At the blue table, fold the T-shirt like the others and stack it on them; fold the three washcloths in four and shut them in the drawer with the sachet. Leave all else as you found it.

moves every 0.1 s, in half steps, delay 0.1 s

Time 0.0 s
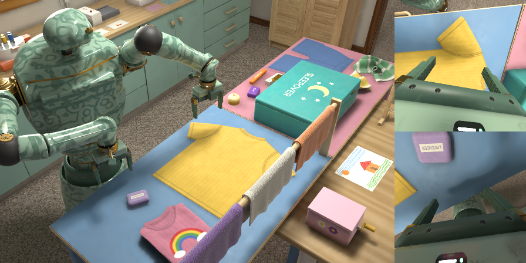C539 R419746491500600500415501447110e360678452 L505732565501600501585499553110e458634531

hold
E496490
E487466
E474432
E462399
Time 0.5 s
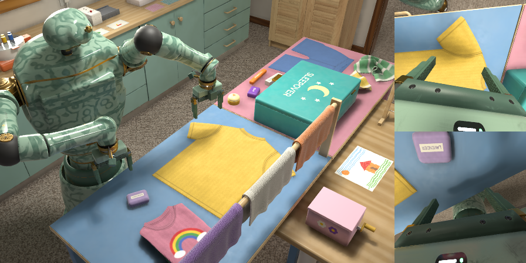C539 R419746491500600500415501447110e360678452 L505732565501600501585499553110e458634531

E454378
E453374
E458388
E469418
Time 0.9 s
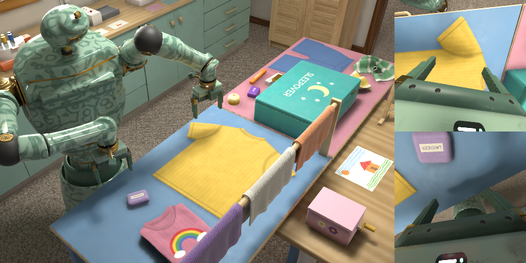C539 R419746491500600500415501447110e360678452 L505732565501600501585499553110e458634531

hold
hold
hold
hold
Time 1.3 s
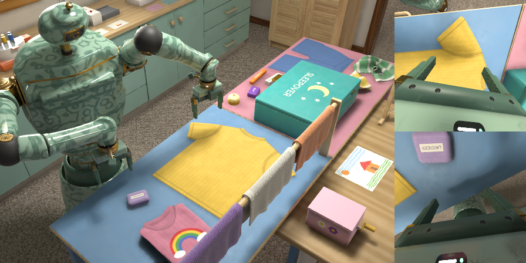C539 R419746491500600500415501447110e360678452 L505732565501600501585499553110e458634531

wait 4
L500500503
L501500507503498500500
R498498501 L500500513
R498498501 L501500517504496502500e505510493
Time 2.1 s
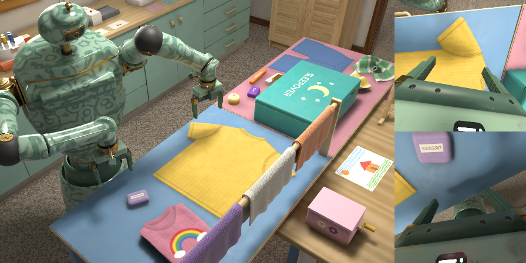C539 R419746491500600500415501447110e360678452 L505732566500600502584499554110e458634531

L502500521506494500500e507520489
L504500526508494501500e507520489
L503500531510492502500e511526488
L505500537510490502500e514532486
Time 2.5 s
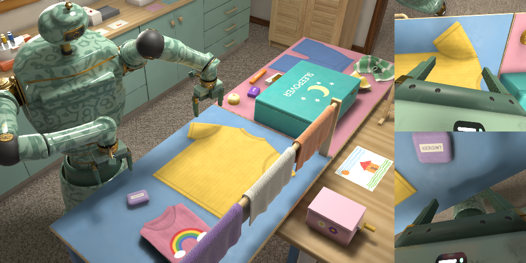C539 R419746491500600500415501447110e360678452 L506732570500600506583497556110e459637529

L505498540511490501500e515536487
L503496544514490501500e512534487
L503494547515488503500e514538486
L504492551517488501500e515546484
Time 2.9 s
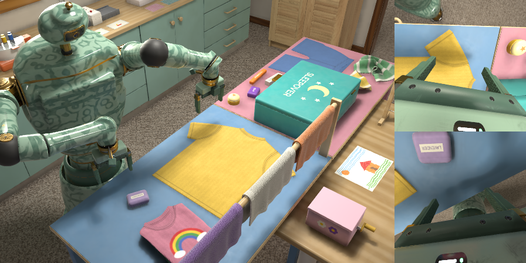C539 R419746491500600500415501447110e360678452 L507732578498599514578493562110e462644526

L507488554518486500500e513552481
L505484556521486500500e515558484
L504480557524486501500e513562484
L504476557526486499500e512566487
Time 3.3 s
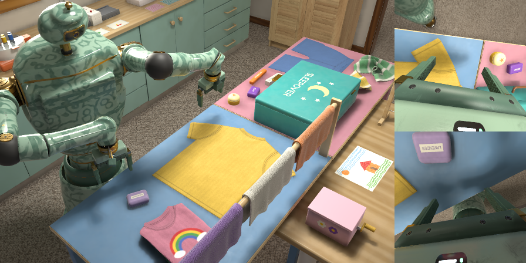C539 R419746491500600500415501447110e360678452 L508730589495596527572485568110e466654523

L505468556526486496500e512570490
L506466553527486498500e511574491
L506460547529486497500e508578494
L505454543532486494500e505582496
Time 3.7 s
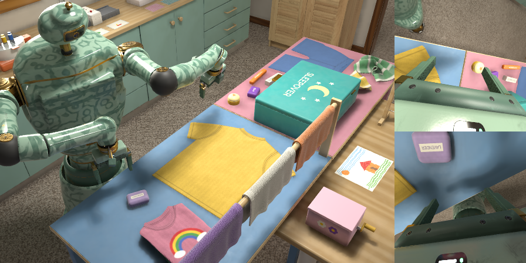C539 R419746491500600500415501447110e360678452 L509723601492590544564471571110e468669521

L504452539533488493500e503586500
L506448529536488493500e501590504
L507444520538490492500e496592511
L508444512538492492500e493596516
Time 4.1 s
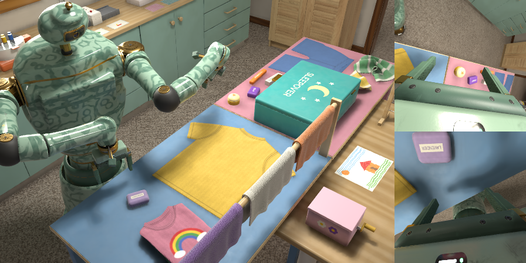C539 R419746491500600500415501447110e360678452 L511713608491577563556452567110e469686521

L506446500539492490500e490598522
L500448487542490488500e485600526
L486452475546484487500e476600531
L463454463552472484500e469596534
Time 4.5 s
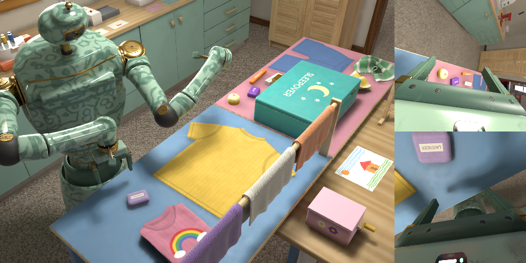C539 R419746491500600500415500447110e360678452 L512702608492557582547430554110e467707525

L441460458556460479500e465580533
L428464459556452473500e467558523
L421464459558450469500e470538515
L420462455559452468500e472528508
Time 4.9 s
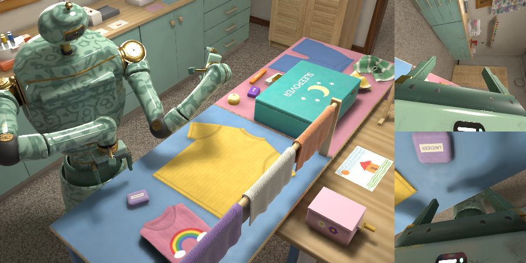C539 R419746491500600500415501447110e360678452 L501693599475525594523408530110e460723531

L425460448564454464500e475520505
L431458440571460463500e477516504
L437458432575466462500e476514502
L441460424583472461500e476514502
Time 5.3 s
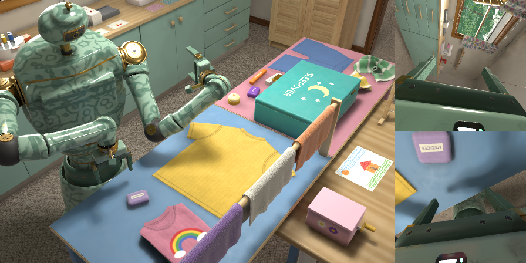C539 R419746491500600500415501447110e360678452 L486685588449492586494401487110e454729533

L447464416588480462500e473512502
L455470410595488464500e473512502
L463476403601496467500e473512505
L470484400603504470500e473514505
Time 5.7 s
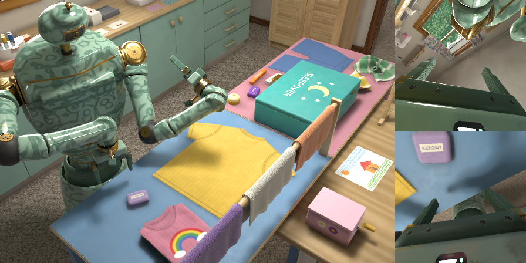C539 R419746491500600500415501447110e360678452 L474678571432462563474433431110e448732534

L474490396601510477500e473512505
L479496392595512485500e474512504
L482502386580506495500e474508504
L484508382552486506500e476506502
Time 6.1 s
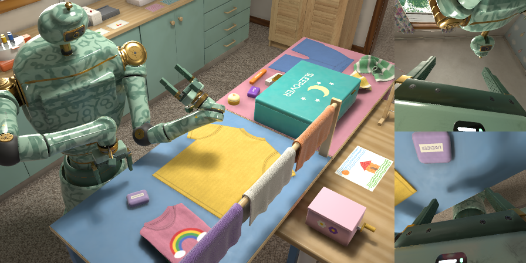C539 R419746491500600500415501447110e360678452 L469676549426440532460500408110e442735535

L485506392513464510500e482502500
L487502414481452508500e489498496
L490498432463446505500e495496494
L489498444454444502500e498496494
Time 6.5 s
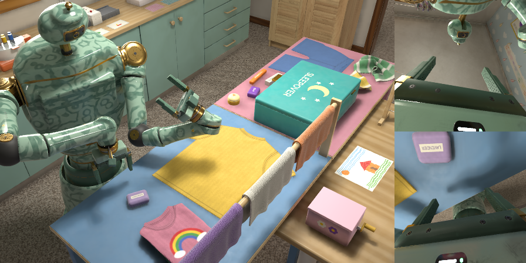C539 R419746491500600500415501447110e360678452 L465678527426433508477513404110e438735535

L489498449450442500500e498494494
L485498452449444499500e499494496
L485498455449446499500e497496497
L484500456449448496500e499496496
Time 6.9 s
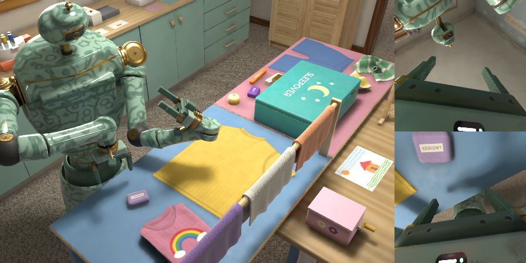C539 R419746491500600500415501447110e360678452 L463678516425434502516478404110e437734534

L482502455451448495500e499496496
L481502456449448493500e500496497
L481502459448448489500e505496496
L481500459446448483500e513496497
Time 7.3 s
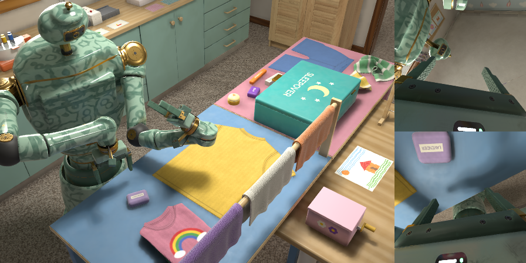C539 R419746491500600500415501447110e360678452 L459678506423437498547445431110e437733533

L482498460445448476500e524498501
L483494462442446465500e541496505
L490490464439446447500e571492513
L500490469440448430500e603488523
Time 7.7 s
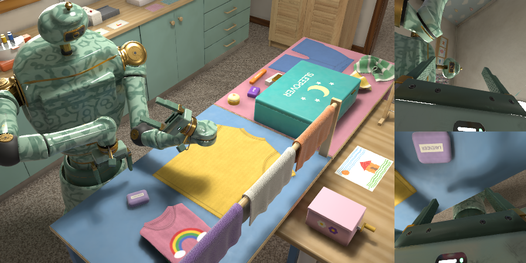C539 R419746491500600500415501447110e360678452 L455678497415449491552417479110e442733533

L510490478449456425500e618482534
L515494487460466429500e614474542
L519498492469472432500e610468549
L525504495473476434500e603462554
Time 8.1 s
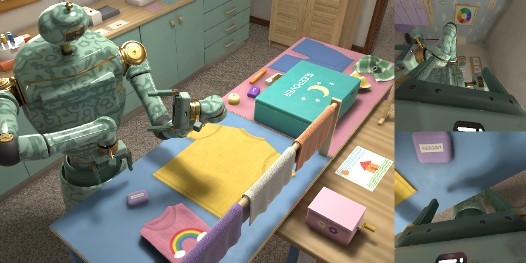C539 R419746491500600500415501447110e360678452 L457677492404490474503403524110e465729539

L529510497475480437500e596458558
L533514498478486440500e586454561
L535516501481490443500e577452563
L541520505482492447500e568450568
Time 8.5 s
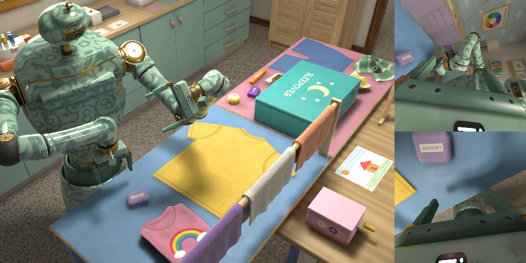C539 R419746491500600500415501447110e360678452 L462679491413528459456419539110e486720551

L545522509486492449500e561450572
L547524512488494452500e552450571
L549526514490498454500e545450572
L551532517492500454500e538448570
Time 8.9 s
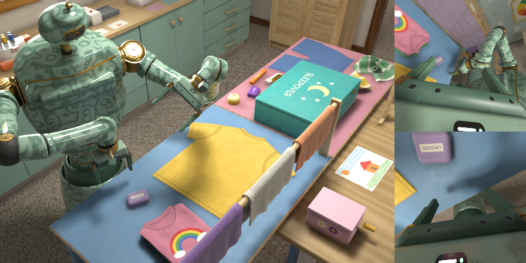C539 R419746491500600500415501447110e360678452 L472684492431553451428447544110e499709565

L552540521497502453500e531450568
L548548520501508455500e523454554
L541556515507514455500e515460537
L533558508510518460500
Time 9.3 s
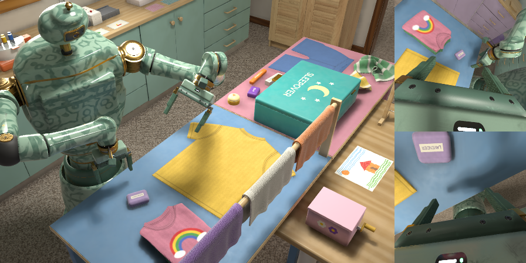C539 R419746491500600500415501447110e360678452 L483692496451571450416475548110e506699579

L524558506514520464500
L515554503516522466500
L510550502517524467500e499486474
L507546499518524472500e497490469
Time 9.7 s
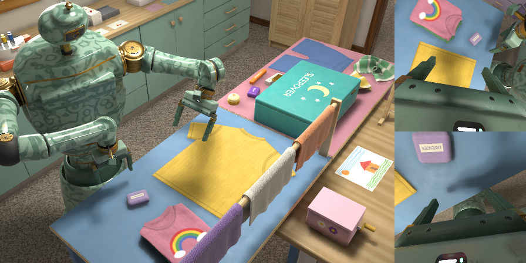C539 R419746491500600500415500447110e360678452 L488705497466587463419493559110e507693580

L504542499518522474500e497488469
L503534497518522474500e497488469
L503528500517520477500e496488467
L503524500516518481500e495488473
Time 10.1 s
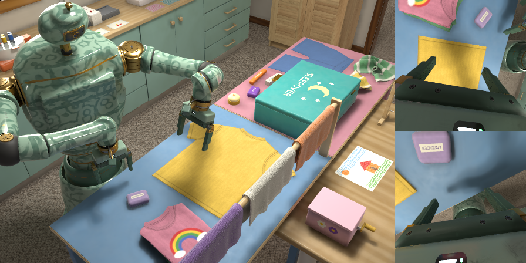C539 R419746491500600500415500447110e360678452 L490714497480596480430500571110e506691574

L504520499513516481500e495488475
L503516500513516484500e496490477
L503512500511514485500e496492480
L503510500511510488500e496492483
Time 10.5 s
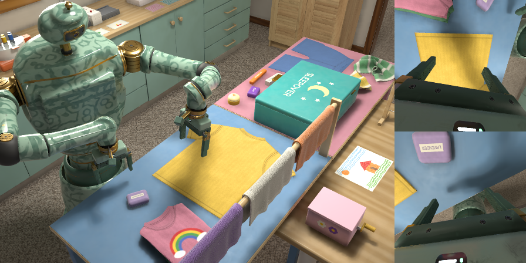C539 R419746491500600500415500447110e360678452 L491719496491599492440501580110e505689568

L503506500508508491500e497492487
L501504502505506493500
L500502500503504495500
L500500500502504496500
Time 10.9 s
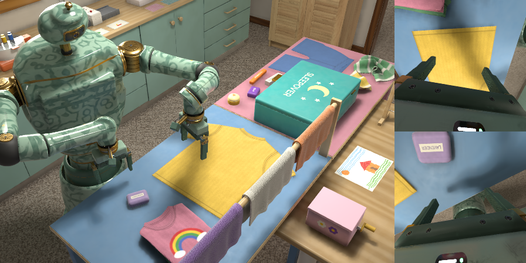C539 R419746491500600500415501447110e360678452 L491721496498600499445500584110e505687565

hold
L498500501502500499500
hold
hold
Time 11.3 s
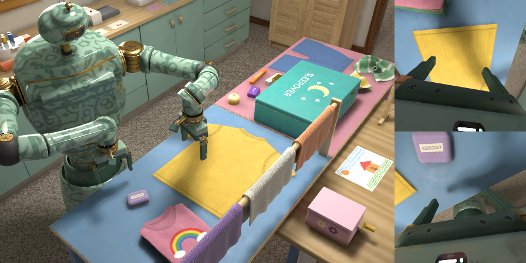C539 R419746491500600500415501447110e360678452 L491721496500600500447500585110e505686565

hold
hold
hold
L500496503
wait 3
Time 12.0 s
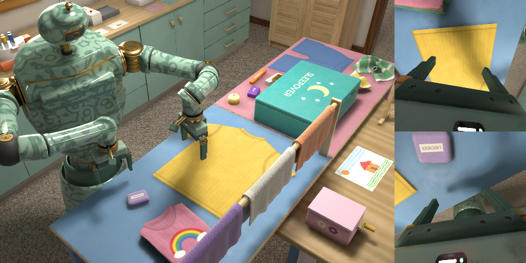C539 R419746491500600500415501447110e360678452 L491721497500600500446500584110e505686565

B501504504
B502515515
B503530530
L507502505 B505544543
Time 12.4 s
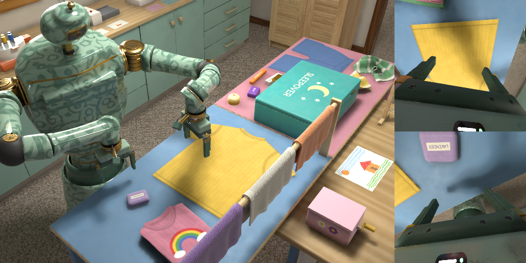C539 R425746494501600501416501445110e364678453 L496720501501600501444500583110e507686568

B506552552
B506557557
B505557557
B505553553
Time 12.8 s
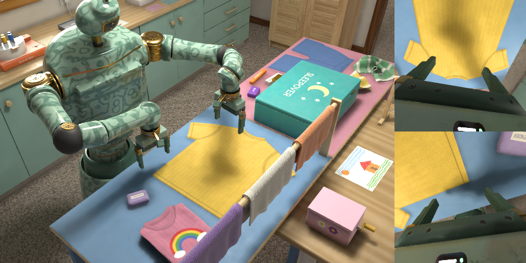C539 R458746515500600501426501433110e401678464 L528721533500600500432500573110e526686598

B504545545
B504532532
B502517517
hold
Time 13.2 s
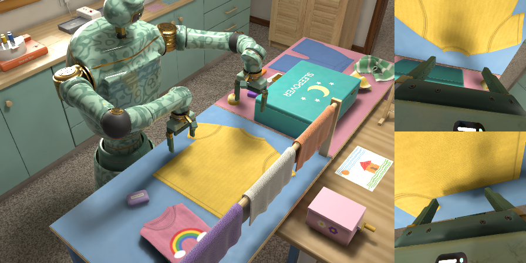C539 R480746535500600500434500425110e433678479 L547721561500600500424500565110e539686628

hold
hold
hold
hold
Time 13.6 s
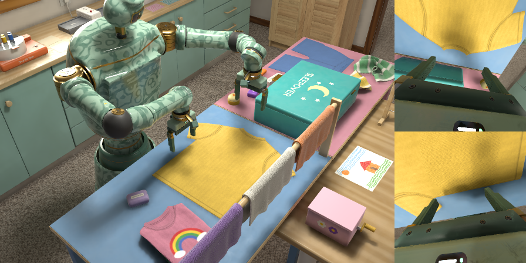C539 R480746535500600500435501424110e435678480 L547721561500600500424500565110e539686630

hold
hold
E493510
E477536
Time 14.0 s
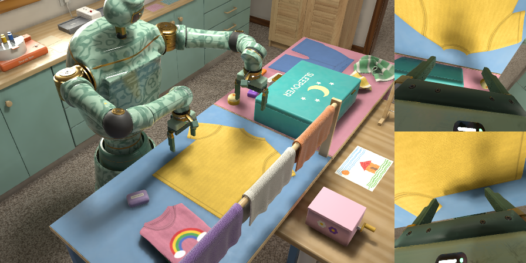C539 R480746535500600501435501424110e435678480 L547721561500600500424500565110e539686630

E458567
E443590
E442593
E454573
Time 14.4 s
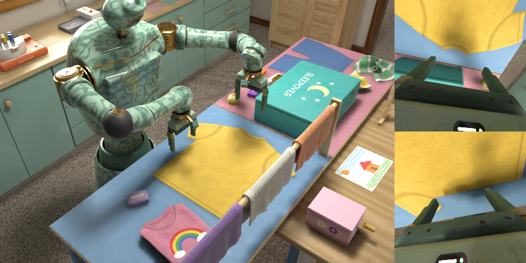C539 R480746535500600501435501424110e435678480 L547721561500600500424500565110e539686630

hold
hold
hold
hold
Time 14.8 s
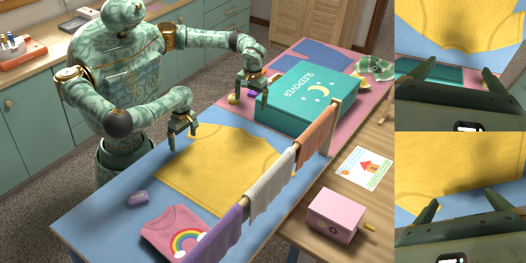C539 R480746535500600501435501424110e435678480 L547721561500600500424500565110e539686630

hold
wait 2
R491500492500500500495 L481504505500500500495
R482500481500500500485 L462510511500500500485e500498518
R473500468 L442516518e501496526
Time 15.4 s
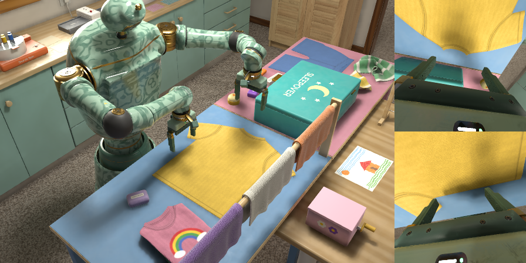C539 R479746534500600501435500424107e434678480 L546721562500600500424500565105e539687631

R467500460500500500490 L427524522500500500490e498508525
R465502459 L421532524
R467504460500500500490 L420534523500500500490
R466506463 L423538523
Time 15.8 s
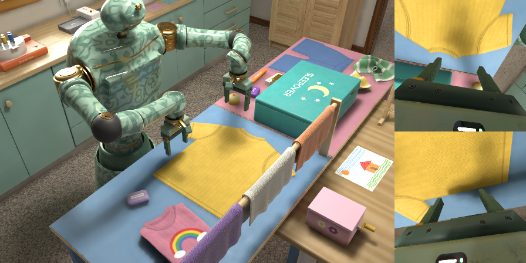C539 R473747527501600501435501424085e426677474 L532726566500600500424500565085e539688636

R469506463498498501489 L424542522501500502489
R472508466 L424544522
R473510468498500501493 L426548520500500500493
R473510471 L429550518
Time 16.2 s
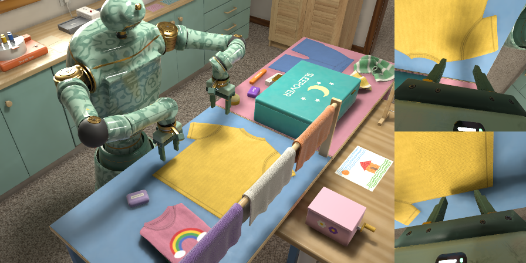C539 R467748519500600500435500424064e417677469 L516735571500600500424500565064e538695638

R474512472500500500495 L430552517500500500495e493532495
R477518472 L435558516
R481524477 L440560516
R486520483 L452552511e493522495
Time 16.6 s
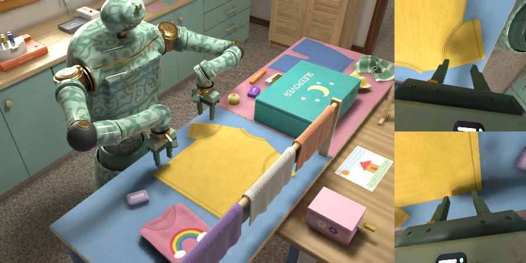C539 R461751513500600500435500424052e410678466 L501747574501600500424501564052e536703637

R489514491 L468536509e498504494
R493508495 L483518504e502498496
R499504498500500500497 L494506502500500503497
R500500500500500500497 L500500500501500502497
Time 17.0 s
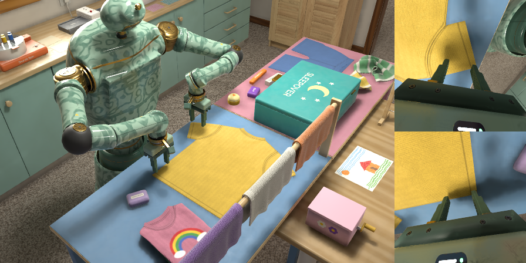C539 R459755510500600500435500424052e407680465 L494755576501600500424500565052e535706635

L500498500500500500500
hold
hold
hold
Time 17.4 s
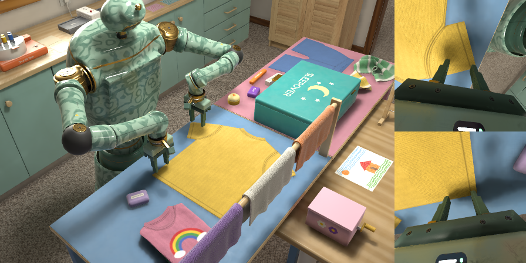C539 R459755510500600500435500424049e407680465 L494755576500600500424500565049e535706635

R499506498 L500508500
R496518495 L500520500
R496524495 L498524501
R497516497 L498514501
R497508500 L500506500
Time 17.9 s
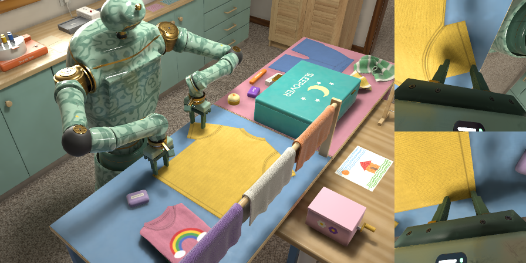C539 R459758509500600500435500424049e407682465 L494758576500600500424500565049e534707636

R498504501 L500504500
R498504501 L498504501
R500504500 L498504501
R500506500 L500504500
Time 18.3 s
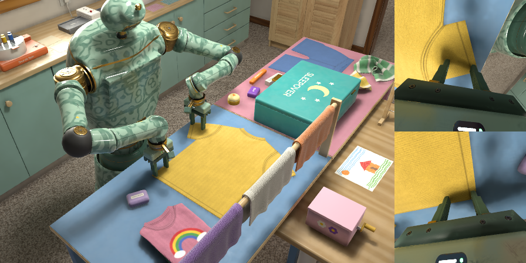C539 R459760509500600500435500424049e407682465 L494760576500600500424500565049e534708636

L500504500
R498504501 L500504500
L500504500
L500504500
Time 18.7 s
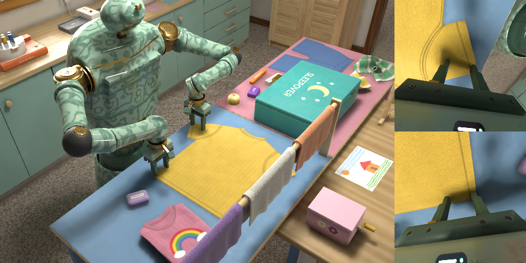C539 R458760509500600500435500424049e407682465 L494760576500600500424500565049e534708636

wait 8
R501504502500500500490 L503504500500500500490
R504504505500500500490 L504504499500500500490
R504504507501500502490 L505504496500500500492
R504504507 L508504494
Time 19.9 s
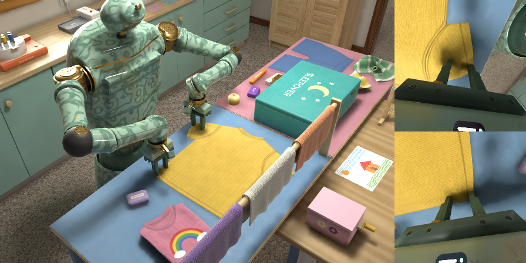C539 R459760509500600499435500424039e407682465 L494760576500600500424500565039e534708637

R505504509500500500490 L508504494500500500493
R506504508 L508504494
R505504506500500500490 L507504496500500500493
R505504506501500502490 L509504495
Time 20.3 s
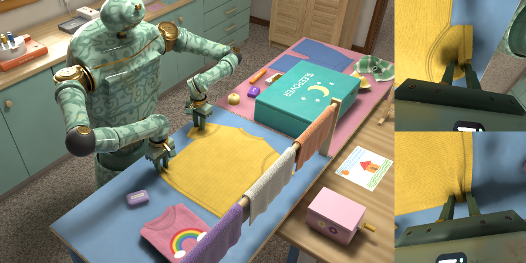C539 R460760511500600499435500424028e409683465 L495760575500600500424500565026e534708636

R505504509501500502493 L508504494500500500492
R505504509 L508504494
R505506509500500500494 L508504494500500500494
R506506508502500499494 L509504492500500500494
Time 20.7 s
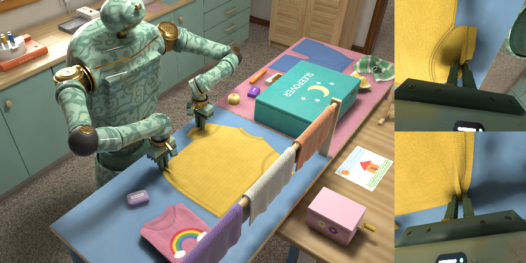C539 R461760512500600500435499424012e411683466 L497760574500600500424500565011e534708636

R505504506 L508502494
hold
L502504499
hold
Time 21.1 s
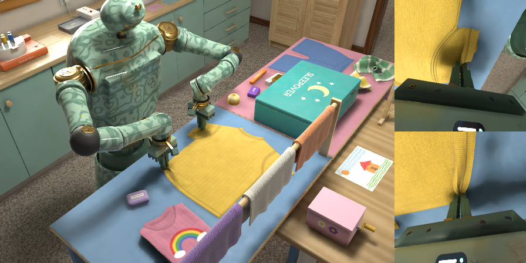C539 R462760513500600500435500424004e412683466 L498760573499600500424499565004e534707635

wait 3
R501500502 L503494497
R501492502501500502500 L506484495
R503482500503500503500 L509470492501500502500
R502474499503500503500 L511460491504502502500
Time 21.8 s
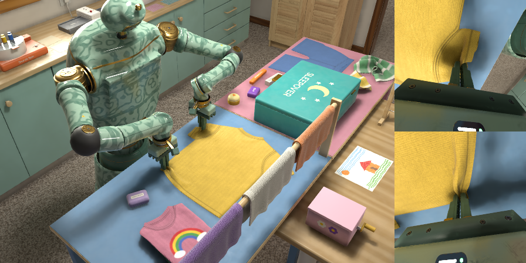C539 R462759513499600500435500424004e412683466 L499758572499600500424499565004e535706635

R503474495504500505500 L517458486504502502500
R506476492504500505500 L521460482504500505500
R511480491505500506500 L526466481505500506500
R512482490505500506500 L528470477505500506500
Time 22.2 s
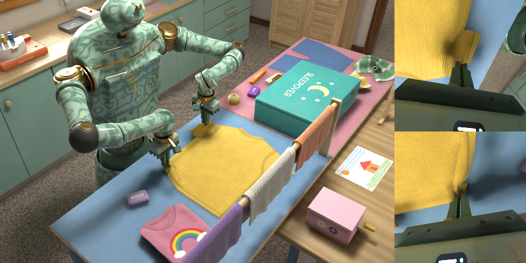C539 R463753512496600503435500424004e412680466 L503750569497600503424495565004e536701632

R515486487505500506500 L529474476505500506500
R517488486505500506500 L531476474505500506500
R518490485505500506500 L532480473505500506500
R518490485505500506500 L532484473504500505500
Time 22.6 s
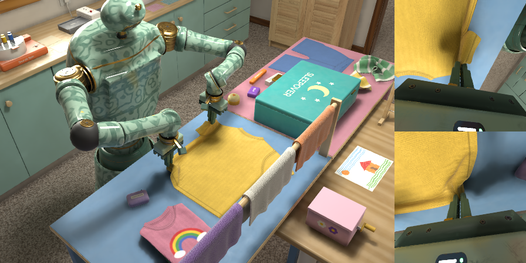C539 R467751509492599508435500424004e413678467 L509745563492599507425489565004e538697628

R518492485505500506500 L532488473504500505500
R520494486504500505500 L534490472505500506500
R520496486505500506500 L532494470505500506500
R518500485505500506500 L534500472505500506500
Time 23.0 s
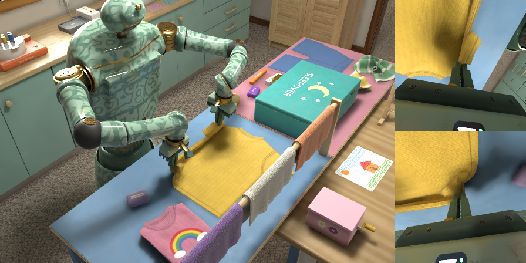C539 R471749506487599511435500424004e416677468 L516742557488599511425483564004e538693623

R517502483505500506500 L534506472505500506500
R517504486504500507500 L534510472505500506500
R517506486504500507500 L532514473505500506500
R517508486505500506500 L532514473505500506500
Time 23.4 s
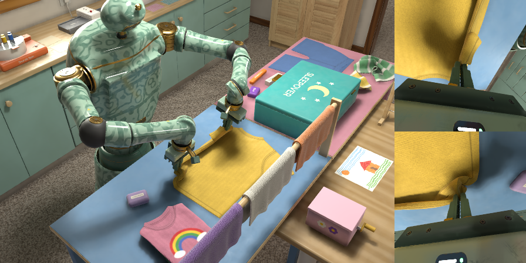C539 R475750503482597515435500424004e419677470 L523744551483597516426477563004e537691616

R517510486505500506500 L532516473505500506500
R517510486506502508500 L529518473505500506500
R515510487505500506500 L529522476505500506500
R514510488505500506500 L529524476505500506500
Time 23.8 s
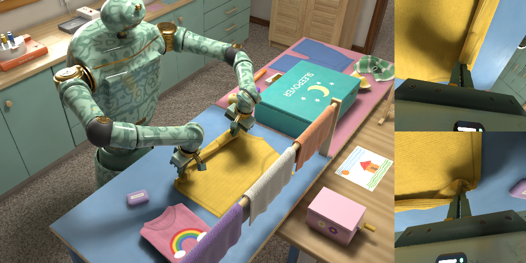C539 R479752499477595520435500424004e424679472 L530748545478595520428470562004e535691608

R512514490505500506500 L526528478505500506500
R511514488505500506500 L523530481505500506500
R509512492504500505500 L518528485504500505500
R506508495503500503500 L511520488
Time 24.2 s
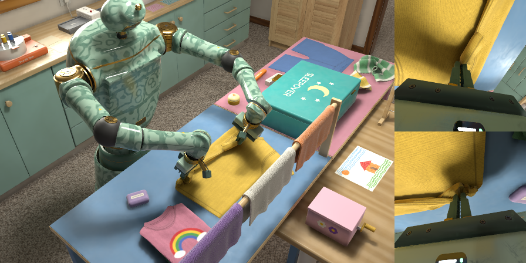C539 R481755497473593524435500424004e428681475 L536754541473593524429464561004e531692598

R502504499 L503510495500500500500
hold
hold
hold
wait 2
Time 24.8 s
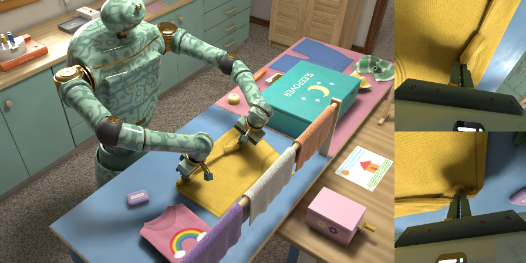C539 R482756497472593525435500424004e429682476 L537756540472593524429463561004e529693594

R496490501
R493480504500500503500
R488470505501500504500
R485464507503500503500
R481460508504500505500
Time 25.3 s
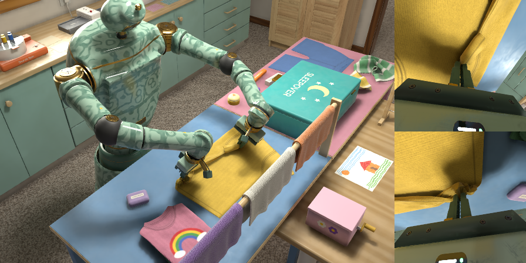C539 R480752497470592525435499424004e429680475 L537756540472593524429463561004e529693594

R480460507504500505500
R481468505504500505500
R484476506504500505500
hold
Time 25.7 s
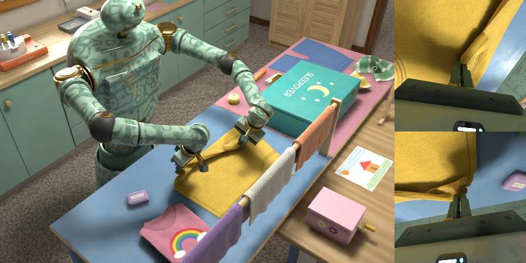C539 R477745498468591527435500424004e426676473 L537756540472593524429463561004e529693594

hold
hold
hold
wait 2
R495502507500500500496 L501500502
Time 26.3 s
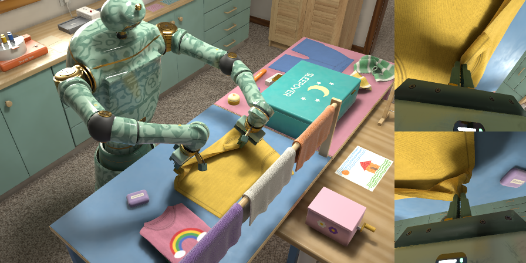C539 R476743499467590528435500424004e425675473 L537756540472593524429463561004e529693594

R490508513500500500503
R486518514 L500504500500498500500
R485522513500500500527 L500506500500498500519
R490518498499500498500 L503506497499500498500
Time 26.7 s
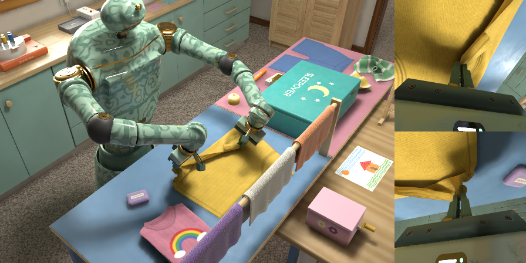C539 R474746501467590528435500424019e425676473 L537757540472593524429463560006e529693594

R502510480496500495504 L508504494496500495504
R513506468491504492500 L514502488494500492500
R523504465489506491500 L520500483492500491500
R529504466489506491500 L523498481492500491500
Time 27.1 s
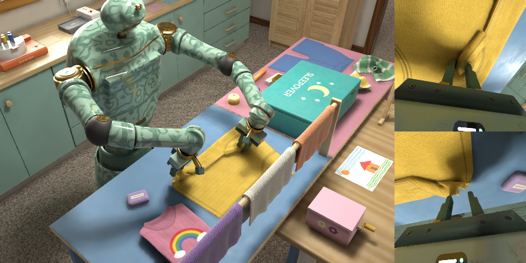C539 R475749497470592525434499425036e423678472 L539758538475595521428468561025e528694593

R531504469489506491503 L525498479492500491500
R534502469489508491500 L525498479492500491500
R534500469489508491500 L525498479492500491504
R532500473488512492500 L521496482492500491500e495506494
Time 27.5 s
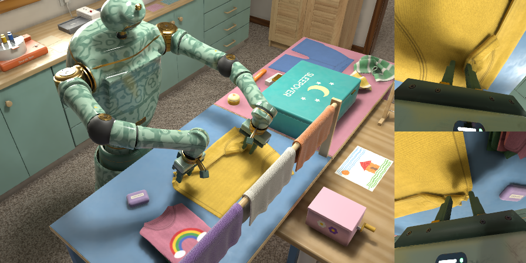C539 R482749490477595519430498429039e425677473 L545758533481597516426476563026e527693591

R531498474487516490500 L518492485492500491505
R529492476487518490500 L517484486492500491500
R528486477487520490500 L515474487492500491504
R526482478488520492500 L512468490494500492500
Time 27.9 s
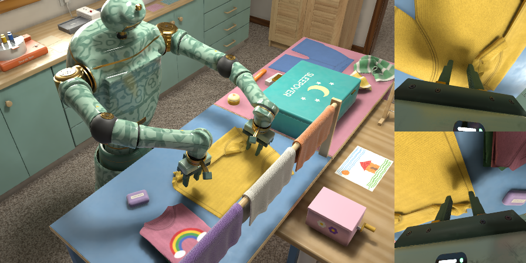C539 R488749484485598513422496438039e426677474 L549755530488599511425484564038e526693590

R525480479488520492500 L511466491494500492500
R520482483491518492500 L508468494495500494500
R512488490492512494500 L505476496496500495500
R506492495496506495500 L502486499
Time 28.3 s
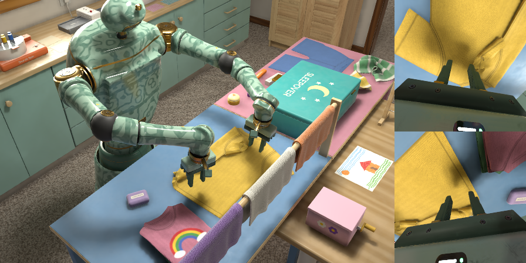C539 R493745480492599507414496449039e427675474 L551749528493600506424490564038e528690591

R502496499499502498500 L500494500499500498503
hold
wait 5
R498498501
hold
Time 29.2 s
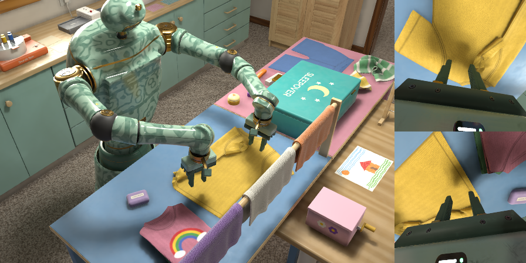C539 R493745479493600506413497451039e427675474 L551748528493600506424491564041e528689592

hold
R494500508500508500500
R489502515499516498500
R483504520499524498500
R479504525497530500497
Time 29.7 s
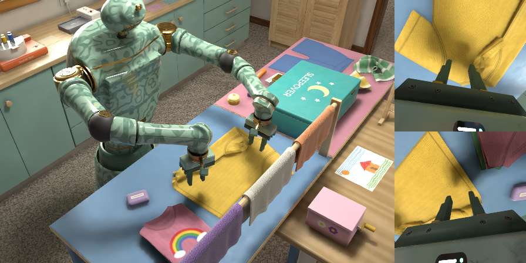C539 R492745481494600506410497457039e426675473 L551748528493600506424491564041e528689592

R476506528497534500500
R475506529497534500500
R475506529497534500500
R475506529499534498500
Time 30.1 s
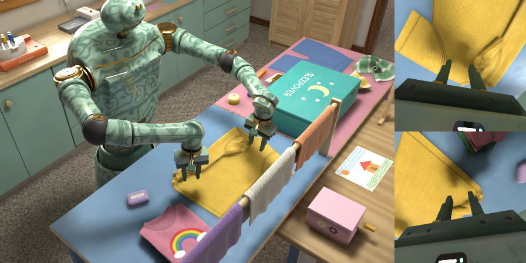C539 R487746487495600505402496481036e421676471 L551748528493600506424491564041e528689592

R476508528499534498500
R476508528497534500500
R476506528497534500500
R476504528499534498497
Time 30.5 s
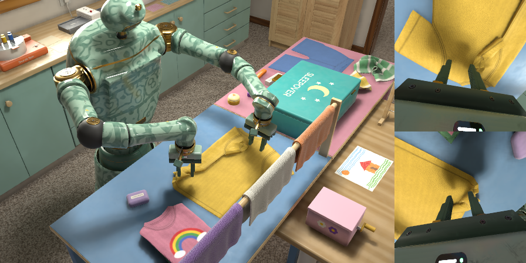C539 R483748493497600504400497506036e418678469 L551748528493600506424491564041e528689592

R476506528499534498500
R476506528497534500500
R475506529497534500500
R475506529497534500500
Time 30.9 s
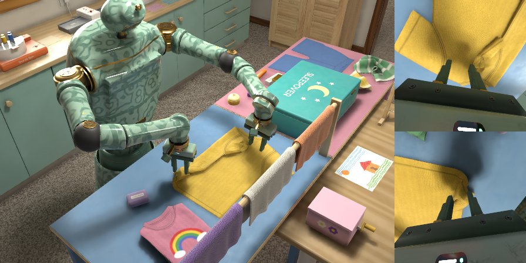C539 R478749498499600502405498530033e415680468 L551748528493600506424491564041e528689592

R475506529497534500500
R478506526497532500500
R481504521499526498500
R486504514499520498500
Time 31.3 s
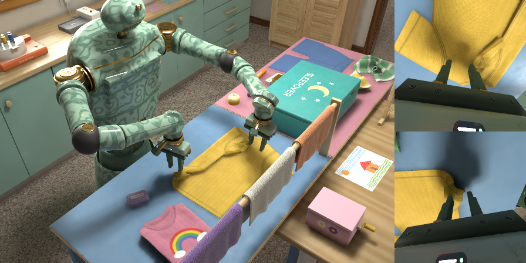C539 R473751504500600500415500552033e413682467 L551748528493600506424491564041e528689592

R492502509500512500500
hold
hold
hold
R498506501
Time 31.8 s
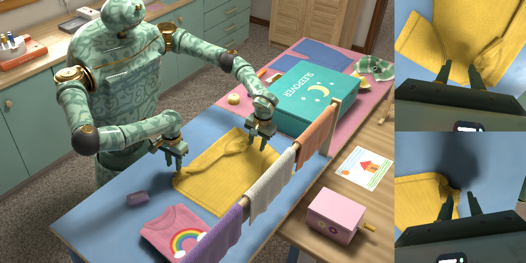C539 R472751506500600500419500558033e413683467 L551748528493600506424491564041e528689592

R503520503500498500500
R504530505
R505532506
R504524505
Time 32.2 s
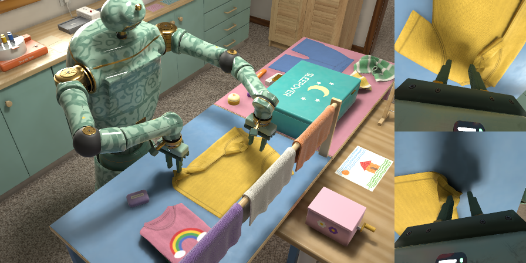C539 R472755506500600501418500558033e414685467 L551748528493600506424491564041e528689592

R503514503
hold
R500502500
R500502500
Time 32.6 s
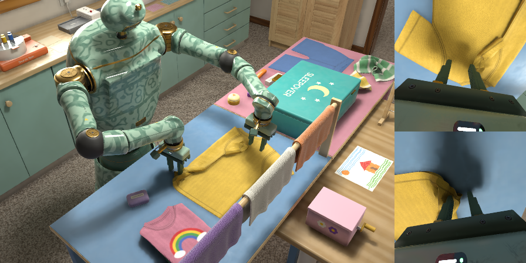C539 R473759507500600501418500558033e415687468 L551748528493600506424491564041e528689592

hold
R498502501
hold
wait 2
R500502500498498501493
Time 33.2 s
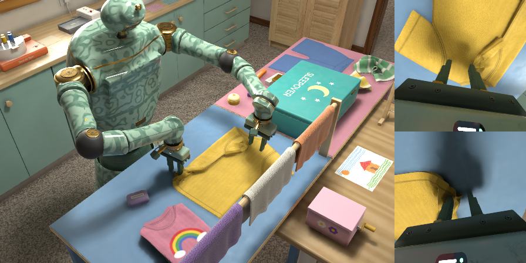C539 R473759507500600500418500558033e415687468 L551748528493600506424491564041e528689592

R503502497
R505502496500500500490
R505500496
R505502496500500500491
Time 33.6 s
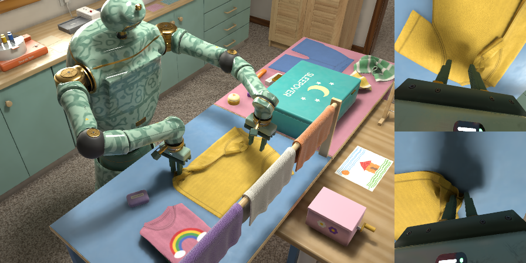C539 R474759506500600500418500557019e415687468 L551748528493600506424491564041e528689592

R506502495
R507502496500500500495
R508502494500500500495
R506502495
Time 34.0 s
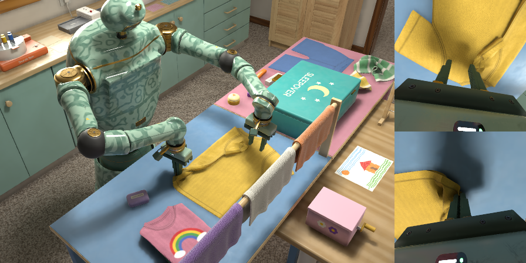C539 R475759505500600500418500557003e416687468 L551748528493600506424491564041e528689592

hold
hold
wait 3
R499492498501504502500
R497484497504510505500
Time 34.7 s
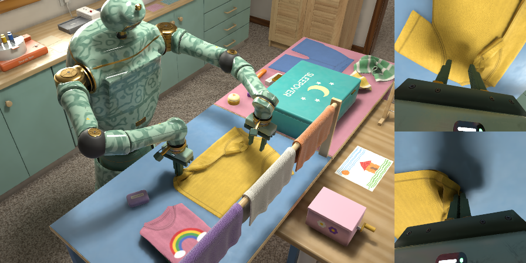C539 R476759504500600500418500557003e416687469 L551748528493600506424491564041e528689592

R498476494507516505500
R498468491508518506500
R498466488509520508500
R501468489511522509500
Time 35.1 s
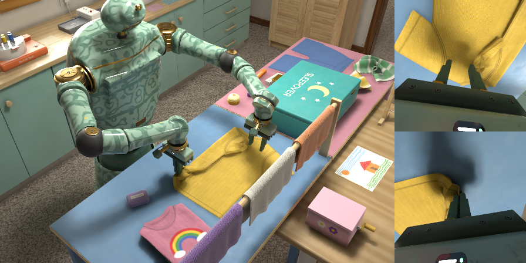C539 R475754503496600505425494566003e415685468 L551748528493600506424491564041e528689592

R500476487511524509500
R500484484511522509500
R501488483512522508500
R503490482512522508500
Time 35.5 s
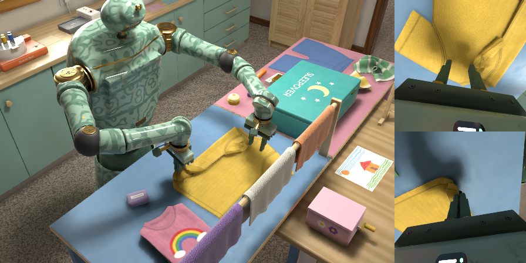C539 R476749500491599514438483576003e414684467 L551748528493600506424491564041e528689592

R506492479514520507500
R508492478514520507500
R508494478512522508500
R508496478512522508500
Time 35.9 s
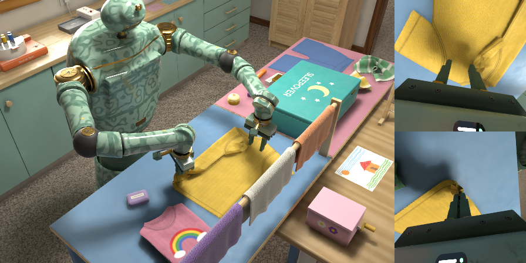C539 R477748495489596526452472583003e413685467 L551748528493600506424491564041e528689592

R506498479512520505500
R506502479512520505500
R506508479514522507500
R509514479512522508500
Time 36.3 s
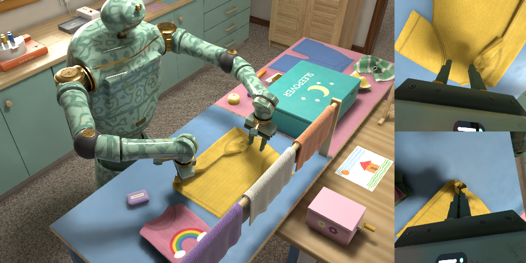C539 R479748490489592537466462586003e414687467 L551748528493600506424491564041e528689592

R507518481511522507500
R507522484512520505500
R506520485511516504500
R504514489508512504500
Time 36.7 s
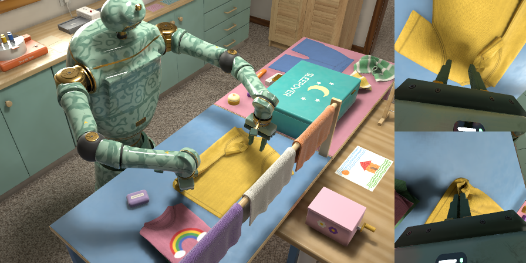C539 R480752486491588547482452586003e415690468 L551748528493600506424491564041e528689592

R503506495
R502502499
hold
hold
hold
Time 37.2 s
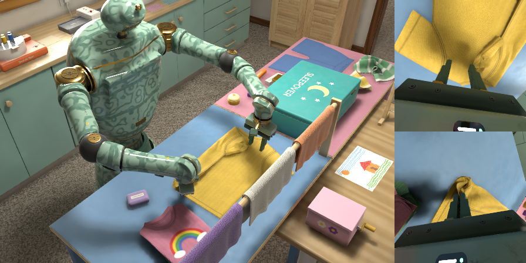C539 R481754485492587549486450585003e416692469 L551748528493600506424491564041e528689592

hold
R503504497
R510510494500500500513
R514514491
R514512488497500500515
R514502483492494496500
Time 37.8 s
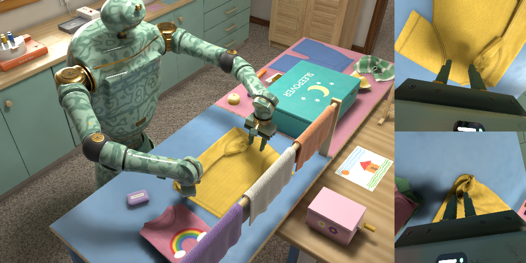C539 R483756484491586550486450585016e419693471 L551748528493600506424491564041e528689592

R516488479485486494500
R518478475484484493500
R519472473484484493504
R518472477482480491500
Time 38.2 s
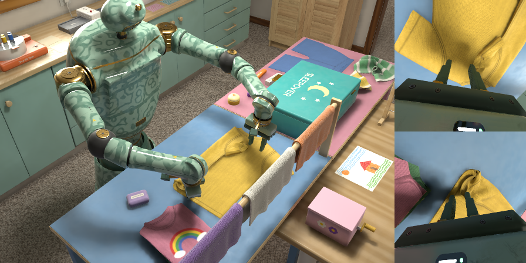C539 R486754479491590542478457588022e422690472 L551748528493600506424491564041e528689592

R514468483482478491500
R512466490482476491500
R512466493481476490503
R512464493481476490500
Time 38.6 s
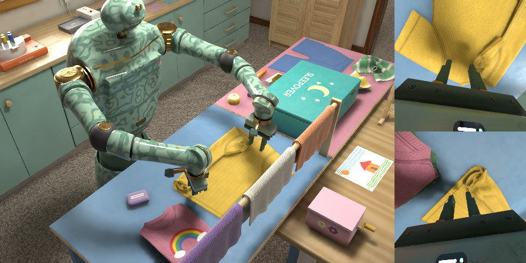C539 R490748475491595528462470587026e425684473 L551748528493600506424491564041e528689592

R512462495484478490500
R508468501488482492500
R504478502491488495500
R503488500495494497500
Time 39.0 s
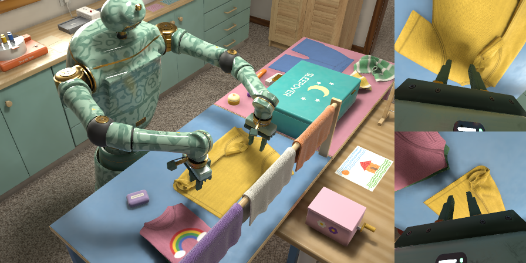C539 R492741475494599516446484583029e424678472 L551748528493600506424491564041e528689592

hold
R498498501
R498498501500500500500
hold
B501500500
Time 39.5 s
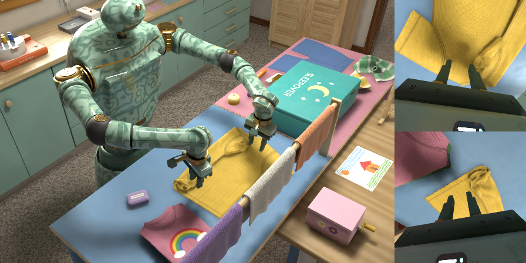C539 R493740475495599513444487582029e424677472 L551748528493600506424491564041e528689592

B504500500
B506500500
B509500500
B511500500
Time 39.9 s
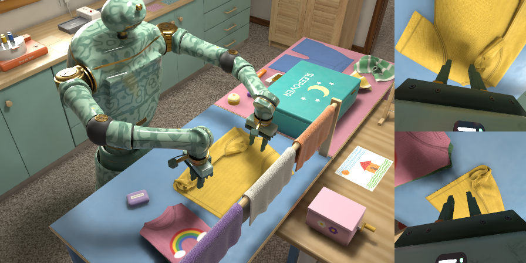C539 R494739474495599513444487582029e425677471 L552748527493600506424491564041e529689591

B513501500
B515501500
B516500500
B517500500
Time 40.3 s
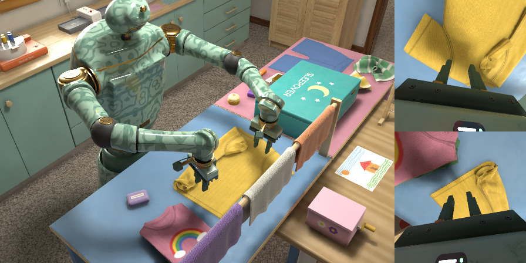C539 R498739470495599513444487582029e429677468 L556748524493600506424491564041e534689588

B518500499
B518501499
B517501500
B517501500
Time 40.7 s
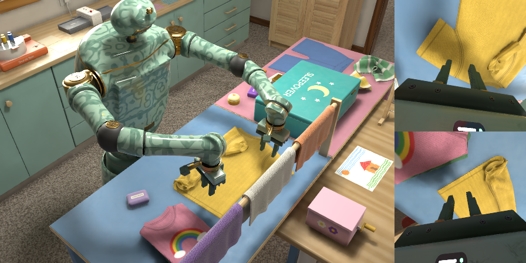C539 R503740465495599513444487582029e434677463 L562748518493600506424491565041e539689583

B516500500
B515500500
B513500500
B511500500
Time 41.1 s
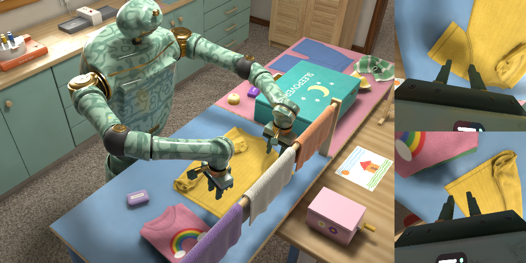C539 R509740461495599513444487582029e440677459 L567748514493600506424491564041e545689579

B509500500
B506500500
B503500500
hold
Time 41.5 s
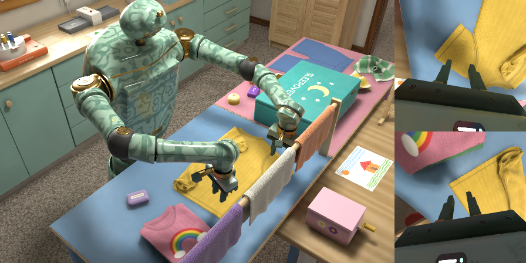C539 R512740459495599513444487582029e443677456 L570748512493600506424491565041e548689576

L498498501
hold
hold
hold
R498498501499498498500 L500498500500504494500
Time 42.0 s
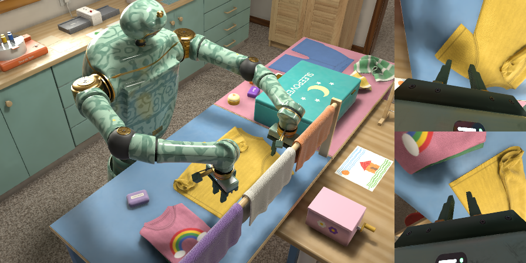C539 R512740459495599513444487582029e443677456 L570748512493600506424491564041e548689576

R500500500497496500500 L499500498502508490497
R500502500496494498500 L500500497504514483500
R500506500495492497500 L502500496505518478500
R499508498495492497500 L505500496505520475500
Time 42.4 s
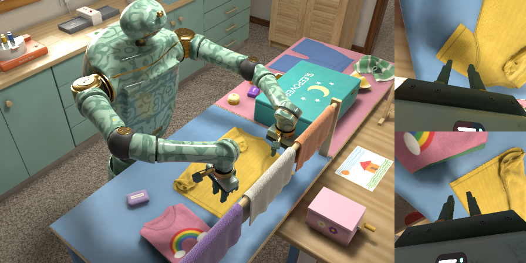C539 R512740459496599511442488581029e443677456 L571748511501600507427495569038e548689576

R497510500495492497500 L505504496506520476497
R500512500495492497500 L506506495506520476500
R500514500493492498500 L506504495505520478500
R500516500493492498500 L508504494503520476500
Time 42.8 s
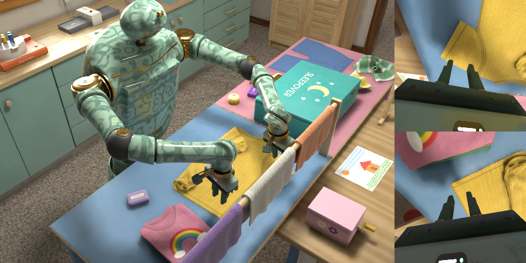C539 R512742458498600507437493577029e442678456 L572749510519598510438504579035e548688575

R498516501495492497500 L509506495505520475496e498488494
R498518501495492497500 L509508492506520476500e495482488
R499518498495490497500 L509506492506520476500e495482488
R498520501496490498500 L512508495510518478500e491490484
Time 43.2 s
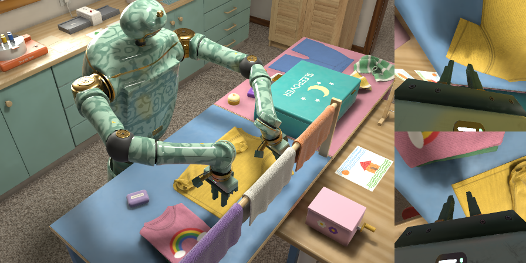C539 R512746458499600502432498574029e442679456 L574751508537592509452511587031e547686574

R498522501497490500500 L516510494515516480500e482494473
R497526503499490498500 L519516492520514483500
R498528501499490498500 L522518489521512485497
R498526501500492500500 L518518490518510487500
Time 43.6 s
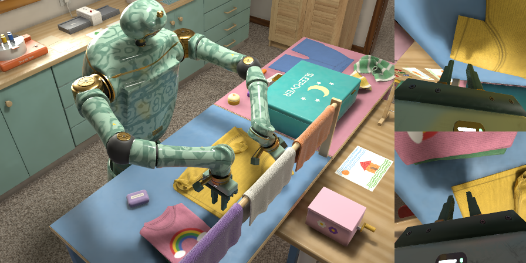C539 R512751458500600500427500568029e441682455 L577753507552585513465507593031e543685569

R498520501500494500500 L513512494514508488500
R498508501 L507506496
L502500499
hold
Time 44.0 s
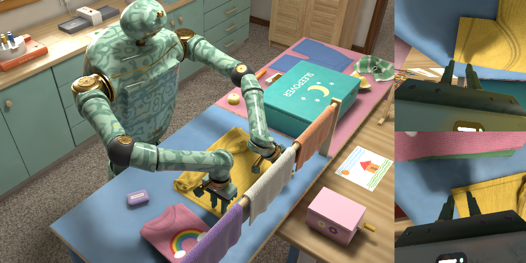C539 R512756458500600500424500565029e442684456 L580756505559579518470500595028e538688562

hold
hold
hold
R497506500 L496504501
R494518500 L490512501
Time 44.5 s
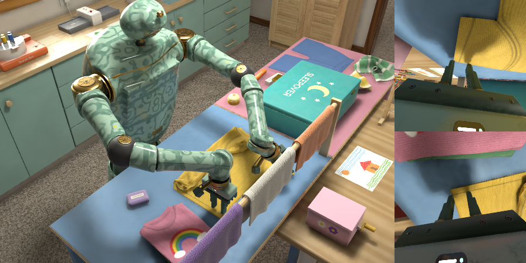C539 R512756458500600500424500565029e441684456 L580756505559579518470500595028e538688563

R493524498 L489514499
R496516498 L494510500
R499506498 L501504502
R498504501500500500497 L504504502
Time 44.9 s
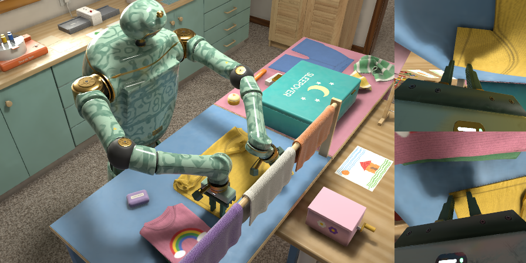C539 R511759458500600500424500565029e441686456 L579759505559579518470500595028e537689562

R498506501500500500508
R500506500
L501504502
hold
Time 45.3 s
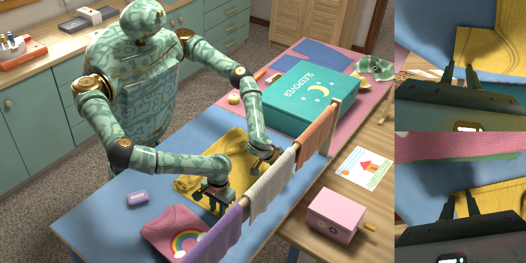C539 R511760458500600500424500565027e441687456 L579759505559579518470500595028e537690562

L501506502
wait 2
R498506501500500500494 L501504502501500502494
R497506503 L501504504
R495506504500500500490 L500506506500500500494
R495504504 L499506508
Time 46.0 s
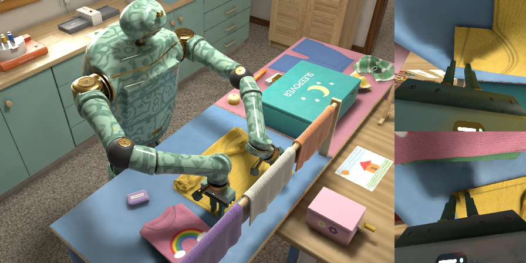C539 R510760458500600500424500565022e441687456 L579759505559579518470500595022e537690562

R495504504500500500496 L499506508501500502495
R494506505 L499506508
R494506505500500500494 L498506510501498502494
R491504508500500500494 L497506513501498502494
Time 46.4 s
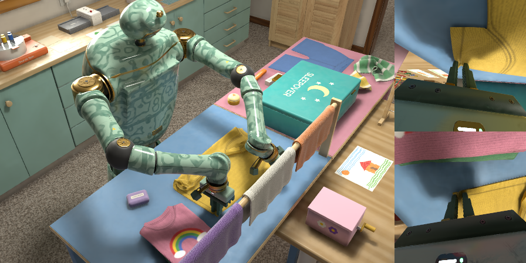C539 R510760459500600500424500565012e440687455 L579759506559578518470500596012e538689563

R492506506 L498506510
L498506507
L500506506
R498504501501500502490
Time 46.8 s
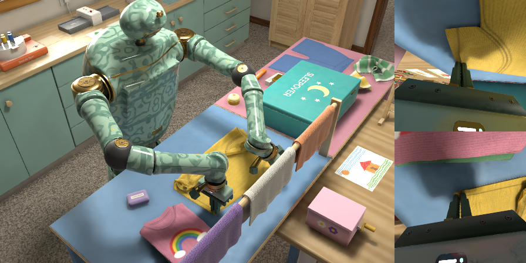C539 R509760460501600500424501565005e439686455 L579759508559578519470500595003e539689564

hold
hold
R496500501499500498500 L497496505497498503500
R496496501497500497500 L492482506494498502500
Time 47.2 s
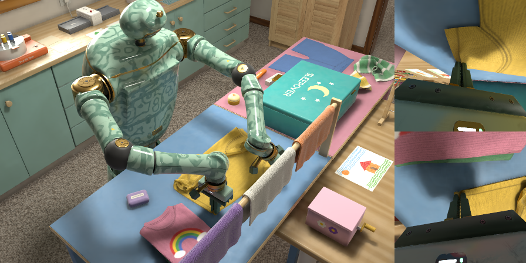C539 R509760460500600500424500565004e439686455 L579759508559578519470500595003e539689564

R494488505495498494500 L488464510491496502495e520458520
R492480506492498491500 L482452513487492503500e523448525
R490478506492500491500 L476452518483488501500
R491482508491500492500 L471458522482488500500
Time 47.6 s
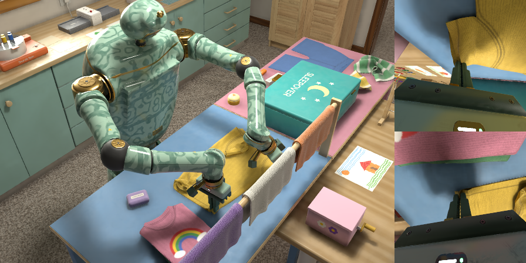C539 R508757460505600496424506564004e436685453 L576753510557581515467506594002e544681569

R491486508492500491500 L469462526482488500500
R489486509494500492500 L468464530482486500500
R489488509494500492500 L466470531482486500500
R489490509492500491500 L465478532482486500500
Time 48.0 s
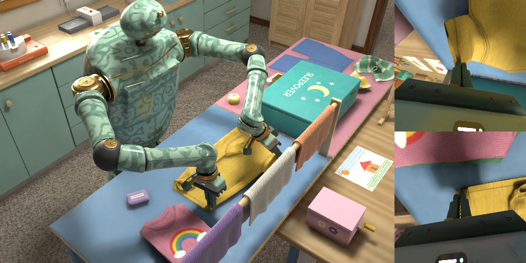C539 R506754462511599491425514564004e432683451 L570745515556582509459519589002e549674577

R488494510494500490500 L463484534480486501500
R488496510494500490500 L459488535481484503500e511482532
R486498512494500490500 L457492536481482503500e510484531
R486498512494500487500 L457494536481482503500
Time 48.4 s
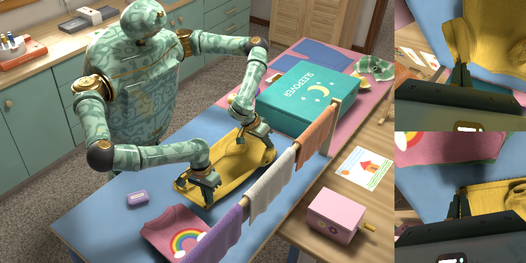C539 R503753464518597486426523563004e428683449 L562741522555584502450531581002e553670585

R485498510494500487500 L457498536481482503500
R486496512494500487500 L457498536481482503500e508494525
R486498512494500487500 L457498536480482504500e506488526
R485498510494500487500 L459500535480482504500
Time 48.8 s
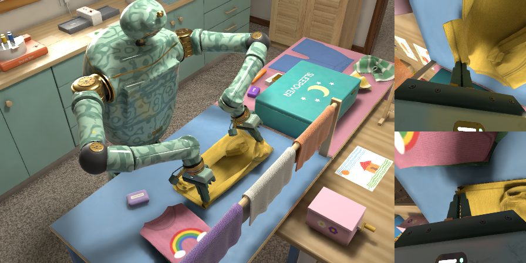C539 R501752466527594481429533562004e422684448 L553740529553585497439540568002e555669592

R485500510497500487500 L459506535481484503500
R485504513497502487500 L459516535483484504500e506508516
R486508512495502488500 L462522532483484504500e505504512
R486508512495500488500 L463526531483484504500e505512509
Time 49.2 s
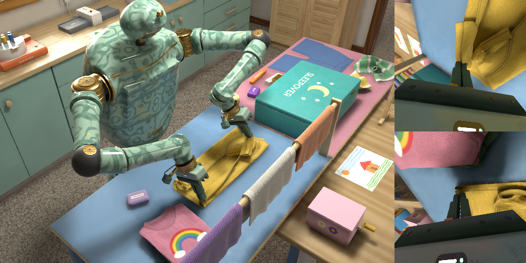C539 R498752468536591478433541561004e417685447 L544742537552585491430547554002e556669596

R488510510495500488500 L465530530483484504500e505518509
R488510510495500488500 L466534528484484506500e503516503
R488510510498502488500e486508499 L469538526482486507500e503520503
R488512510499502490500e490500498 L471540524485486507500e504524505
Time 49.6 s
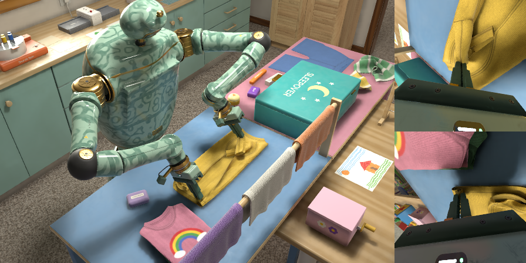C539 R495754470543587474437549560004e414688446 L537748543550586487423551539002e557672597

R495510509499500490500e510468499 L477534519488488507500e500510497
R494508505499500493500e526440499 L485524513491492505500e497494490
R494504500e521450500 L492514506e498492491
L497504503e499496496
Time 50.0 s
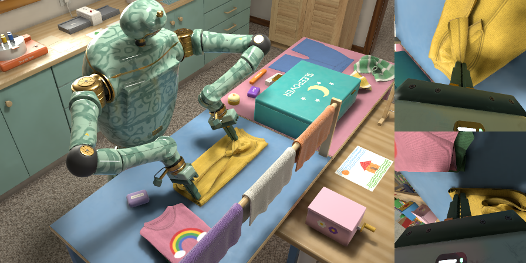C539 R494757472549583474441554560004e415682446 L532755547547587483418550528002e557674597

hold
hold
hold
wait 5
R496500501501500502500 L493504511500500503500
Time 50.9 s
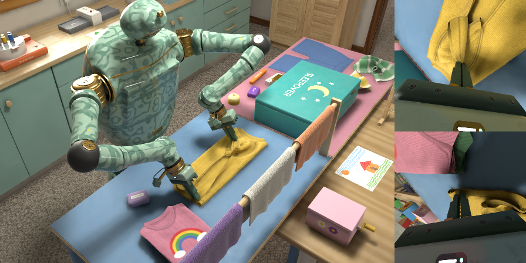C539 R494757472549583474441554560004e416680446 L532756547547587483418550527002e557674596

R494500502503500503514 L488506520501500507517
R492500506504500505500 L487504519502498509500
R488500510505502509505 L488500513503496510510
R483492511510506515500 L483490511503492516500
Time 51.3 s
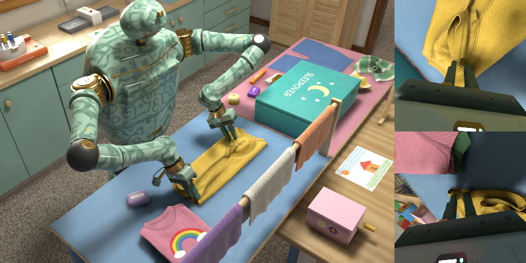C539 R492757473547585475439551561019e416679446 L530757551543589484415545527023e557675599

R480484514515508521503 L479478512501488520504
R483474514516510523500 L479468510500486521500
R488470510515514521504 L481466505501484520500
R492468506514518520500 L483466499499482517500
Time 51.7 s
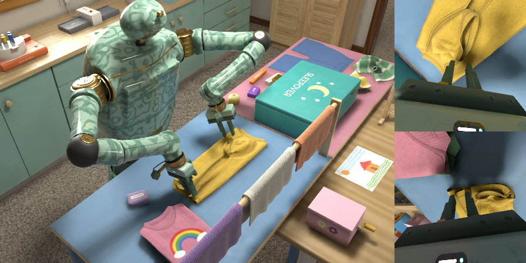C539 R489753475533593482437536569027e417675446 L526752553531594488408533520027e558674605

R497468503513522518503 L485468494499482514505
R498470501513522515500 L485468492497480513500
R500468500512524514504 L483466489497480513500
R500468497510524515500 L480466485497480513500
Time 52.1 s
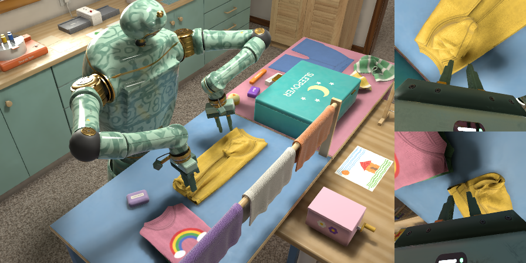C539 R488747476519597488446521581034e419670447 L523745551522597490403523506032e558673607

R505466496510522515500 L480466483496480511504
R506472495509518514500 L483472486496484508500
R506478498508514509500 L485478489498490507500
R503488497 L492488494498494504500
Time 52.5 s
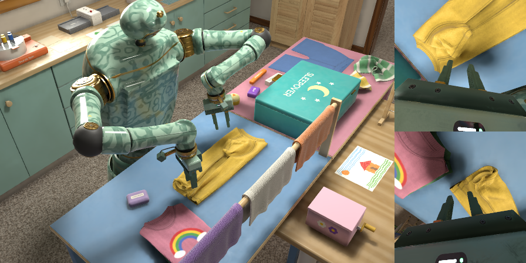C539 R489740475507599493457509590034e422667449 L519739548516598491402516493036e558672606

hold
L500500500500500500500
hold
R500500500500502500500 L499500498
R500500500501508502500 L492500491498496501500
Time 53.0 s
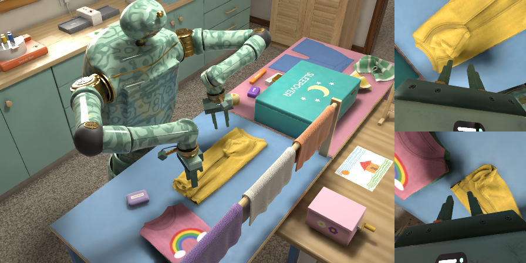C539 R490740475506600494459508591034e423666449 L518738547515598491401514491036e558672605

R503500500503514503500 L482500481498490501500
R505500496504524505500 L470500468496486501500
R508502494504530507500 L461502457496482501500
R508506494504534507500 L457502452496480501500
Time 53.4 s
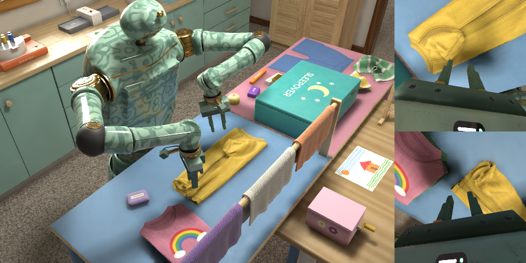C539 R490740474503600496471505596034e424667449 L514738542515598490402513483036e557673599

R507508496505534506500 L456504451495480504500
R507508496505534506500 L455506449494480502500
R509508498505534506503 L453506448494480502500
R509510498505534506500e518506506 L453508448494480502500
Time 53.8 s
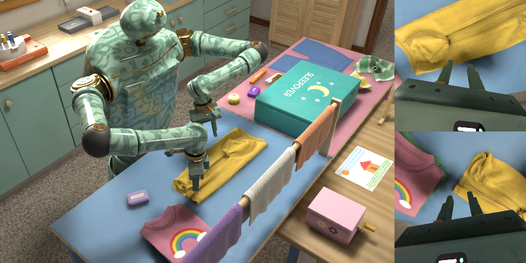C539 R492742473497600500495500600035e428669450 L505739531515598489406511468036e553676585

R509510498505534506500 L452508446495480504500
R509510498505534506500 L454508445494480502500
R507512496504534507500 L452510443494478502500
R506514498504534507500 L451514442494476502500
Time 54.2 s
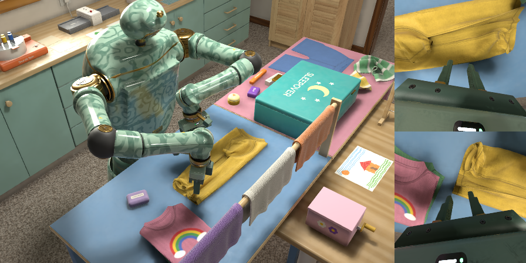C539 R494744472493600505521496598037e431671451 L495741520515598489412508454036e545679571

R507516499502534509500 L451516439494476502500
R508518501501534510500 L453522435493474504500
R508522501499534508500 L458526431493474504500
R508524501499534508500 L458530428494474502500
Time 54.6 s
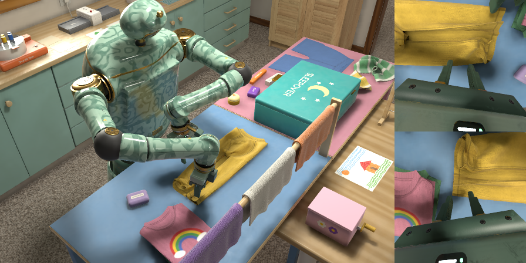C539 R496748472488599509545497589037e435674452 L485745506515598488422504438036e535684559

R508526501499532508500 L458532428494474502500
R507522502501526507500 L465528440494480502500
R505516503501518504500 L475520458496486501500
R501506502500510503500 L489510478497492500500
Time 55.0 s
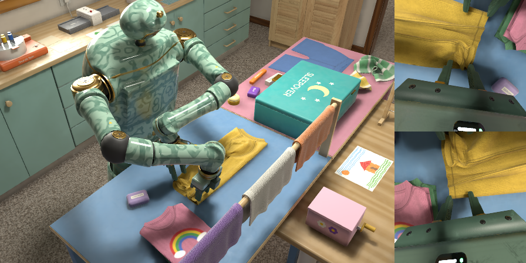C539 R498753472484598513563500578037e438678454 L477752493515598488433501426036e522690550

hold
L500500500
hold
R498500501 L500500500
R497508503 L501510502497500500500
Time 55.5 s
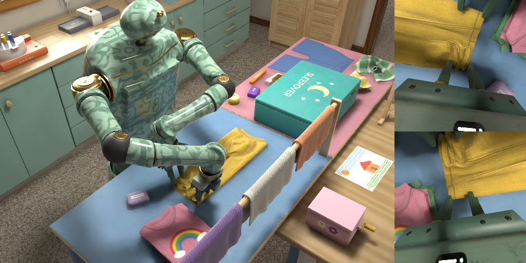C539 R498754472483598513565501576037e439679454 L476753491516598487435501424036e519691548

R494518505500500497500 L503522503
R491522508 L504526505497500497500
R491520508502498499497 L503524503497500497500
R494514505500500500508 L500518503
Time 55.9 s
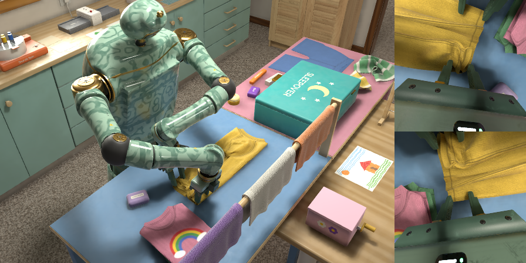C539 R497757473485598513565500576037e438681453 L476756491517598486435500424036e519694549

R497508503500500500490 L501510502
R498506501 L501504502
R498506501500500500510 L500504500
L500504500
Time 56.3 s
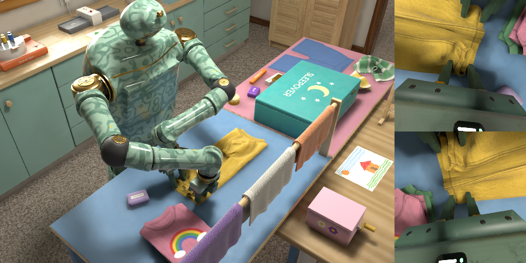C539 R496759474485598514565499576026e438682453 L477759492517597485435500424036e519695549

L502506499
hold
hold
hold
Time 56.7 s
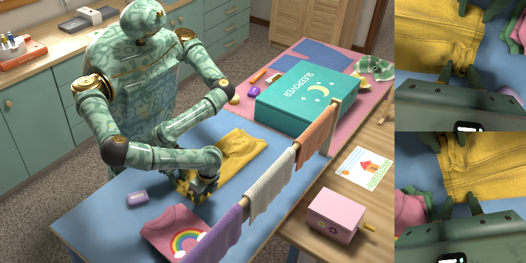C539 R496759474485598514565499576035e437682453 L477760491517597485435500424036e519696549

R498504501498500501493 L503504500500500500492
R501504504 L504504502
R504504505500498500494 L504504505500500500495
R504504505 L505504506
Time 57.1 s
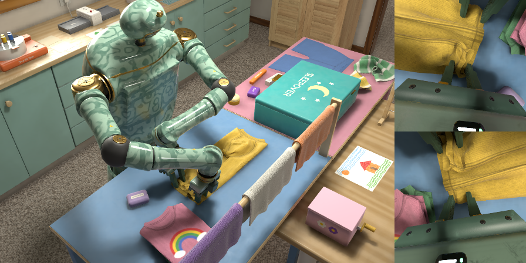C539 R496759474485598513565500576023e438682453 L477760492517597485435500424024e519695549

R502504506501500502494 L505504506498500501494
R504504507 L507504505
R504504505500500500495 L507504505500500500494
R504506505 L505504506
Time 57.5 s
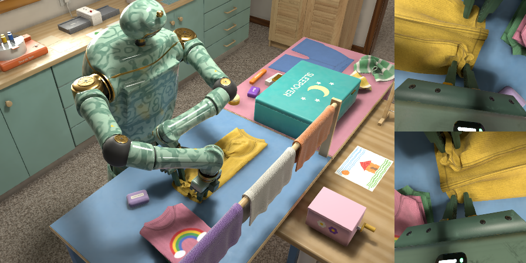C539 R497759475485598514565499576012e439683454 L478760493517597485435499424012e521696550

R502504506498500501494 L505506506500500500494
R504504507498500501494 L505504506500500500494
R504506507 L505504506
hold
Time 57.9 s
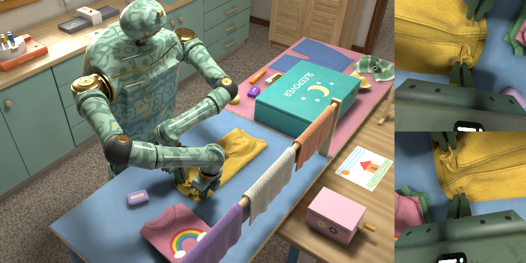C539 R498759476485598513565500576005e440683455 L479760494517597485435499424005e522696551

R501504502
L503506500500500500490
hold
hold
R501494502 L503494503
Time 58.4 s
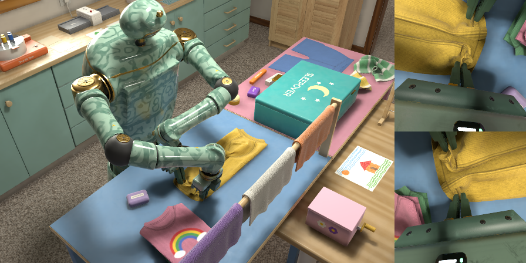C539 R498759476485598513565500576005e440683455 L479760494517597485435499424004e522696551

R504480505500500503500 L502480506500498500500
R508462509498500504500 L503464510498498501500
R510450512497500503500 L504450517497498503500
R513448515497500503500 L507446520495500504500
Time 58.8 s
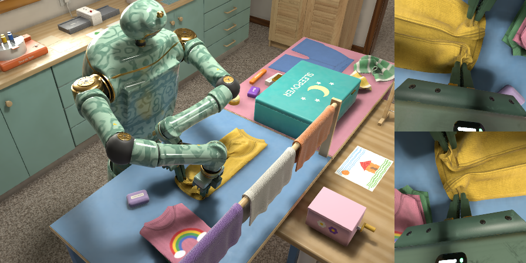C539 R499755477483598513565501576004e441680455 L480756495517597484435499424004e524693552

R517448517495500504500 L511448522497500503500
R522450520494500502500 L513452525497500503500
R523454525494500502500 L516454528495500504500
R526458528494500502500 L519458531497500505500
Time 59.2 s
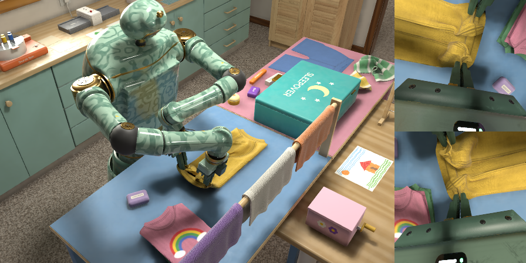C539 R503744481481598510565505576004e445674458 L482745499515597481435495424004e530687555

R529462531494500502500 L521464534497500505500
R531468534494498502500 L525468536495500504500
R532472535494500502500 L528472539
R532476538494500502500 L529476541497500503500
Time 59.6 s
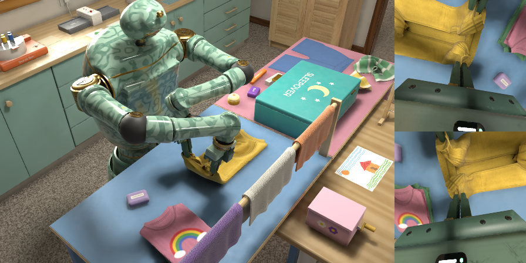C539 R509736487480598505564509576004e453668464 L486737506511597478436490424004e538684562

R532480538494500502500 L528480539497500503500
R527486532 L523486533497500503500
R519492523497500500500 L518492524
R509496511 L509496514
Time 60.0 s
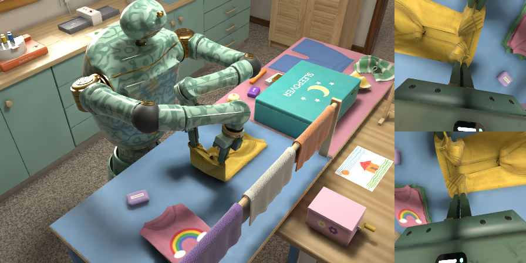C539 R516732494478597502564513576004e460666472 L492733514509596475436487424004e545682571

hold
hold
L499500498498500501500
hold
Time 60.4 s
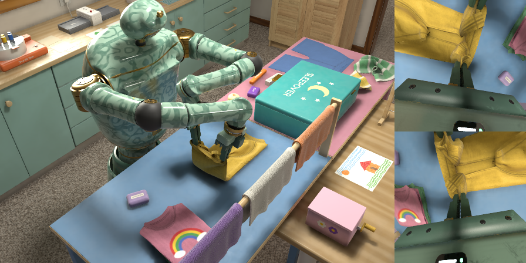C539 R517732496478598501564514576004e462666474 L494732516509597476436487424004e546682573

hold
B500501501
B500509511
R500498503 B501522528
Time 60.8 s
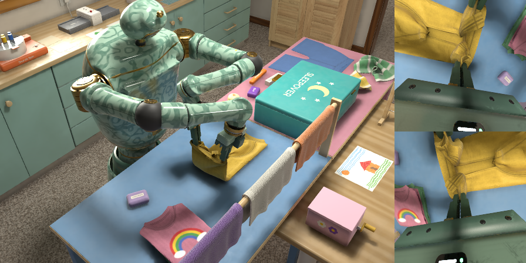C539 R517732496478598501564513576004e462666474 L494732516509596475436486424004e547682573

B501535544
B501541552
L501498504 B500538549
B500527535
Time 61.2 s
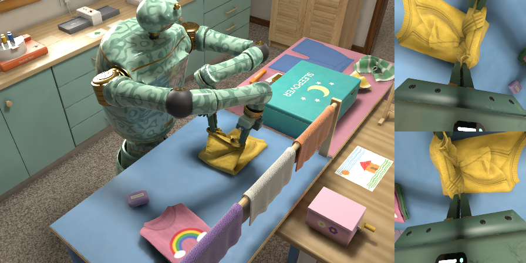C539 R538732521478597498554514583004e482666489 L512732538512596476447486417004e556682597

B500513516
hold
hold
hold
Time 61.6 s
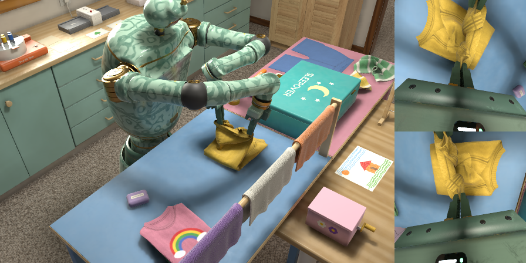C539 R544732529478598497550514586004e494666499 L517732545513596477450486414004e560682612

hold
hold
hold
R502504503498504501500 L505504504498502501500
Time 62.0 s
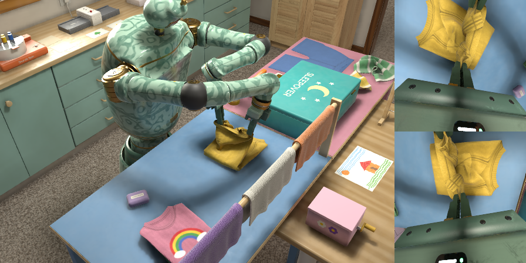C539 R544732530478598497550514586004e493666498 L517732545513596477450486414004e560682611

R507508508497506502500 L511510512498506501500
R511516512496510500500 L520516519497512502500
R515520514494514501500 L523522524494514501500
R518524515494516501500 L524524525494514501500
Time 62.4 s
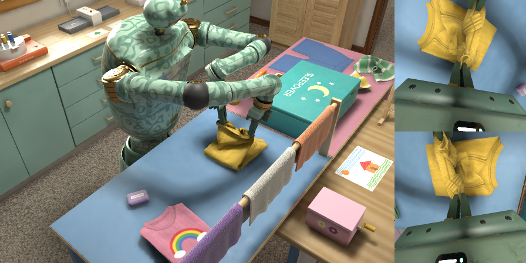C539 R546734531477597496555516582004e495667501 L520735548510596474445484418004e561684616

R517526518494514501500 L524526525495514503500
R517528518494512501500 L523528524495514503500
R517528518492510502500 L522530522493510504500
R514530517492504502500 L520530523492506502500
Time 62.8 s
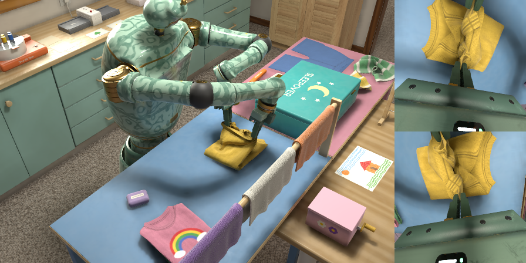C539 R550740535474597495562521575004e499672508 L526741553506595469438479425004e564689628

R514532517494500501500 L520532523494502501500
R514532517494500501500 L519532521495500503500
R515532514494500501500 L516534521495498503500
R512526514 L513528515495500503500
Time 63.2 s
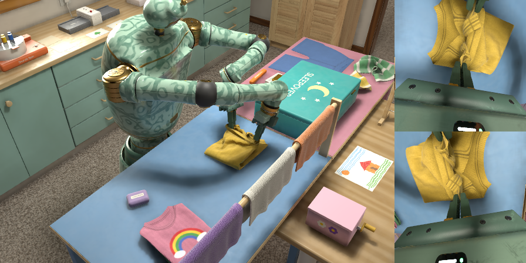C539 R553747538472596490563526574004e502677517 L530748557503594465437474426004e564695639

R508518509496500500500 L509520511497500502500
R503510505
L499502503
hold
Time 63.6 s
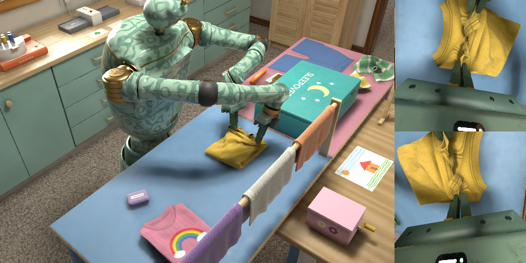C539 R554751540472595488563528573004e504681524 L532751559502593463438472427004e563698644

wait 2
R500498500
R499498498
hold
R500500500
hold
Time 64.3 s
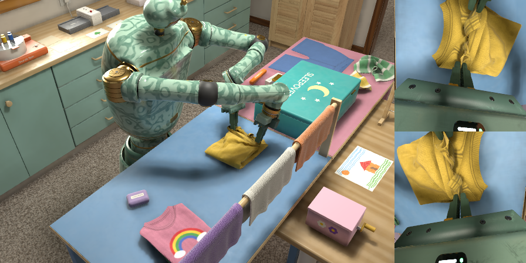C539 R554751540472595488562528573004e504681524 L532752559502593463438472427004e563698644

hold
hold
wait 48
R502512499 L498512501
R503522498502498499518 L498524504499500498519
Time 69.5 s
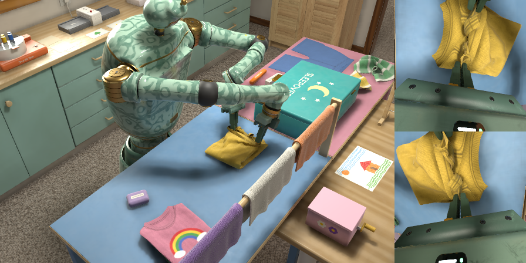C539 R555751540472595488563528573004e504681524 L532752559502593463438472427004e563698644

R506516503 L501518509
R508498507503500498519 L506500510502500496519
R509472511507500496500 L507472512506500494500
R507452508509500492506 L505450509509500492506
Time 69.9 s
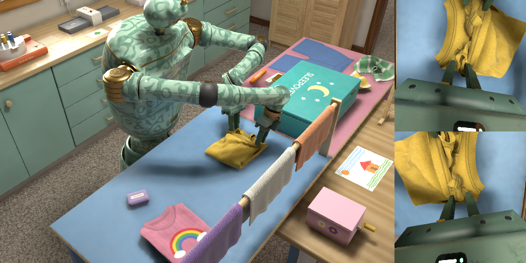C539 R556753540473596490562526574025e504684526 L532754561504593464437474426025e563700645

R493450492511500491500 L492446493512500493500
R478458474511500491504 L476456475514500492504
R469470458509500492500 L465470460513502495500
R465480451508500493504 L461480456510502497504
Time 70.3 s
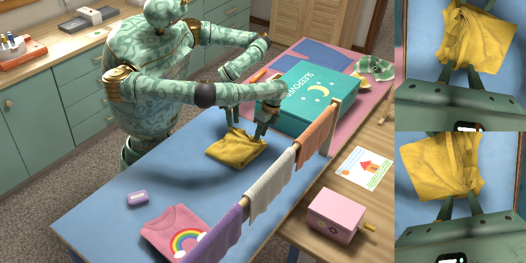C539 R554743537479598497563516576035e501676515 L530744558509596472436484425035e564691637

R463486452509500495500 L458486455507500496500
R461490453509500495500 L458490455509500495500
R460498451507500496500 L457496453510500497500
R462504450506500494500 L457504453508500498500
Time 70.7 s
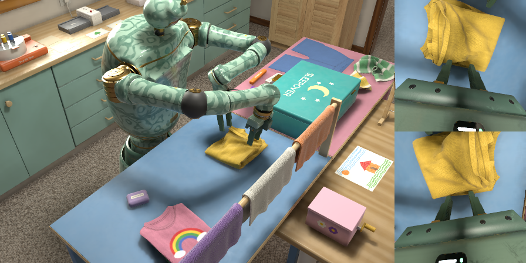C539 R547741527484599502564509576039e493673497 L521742549512597479435491424039e562687619

R464512454506500494500 L460512454507500496500
R465518455504500495503 L460518454507500496503
R467526459504500495500 L461526456506500499500
R469530462504500495500 L464530461506500499500
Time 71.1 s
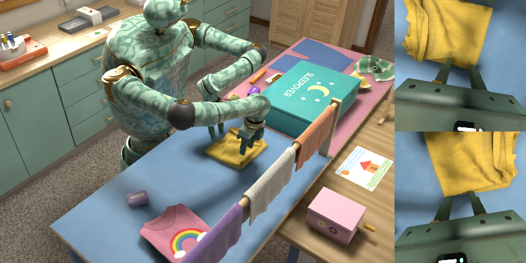C539 R539744517488599505564503577042e484674484 L513745539514598484435497424042e555687603

R476528470503500498500 L473526469
R484520479503500498500 L481520479502502499500
R492510491 L490512490
R496502498 L495502496500500500500
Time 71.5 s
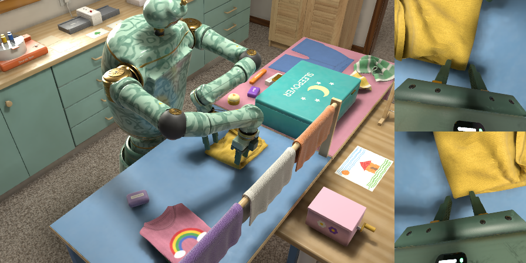C539 R535749512491599508564500577042e477677477 L508750533515598487435500424042e549690594

L498498501
hold
R498502501 L501502502
R497514506 L501512502
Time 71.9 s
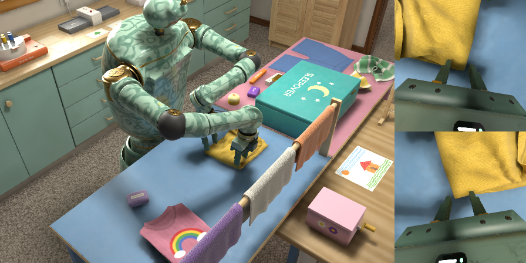C539 R535750511491599508564500577042e477678477 L507750533515598487435500424042e548690593

R494526510498502501500 L501526502
R492534514 L499534503
R491532512 L499532503
R493522508 L500520500
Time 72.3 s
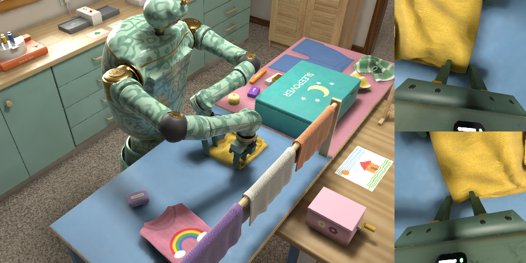C539 R534755514490599508565501576042e478680478 L507756533515598487435500424042e548693593

R498510504499500498497 L500510500
L500504500
R498502501 L500504500
hold
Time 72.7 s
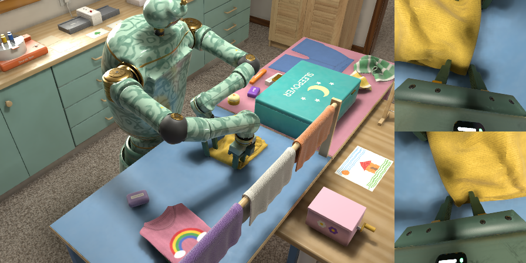C539 R533758514491599507565500576039e478682478 L508758533515598487435500424042e547695594

hold
R500502500
R500504500500500500503 L500502500
hold
hold
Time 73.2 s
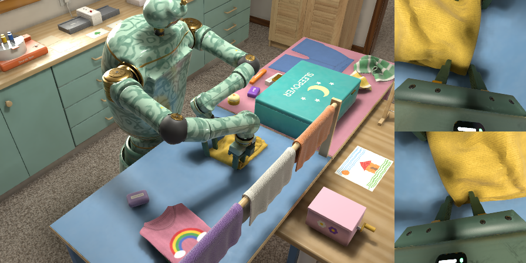C539 R533758514491599507565500576041e478682478 L508759533515598487435500424042e547695594

R498500501501500502497
hold
hold
hold
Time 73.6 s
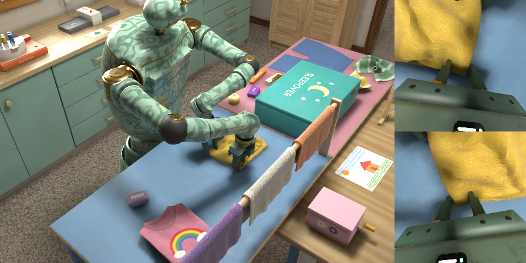C539 R533758514491599508565500576039e478683478 L508759533515598487435500424042e547695594

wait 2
R499502503500500500490 L501502502500500500490
R502504503500500500490 L503502505500500500490
R503504505498500501491 L506502506500500500490
R504502507 L506502506
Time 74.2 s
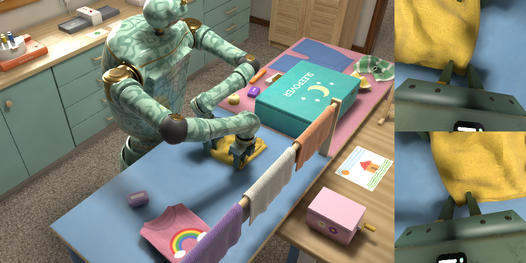C539 R533758515491599508565500576024e478683478 L508759534515598488435500424029e548695594

R504504507500500500494 L506502506500500500490
R504504507 L507504508500500500490
R504504507500500500492 L505504509500500500492
R507504508 L505502509
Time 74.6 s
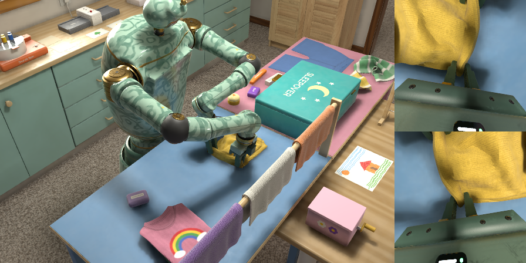C539 R534758516491599508565500576012e479683479 L509759535515598487435500424014e549695595

R506504506500500500494 L507504508501500502493
R504504507500500500494 L506504506501500502493
R503504505 L503504505500500500495
L502504503500500500495
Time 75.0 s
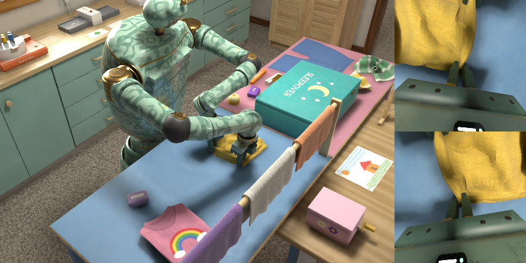C539 R535758517491599508565500576008e480683480 L510759536514598487435500424010e550695597

L502504503502500499495
hold
hold
hold
R501492502 L502492503
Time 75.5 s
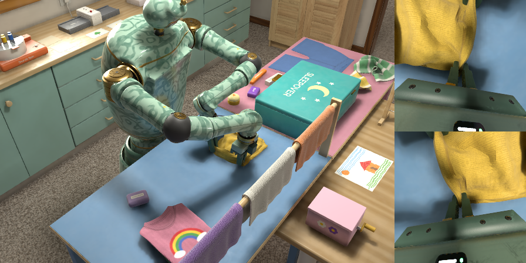C539 R535758517491599508565500576008e480683480 L510759536515598488435500424010e550695597

R501478502 L503478505
R503460501 L502460508
R503444501 L502448508501498502500
R503438501 L505440509
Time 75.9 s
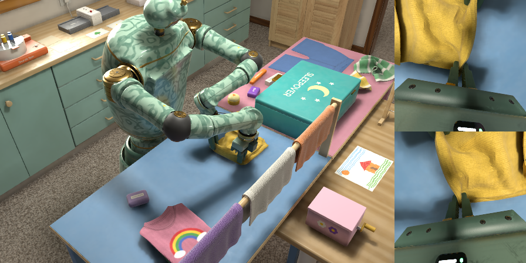C539 R536754517490599508565500576008e480681480 L511755537515598488435500424010e551692597

R504440502 L505442509500500500500
R503442505498502501500 L505442509500502500500
R504442507 L505442509500502500500
R505440509500502500500 L505440509500502500500
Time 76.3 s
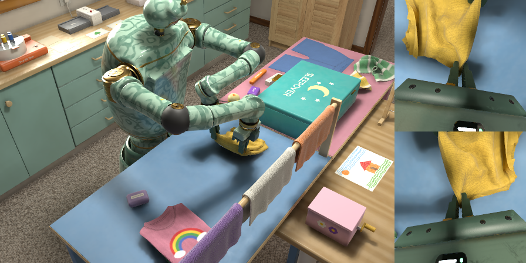C539 R536742518491599508565500576008e480673480 L512742538514598488435500424010e553684599

R508440509500502500500 L505440509500502500500
R507442508500502500500 L505442509500504500500
R504442507500504500500 L506442510
R502442503500508500500 L509442511501506502500
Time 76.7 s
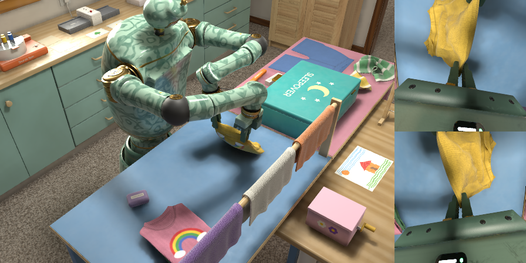C539 R538729519491599508566500575008e480666481 L514730540514598487434500425010e554676601

R501442502500510500500 L509444511501510502500
R501444502500512500500 L510444513500514500500
R499444503500516500500 L510444513500516500500
R499444503500518500500 L511444515500516500500
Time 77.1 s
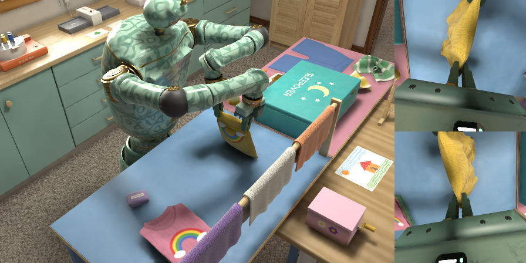C539 R538717520491599509571500570008e479660482 L516718542513598486429500430010e556668605

R499446503500518500500 L513446515500518500500
R499452503498520501500 L517452518502522499500
R497460502498524501500 L518460520500524500500
R497472502500526500500 L518472520500526500500
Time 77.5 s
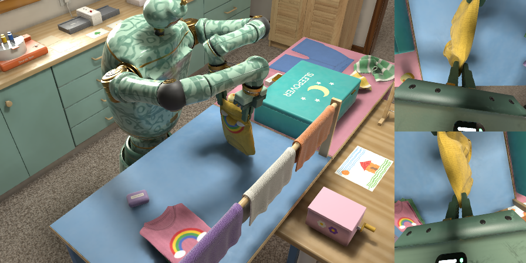C539 R538706520492599510580500560008e478654483 L519707546511598485420500440009e557661611

R494480501500528500500 L519480517500528500500
R494484501499528498500 L518484515500528500500
R491486501499528498500 L518488515500528500500
R488490503500528500500 L521490516500528500500
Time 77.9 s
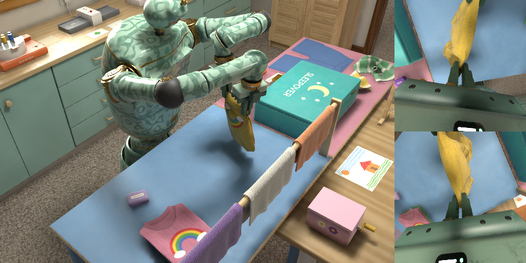C539 R537701521495599511590500543008e476652483 L523702549508598483410500457009e559659618

R488490503500530500500 L522490515502528499500
R489492504500528500500 L521492513502528499500
R489492504500528500500 L519492512500530500500
R490496506500528500500 L519494512500528500500
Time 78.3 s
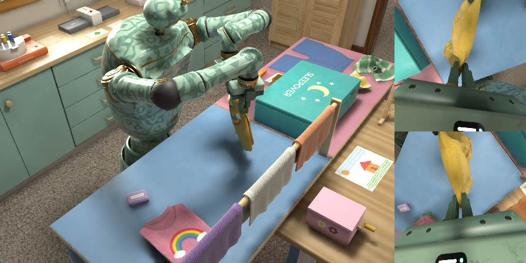C539 R535699521497599511597500523008e474652481 L528700552504598482403500477009e561658624

R491498508500528500500 L520496511500528500500
R489498509500528500500 L519500510500528500500
R489498509500528500500 L519500510500528500500
R489500509500528500500 L518500508500528500500
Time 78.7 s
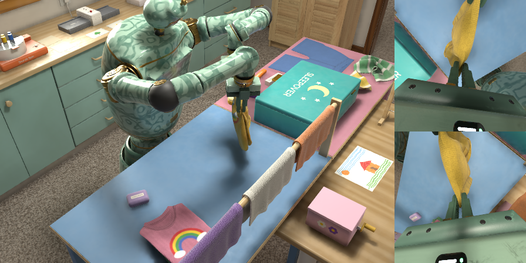C539 R533699523500599512600500502008e472653479 L532700554500598481400500498009e562658629

R490500510500528500500 L518498508500528500500
R490498510500528500500 L518498508500528500500
R488498511500528500500 L517498506500528500500
R489498513500528500500 L519498505500528500500
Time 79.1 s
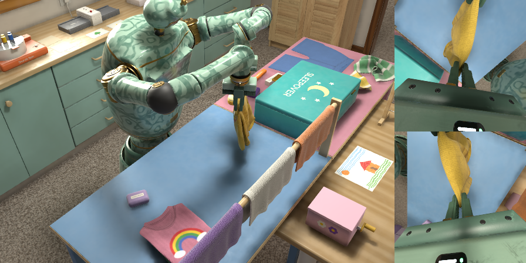C539 R531699525502599512598500481008e471654478 L536700556496598482402500518009e562659633

R487500514501528502500 L519500505500530500500
R487500514501528502500 L521500504500530500500
R487500514500528500500 L520498502500528500500
R491498512500522500500 L514498501499522498500
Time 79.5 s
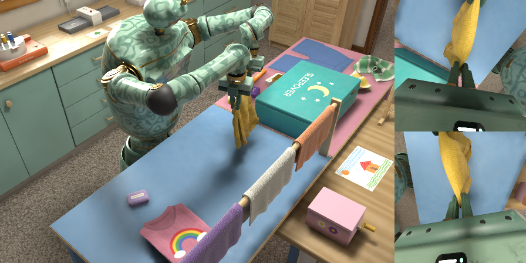C539 R529699527504599511592501461008e471655477 L541700557492598483408499539009e563659635

R492498509500516500500 L510498501499516498500
R496498505500508500500
hold
R498498501 L498500501500502500500
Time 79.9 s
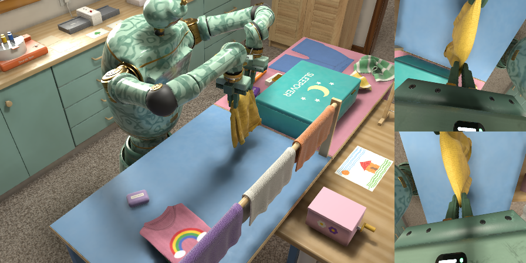C539 R527699529505599511587501450008e471655477 L543700557491598484413500549009e563659636

hold
hold
hold
hold
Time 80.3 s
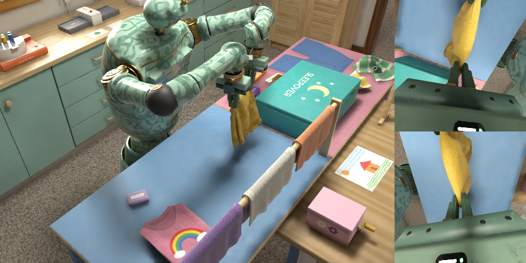C539 R527699529505599511587501450008e471655477 L543700557491598484413500550009e563659636

hold
hold
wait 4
B500498499
B499492496
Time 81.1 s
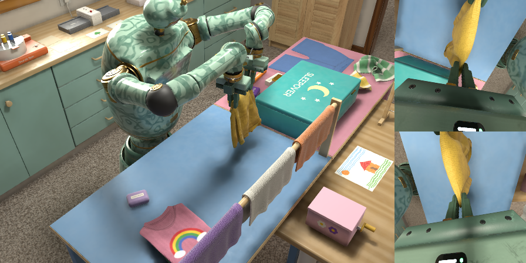C539 R527699529505599511587501450008e471655477 L543700557491598484413500550009e563659636

B498482491
B497473487
L495498496502500499500 B497464482
B496457479
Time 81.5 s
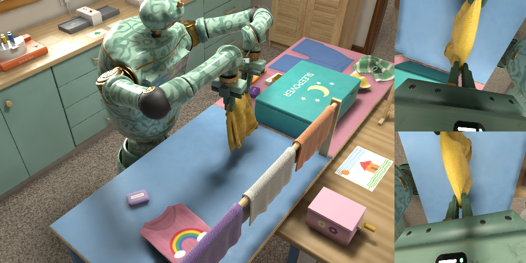C539 R522699522505599510586501448008e464655471 L538700549490598484414500552009e559659627

B495451476
B494446473
B493441471
B493439470
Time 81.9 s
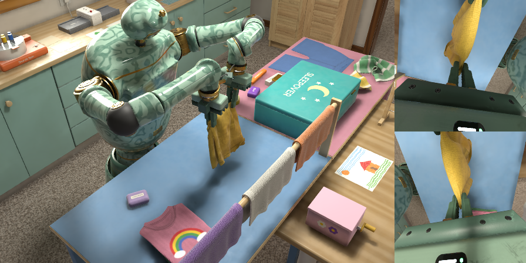C539 R504699500506599510582501443008e443655453 L522700526489598485418500558009e549659602

B493438469
B493439469
B493440471
B494444473
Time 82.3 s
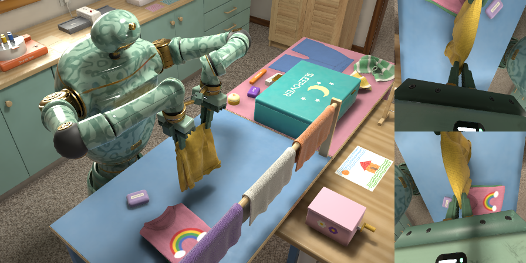C539 R478699473507599510576501435008e413655432 L499700497488598486424500565009e532658571

L500498503 B495448474
B495455477
B496462481
B497470485
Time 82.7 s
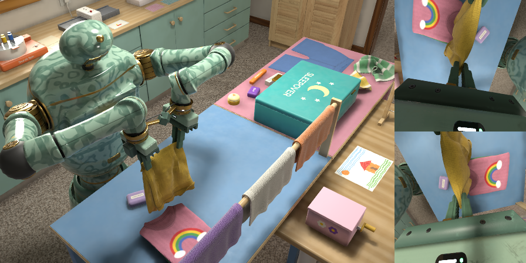C539 R454699452508599509571501430008e387655416 L477700474487598487429500570009e516658546

B498479490
B499488494
hold
hold
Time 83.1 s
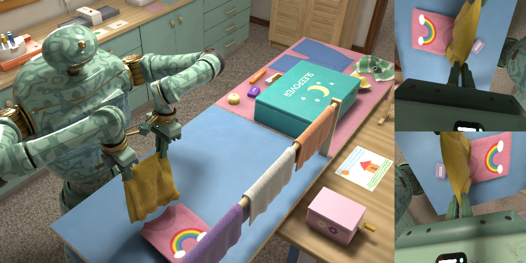C539 R444699443508599509569501428008e375655410 L467700465487598488431500573009e508658535

hold
hold
hold
hold
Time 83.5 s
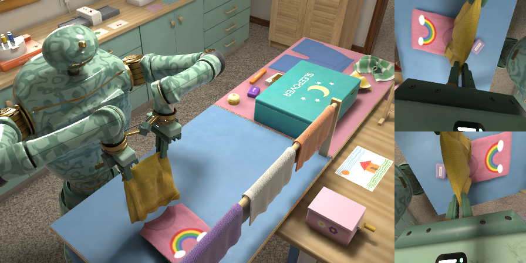C539 R444699444508599509569501427008e375655410 L467700465486598487431500573009e508658535

hold
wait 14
R503506506 L503506506
R506514508 L509514511
R512524511 L516524515
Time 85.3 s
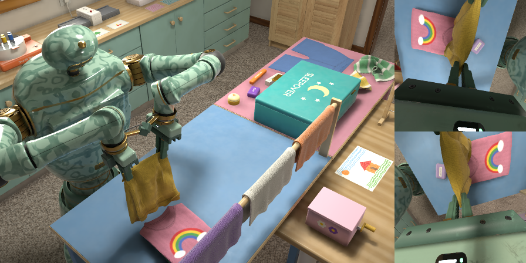C539 R444700444508599509569501427008e375655410 L467701466486598487431500573009e508659535

R516530509499502499500 L522528512
R518530498497502497500 L523530499499502499500
R522524485496500496500 L525526485497502497500
R526520475 L526520475496500496500
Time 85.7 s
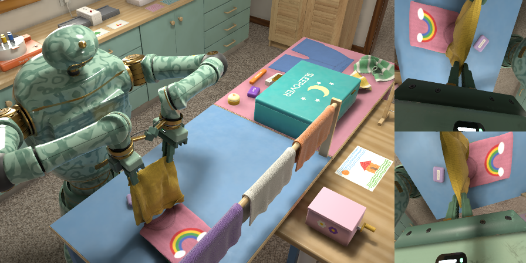C539 R448706444509599507568499427008e378658410 L472707467487598487432501573009e510662539

R529518469496500496500 L527518471496500496500
R526518469496500496500 L527518471496500496500
R525522471497500494500 L527520471496500496500
R526524472497502494500 L526524472494500495500
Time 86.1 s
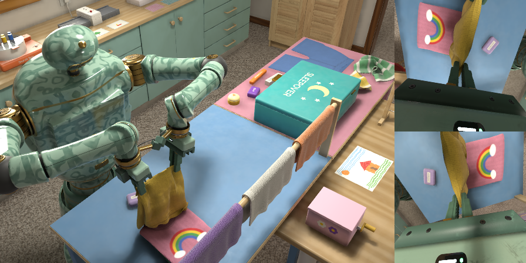C539 R454710438512599505568496427008e380661410 L478711461489598484432504573009e510664537

R526526472494502495500 L525526474494500495500
R525526474493500496500 L525526474494500495500
R523526475494500495500 L525526474
R523526475496500496500 L523528475496500496500
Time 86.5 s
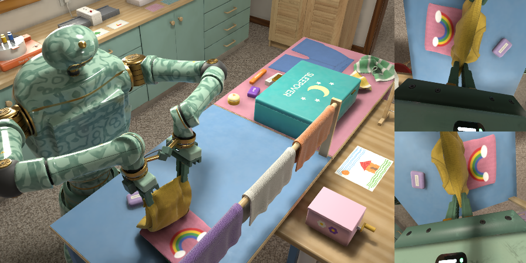C539 R459716432515599502568491427008e382664411 L483717455492598481432509573009e510667534

R523528475496500496500 L523528475494500495500
R523528475496500496500 L525528477494500495500
R522528477494500495500 L523528478496500496500
R522530477494500495500 L523528475496500496500
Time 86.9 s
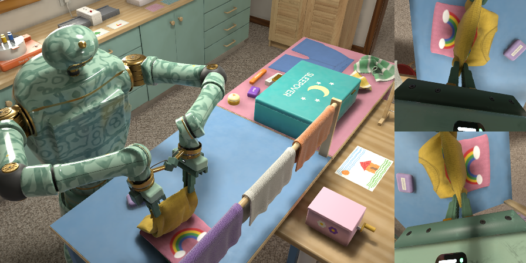C539 R464722427517598499568487427008e385668411 L488723449495597478432513572009e509671532

R522530477496500496500 L522530477496502496500
R522530477496500496500 L522530477494502495500
R522528477496500496500 L522530477494500495500
R522528477494500495500 L522530477494500495500
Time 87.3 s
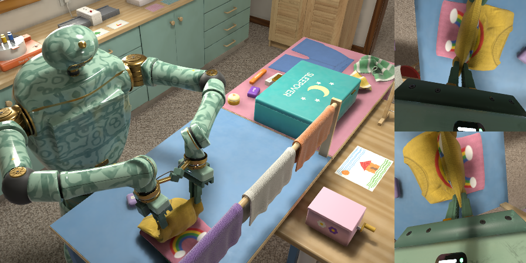C539 R469729422520598496567483428008e387672412 L493730444497597475433517572008e509675529

R523530475494500495500 L522530477494500495500
R522530477494500495500 L522530477496500496500
R522530477496500493500 L525528477494500495500
R522528477496500493500 L523530475494500495500
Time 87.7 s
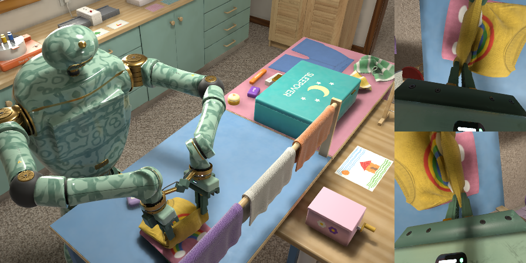C539 R474736416523597492567478429008e390676413 L498736439500596472434521572008e507679527

R523528475494500495500 L522530477494500495500
R523528475494500495500 L522530477494500495500
R522528477494500495500 L523528475494500495500
R523528475494500495500 L523528475494500495500
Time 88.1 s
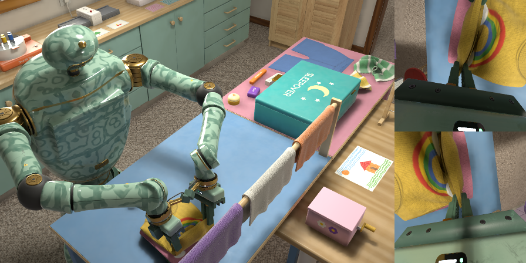C539 R479742411527596489566474430008e392681415 L503743433504595468435526571008e506683523

R523528475496500496500 L523526478494500495500
R519522480496502496500 L521522481
R514518485 L517518485
L511514491
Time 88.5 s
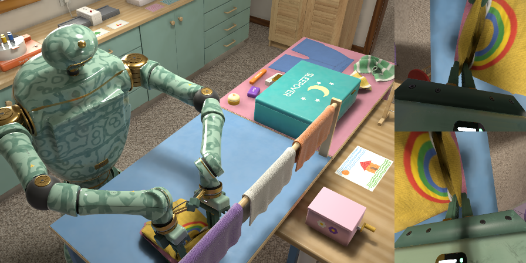C539 R483747407529595487565470430008e396685417 L507747429505594465435530570009e503687520

R504512493499500499500 L507512496500498497500
hold
hold
hold
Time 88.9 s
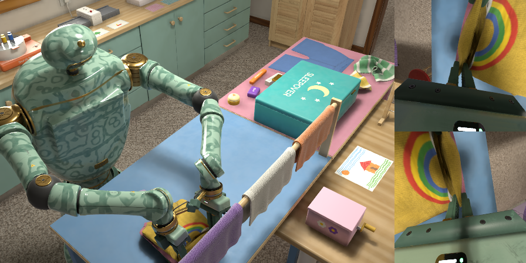C539 R484747407530594486565469430008e396686418 L507747429506593465435530570009e502687519

hold
hold
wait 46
R498504490497500500497 L504506493500500497504
R498498484497500500517 L504498487498500496517
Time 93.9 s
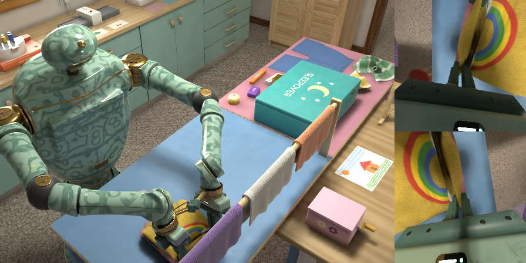C539 R484747406530594486565469430008e396686418 L507747428506593465435531570009e503687519

R504494479494500497500 L508496483494500495500
R508490480493500493518 L508494483493500493509
R511482483491500492500 L512484484491500492500
R512474484490500490500 L512474484490500490500
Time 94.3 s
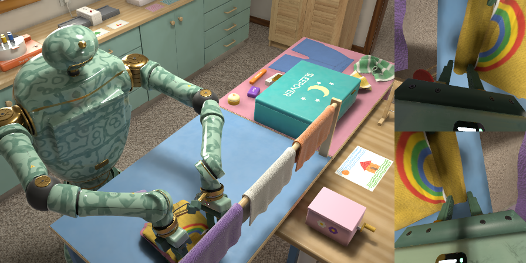C539 R485745403532593483564465432033e396685417 L509746425509592462436535569034e502687518

R508462491 L508462491493500493500
R499456501 L499456501
R492454509 L492452509
R489458512 L488454510
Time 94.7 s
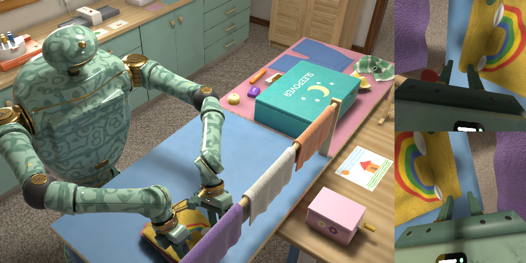C539 R486738401536591479562459433033e395681416 L511739423513590458438541567034e503684519

R486458515 L486458515
R484460517 L484462517
R481464520 L479464522
R477468522 L478466523
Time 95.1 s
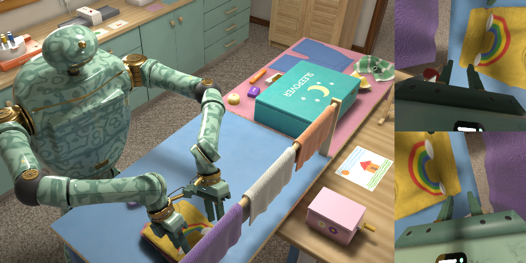C539 R484729404536591479562459433033e392676414 L508730426514590458438541567034e505678522

R474470525 L475470526
R474474528 L475474526
R478480523 L478480523500500500500
R484486517 L484486517
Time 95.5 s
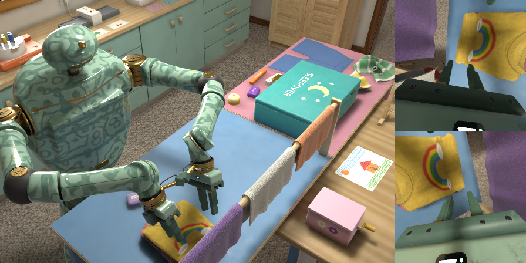C539 R479723409537591478562459433033e387671412 L503724431514590458438541567034e507674526

hold
R497498503 L497498503
hold
R499500501
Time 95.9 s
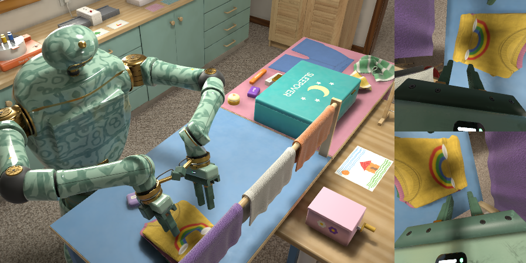C539 R477721411536591479562459433033e386670411 L501722434514590458438541567034e508673528

L499498501
hold
R500500503
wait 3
R496486496499500499500 L499486499500498497500
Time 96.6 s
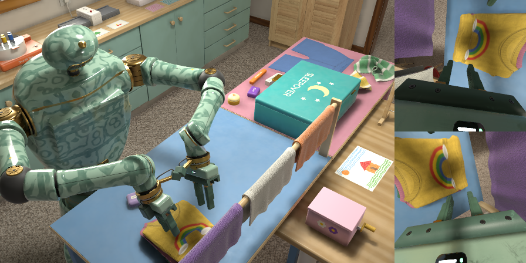C539 R477721411536591479562459433033e386670411 L501722434514590458438541567034e508673528

R493470490499498499504 L497468497500498497504
R488450481497498497500 L497448494498496496500
R486438474496496496505 L497438492498496496505
R488434469496496496500 L500434489497494494500
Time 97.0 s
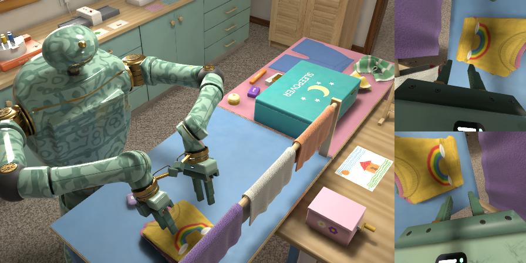C539 R475714408538590478563457435040e384668411 L501714433517589457437543565040e507669527

R490436464496496496504 L501434487498494493503
R494440459494496497500 L505436486498494493500
R497442456494496497500 L507440484498494493503
R500448450494496495500 L512446481498492493500
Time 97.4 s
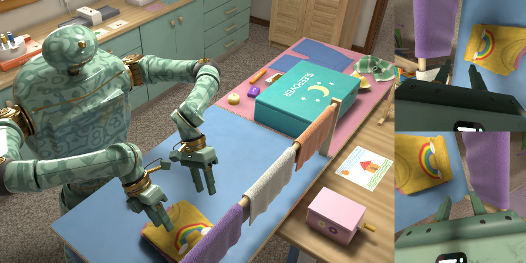C539 R473701400541588476564454439044e380662410 L502701430522588457437547562046e504661524

R505452445494496495500 L516452474497492492500
R512462440494496495500 L524462468497492492500
R524470440494496495503 L534472464497494492500
R531478438494496495500 L544478459497494494500
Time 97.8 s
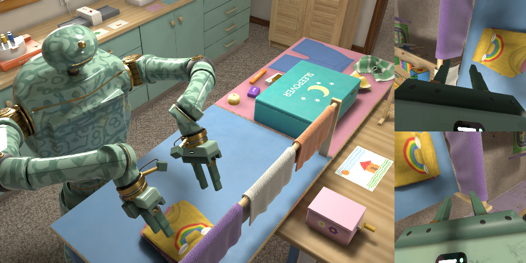C539 R475692388545585474564449442045e380659411 L506692424530585457436551558046e499656519

R534482441496496496500 L544484459497494494500
R530488451496498496500 L536490465
R520494467 L526494475498498496500
R511496483 L515496487
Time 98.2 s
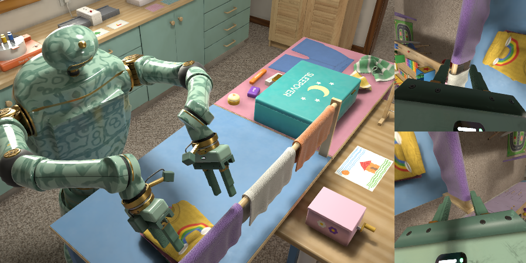C539 R481689377548584473564446445047e388659415 L514689416533584457436553555046e492656511

hold
hold
hold
R501504499499498499500 L501504499
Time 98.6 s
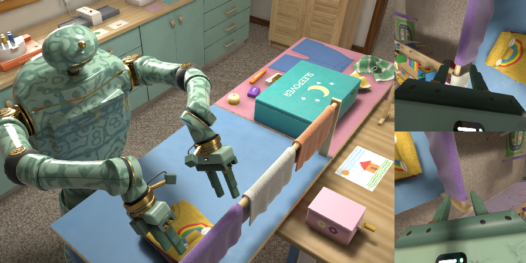C539 R482689375548583473564446445047e391660417 L516689414534583457436554555046e490656509

R506510497 L504510496
R508516494 L507516493
R511520491 L510520490
R511522491 L511522491
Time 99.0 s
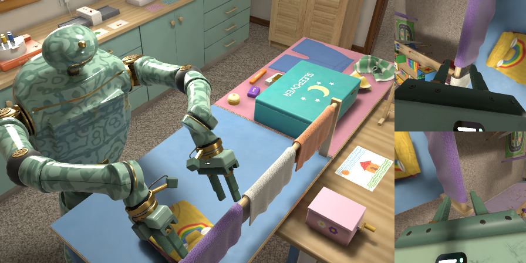C539 R484691374548583473564445446047e392661417 L517691413534583457436554555046e490658508

R511522491 L510522490
R512520490 L510522490
R512520490 L510522490
R510516493 L508516491
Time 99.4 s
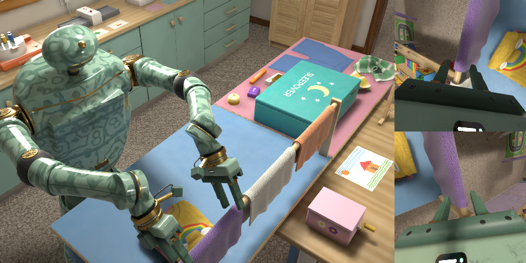C539 R486696372548583473564445446047e396664419 L519696411534584457436554554046e488661505

R504512496 L505512494
R501504499 L501504499499498499500
L500500500
hold
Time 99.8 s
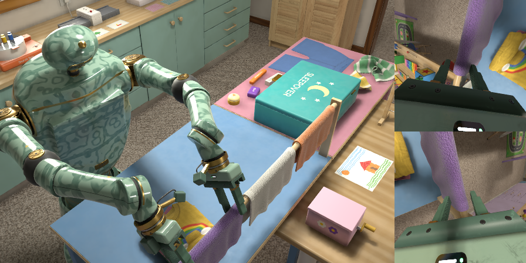C539 R487699371548583473564445446047e399666421 L520699409535583457436555554046e487663504

hold
R499500501499500501497 L499498501500500500497
hold
R499498501500500500497 L499498501500500500497
hold
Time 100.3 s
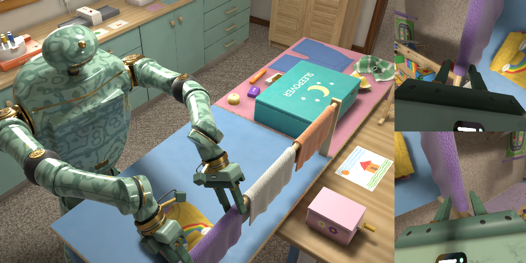C539 R487699371548583472564445446044e399666421 L521699409535583457436555554043e487663504

R499498499500500500497 L499498501500500500497
R500498500
R500498503500500500497 L499498501500500500497
hold
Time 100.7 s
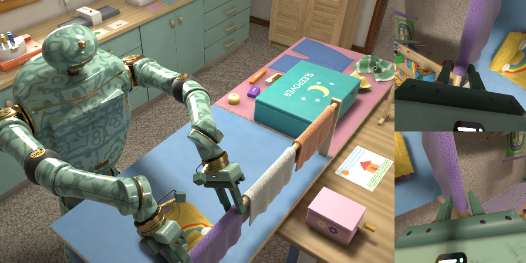C539 R487699370548583472564445446038e400666422 L521699409535583457436555554038e487663504

R499498501500500500497 L499498501500500500497
hold
R499498501499500499497 L500498500500500500497
L500498500
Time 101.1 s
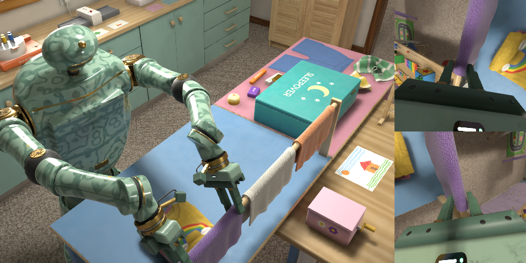C539 R487699371548583473564445446032e400666422 L520699409535583457436555554032e487663504

R497498500500500500497 L499498501500500500497
hold
R501498501500500500497 L501498501499500499497
hold
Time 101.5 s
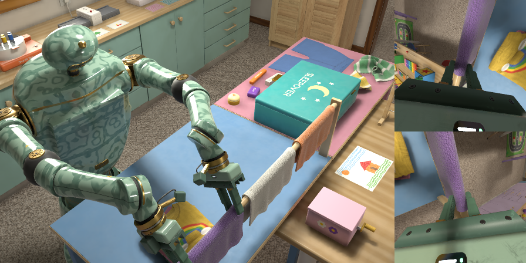C539 R487699371548583472564445446026e399666421 L520699410535584457436554554027e487663503

R499498501500500500497 L500498500499500499497
hold
R500498500500500500497 L501496499500500500497
hold
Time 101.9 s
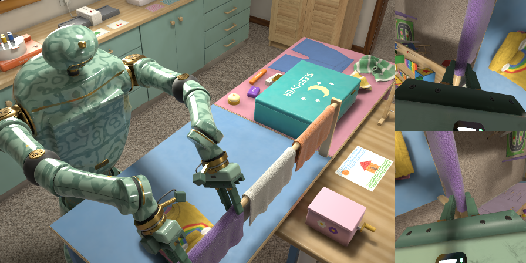C539 R487699371548583472564445446024e399666421 L520699410535583457436555554025e487663504

hold
hold
hold
hold
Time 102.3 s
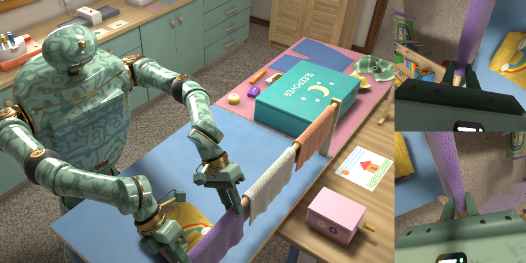C539 R487699371548583472564445446024e400666421 L520699410534584457436554554024e487663503

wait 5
R499498501500500500496 L500496500499500499496
R499496501 L499494501
R497494503 L497492503
R497492503
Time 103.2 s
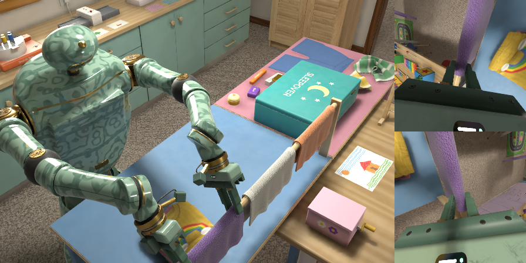C539 R487699371548583473564446446023e399666421 L520699410535584457436554554024e487663504

R494490503 L497490506
L497488506
R494488503 L497488506
L496488504
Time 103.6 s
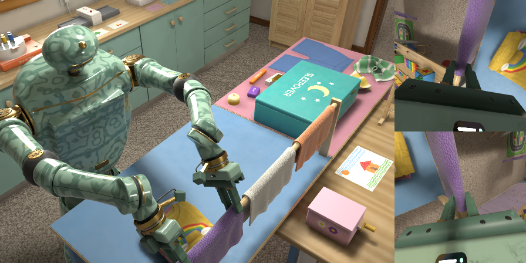C539 R487698371548584473564446446023e399665421 L520699410534584457436554554024e488662504

R496490504 L497490503
R496490504 L499492504499500499496
R496490504 L500496503
R497492503 L499498501500500500496
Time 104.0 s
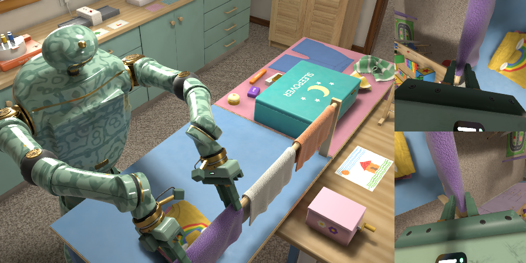C539 R486697371548583473564445446023e398664420 L519697411535583457436555554021e488661505

R497496500499498499496 L499498501
R497498500 L499496501500500500496
R497496500500500500496 L497496503
R499496501 L499496501499500499496
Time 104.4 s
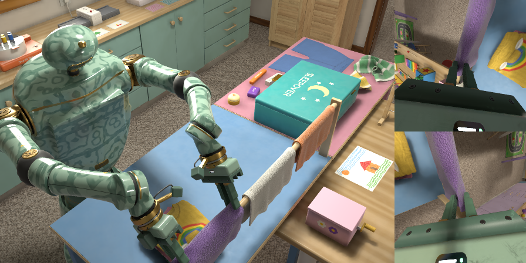C539 R486696372549583472564445447018e396664419 L519696411535583457436554554014e488661505

R499498501500500500496 L500496503
R497496503 L497494503
R497496503500500500497 L497494503
R497496503 L497494503500500500497
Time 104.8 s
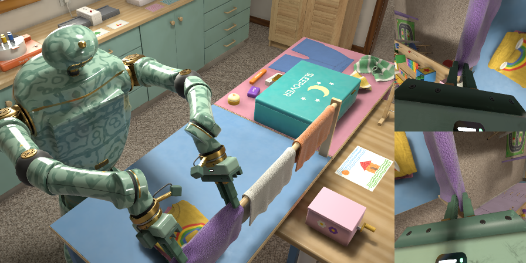C539 R485695372548583473564445446012e396663419 L519695411535583457436555554012e489661506

R497494503500500500497 L497494503
L496494504
R496494502 L496494504
R496494502
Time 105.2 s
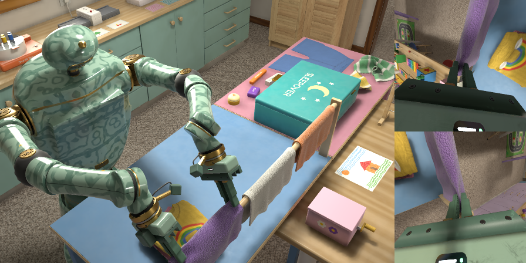C539 R485694372548583473564445446007e395663419 L519694412535583457436555554012e490660507

R497494500500500500497 L499496501
hold
R499498501
hold
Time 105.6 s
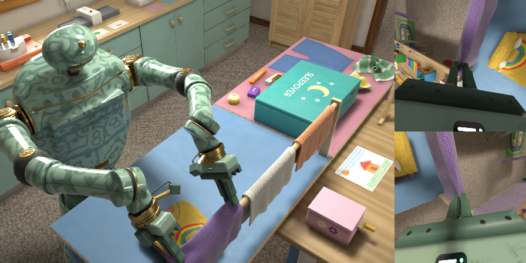C539 R485694372548583473564445446005e395663419 L518694412535583457436555554012e490660507

hold
R499498501499500499506
hold
R499498501500500500506
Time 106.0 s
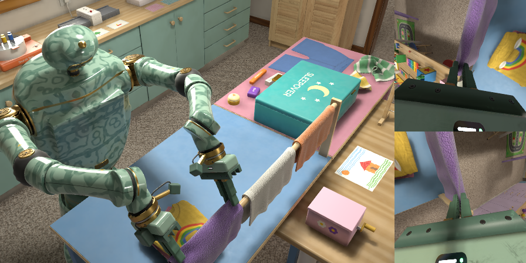C539 R485694372548583473564445446006e394663418 L518694412535583457436555554012e490660507

hold
hold
hold
hold
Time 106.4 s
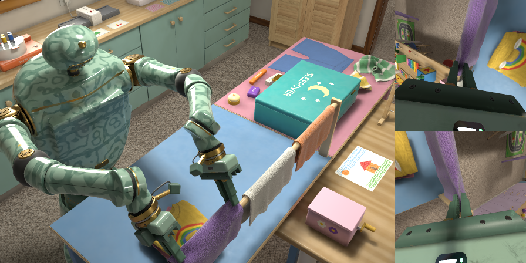C539 R485694372548583473564445446006e394663418 L518694412535583457436555554012e490660507

hold
hold
R499498501500500500490 L499498501500500500494
R499496501500500500507 L497496503500500500497
R496484504 L496484504501500501500
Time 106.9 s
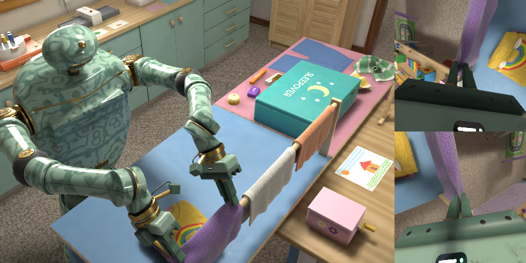C539 R485694372548583473564445446005e394663418 L518694412535583457436555554011e490660507

R492470506501500501490 L493470507501502501495
R483454512503502503500 L485454513503502503495
R477444519503502503500 L477442522503500503495
R468442525503500503500 L470440526503500503500
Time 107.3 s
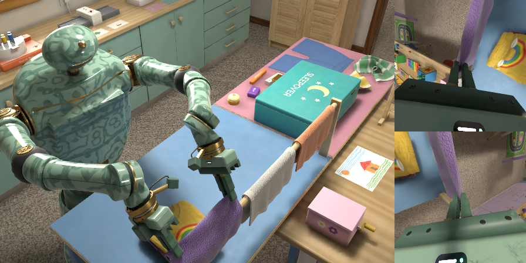C539 R483689373547584473564446445005e394659419 L517689413534584457436553555009e489656507

R461448529503500503500 L463446531504500504500
R457460534504500504500 L459458535504500504500
R452472540506500505500 L456470541504502504500e518478533
R449488545504502507500 L455486545506504505500e524488539
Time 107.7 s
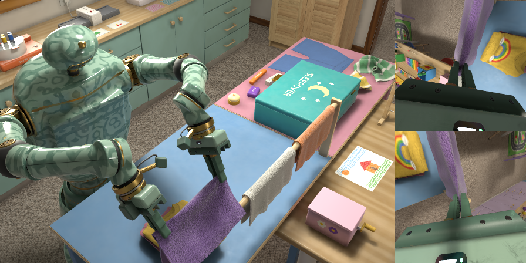C539 R476678379546585475565449444005e386653416 L510678419532586460434551556009e489648512

R449500551506504508500 L456500549507504507500
R451510555509506508500 L459508549507504507500
R452514557509506508500 L463514551507504510500
R455516557509504508500 L465516552507504510500
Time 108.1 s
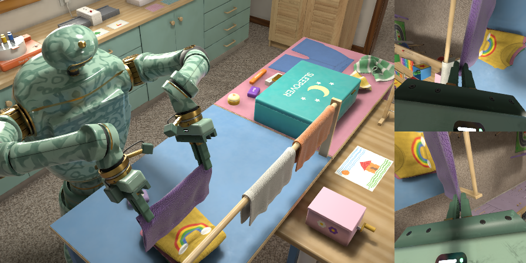C539 R466677390541588477566454441005e375650412 L501677429527588462434546560009e495646520

R457518558507504510500e469488495 L465518552509504508500
R457522558509504511500 L466522553509504508500
R458526556510504510500 L468526552510504510500
R462530558510504510500 L469530553510504510500
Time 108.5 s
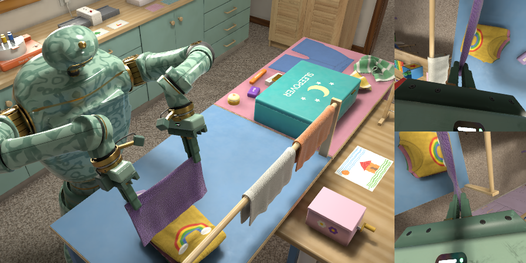C539 R457681402535591480566461437005e368648410 L493681440521592466434539564009e500647527

R465536555510504510500 L470534552510502510500
R468538555510502510500 L473538552510502510500
R469542553510502510500 L476542549510502510500
R470546552510502510500 L477546547509504508500
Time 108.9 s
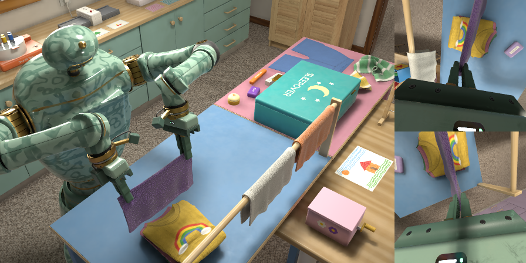C539 R450688413530594486567469433005e364650409 L487688451514595472433530568009e504649533

R475548550509502511500 L479548549509504508500
R476550549509504511500 L480550547509502508500
R480550547509504508500 L483550544509502508500
R484542537507502507500 L488542536507502507500
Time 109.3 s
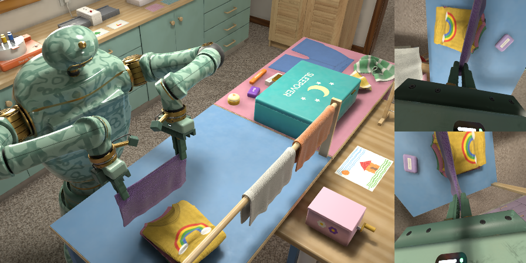C539 R445698424523597491568477430005e364654407 L483698460508597477433522571009e508654538

R488530527506500505500 L492532526506502505500
R493516516 L495516514
L497506506
hold
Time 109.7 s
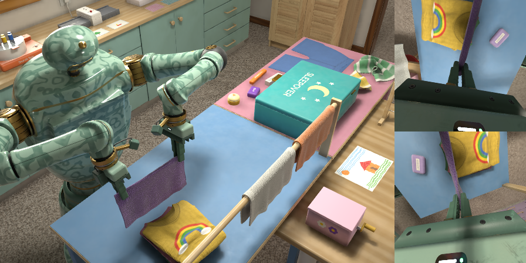C539 R442704430520598494568482429005e365657406 L481704466504598481433517572009e510658541

hold
hold
hold
hold
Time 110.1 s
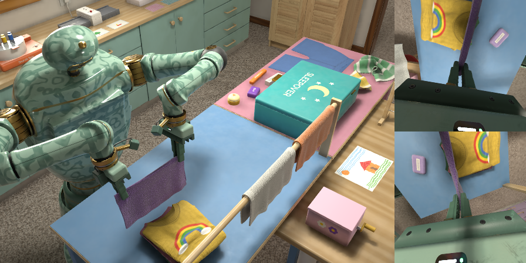C539 R442704430520598494568482429005e365657406 L481705466504598481433517572009e510658541

hold
hold
hold
hold
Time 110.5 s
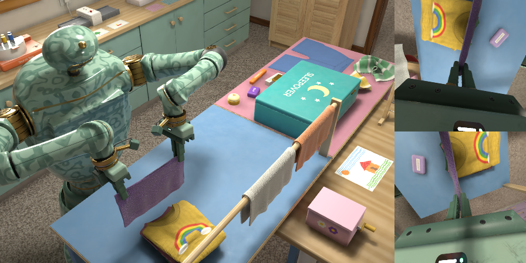C539 R442704430520598495568482429005e365657406 L481705466504598481433517572009e510658541

hold
hold
hold
hold
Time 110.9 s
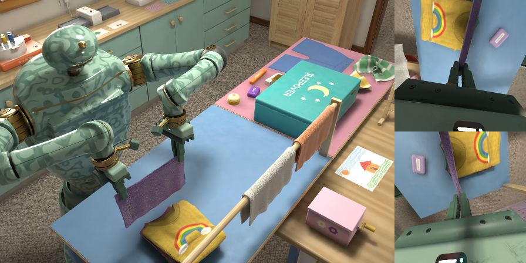C539 R442704430520598495568482429005e365657406 L481705466504598481433517572009e510658541

hold
hold
hold
hold
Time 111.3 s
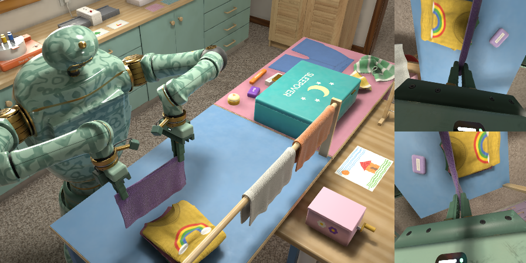C539 R442704430520598495568482429005e365657406 L481704466504598481433517572009e510658541

hold
hold
hold
B500502501
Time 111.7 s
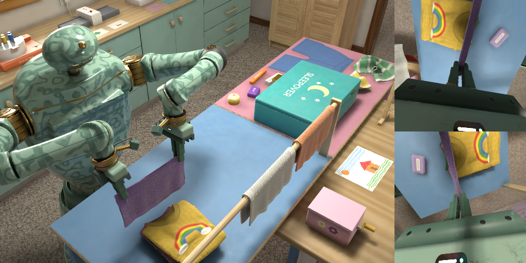C539 R442704430520598495568482429005e365657406 L481704466504598481433517572009e510658541

B500509504
B500522508
B499536514
B498547518
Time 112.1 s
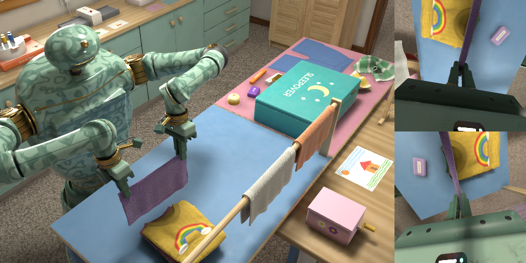C539 R446704433520598495568482429005e370657409 L484704469504598481432517572009e513658545

B498553521
B498555521
B499554521
B499549519
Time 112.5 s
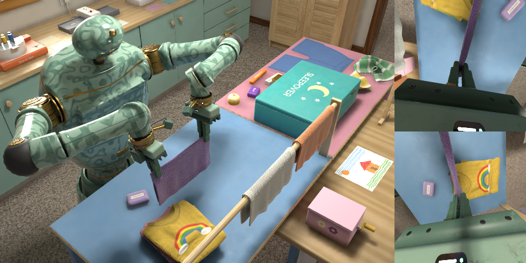C539 R468704453520598496572482433005e392657424 L503704492505598481428517568009e528658569

B499540516
B499527511
B500513505
hold
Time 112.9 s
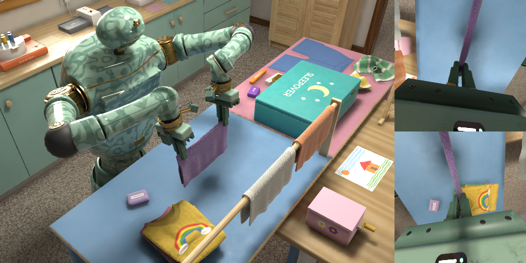C539 R484704470520598496575483437005e410657437 L518705510506598481425517564009e538658588

hold
R497500500
hold
hold
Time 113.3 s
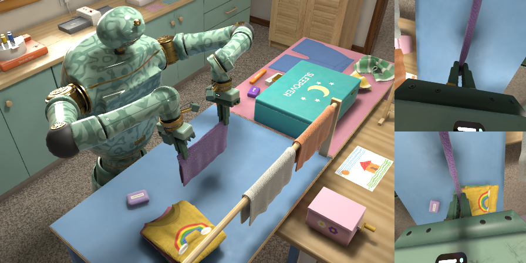C539 R484704470520598497575483437005e410657438 L518704510506598481425517564009e539658589

hold
hold
hold
hold
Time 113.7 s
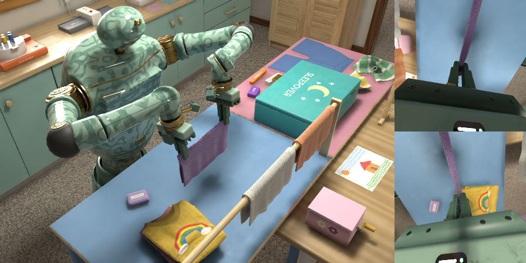C539 R484704470520598497575483437005e411657438 L518705510506598481425517564009e539658589

R501510502 L501510502
R504524502 L503524500
R507540502 L508540501
R507552502 L510550499
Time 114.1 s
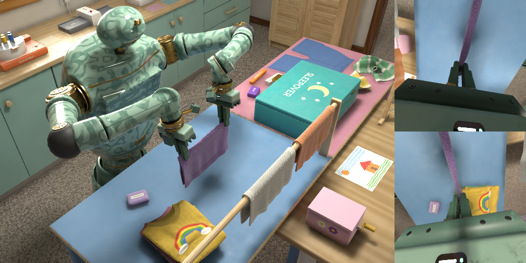C539 R485707470520598497575483437005e411659438 L519707510506598481425517564009e539660589

R507556505 L508556501
R505556503 L507558502
R504556505 L503558503
R501558504 L503556503499500498500
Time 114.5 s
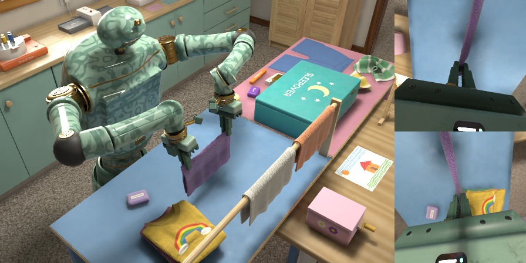C539 R487718470520598497575483437005e413665437 L521719510506598482425517564009e541666589

R497556505 L498554504
R491554508500502500500 L492554509
R480546517 L480548517
R469538526 L471540524
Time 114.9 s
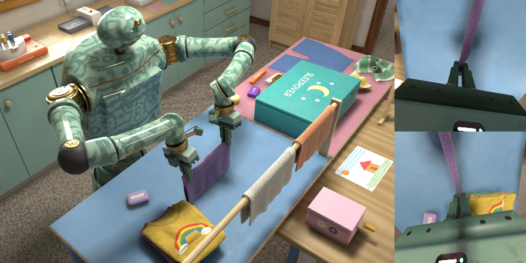C539 R486731471520598496575483436005e414672436 L520731511506598481425517564009e542673590

R465534530500498497500 L465536530499500498500
R463534531499498496500 L465534530496500495500
R463534531496500495500 L465532530496500495500
R463532531496500495500e496512498 L465532532496500495500
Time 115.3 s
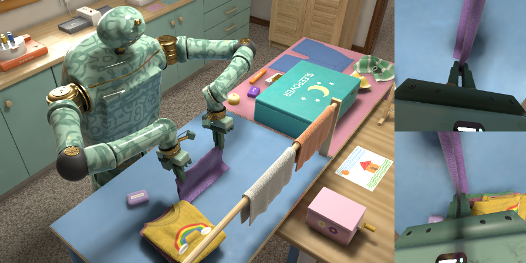C539 R480739477522598496575481436005e412677435 L514739517508598479425519564009e542677592

R463534531496498495500 L465534532496500495500
R465534530496498495500 L466534528496500495500
R463536528496500495500 L466536528496500495500
R463536528496500495500 L466536528496500495500
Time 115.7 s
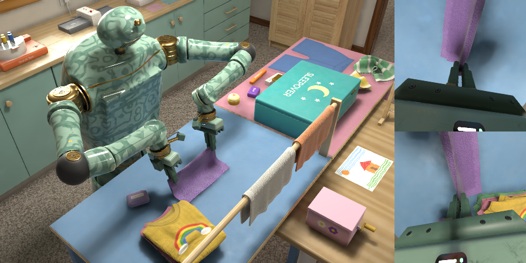C539 R473746483525596493574476437005e411681435 L506746523511597477426524563009e542682594

R465534530496500495500 L465536530496500495500
R466532528 L466534528
R472526523496500498500 L472528523499500496500
R479520518 L480520517
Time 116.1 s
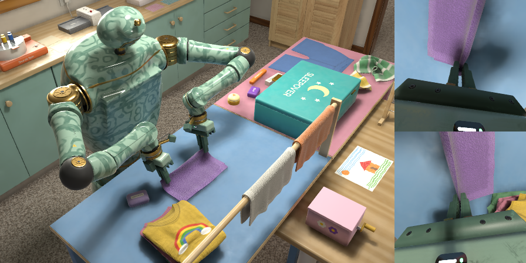C539 R466754489528596490573472438005e412686435 L499754529514596474427528562009e542687593

R488510510 L488508510499500498500
R495502504e502496499
Re502490499
hold
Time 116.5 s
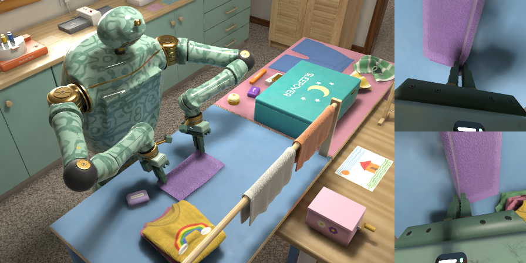C539 R463757492529595489573471438005e414688436 L497757531515595473427529562009e542689592

R500498500499500498500
hold
hold
hold
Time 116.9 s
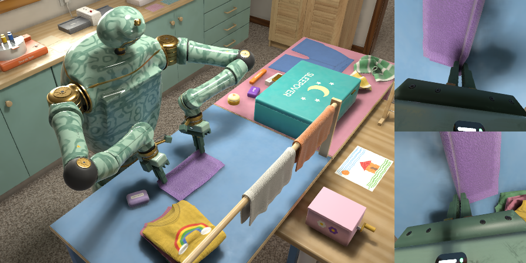C539 R463756492529595489573470438005e414687436 L497757531515595473427529562009e542689592

hold
R499500498
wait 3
R497500503501500502515 L500500503500498500513
R495496504503500503532 L498496504501498502529
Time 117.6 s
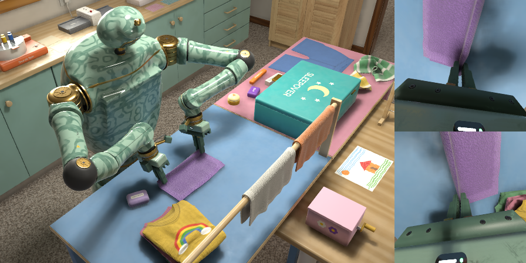C539 R463757491529595489573470438005e414687436 L497757531515595473427529562009e542689592

R497474503504500505500 L498474504504500505500
R502448499504498505504 L501450502505500506503
R509428492 L508428494
R518418485 L516418484
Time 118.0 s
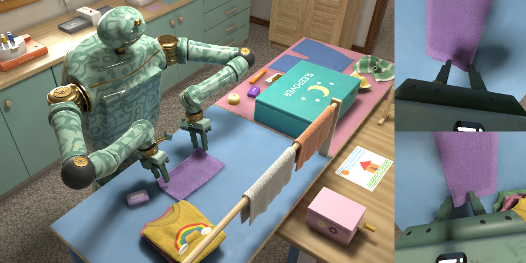C539 R462751492526596491574474438041e413684435 L497752532513596475426526562041e542686594

R530420470499502498500 L527420470499500498500
R541428458497502497500e485450497 L539426459497500497503
R548434452497500497500 L545434451497500497500
R551438449497500497504 L548438449497500497500
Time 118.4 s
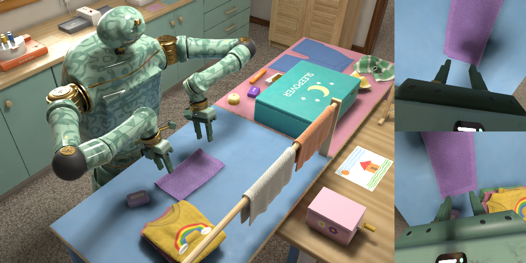C539 R468735486527596491573473437041e410674434 L502735526514596475426527562044e542675594

R552442446496500495500 L552442446496500495500
R553444445 L553442445496500495500
R552444446496500495500 L552442446496500495500
R553440448495500494500 L552440446495500494503
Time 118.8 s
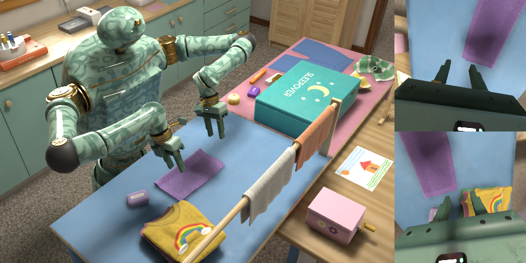C539 R479723475529595489573471438045e408667435 L513723515516595473427530562044e541669592

R551438449494500492500 L550438448495500494500
R553438448492500494500 L551438449494500492500
R552440446494500492500 L550440450494500492500
R553440448494502492500e513470512 L551440449494500492500
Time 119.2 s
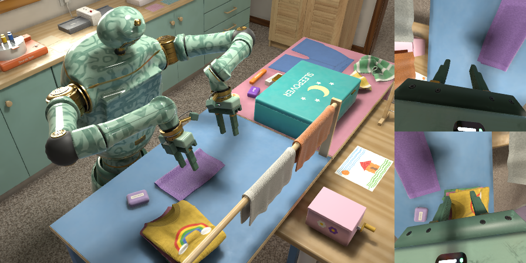C539 R490710463533593486572466440045e409662436 L524710503520593470428534561047e540662587

R554442447494500492500 L553442445494500492500
R557444444494500492500 L556446445492500494500
R559454443494500492500 L559454443492500494500
R563462442492500491500 L563460442494500492500
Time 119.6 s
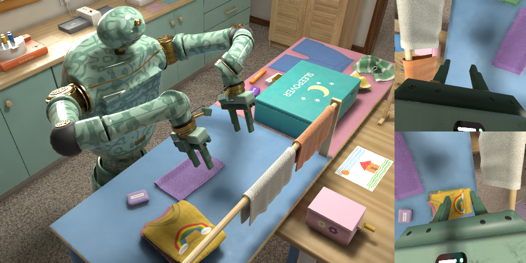C539 R501698452537591483570460441045e413657439 L536698492524591466430540559047e537657581

R566470439492500491500 L566470439494500492500
R569478439494502492500 L569478439494500492500
R572484440495502494500 L570486441494500492500
R570486441495500494500 L569488442495500494500
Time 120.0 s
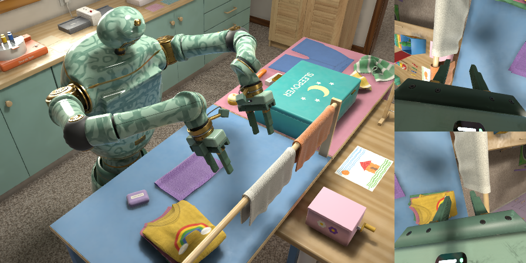C539 R515691439542588479568454443045e422656443 L549691479528588463432546557047e533656571

R557492452495500494500 L557494452496500495500
R539496465 L540496464496498495500
R520498483 L520498480
hold
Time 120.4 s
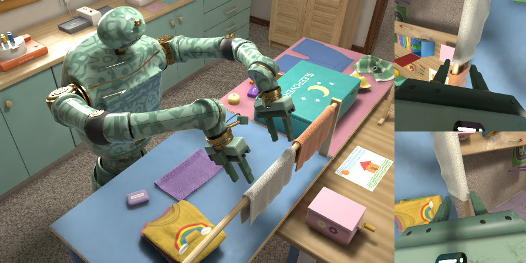C539 R527689428544587477567451444045e433657450 L562690469530587460433549556047e527657559

R500500500
hold
hold
hold
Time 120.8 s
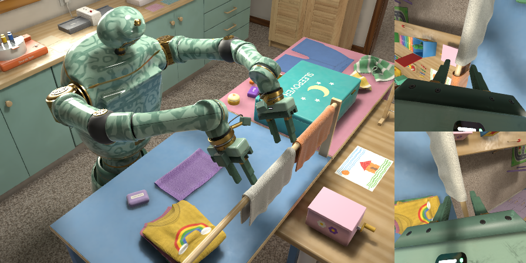C539 R528690427544586476566451444045e434658451 L562690468531586460433550555047e526658558

hold
R500498503
hold
R500496503
hold
R498498501
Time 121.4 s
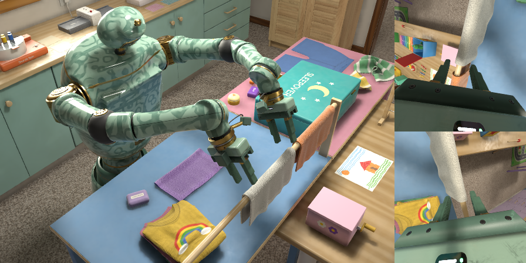C539 R528689428544586476566450444045e434658451 L562690468531586460433550555047e526658558

hold
R500502500 L500500500
R502506499 L502504499
R506512498 L503512495500502500500
R507516496497500500500 L506518492
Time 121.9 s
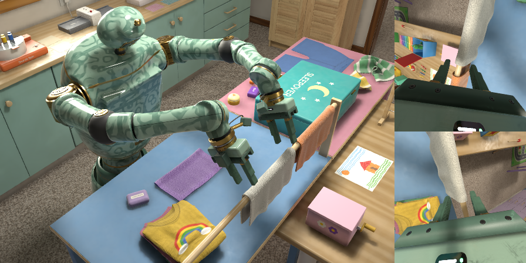C539 R529690427544586476566451444045e435658451 L563690467531586460433550555047e526658558

R509520495 L506520492
R510520494 L505520491
R510520494 L505520491
R510522494 L507520489
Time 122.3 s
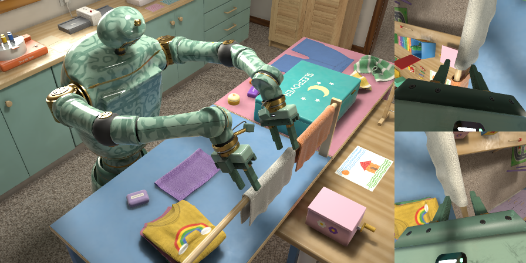C539 R531695426544586475566450444045e436660452 L564695465531586460434550556047e525661556

R509518495 L506518492
R506514498 L502514493
R504508499 L502508496
hold
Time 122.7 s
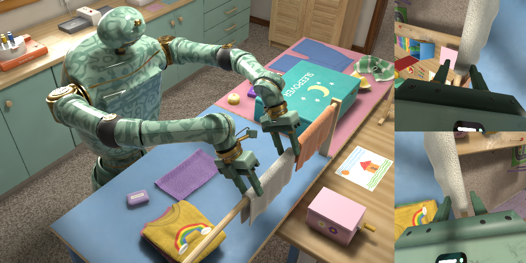C539 R533699425544586475566450444045e439663453 L565699463531586460434550556047e524663553

hold
hold
hold
R498498501500500500497 L498498501500502500497
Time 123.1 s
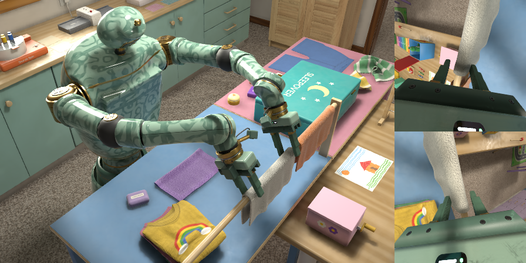C539 R533699425544586475566450444045e439663453 L566699463531586460434550556047e524663552

hold
R498498501500500500497 L498498501500500500497
L498498501500500500497
R498498501499500498497
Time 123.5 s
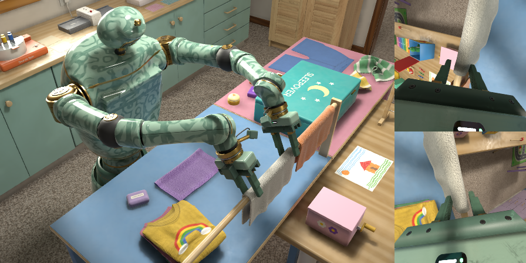C539 R533699425544586475566450444039e439663453 L566699463531586460434550556041e524663553

L498498501500500500497
R500498500500500500497
L498498501500500500497
R498498501500500500497
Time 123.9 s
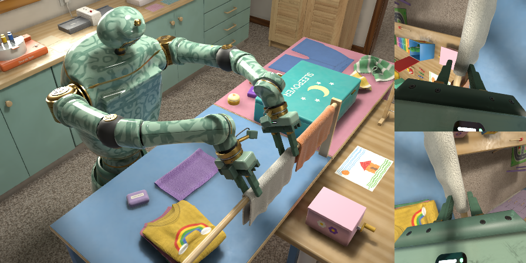C539 R533699425545586475566450444033e439663453 L565699463531586460434550557035e524663553

L498498501499500498497
R497498500500500500497
L500498500500500500497
R498498501500500500497 L500498500
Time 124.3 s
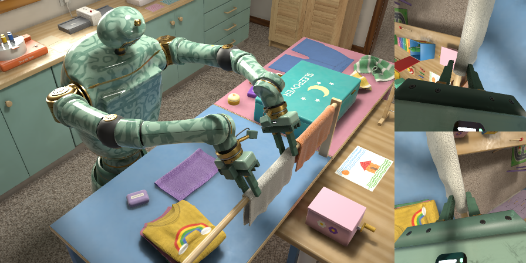C539 R533699425545586475566450444027e439663453 L566699463531586459434550556029e524663553

L498498501500500500497
R498498501500500500497
L500496500500500500497
R498498501500500500497
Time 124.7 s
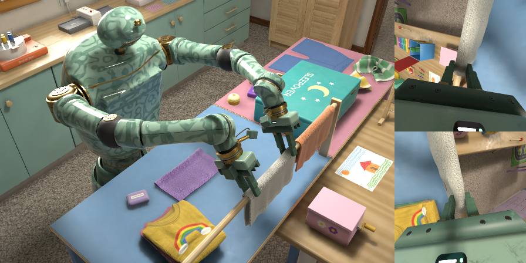C539 R533699425545586475566450444024e439663453 L565699463530586460434550557026e524663553

L500496500499500498497
R498498501500500500497
hold
L502496499499500498497
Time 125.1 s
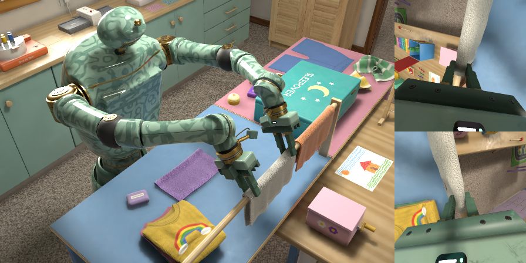C539 R533699425545586475566450444023e439663453 L565699463530586460434550557025e524663553

hold
hold
hold
hold
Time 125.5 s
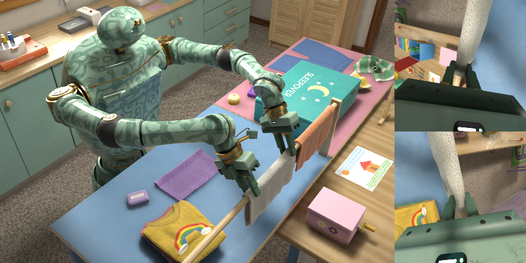C539 R533699425545586475566450444023e439663453 L565699463530586460434550557024e524664553

R498496501500500500496 L500494500499500498496
hold
R497494503 L500492503
R495492504 L500490503
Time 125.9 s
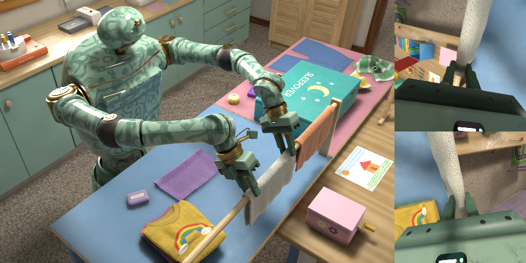C539 R533699425544586475566450444023e439663453 L565699463530586460434550557024e524663553

R495490504 L500488503
R494490502 L498486504
R494490502 L498486504
R494490505 L498486504
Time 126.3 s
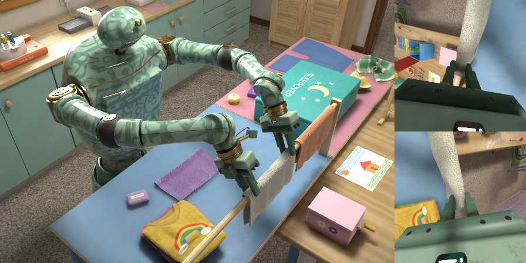C539 R533698425544586475566450444023e438663453 L565699464530586460434550557024e525663554

R494488505 L497486503
L497484503
R495490504 L498486504
R495492504 L500488503499500498496
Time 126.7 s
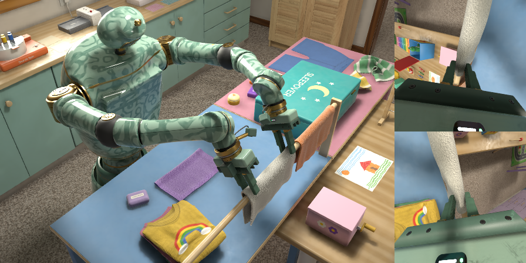C539 R532697425545586475566450444023e438662453 L564697464530586460434550557022e525662554

R496494501 L501494502500500500496
R497498500500500500496 L500496500
R498496501 L498496501500500497496
R497496503500500500496 L498496501
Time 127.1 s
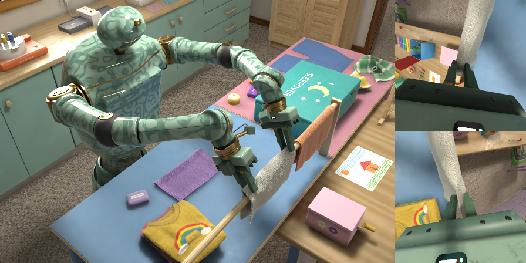C539 R531696426545586475566450444018e437662452 L564696465530586460434550557015e525662554

R497496503 L498496501500500500496
R497496500500500500496 L498494501
R497494500 L497494503500500500497
R498496501500500500497 L497494503
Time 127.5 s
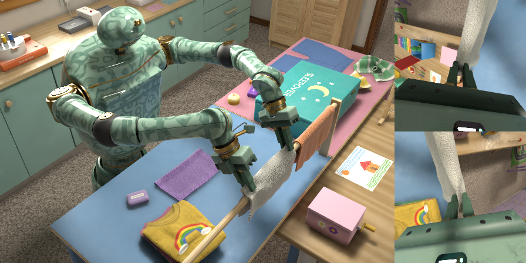C539 R531695426545586475566450444012e437661452 L564695465531586460434550557011e525661555

R497496503 L498494504500500500497
R497494503500500500497 L498494504
L497494503
R497494503 L497494503
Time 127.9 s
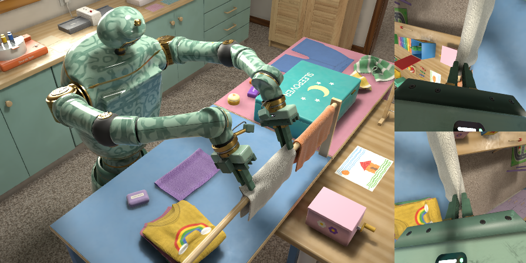C539 R531694426544586475566450444008e436661452 L564694465531586460434550557011e525660555

hold
hold
hold
hold
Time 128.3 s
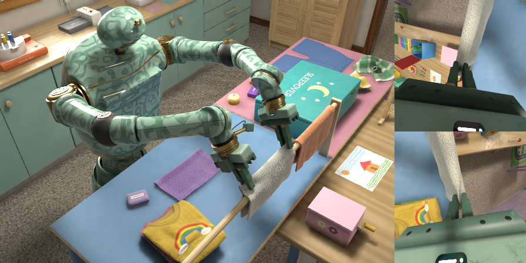C539 R530694426545586475566450444008e436660452 L564694466531586460434550557011e525660556

hold
hold
hold
hold
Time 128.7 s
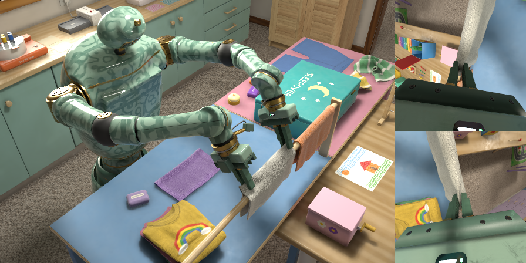C539 R530694426544586475566450444008e436660452 L564694466531586460434550557011e525660556

hold
hold
hold
hold
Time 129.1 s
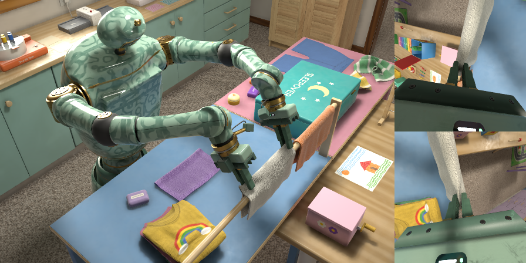C539 R530694426544586475566450444008e436660452 L564694466531586460434550557011e525660556

hold
L498498501500500500495
R498496501500500500497 L497496503500500500504
R495482504500500500505 L495482504500500500509
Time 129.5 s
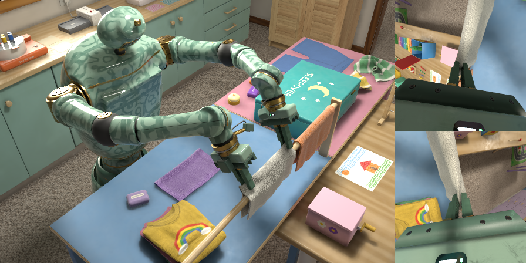C539 R530694426544586475566450444008e436660452 L564694466531586460434550557008e525660556

R491464508500500500490 L491466508500500500490
R480446514501500502500 L480448517501498502500
R471436522503500503500 L471436524503498503500
R463436531504500505500 L462436532504500505500
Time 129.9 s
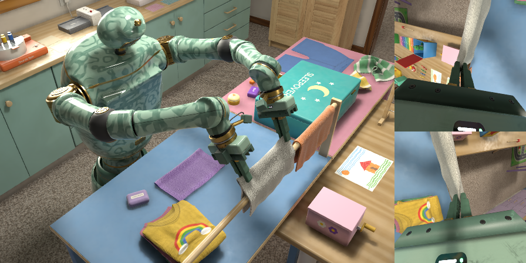C539 R528686428544587476567451444005e435657452 L561686468530587461433549556006e525656557

R456444537504500505500 L457444539504500505500
R446464545505500506500 L449464545505500506500
R442486552506500508500 L442484552506500508500
R441504557508500509500 L441502557508500509500
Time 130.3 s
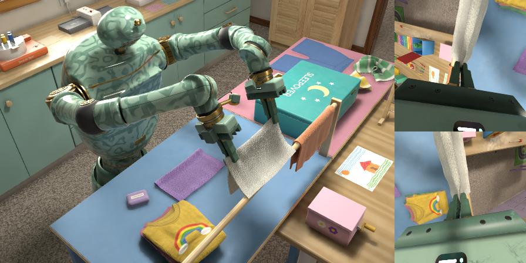C539 R518676437541589479568455443005e428649450 L552676476528589463432545558006e526648564

R444512560509500511500 L443512563509500511500
R445518562509500511500 L445518562509500511500
R444520560509500511500 L445520562509500511500
R442522559509500511500 L444522560511500509500
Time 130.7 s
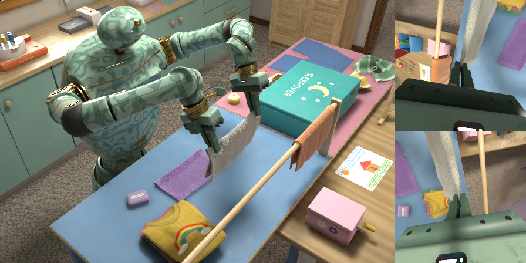C539 R507679449535592483571462440005e420647446 L540679489522592468430538560005e531647575

R442524559507500512500 L444524560511500509500e515510534
R444528560507502512500 L445528559511500509500
R445532559507502512500 L445532559511500509500
R445536556507500512500 L447534558511500509500
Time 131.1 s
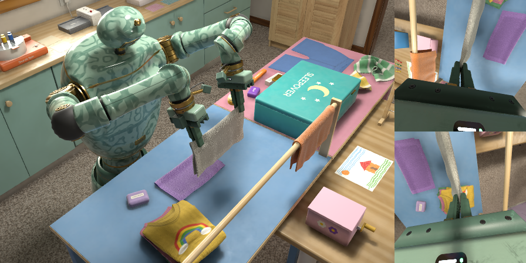C539 R495684462528595488573470438005e415647443 L529684501517595474428530562005e534648584

R447536555507500512500 L447536555511500509500
R447538555507500512500 L448540554512498508500
R448542554507500512500e496508495 L450542555512498508500
R448544554507500512500e499510496 L450544552511500509500
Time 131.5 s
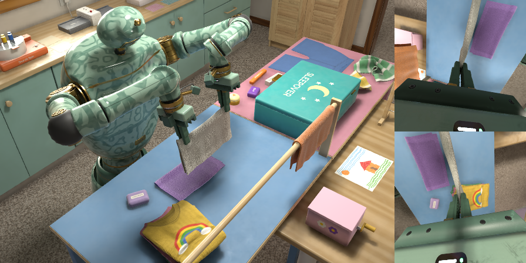C539 R484692473521597492575479437005e412650441 L518692512512597481426521563005e536651589

R450546552507500512500e502518493 L450546552511500509500
R452548551507500512500 L453548550511500509500
R452550548507500512500 L455548549511500509500
R453550547506500510500 L456550547509500508500
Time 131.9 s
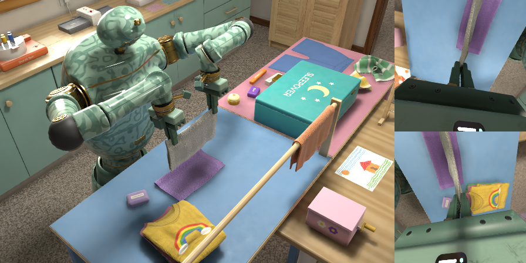C539 R475702484514599496576487436005e412653440 L508702523506599487425512565005e539656593

R455552549506500510500 L456552547509500508500
R456556547506500510500 L456554544509498508500
R458556543506502510500 L459554542511498507500
R466546534506500510500 L466546534508500506500
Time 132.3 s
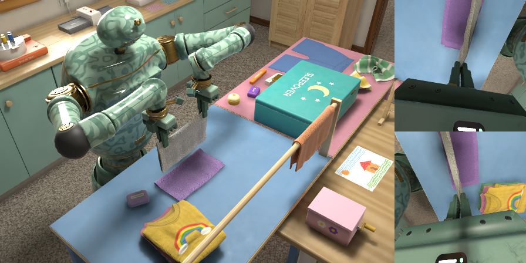C539 R465713493507600500576495436005e415659439 L499714533500600494424504564005e540662595

R475532523504500507500 L477532525
R488516513 L489516515503500503500
R495506507501500502500
L498500501
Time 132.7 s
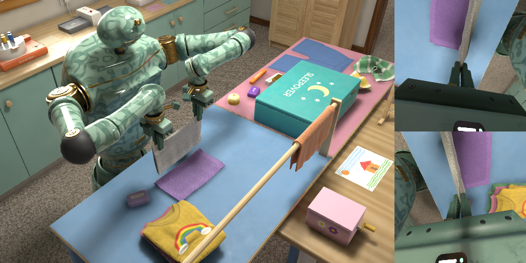C539 R461719498503600502576499435005e417664439 L495719537498600497424500565005e541666595

hold
hold
hold
B500506500
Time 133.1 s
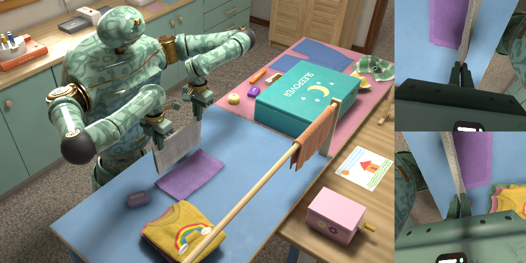C539 R461719498502600503576500435005e417665439 L495720537498600497424500565005e541667595

B500517500
B500529500
L504500505500500500500 B500539500
B500548500
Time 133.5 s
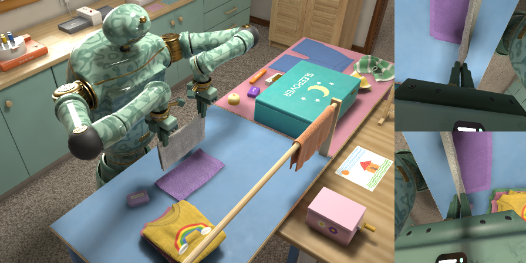C539 R467719504503600503576500435005e422665443 L500720543498600497424500565005e546666600

B500554500
B500558501
B500559501
B500558500
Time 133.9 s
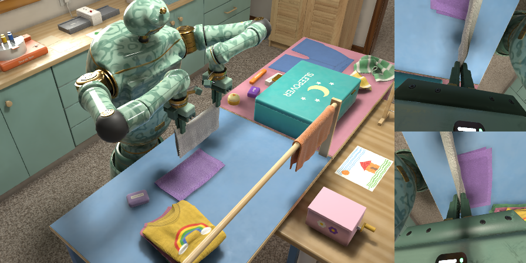C539 R482719522503600503576500436005e436665460 L515720561498600497424500565005e560666617

B500553500
B500546500
B500537500
B500526500
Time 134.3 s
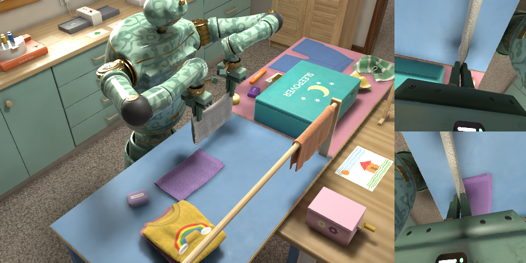C539 R496719538502600502576500436005e451665478 L529720578498600497424500565005e574666634

B500515500
hold
hold
hold
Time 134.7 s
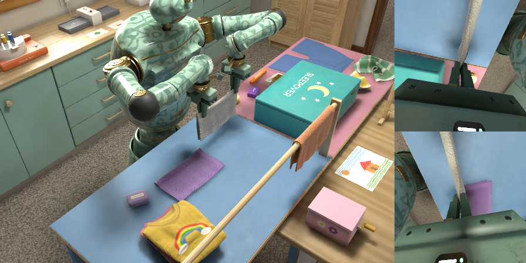C539 R499719542502600502576500435005e456665483 L533720582498600497424500565005e579666640

hold
hold
R496506508 L496506508
R494514518 L494514518
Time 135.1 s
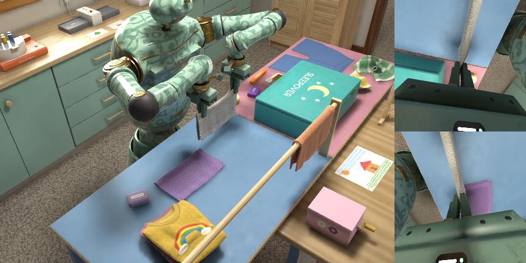C539 R499720542503600502576500435005e455665483 L533720582498600497424500565005e579666640

R493526529498500501500 L495526528502500499500
R494534531 L496534532
R496542524500500503500 L499542524503500500500
R502548512500500503500 L505548512503500500500
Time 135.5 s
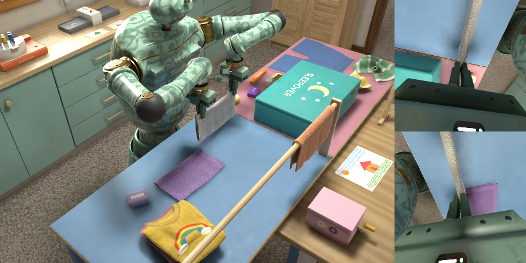C539 R498726548502600502576500435005e460667485 L532726587499600497424501565005e580669643

R515546496 L515544496
R524540482 L526540484
R529534476503500503500 L530534477503500503500
R528532474505500506500 L529532476505500506500
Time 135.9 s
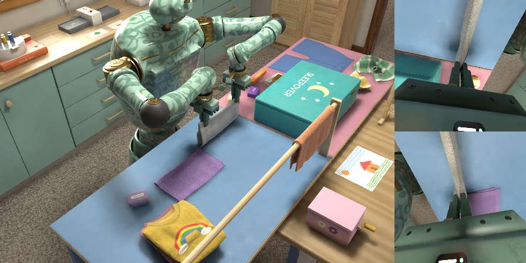C539 R502735546500600502576501435005e463673486 L535735586498600499424499565005e580674644

R529530473508500509500 L529530476508500509500
R531528474508500509500 L531528474509500511500
R531528474509502511500 L531528474509500511500
R529530476509500511500 L529530476509500511500
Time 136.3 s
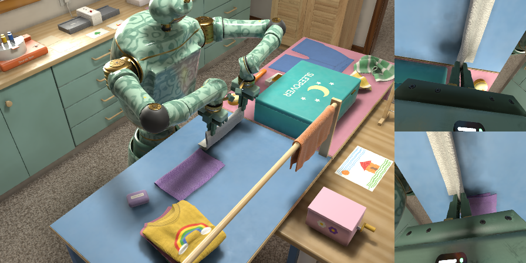C539 R509742541494600507576510436005e463678485 L542742580491599505424490564005e580678642

R529530476509500511500 L528530474509500511500
R529532476508500509500 L529530476509500511500
R528532474508500509500 L529530476508500509500
R529530476508500509500 L529530476508500509500
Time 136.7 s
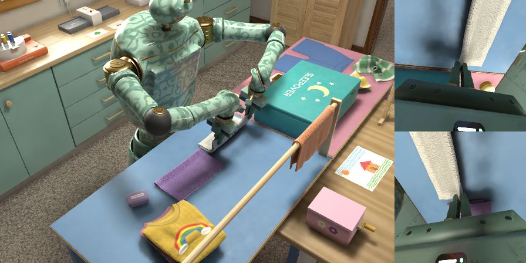C539 R515749535486598514575520437005e465682486 L548748575483598512425480563005e580681637

R529530476508500509500 L529532476508500509500
R529530476508500509500 L529530476508500509500
R523524481506500508500 L523524481506500508500
R517516486504500505500 L517516486504500505500
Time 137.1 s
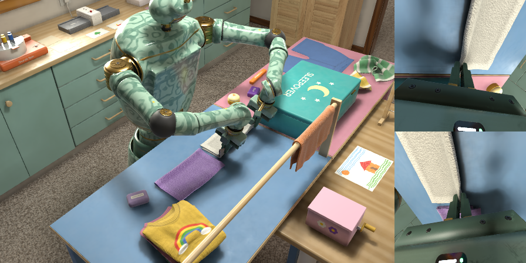C539 R521755530479596520573529438005e469686489 L555755569476596518427471562005e579685630

R509506492 L508506494
hold
hold
hold
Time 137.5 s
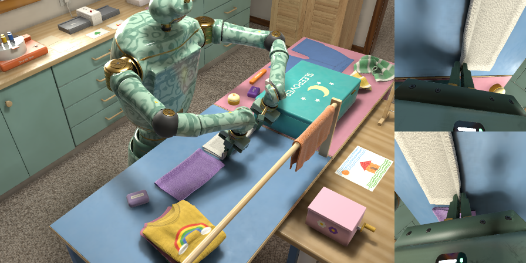C539 R523757529478595521573531439005e470687491 L556757568475595518427469562005e578686627

R499498498499500498512 L502498499500500500512
R500498497499502498525 L503498497499500498525
R502498496499502498500 L502496496
R503498497499500498500 L500496497499502498500
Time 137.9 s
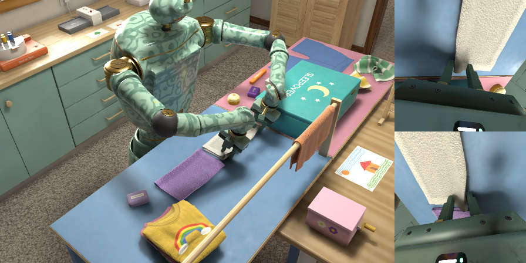C539 R523757528479595521572530438030e470687491 L557757567476595518427470562030e578686627

hold
L500498500
hold
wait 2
R503482497496500495500 L503482497496500495500
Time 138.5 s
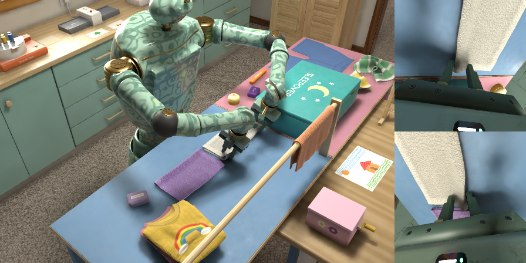C539 R523756528479596520573529438030e470687491 L557756567476596518428471562030e578685627

R508462491494500490505 L509462492492498491505
R514438486489502483500 L514438486487498487500
R519424482488502479503 L517424480482500484507
R523418478485500476500 L520418478478500480500
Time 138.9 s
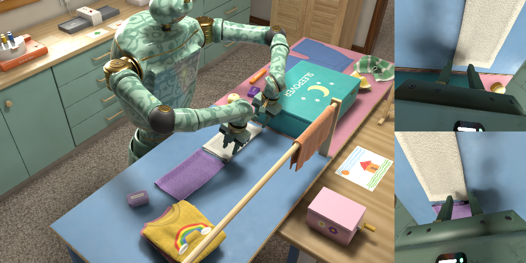C539 R526747525488598514574519436038e468682489 L559747565483598511425480564039e578681629

R525418477484498472504 L522418476475500479503
R525418477484500472500 L523418475475500479500
R528416474484500472503 L525416471474500478504
R529420473483500473500 L527420470475500477500
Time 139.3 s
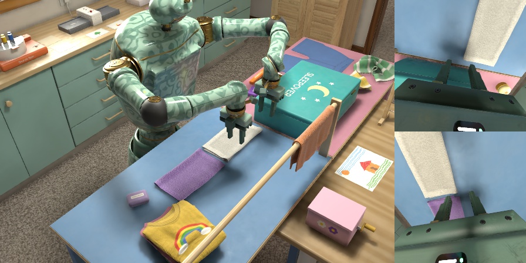C539 R531730520508600503576496435045e464672486 L564730559498600492424504565046e579672634

R531422472483500473500 L528422468476500478500
R533424467485500476500 L531424466480500483500
R536426465486500480500 L534426463484500484500
R539426462487500485500e499458511 L536428462488500486500
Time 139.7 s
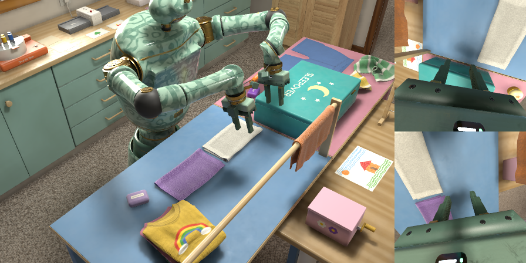C539 R538713513526596491573475437045e460663486 L571713552512596476426525563046e578665636

R542428460490500488500e504460515 L539428459490500488500
R543432458491500489500 L542430457490500488500
R548436455490500488500 L545436454490500488500
R554444449488500486500 L553444451488500486500
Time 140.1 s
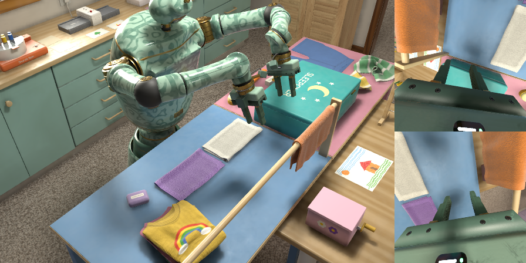C539 R547699505534593484571464439045e461655488 L579698543521593469429536561046e576658632

R557454447488500486500 L559456448488500486500
R562470443491500489500 L564470446491500489500
R565482440494500492500 L567484444494500492500
R566492439495500494500 L570492444493500495500
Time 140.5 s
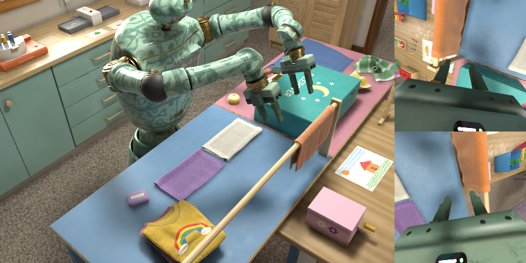C539 R559690493541589478567454442045e466653492 L592690532528589463432545558046e573655624

R565494443495500494500 L569494448495500494500
R552496454495500494500 L556496458495500494500
R537498466496500495500 L541500471
R519498482 L521500485
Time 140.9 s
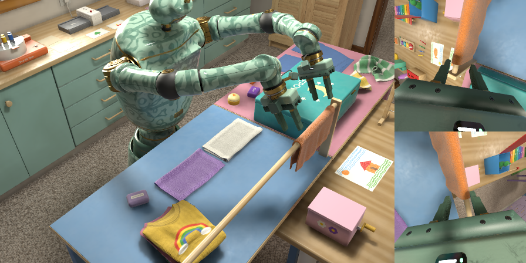C539 R571689482544587476566451443045e476656499 L605689522531587461434549557046e569657612

R506500495
hold
hold
R502504499 L502504499
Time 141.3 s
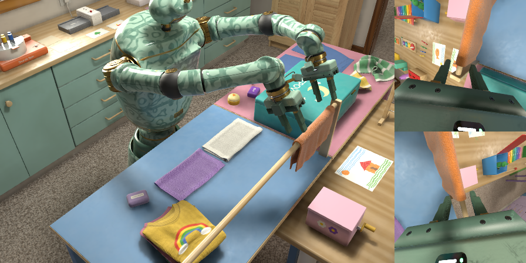C539 R573689480545586476566450444045e478657502 L607689520531586460434550556046e568657609

R506508498 L503510497
R509514498 L505516493
R510518497 L506520492
R510522494 L505522491
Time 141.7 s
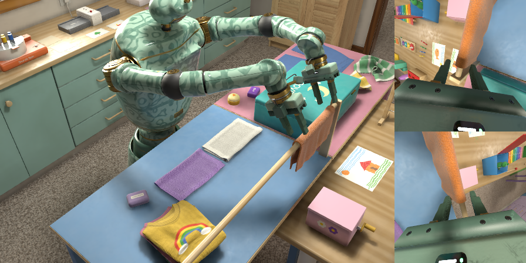C539 R574692480545586476566450444045e479658502 L608692519531586460434550556046e568659609

R510522494 L505522491
R509520495 L506522492
R510518497 L506520492
R509514498 L505516493
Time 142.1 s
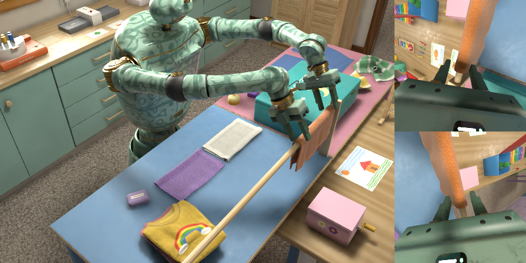C539 R577697478545586476566450443045e482661504 L610697517531586460434550556046e567662606

R506512498 L503512495497500500500
hold
R500500500 L500500500
hold
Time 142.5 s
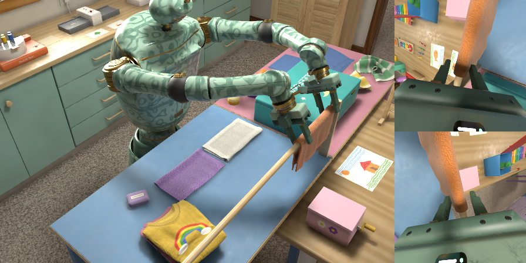C539 R578699477545586476566450443045e484663505 L610699516531586459434550556046e567664605

hold
hold
R498498501500500500497 L498498501500500500497
hold
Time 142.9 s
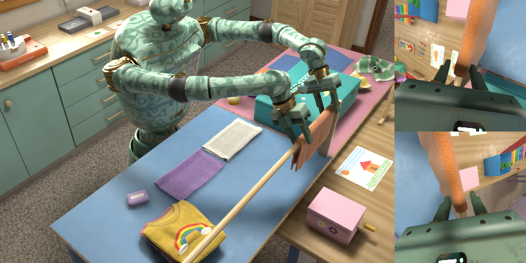C539 R578699477545586476566450443044e484663506 L610699516531586459434550556045e567664605

R498498501499500498497 L498498501500500500497
hold
R497498500500500500497 L498498501500500500497
hold
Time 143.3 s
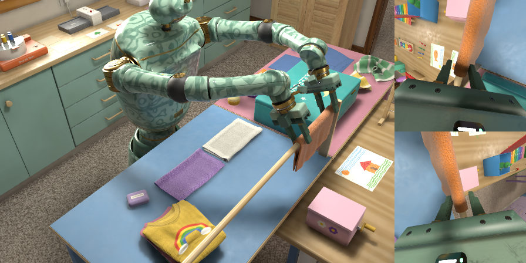C539 R578699477545586475565449444036e483663505 L610699516531586459434550556037e567664605

R498498501500500500497 L498498501500500500497
hold
R500498500500500500497 L500498500500500500497
hold
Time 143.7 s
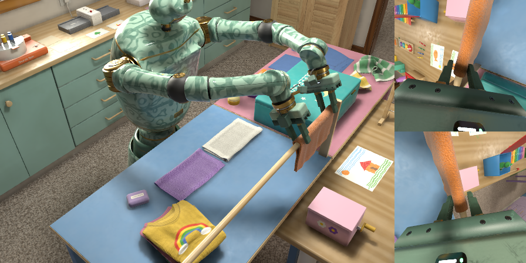C539 R578699477545586475566450444030e483663505 L610699516531586459434550556031e567663605

R500498500500500500497 L498498501500500500497
hold
R500498500499500498497 L500498500499500498497
hold
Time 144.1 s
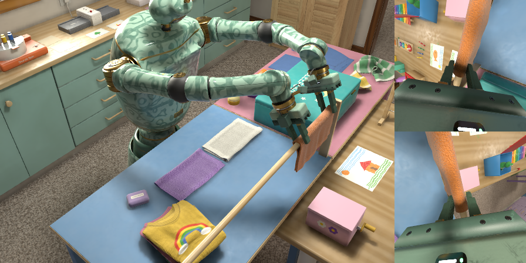C539 R578699478544586476566450443027e484663505 L610700516531586460434550556027e567663605

R502496499499500498497 L502498499500500500497
hold
R502496499500500500497 L502496499499500498497
hold
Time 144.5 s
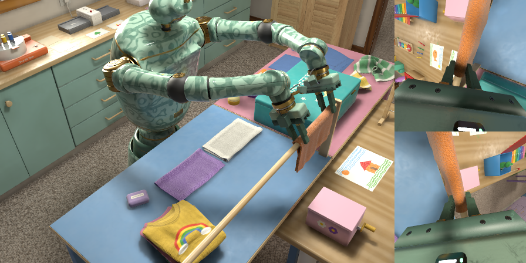C539 R578699478544586476566450444025e483663505 L610700516530586460434549556025e567664605

R502496499499500498497 L502496499499500498497
hold
R503496497499500498497 L503496497499500498497
hold
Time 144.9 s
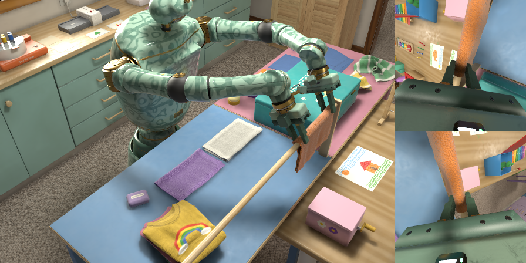C539 R578699478544586476566450443024e483663505 L610700516531586460434550556024e567664605

hold
R502494499499498498496 L502494499499500498496
R502492499
R500490500 L500492500
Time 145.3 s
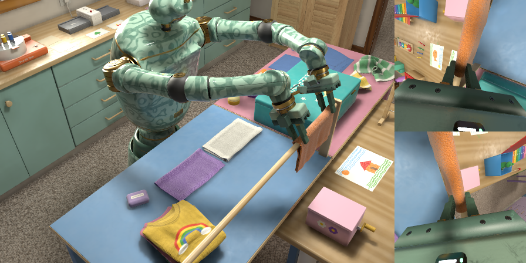C539 R578699478544587476566451444024e484663505 L610700516531586460434550556024e567664605

L500490500
R498488501 L501488502
R497486500 L500486503
R497486500 L500486503
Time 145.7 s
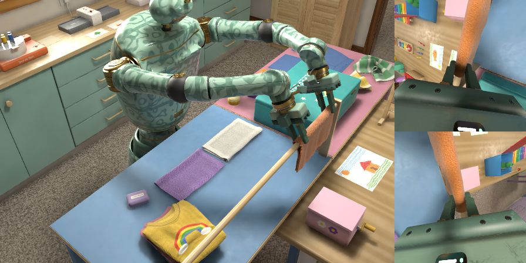C539 R577699478544587476566451444024e483663505 L610700516530586460434549556024e567663605

R497486500 L500484503
R497484500 L500484503
R497484500 L498484504
R497486500
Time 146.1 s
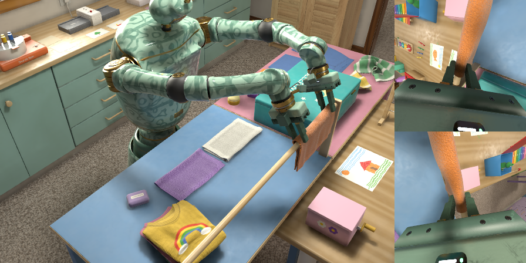C539 R577698478544587476566451444024e483662505 L609699517530586460434549556024e567663606

R497488500 L500486503
R499490498
R499492498499500498496 L500492500499500498496
R499494498 L500494500
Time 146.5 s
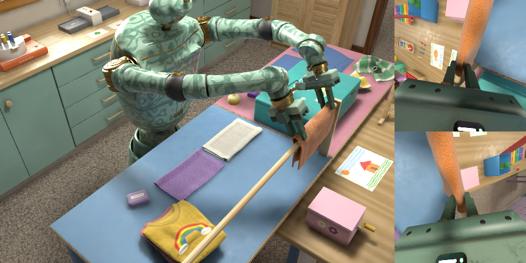C539 R576696479545586476566450444021e482661504 L609697518531586460434550556021e568662607

R499494498499500498496 L500494500499500498496
L501496502
R499496498499500498496 L501496502502500499496
R500496500 L500496503
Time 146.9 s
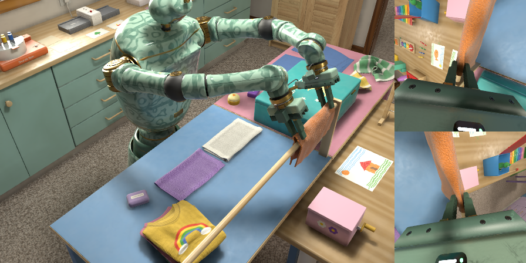C539 R576695479545586476566450444015e481661503 L609696518531586459434550556015e568661607

R499496498500500500496 L500496500500500500496
R498494501 L498494501
R498496501500500500497 L498494501
R498494501 L497494503
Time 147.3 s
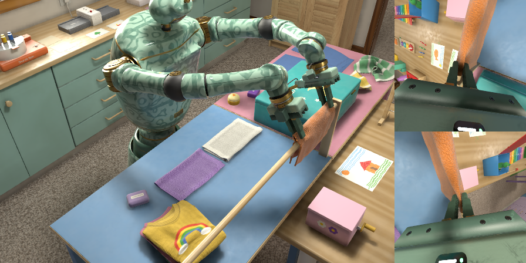C539 R576695479545586476566450444008e481660503 L609695518531586460434550556012e568661607

R497494500 L497494503499500498497
hold
R498498501500500500497
R498498501
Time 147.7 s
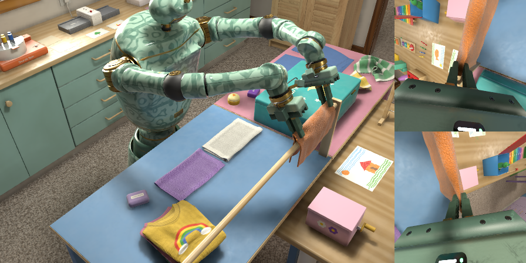C539 R575694479545586476566450444007e481660503 L608694518531586459434551556012e568660608

hold
hold
hold
hold
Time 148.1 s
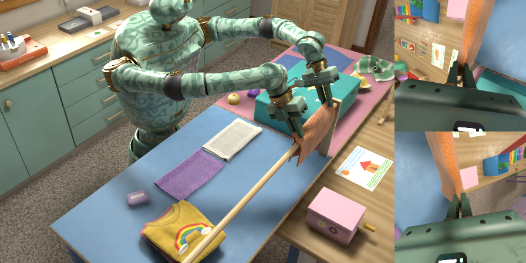C539 R575694479545586476566450444006e481660503 L608694518531586459434551556012e568660608

hold
hold
hold
hold
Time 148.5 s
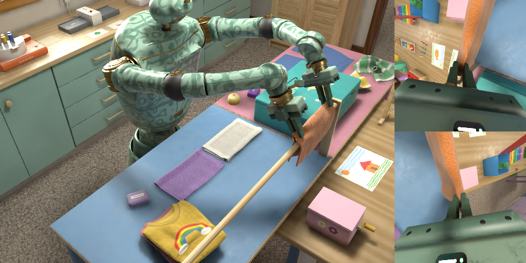C539 R575694479545586476566450444006e481660503 L608694518531586459434551556012e568660608

hold
hold
hold
hold
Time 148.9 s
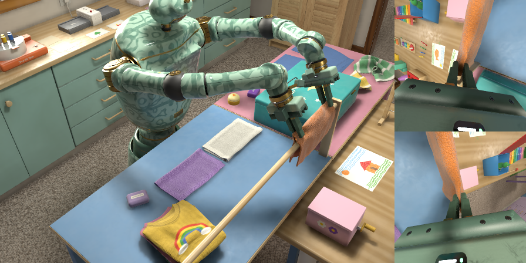C539 R575694479545586476566450444006e481660503 L608694518531586459434551556012e568660608

hold
hold
hold
L498498501500500500494
R498496501 L498496501500500500497
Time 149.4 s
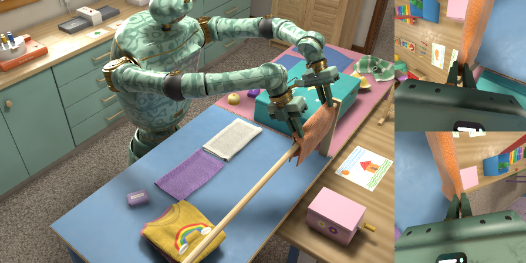C539 R575694479545586476566450444006e481660503 L608694518531586459434551556012e568660608

R495484504 L497482503501500502500
R492468506500502500500 L492466506501500502494
R483450514501502502500 L483448514503500503494
R474438522503500503500 L474436522503502503495
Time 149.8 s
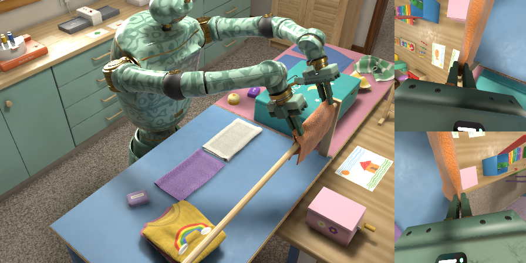C539 R575691479545586476566450444006e480658503 L608691519531586460434550556010e567658608

R463438528503500503500 L465434530503502503495
R456446534504500505500 L459444535505500503500
R448462541505500506500 L450462540507500505500
R442480543505500506500 L441478544505500506500
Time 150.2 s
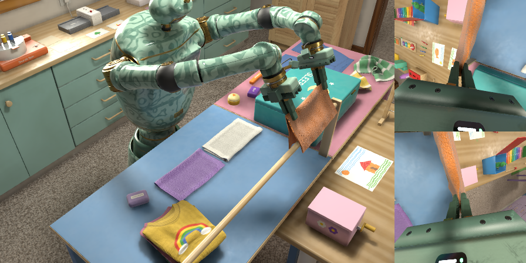C539 R568679485543587477567453443006e475650502 L601679524529588462433547558008e567650612

R435498541506500508500 L434496542506500508500
R429508536508500509500 L430508538508500509500
R425516532509500511500 L425514532508500509500
R425518532509500511500 L424518530508500509500
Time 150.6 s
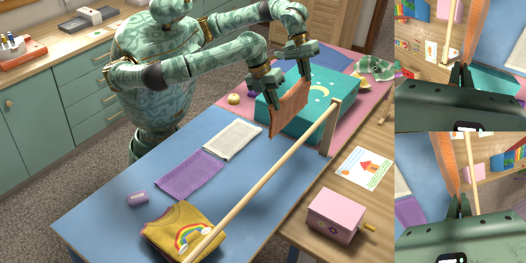C539 R555677493539590481569458441006e465646495 L588677533524591466431541559006e569647621

R426520533507500512500 L428520532509500511500
R426522533507500512500 L429522533511500509500e506506510
R428526532507500512500 L429524533509500508500
R430528532506502513500 L430528532511500507500
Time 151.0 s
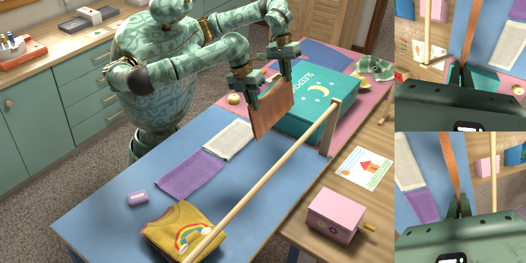C539 R540681500532594485571466439006e455646489 L573681539519594471428533562006e570647625

R430532532505502512500 L432532531511500507500
R432534531506500510500 L433534532509498508500
R433536530507500512500 L435536531509498508500
R435538531506500513500 L436538530512500508500
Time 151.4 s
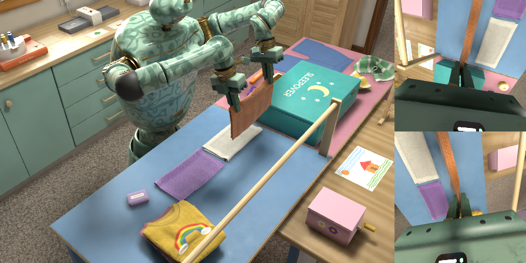C539 R526688507525596488573473437006e447648485 L559688546515596478427526563006e571648627

R435542531505500512490 L436540530512500508500
R436544530506500510500 L438542529509500508500
R438546529506500510500 L439546527508500506500
R441546526506500510500e475516489 L441546526508500506500
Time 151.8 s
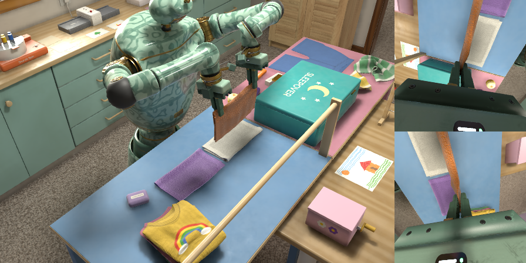C539 R512697513518598492575481436005e441652482 L546696552510598485425517564006e572651625

R444548526505502512500 L444548526509500508500
R444550526505502512500 L444550526511500507500
R445552525506500510500 L445552525511500507500
R447550524506500510500 L448552522508500506500
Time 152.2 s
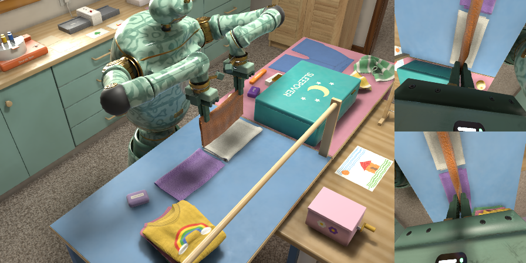C539 R500707519511599495575489435005e436656480 L534707558505599491425510565006e573656622

R459542519505500509500 L459544519507498505500
R470530514504500507500 L472530513505500503500
R484516508 L485516507503500503500
hold
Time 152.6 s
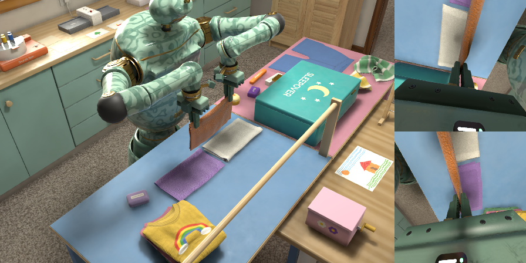C539 R492716523505600498576495435005e434661478 L525716562502600496424504565006e573662617

hold
hold
hold
hold
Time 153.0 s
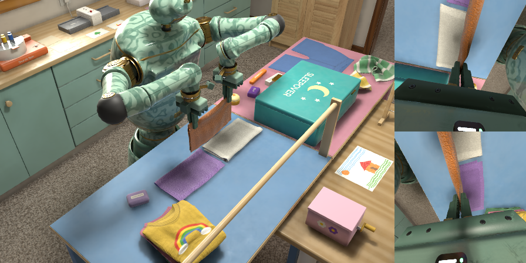C539 R491717523504600498576496435005e434662478 L524717562501600496424503565006e573663617

hold
hold
hold
hold
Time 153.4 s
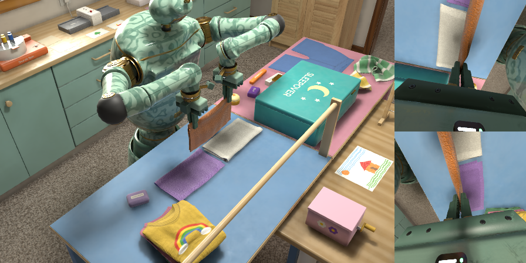C539 R491717523504600498576496435005e434662478 L524717562501600496424503565006e573663617

B494498500
B483495500
B469491500
B456488500
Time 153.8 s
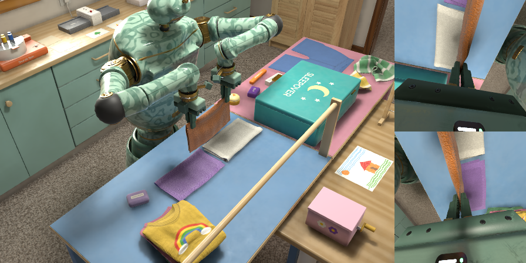C539 R487717524504600499576496435005e431662479 L521717564501600497424503565006e570663618

B447486500
B442484500
B441484500
B444485500
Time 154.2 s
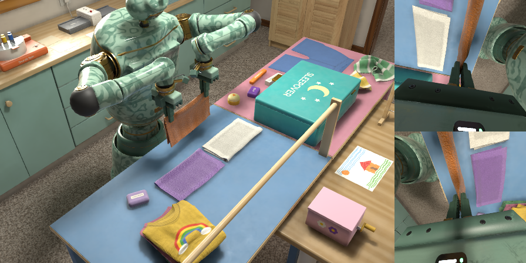C539 R466717535504600498576496435005e411662488 L499717574501600496424503565006e550663627

R500500500 B451487500
L501500502 B462489500
B475493500
hold
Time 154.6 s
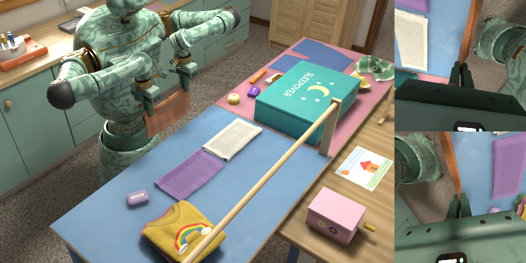C539 R447717543505600498576495435005e392662497 L480717582502600496424504565006e531663637

L503500500501500502500
hold
L500500500
hold
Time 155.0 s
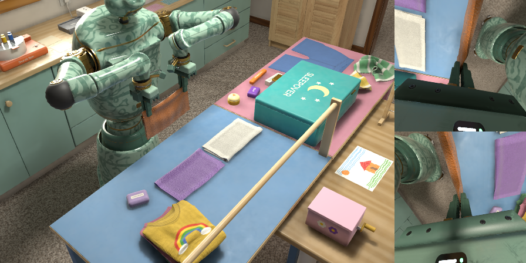C539 R447717543504600499576496435005e389662498 L480717583501600497424503565006e528663638

hold
hold
hold
hold
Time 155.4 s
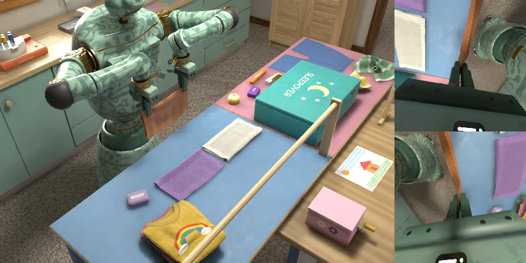C539 R447717543504600498576496435005e389662498 L480717583501600497424503565006e528663638

hold
hold
hold
hold
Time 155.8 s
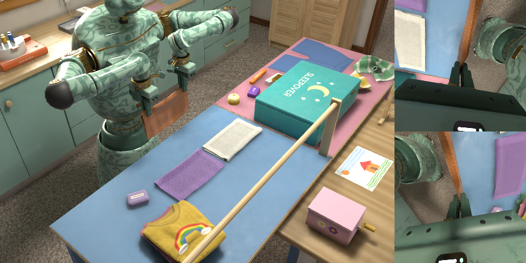C539 R447717543504600498576496435005e389662498 L480717583501600497424503565006e528663638

hold
hold
hold
hold
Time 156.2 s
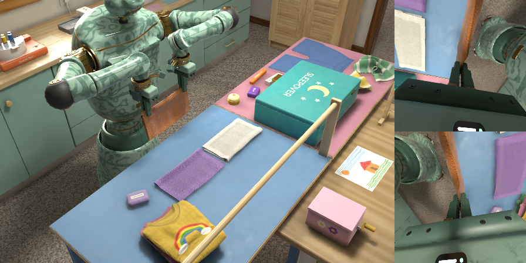C539 R447717543504600498576496435005e389662498 L480717583501600497424503565006e528663638

hold
hold
hold
hold
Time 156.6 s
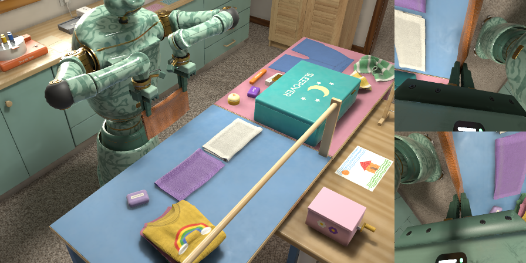C539 R447717543504600498576496435005e389662498 L480717583501600497424503565006e528663638

hold
hold
hold
hold
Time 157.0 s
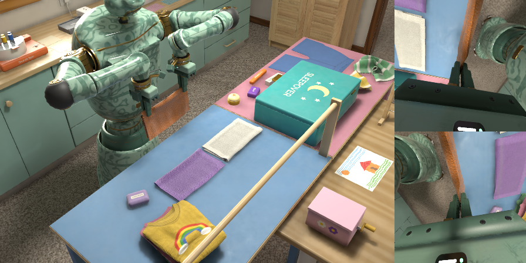C539 R447717543504600498576496435005e389662498 L480717583501600497424503565006e528663638

hold
hold
hold
R500510500 L500510500
R502524499501500502500 L502524499501500502500
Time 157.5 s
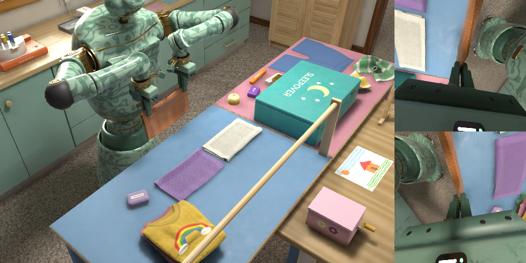C539 R447717543504600498576496435005e389662498 L480717583501600497424503565006e528663638

R505540496503500503500 L505540496503500503500
R508550494504500505500 L508550491
R511552491504500505500 L512554490501500502500
R514552488 L514552488501500502500
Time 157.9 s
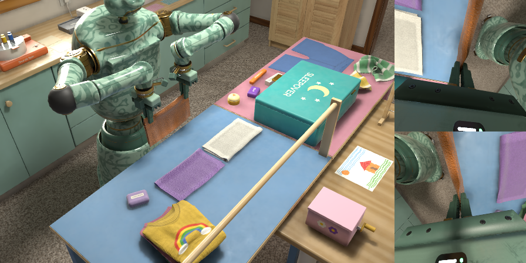C539 R448726542502600501576499435005e391666498 L481726581500600498424501565006e529667637

R517550486501500502500 L518550485501500502500
R521548482503500503500 L521548482503500503500
R526542478505500506500 L528542477505500506500
R531536474508500509500 L531536474509500511500
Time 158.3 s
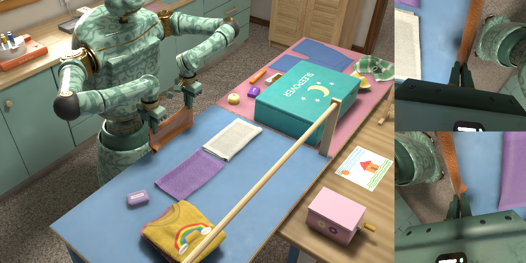C539 R452737539499600503576502435005e393672497 L485737578498600500424498565006e529674636

R532532473510500512500 L532532473509500514500
R532530473510500512500 L532530473509500514500
R532530473509500511500 L532532473509500511500
R532532473509500511500 L531532474509500511500
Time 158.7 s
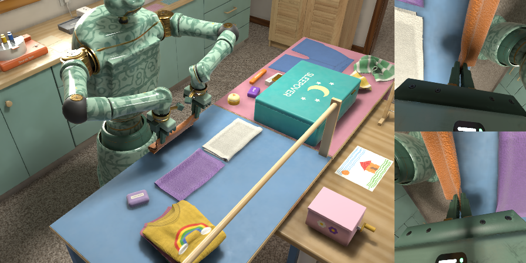C539 R459744533490599510575514436005e399677498 L492744572488599507425486565006e529679634

R531534474509500511500 L529534473509500511500
R531536474509500511500 L531534474509498511500
R532534473509500511500 L532534473509500511500
R531530474508500509500 L531530474508500509500
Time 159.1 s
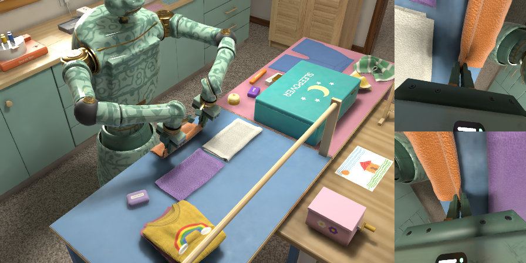C539 R466752527482597517574525437005e407681501 L499752566480597515426476563006e526683628

R526524478505500506500 L525524479506500508500
R518518485504500505500 L518518485504500505500
R509508492 L509508492
hold
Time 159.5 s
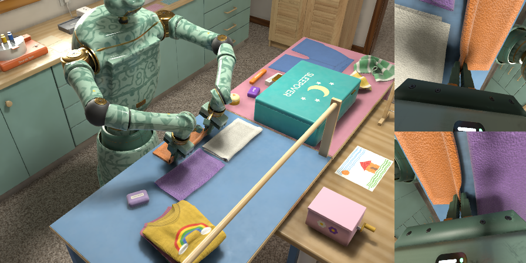C539 R471757523477595522572531438005e414684504 L504757562475595519428469562006e522687622

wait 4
R500500500
hold
hold
hold
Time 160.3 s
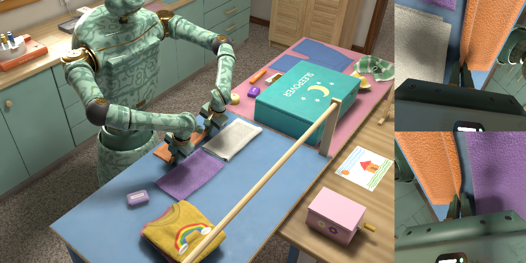C539 R471757522478595521572531438005e415684504 L504757562476595519428470562006e522687622

R500500500499500498512 L500498500500500500512
R502500499499500498525 L502498499500500500525
R502498499499500498500 L502498496
L502498496499498498500
R500498500499500498500
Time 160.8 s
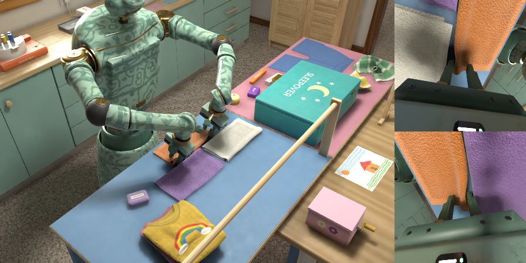C539 R471757522478595521573530438030e415684504 L505757561476595519428469562031e521687621

R500496500 L501496502
R502486499497500497500 L503488497497500497500
R505474496495500494503 L508474494495500494503
R509458492492500491500 L511456491492500491500
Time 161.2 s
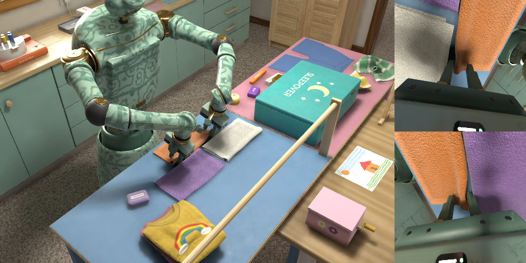C539 R472756522480596520573528438030e414683504 L505756561477596517427471561031e522686622

R514446488490500488506 L511444491490500488500
R516440484488500489500 L505442496488500486500
R516438479489500491507 L497446503488502486500
R517440473489500491500 L485450510490502485500
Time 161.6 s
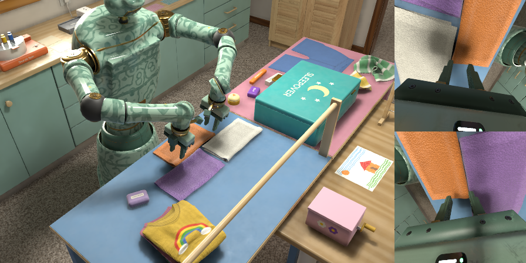C539 R474745519487598513575518436039e412677503 L507745559485598510425482563034e524679624

R517446470489500491504 L479454515490500485500
R514456473491500492500 L477464516493500488500
R510468478493500495500 L480476514495500491500
R505484488497500497500 L486488509
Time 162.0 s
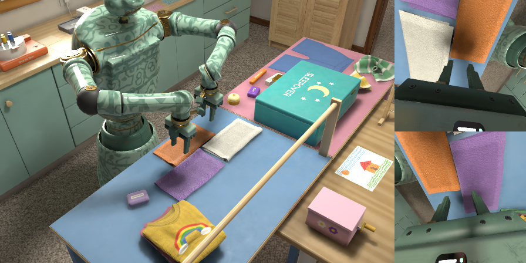C539 R478734513493600506576509435050e411671503 L504736561495600503424494565034e526672629

L495496504
hold
hold
hold
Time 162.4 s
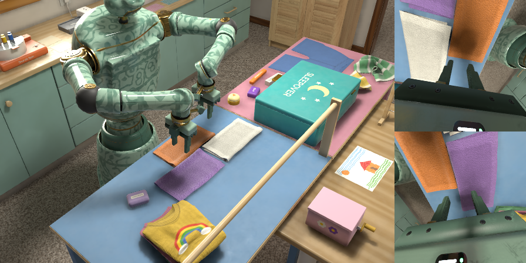C539 R479732512495600505576507435050e410670503 L502735563497600502424496565034e526671630

R498498501
hold
hold
R498498501
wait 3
B499496500
B496488500
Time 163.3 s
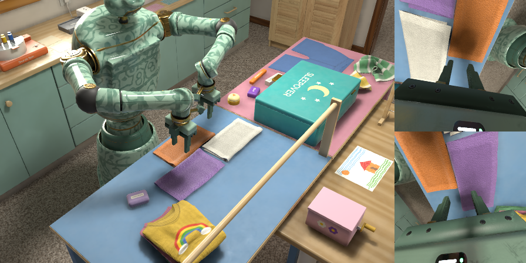C539 R478732512495600505576507435050e410669503 L502735562497600502424496565034e526671630

B493479500
R494498499 B490470500
B488463500
B487457500
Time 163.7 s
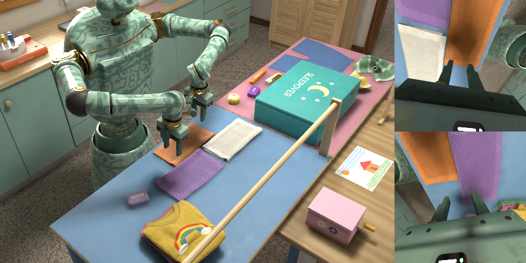C539 R470732507495600504576507435050e403669498 L493735557497600502424496565034e519671625

B485452499
B484449499
B483447500
B483446500
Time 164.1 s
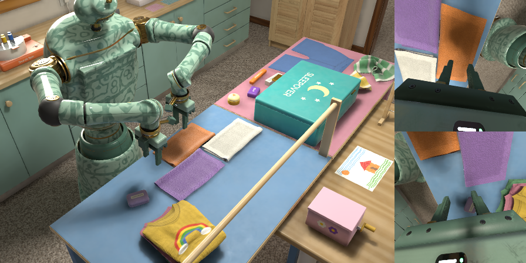C539 R451732495495600505576507435050e385669487 L475735545497600502424496565034e502671614

B483447500
B484450500
B485454500
B487459500
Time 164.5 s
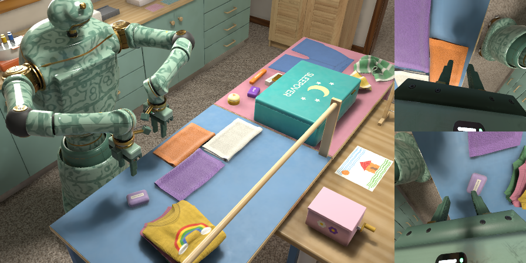C539 R432732483495600505576507435050e366669475 L455735533497600502424496565034e482671602

B489466499
B491473499
B494481500
B497490500
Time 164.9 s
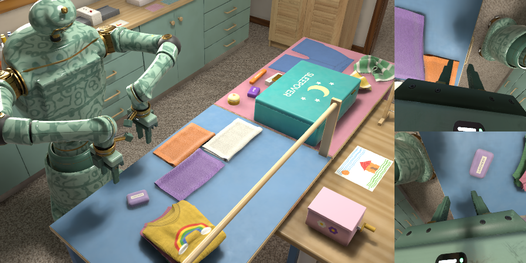C539 R419732475495600505576507435050e352669467 L443735525497600503424496565034e468671593

hold
hold
hold
hold
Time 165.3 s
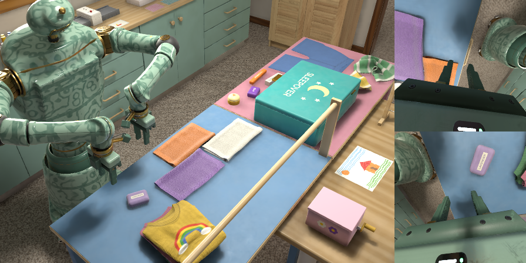C539 R418732474495600505576507435050e350670465 L442735525497600502424496565034e466671592

hold
hold
L497500503
L489506509497500497500
L481516518495500494500
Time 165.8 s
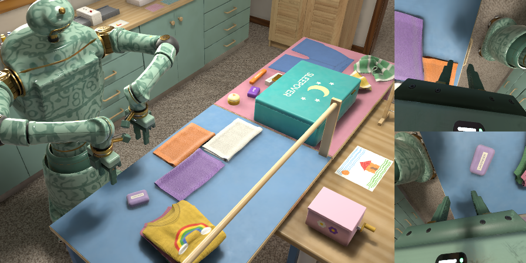C539 R418732474495600505576507435050e350669465 L442735525497600502424496565034e466671592

L473530530494500492500
L466542537491500489500
L466550537490500488500
L469554534490500488500
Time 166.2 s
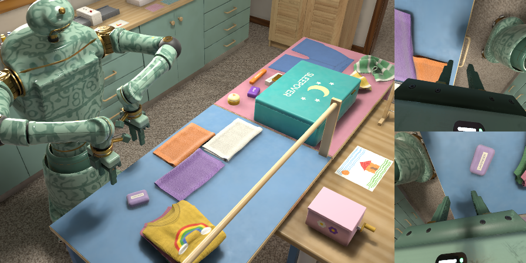C539 R418732474495600505576507435050e350669465 L436742531504600497424505565034e468674595

L475560529488500486500
L481564524486500483500
L487568519486500483500
L492570512486500483500
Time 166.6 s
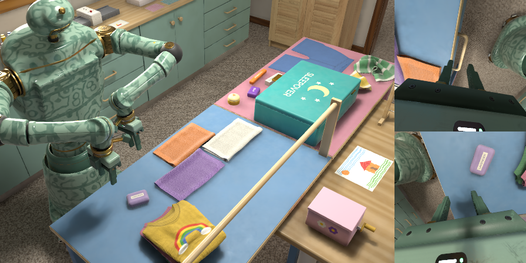C539 R418732474495600505576507435050e350669465 L431755537515598487425519564034e469681596

L500572506485500482500
L504570499483500480500
L506556498486500483500
L505540496490500488500
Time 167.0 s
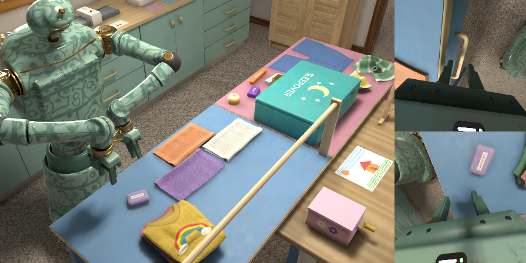C539 R418732474495600505576507435050e350669465 L431771538527593477429536561034e467689594

L503520497
L502506499497500497500
hold
hold
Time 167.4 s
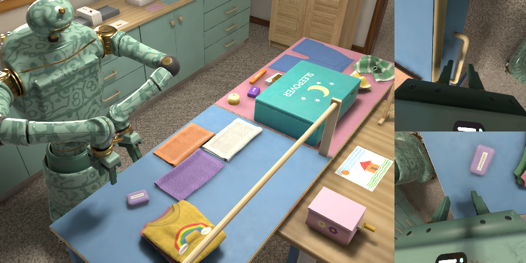C539 R418732474495600505576507435050e350669465 L432774537531591473431541559034e466693593

hold
L500504500
L503508500
L504510499500500497500
L503510497
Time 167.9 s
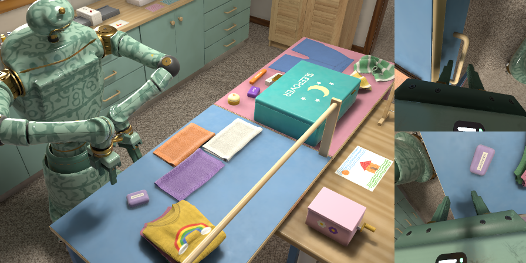C539 R418732474495600505576507435050e350669465 L432775537531591473431541559034e466694593

L502510499499500498500e496500493
L502510499e498496494
L503508497e496496493
L503510497499500498500e496498493
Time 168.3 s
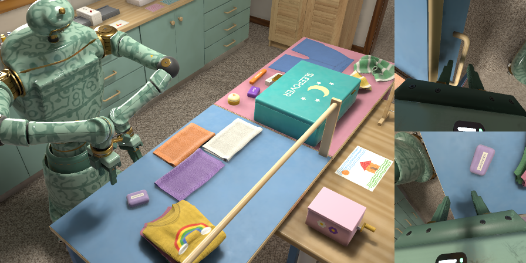C539 R418732474495600505576507435050e350669465 L433778537532591473431542559034e465694591

L503510497e496498493
L503510497499500498500e496498493
L502508499e496498493
L502508499499500498500e495498491
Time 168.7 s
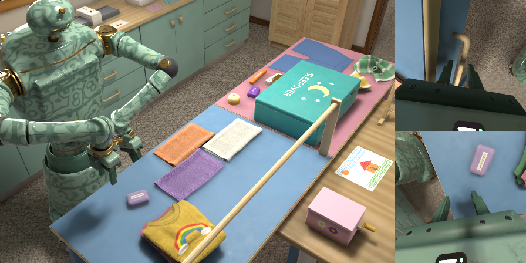C539 R418732474495600505576507435050e350669465 L433780536533590472432543559034e464694590

L503510497e495498491
L503510497499500498500e495498491
L503510497e495498491
L502510499499500498500e495500491
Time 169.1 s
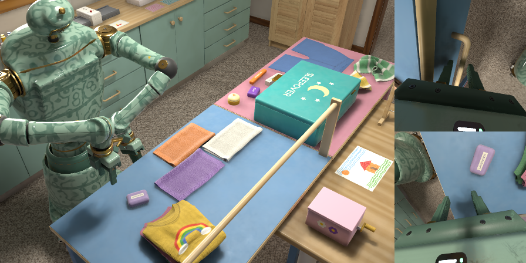C539 R418732474495600505576507435050e350670465 L434782535534590472432544558034e463693588

L502510499e494500492
hold
hold
hold
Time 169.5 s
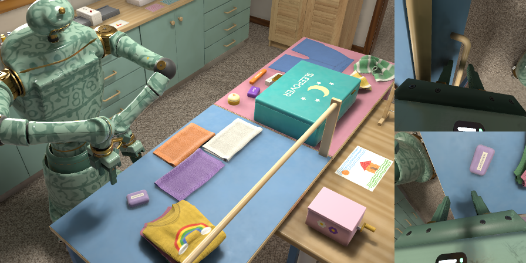C539 R418732474495600505576507435050e350669465 L435784535535589471432545558034e462693587

hold
L500500500500500500467
hold
hold
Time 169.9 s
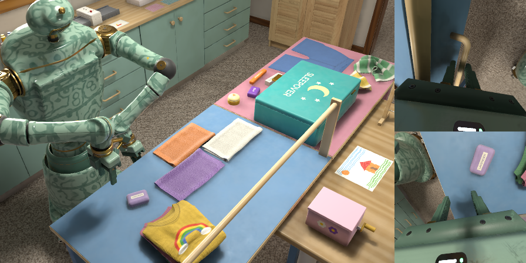C539 R418732474495600505576507435050e350669465 L435785535534589471432545558012e462693587

L500498500
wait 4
L498498501
L494498505
L491498508501502502500
L486498512
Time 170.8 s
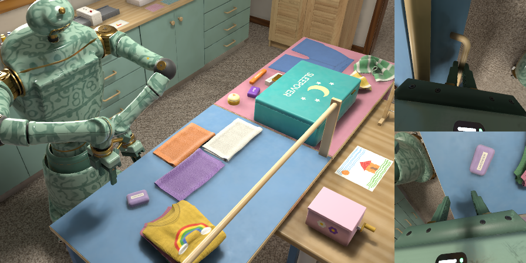C539 R418732474495600505576507435050e350669465 L435785535535589471432545558012e462693587

L483498514503502503500
L482498515
L485498513504502502500
hold
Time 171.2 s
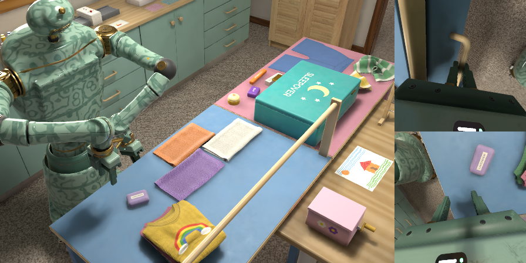C539 R418732474495600505576507435050e350669465 L433785536533590471431544558012e462693587

hold
L492498506
L488498510504502505500
L482498515505502506500
L474498522509502508500
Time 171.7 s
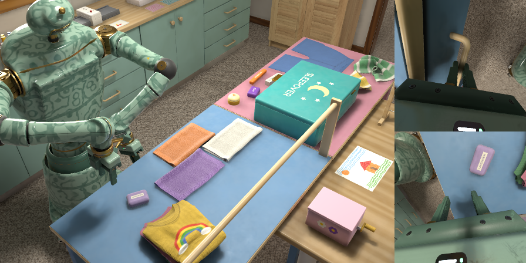C539 R418732474495600505576507435050e350669465 L432785537532591473431542559012e462693587

L469498526511502509500
L468498527512502511500
L466498528510502512500
L466498528510502512500
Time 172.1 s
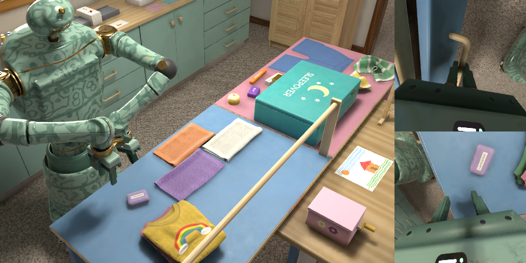C539 R418732474495600505576507435050e350669465 L427785541526594478428534561012e463693588

L466498528512502511500
L468500527511502509500
L468500527511502509500
L466500528509502511500
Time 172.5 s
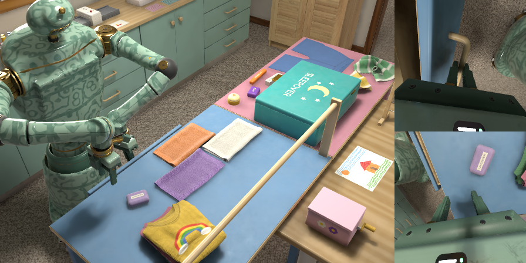C539 R418732474495600505576507435050e350669465 L422784545519597484426525562012e463694589

L468500527509502511500
L466500528511502509500
L466500528511502509500
L466500528511502509500
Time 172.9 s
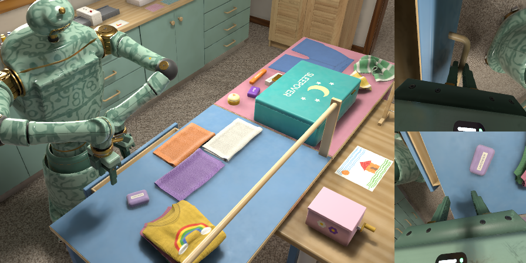C539 R418732474495600505576507435050e350669465 L417784550513599489425517563012e464695589

L468500527509504511500
L466500528509504511500
L468500527508502509500
L472502523509502508500
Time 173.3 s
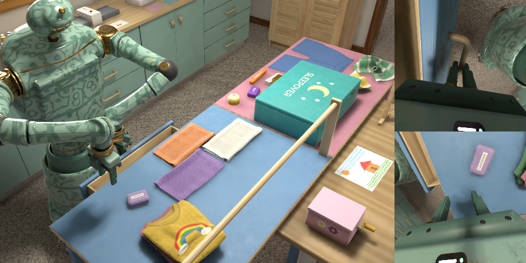C539 R418732474495600505576507435050e350669465 L411784554507600494424509564012e464697590

L478502521
hold
hold
hold
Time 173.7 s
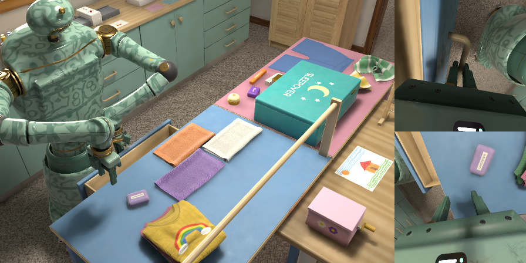C539 R418732474495600505576507435050e350669465 L409784556504600496424506564012e463698590

L492502509503502503500
L489502512
L486502514505502503500
L483502517
L483502517
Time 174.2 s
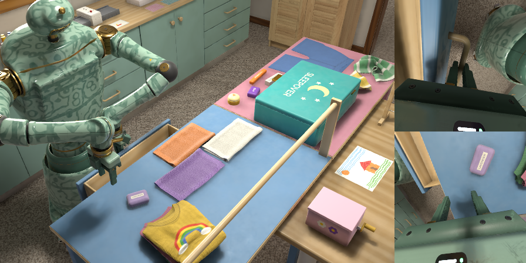C539 R418732474495600505576507435050e350669465 L408784557503600497424504564012e463698590

L483502517503504503500
L484502516504504505500
L484502516
L484502516504502502500
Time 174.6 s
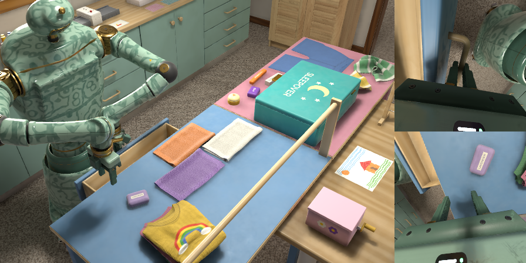C539 R418732474495600505576507435050e350669465 L406784559502600498424503565012e463699590

L483502517504502502500
L483502517505502503500
L483504517
L484504516
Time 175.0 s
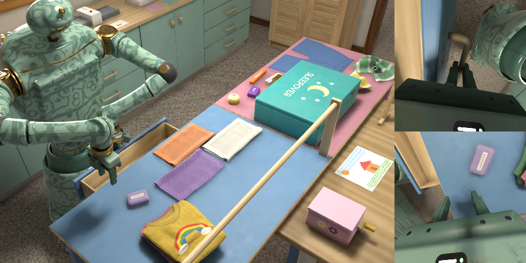C539 R418732474495600505576507435050e350669465 L404784561501600499424502564012e463699590

L483504517505504503500
L484504516
L484504516
L483504517503502503500
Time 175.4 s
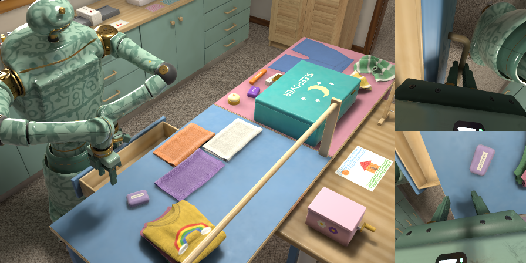C539 R418732474495600505576507435050e350669465 L402784562500600500424500565012e462700590

L483504517504502505500
L486504517
L486504517
L486504517504504502500
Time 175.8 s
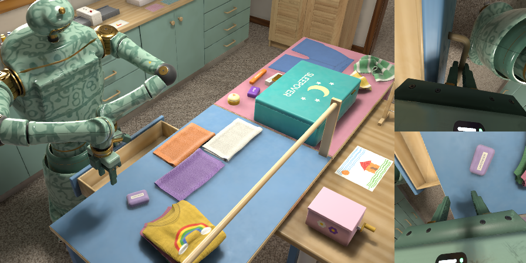C539 R418732474495600505576507435050e350669465 L400784564498600501424498565012e462701590

L486504517505504503500
L484504519
L484504519
L484504519504504502500
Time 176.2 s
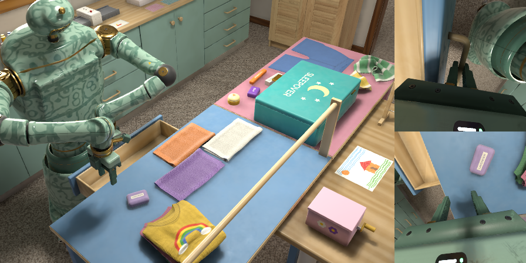C539 R418732474495600505576507435050e350669465 L398784566497600501424497565012e462702590

L486504517505504503500
L486504517
L484504519505504503500
L484504519
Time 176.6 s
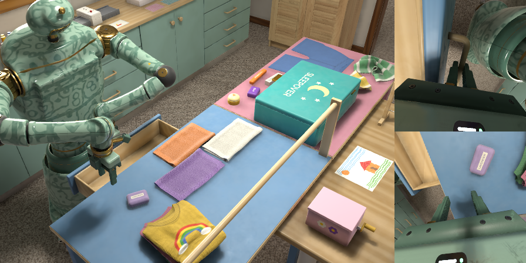C539 R418732474495600505576507435050e350669465 L396784567496600503424496565012e461703589

L484506519
L487506516
hold
hold
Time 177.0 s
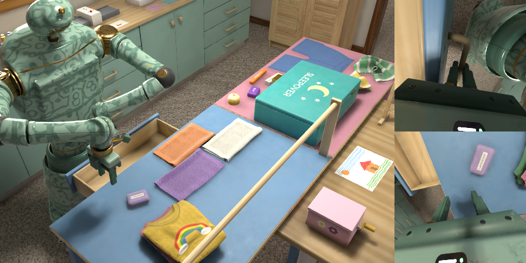C539 R418732474495600505576507435050e350669465 L394784569496600503424495565012e460704589

L498500501500500500500
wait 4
L500500500500500500500
hold
hold
hold
L500500500500500500512
hold
hold
hold
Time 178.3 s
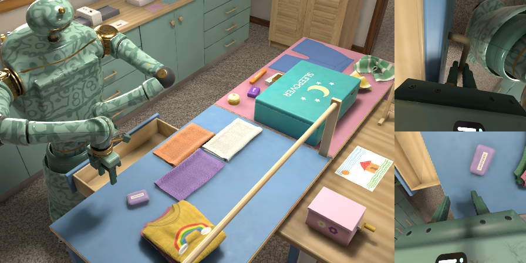C539 R418732474495600505576507435050e350669465 L394784569496600503423495564012e460704589

hold
hold
L498498501
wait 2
L497484505501504502500
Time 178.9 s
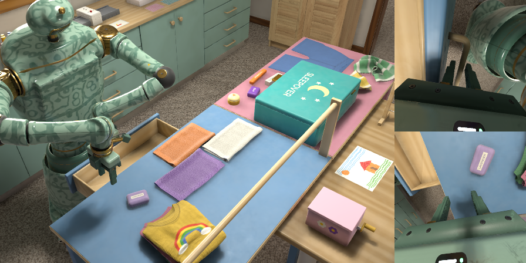C539 R418732474495600505576507435050e350669465 L394784569496600503424495564024e460704589

L496466508504504502500
L502440506
L507422499501496502505
L516414494503492503500
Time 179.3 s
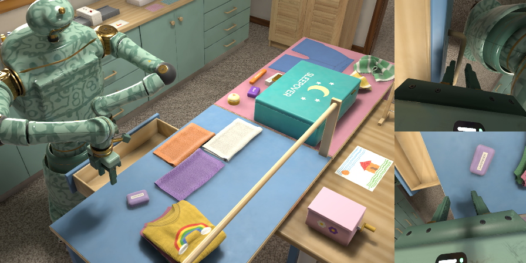C539 R418732474495600505576507435050e350669465 L394775570495600505425493565025e462699589

L524416491504486502504
L532428489503478500500
L538438486502472499503
L547448487500468497500
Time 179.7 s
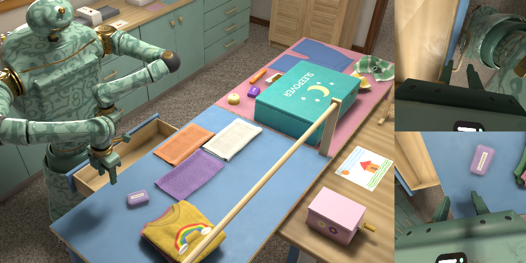C539 R418732474495600505576507435050e350669465 L400759567493600506417491555036e467688593

L553454489499466496503
L558460491499466496500
L560464491498468494503
L566468491498466494500
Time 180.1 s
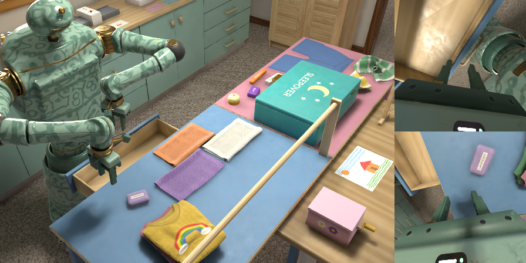C539 R418732474495600505576507435050e350669465 L411749565494600504406494534042e472681603

L568474490498466494503
L566480491499468496500
L565486490499468496500
L562492490496466495500
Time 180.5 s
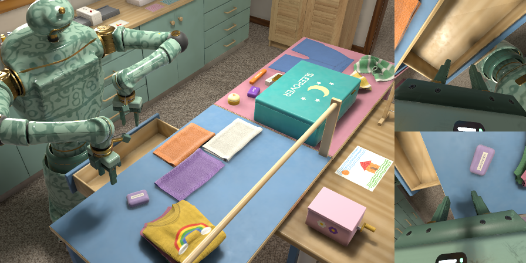C539 R418732474495600505576507435050e350669465 L425744563497600501401497510045e474677614

L561494488496466495504
L561496488495468497500
L563496488495468497500
L562498490495466497500
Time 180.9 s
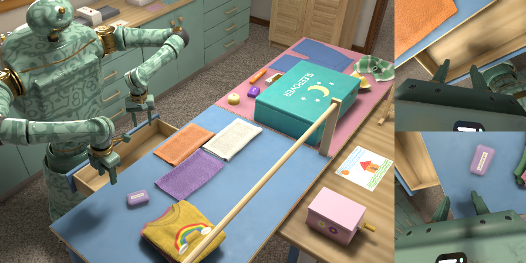C539 R418732474495600505576507435050e350669465 L439743560500600498401499485049e476676622

L562496490496466495503
L563496488496466495500
L565498487495468497500
L566498486495468497500
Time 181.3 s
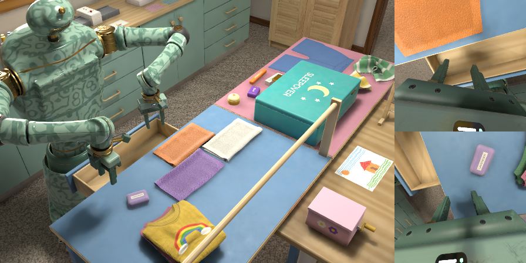C539 R418732474495600505576507435050e350669465 L452743557503600495408501461052e476677627

L565498484495468497503
L565502481496466498500
L567508480496466498500
L569526479495468497500
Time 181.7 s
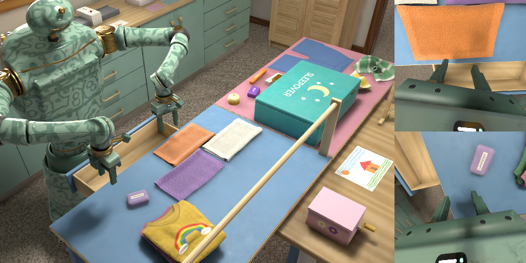C539 R418732474495600505576507435050e350669465 L467743554505600493420500440055e476678629

L566540476495472497500
L553542479495478497500
L537530485495484497500
L518516493
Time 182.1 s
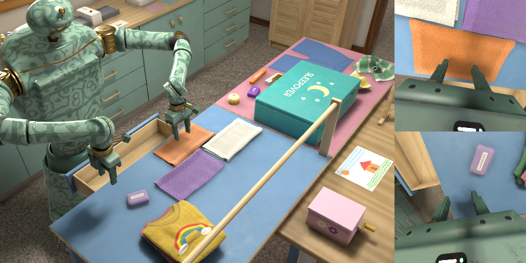C539 R418732474495600505576507435050e350669465 L479751549508599491433499426055e476683626

hold
hold
L498498501500500500500
L498500501
L499504498
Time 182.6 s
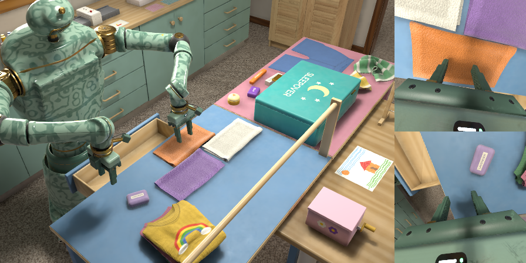C539 R418732474495600505576507435050e350669465 L481752548509599490434498425055e476685625

L499510498
L499518498502498499500
L497524500
L497522500500498497500
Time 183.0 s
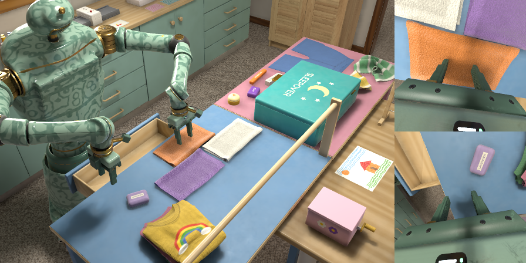C539 R418732474495600505576507435050e350669465 L481755548509599491435499424055e476686624

L499516498
hold
hold
hold
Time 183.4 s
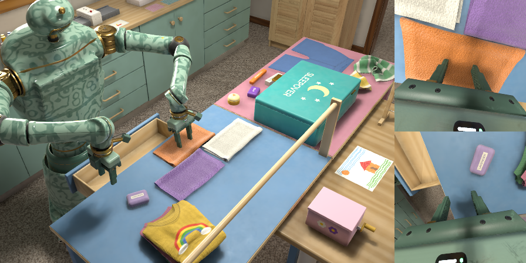C539 R418732474495600505576507435050e350669465 L480758548511599491435500424055e475688624

L500500500
L500502500
L500504500
L500506500
hold
L500504500
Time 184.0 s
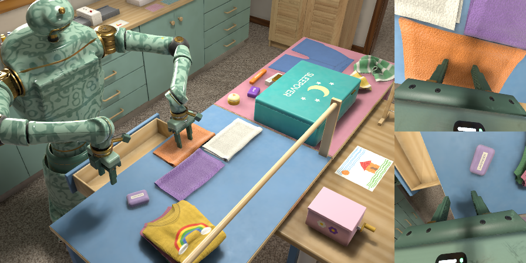C539 R418732474495600505576507435050e350669465 L481759548510599491435500424055e475688623

hold
hold
L500504500500500500490
L500506500500500500490
L498504501500500500503
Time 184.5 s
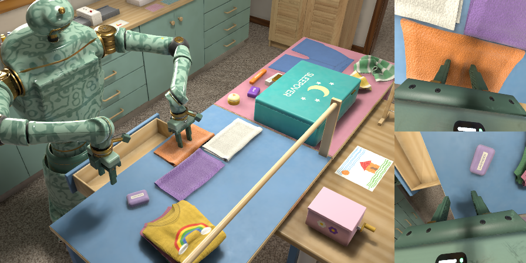C539 R418732474495600505576507435050e350669465 L481759548510599491435500424046e475688623

L498504501
L498506501500500500490
L498506501500500500490
hold
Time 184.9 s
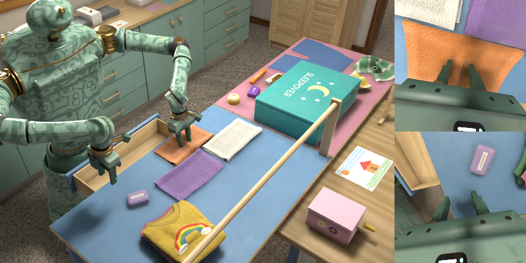C539 R418732474495600505576507435050e350669465 L481759548511599491435500424039e475688623

hold
L498504501501500502494
hold
L501506502
hold
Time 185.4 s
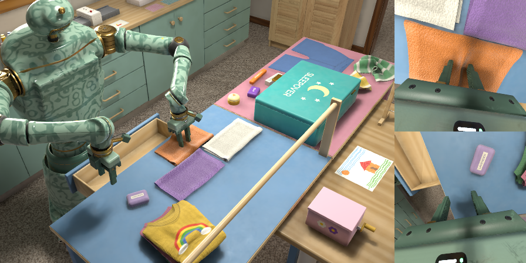C539 R418732474495600505576507435050e350669465 L481759548510599491435500424034e475688623

L498506501500500500492
hold
hold
hold
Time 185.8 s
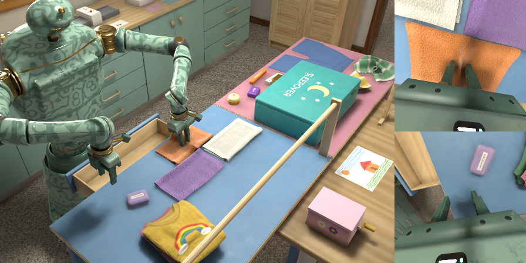C539 R418732474495600505576507435050e350669465 L481759548510599491435500424026e475688623

L500506503502500499492
hold
L498506501500500500490
L498506501500500500490
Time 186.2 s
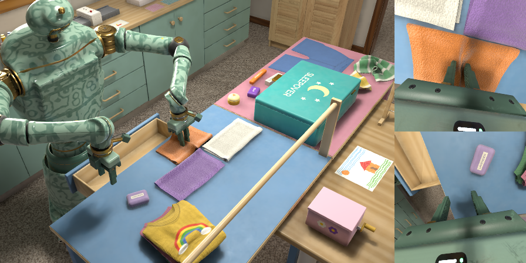C539 R418732474495600505576507435050e350669465 L481759547511599491435500424015e475688623

L500506503
hold
L498506501501500502493
L498506501501500502493
L500506503500500500495
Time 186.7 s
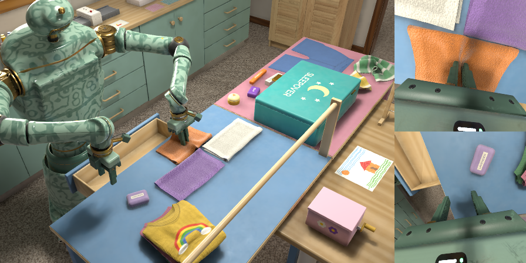C539 R418732474495600505576507435050e350669465 L481759547511599491435500424011e475688623

L500506503500500500495
L498506501500500500495
hold
hold
hold
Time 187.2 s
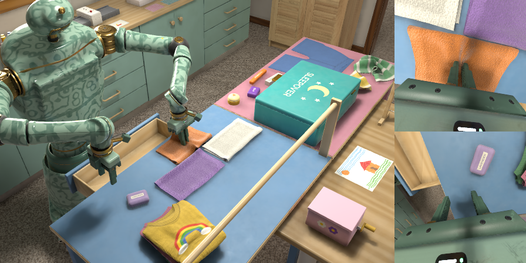C539 R418732474495600505576507435050e350669465 L481759547511599491435500424010e475688623

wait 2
L500494503
L500484503501500502500
L500472503
L500460503
L500450503
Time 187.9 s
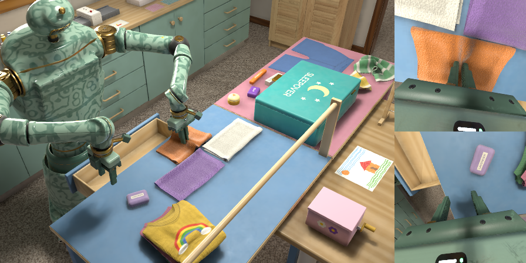C539 R418732474495600505576507435050e350669465 L481756548510599491435500424009e475686624

L497450503501498502500
L497452503
L497452503
L495452504
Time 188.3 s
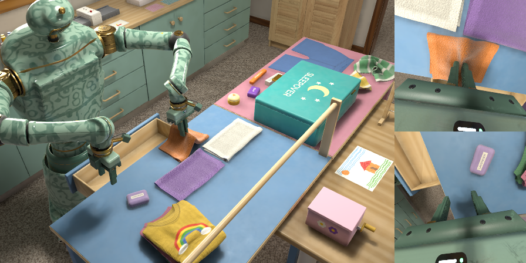C539 R418732474495600505576507435050e350669465 L480746548510599491436500424009e476681625

L494452502
L491452502
L491452502
L493452504
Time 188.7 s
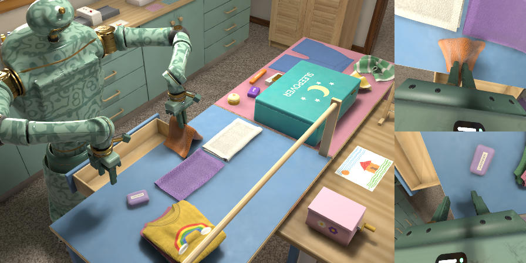C539 R418732474495600505576507435050e350669465 L479736549510599492436500423009e476676626

L491454505
L490462503
L493472504
L496486501
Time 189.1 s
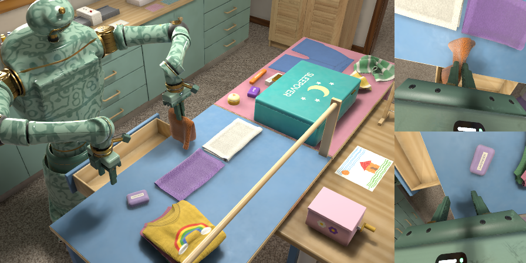C539 R418732474495600505576507435050e350669465 L478727549510599491436500423009e475671626

L498494501
hold
hold
hold
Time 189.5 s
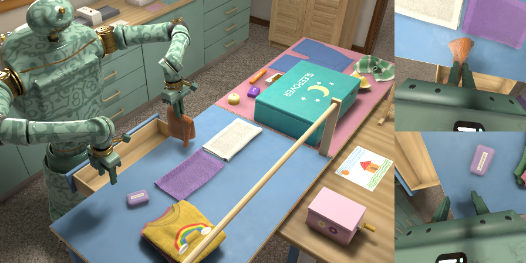C539 R418732474495600505576507435050e350669465 L477725549510599492436500423009e475670627

hold
hold
hold
hold
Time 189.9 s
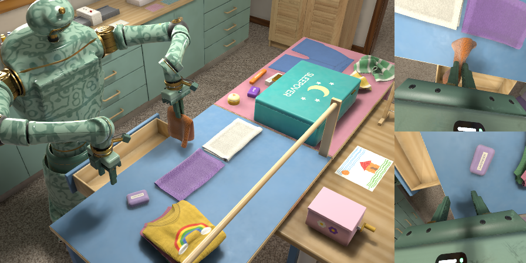C539 R418732474495600505576507435050e350669465 L477725549510599492436500423009e475670627

hold
hold
hold
hold
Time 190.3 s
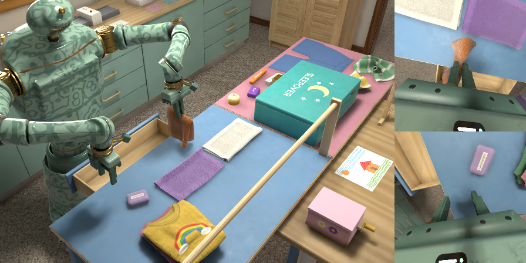C539 R418732474495600505576507435050e350669465 L477725549510599492436500423009e475670627

hold
hold
hold
hold
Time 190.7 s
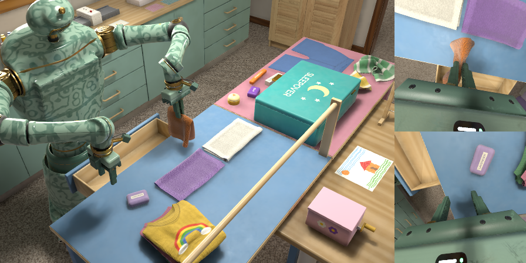C539 R418732474495600505576507435050e350669465 L477725549510599492436500423009e475670627

hold
hold
hold
hold
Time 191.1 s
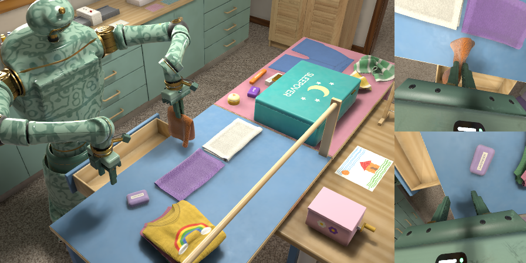C539 R418732474495600505576507435050e350669465 L477725549510599492436500423009e475670627

hold
hold
hold
hold
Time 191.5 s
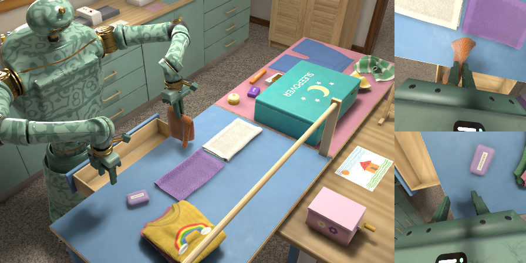C539 R418732474495600505576507435050e350669465 L477725549510599492436500423009e475670627

hold
hold
hold
hold
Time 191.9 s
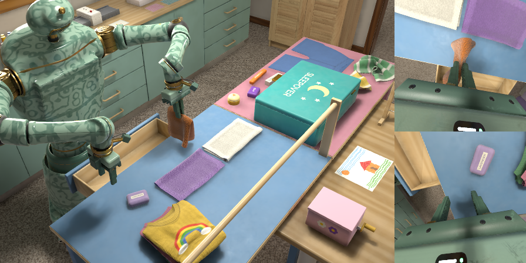C539 R418732474495600505576507435050e350669465 L477725549510599492436500423009e475670627

hold
hold
hold
hold
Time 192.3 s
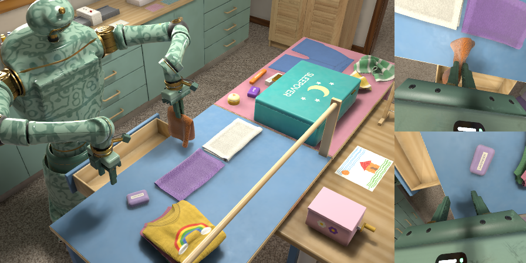C539 R418732474495600505576507435050e350669465 L477725549510599492436500423009e475670627

hold
hold
L488498507502500499500
L474498516503500497500
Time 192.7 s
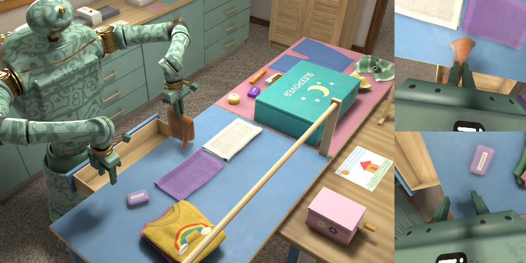C539 R418732474495600505576507435050e350669465 L477725549510599492436500423009e475670627

L461500525505502496500
L450500531506502495500
L445502534506500495500
L443502532508500494500
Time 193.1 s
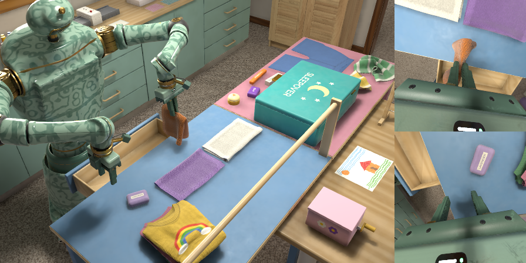C539 R418732474495600505576507435050e350669465 L470725554513599494435504424009e475670629

L443500532508500494500
L442500531508500494500
L442504531508500494500
L444508529508500494500
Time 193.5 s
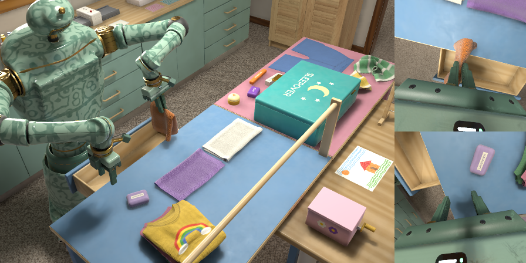C539 R418732474495600505576507435050e350669465 L458726561518598499436511424009e475668629

L444512529510500494500
L447518527510500494500
L456532516511500491500
L468546506511500488500
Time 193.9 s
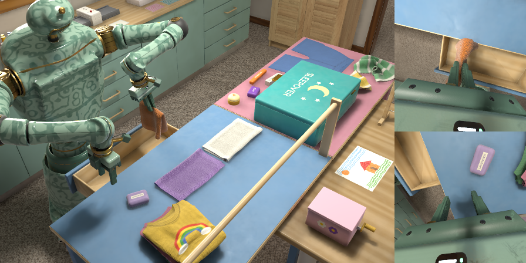C539 R418732474495600505576507435050e350669465 L447728567523597505436519425009e475668624

L479556500511502488500
L487560498509502489500
L492562496509500489500
L492560494509500489500
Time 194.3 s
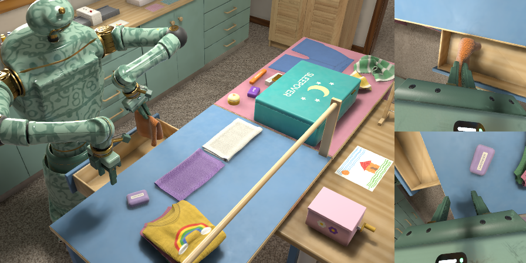C539 R418732474495600505576507435050e350669465 L442740567531594512438529428009e474672612

L491560492509502489500
L492558494509502489500
L493546495506500492500
L496532495503500495500
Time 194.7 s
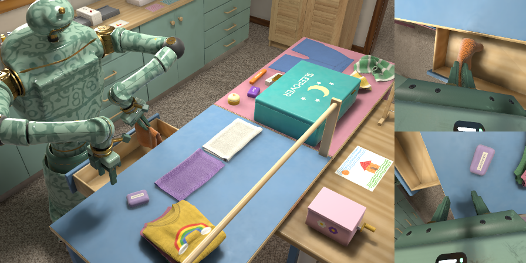C539 R418732474495600505576507435050e350669465 L440753566538591519440539431009e471679600

L497518500
L498504501502500499500
L498498501
hold
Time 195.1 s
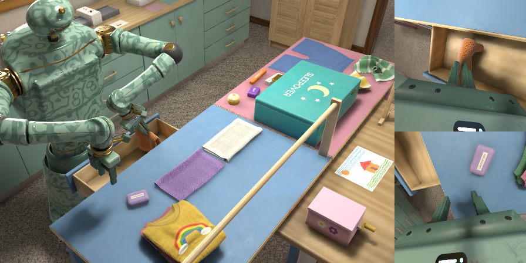C539 R418732474495600505576507435050e350669465 L440758565540589520441542431009e469681597

hold
hold
hold
hold
L504506505499500498500
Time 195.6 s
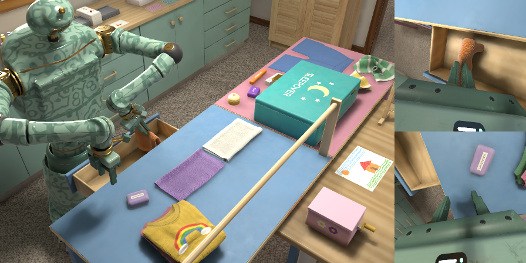C539 R418732474495600505576507435050e350669465 L440758565540589521441542431009e469681597

L509512508
L508520506500500497500
L504524499499502496500
L490518485
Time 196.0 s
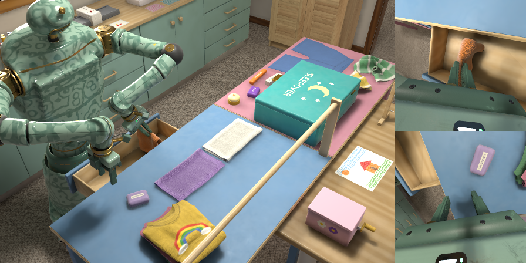C539 R418732474495600505576507435050e350669465 L441761566541589520441543431009e470683598

L478508474499500498500
L473504471
L474506469
L474510469
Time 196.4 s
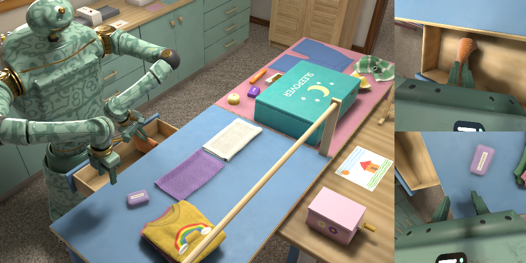C539 R418732474495600505576507435050e350669465 L437763561542589519442543431009e467685592

L473512471
L474514472e478506464
L476516471e476496462
L476518471
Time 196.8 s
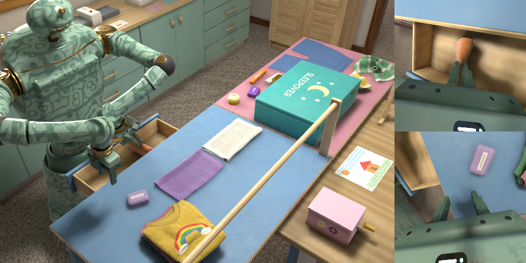C539 R418732474495600505576507435050e350669465 L432766555542589519442543431009e462688585

L475520474
L478522477
L479524476
L479526476
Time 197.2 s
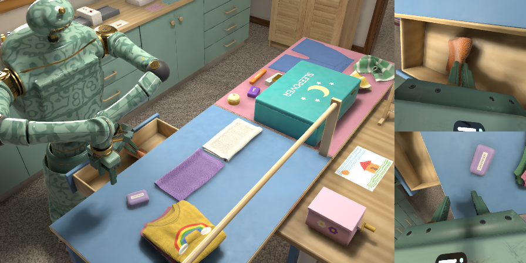C539 R418732474495600505576507435050e350669465 L427771549542589520442543431009e456690578

L478526477
L479526478
L482528479
L482528479
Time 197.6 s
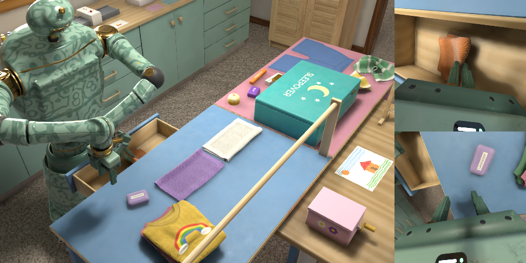C539 R418732474495600505576507435050e350669465 L423777544542589520442543431009e451695574

L482528479
L480528480
L480528480
L485524482
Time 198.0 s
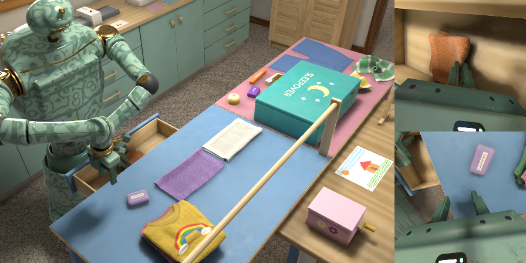C539 R418732474495600505576507435050e350669465 L419783539542589520442543431009e446700570

L488516489
L493508495
L499502498498500501500
hold
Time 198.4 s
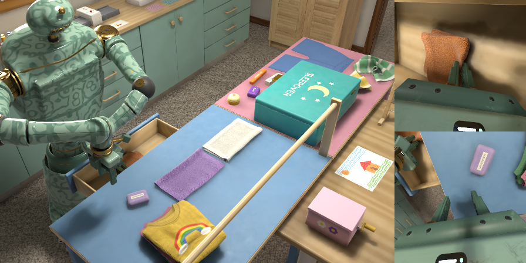C539 R418732474495600505576507435050e350669465 L417786537542589519442543431009e442703568

hold
L497498500500500500510
L497494500500500500520
L499492498
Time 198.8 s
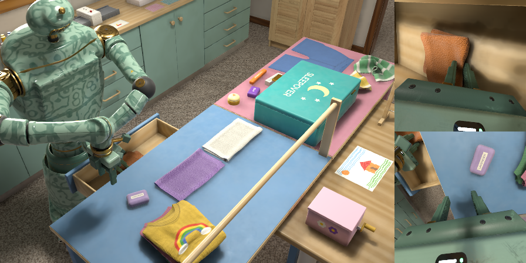C539 R418732474495600505576507435050e350669465 L417786537542589519441542431028e442703569

L499494498
L499496498
hold
hold
hold
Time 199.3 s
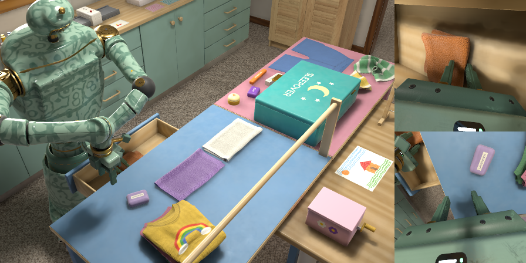C539 R418732474495600505576507435050e350669465 L416785536542589519441542431029e442702568

L489484496
L477466491500500500503
L471442488498500501500
L474424488498500504504
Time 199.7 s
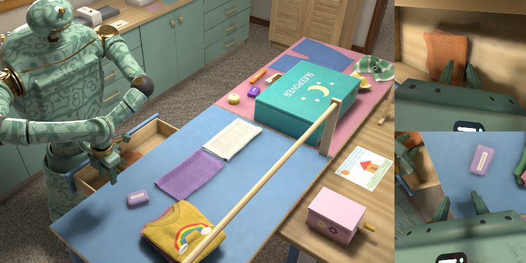C539 R418732474495600505576507435050e350669465 L413780535542589519441542431032e441700567

L491412492492498509500
L506410495489498515504
L520412496486498517500
L529416494484498519505
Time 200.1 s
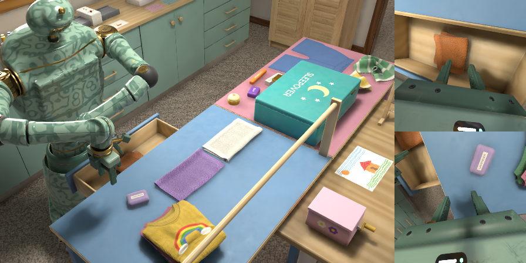C539 R418732474495600505576507435050e350669465 L412762533534593513439533428040e446690568

L542422491486498517500
L555430485489500515503
L567442480491500511500
L574454477491500511504e537484550
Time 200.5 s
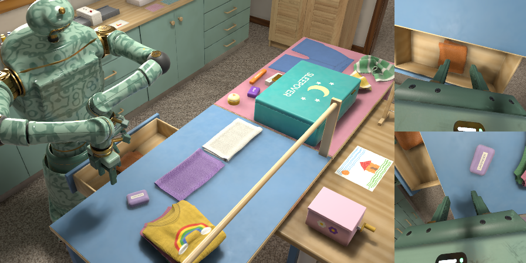C539 R418732474495600505576507435050e350669465 L422746530523597504436518425048e458681578

L580470474491500511500e532498547
L585484473491500508500
L586494472491500505500
L588500471491500502505
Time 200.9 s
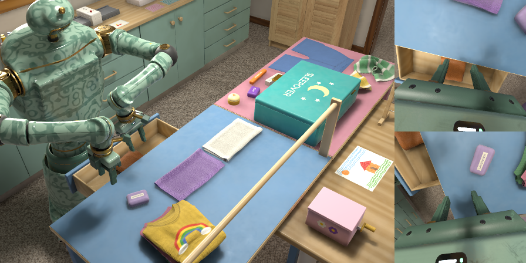C539 R418732474495600505576507435050e350669465 L439741525516599498435509424052e465679588

L589504472493500501500
L588504471493500501500
L586506469493500501500
L587508466491500502504
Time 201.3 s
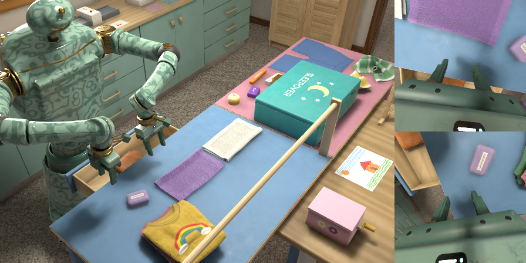C539 R418732474495600505576507435050e350669465 L458742518515599493435504424057e467680592

L585510465
L583516464496500501500
L578526463
L571536463497500500500
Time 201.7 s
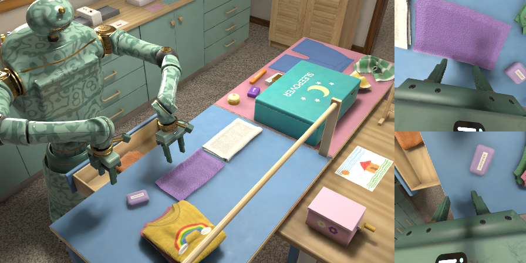C539 R418732474495600504576507435050e350669465 L476745511513599490435500424061e465683590

L555536469
L539528478
L518514487
hold
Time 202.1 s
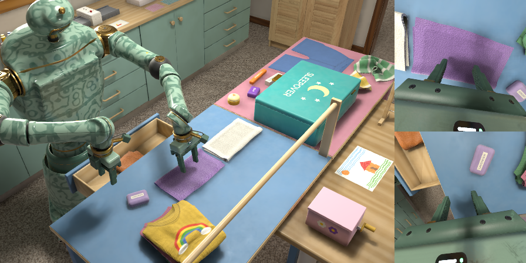C539 R418732474495600505576507435050e350669465 L487752505512599489435500424061e459688580

hold
hold
L498506501
L497514500501500502500
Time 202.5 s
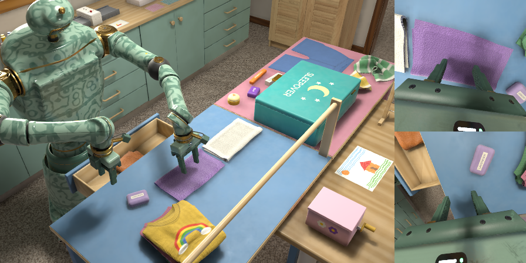C539 R418732474495600505576507435050e350669465 L487752505513599489435500424061e458688579

L496522501503500503500
L494526500503500503500
L494524500
L496518501501500502500
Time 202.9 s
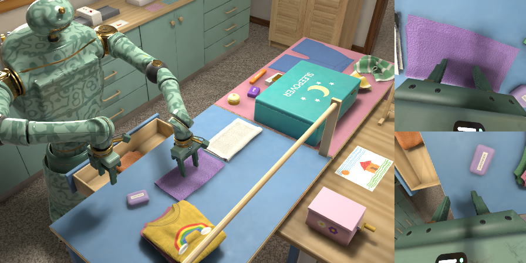C539 R418732474495600505576507435050e350669465 L487757505511599490435500424061e456690577

hold
L497502500
hold
hold
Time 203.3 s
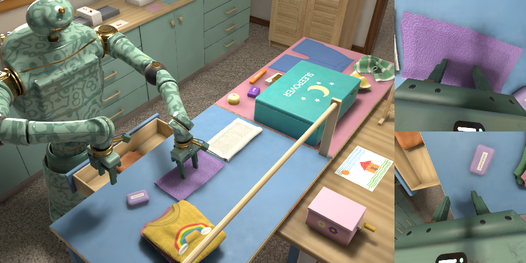C539 R418732474495600505576507435050e350669465 L486759505511599491435500424061e455692576

hold
L500502500
hold
L500502500
L500504500
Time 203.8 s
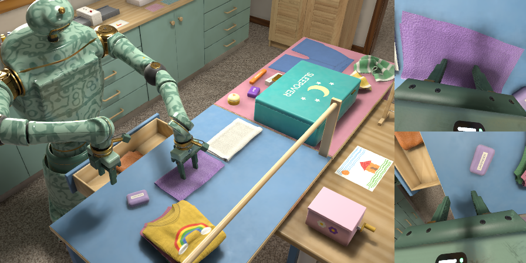C539 R418732474495600505576507435050e350669465 L486759505511599491435500424061e454692576

hold
hold
L500504500
L500504500500500500490
L500504500500500500490
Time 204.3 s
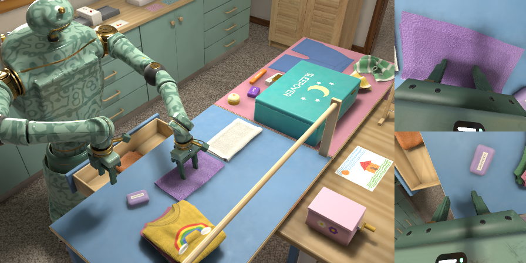C539 R418732474495600505576507435050e350669465 L486759505511599491435500424060e454692576

hold
hold
L500506500500498500494
hold
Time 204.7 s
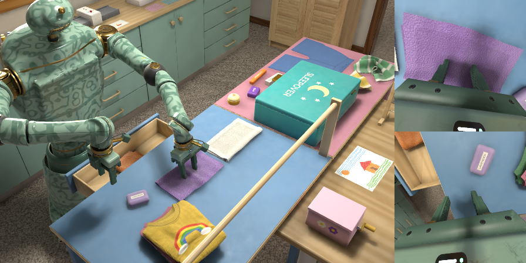C539 R418732474495600505576507435050e350669465 L486759504511599491435500424046e454692576

L498504501500500500493
hold
L501506502500500500492
hold
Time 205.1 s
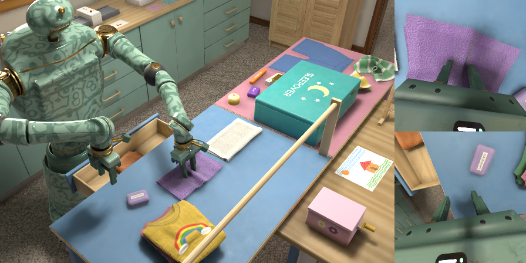C539 R418732474495600505576507435050e350669465 L486759504511599491435500424032e454692576

L498506501500500500493
hold
L500506503500500500493
hold
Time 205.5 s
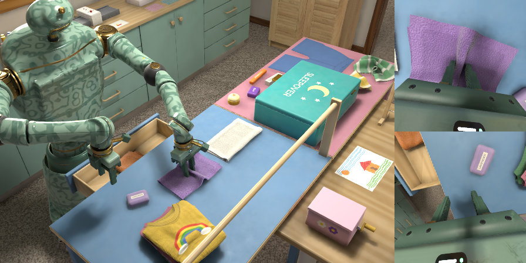C539 R418732474495600505576507435050e350669465 L486759504511599491435500424020e454692576

L501506502500500500490
L500506500500500500490
L500506500500500500493
L498506501500500500493
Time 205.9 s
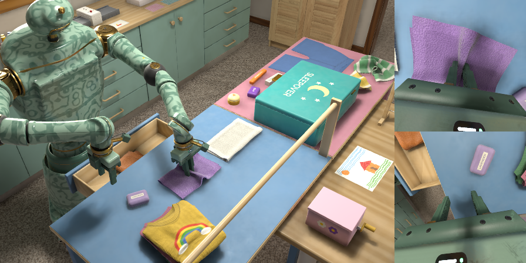C539 R418732474495600505576507435050e350669465 L486759504511599491435500424013e454692576

L498504501500500500494
L501506502500500500494
L500506500500500500494
hold
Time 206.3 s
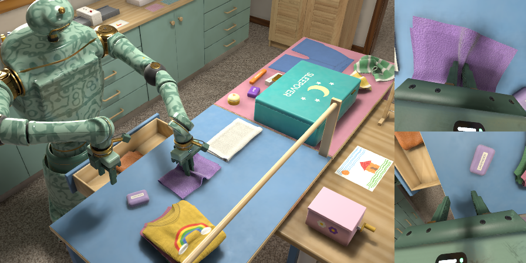C539 R418732474495600505576507435050e350669465 L486759505511599491435500424012e454692576

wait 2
L500492500
L498482501
L500468503
L498458504
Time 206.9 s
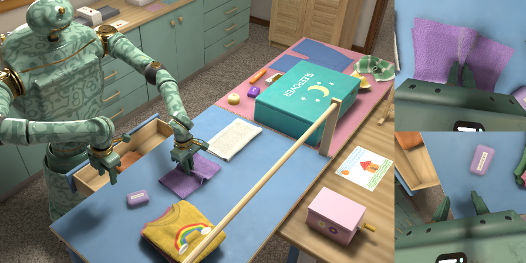C539 R418732474495600505576507435050e350669465 L486758504511599491435500424011e455691576

L497450503500498500495
L495448504501498502495
L495448504501500502495
L494450505
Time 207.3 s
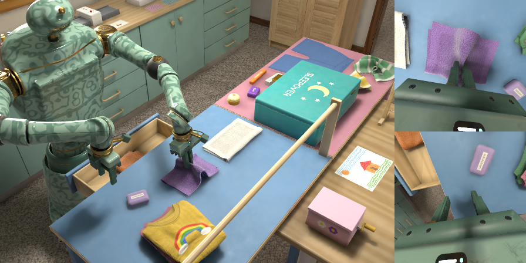C539 R418732474495600505576507435050e350669465 L486748505511599491436500423009e457686578

L491450508
L489452509
L486452509
L485452510
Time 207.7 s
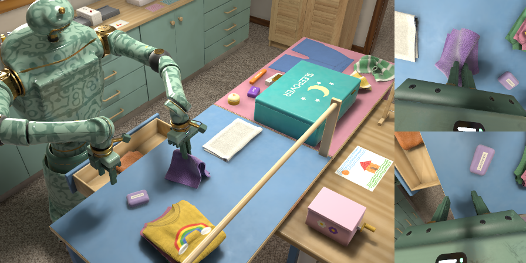C539 R418732474495600505576507435050e350669465 L484738506510599491435500424009e460680581

L483454511
L483456514
L485462513
L489474509
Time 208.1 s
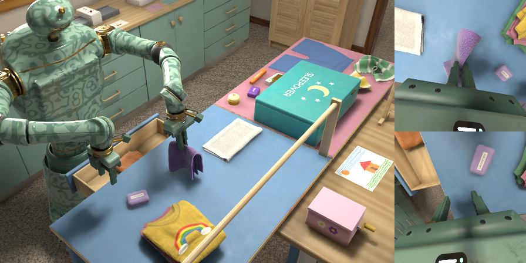C539 R418732474495600505576507435050e350669465 L481728508511599491435500424009e462674585

L494486505
hold
hold
hold
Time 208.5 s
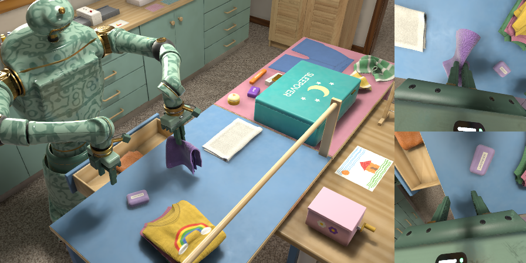C539 R418732474495600505576507435050e350669465 L480725510510599491435500424009e463671586

hold
hold
hold
hold
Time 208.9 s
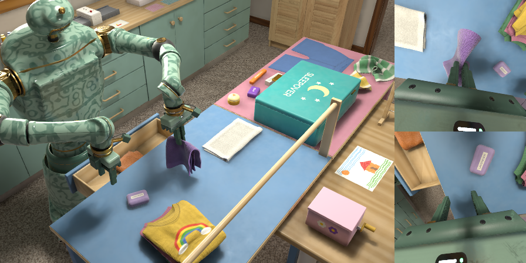C539 R418732474495600505576507435050e350669465 L480725510510599491435500424009e463671586

hold
hold
hold
hold
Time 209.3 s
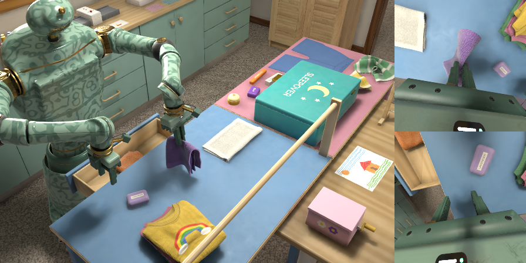C539 R418732474495600505576507435050e350669465 L480725510510599491435500424009e463671586

hold
hold
hold
hold
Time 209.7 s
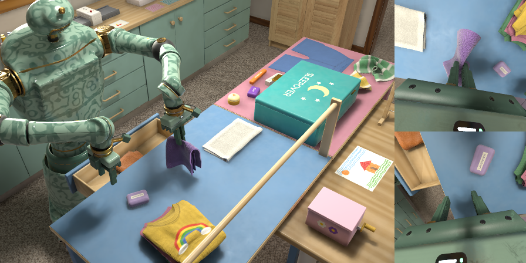C539 R418732474495600505576507435050e350669465 L480725510510599491435500424009e463671586

hold
hold
hold
hold
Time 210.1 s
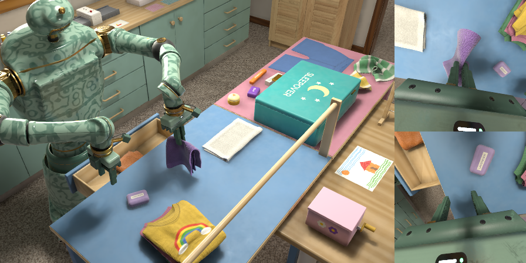C539 R418732474495600505576507435050e350669465 L480725510510599491435500424009e463671586

L489498509502500499500
L476498518
L460496531502500496500
L451496538505500496500
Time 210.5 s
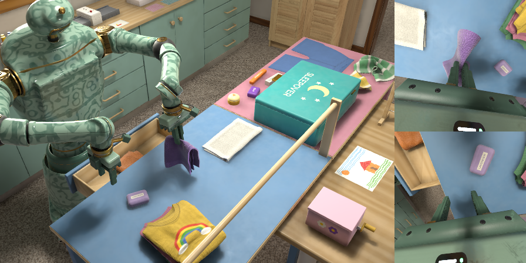C539 R418732474495600505576507435050e350669465 L477725511511599492435501424009e464671588

L447498542505500496500
L445498541506498498500
L445498541506500498500
L444498539506500498500
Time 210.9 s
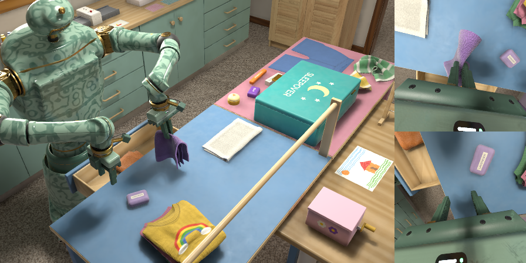C539 R418732474495600505576507435050e350669465 L467725519514599494436505424009e467669595

L444498539505500496500
L444498539505500496500
L444498539506500498500
L444498539506500498500
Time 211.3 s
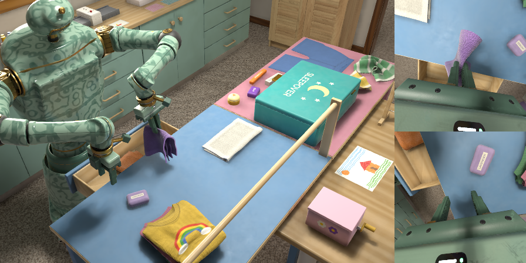C539 R418732474495600505576507435050e350669465 L455725527517599497436509424009e469668598

L444498539505500496500e500500500
L443500538505500496500
L443502538507500496500
L444502536509500495500
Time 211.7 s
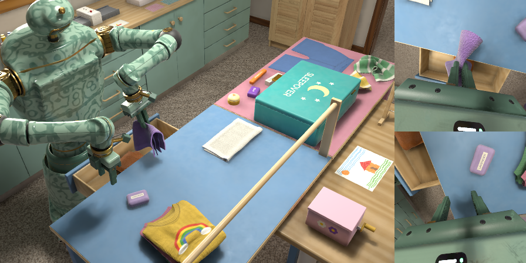C539 R418732474495600505576507435050e350669465 L444725536519598500436513425009e469667599

L444504536509500492500
L444508536509500492500
L447518534511498491500
L451528528514498491500
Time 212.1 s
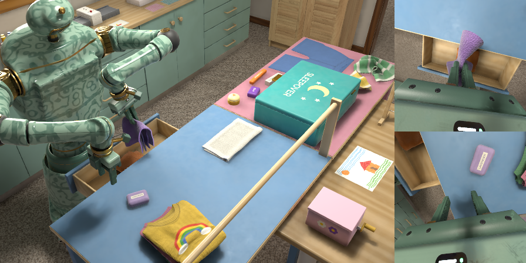C539 R418732474495600505576507435050e350669465 L432726543524597505436520426009e467666594

L465542517514500491500
L480554507512500490500
L488562502511500491500
L492564499511500491500
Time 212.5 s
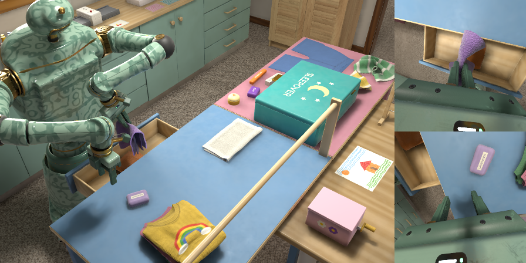C539 R418732474495600505576507435050e350669465 L425734547531594514439531427009e462669585

L495564497509500492500
L495562494508500494500
L496550495506500495500
L497536497505500496500
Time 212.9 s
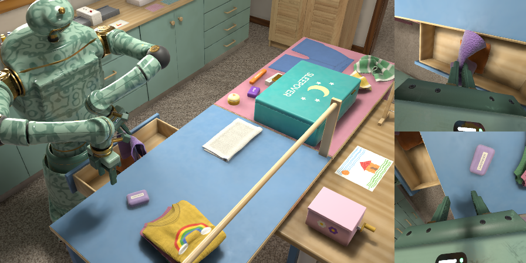C539 R418732474495600505576507435050e350669465 L423748546536591521441540430009e457676578

L499518498
hold
hold
hold
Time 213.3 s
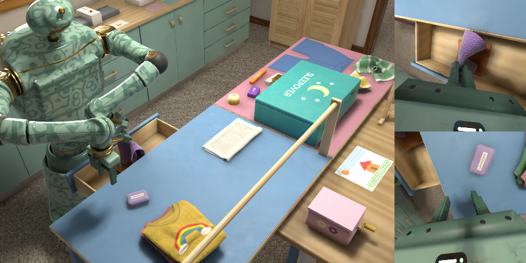C539 R418732474495600505576507435050e350669465 L423753546538590523441542431009e456679576

hold
hold
hold
hold
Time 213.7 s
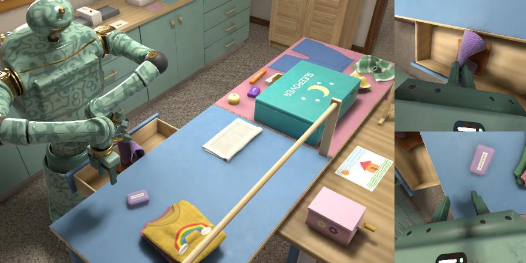C539 R418732474495600505576507435050e350669465 L423753546537590523441542431009e456679576

hold
hold
hold
hold
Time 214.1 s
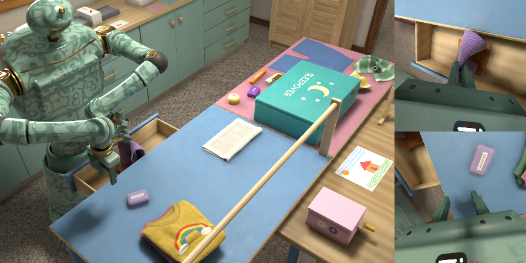C539 R418732474495600505576507435050e350669465 L423753546537590523441542431009e456679576

hold
hold
hold
hold
L500506500
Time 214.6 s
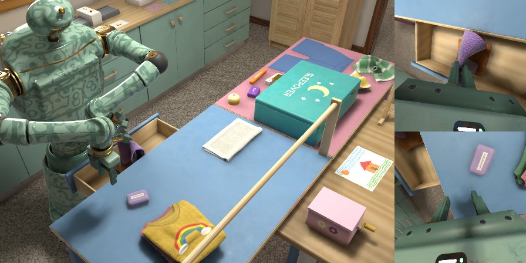C539 R418732474495600505576507435050e350669465 L423753546537590523441542431009e456679576

L498516501502502499500
L495522497
L488522489
L480516480
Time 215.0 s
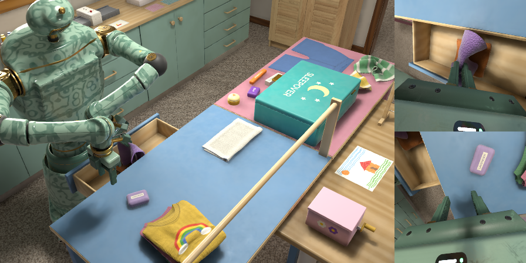C539 R418732474495600505576507435050e350669465 L423757545538590523441543431009e455681575

L475508474
L474504472499500498500
L474504472497500500500
L474506472
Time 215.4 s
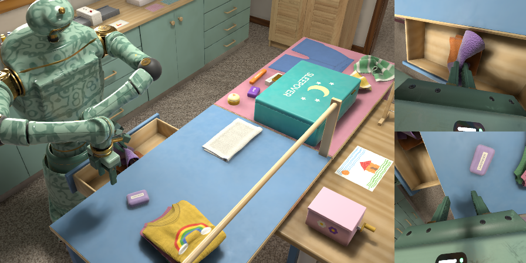C539 R418732474495600505576507435050e350669465 L418759540538589523441543431009e450684570

L476510471496500501500
L476512471496502501500
L476514471496502501500
L474516472494502502500e480524488
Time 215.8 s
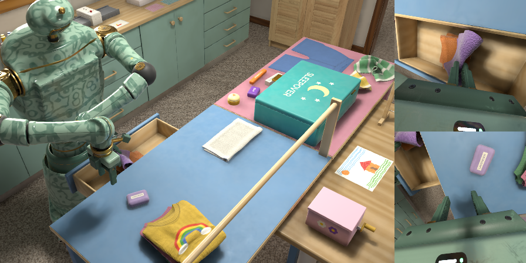C539 R418732474495600505576507435050e350669465 L412761534538590520440540431009e445686566

L474516472493500504500
L475518474491500505500
L477520472490500503500
L477520472491500505500
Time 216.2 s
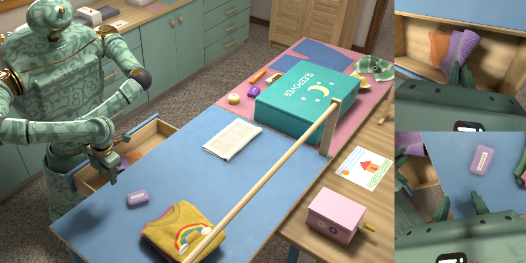C539 R418732474495600505576507435050e350669465 L407765528535592516439535429009e440690564

L478520474491500505500
L477524475490502506500
L478526477490502506500
L479526476491500508500
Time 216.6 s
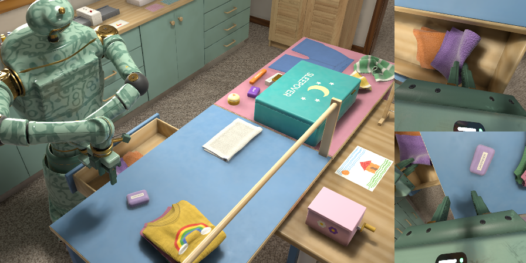C539 R418732474495600505576507435050e350669465 L402770522532594510438528427009e437695563

L479526476491500508500
L479528478489500509500
L479528478489500509500
L481528477489500509500
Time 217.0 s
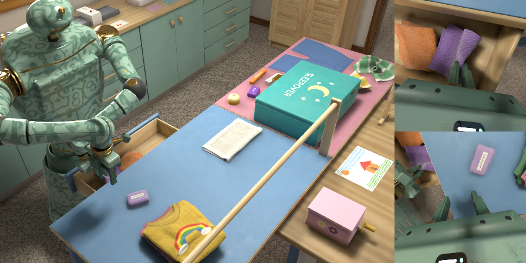C539 R418732474495600505576507435050e350669465 L398776517526596504436520426009e434701563

L481528477489500509500
L482530479491500508500
L483528480490500506500
L484524484491500505500
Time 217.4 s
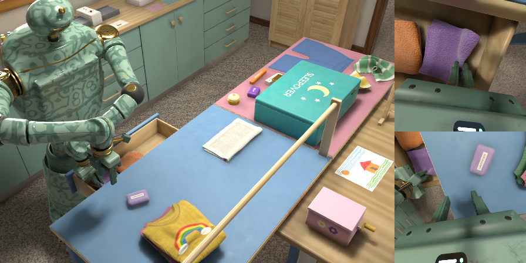C539 R418732474495600505576507435050e350669465 L394783512521598498435512425009e431707563

L488516489494500505500
L495508494
hold
hold
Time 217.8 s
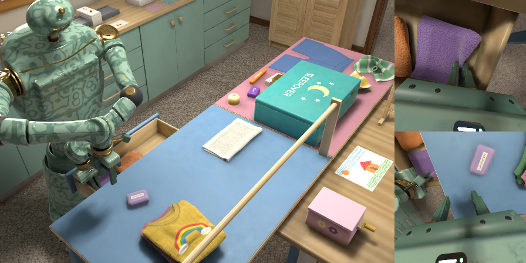C539 R418732474495600505576507435050e350669465 L392786510518598494435508424009e429710564

hold
L500500500500500500510
L500498500500500500514
hold
L498496501
L498498501498500501497
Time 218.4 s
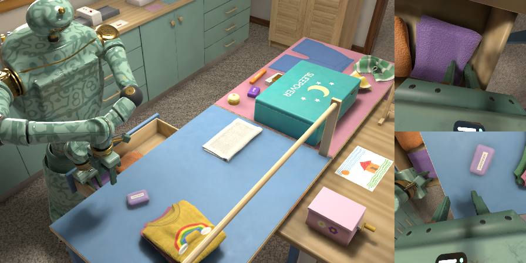C539 R418732474495600505576507435050e350669465 L392786510518598494435508424023e429710564

L498496501
L497484503500500500510
L493470504500500500505
L490452503
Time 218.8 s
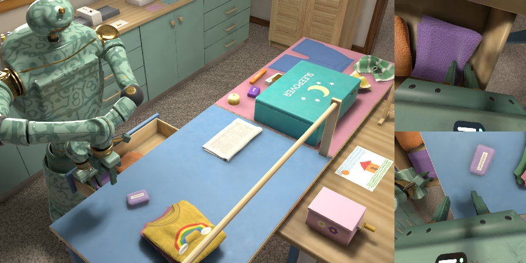C539 R418732474495600505576507435050e350669465 L392784510518598494435507424030e430709564

L493436504498500501505
L504432507497500505500
L515436511496498511500
L519450510496498511500
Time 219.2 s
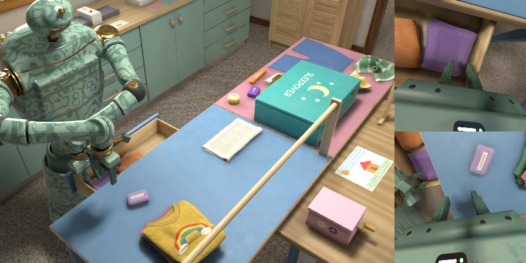C539 R418732474495600505576507435050e350669465 L391772511516598492435505424030e434702563

L515466508498500507500
L510482505
L504494502500500500503
hold
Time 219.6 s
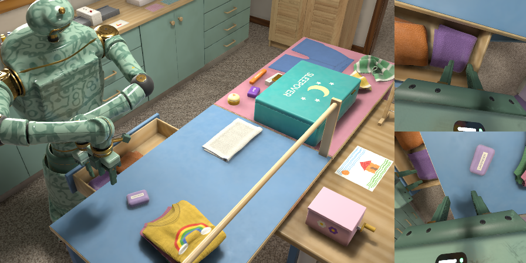C539 R418732474495600505576507435050e350669465 L395765513511599491435500424030e441699567

L498500501
hold
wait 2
L512484508500500500503
L530468517500500500507
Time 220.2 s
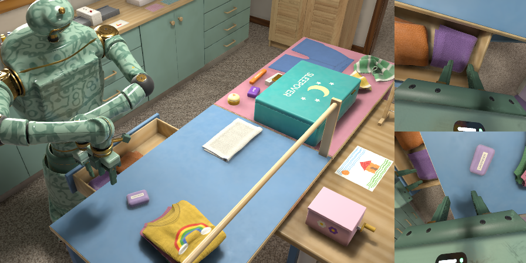C539 R418732474495600505576507435050e350669465 L395765513511599491435500424033e441699567

L552450527
L565440534501500502505
L575440536e564466554
L583448540
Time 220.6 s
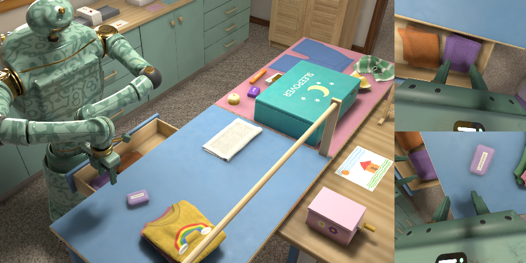C539 R418732474495600505576507435050e350669465 L404755518510599491435499424045e451692573

L589460540
L593470542499500498505
L594476541
L596478539500500497500
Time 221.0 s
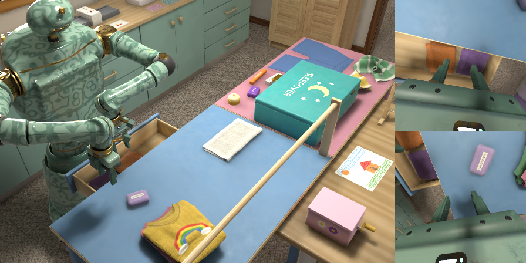C539 R418732474495600505576507435050e350669465 L423747526510599490435499424050e463687587

L595482538500500497500
L595484538499500496504
L598484538
L598486538499500498503
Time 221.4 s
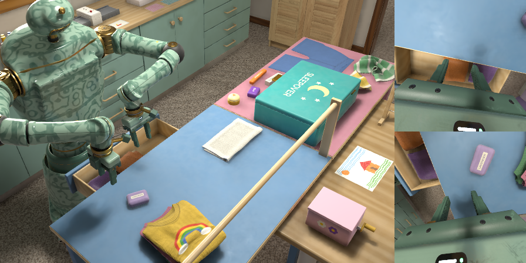C539 R418732474495600505576507435050e350669465 L443743534512599489435500424054e472683603

L598488535499500498500
L598490532
L600492531499500496500
L600494531497500497503
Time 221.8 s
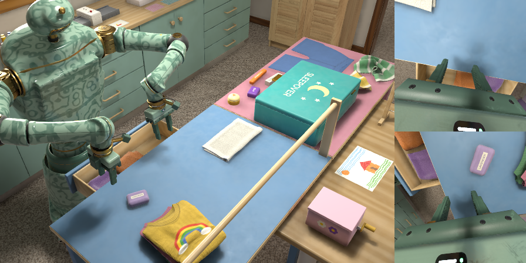C539 R418732474495600505576507435050e350669465 L464740541512599489435499424057e475680617

L601496530
L600498528497498497500
L600502526
L602504524499500496500
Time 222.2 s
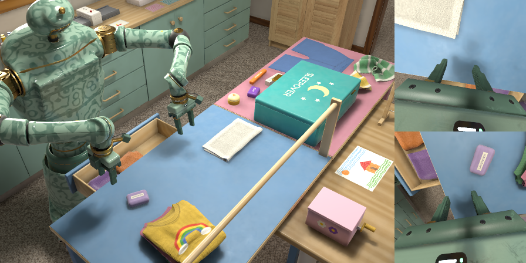C539 R418732474495600505576507435050e350669465 L486740547514598487435499424060e476680626

L602508521497500497500
L602510519497500497500
L601514514497500497500
L600518510498500494500
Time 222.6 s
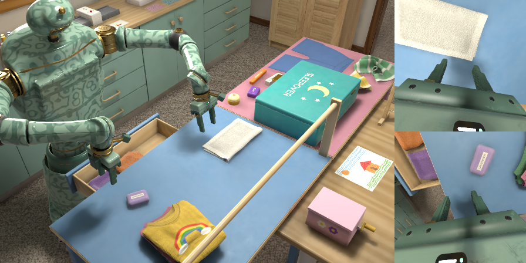C539 R418732474495600505576507435050e350669465 L508741552516598486435499424060e476681628

L598528504
L591534499497500497500
L570536493
L546534493
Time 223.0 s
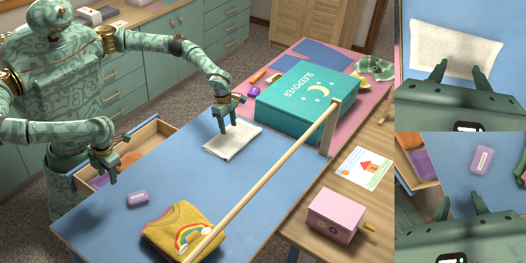C539 R418732474495600504576507435050e350669465 L529747553517597485435499424060e475685619

L522520495
hold
hold
hold
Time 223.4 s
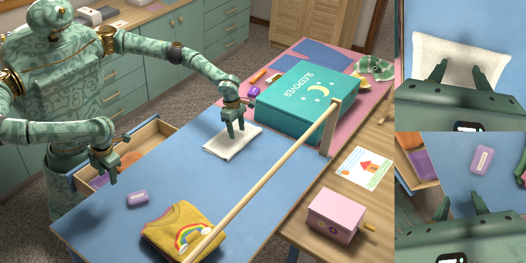C539 R418732474495600505576507435050e350669465 L535752552518597484435499424060e473688611

hold
hold
L500506500
L499514498
L497522500501500502500
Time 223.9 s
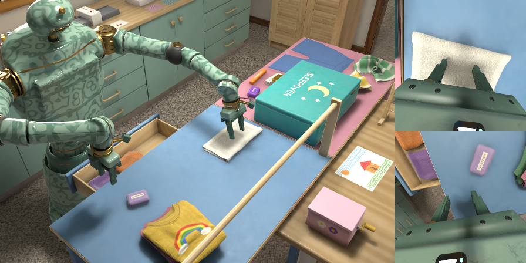C539 R418732474495600505576507435050e350669465 L535752552518597484435500424060e473688611

L497526500
L497522500
L497516500
L498508501
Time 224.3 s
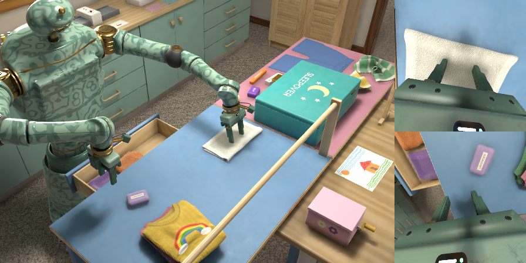C539 R418732474495600505576507435050e350669465 L535757552517597485435500424060e472691608

hold
hold
hold
L500502500
L500504500
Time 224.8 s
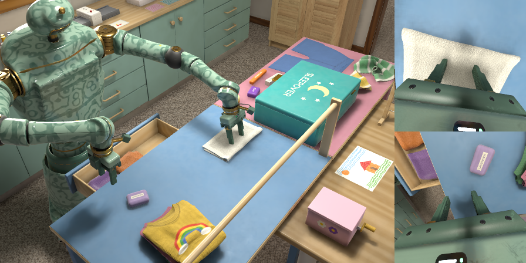C539 R418732474495600505576507435050e350669465 L535758552517597485435500424060e472692608

L500506500
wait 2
L500504500
hold
L500506500501500502490
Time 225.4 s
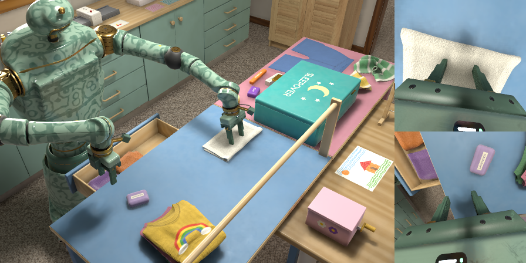C539 R418732474495600505576507435050e350669465 L535759552517597485435500424060e472692608

L500506500501500502490
L500504500500500500503
hold
L500506500500500500490
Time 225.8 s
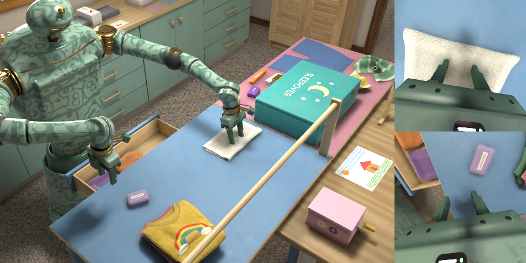C539 R418732474495600505576507435050e350669465 L535759552517597485435500424053e472692606

L500506500500500500490
L500506500500500500490
L498506501500500500503
hold
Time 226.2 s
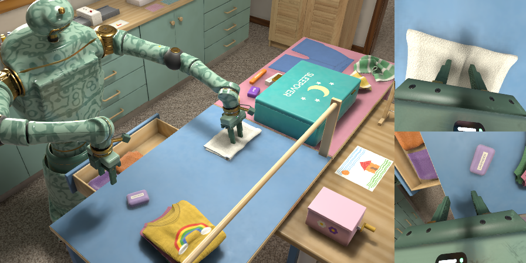C539 R418732474495600505576507435050e350669465 L535759552517597485435500424038e472692606

L500506500500500500496
hold
hold
hold
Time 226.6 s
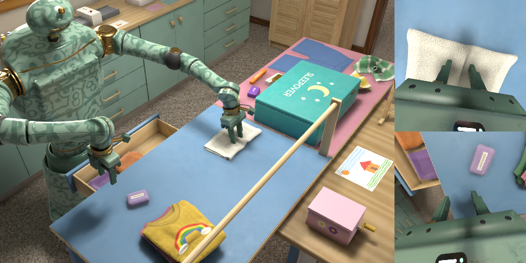C539 R418732474495600505576507435050e350669465 L535759552517597485435500424041e472692606

hold
L498506501500500500490
L498508501500500500490
hold
L498506501
L498506501501500502494
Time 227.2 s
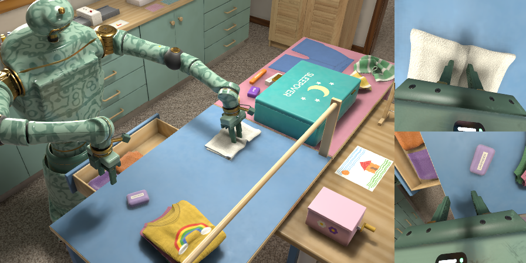C539 R418732474495600505576507435050e350669465 L535759552518597485435500424031e472692607

hold
L498508501500500500500
hold
L498506501500500500492
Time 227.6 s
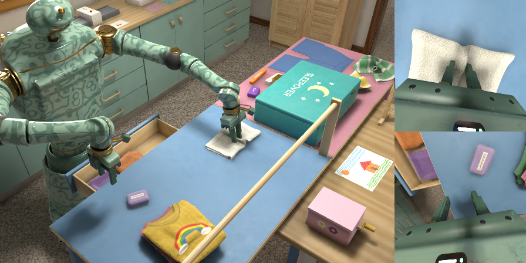C539 R418732474495600505576507435050e350669465 L535759552518597485435500424026e472692606

hold
L499508498500500500490
hold
L497506500
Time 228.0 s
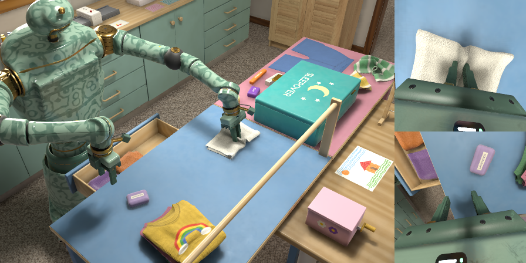C539 R418732474495600505576507435050e350669465 L535759552518597485435500424015e472692607

hold
L497508500501500502493
hold
L497506500500500500493
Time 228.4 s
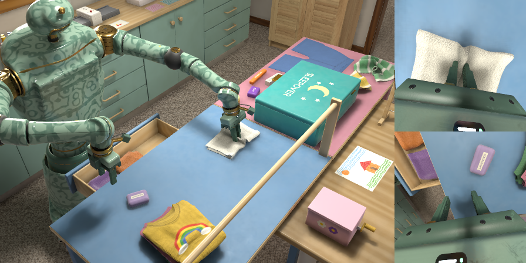C539 R418732474495600505576507435050e350669465 L535759552518597486435501424013e472692607

L497506500498500501493
L499508498498500501494
L499508498501500502494
L497506500501500502494
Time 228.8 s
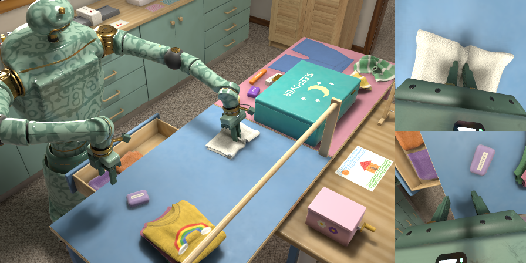C539 R418732474495600505576507435050e350669465 L535759552518597485435500424012e472692607

hold
L497508500500500500500
hold
hold
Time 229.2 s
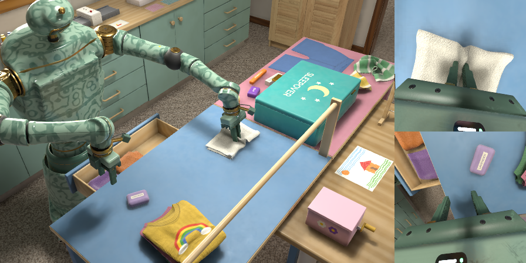C539 R418732474495600505576507435050e350669465 L535759552518597486435500424012e472692606

hold
hold
L500494500
L497486500
L496472501
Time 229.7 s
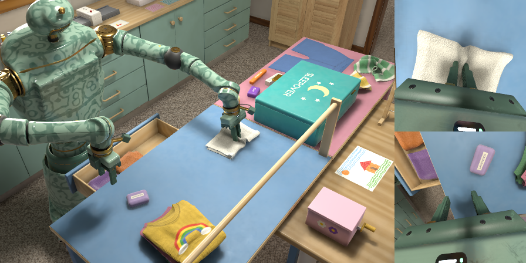C539 R418732474495600505576507435050e350669465 L535758552517597486435500424011e472692607

L494458502
L495450504
L494452505
L494454505
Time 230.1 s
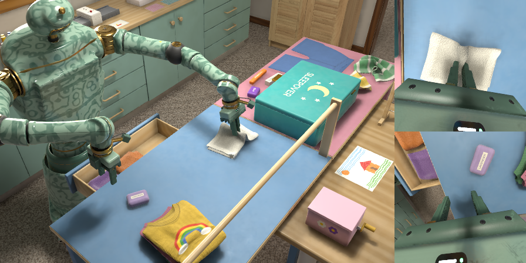C539 R418732474495600505576507435050e350669465 L534750552518597486435500424011e473688610

L491452505498502501500
L487454506
L484454506
L481456505
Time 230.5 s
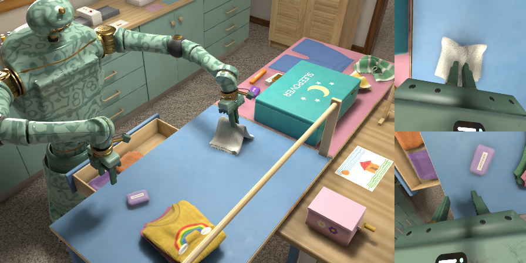C539 R418732474495600505576507435050e350669465 L532740553517597485435500424011e475682615

L478456505
L477458507
L474460506
L473460505
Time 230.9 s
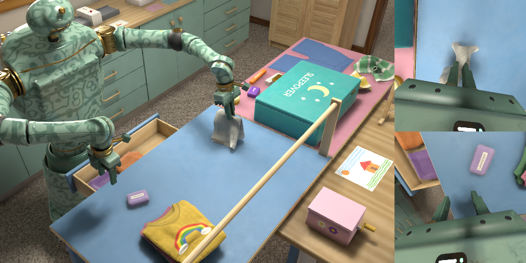C539 R418732474495600505576507435050e350669465 L528731554517597485435500424011e475677621

L473464505
L477470504
L483478504
L490488503
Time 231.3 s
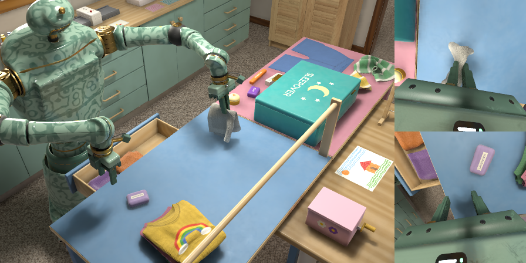C539 R418732474495600505576507435050e350669465 L523725555517597485435499424011e476674625

hold
hold
hold
hold
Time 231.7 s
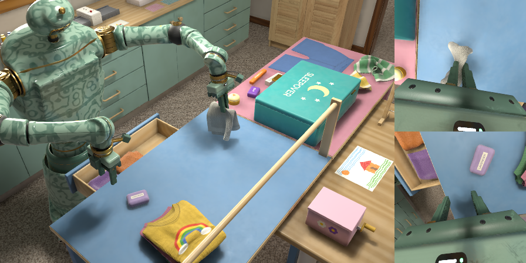C539 R418732474495600505576507435050e350669465 L522724555517597485435499424011e476673626

hold
hold
hold
hold
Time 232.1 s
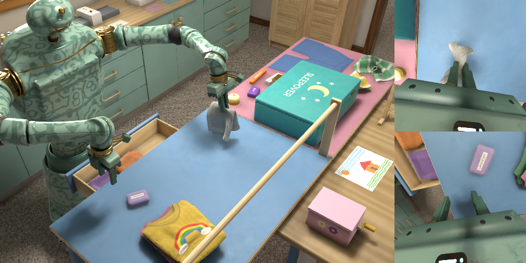C539 R418732474495600505576507435050e350669465 L522724555517597485435499424011e476673626

hold
hold
hold
hold
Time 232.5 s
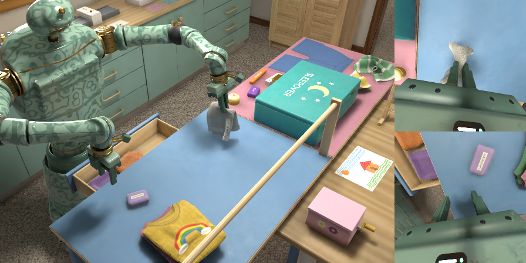C539 R418732474495600505576507435050e350669465 L522724555517597485435499424011e476673626

hold
hold
hold
L486498499
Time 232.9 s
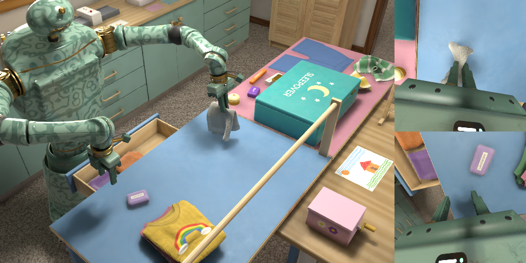C539 R418732474495600505576507435050e350669465 L522724555517597485435499424011e476673626

L468498496
L448496494498500501500
L435496492498500504500
L428496492498500504500
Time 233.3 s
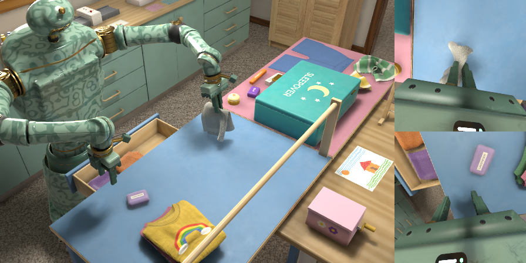C539 R418732474495600505576507435050e350669465 L514724554516597484435499424011e476673628

L428498492498500504500
L428498492497500505500
L428498492
L427498494498500504500
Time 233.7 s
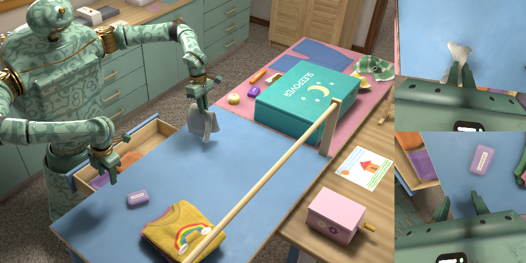C539 R418732474495600505576507435050e350669465 L499723552514597482435495424011e476673632

L427498494498500504500
L428498495497500505500
L428498495495500504500
L428500495497500503500
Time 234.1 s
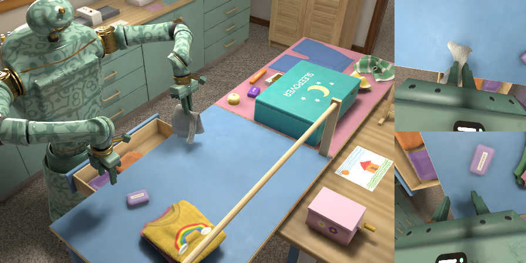C539 R418732474495600505576507435050e350669465 L484723551511597480435492424011e476674634

L428500495498500504500
L428498495498500504500
L429498497497500505500
L428500498497500505500
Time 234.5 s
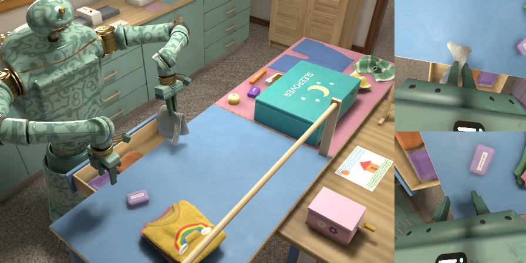C539 R418732474495600505576507435050e350669465 L469723550509597478436489424010e476674633

L426502499495500507500
L426502499494500505500
L428504501494500505500
L429508500495500507500
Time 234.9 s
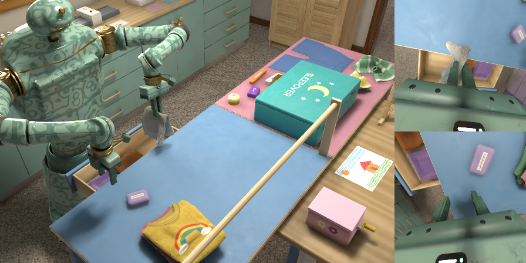C539 R418732474495600505576507435050e350669465 L454724550506597475436484425010e476676632

L429510500495500507500
L431514498495502507500
L431520496494502508500
L445536491491500511500
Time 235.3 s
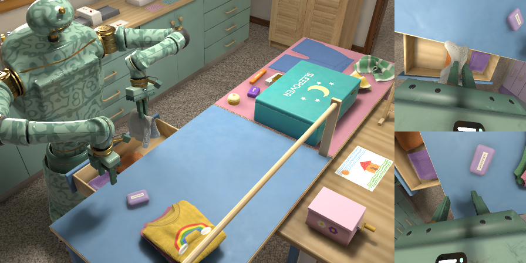C539 R418732474495600505576507435050e350669465 L439727550501596471437479426010e476679628

L461552488489500512500
L475564489490500513500
L482566491491502511500
L489568493491500508500
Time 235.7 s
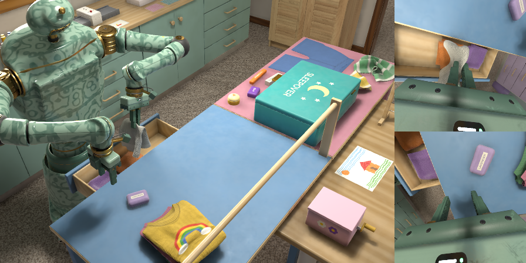C539 R418732474495600505576507435050e350669465 L431738547493593465439468427010e475689626

L493566495492500506500e491540518
L497554497494500505500
L499538498494500502500
L498520501
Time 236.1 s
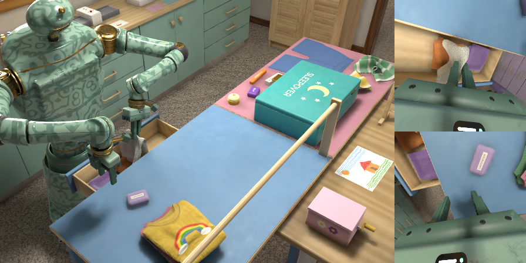C539 R418732474495600505576507435050e350669465 L430751546489591461440462429010e474698630

hold
hold
hold
hold
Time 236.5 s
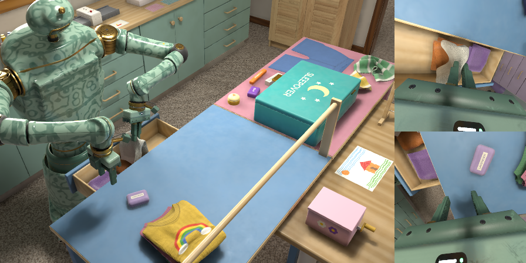C539 R418732474495600505576507435050e350669465 L430752546489591460440461430010e473700631

hold
hold
hold
hold
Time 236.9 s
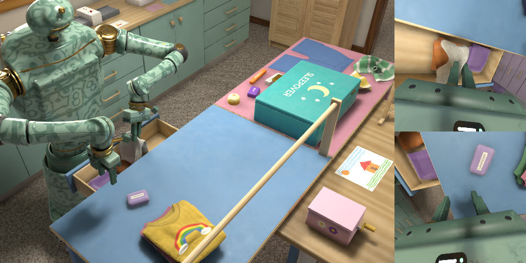C539 R418732474495600505576507435050e350669465 L430752546489591460440461430010e473700631

hold
hold
hold
hold
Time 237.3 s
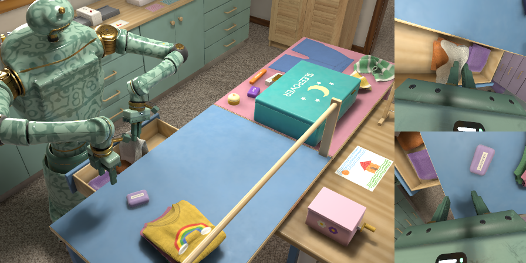C539 R418732474495600505576507435050e350669465 L430752546489591460440461430010e473700631

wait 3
L497506497
L495516494498500501500
L495528491
L498534494498500501500
L505528503498500501500
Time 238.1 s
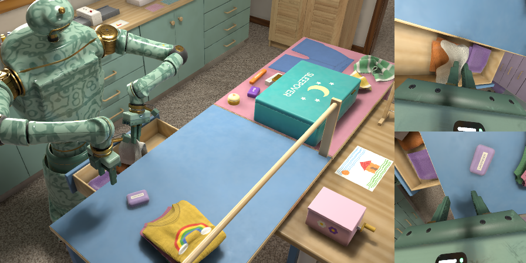C539 R418732474495600505576507435050e350669465 L429756545488591459441461430010e472702630

L514520517497498500500
L520512527
L523506530
L526504531
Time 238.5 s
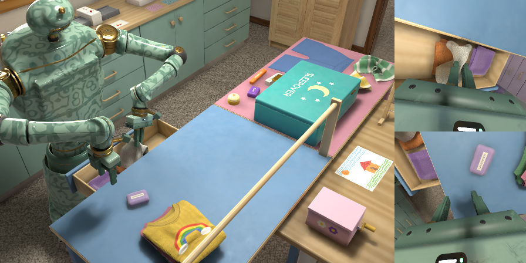C539 R418732474495600505576507435050e350669465 L432761548488590458441460430010e472704635

L527506532502500499500
L526510533503500497500
L526512533503500497500
L526514533505500496500
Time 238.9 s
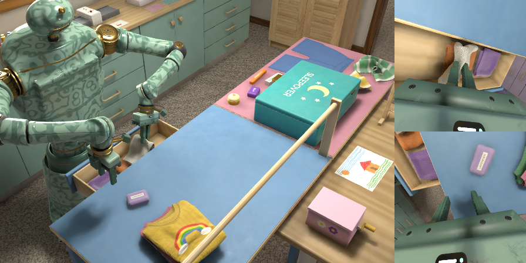C539 R418732474495600505576507435050e350669465 L438762554489590459441461430010e471702643

L526514533505500496500
L526516531506500495500e498488523
L526518531506500495500e498488520
L524520529506500495500
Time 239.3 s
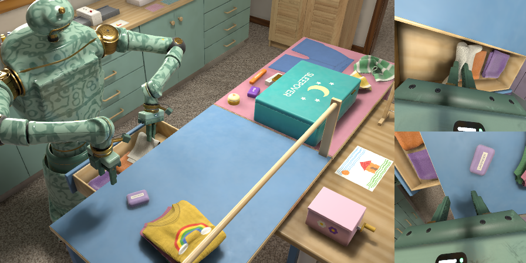C539 R418732474495600505576507435050e350669465 L443766561492592462440465428010e470700649

L523522530508500494500
L523522530509500492500
L523522530509500492500
L524524529509500492500
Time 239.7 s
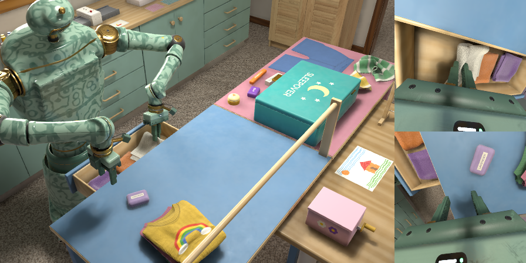C539 R418732474495600505576507435050e350669465 L448770567496594467438471427010e469699653

L524524529509500492500
L524524529508500491500
L522524529508500491500
L520526527509500492500
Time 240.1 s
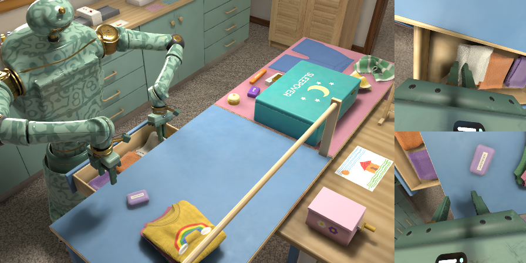C539 R418732474495600505576507435050e350669465 L454776573501596472437479425010e468699655

L520528527509498492500
L522528526509498492500
L521528524509500492500
L517524520508500494500
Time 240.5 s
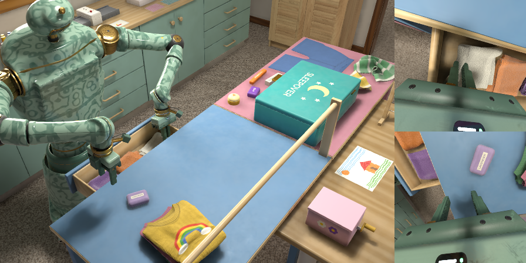C539 R418732474495600505576507435050e350669465 L458782579507597478436488424010e468700656

L510518515506500495500
hold
L500502503
hold
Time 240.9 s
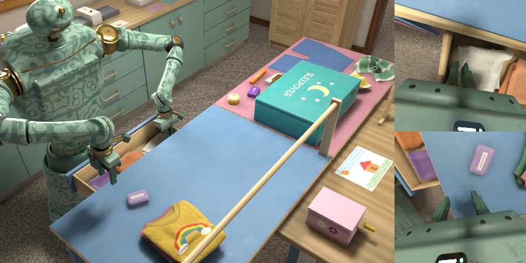C539 R418732474495600505576507435050e350669465 L461786582510598482436493424010e468701656

hold
L497488500498500501500
L496474498497500505500
L492456496494502508500e502474514
L488444492492502509500
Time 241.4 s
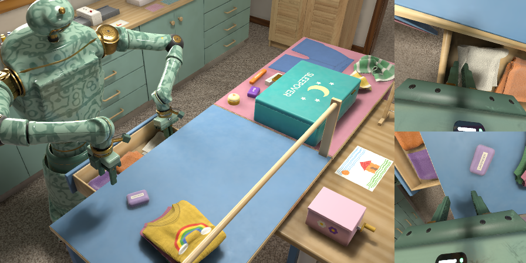C539 R418732474495600505576507435050e350669465 L460783582508598481436491424010e467700657

L484440484492500509500
L483440480492500509500
L478444477491500508500
L477446472491500508500
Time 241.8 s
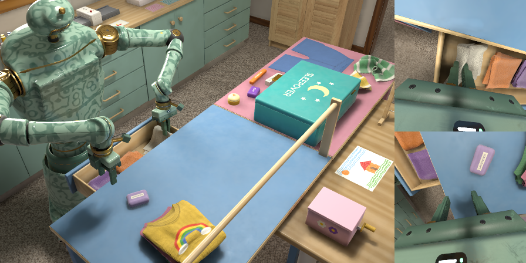C539 R418732474495600505576507435050e350669465 L458771579502597476436483425009e468695660

L474448469492500506500
L470452468492500506500
L469456466492500506500
L468458462492500506500
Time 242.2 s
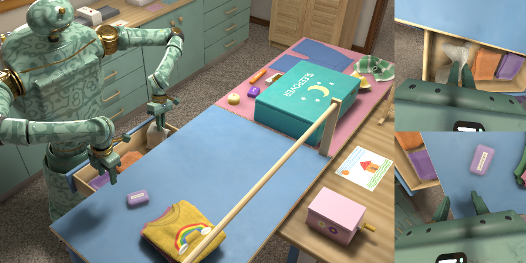C539 R418732474495600505576507435050e350669465 L452760573498595470437475426009e469693658

L465464459492500506500
L463472456491500508500e512500464
L461482454492500506500
L460490453492500506500
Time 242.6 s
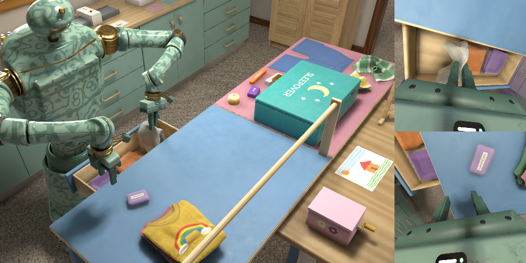C539 R418732474495600505576507435050e350669465 L445753564493593465439468428009e471693652

L459496451494500505500
L457498452493500504495
L457498452493500504500
L457498452494500505500
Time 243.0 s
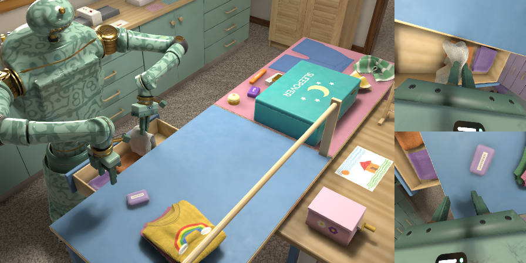C539 R418732474495600505576507435050e350669465 L436752554490591461440463429009e473697641

L459498451494500505500
L459498451494500505500
L457498452494500505500e496514446
L457502452494500505500e493514445
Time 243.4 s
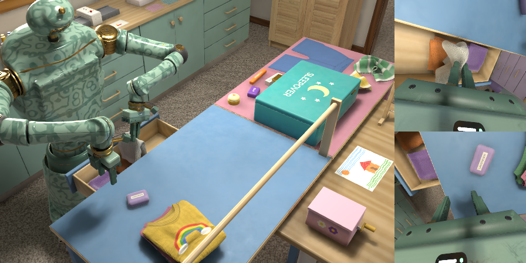C539 R418732474495600505576507435050e350669465 L428752543486589457441458431009e473701629

L460506453493500504500
L463512456495500504500
L468512465495500504500
L475508474
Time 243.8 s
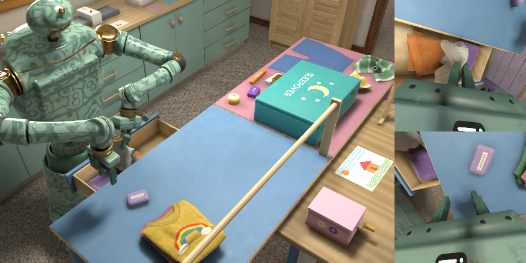C539 R418732474495600505576507435050e350669465 L419753533484587454442454432009e471705617

L487504488
hold
L500498500498500501500
hold
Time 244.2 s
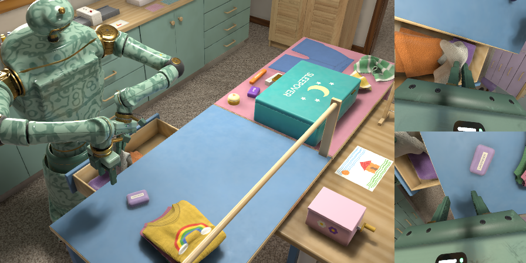C539 R418732474495600505576507435050e350669465 L416755530483587453443453433008e469707613

hold
hold
hold
hold
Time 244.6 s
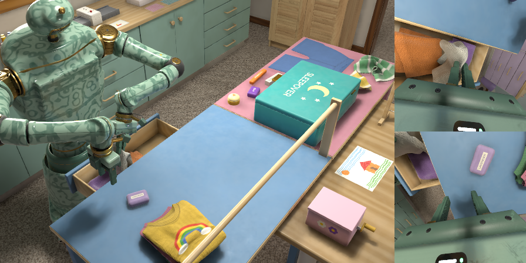C539 R418732474495600505576507435050e350669465 L416755530482586453443452433008e469707614

hold
L497490500
L496480498
L495476497498500501500
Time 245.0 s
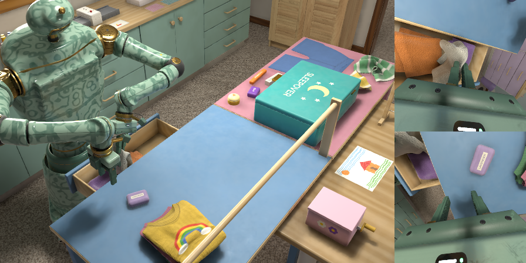C539 R418732474495600505576507435050e350669465 L416753530482586453443452433008e469707614

L495478497
L496486498
L499496498
L500508500
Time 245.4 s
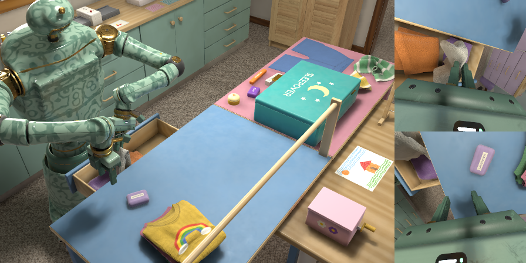C539 R418732474495600505576507435050e350669465 L415750529482586452443451434008e470705612

L500516500
L500526503
L502534506
L509532514499498498500
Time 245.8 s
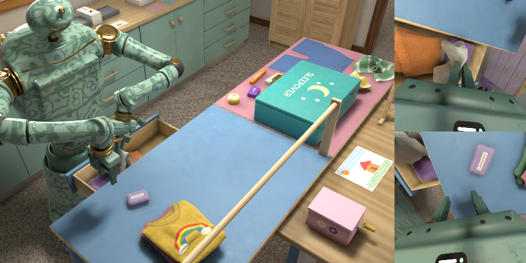C539 R418732474495600505576507435050e350669465 L415754529482586453443451434008e469707613

L517524520
L522514526
L524508532
L524504532e509490542
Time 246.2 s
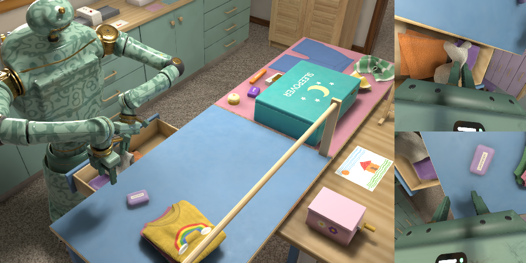C539 R418732474495600505576507435050e350669465 L419759533483586452443451433008e469710619

L524504532e508488540
L526506531
L526506531
L524506532
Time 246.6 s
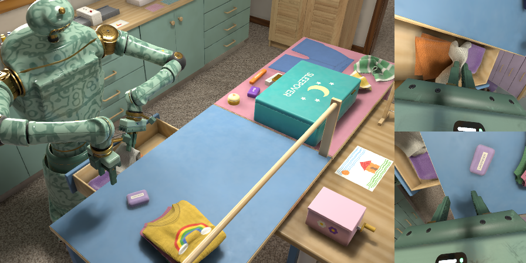C539 R418732474495600505576507435050e350669465 L425760540483586452443451433008e471708628

L524504532502500499500
L524504532
L524504529
L521504524
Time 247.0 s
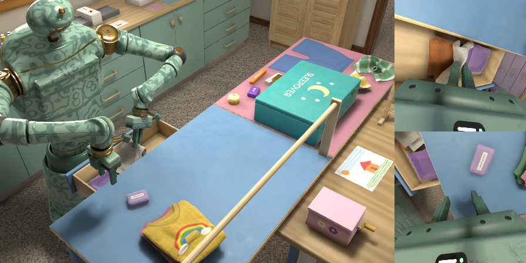C539 R418732474495600505576507435050e350669465 L430761547483586453443452433008e471706636

L514502520
hold
L503498503
hold
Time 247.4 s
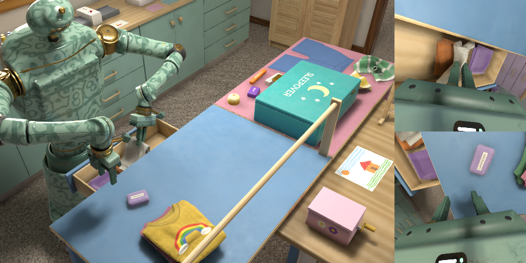C539 R418732474495600505576507435050e350669465 L433762550483586453443452433008e470705642

hold
hold
hold
L502502506502498499500
L509506514
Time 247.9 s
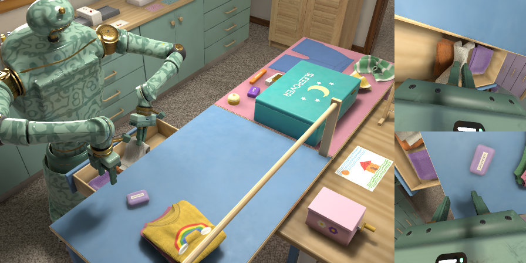C539 R418732474495600505576507435050e350669465 L433762550483587453443452433008e471705642

L517512520504496499500
L522516526504494499500
L523518528503492497500
L522518529505492496500e498490523
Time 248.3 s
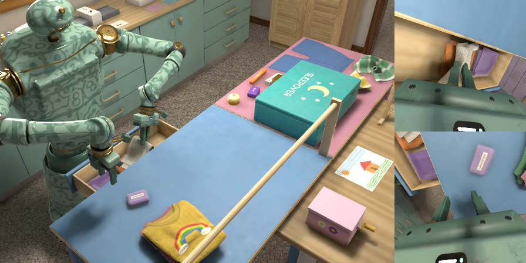C539 R418732474495600505576507435050e350669465 L437765554486588454445455430009e470704645

L522518529507490496500
L524518529507490496500
L523520528509490495500
L523520528508490494500
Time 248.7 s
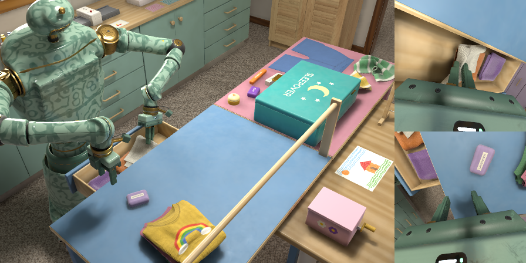C539 R418732474495600505576507435050e350669465 L442769560491590458448459425009e469703650

L522520529508492494500
L522520529509492495500
L523520528510492494500
L524522529512494493500
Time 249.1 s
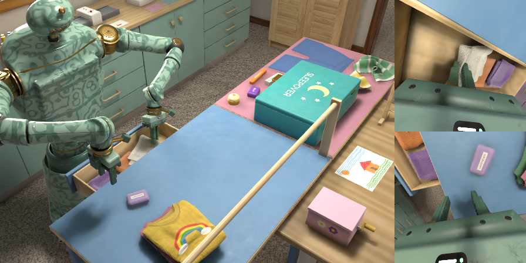C539 R418732474495600505576507435050e350669465 L447773566497593463452466419009e468703653

L523520530512494493500
L523520530512494493500
L523520528512496493500
L523520528514498491500
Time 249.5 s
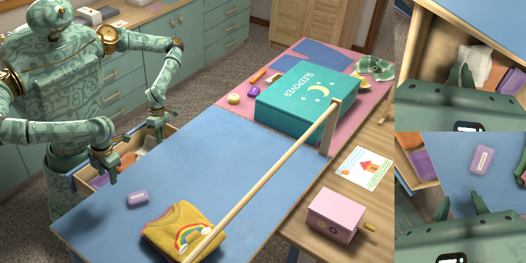C539 R418732474495600505576507435050e350669465 L452778572504596471453476415009e468703654

L523518530514498491500
L523518530512498490500
L524518529511500491500
L522518529512500493500
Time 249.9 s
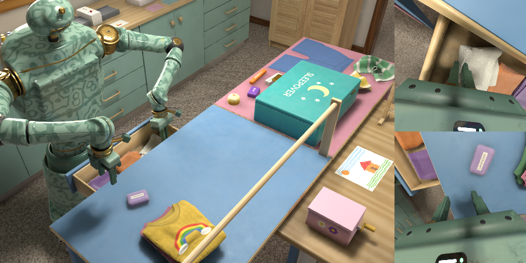C539 R418732474495600505576507435050e350669465 L457782578510597479453486413008e468703655

L518514524512500495500
L514510517507500496500e503494497
L508504509
hold
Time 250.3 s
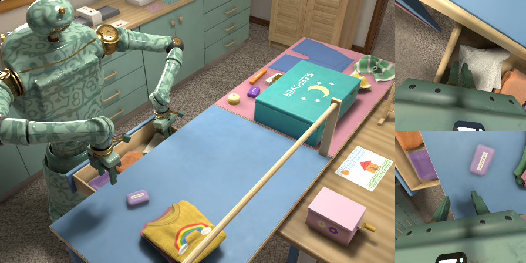C539 R418732474495600505576507435050e350669465 L460785582513598485452493412008e468702655

hold
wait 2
L498498501500504500500
L498494501500508500500
L499490498500514500500
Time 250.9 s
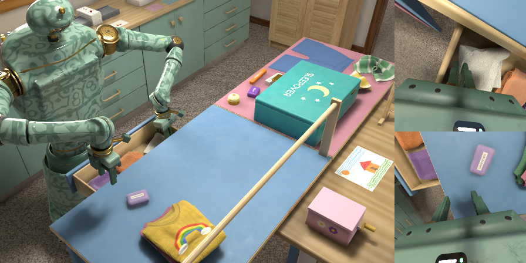C539 R418732474495600505576507435050e350669465 L461785582513598485451493413008e468702655

L497486497500518500500
L497488497500520500500
L499492498500522500500
L499498498500522500500
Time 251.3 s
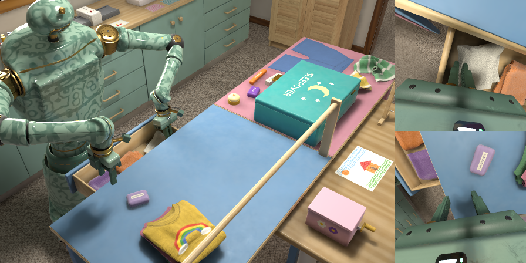C539 R418732474495600505576507435050e350669465 L460783582511598483440493420008e468700656

L497500500500520500500
L497498500500520500500
L499498498500520500500
L499498498500520500500
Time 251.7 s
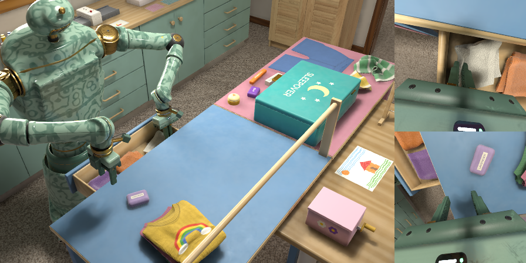C539 R418732474495600505576507435050e350669465 L460782582508598482429493430008e468699657

L499500498500520500500
L497500500500518500500
L498498501500512500500
L500498500
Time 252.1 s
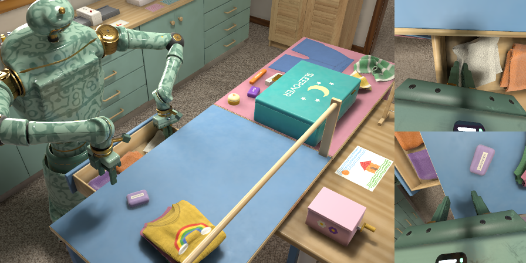C539 R418732474495600505576507435050e350669465 L460783581506598481420493440008e468699657

L500500500500502500500
hold
hold
hold
L498500501500496500500
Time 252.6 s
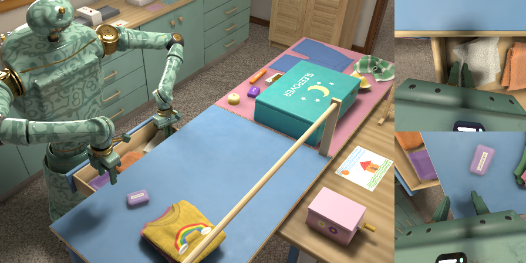C539 R418732474495600505576507435050e350669465 L460783581506598481419493441008e468698657

L498500501499492498500
L497502500499486498500
L497502500500480500500
L498502501500478500500
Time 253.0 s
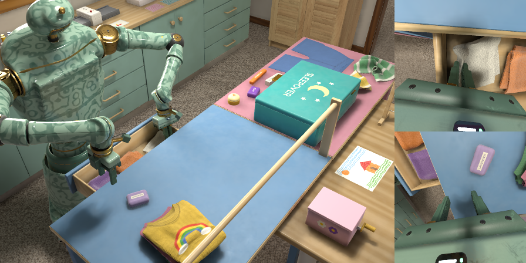C539 R418732474495600505576507435050e350669465 L460783581507598481424493435008e468699657

L500504500500476500500
L500504500500476500500e502502493
L500504500500476500500
L498504501500478500500
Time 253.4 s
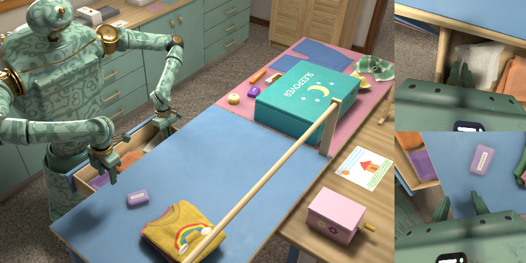C539 R418732474495600505576507435050e350669465 L460784581510598482436493423008e468700656

L498506501500478500500
L500504500500478500500
L500504500499478498500
L498504501500480500500
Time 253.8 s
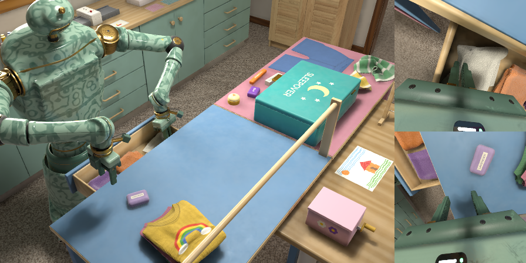C539 R418732474495600505576507435050e350669465 L460785581513598484449493414008e468702655

L501502502500486500500
L500502500
hold
L498500501500498500500
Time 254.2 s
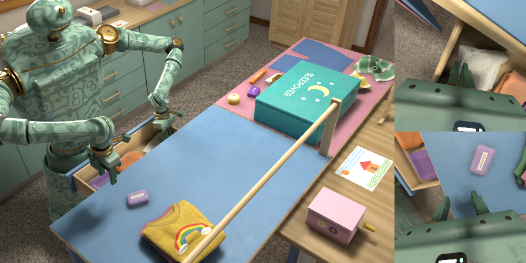C539 R418732474495600505576507435050e350669465 L460785581514598485456493410008e468703654

hold
L500500500
L500498500
L499486498502504499500
L497470497502510499500
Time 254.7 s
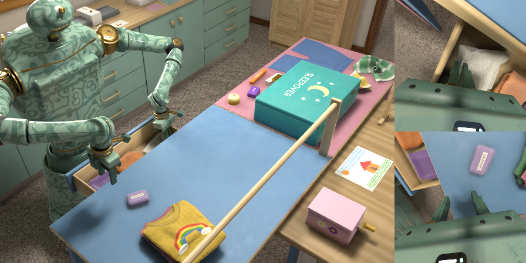C539 R418732474495600505576507435050e350669465 L460785582514598485457493410008e468703654

L494452492500514500500
L494438490500518500500
L493432488501516502500
L490432488500514503500
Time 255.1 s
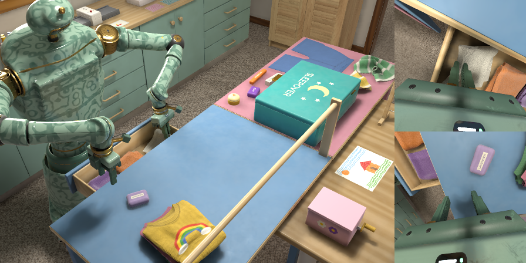C539 R418732474495600505576507435050e350669465 L459776580513598484448493415008e469699655

L486432486500512503500
L486432486500512503500e509468492
L486432483500510503500
L485434482500508503500
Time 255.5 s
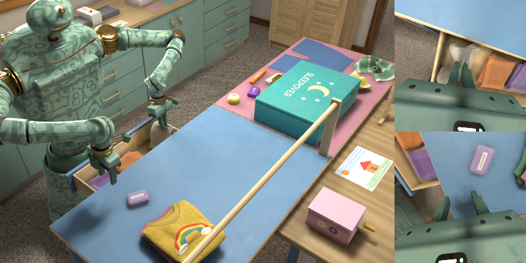C539 R418732474495600505576507435050e350669465 L456762577510598483440492420008e470693655

L483436480498506501500
L482436479498504501500
L478436477498504501500
L477436475498504501500
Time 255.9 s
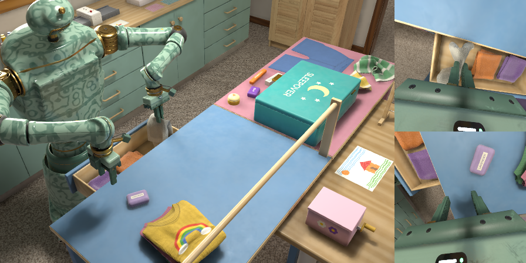C539 R418732474495600505576507435050e350669465 L453748573508598482437491423008e472688651

L477440472497504503500
L478442471495502504500
L479442466495500504500
L481444461495500504500
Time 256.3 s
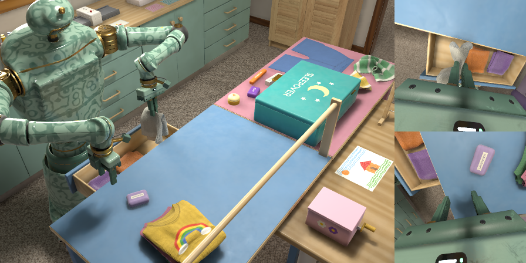C539 R418732474495600505576507435050e350669465 L448735567506598480436489424008e474683645

L478452453494500505500e508478454
L480464446492502506500
L487478438491502508500
L496488433491500508500
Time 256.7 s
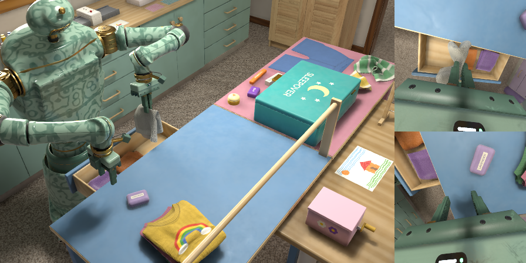C539 R418732474495600505576507435050e350669465 L444725558503597476436484425008e476679635

L504492431492500506500
L512494430491500505500
L516496432491500505500
L519496432491500505500
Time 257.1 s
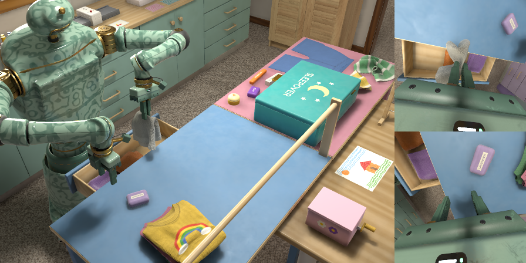C539 R418732474495600505576507435050e350669465 L445723543498596472437477426008e476680624

L520496434491500505500
L519498432491500505500
L519500432492500506500
L520504434491500508500
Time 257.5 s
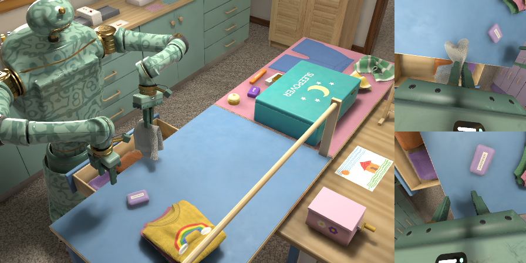C539 R418732474495600504576507435050e350669465 L449723529494594467438470427008e475682615

L520508434488500507500
L520514436488498507500
L523524447486498509500
L523534459486500509500
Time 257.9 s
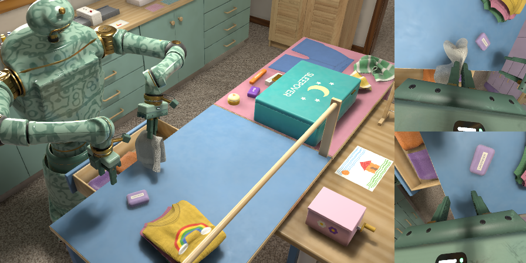C539 R418732474495600504576507435050e350669465 L453725515489591461440462429007e472686606

L520538480488500507500
L513532497
L512520511
L514508520498500501500
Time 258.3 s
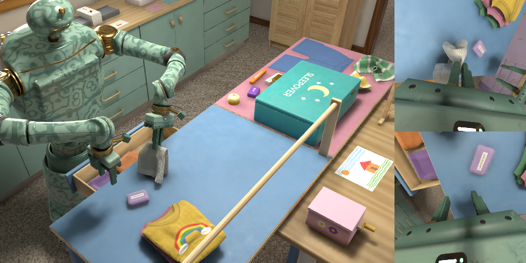C539 R418732474495600505576507435050e350669465 L457732509484588455443454432007e471693606

L522504529
L527504535
L529506538
L529506538
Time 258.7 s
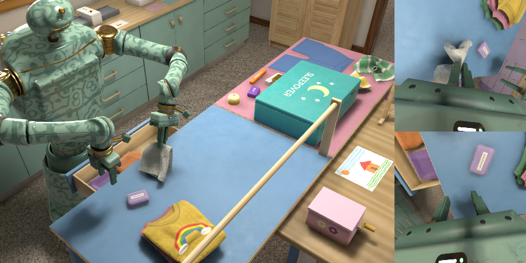C539 R418732474495600505576507435050e350669465 L461734514484587454443454432007e473694612

L531506540
L531506540
L529506538
L531506537
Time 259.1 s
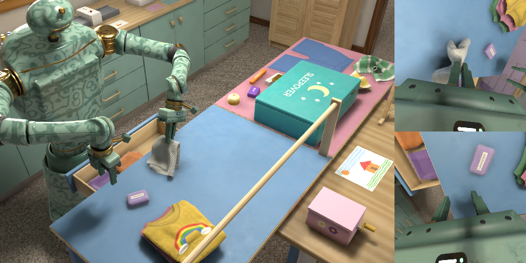C539 R418732474495600505576507435050e350669465 L468735522484587454443454432007e474694620

L531508537
L529510538
L529512538
L529514538502500499500
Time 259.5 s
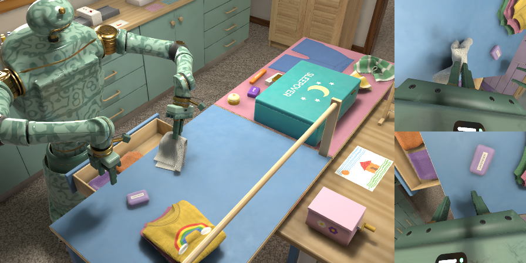C539 R418732474495600505576507435050e350669465 L474737530483587454443454432007e474695627

L530518535
L528520534502500499500
L527520535502500499500
L528520536
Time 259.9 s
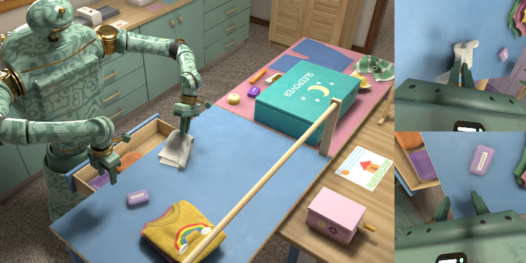C539 R418732474495600505576507435050e350669465 L481741538484588455442455432007e474695633

L527522535503500497500
L528524534
L527524532503500497500
L527526535503500497500
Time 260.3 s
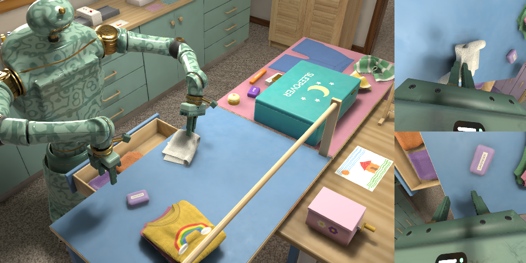C539 R418732474495600505576507435050e350669465 L487746545485589456442457431007e474696638

L526526533503500497500
L526526533503500497500
L526526533502500496500
L526524533503500495500
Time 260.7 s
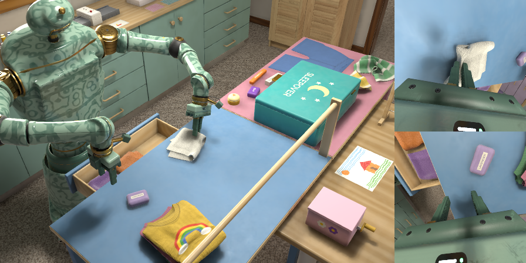C539 R418732474495600505576507435050e350669465 L493752552487590458441459431007e473697642

L523518528505498496500
L518510521505500496500
L507504512505500496500
hold
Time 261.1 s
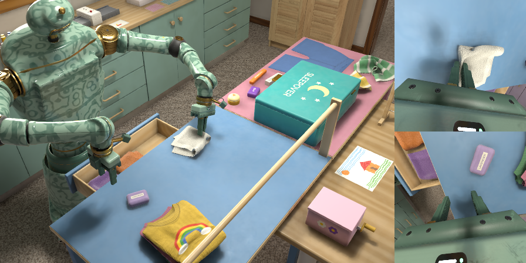C539 R418732474495600505576507435050e350669465 L498756557489591460440462430007e472698644

L500500500
hold
L501500502500500500513
L500498503
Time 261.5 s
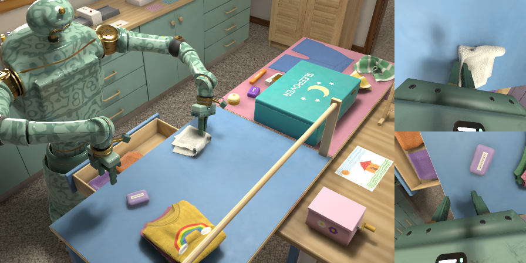C539 R418732474495600505576507435050e350669465 L498756558490592461440463429007e472697644

L500494503500500500514
L501490502
L501490502
hold
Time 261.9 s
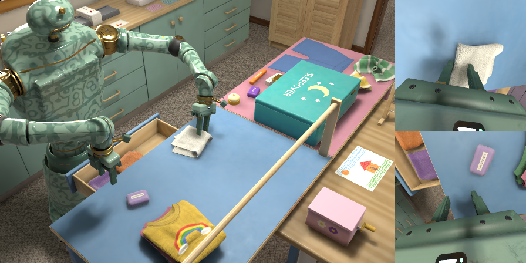C539 R418732474495600505576507435050e350669465 L498755558490592461440463429034e472697645

L498496501
L502488506
L505474512500500500506
L501458517
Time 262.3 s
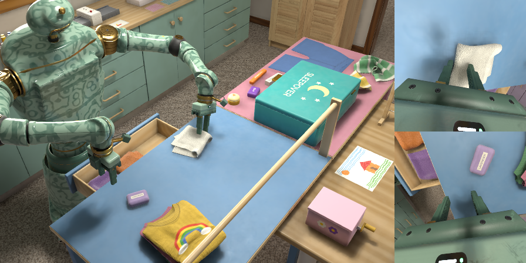C539 R418732474495600505576507435050e350669465 L499754559490592461440463429034e472696645

L497450515504500499500
L483458501515502496500
L467470483522502492500
L457480471525502492500
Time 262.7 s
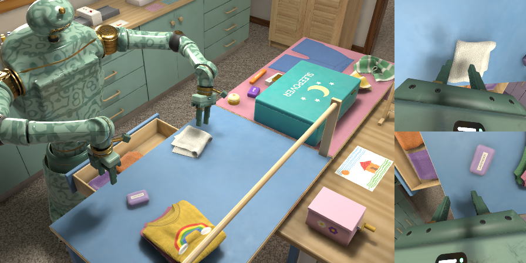C539 R418732475495600505576507435050e350669465 L498745561491593465439467428040e473692646

L453486466525502492500
L453492463522502492500
L453498463522502492500
L452504465520502493500
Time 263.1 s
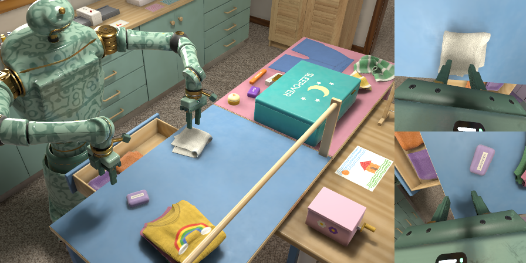C539 R418732474495600505576507435050e350669465 L489742554497598482436484424040e475688635

L455508465519502495500
L463510471515500496500
L472508479510500497500
L485506492506500498500
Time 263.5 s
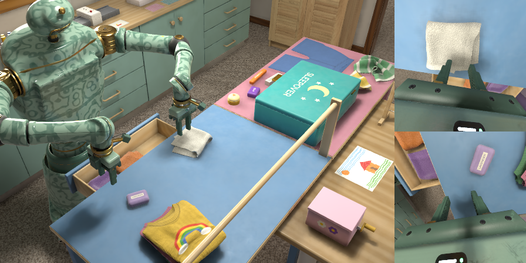C539 R418732474495600505576507435050e350669465 L480744547501600495435497424040e475686622

hold
hold
L500498500
L499498498
L496502495502498499500
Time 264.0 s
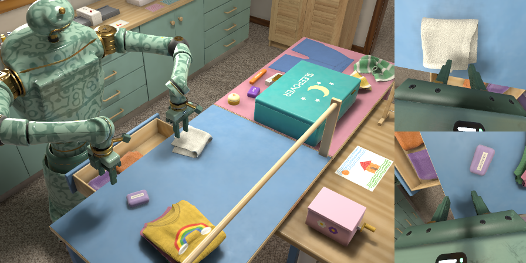C539 R418732474495600505576507435050e350669465 L478745546502600498435500424040e475686619

L494508490503494500497
L491516484504490499500
L490520479506488498500
L491526484509486498500
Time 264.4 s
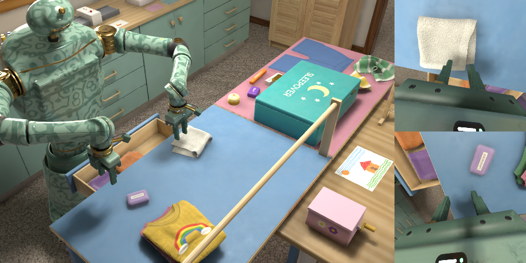C539 R418732474495600505576507435050e350669465 L477747544502600500438501421037e475687616

L493528485509484498500
L494530490506488498500
L496532493503492497500
L499528498503494497500
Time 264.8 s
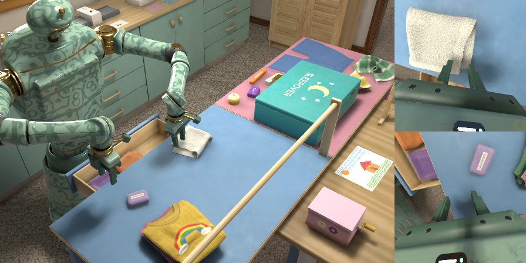C539 R418732474495600505576507435050e350669465 L476753540504600506447507416037e473690609

L499518498
L500508500
L498502501
L498500501500500500497
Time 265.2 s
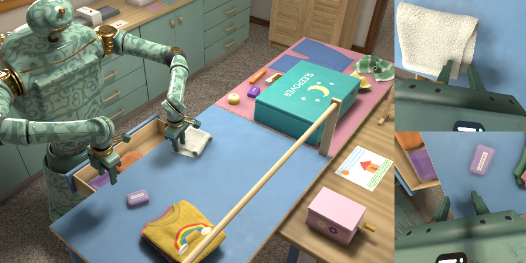C539 R418732474495600505576507435050e350669465 L475757540505600508449509414037e472692607

hold
hold
hold
L498502501
L498504501
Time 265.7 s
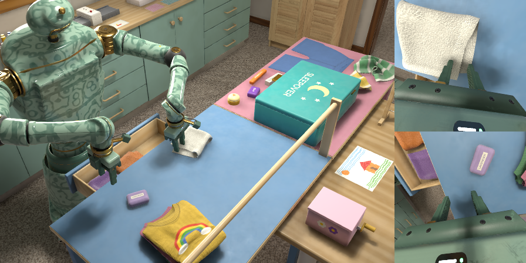C539 R418732474495600505576507435050e350669465 L475757540505600508449509414034e472692607

L500508500
L500508500500498500500
hold
hold
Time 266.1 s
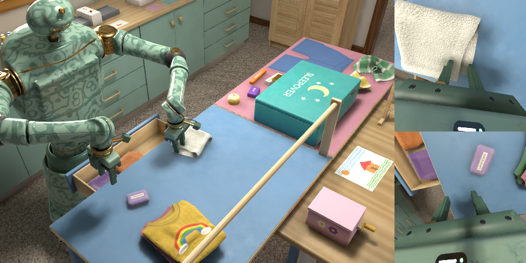C539 R418732474495600505576507435050e350669465 L475759540504600508450509414035e472693607

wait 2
L498502501
hold
L500504500
hold
L498502501498500501492
L500502503
L501504504498500501496
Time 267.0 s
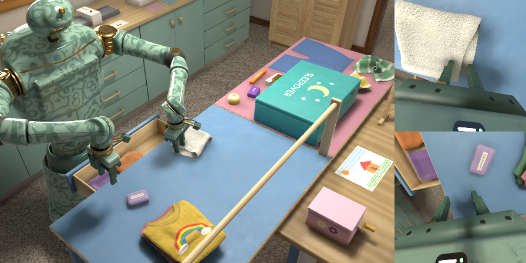C539 R418732474495600505576507435050e350669465 L475759540504600508450509414027e472693607

L502504506
L502502506500500500494
L504502507
L504504507500500500494
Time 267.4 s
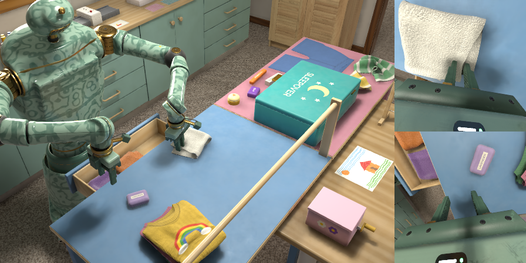C539 R418732474495600505576507435050e350669465 L476759541504600508450509414017e472693608

L504504507
L504502507500500500494
L504504507500500500494
L505506509
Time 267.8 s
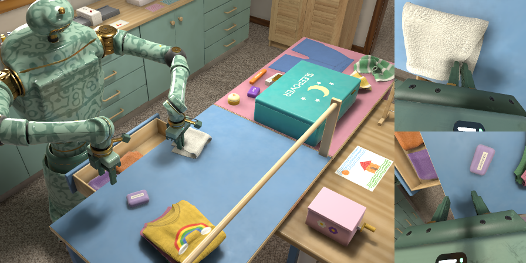C539 R418732474495600505576507435050e350669465 L477759542504600508450509414007e472693609

L504504507
hold
hold
L500504503
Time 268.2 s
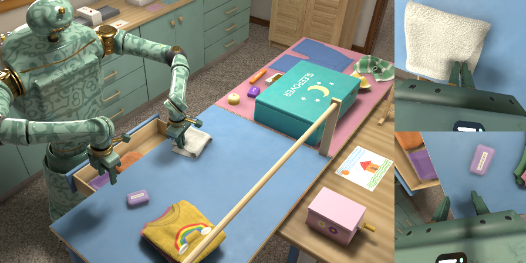C539 R418732474495600505576507435050e350669465 L477759542504600508450509414007e473693610

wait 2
L498502501500500500506
L497498497502498499519
L495496494503496497500
L493492488503496497505
L490494485506494498500
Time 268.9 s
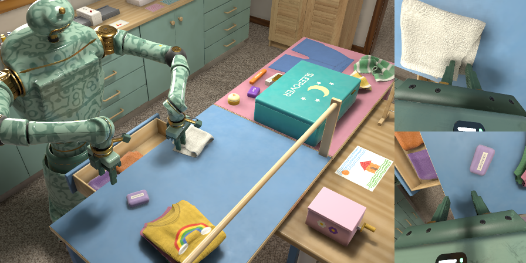C539 R418732474495600505576507435050e350669465 L477758542505599509451510413026e472692609

L493498485506494498500
L494500487506494498500
L495500491503496497500
L496500495502498499500
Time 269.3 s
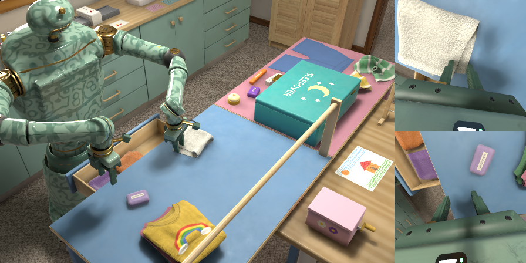C539 R418732474495600505576507435050e350669465 L475758539506599513455514412031e471691603

hold
hold
hold
L501500504503500497500
L501502507507500496500
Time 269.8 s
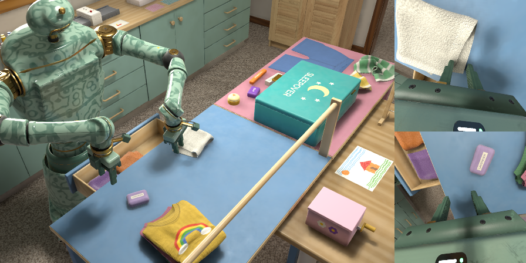C539 R418732474495600505576507435050e350669465 L475758538507599514456515412031e470691602

L502502509509498495500
L502502509509498495500
hold
hold
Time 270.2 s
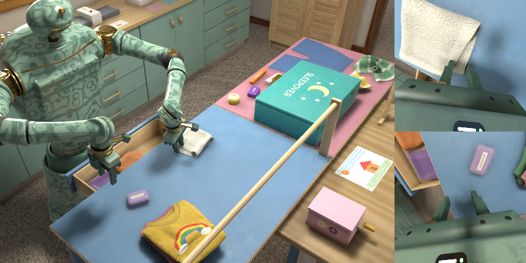C539 R418732474495600505576507435050e350669465 L475759540510598520457522412031e470691600

hold
L500500500
L500502500
L498504501
L500504503
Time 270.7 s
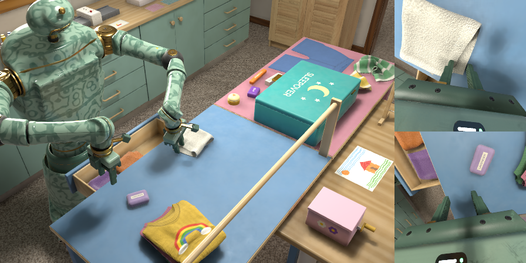C539 R418732474495600505576507435050e350669465 L475759540510597520457523412031e470691600

L500504503
L500504503
L500504503500500500495
L501504504
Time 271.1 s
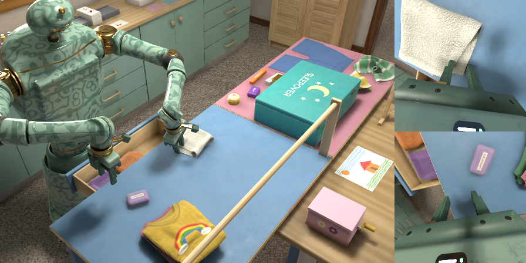C539 R418732474495600505576507435050e350669465 L475760540510597520457522412031e470691600

L502504506500500500495
L502504506
L502502506500500500494
L501504507
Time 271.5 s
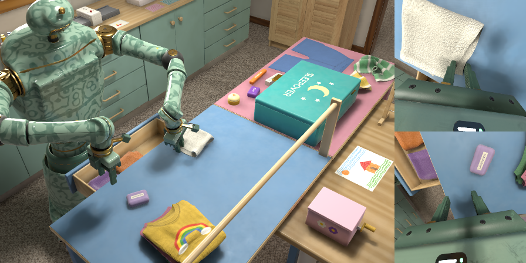C539 R418732474495600505576507435050e350669465 L476760541510597520457522412017e470691600

L502504509500500500495
hold
L504504507500500500494
L505504509500500500494
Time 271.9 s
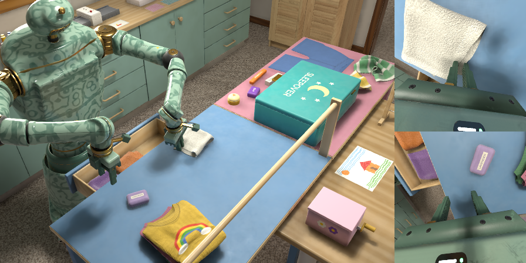C539 R418732474495600505576507435050e350669465 L476760541510597520457522412005e470691601

hold
L502504506
hold
hold
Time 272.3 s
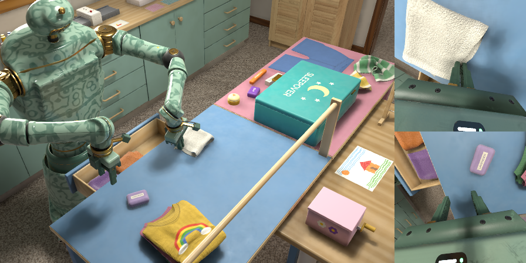C539 R418732474495600505576507435050e350669465 L477760542510597520457522412005e470691602

L500502503
hold
L500504503
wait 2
L498496501500500500506
L500492503500502500522
L501486502494508505500
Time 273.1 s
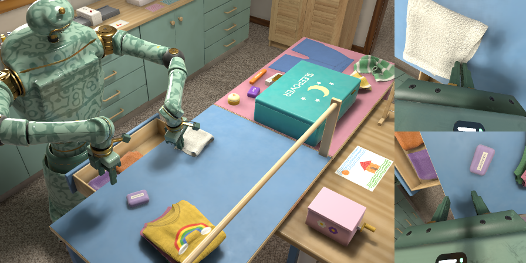C539 R418732474495600505576507435050e350669465 L477759542510597520457522413020e471691602

L506482500486514509509
L508484501485514507500
L507490502488512507500
hold
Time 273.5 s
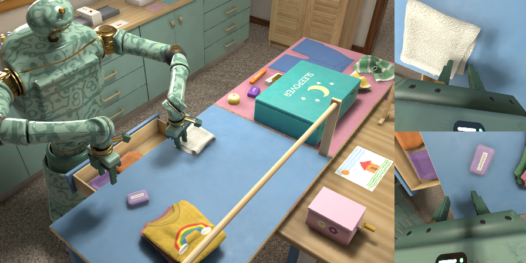C539 R418732474495600505576507435050e350669465 L478756543507599511449513415035e472690607

hold
hold
hold
L497500503500502500500
L495500507500502500496
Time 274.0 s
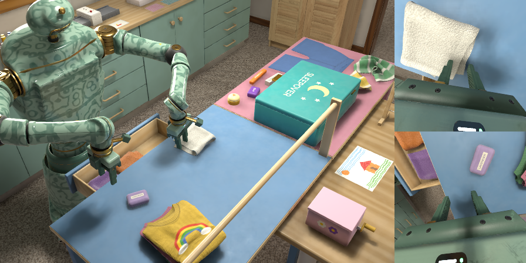C539 R418732474495600505576507435050e350669465 L478756543506599509447511416035e473690609

L492502512500502500500
L490504513500504500500
L492508509
L495512507500504497500
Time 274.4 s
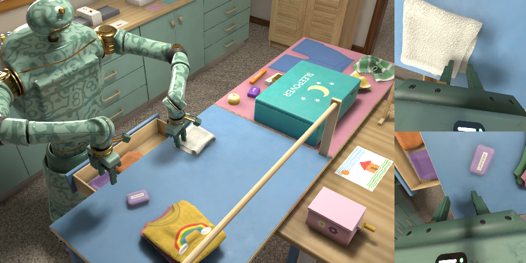C539 R418732474495600505576507435050e350669465 L477757545506599509445511418031e473690611

L498512504
L498508501500502500497
hold
hold
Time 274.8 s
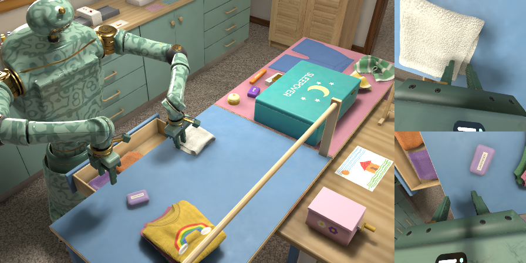C539 R418732474495600505576507435050e350669465 L476759545507599509443511418028e473691612

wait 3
L498502501
L498504501
hold
L500504500
hold
L498504501
L498506501
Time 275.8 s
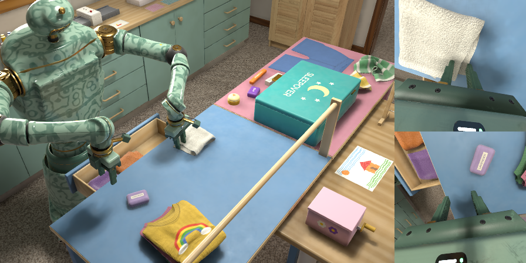C539 R418732474495600505576507435050e350669465 L476759545507599509443512418029e473692611

hold
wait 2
L498504501502500499500
L498506501506500495500
L498506501507500496500
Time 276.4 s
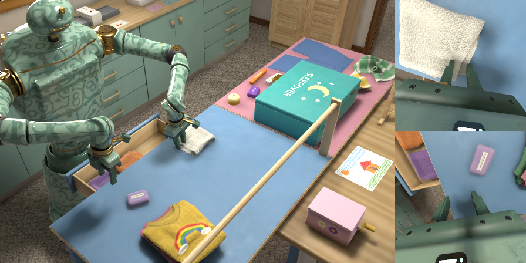C539 R418732474495600505576507435050e350669465 L476759545508599511443513419029e473692611

hold
hold
L498506501500500500500
hold
hold
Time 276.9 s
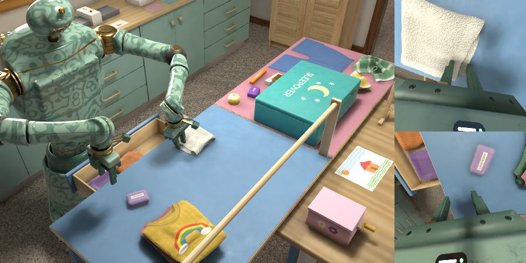C539 R418732474495600505576507435050e350669465 L476760545510599513444516419029e473691609

L500506503500500500494
L501506504502500499500
L501504504506500498495
L502504506507500496500
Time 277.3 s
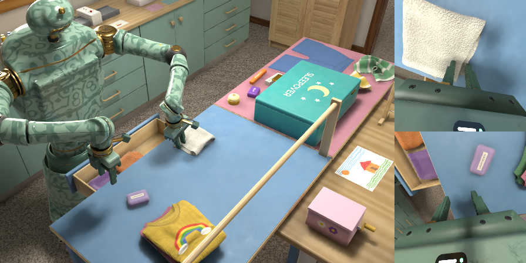C539 R418732474495600505576507435050e350669465 L476760545510598514444517419023e473691609

L504506507507500496493
L504504507509498495500
L504504507512498493493
L505504509514500491494
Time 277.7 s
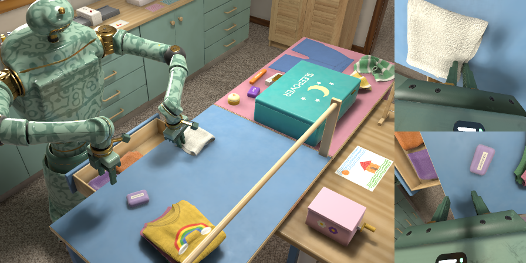C539 R418732474495600505576507435050e350669465 L477760546513597519445524420013e472690606

L505504509512500493500
L504504507506500495500
hold
hold
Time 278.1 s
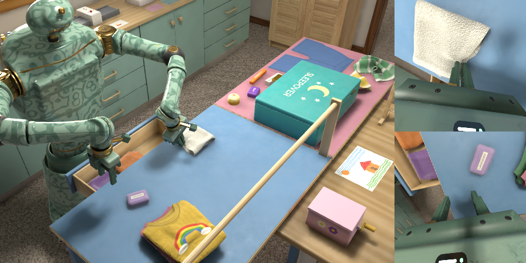C539 R418732474495600505576507435050e350669465 L478759547518595526446532422005e471688603

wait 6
L501500504
L501496504
L503490503
L503484503500500500495
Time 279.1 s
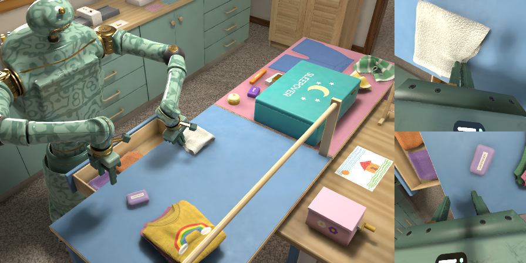C539 R418732474495600505576507435050e350669465 L478759548519595526446532422005e471688603

L501480504
L501480507
L501480507
L501480507
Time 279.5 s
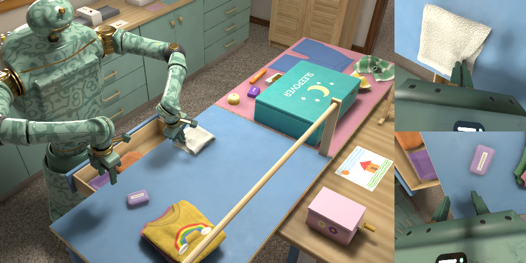C539 R418732474495600505576507435050e350669465 L478755548519595526446532422003e472685604

L500484506
L501488504
hold
hold
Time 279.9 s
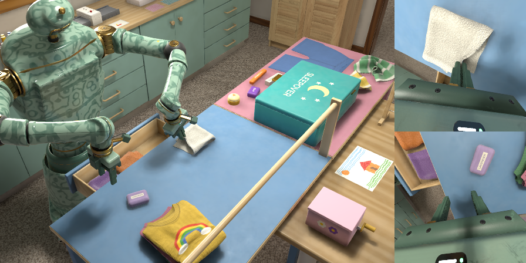C539 R418732474495600505576507435050e350669465 L479752549519595526446532422003e472683605

hold
L500492503497500503500
L503482503494502505500
L505470503489504509500
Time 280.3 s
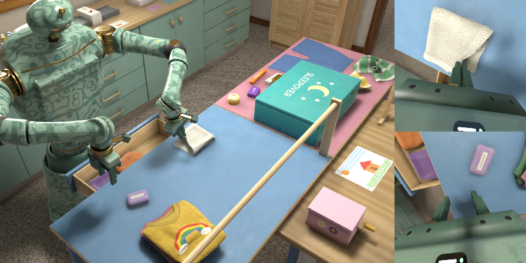C539 R418732474495600505576507435050e350669465 L479751550518595525445531422003e473683606

L507464505485506510500
L508462504482508513500
L510462502482510515500
L510462499480512517500
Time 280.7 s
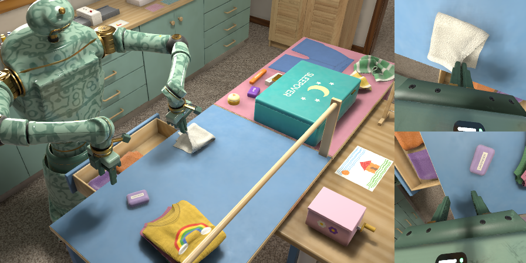C539 R418732474495600505576507435050e350669465 L481744550511598514440518422003e474681613

L509464498479514518500
L506472498482514515500
L504478499486510512500
L503488500492506506500
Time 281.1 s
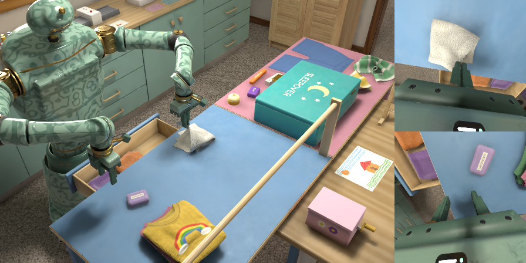C539 R418732474495600505576507435050e350669465 L482737550500600500431500427003e476680621

hold
hold
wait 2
B500501500
B500507500
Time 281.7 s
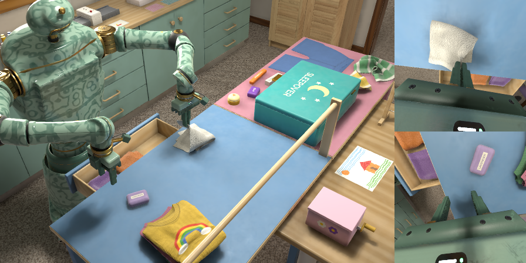C539 R418732474495600505576507435050e350669465 L483736550498600498430497428003e476680623

B500519500
L500500503 B500533499
B500545499
L501500504498500501500 B499552499
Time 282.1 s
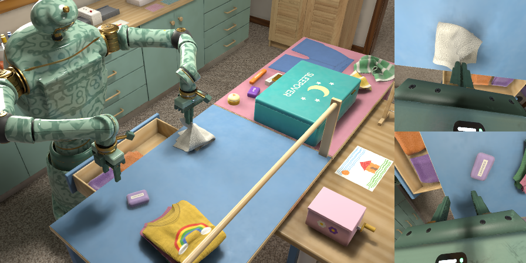C539 R422732479495600505576507435050e354669471 L487736555498600498430498428003e481680628

B499557499
B500557499
B500554500
B500546500
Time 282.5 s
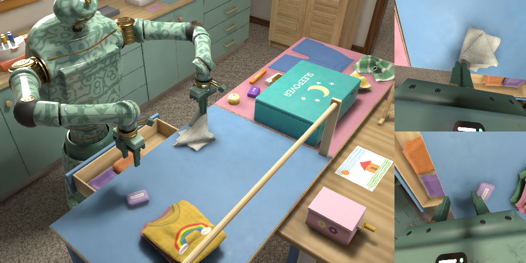C539 R437732497495600505575507435050e369669488 L502736573498600498430497429003e495680646

B500536499
B500523499
hold
hold
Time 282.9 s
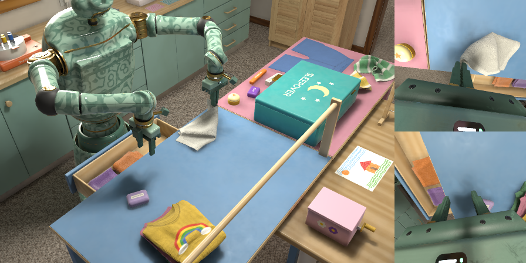C539 R448732510495600504575507435050e379669500 L513736585497600498430496429003e506680658

hold
hold
hold
hold
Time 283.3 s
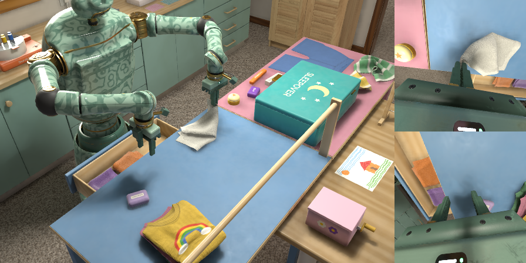C539 R447732509495600505575507435050e379669501 L512736584498600498430497429003e506680658

hold
L499488498500508500500
L500474497502516499500
L499458493503524497500
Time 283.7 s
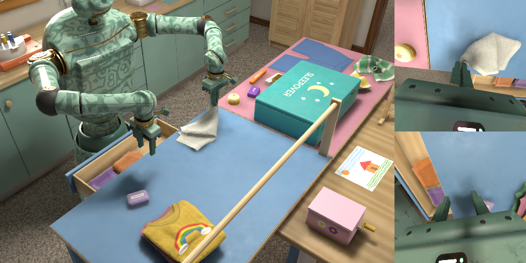C539 R447732509495600505575507435050e379669501 L512736584498600498428497430003e506680658

L498450491505530496500
L498446491505534496500
L499448490505534496500
L499448490503534497500
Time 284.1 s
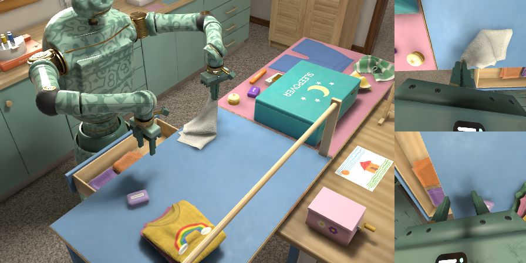C539 R447732509495600505575507435050e379669501 L512726583500600501416501446003e505673654

L499452490503534497500
L499454490505534496500
L501456489505534496500
L500460487505534496500
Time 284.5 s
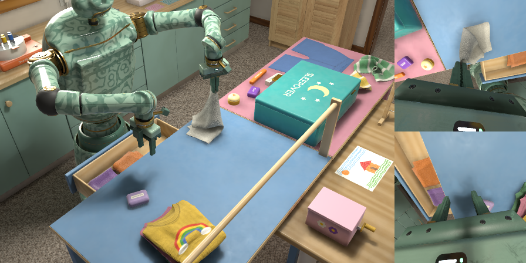C539 R447732509495600505575507435050e379669501 L513716580503600504405504469003e504665650

L500460487505534496500
L498462488505534496500
L500462487503534495500
L501462489505534496500
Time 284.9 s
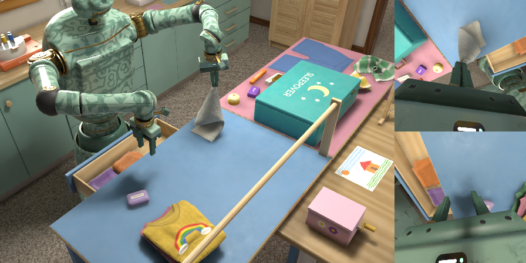C539 R447732509495600505575507435050e379669501 L513708577507600506400507494003e501658646

L500460487505534496500
L500460487505534496500
L500458487506534495500
L501456489507534496500
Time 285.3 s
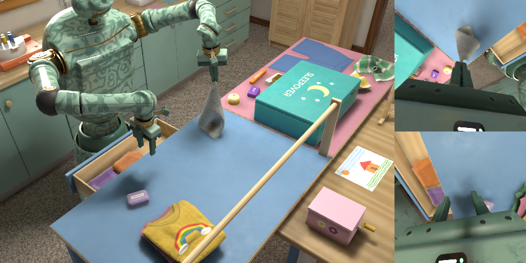C539 R447732509495600505575507435050e379669501 L513700575511599507402510519003e498652643

L500454487507534496500
L500452487509534495500
L501450489510534497500
L501448489510534497500
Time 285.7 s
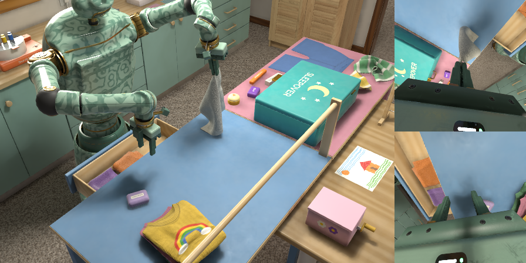C539 R447732509495600505575507435050e379669501 L513690572516598509410511543003e493645638

L501448489509532495500
L499456490507526496500
L499468493506518498500
L500484497503510497500
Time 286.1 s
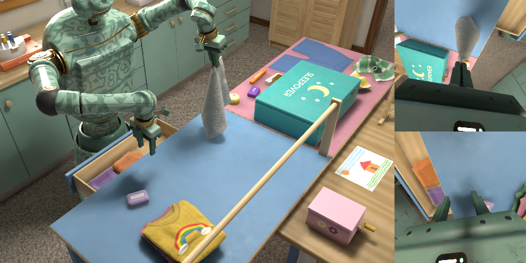C539 R447732509495600505575507435050e379669501 L514680569521597512422509563003e487638633

L500494500502504499500
hold
hold
hold
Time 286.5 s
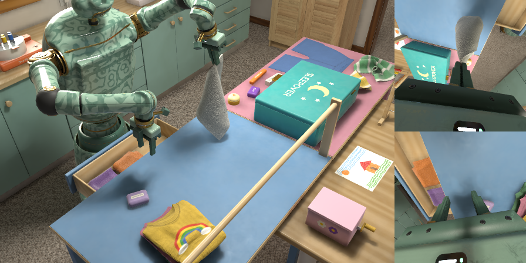C539 R447732509495600505575507435050e379669501 L514678569522597513425509566003e485637632

hold
hold
hold
hold
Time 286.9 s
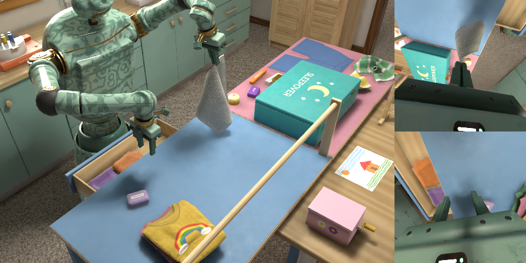C539 R447732509495600505575507435050e379669501 L514678569523597513425509566003e485637632

hold
hold
hold
hold
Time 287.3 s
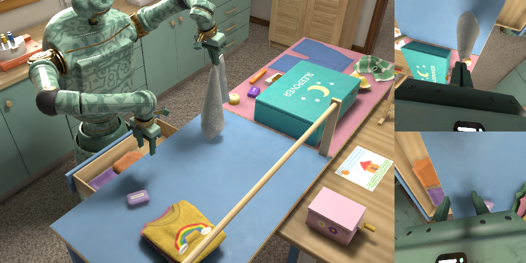C539 R447732509495600505575507435050e379669501 L514678569522597513425509566003e485637632

hold
hold
hold
hold
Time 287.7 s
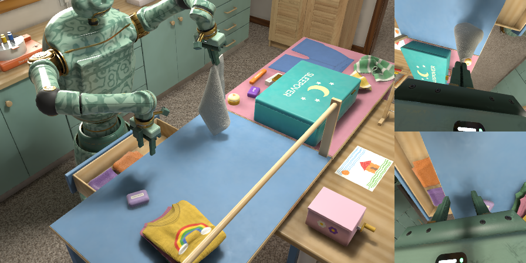C539 R447732509495600505575507435050e379669501 L514678569522597513425509566003e485637632

hold
hold
hold
hold
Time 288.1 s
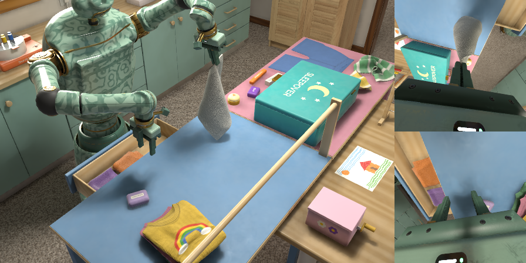C539 R447732509495600505575507435050e379669501 L514678569522597513425509566003e485637632

hold
hold
hold
hold
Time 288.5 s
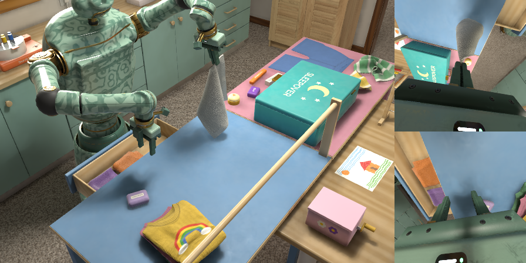C539 R447732509495600505575507435050e379669501 L514678569522597513425509566003e485637632

hold
hold
hold
hold
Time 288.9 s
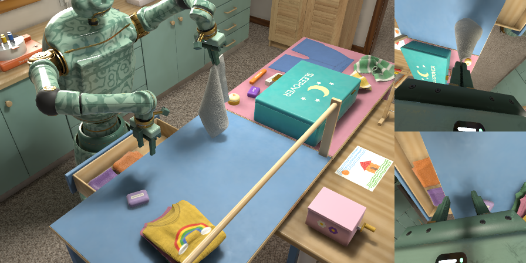C539 R447732509495600505575507435050e379669501 L514678569522597513425509566003e485637632

hold
hold
hold
hold
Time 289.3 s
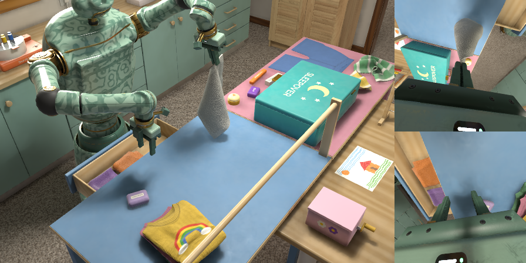C539 R447732509495600505575507435050e379669501 L514678569522597513425509566003e485637632

hold
hold
hold
hold
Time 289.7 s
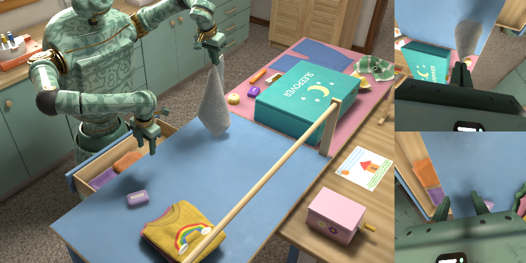C539 R447732509495600505575507435050e379669501 L514678569522597513425509566003e485637632

hold
hold
hold
hold
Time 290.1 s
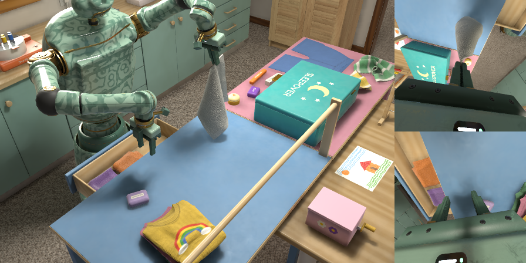C539 R447732509495600505575507435050e379669501 L514678569522597513425509566003e485637632

hold
hold
hold
hold
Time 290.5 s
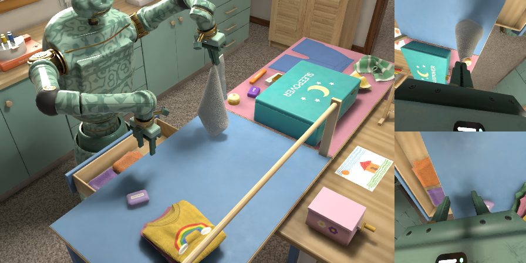C539 R447732509495600505575507435050e379669501 L514678569522597513425509566003e485637632

hold
hold
hold
hold
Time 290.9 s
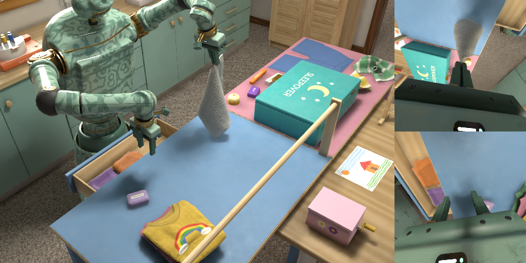C539 R447732509495600505575507435050e379669501 L514678569522597513425509566003e485637632

hold
hold
hold
hold
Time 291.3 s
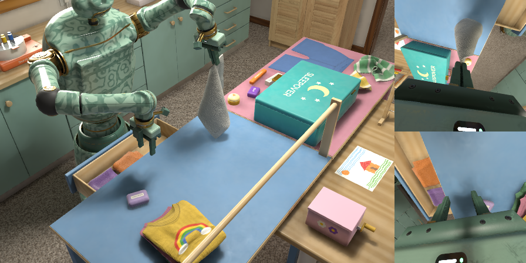C539 R447732509495600505575507435050e379669501 L514678569522597513425509566003e485637632

hold
hold
hold
hold
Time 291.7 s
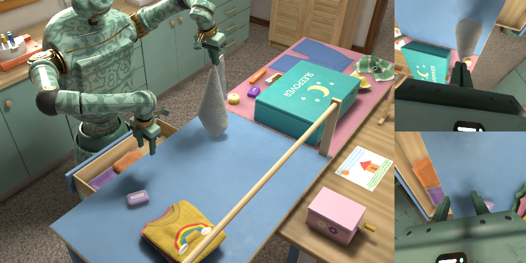C539 R447732509495600505575507435050e379669501 L514678569522597513425509566003e485637632

hold
hold
hold
hold
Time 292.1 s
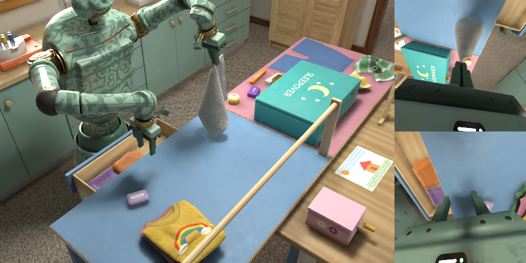C539 R447732509495600505575507435050e379669501 L514678569522597513425509566003e485637632

hold
hold
hold
hold
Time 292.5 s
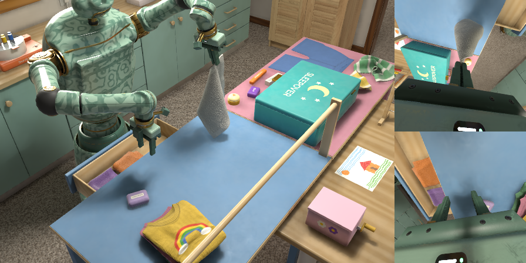C539 R447732509495600505575507435050e379669501 L514678569522597513425509566003e485637632

hold
hold
hold
hold
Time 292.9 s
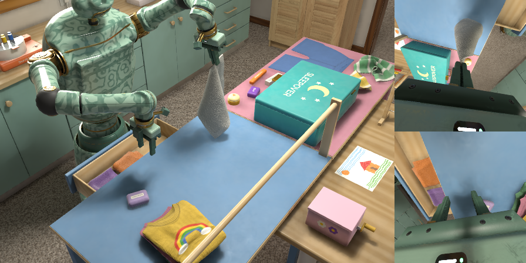C539 R447732509495600505575507435050e379669501 L514678569522597513425509566003e485637632

hold
hold
hold
hold
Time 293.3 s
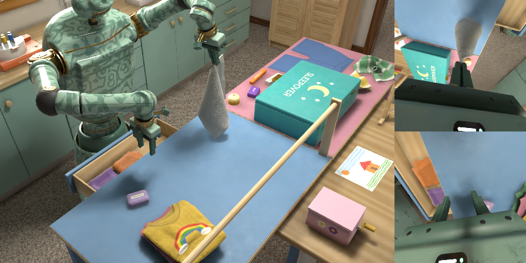C539 R447732509495600505575507435050e379669501 L514678569522597513425509566003e485637632

hold
hold
hold
hold
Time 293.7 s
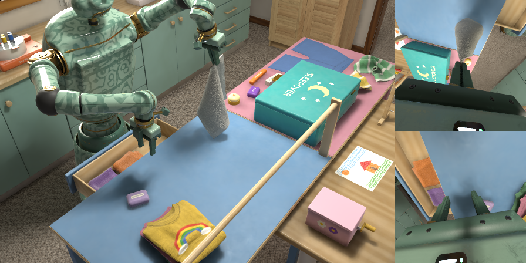C539 R447732509495600505575507435050e379669501 L514678569522597513425509566003e485637632

hold
hold
hold
R503496503502500499500 L498498501497494500500
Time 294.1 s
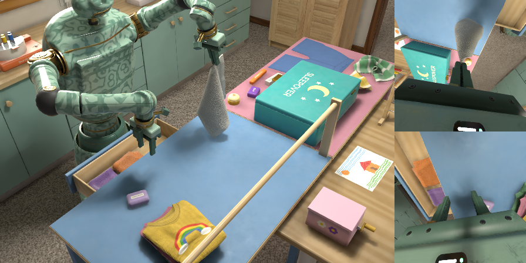C539 R447732509495600505575507435050e379669501 L514678569522597513425509566003e485637632

R505492506503502495500 L497500500496488501500
R509488508506502492500 L496500498493480501500
R511486509509502489500 L495498497492472499500
R512486511511502488500 L494498500490470501500
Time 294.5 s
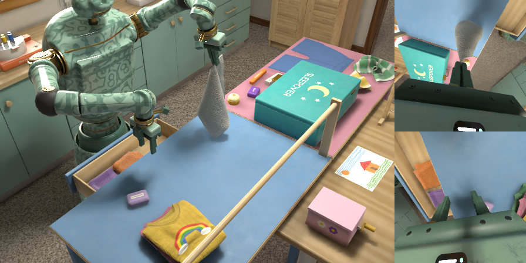C539 R449731510498600507575506434050e378670500 L513678568521597511420510559003e486638632

R513486512511504488500 L494498500490470501500
R515484511509504489500 L494498500490468501500
R515486511508502488500 L495500497490468501500
R512486511508502488500 L495500497490470501500
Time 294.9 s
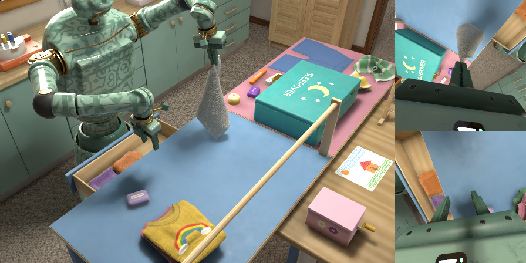C539 R452728512506599514574505433050e377671499 L512678568518598509409514539003e487638633

R513486512511504488500 L495498497490470501500
R515486511511504488500 L493498498490470501500
R515488511509502489500 L493498498490468501500
R513488512509502489500 L496500498490468501500
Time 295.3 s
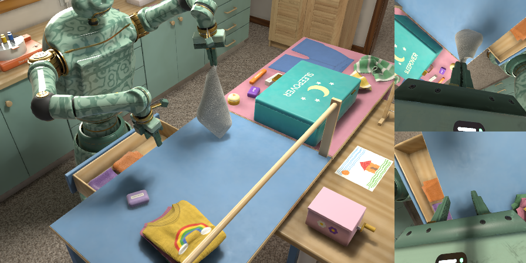C539 R455725514515597521573503431050e375673498 L511678567516599505403515517003e488640634

R513486512510502487500 L496498498490470501500
R512486511510504487500 L493498498490470501500
R512488511509504489500 L493498498490470501500e512516508
R515488511509502489500 L495498497490470501500
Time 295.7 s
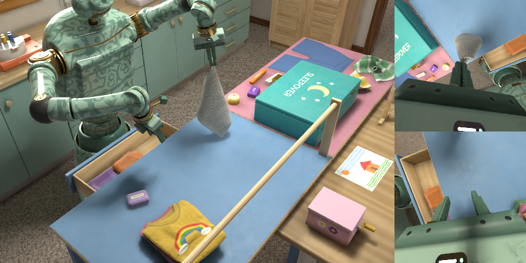C539 R458723517524593527572501430050e373676498 L511678566515599502401515493003e490641635

R515490511509502489500 L496500498491468502500
R515490511511504488500 L493498498493468504500
R512488511510504487500 L493498498493470504500
R513488512508502488500 L493500498494470505500
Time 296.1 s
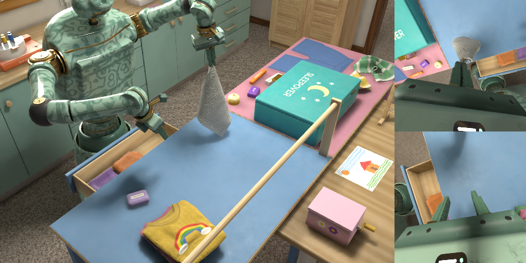C539 R461721519532589532570501429050e372678497 L510678566513599499405512470003e491643636

R513490512509502489500 L494500500494470505500
R515490511511502488500 L493498498492468506500
R512490511511502488500 L493498498492468506500
R512488511509502489500 L492498499495470507500
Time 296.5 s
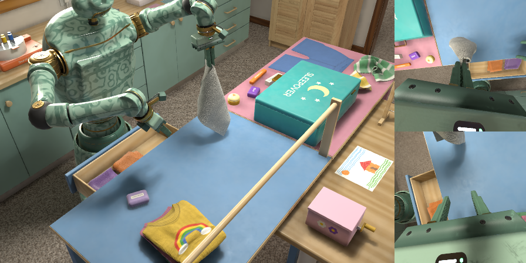C539 R464719521540584538569500428050e371681497 L508678565510599496414507449003e492645636

R513490512509504489500 L494498500495470507500
R515490511509504489500 L494500500494468505500
R513490510508504488500 L493500498492468506500
R513490510510502487500 L493498498492470506500
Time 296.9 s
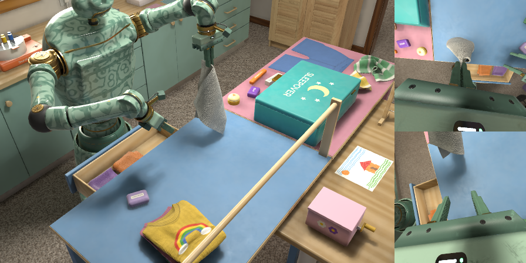C539 R467717523547578542567500426050e370684497 L507679565507600494428500430003e493646636

R513490512511502488500 L493498498494470505500
R513490512509502489500 L493498498494468505500
R513490512509504489500 L495498497494468505500
R513492512511504488500 L496498498494470508500
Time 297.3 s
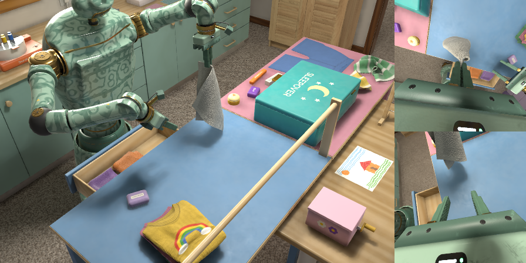C539 R470715525554570546566499425050e369688497 L506679564504599490446494416003e495648637

R512492511510502487500 L495498497495470507500
R513492510508502488500 L493498498497468508500
R515492511509504489500 L493498498499470508500
R514494514511504488500 L494498500501470510500
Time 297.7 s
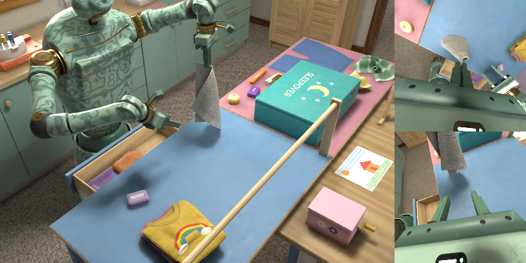C539 R473713527561562549564498423050e369692497 L505678563502599487467488406003e495650638

R513494512510502487500 L493500498502470512500
R513492510510502487500 L493500498502470512500
R513494512511502488500 L494498500503470510500
R513494512511504488500 L494498500503470510500
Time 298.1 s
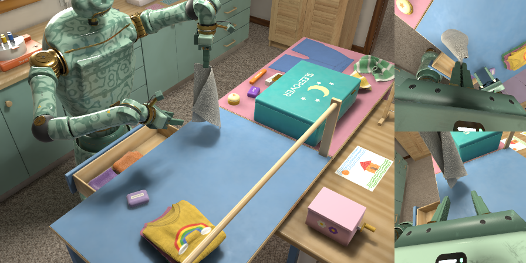C539 R476712529567553552562498422050e369696498 L504678563496599488489487401003e495651636

R513494512509504489500 L493498498502470512500
R515492511508502488500 L492500497502470512500
R516492513510502487500 L493498498502470512500
R513494512511504488500 L493498498503470510500
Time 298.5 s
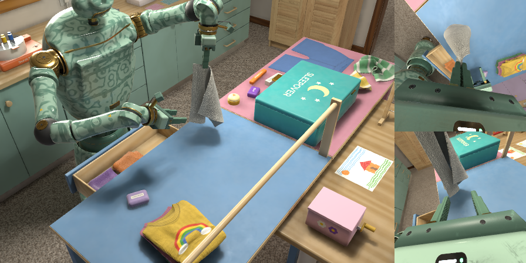C539 R479711532572543554561499420050e369701499 L503678562491599488512489401003e495652635

R512492511511504488500 L493498498503470510500
R513494512511502488500 L493498498501470510500
R515494511510502487500 L496500498501470510500
R515494511508504488500 L496500498502470512500
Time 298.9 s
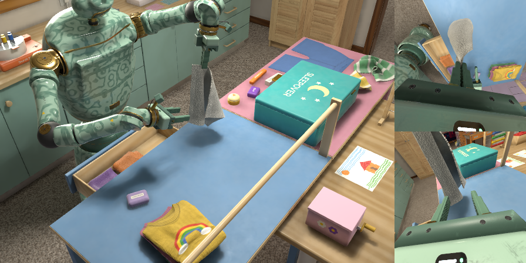C539 R482710534577533556559500419050e370706501 L501678561486598487534493406003e495653634

R512494511509504489500 L495498497502470512500
R509494511508502491500 L493498498502476509500
R508496506506502492500 L496498498502482506500
L497498500501490504500
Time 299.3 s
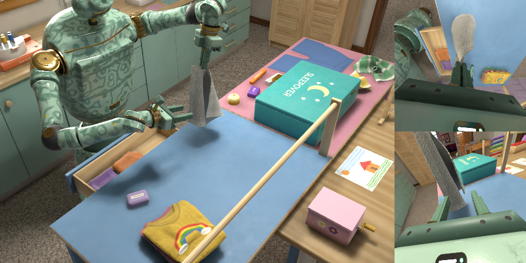C539 R485709536580523556557500418050e371711504 L501679561482597485553497415003e496655633

hold
R500498503
hold
R498498501
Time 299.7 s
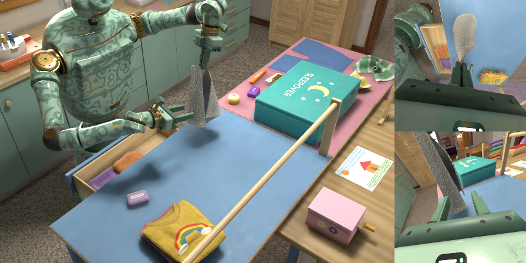C539 R486709536581521555557500418050e371712504 L500678561480597485556499417003e496655633

hold
hold
hold
hold
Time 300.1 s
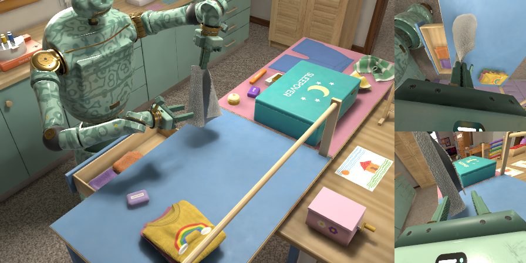C539 R486709536581521555557500418050e371712504 L500678561480597485556499417003e496655633

hold
hold
hold
hold
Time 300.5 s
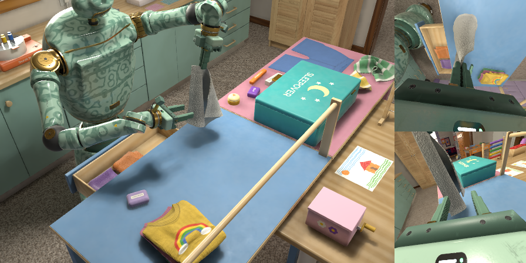C539 R486709536581521555557500418050e371712504 L500678561480597485556499417003e496655633

hold
hold
hold
hold
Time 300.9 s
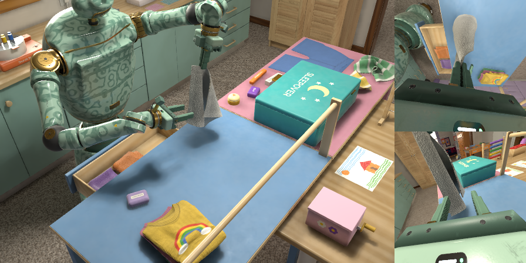C539 R486709536581521555557500418050e371712504 L500678561480597485556499417003e496655633

hold
hold
hold
hold
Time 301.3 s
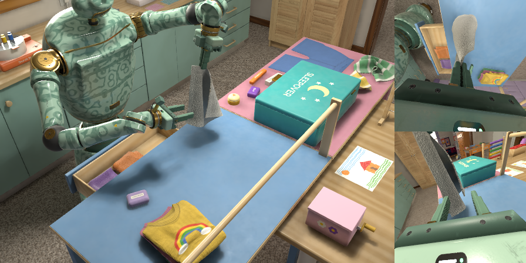C539 R486709536581521555557500418050e371712504 L500678561480597485556499417003e496655633

hold
hold
hold
hold
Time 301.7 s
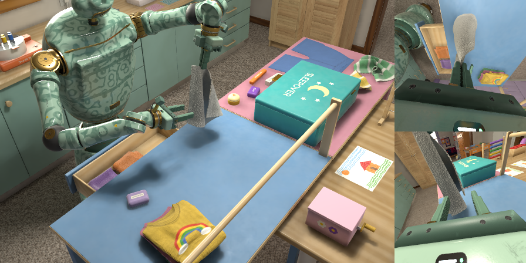C539 R486709536581521555557500418050e371712504 L500678561480597485556499417003e496655633

hold
hold
hold
hold
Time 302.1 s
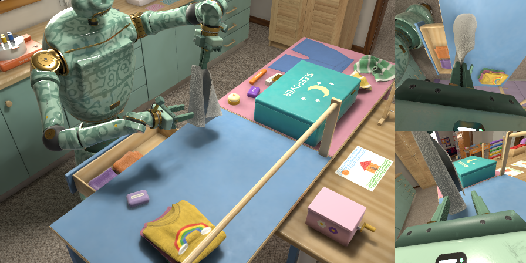C539 R486709536581521555557500418050e371712504 L500678561480597485556499417003e496655633

hold
hold
hold
hold
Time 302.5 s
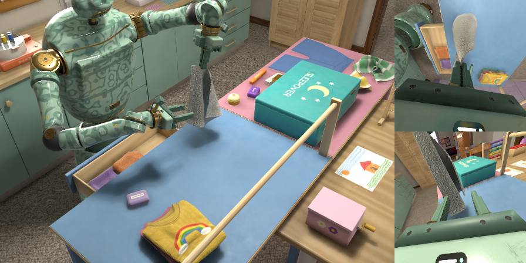C539 R486709536581521555557500418050e371712504 L500678561480597485556499417003e496655633

hold
hold
hold
hold
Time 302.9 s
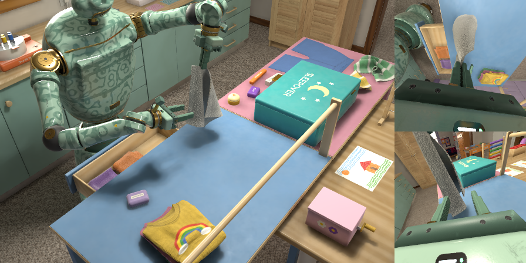C539 R486709536581521555557500418050e371712504 L500678561480597485556499417003e496655633

hold
hold
hold
hold
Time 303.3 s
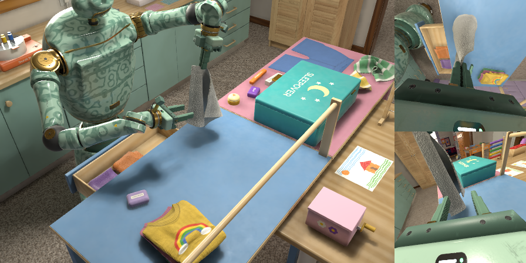C539 R486709536581521555557500418050e371712504 L500678561480597485556499417003e496655633

hold
R507504499502496499500
R513512497503492497497
R523518496505488493500
R530522498506486492500
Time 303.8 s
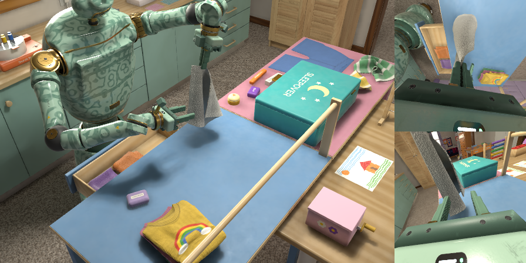C539 R487710536579519558559501419047e373713506 L500678561480597485556499417003e496655633

R532524504506484492500
R533522508506484492495
R534522513506486492500
R536520517505490493500
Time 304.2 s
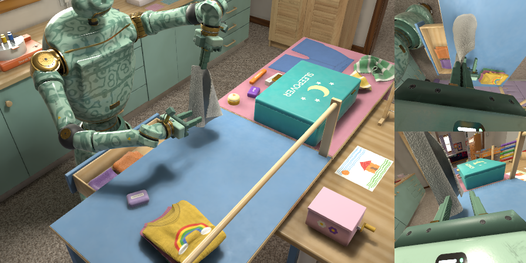C539 R494715536573512568568501427042e384716512 L500678561480597485556499417003e496655633

R536518524503492495500
R536516527502494496500
R529512522503496497500
R520506517502498499497
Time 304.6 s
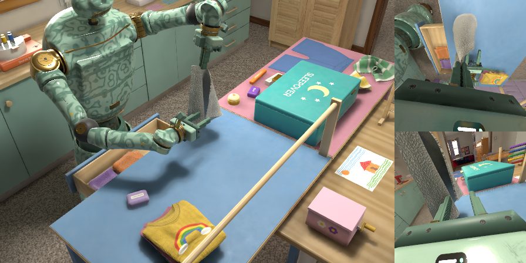C539 R502719540568506573573500432042e395715520 L500678561480597485556499417003e496655633

R511502509
hold
R498500501500500500500
hold
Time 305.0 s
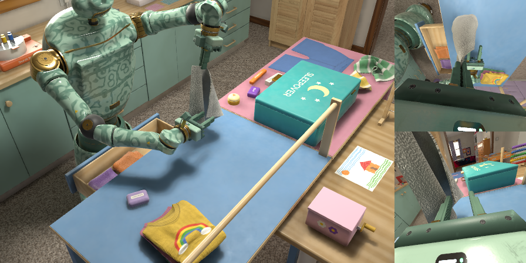C539 R505720543567505574574500432039e399714523 L500678561480597485556499417003e496655633

hold
hold
hold
hold
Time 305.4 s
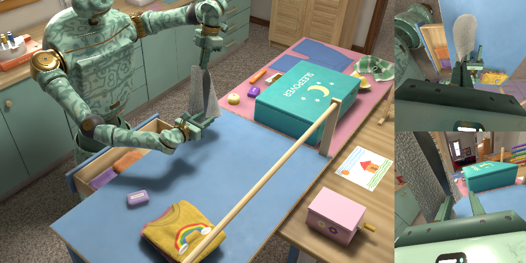C539 R505721543567505574574500433039e399714523 L500678561480597485556499417003e496655633

hold
hold
hold
hold
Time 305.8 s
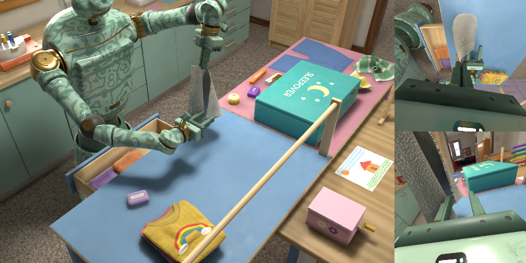C539 R505721543567505574574500433039e399714523 L500678561480597485556499417003e496655633

hold
hold
hold
hold
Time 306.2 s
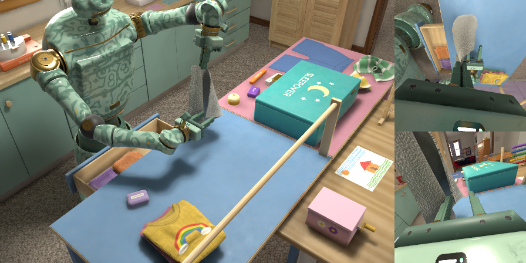C539 R505721543567505574574500433039e399714523 L500678561480597485556499417003e496655633

hold
hold
hold
hold
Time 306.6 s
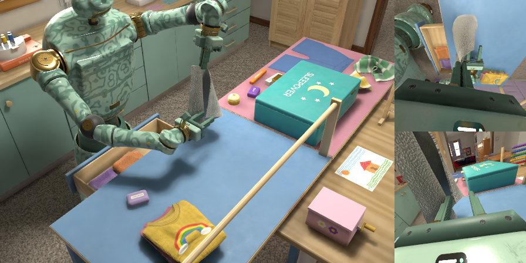C539 R505721543567505574574500433039e399714523 L500678561480597485556499417003e496655633

hold
hold
R498494501
R498488504
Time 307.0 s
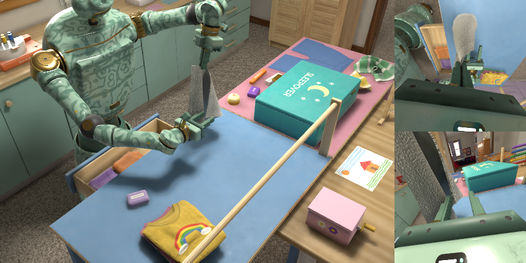C539 R505721543567505574574500433039e399714523 L500678561480597485556499417003e496655633

R499484508
R503482513
R510486515
R514490520
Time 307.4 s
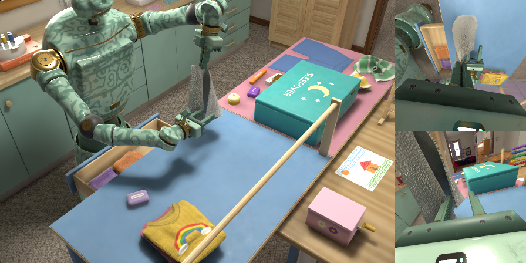C539 R505718544567505574574500433039e398714522 L500678561480597485556499417003e496655633

R515496521
R514498520
R510498515
R508498512500500500486
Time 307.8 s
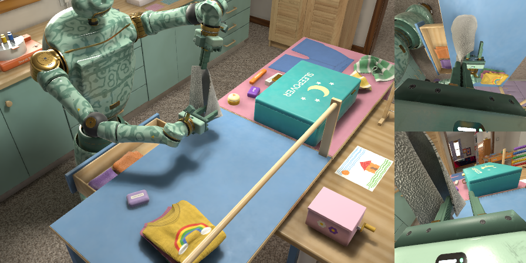C539 R509717548567505574574500433039e401713524 L500678561480597485556499417003e496655633

R501500510
R495500507500500500484
R491500505
R492498506
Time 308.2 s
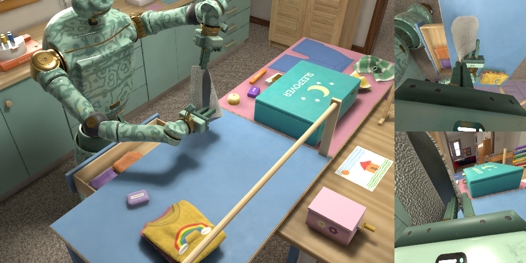C539 R509717550567505574574500433013e402713525 L500678561480597485556499417003e496655633

R494498505
hold
hold
R500498500499500498487
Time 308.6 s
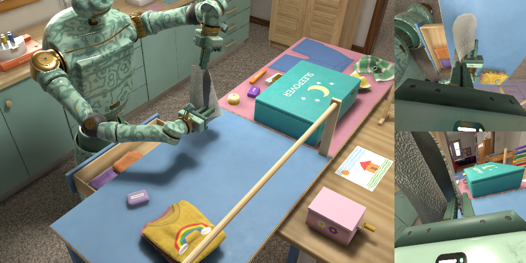C539 R508717551567505574574500433013e400714524 L500678561480597485556499417003e496655633

hold
R498498501500500500500
hold
hold
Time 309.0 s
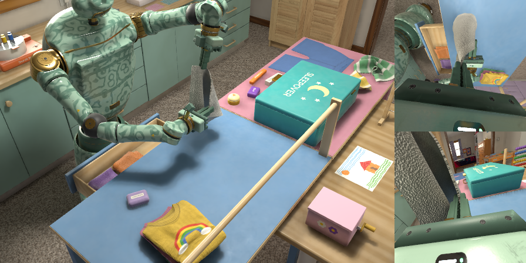C539 R508717551567505574574500433003e401714524 L500678561480597485556499417003e496655633

hold
hold
hold
hold
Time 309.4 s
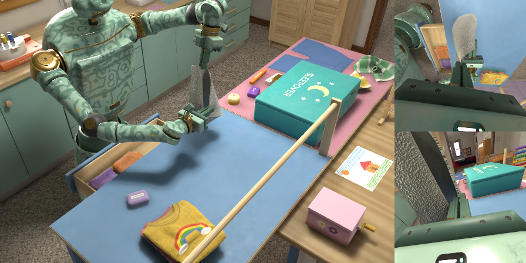C539 R508717551567505574574500433003e400714524 L500678561480597485556499417003e496655633

hold
hold
hold
hold
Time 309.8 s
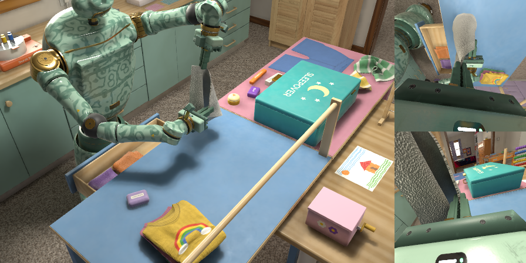C539 R508717551567505574574500433003e400714524 L500678561480597485556499417003e496655633

hold
hold
hold
hold
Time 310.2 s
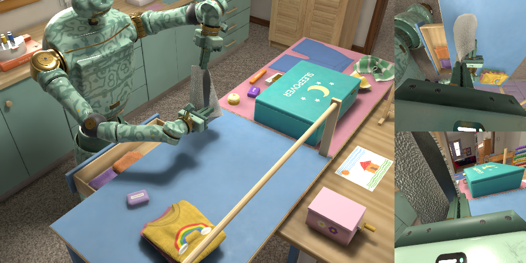C539 R508717551567505574574500433003e400714524 L500678561480597485556499417003e496655633

hold
hold
hold
hold
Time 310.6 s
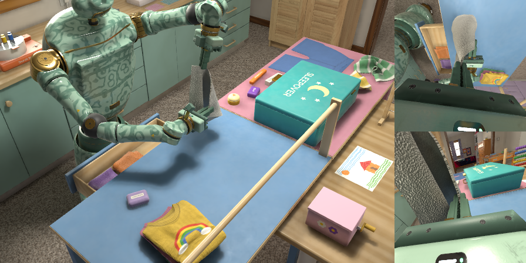C539 R508717551567505574574500433003e400714524 L500678561480597485556499417003e496655633

hold
hold
hold
hold
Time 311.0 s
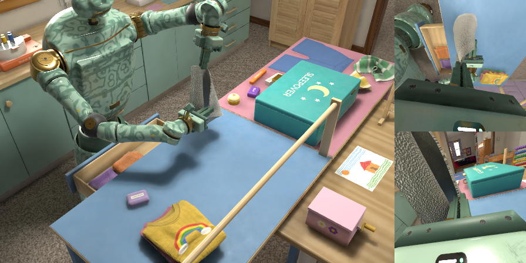C539 R508717551567505574574500433003e400714524 L500678561480597485556499417003e496655633

hold
hold
hold
hold
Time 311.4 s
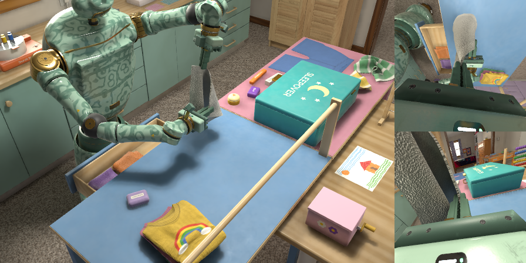C539 R508717551567505574574500433003e400714524 L500678561480597485556499417003e496655633

hold
hold
hold
hold
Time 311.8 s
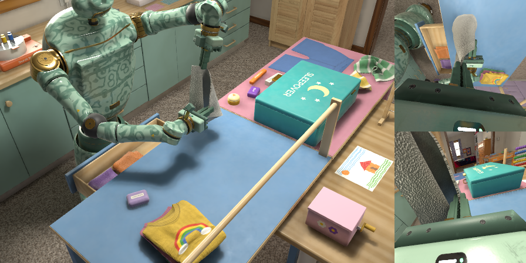C539 R508717551567505574574500433003e400714524 L500678561480597485556499417003e496655633

hold
hold
hold
hold
R497498500498500501500 L498498501499506496500
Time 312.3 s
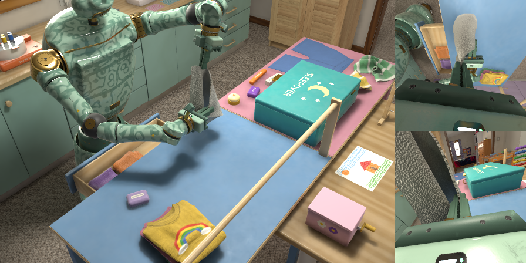C539 R508717551567505574574500433003e400714524 L500678561480597485556499417003e496655633

R495498497495500504500 L500498503498514494500
R490496495492500506500 L500498503498522491500
R488496495491500508500 L500500503497528490500
R488494495491500508500 L500500503495530488500
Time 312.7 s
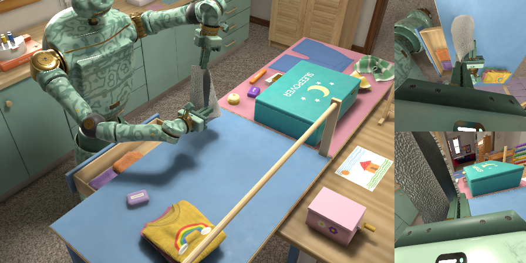C539 R507717550567509574574500433003e399713523 L501678561483597486548496412003e495654633

R488496495491500508500 L501500504495532488500
R488494495491500508500 L500498503497532487500
R486494493489500509500 L498498504495532485500
R486494493489500509500 L498498504495532485500
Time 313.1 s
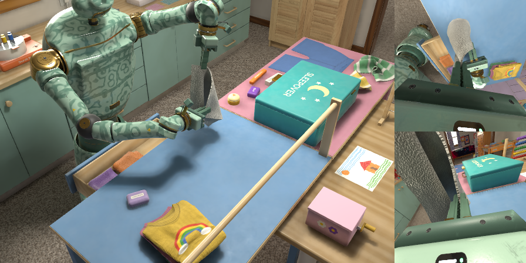C539 R505716549567518573574500432003e397711519 L501679561488598486526490404003e495653635

R486494493489500509500 L500500506495532488500
R485494495491500508500 L500500503495532488500
R484494493491500508500 L500500503495532488500
R485492495489498509500 L498498504498532488500e501500502
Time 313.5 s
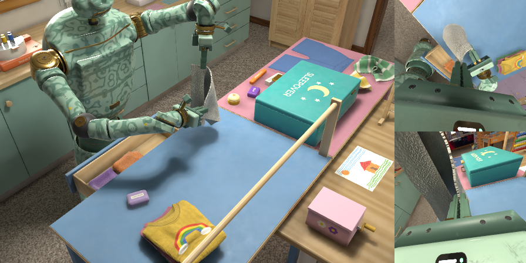C539 R502715547565527571573500432003e395707515 L501679562494599485502485401003e496652637

R485492495488498510500 L498500507501532489500
R485492495487500509500 L498500507502532490500
R482494494488500508500 L498502507503534492500
R482492494489500509500 L498500507503534492500
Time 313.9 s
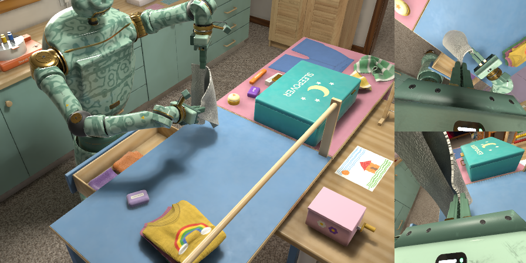C539 R499714546563538568574499433003e393701512 L501679563498599486478486404003e496652638

R482490494488500510500 L498500507502534490500
R482492494487500509500 L497500508501532492500
R482492494487498509500 L497502508501532492500
R482492494488498510500 L498502510503534492500
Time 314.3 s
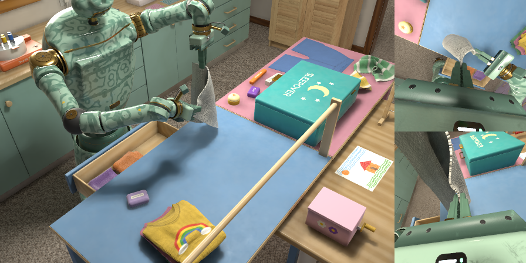C539 R495712544560547564574498432003e391696509 L501680564502599488454490412003e496650639

R480490496488500510500 L499500508503534492500
R480490496488500510500 L497500508502532490500
R479490497487500509500 L497502508502532490500
R482490497485500510500 L497504508502534493500
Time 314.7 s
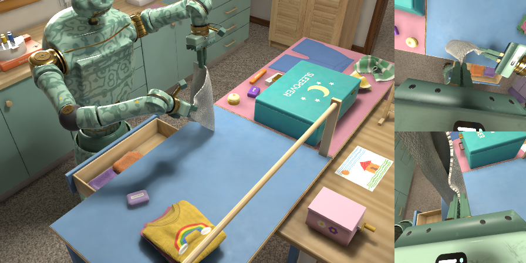C539 R492711543556557560574498433003e390690507 L500680566505599489433495425003e496649641

R480492498483500511500 L497504508502534496500
R480492498483500511500 L495504510502534496500
R477492498483500511500 L493506511503534497500
R477492498483502511500 L493506511503534497500
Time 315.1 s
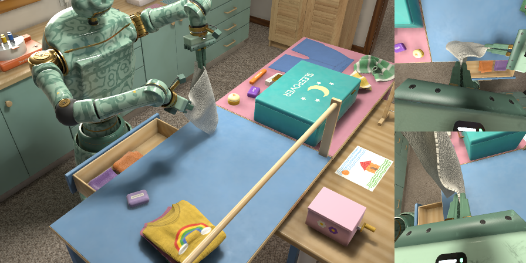C539 R488709543551568553574497433003e389684505 L500681567507599489417499444003e497649643

R479492500485502513500 L493506511503534497500
R479492500485500513500 L493508511503534497500
R477490501483500511500 L493510511503534497500
R476490502483500511500 L495510512502534499500
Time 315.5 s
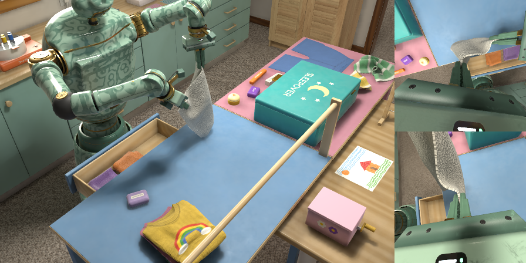C539 R483708542545577545574496433003e389677505 L499683570506599490406502467003e497649645

R476490502483502511500 L492508512502534499500
R479490503483502511500 L492510512502534496500
R479488503483500511500 L493510511502534496500
R479488503483500511500 L493510511503534497500
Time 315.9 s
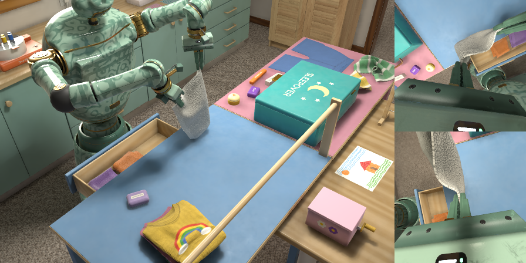C539 R479706543538586534574494432003e389670506 L498686572505599490400505491003e498649647

R477488501482500513500 L493510511502534499500
R477488501483500514500 L493508511502534499500
R477488501483500514500 L492510509502534499500
R479486503482500513500 L492510509500534497500
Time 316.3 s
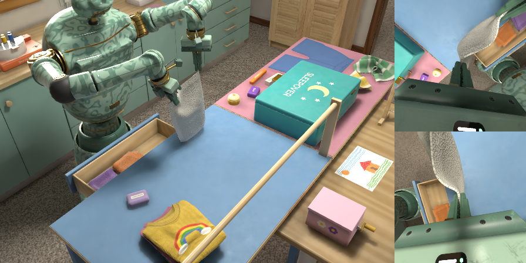C539 R474704543530592524574493433003e390662508 L496688574504599490401506516003e499650650

R479486503482500513500 L491512511500534497500
R479484503482500513500 L492512512502534499500
R479484503482500513500 L492512512502536499500
R479484503482500513500 L492512509502536499500
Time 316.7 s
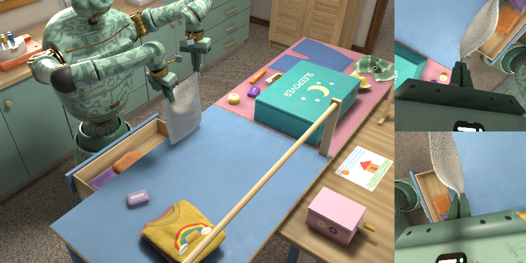C539 R470701544521597512575492434003e392655511 L495691576504599490409507540003e500651652

R479484503483500514500 L492512509502532499500
R481486503486500512500 L494510508502526499500
R487490503490500506500 L495506507502520499500
R493494501 L495502504
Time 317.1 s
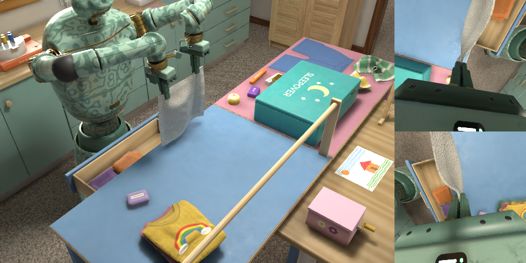C539 R466698544512599501576492435003e393648516 L494693578502600490421508560003e500652654

R497496500498500501500 L497500503499504498500
hold
L500500500500500500500
hold
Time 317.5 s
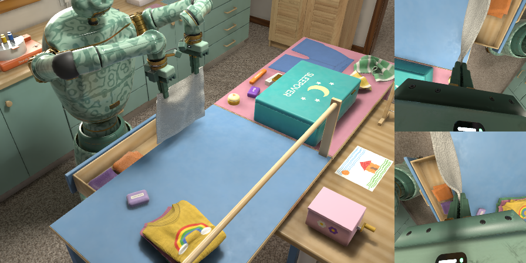C539 R465697544510599498576491435003e394647517 L493694578503599490424509564003e501652655

hold
hold
L498498501
hold
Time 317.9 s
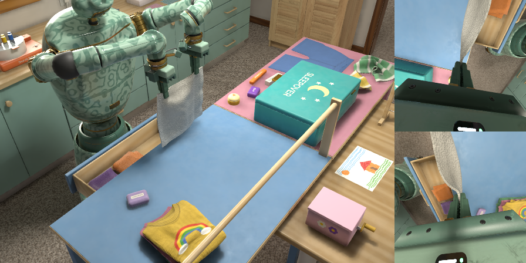C539 R465697544510599498576491435003e394647517 L493694578503600490424508564003e501652654

hold
hold
hold
hold
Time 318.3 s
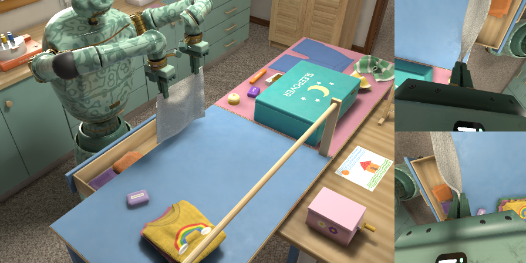C539 R465697544510599498576491435003e394647517 L493694578503600490424508564003e501652654

hold
hold
hold
hold
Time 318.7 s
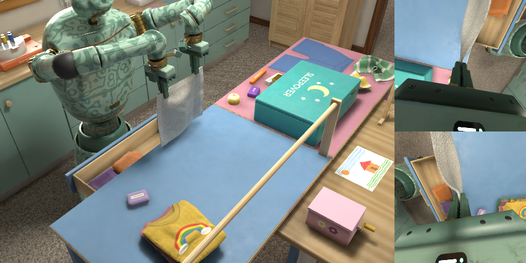C539 R465697544510599498576491435003e394647517 L493694578503600490424508564003e501652654

hold
hold
hold
hold
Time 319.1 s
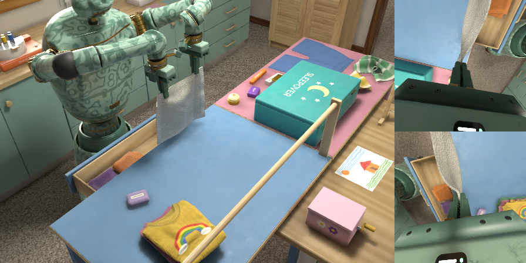C539 R465697544510599498576491435003e394647517 L493694578503600490424508564003e501652654

hold
hold
hold
hold
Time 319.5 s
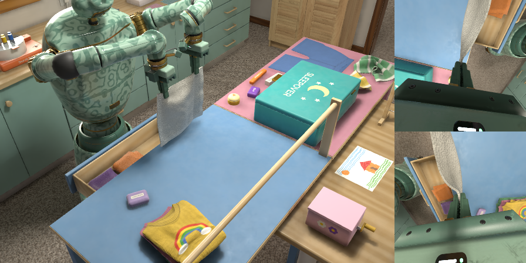C539 R465697544510599498576491435003e394647517 L493694578503600490424508564003e501652654

hold
hold
hold
hold
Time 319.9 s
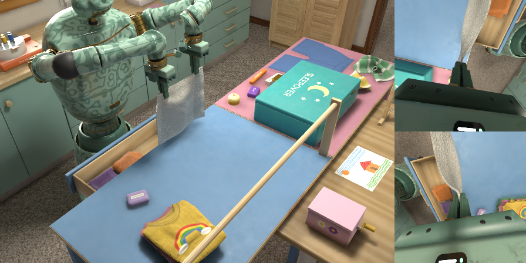C539 R465697544510599498576491435003e394647517 L493694578503600490424508564003e501652654

hold
hold
hold
hold
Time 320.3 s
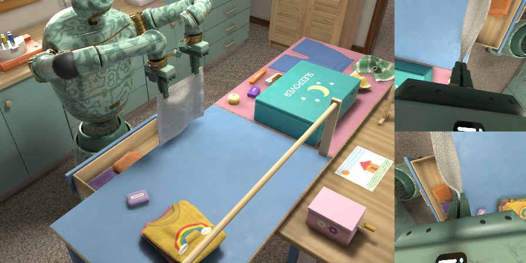C539 R465697544510599498576491435003e394647517 L493694578503600490424508564003e501652654

hold
hold
hold
hold
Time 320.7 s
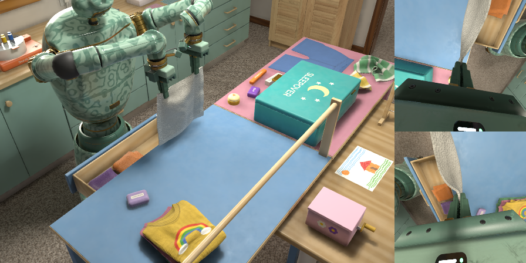C539 R465697544510599498576491435003e394647517 L493694578503600490424508564003e501652654

hold
hold
R500506497 L503506497
R503516492 L507516496
R511524482500502500500 L516526491
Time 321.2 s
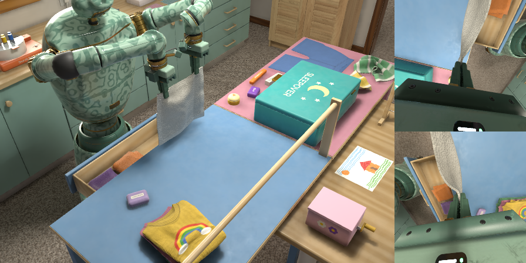C539 R465698544510599498576491435003e394647517 L494694578503600490424508564003e501652654

R517526477 L524530485500502497500
R522526473 L530528480
R526522472 L530524477
R531520471 L532520476
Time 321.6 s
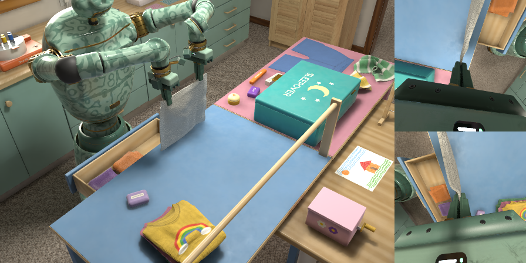C539 R468703540510600499575492435003e395651516 L498701575503600491424509565003e501655652

R532520473 L532520476
R530520474497500497500 L532522476
R530522474 L530522474499500498500
R529524475 L529524475497500497500
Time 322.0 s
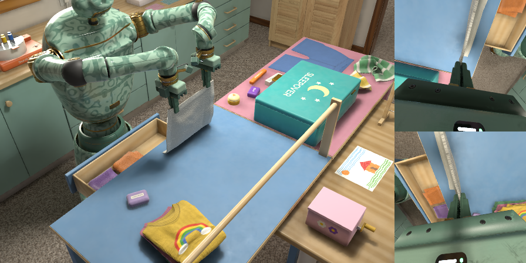C539 R475708534510599498575491435003e400654518 L505705569503600491424508565003e501658647

R529524475497500497500 L529524475
R529526475 L530526477497500497500
R527526477 L527526477
R527528477497500497500 L527528477
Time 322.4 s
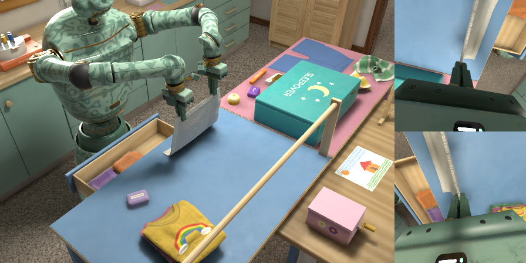C539 R481713528511599497575490435003e404659520 L512711564504599490424510565003e501661642

R527528477 L526530478499500498500
R526530478 L526530478497500497500
R526530481 L524532479
R524532479496500498500 L524532479
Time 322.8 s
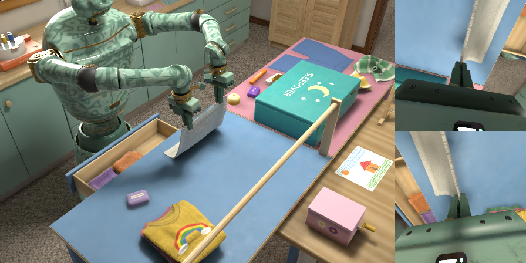C539 R487720523512599497575489435003e408664524 L517717559505599489424511564003e500665636

R526532478 L524532479499500498500
R526530478497500497500 L524532479497500497500
R526530481497500497500 L523532481497500497500
R521524485 L521526485
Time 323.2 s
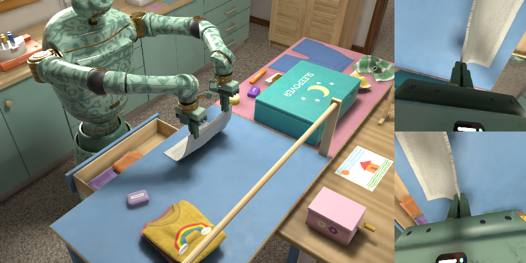C539 R493727518513599496575488435003e414670530 L523725554506599488424513564003e498670630

R514518488 L514516488
R506508495499500498500 L506508495499500498500
hold
hold
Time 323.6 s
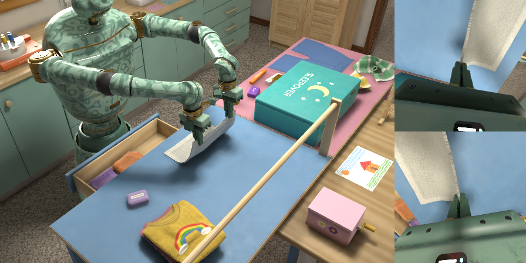C539 R496732516514599495575486435003e418675536 L526729552507599487424513564003e496673627

hold
hold
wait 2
R496506501499500498500 L497504503499500498500
R490516503 L493514504
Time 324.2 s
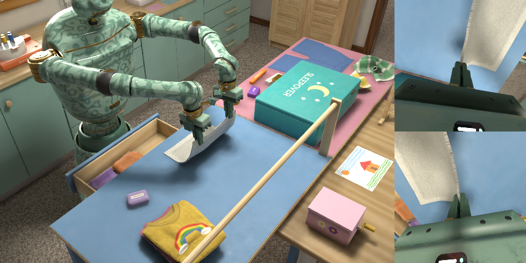C539 R496732516514599495575486435003e418675536 L526729552507599487424514564003e496673627

R482524507497500497500 L487524509497500497500
R478530511496500495500 L483528511496498495500e516522531
R475528516495500494500 L479528518495498494500
R474526519495500494500 L476526521496500493500
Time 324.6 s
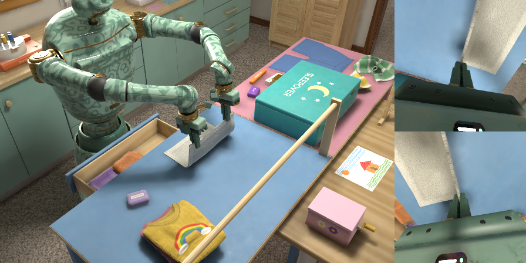C539 R492737517517598492574482435003e413675527 L523735554510598485424517563003e499676631

R474522519498500494500 L473524523496500493500
R473520521498500494500 L471522525495500494500
R473518521495500494500 L472520526495500494500
R474516522495500494500 L472518526496500495500
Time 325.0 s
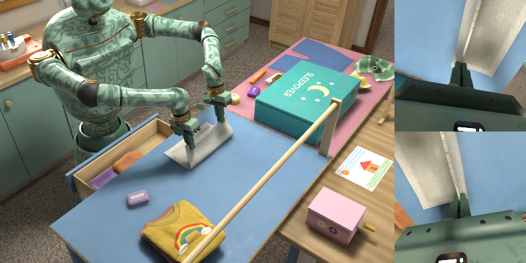C539 R487742522521597489573477436003e406675519 L517740558515597481425524562003e502679640

R473516521496500495500 L471520525496500495500
R473518521496502495500 L473520523495498494500
R473518521495502494500 L473520523495498494500
R473518521495500494500 L474520525495500494500
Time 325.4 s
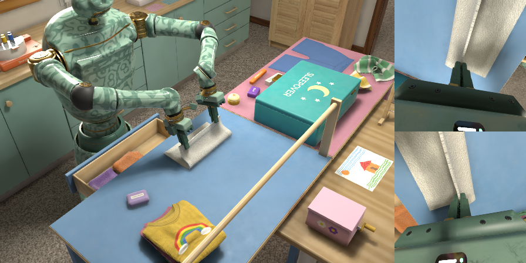C539 R482746526525596486572471436003e402676515 L512744563519596477426529561003e504681647

R473518523495500494500 L472522526496500493500
R474518522493500495500 L474522525496500493500
R473518521493500495500 L474522522495500494500
R473518521495500494500 L474524522495500494500
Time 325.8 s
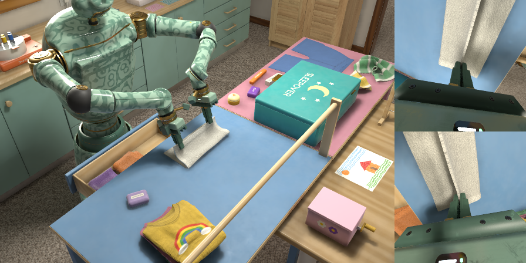C539 R477750531529594481570466438003e399677512 L506749568523594474427534560003e505684652

R474520519495500494500 L474526522495498494500
R476520518495502494500 L476524521495498494500
R480516517 L480520517496500495500
R485510513497500497500 L486514514499500496500
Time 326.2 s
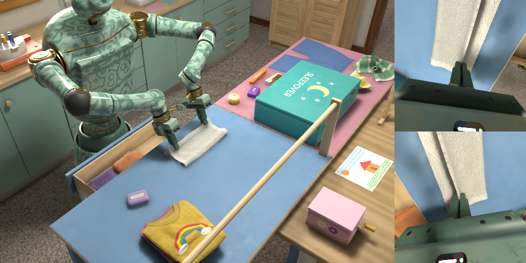C539 R472754535534592478568460439003e397678510 L501754572527592470428539558003e505687656

R490506506 L492508509
hold
hold
hold
R500498500498500501511 L500498500500500500511
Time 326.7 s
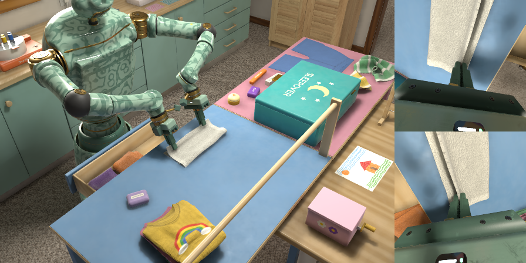C539 R470755536535591478568459439003e397679510 L499756574528591470429540558003e505688657

R500498500498500501517 L499500498500500500517
hold
R501498502 L499498498
hold
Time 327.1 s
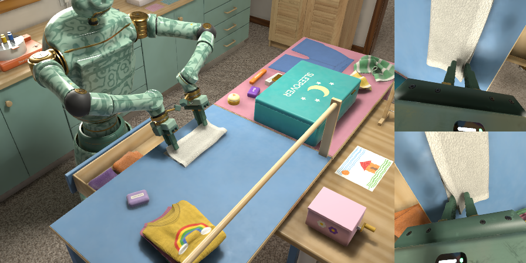C539 R471755536534591477568459439020e397679510 L499756574528591470429540558020e505688657

R500496503 L500496500
R494486505 L495488504
R489470509501500502504 L489474509501500502503
R485452513504502505500e496464498 L485460510502496506500
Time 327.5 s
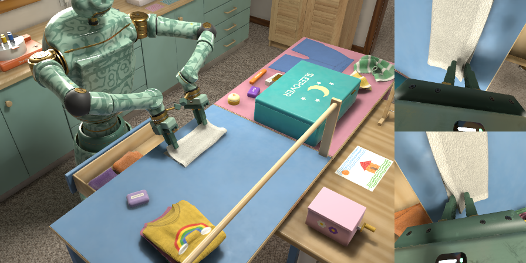C539 R470753537534591477568460439020e397678510 L499754574528591470429540558020e505688657

R485442510506502508508e493456498 L484450509504492507505
R485446497508502509500 L488452502505484512500
R484454482508504509505 L492456494502476514504
R484464469509506508500 L495464485502472514500
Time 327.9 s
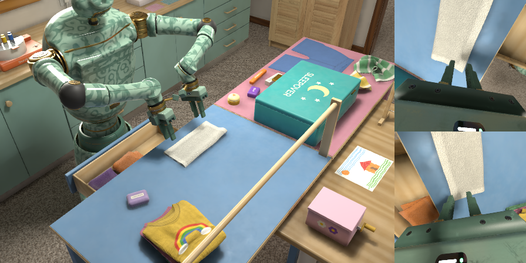C539 R467742537529594481569466437034e395670509 L497745575524594475421534552031e506683657

R482468460509506508506 L496468483502470514504
R480476454509506508500 L493476480503470516500
R478480453508506506505 L493484477502470514503
R477486449506508508500 L494490474500470513500
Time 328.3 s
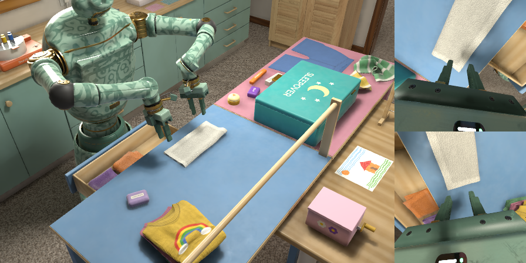C539 R463737529523596487568474432045e389667506 L496739571518596481409524534038e505680652

R476490447505510509506 L492496475501468510503
R475492443504512507500 L489498472502468509500
R475492437505512506505 L487500466501468507500
R473494431505512506500 L484500463501468507500
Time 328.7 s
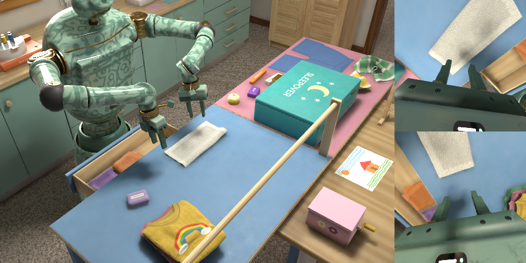C539 R458735517517598489564481426056e382667502 L494738565514598486402516512041e504681644

R472494430504512507506 L483500459501468507505
R472494430502512506500 L483498459502468509500
R473494431502512506505 L481498459501468507503
R473496434504512507500 L481498459501468507500
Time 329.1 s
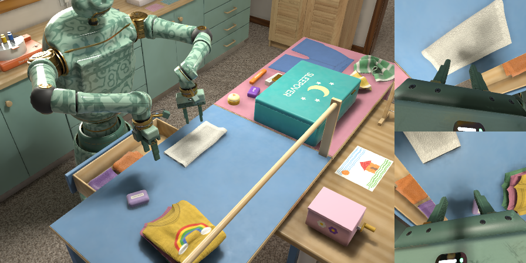C539 R452734502512599491558486420067e376667500 L491738556511599490401510488049e500682634

R474496438504512507505 L481498459501468507500
R479498444504512505500 L479500460501468507500
R481500450504512505503 L478502461501468507500
R482504455503512503500 L478506461501468504500
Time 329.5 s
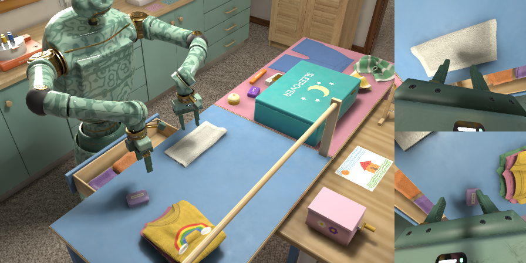C539 R447733490507600494552492415075e373667499 L486739547508599494406505465049e495683624

R482508457503512503504 L478512461501468504503
R482514460503512503500 L478516461501468504500
R484518463501512502504 L476520463501468504500
R486520465501512502500 L475524461501468504500
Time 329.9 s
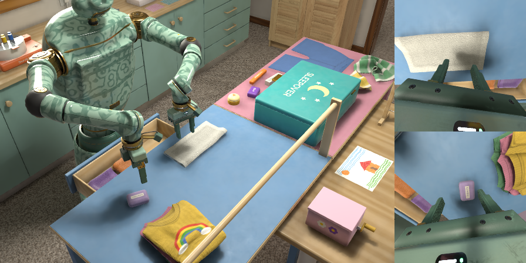C539 R443736481504600496544495410083e372669498 L482741539505600497417503444052e488685614

R488520468501510502500 L475526461500468503500
R491518477501508502500 L478520468500474503500
R493514485501506502500 L483514477500482503500
R496506493 L491506489498490501500
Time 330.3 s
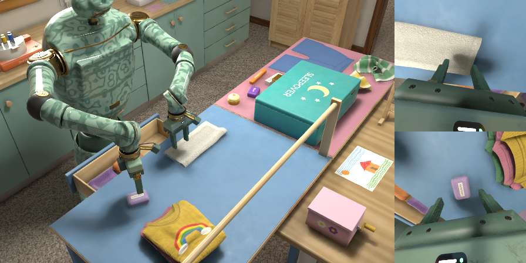C539 R441740474502600498538497407083e372672498 L477747532503600498431501428052e480688606

L497502497
hold
hold
hold
hold
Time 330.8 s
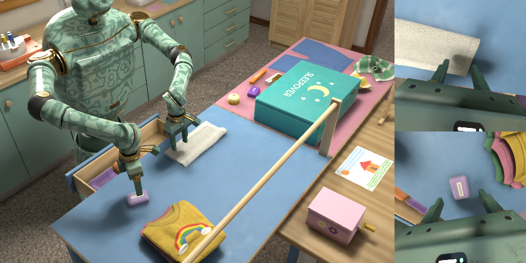C539 R441741474502600498537497407083e373673498 L476747531503600498433500426052e478689604

L498504501
L498510501
L500518500
L501522502501500502500
L500526503
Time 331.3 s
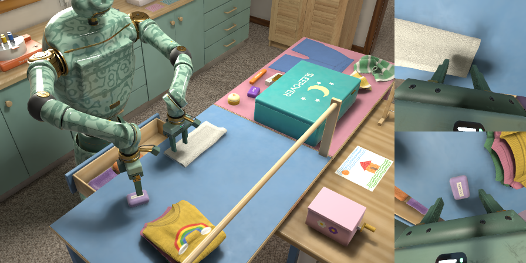C539 R441741474502600498537497407083e373673498 L476749531503600498433500426052e478690604

L500526503500502500500
L501526502
L500524500
L500520500501500502500
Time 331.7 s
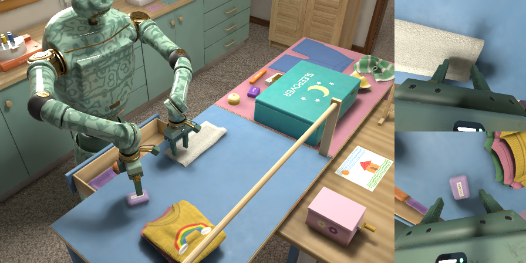C539 R441741474502600498537497407083e373673498 L477755531502600498432500426052e476693604

L500514500
hold
hold
hold
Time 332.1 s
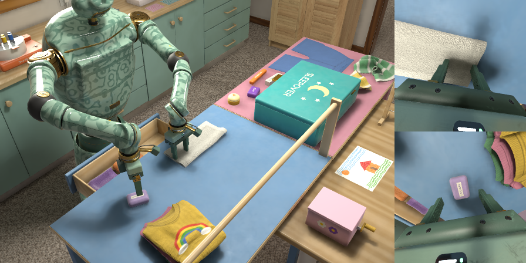C539 R441741474502600498537497407083e373673498 L477759531501600499432500426052e475695603

L498500501
L498504501500500500497
L498506501500500500490
L500506500500500500505
L500504500500500500509
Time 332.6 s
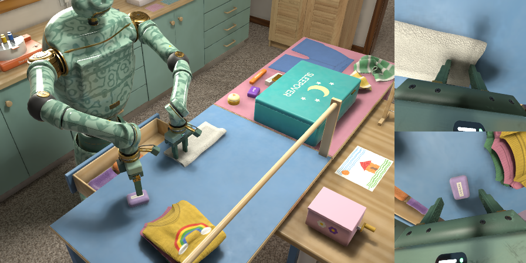C539 R441741474502600498537497407083e373673498 L477759531501600499432500426042e475695603

L498504501
hold
L500504503
L503506503500500500490
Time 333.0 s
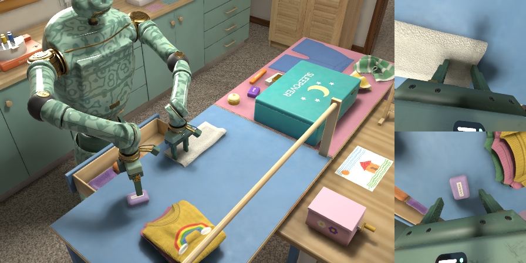C539 R441741474502600498537497407083e373673498 L477759531501600499432500427052e475696603

L504506505500500500490
L505504506500500500495
L506504508
L506506508500500500493
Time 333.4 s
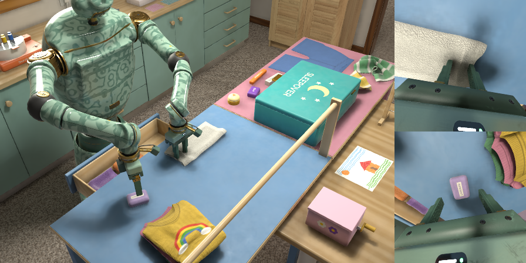C539 R441741474502600498537497407083e373673498 L477759531501600499432500427037e476696604

L506506508
L506504508502500499494
L508506509
L508506509500500500493
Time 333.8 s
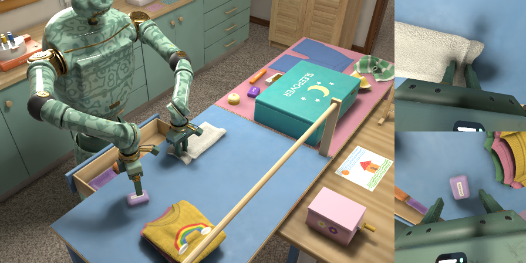C539 R441741474502600498537497407083e373673498 L478759532502600499432500427025e477696605

L508506509
L506506508500500500492
L508506509
L506506508502498499493
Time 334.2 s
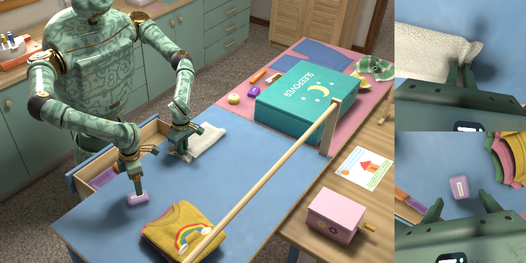C539 R441741474502600498537497407083e373673498 L479759534501600498432500427014e478696606

L504506507502498499493
L502506506500500500495
L504506505500500500495
L503506503503500500495
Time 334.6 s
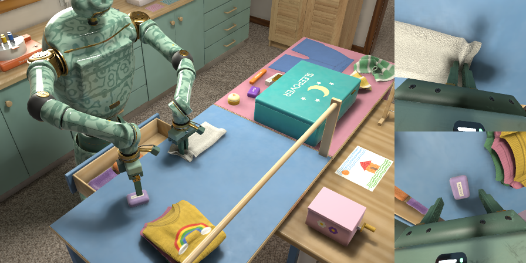C539 R441741474502600498537497407083e373673498 L480759534501600498432500427011e479696607

hold
hold
hold
L503490503
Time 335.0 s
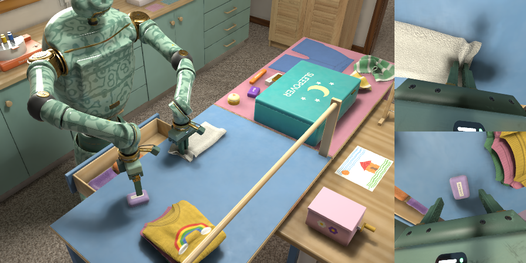C539 R441741474502600498537497407083e373673498 L480759534501600499432500427010e479696607

L505478506499500498500
L506460510
L508446512
L509436513
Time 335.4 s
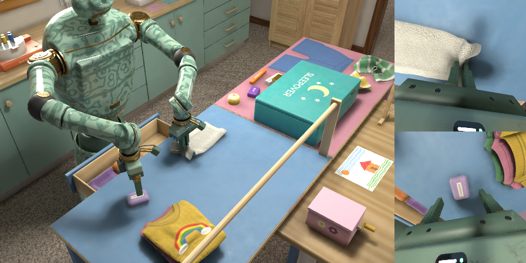C539 R441741474502600498537497407083e373673498 L481753536502600498432500426009e481693609

L511438517
L514440520
L514442520
L513440521
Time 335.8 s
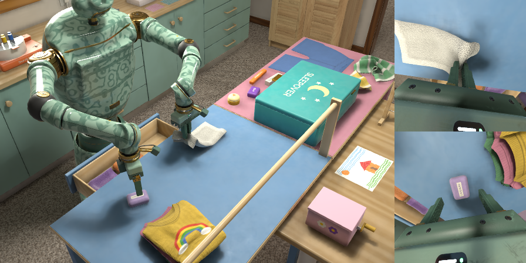C539 R441741474502600498537497407083e373673498 L484741539502600498432500427009e486686612

L514440520
L515442521
L515444524
L514442525
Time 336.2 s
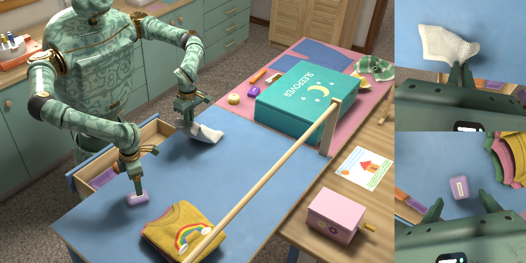C539 R441741474502600498537497407083e373673498 L487729543502600498432500427009e490678616

L511440522
L506440519
L499440514
L488440513
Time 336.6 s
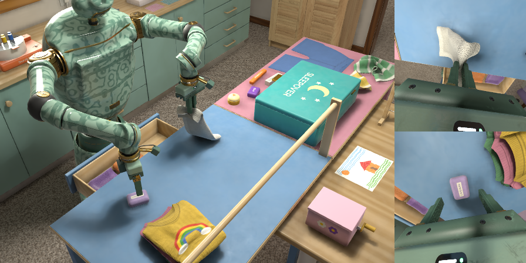C539 R441741474502600498537497407083e373673498 L489716547502600499432500426009e492670620

L478442514
L468448514
L462456517e500484506
L450472519501498502500e501494504
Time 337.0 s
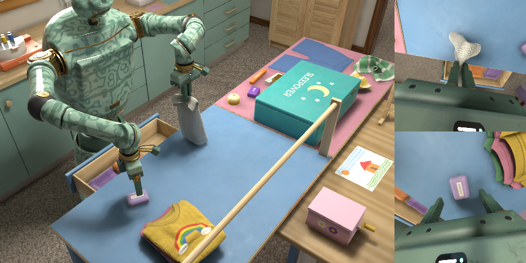C539 R441741474502600498537497407083e373673498 L484705550502600498432500426009e492663622

L443488517
L437496512500498500500
L437500509500498500500
L436500508
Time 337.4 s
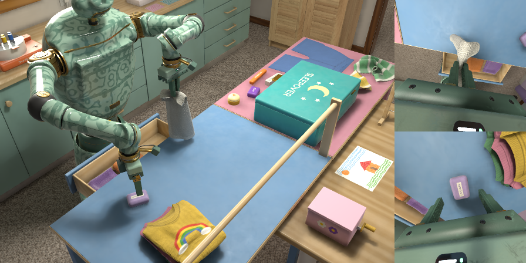C539 R441741474502600498537497407083e373673498 L472702553502600499433500425009e492662622

L436500505500498503500
L436500505
L436500505500498500500
L437498503
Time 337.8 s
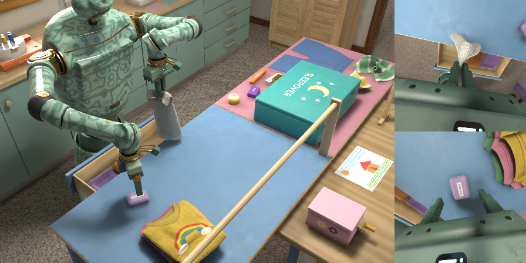C539 R441741474502600498537497407083e373673498 L459703554501600498434500425009e490663619

L437502503500498500500
L439508505
L440516504
L442524502
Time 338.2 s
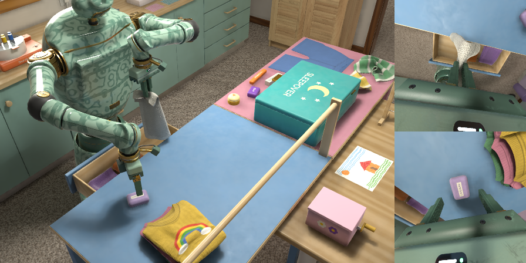C539 R441741474502600498537497407083e373673498 L446704555502600498435500424009e486664614

L445530500
L452536499
L458544497
L469552495e487546482
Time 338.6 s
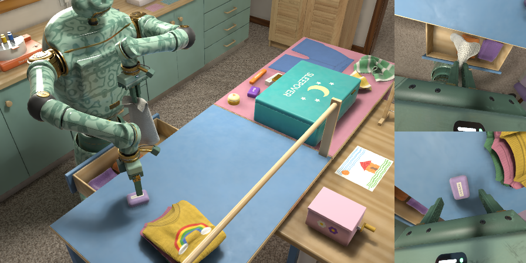C539 R441741474502600498537497407083e373673498 L435711555502600499435500424009e482669609

L478554495
L487546498
L493534498
L494518500
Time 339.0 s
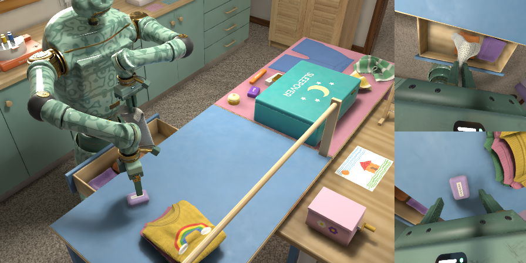C539 R441741474502600498537497407083e373673498 L431721554501600499435500424009e480678606

hold
hold
L501498502
hold
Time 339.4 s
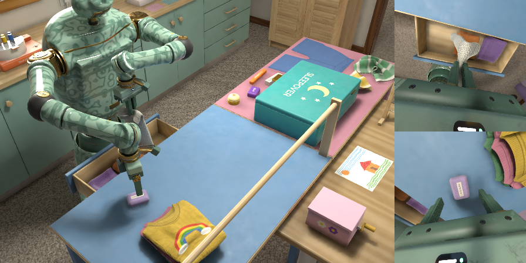C539 R441741474502600498537497407083e373673498 L430723554501600498435500424009e480679605

hold
hold
hold
hold
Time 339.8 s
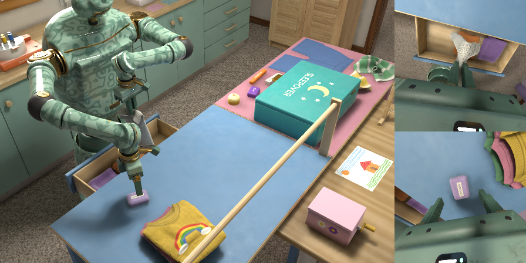C539 R441741474502600498537497407083e373673498 L430723554501600498435500424009e480679605

hold
hold
hold
hold
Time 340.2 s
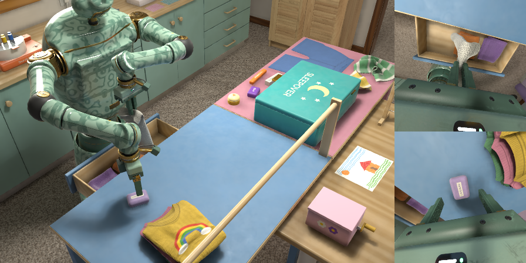C539 R441741474502600498537497407083e373673498 L430723554501600498435500424009e480679605

hold
hold
hold
hold
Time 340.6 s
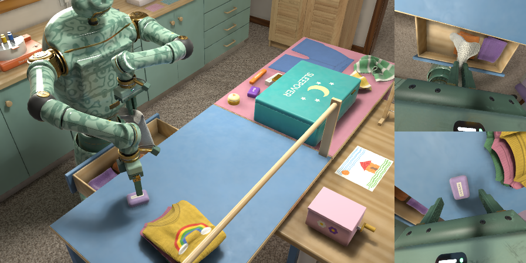C539 R441741474502600498537497407083e373673498 L430723554501600498435500424009e480679605

hold
hold
hold
hold
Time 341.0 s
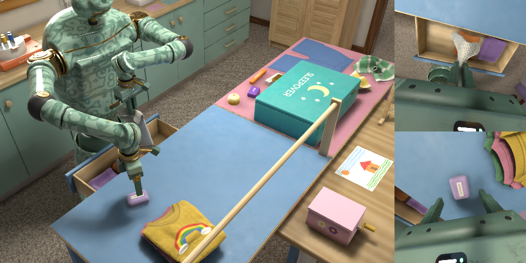C539 R441741474502600498537497407083e373673498 L430723554501600498435500424009e480679605

hold
hold
hold
hold
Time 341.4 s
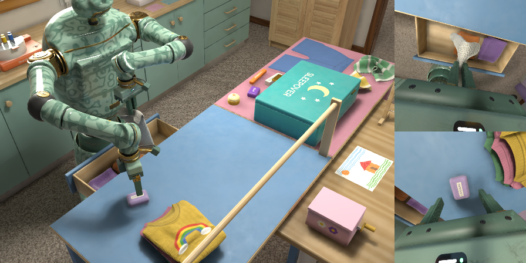C539 R441741474502600498537497407083e373673498 L430723554501600498435500424009e480679605

hold
hold
hold
hold
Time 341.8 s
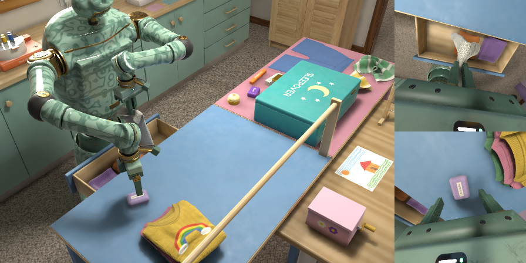C539 R441741474502600498537497407083e373673498 L430723554501600498435500424009e480679605

hold
hold
hold
hold
hold
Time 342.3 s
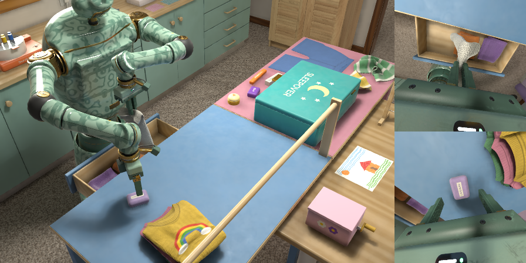C539 R441741474502600498537497407083e373673498 L430723554501600498435500424009e480679605

hold
L495500494
L488502486
L481506477
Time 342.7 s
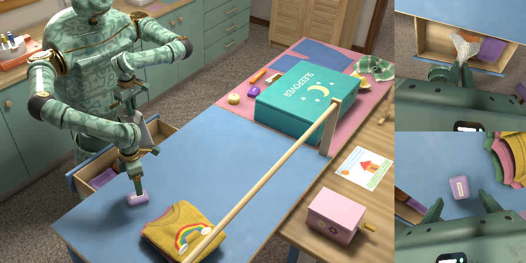C539 R441741474502600498537497407083e373673498 L430723553501600499435500424009e480679605

L477510473500498500500
L477516473
L478522474
L482528482
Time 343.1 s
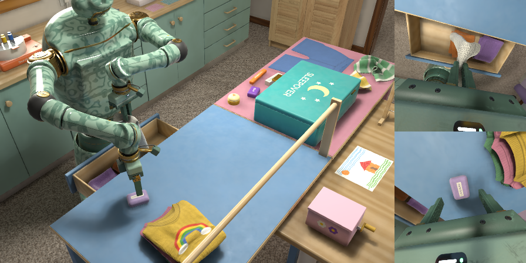C539 R441741474502600498537497407083e373673498 L425726547501600499436500424009e474680601

L488532489
L500532503
L513528515
L522522526
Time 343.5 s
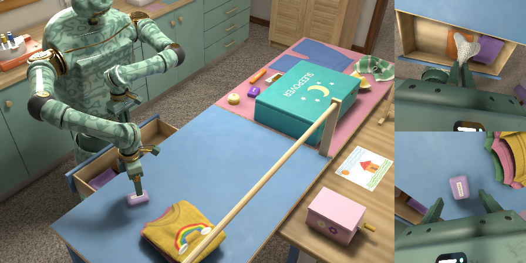C539 R441741474502600498537497407083e373673498 L424733546501600499436500424009e472684599

L523518530
L523516530
L523514530
L524514532
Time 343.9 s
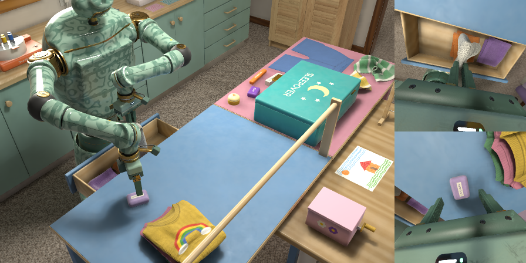C539 R441741474502600498537497407083e373673498 L429737552501600498436500424009e478687604

L527512532
L527510532e526514528
L524510532e523514527
L523510530e523510527
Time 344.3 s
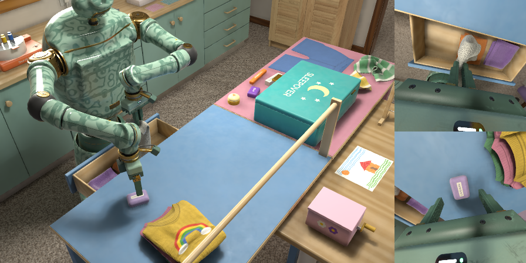C539 R441741474502600498537497407083e373673498 L435740558501600498435500424009e484690610

L524510532e523508530
L524512532
L526512530
L526514530
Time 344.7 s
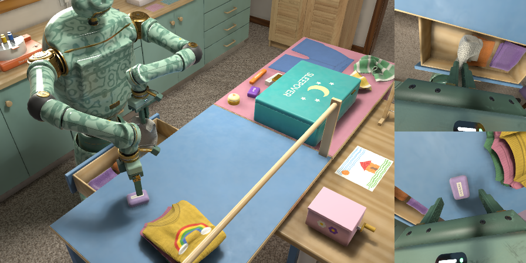C539 R441741474502600498537497407083e373673498 L440742565501600498435500424009e489692617

L524514532
L524514532
L523514530
L525516529502500499500
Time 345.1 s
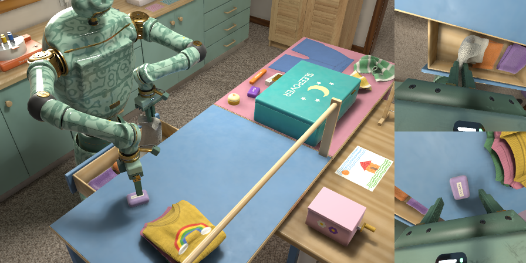C539 R441741474502600498537497407083e373673498 L445745571501600499436500424009e494694624

L525516529
L523518530
L522520529
L522520529
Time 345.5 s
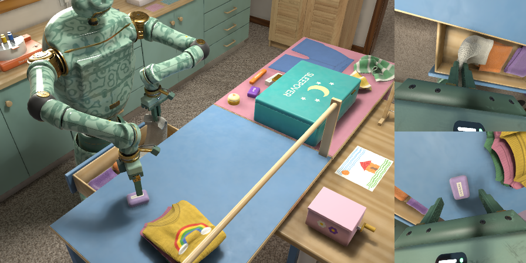C539 R441741474502600498537497407083e373673498 L451749577501600499435500424009e497696631

L522520529
L521522527
L521524524
L517520520
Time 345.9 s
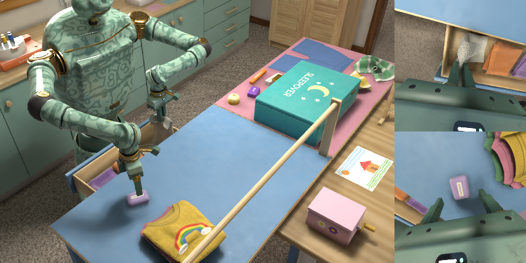C539 R441741474502600498537497407083e373673498 L455754583501600499435500424009e500698639

L510514515
L505508509
hold
hold
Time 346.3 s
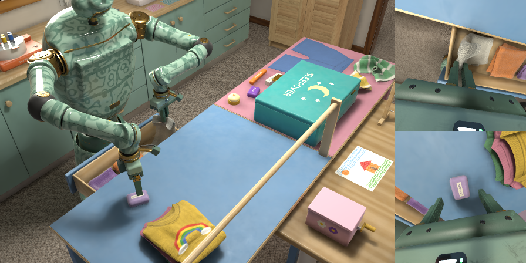C539 R441741474502600498537497407083e373673498 L457757585502600499435500424009e501699643

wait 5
L501504502
L504514502
L505524503
L506530500
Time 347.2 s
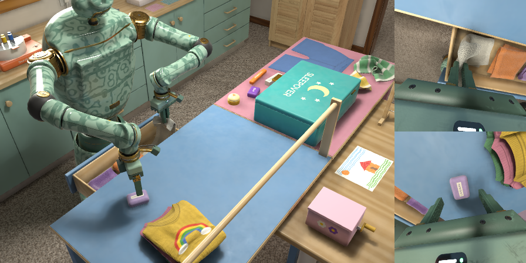C539 R441741474502600498537497407083e373673498 L458759585502600499435500424009e500700644

L500532494497498500500
L494530487495498497500
L489526481496498495500
L486522478497498497500
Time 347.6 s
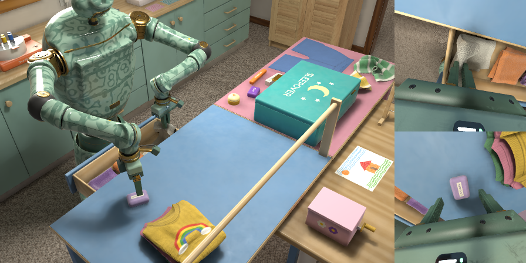C539 R441741474502600498537497407083e373673498 L458766584503600497436500423009e499704644

L484518475
L482514473
L481512472499500498500
L482512473e487498466
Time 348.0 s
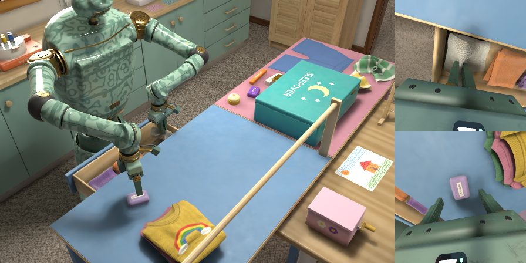C539 R441741474502600498537497407083e373673498 L455770578504600497437500423009e496707638

L481514474e488496468
L481516477
L487522485
L494528492
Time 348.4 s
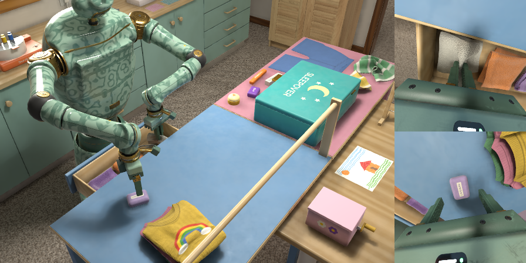C539 R441741474502600498537497407083e373673498 L451773573504600497437500423009e493707631

L500532500
L505532506
L505526509
L504518507e502502506
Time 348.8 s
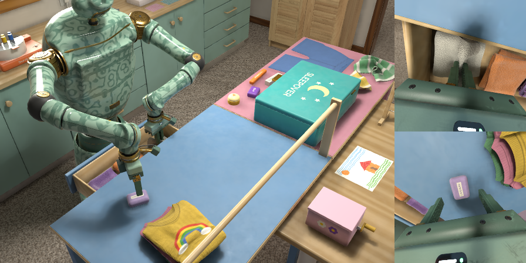C539 R441741474502600498537497407083e373673498 L451780573504600497436500423009e492711631

hold
L501502502
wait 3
L498502501
L501506502
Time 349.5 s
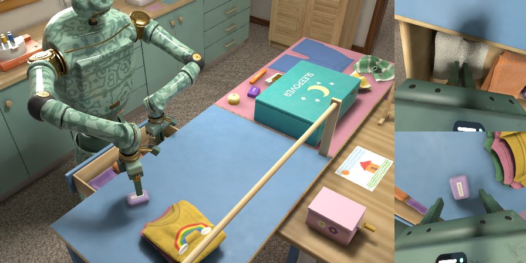C539 R441741474502600498537497407083e373673498 L451782573504600496437500423009e492711632

L501510502
L501510502
L498508501
L498508501
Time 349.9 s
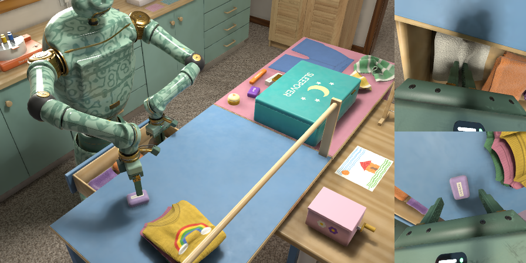C539 R441741474502600498537497407083e373673498 L452784574504600496437500423009e491712632

L498510501
L501510502
L500498500
hold
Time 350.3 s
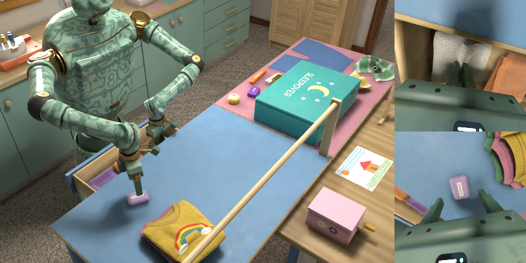C539 R441741474502600498537497407083e373673498 L452785574504600496437500423009e491713633

hold
hold
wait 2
L499500498500500500510
L496500495500500500515
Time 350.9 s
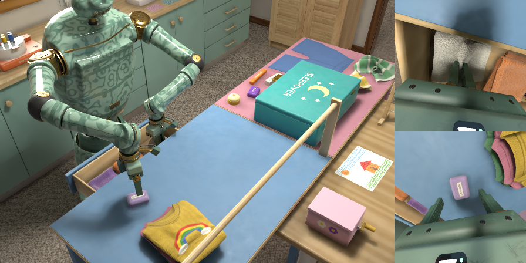C539 R441741474502600498537497407083e373673498 L452785574504600496437500423009e491713632

L495502494
L494500492500500500508
L494500492
L494500492500500500508
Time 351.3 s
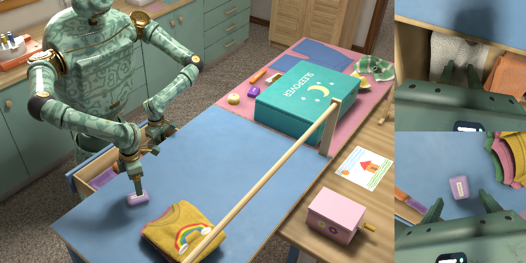C539 R441741474502600498537497407083e373673498 L451785572504600497437500423032e490713631

L492500494
L493500495500500500507
L495500494
L495500494e499492490
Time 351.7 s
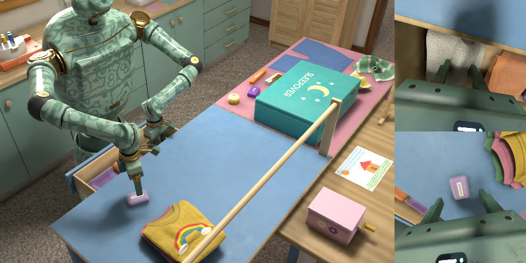C539 R441741474502600498537497407083e373673498 L449785571504600497436500423047e489714629

hold
hold
hold
L498490501
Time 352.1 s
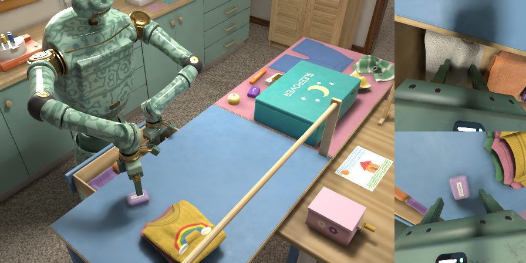C539 R441741474502600498537497407083e373673498 L449785570504600497437500423048e489713628

L497478503500500500497
L498466507500500500497
L499460511499500498496
L501460520
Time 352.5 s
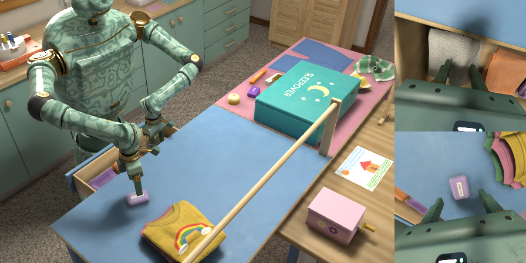C539 R441741474502600498537497407083e373673498 L448780571504600496436500423041e490710628

L505466527500500500486
L510480533500500503500
L515496540498500504485
L517508541497500503500
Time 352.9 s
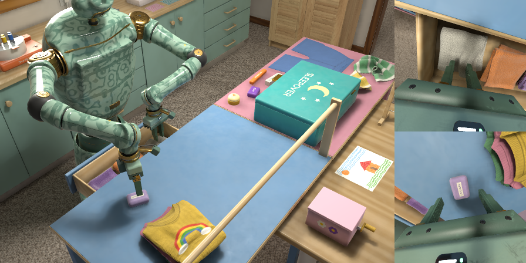C539 R441741474502600498537497407083e373673498 L450775577503600496437499423014e494707632

L516514537497500503500
L511526525
L505538515
L501536504
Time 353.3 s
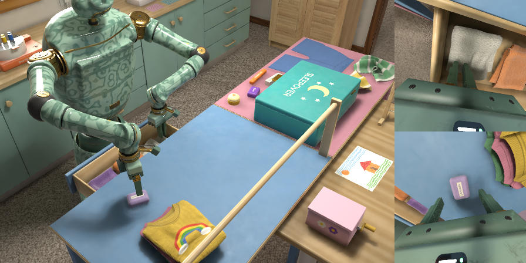C539 R441741474502600498537497407083e373673498 L453779583502600494436496423012e497708641

L500526503
L500512500
hold
hold
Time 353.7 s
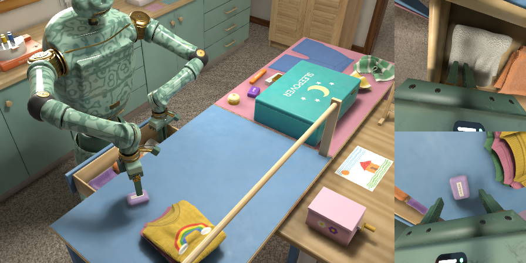C539 R441741474502600498537497407083e373673498 L453784584502600494437496423012e496712642

hold
L498500501
hold
L500502500
L500502500
L500502500
L500502500
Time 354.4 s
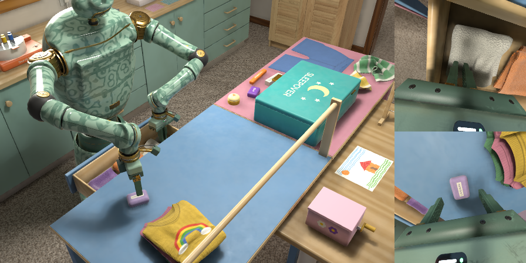C539 R441741474502600498537497407083e373673498 L453784584502600494437496423012e496712642

hold
L498502501
L497502500500500500510
L496502495
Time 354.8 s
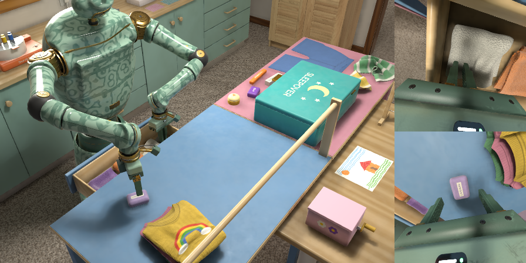C539 R441741474502600498537497407083e373673498 L453785584502600494436496423012e496712642

L492500491499500498512
L491500489
L491500489500500500512
L491502489
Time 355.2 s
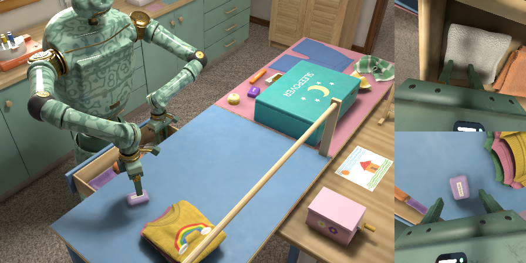C539 R441741474502600498537497407083e373673498 L452785582502600494436496423034e495713640

L489502491500500500512
L489500491
L491500489500500500512
L491502489
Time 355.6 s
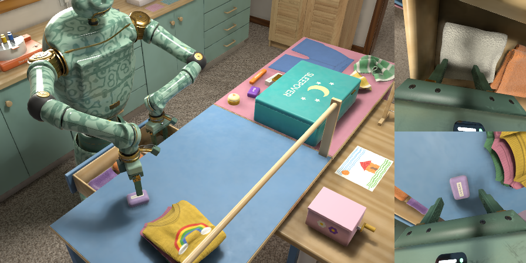C539 R441741474502600498537497407083e373673498 L450786580502600494436497423058e493713638

L491502489498500501512
L491500489
L489500491500500500513
L488502489
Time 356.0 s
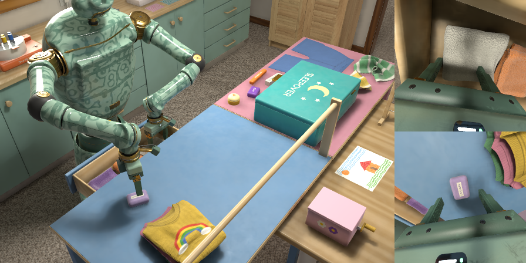C539 R441741474502600498537497407083e373673498 L448786577501600493437496423082e492714635

L491502492
L497502497
hold
hold
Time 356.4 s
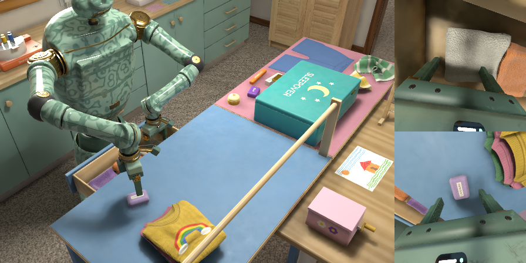C539 R441741474502600498537497407083e373673498 L446786576502600494437496423095e491715633

hold
R500508500501500502500 L498484501
R499518498 L498466501500500500497
R497526500503500503500 L500446500502500499500
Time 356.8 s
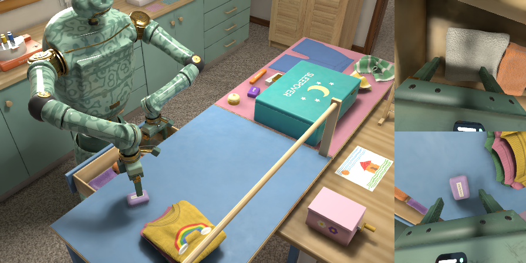C539 R441742474502600498537498407083e373673498 L446784576502600494436496423095e491714633

R498530501503500503497 L501434502502500499495
R498530501 L502426506504500499500
R498530501 L506426510504502499496
R499526498 L512428514504502499500
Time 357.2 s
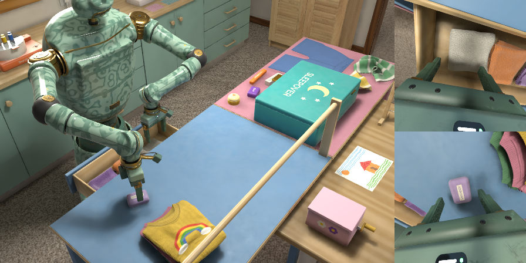C539 R441748474500600500537500407080e375677498 L447771576502600495436498423085e494707632

R500524500 L514430517504502499496
R501520502 L519434523
R500518503500500500497 L525436529
R498516501500500500497 L533444535
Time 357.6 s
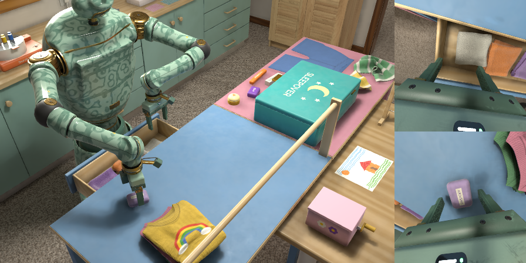C539 R441754473500600500537500407080e376680499 L451756580503600497435500424081e498697634

R500514500 L538450539501500502495
R500512500 L541456542
R498510501 L543460545
R498508501 L546466548
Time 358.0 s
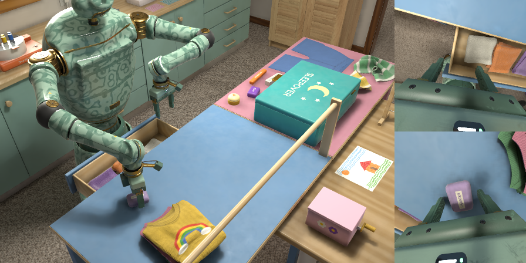C539 R441757473500600500537500407077e376682499 L459746588502600497435499424076e503689644

R498506501 L547470549502500499495
R501504502 L548474551
R500502500 L547480549
R498502501 L539486540500500500500
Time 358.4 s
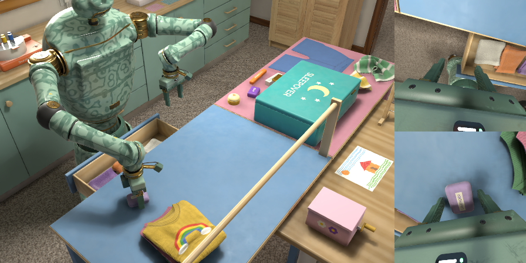C539 R441758473500600500537500407077e376683499 L469740599503600498435500424071e506684660

L529490528
L516496515
R500498500
hold
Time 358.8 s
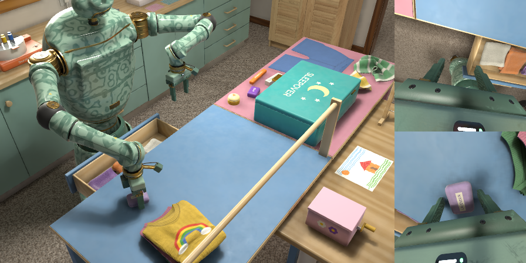C539 R440759474500600500537500407077e376683499 L475738604503600497435500424071e506682670

hold
R498498501500500500496 L498498501
hold
hold
R500498500500500500496
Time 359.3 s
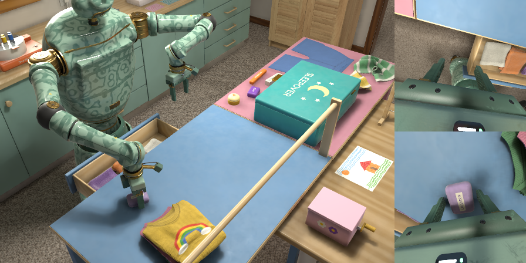C539 R441759474500600500537500407073e376683499 L475738604503600498435500424071e506682670

hold
R500500500500500500496
hold
R498500501500500500496
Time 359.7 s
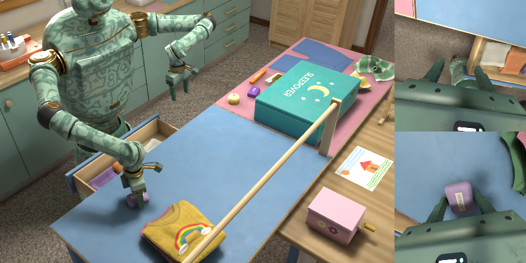C539 R441759473500600500537500407065e377683499 L475738604503600498435500424071e506682670

R498498501
R498498501500500500496
hold
R500498500500500500496
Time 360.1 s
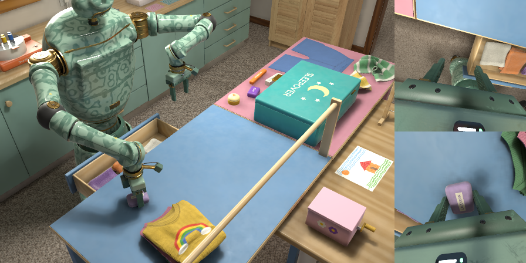C539 R441759474500600500537500407057e377683499 L475738604503600498435500424071e506682670

hold
R498498501500500500496
hold
hold
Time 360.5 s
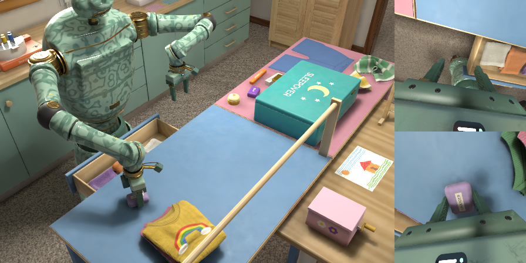C539 R441759474500600500537500407054e377683499 L475738604503600498435500424071e506682670

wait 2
R500490500 L492504491500500500497
R500478500500498500500 L482512479499500498491
R498466501502496499500 L471520467
R497460503502492499500 L465524459499500498493
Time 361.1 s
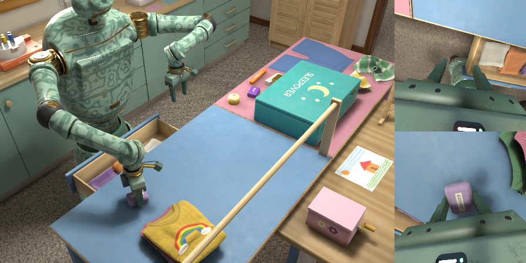C539 R441757473500600500538500407054e376682499 L473740602503600498435500424062e506683667

R497460505500490500500 L462528456
R495464507500486500500 L464530457499502498497
R492474509500478500500 L469530463
R489482512500468500500 L473528468497500500497
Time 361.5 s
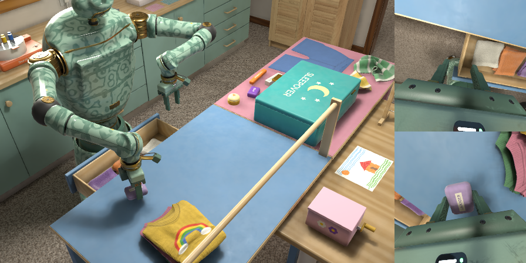C539 R440749474500600500544500410054e374677498 L466746593504600497435500424052e505687653

R486484514500464500500 L475528471
R483484520500464500500 L478528474500500500497
R480488522500464500500 L479526476
R478490524500464500500 L479526478500500500497
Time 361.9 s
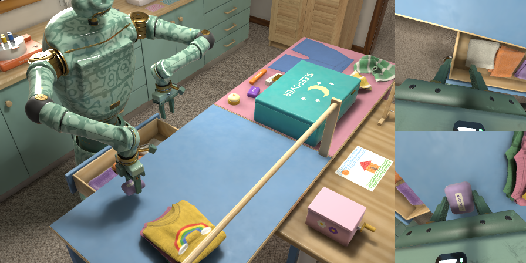C539 R437745477501600500565500424054e370674497 L460752586504600497435500424046e503692645

R476492528500462500500 L480528480
R475492529500462500500 L483526480497500500497
R475494529500464500500 L484526482
R475496529500464500500 L486526483
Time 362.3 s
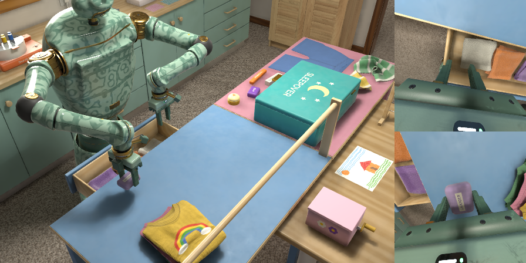C539 R433744483501600499583499445054e363672495 L456758582504600497435500424040e500696639

R475498526500464500500 L487526485500500500500
R475498529500464500500 L487524485500500500497
R473500531500464500500 L488524486
R472500535500464500500 L488526486
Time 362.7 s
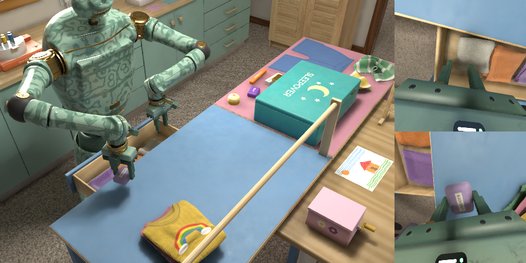C539 R428743489502600499595498469054e357671495 L454764578504600496435500424037e498700635

R472502535498462501500e476490499 L487526488
R469502534498462501500e474486501 L490524488500500500497
R470500533500464500500e474490501 L491524489
R470500533500464500500e473498499 L492524491
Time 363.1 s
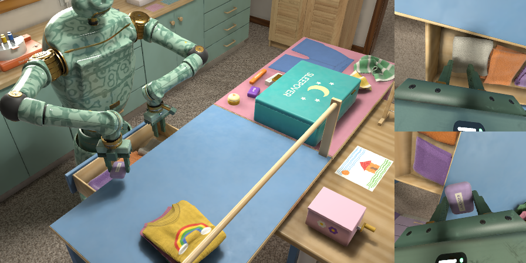C539 R422744496502600498600498496054e352669495 L451769575504600497435500424034e495703632

R470504533500464500500 L493522495
R472504532500464500500 L496520495
R473504531497464500500 L496518495
R475508529497464500500 L496520498
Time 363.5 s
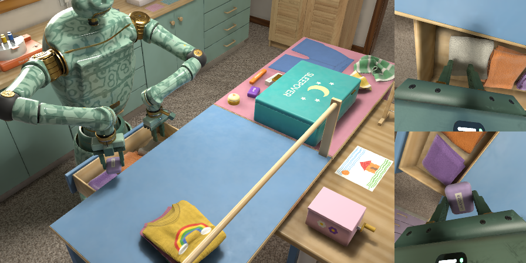C539 R416745503503600498597498522054e346669495 L450774574504600497435500424034e493707631

R476514528498464501500 L497520500
R475518526498464501500 L500518500
R475522526497464500500 L500516500
R475524526499464498500 L499516498
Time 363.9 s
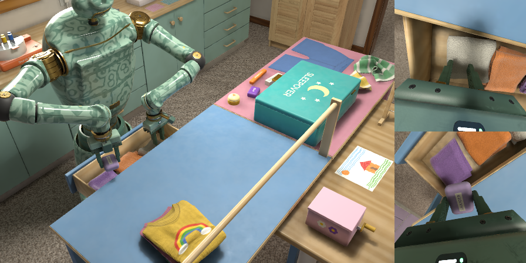C539 R411747508503600497588499547054e343670495 L450778573504600497435500424034e492709630

R475528526499462498500 L499516498
R477528522497464500500 L498514501
R482524518497472500500 L498512501
R486516514500480500500 L500508500
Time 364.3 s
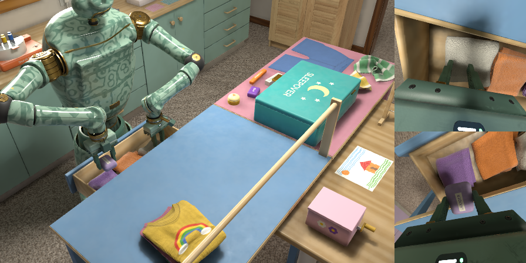C539 R406753514505600496572500569054e340672495 L449782573504600497435500424034e491711631

R492508509500488500500
hold
hold
hold
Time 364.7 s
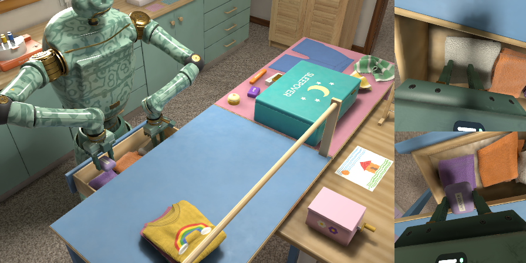C539 R404756516505600496565500576054e339673495 L449783573504600496435500424034e491712631

hold
R500500500
R502500499
hold
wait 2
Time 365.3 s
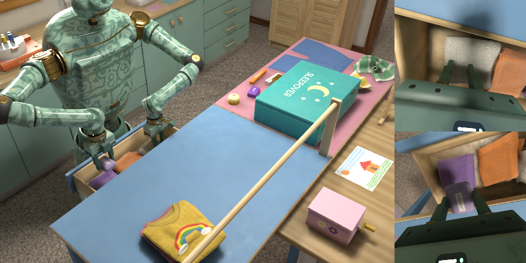C539 R405756515505600496565500576054e340673495 L449783573504600496435500424034e491712631

hold
L498500501
L498502501
hold
L500502500
L500502500
hold
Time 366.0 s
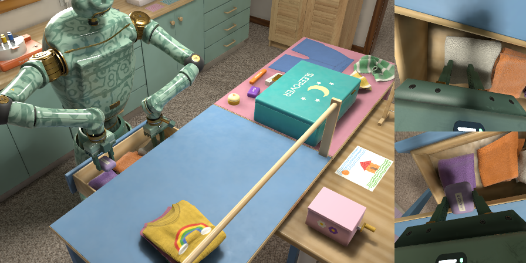C539 R405756515505600496565500576054e340673495 L449783573504600496435500424034e491712631

L500502500
hold
L498502501
L500502503
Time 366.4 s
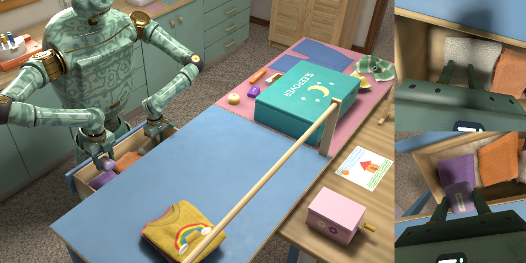C539 R405756515505600496565500576054e340673495 L449784573504600496435500424034e491712631

L504502505
L508500509
L509500513
L509502513
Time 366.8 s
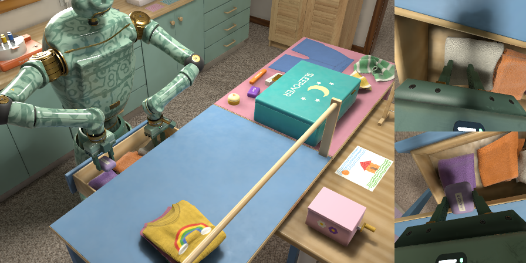C539 R405756515505600496565500576054e340673495 L450785574504600496435500424034e491713632

L510502512
L510502512
L510502512
L508502512
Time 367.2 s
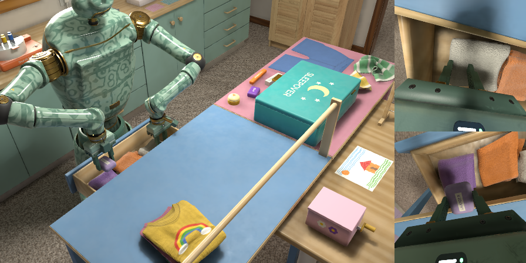C539 R405756515505600496565500576054e340673495 L452785576504600496435500424034e493712635

L508502509
L505500506
hold
hold
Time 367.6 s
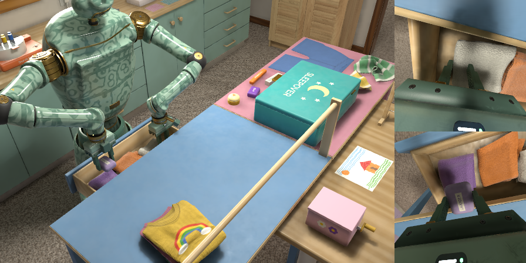C539 R405756515505600496565500576054e340673495 L454786578504600496435500424034e494712637

hold
L499500498502500499497
L497502497505500496500
L495502497508500494492
L495502497511500491500
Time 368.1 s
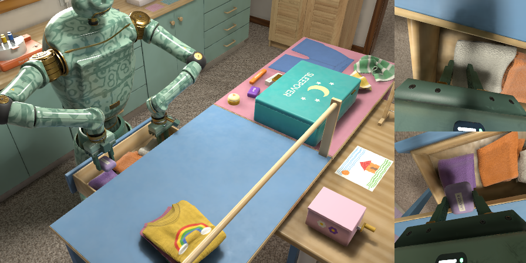C539 R405756515505600496565500576054e340673495 L454786578505600498435502424031e493712635

L496500495511500491495
L496500495509500492500
L497502497506500495500
hold
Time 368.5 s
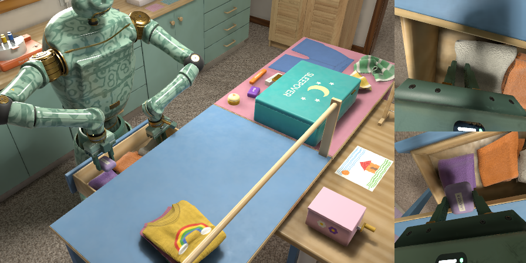C539 R405756515505600496565500576054e340673495 L453786577511599505436511424019e490711629

L498502501
L498502501
hold
L500502500
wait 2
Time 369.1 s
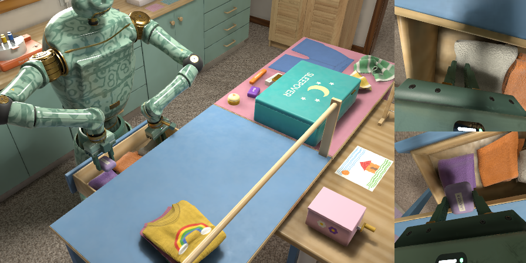C539 R405756515505600496565500576054e340673495 L453787577512599506436513425019e490711628

L498502501
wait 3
L501502502
L504502505
L505500509
L508500512
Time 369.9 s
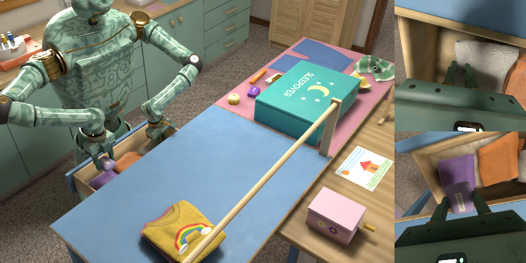C539 R405756515505600496565500576054e340673495 L453787577512599506436512425019e490711628

L510502512
L512502514
L512500514
L510500512
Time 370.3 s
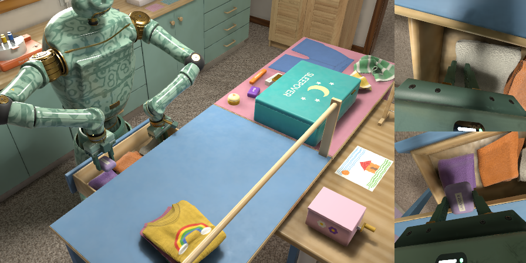C539 R405756515505600496565500576054e340673495 L455787580512599506435512425019e491711630

L509500511
L508500509
L506500508
hold
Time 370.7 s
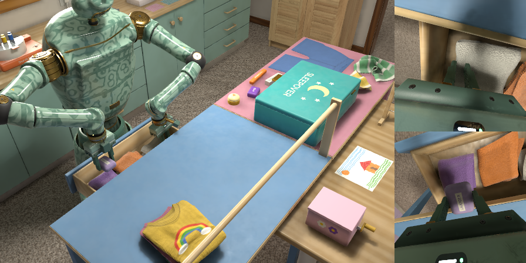C539 R405756515505600496565500576054e340673495 L457787582512599506435512425019e493710633

hold
hold
R498514501 L498486501499500498503e505482493
R497528503 L497468500499500498509e509464489
R495538504 L497448500e513458494
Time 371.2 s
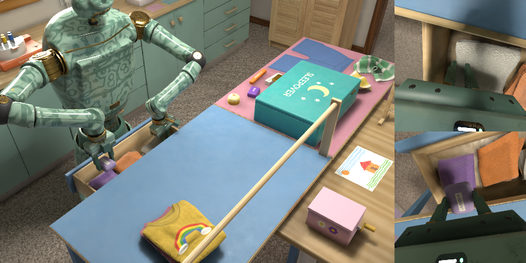C539 R405757515505600496565500576054e340674495 L457786582512599506436512425022e493709633

R495542504 L498434501498500501506e517458501
R495542504 L501426504495498504500
R497536503 L502426506495500507507
R498530501 L506428510495500507500
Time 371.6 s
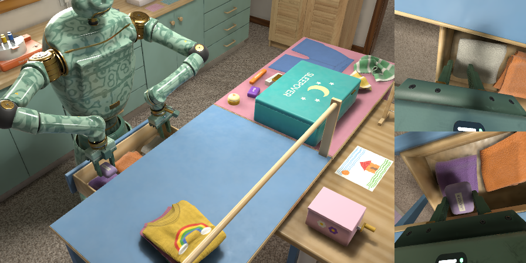C539 R404766516505600496565500576054e342678494 L457773582511599504436510424034e497700633

R498528501 L509430513495500504505
R497526503 L514432520497500503500
R497524503 L518436524498500504504
R498524501 L524440532498500504500
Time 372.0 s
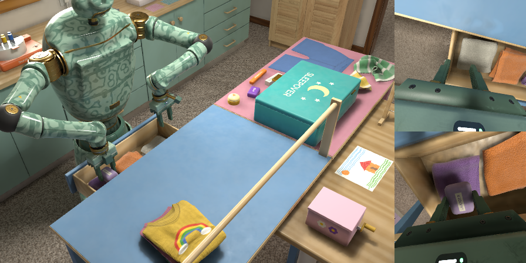C539 R403772516505600496565500576054e344681494 L459758585508600500435505424046e501692639

R498522501 L528446539500500503504
R498518501 L533452545500500503500
R498516501 L537456547500500503504
R498514501 L539462548500500503500
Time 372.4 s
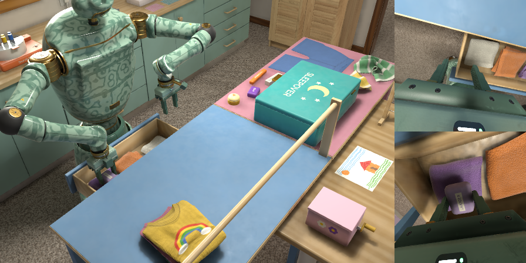C539 R403777516505600496565500576054e345684494 L465746593505600499435503424054e505684651

R498512501 L539468548500500503500
R498508501 L532474541498500501500
R500504503 L523482530
L513492515
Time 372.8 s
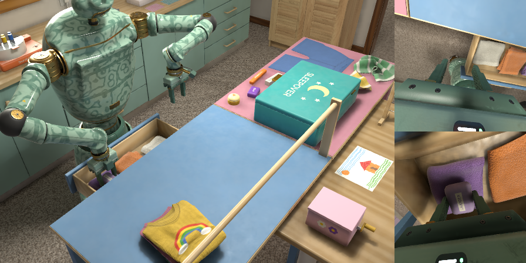C539 R403780516505600496565500576054e346685494 L473739602503600498435500424058e506680667

R500500500 L504498505501498502503
hold
L498500501500500500500
hold
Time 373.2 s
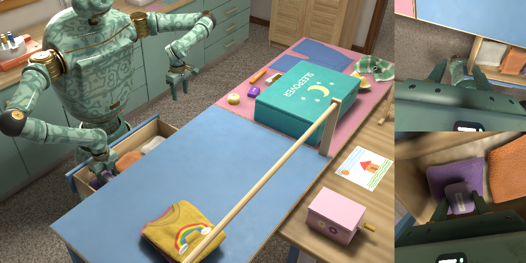C539 R403780516505600496565500576054e346686494 L475738604503600498436500423061e506680670

hold
hold
R500500500
R500504500
R498508501
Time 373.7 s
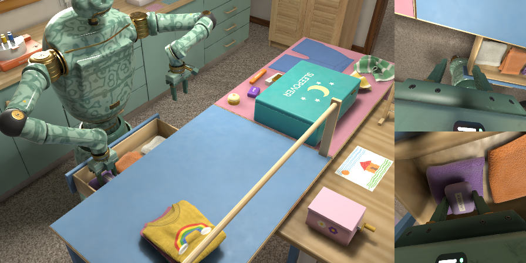C539 R403780516505600496565500576054e346686494 L475739604503600498435500424061e506680670

R498508501
R500508500
R500508500
R500510500
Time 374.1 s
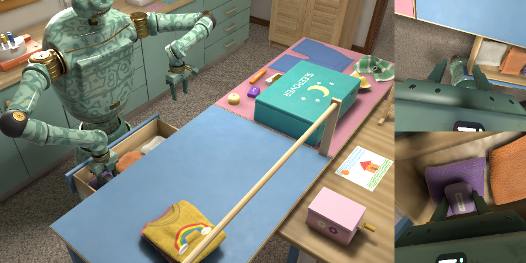C539 R403782516505600496565500576054e346687494 L475739604503600498435500424061e506680670

R498508501
R498506501
hold
hold
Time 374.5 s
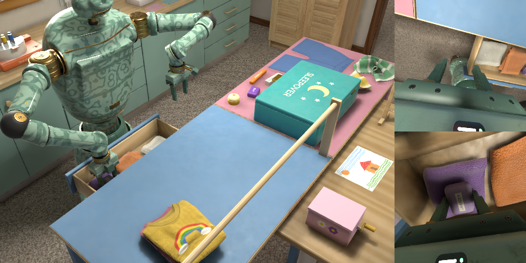C539 R403784516505600496565500576054e347688494 L475739604503600498435500424061e506680670

R500498500
hold
hold
hold
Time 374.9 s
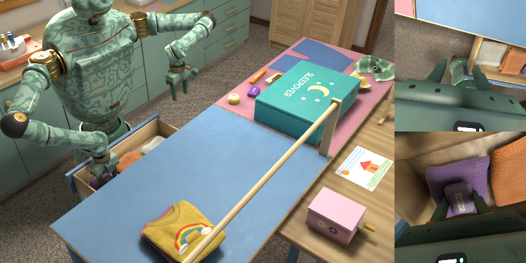C539 R403784516505600496565500576054e347688494 L475739604503600498435500424061e506680670

R498500501
hold
R498500501500500500510
R498500501500500500507
hold
R500500500
R500500500500500500505
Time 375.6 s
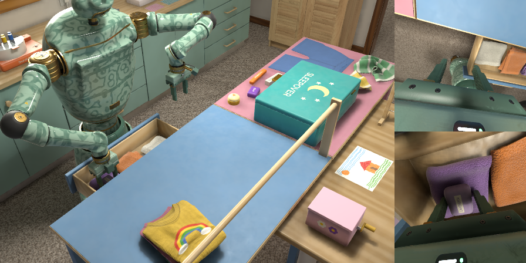C539 R403784516505600496565500576061e347688494 L475739604503600498435500424061e506680670

hold
hold
hold
R500492500
R500478500499500498500
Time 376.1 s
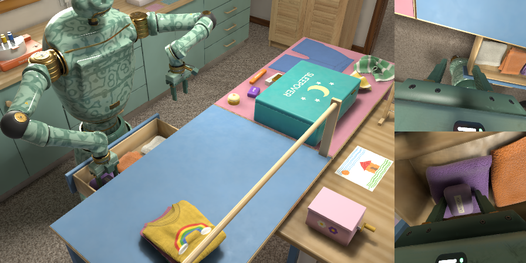C539 R403784516505600496565500576066e347688494 L475739604503600498435500424061e506680670

R500460503499500498497
R498440504503500500500
R499428511505500503496
R500428521506500508500
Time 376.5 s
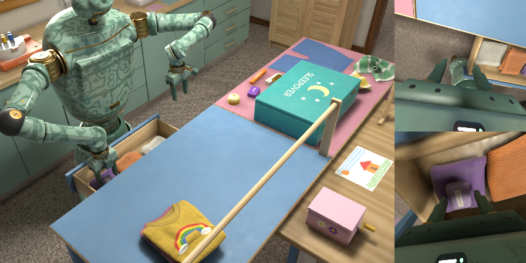C539 R403776517505600496565500576063e344684494 L475739604503600498435500424061e506680670

R498440538508500512496
R497464558511500517500
R494482573513500518496e555492500
R492492580513500518500
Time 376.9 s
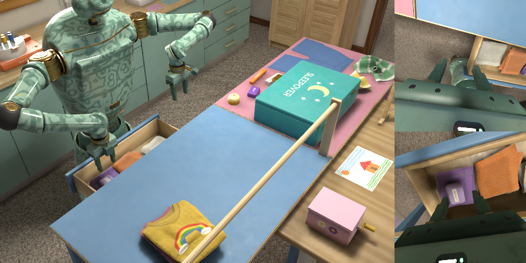C539 R403764524498600502565500576056e346679494 L475739604503600498435500424061e506680670

R493494582511500517496
R495498580510500515500
R498498581509500513496
R499500579509502513500
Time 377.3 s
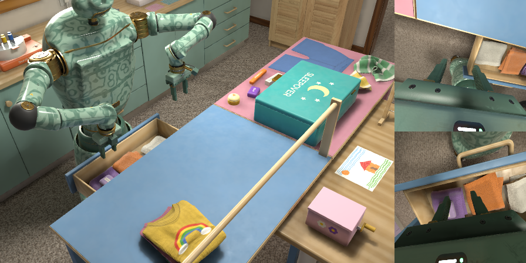C539 R402763541486598510565502576048e359680494 L475739604503600498435500424061e506680670

R501504578512502514496
R498506578512500514500
R490510577509500513496
R477516572508500509500e542532519
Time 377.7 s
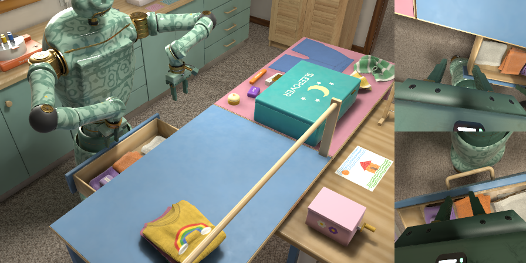C539 R402764558476595517565503576040e372685498 L475739604503600498435500424061e506680670

R467526563505500506496
R462536554
R465548543500500497496
R471560530495500488500
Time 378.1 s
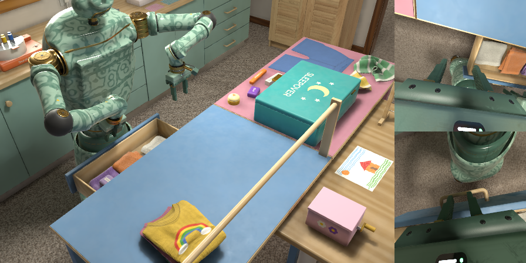C539 R396769572471593520565504576032e380693502 L475739604503600498435500424061e506680670

R480562520491500484496
R486552512493500485500
R494536505494500490496
R498516501
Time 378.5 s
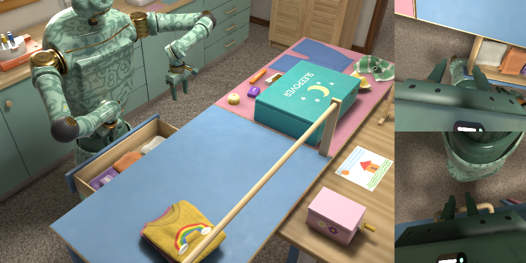C539 R392782576479596516565502576024e381703505 L475739604503600498435500424061e506680670

R500504500499500498496
hold
R500498500500500500496
R502498499
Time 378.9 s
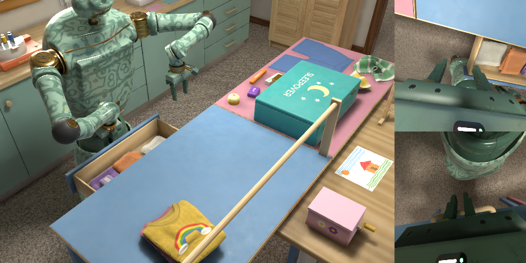C539 R391784577481597514565502576016e381705505 L475739604503600498435500424061e506680670

R506502492499500498500
R514504486496500495500
R523502481494500492500
R527500477492498491500
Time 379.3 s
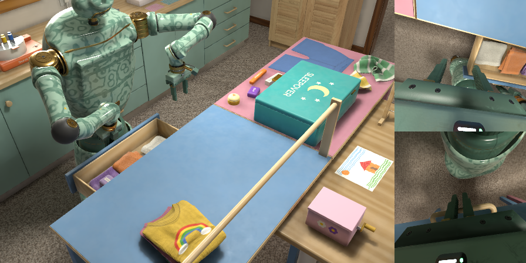C539 R393784575482598513565502576012e381704505 L475739604503600498435500424061e506680670

R533500471492500488500e505480496
R537500469492500488500
R538498470492500488500
R538498470491500487500
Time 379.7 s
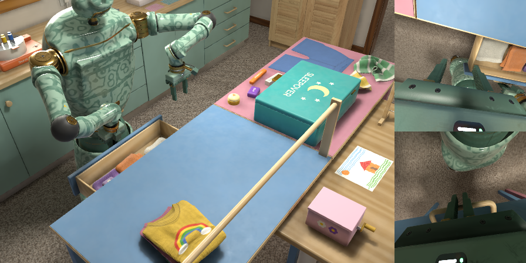C539 R398785570489599508565501576012e381701504 L475739604503600498435500424061e506679670

R537498469491502487500
R537498469492502488500
R537498469492500491500
R537498469492500491500
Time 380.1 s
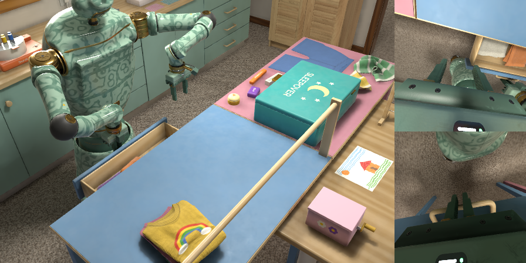C539 R405785565496600503565500576012e381699503 L475739604503600498435500424061e506680670

R537498469491502489500
R537498469491502489500
R537496469492502491500
R538496468494500492500
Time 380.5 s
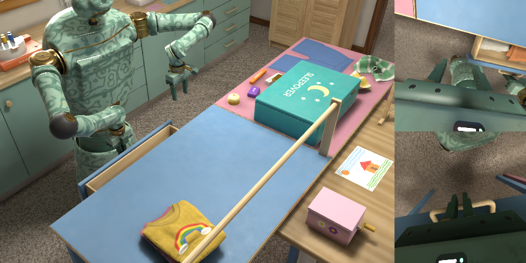C539 R411785560502600498564500576012e382697503 L475739604503600498435500424061e506680670

R537496469494500492500e504484499
R535498470495502494500e504486499
R535498470495502494500e503488497
R537498469496502493500
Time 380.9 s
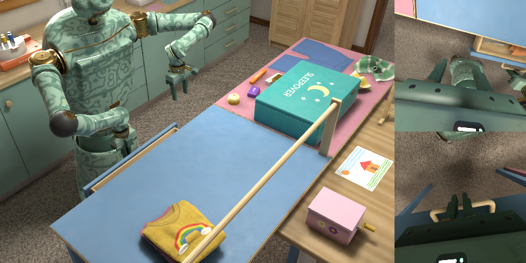C539 R417785554506600495564500576012e382695503 L475738604503600498435500424061e506679670

R535498470496500493500
R535498470495500494500
R535496470
R533496471496502495500
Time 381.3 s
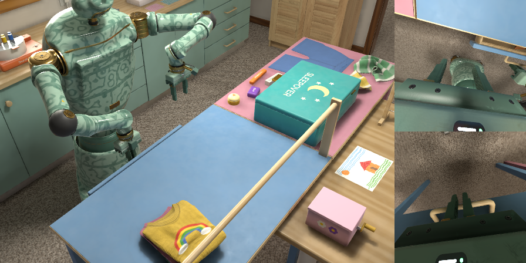C539 R424785549509599492564500577012e382694503 L475738604503600498435500424061e506680670

R529496475496502495500
R521496482496500495500
hold
hold
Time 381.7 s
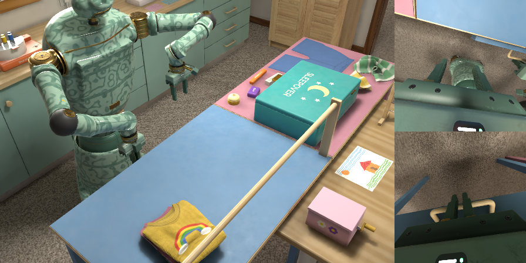C539 R428785545511599491564500576012e383693503 L475739604503600498435500424061e506680670

hold
R506496495
R509496492
R512496490
R512496490
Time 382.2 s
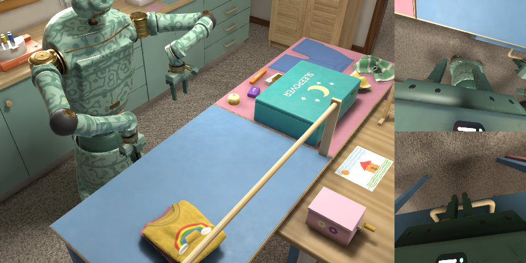C539 R429785544511599490564500577012e383693503 L475738604503600498435500424061e506680670

R512496490
R514496488
R514496488
R512496490
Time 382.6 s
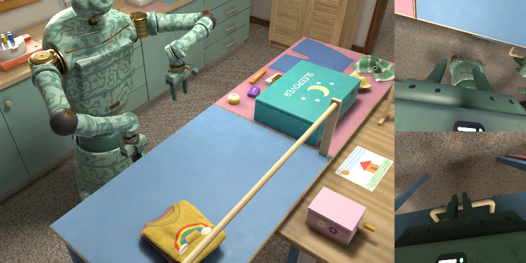C539 R431785543511599490564500577012e383693503 L475739604503600498435500424061e506680670

R512496490
R514496488
R514496488
R512496490
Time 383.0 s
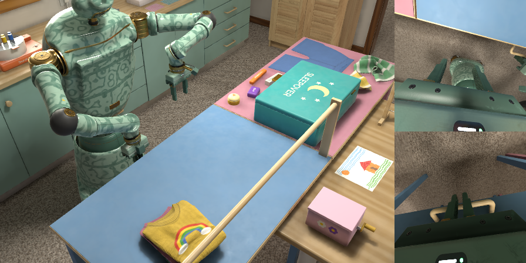C539 R432785542511599490564500577012e383693503 L475739604503600498435500424061e506680670

R512496490
R514496488
R514496488
R512496490
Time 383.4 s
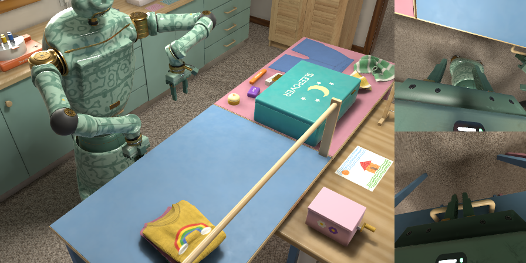C539 R434785540511599490564500577012e383693503 L475739604503600498435500424061e506680670

R512496490
hold
hold
R502496499499502496503
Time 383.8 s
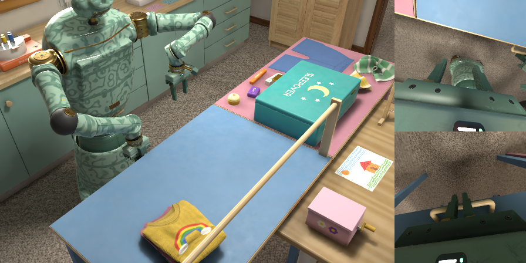C539 R434785540510599491564500577012e383693503 L474738604503600498435500424061e506680670

R488492508499502496512e495492497
R466480519
R447470524500502500510
R445456515503502503500
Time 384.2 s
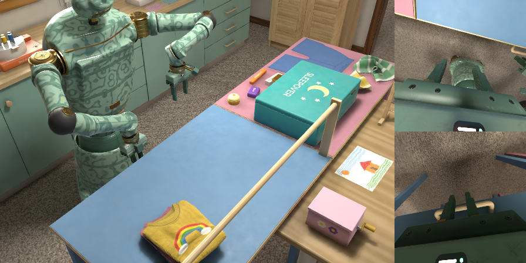C539 R429782543512599490565499576034e382691502 L475739604503600498436500424061e506679670

R454444502504500505508
R462438493504500505500
R466436484502500506507
R469438479502500506500
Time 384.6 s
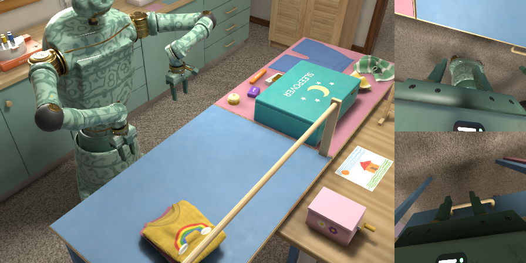C539 R420771543510599493565499576049e374685498 L475739604503600498435500424061e506679670

R472438474504500505506e451448486
R474438470503500503500
R476440465503500503506
R478442461501500504500
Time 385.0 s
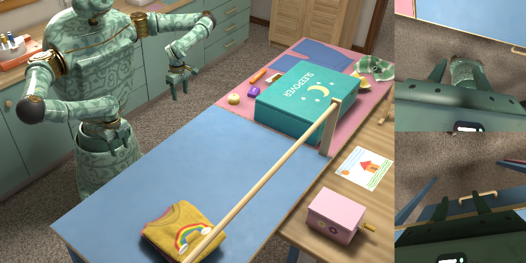C539 R414757537508600494565499576061e364674495 L475739604503600498435500424061e506680670

R478442458501500504506
R481444456503500503500
R484448453503500503503
R489458459
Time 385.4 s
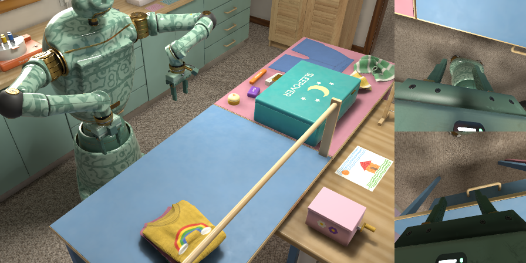C539 R410746528506600496565499576070e350667495 L475739604503600498435500424061e506680670

R493472470
R497486484
hold
R500498500
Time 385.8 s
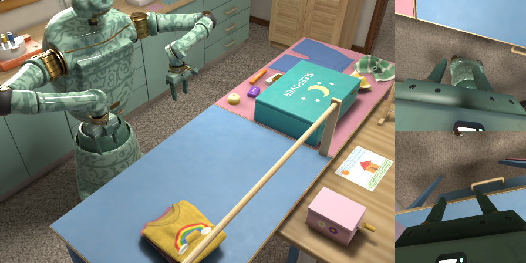C539 R408741523505600497565499576070e343665495 L475739604503600498435500424061e506680670

hold
hold
hold
hold
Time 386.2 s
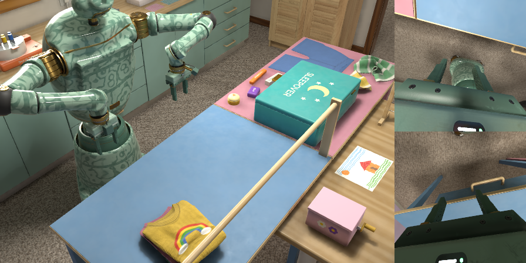C539 R408740523505600497565500576070e344665495 L475739604503600498435500424061e506680670

hold
hold
hold
hold
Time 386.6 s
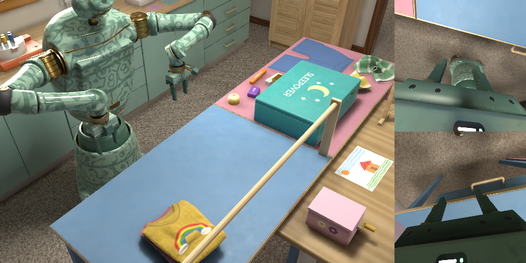C539 R408741523505600497565500576070e344665495 L475739604503600498435500424061e506680670

done
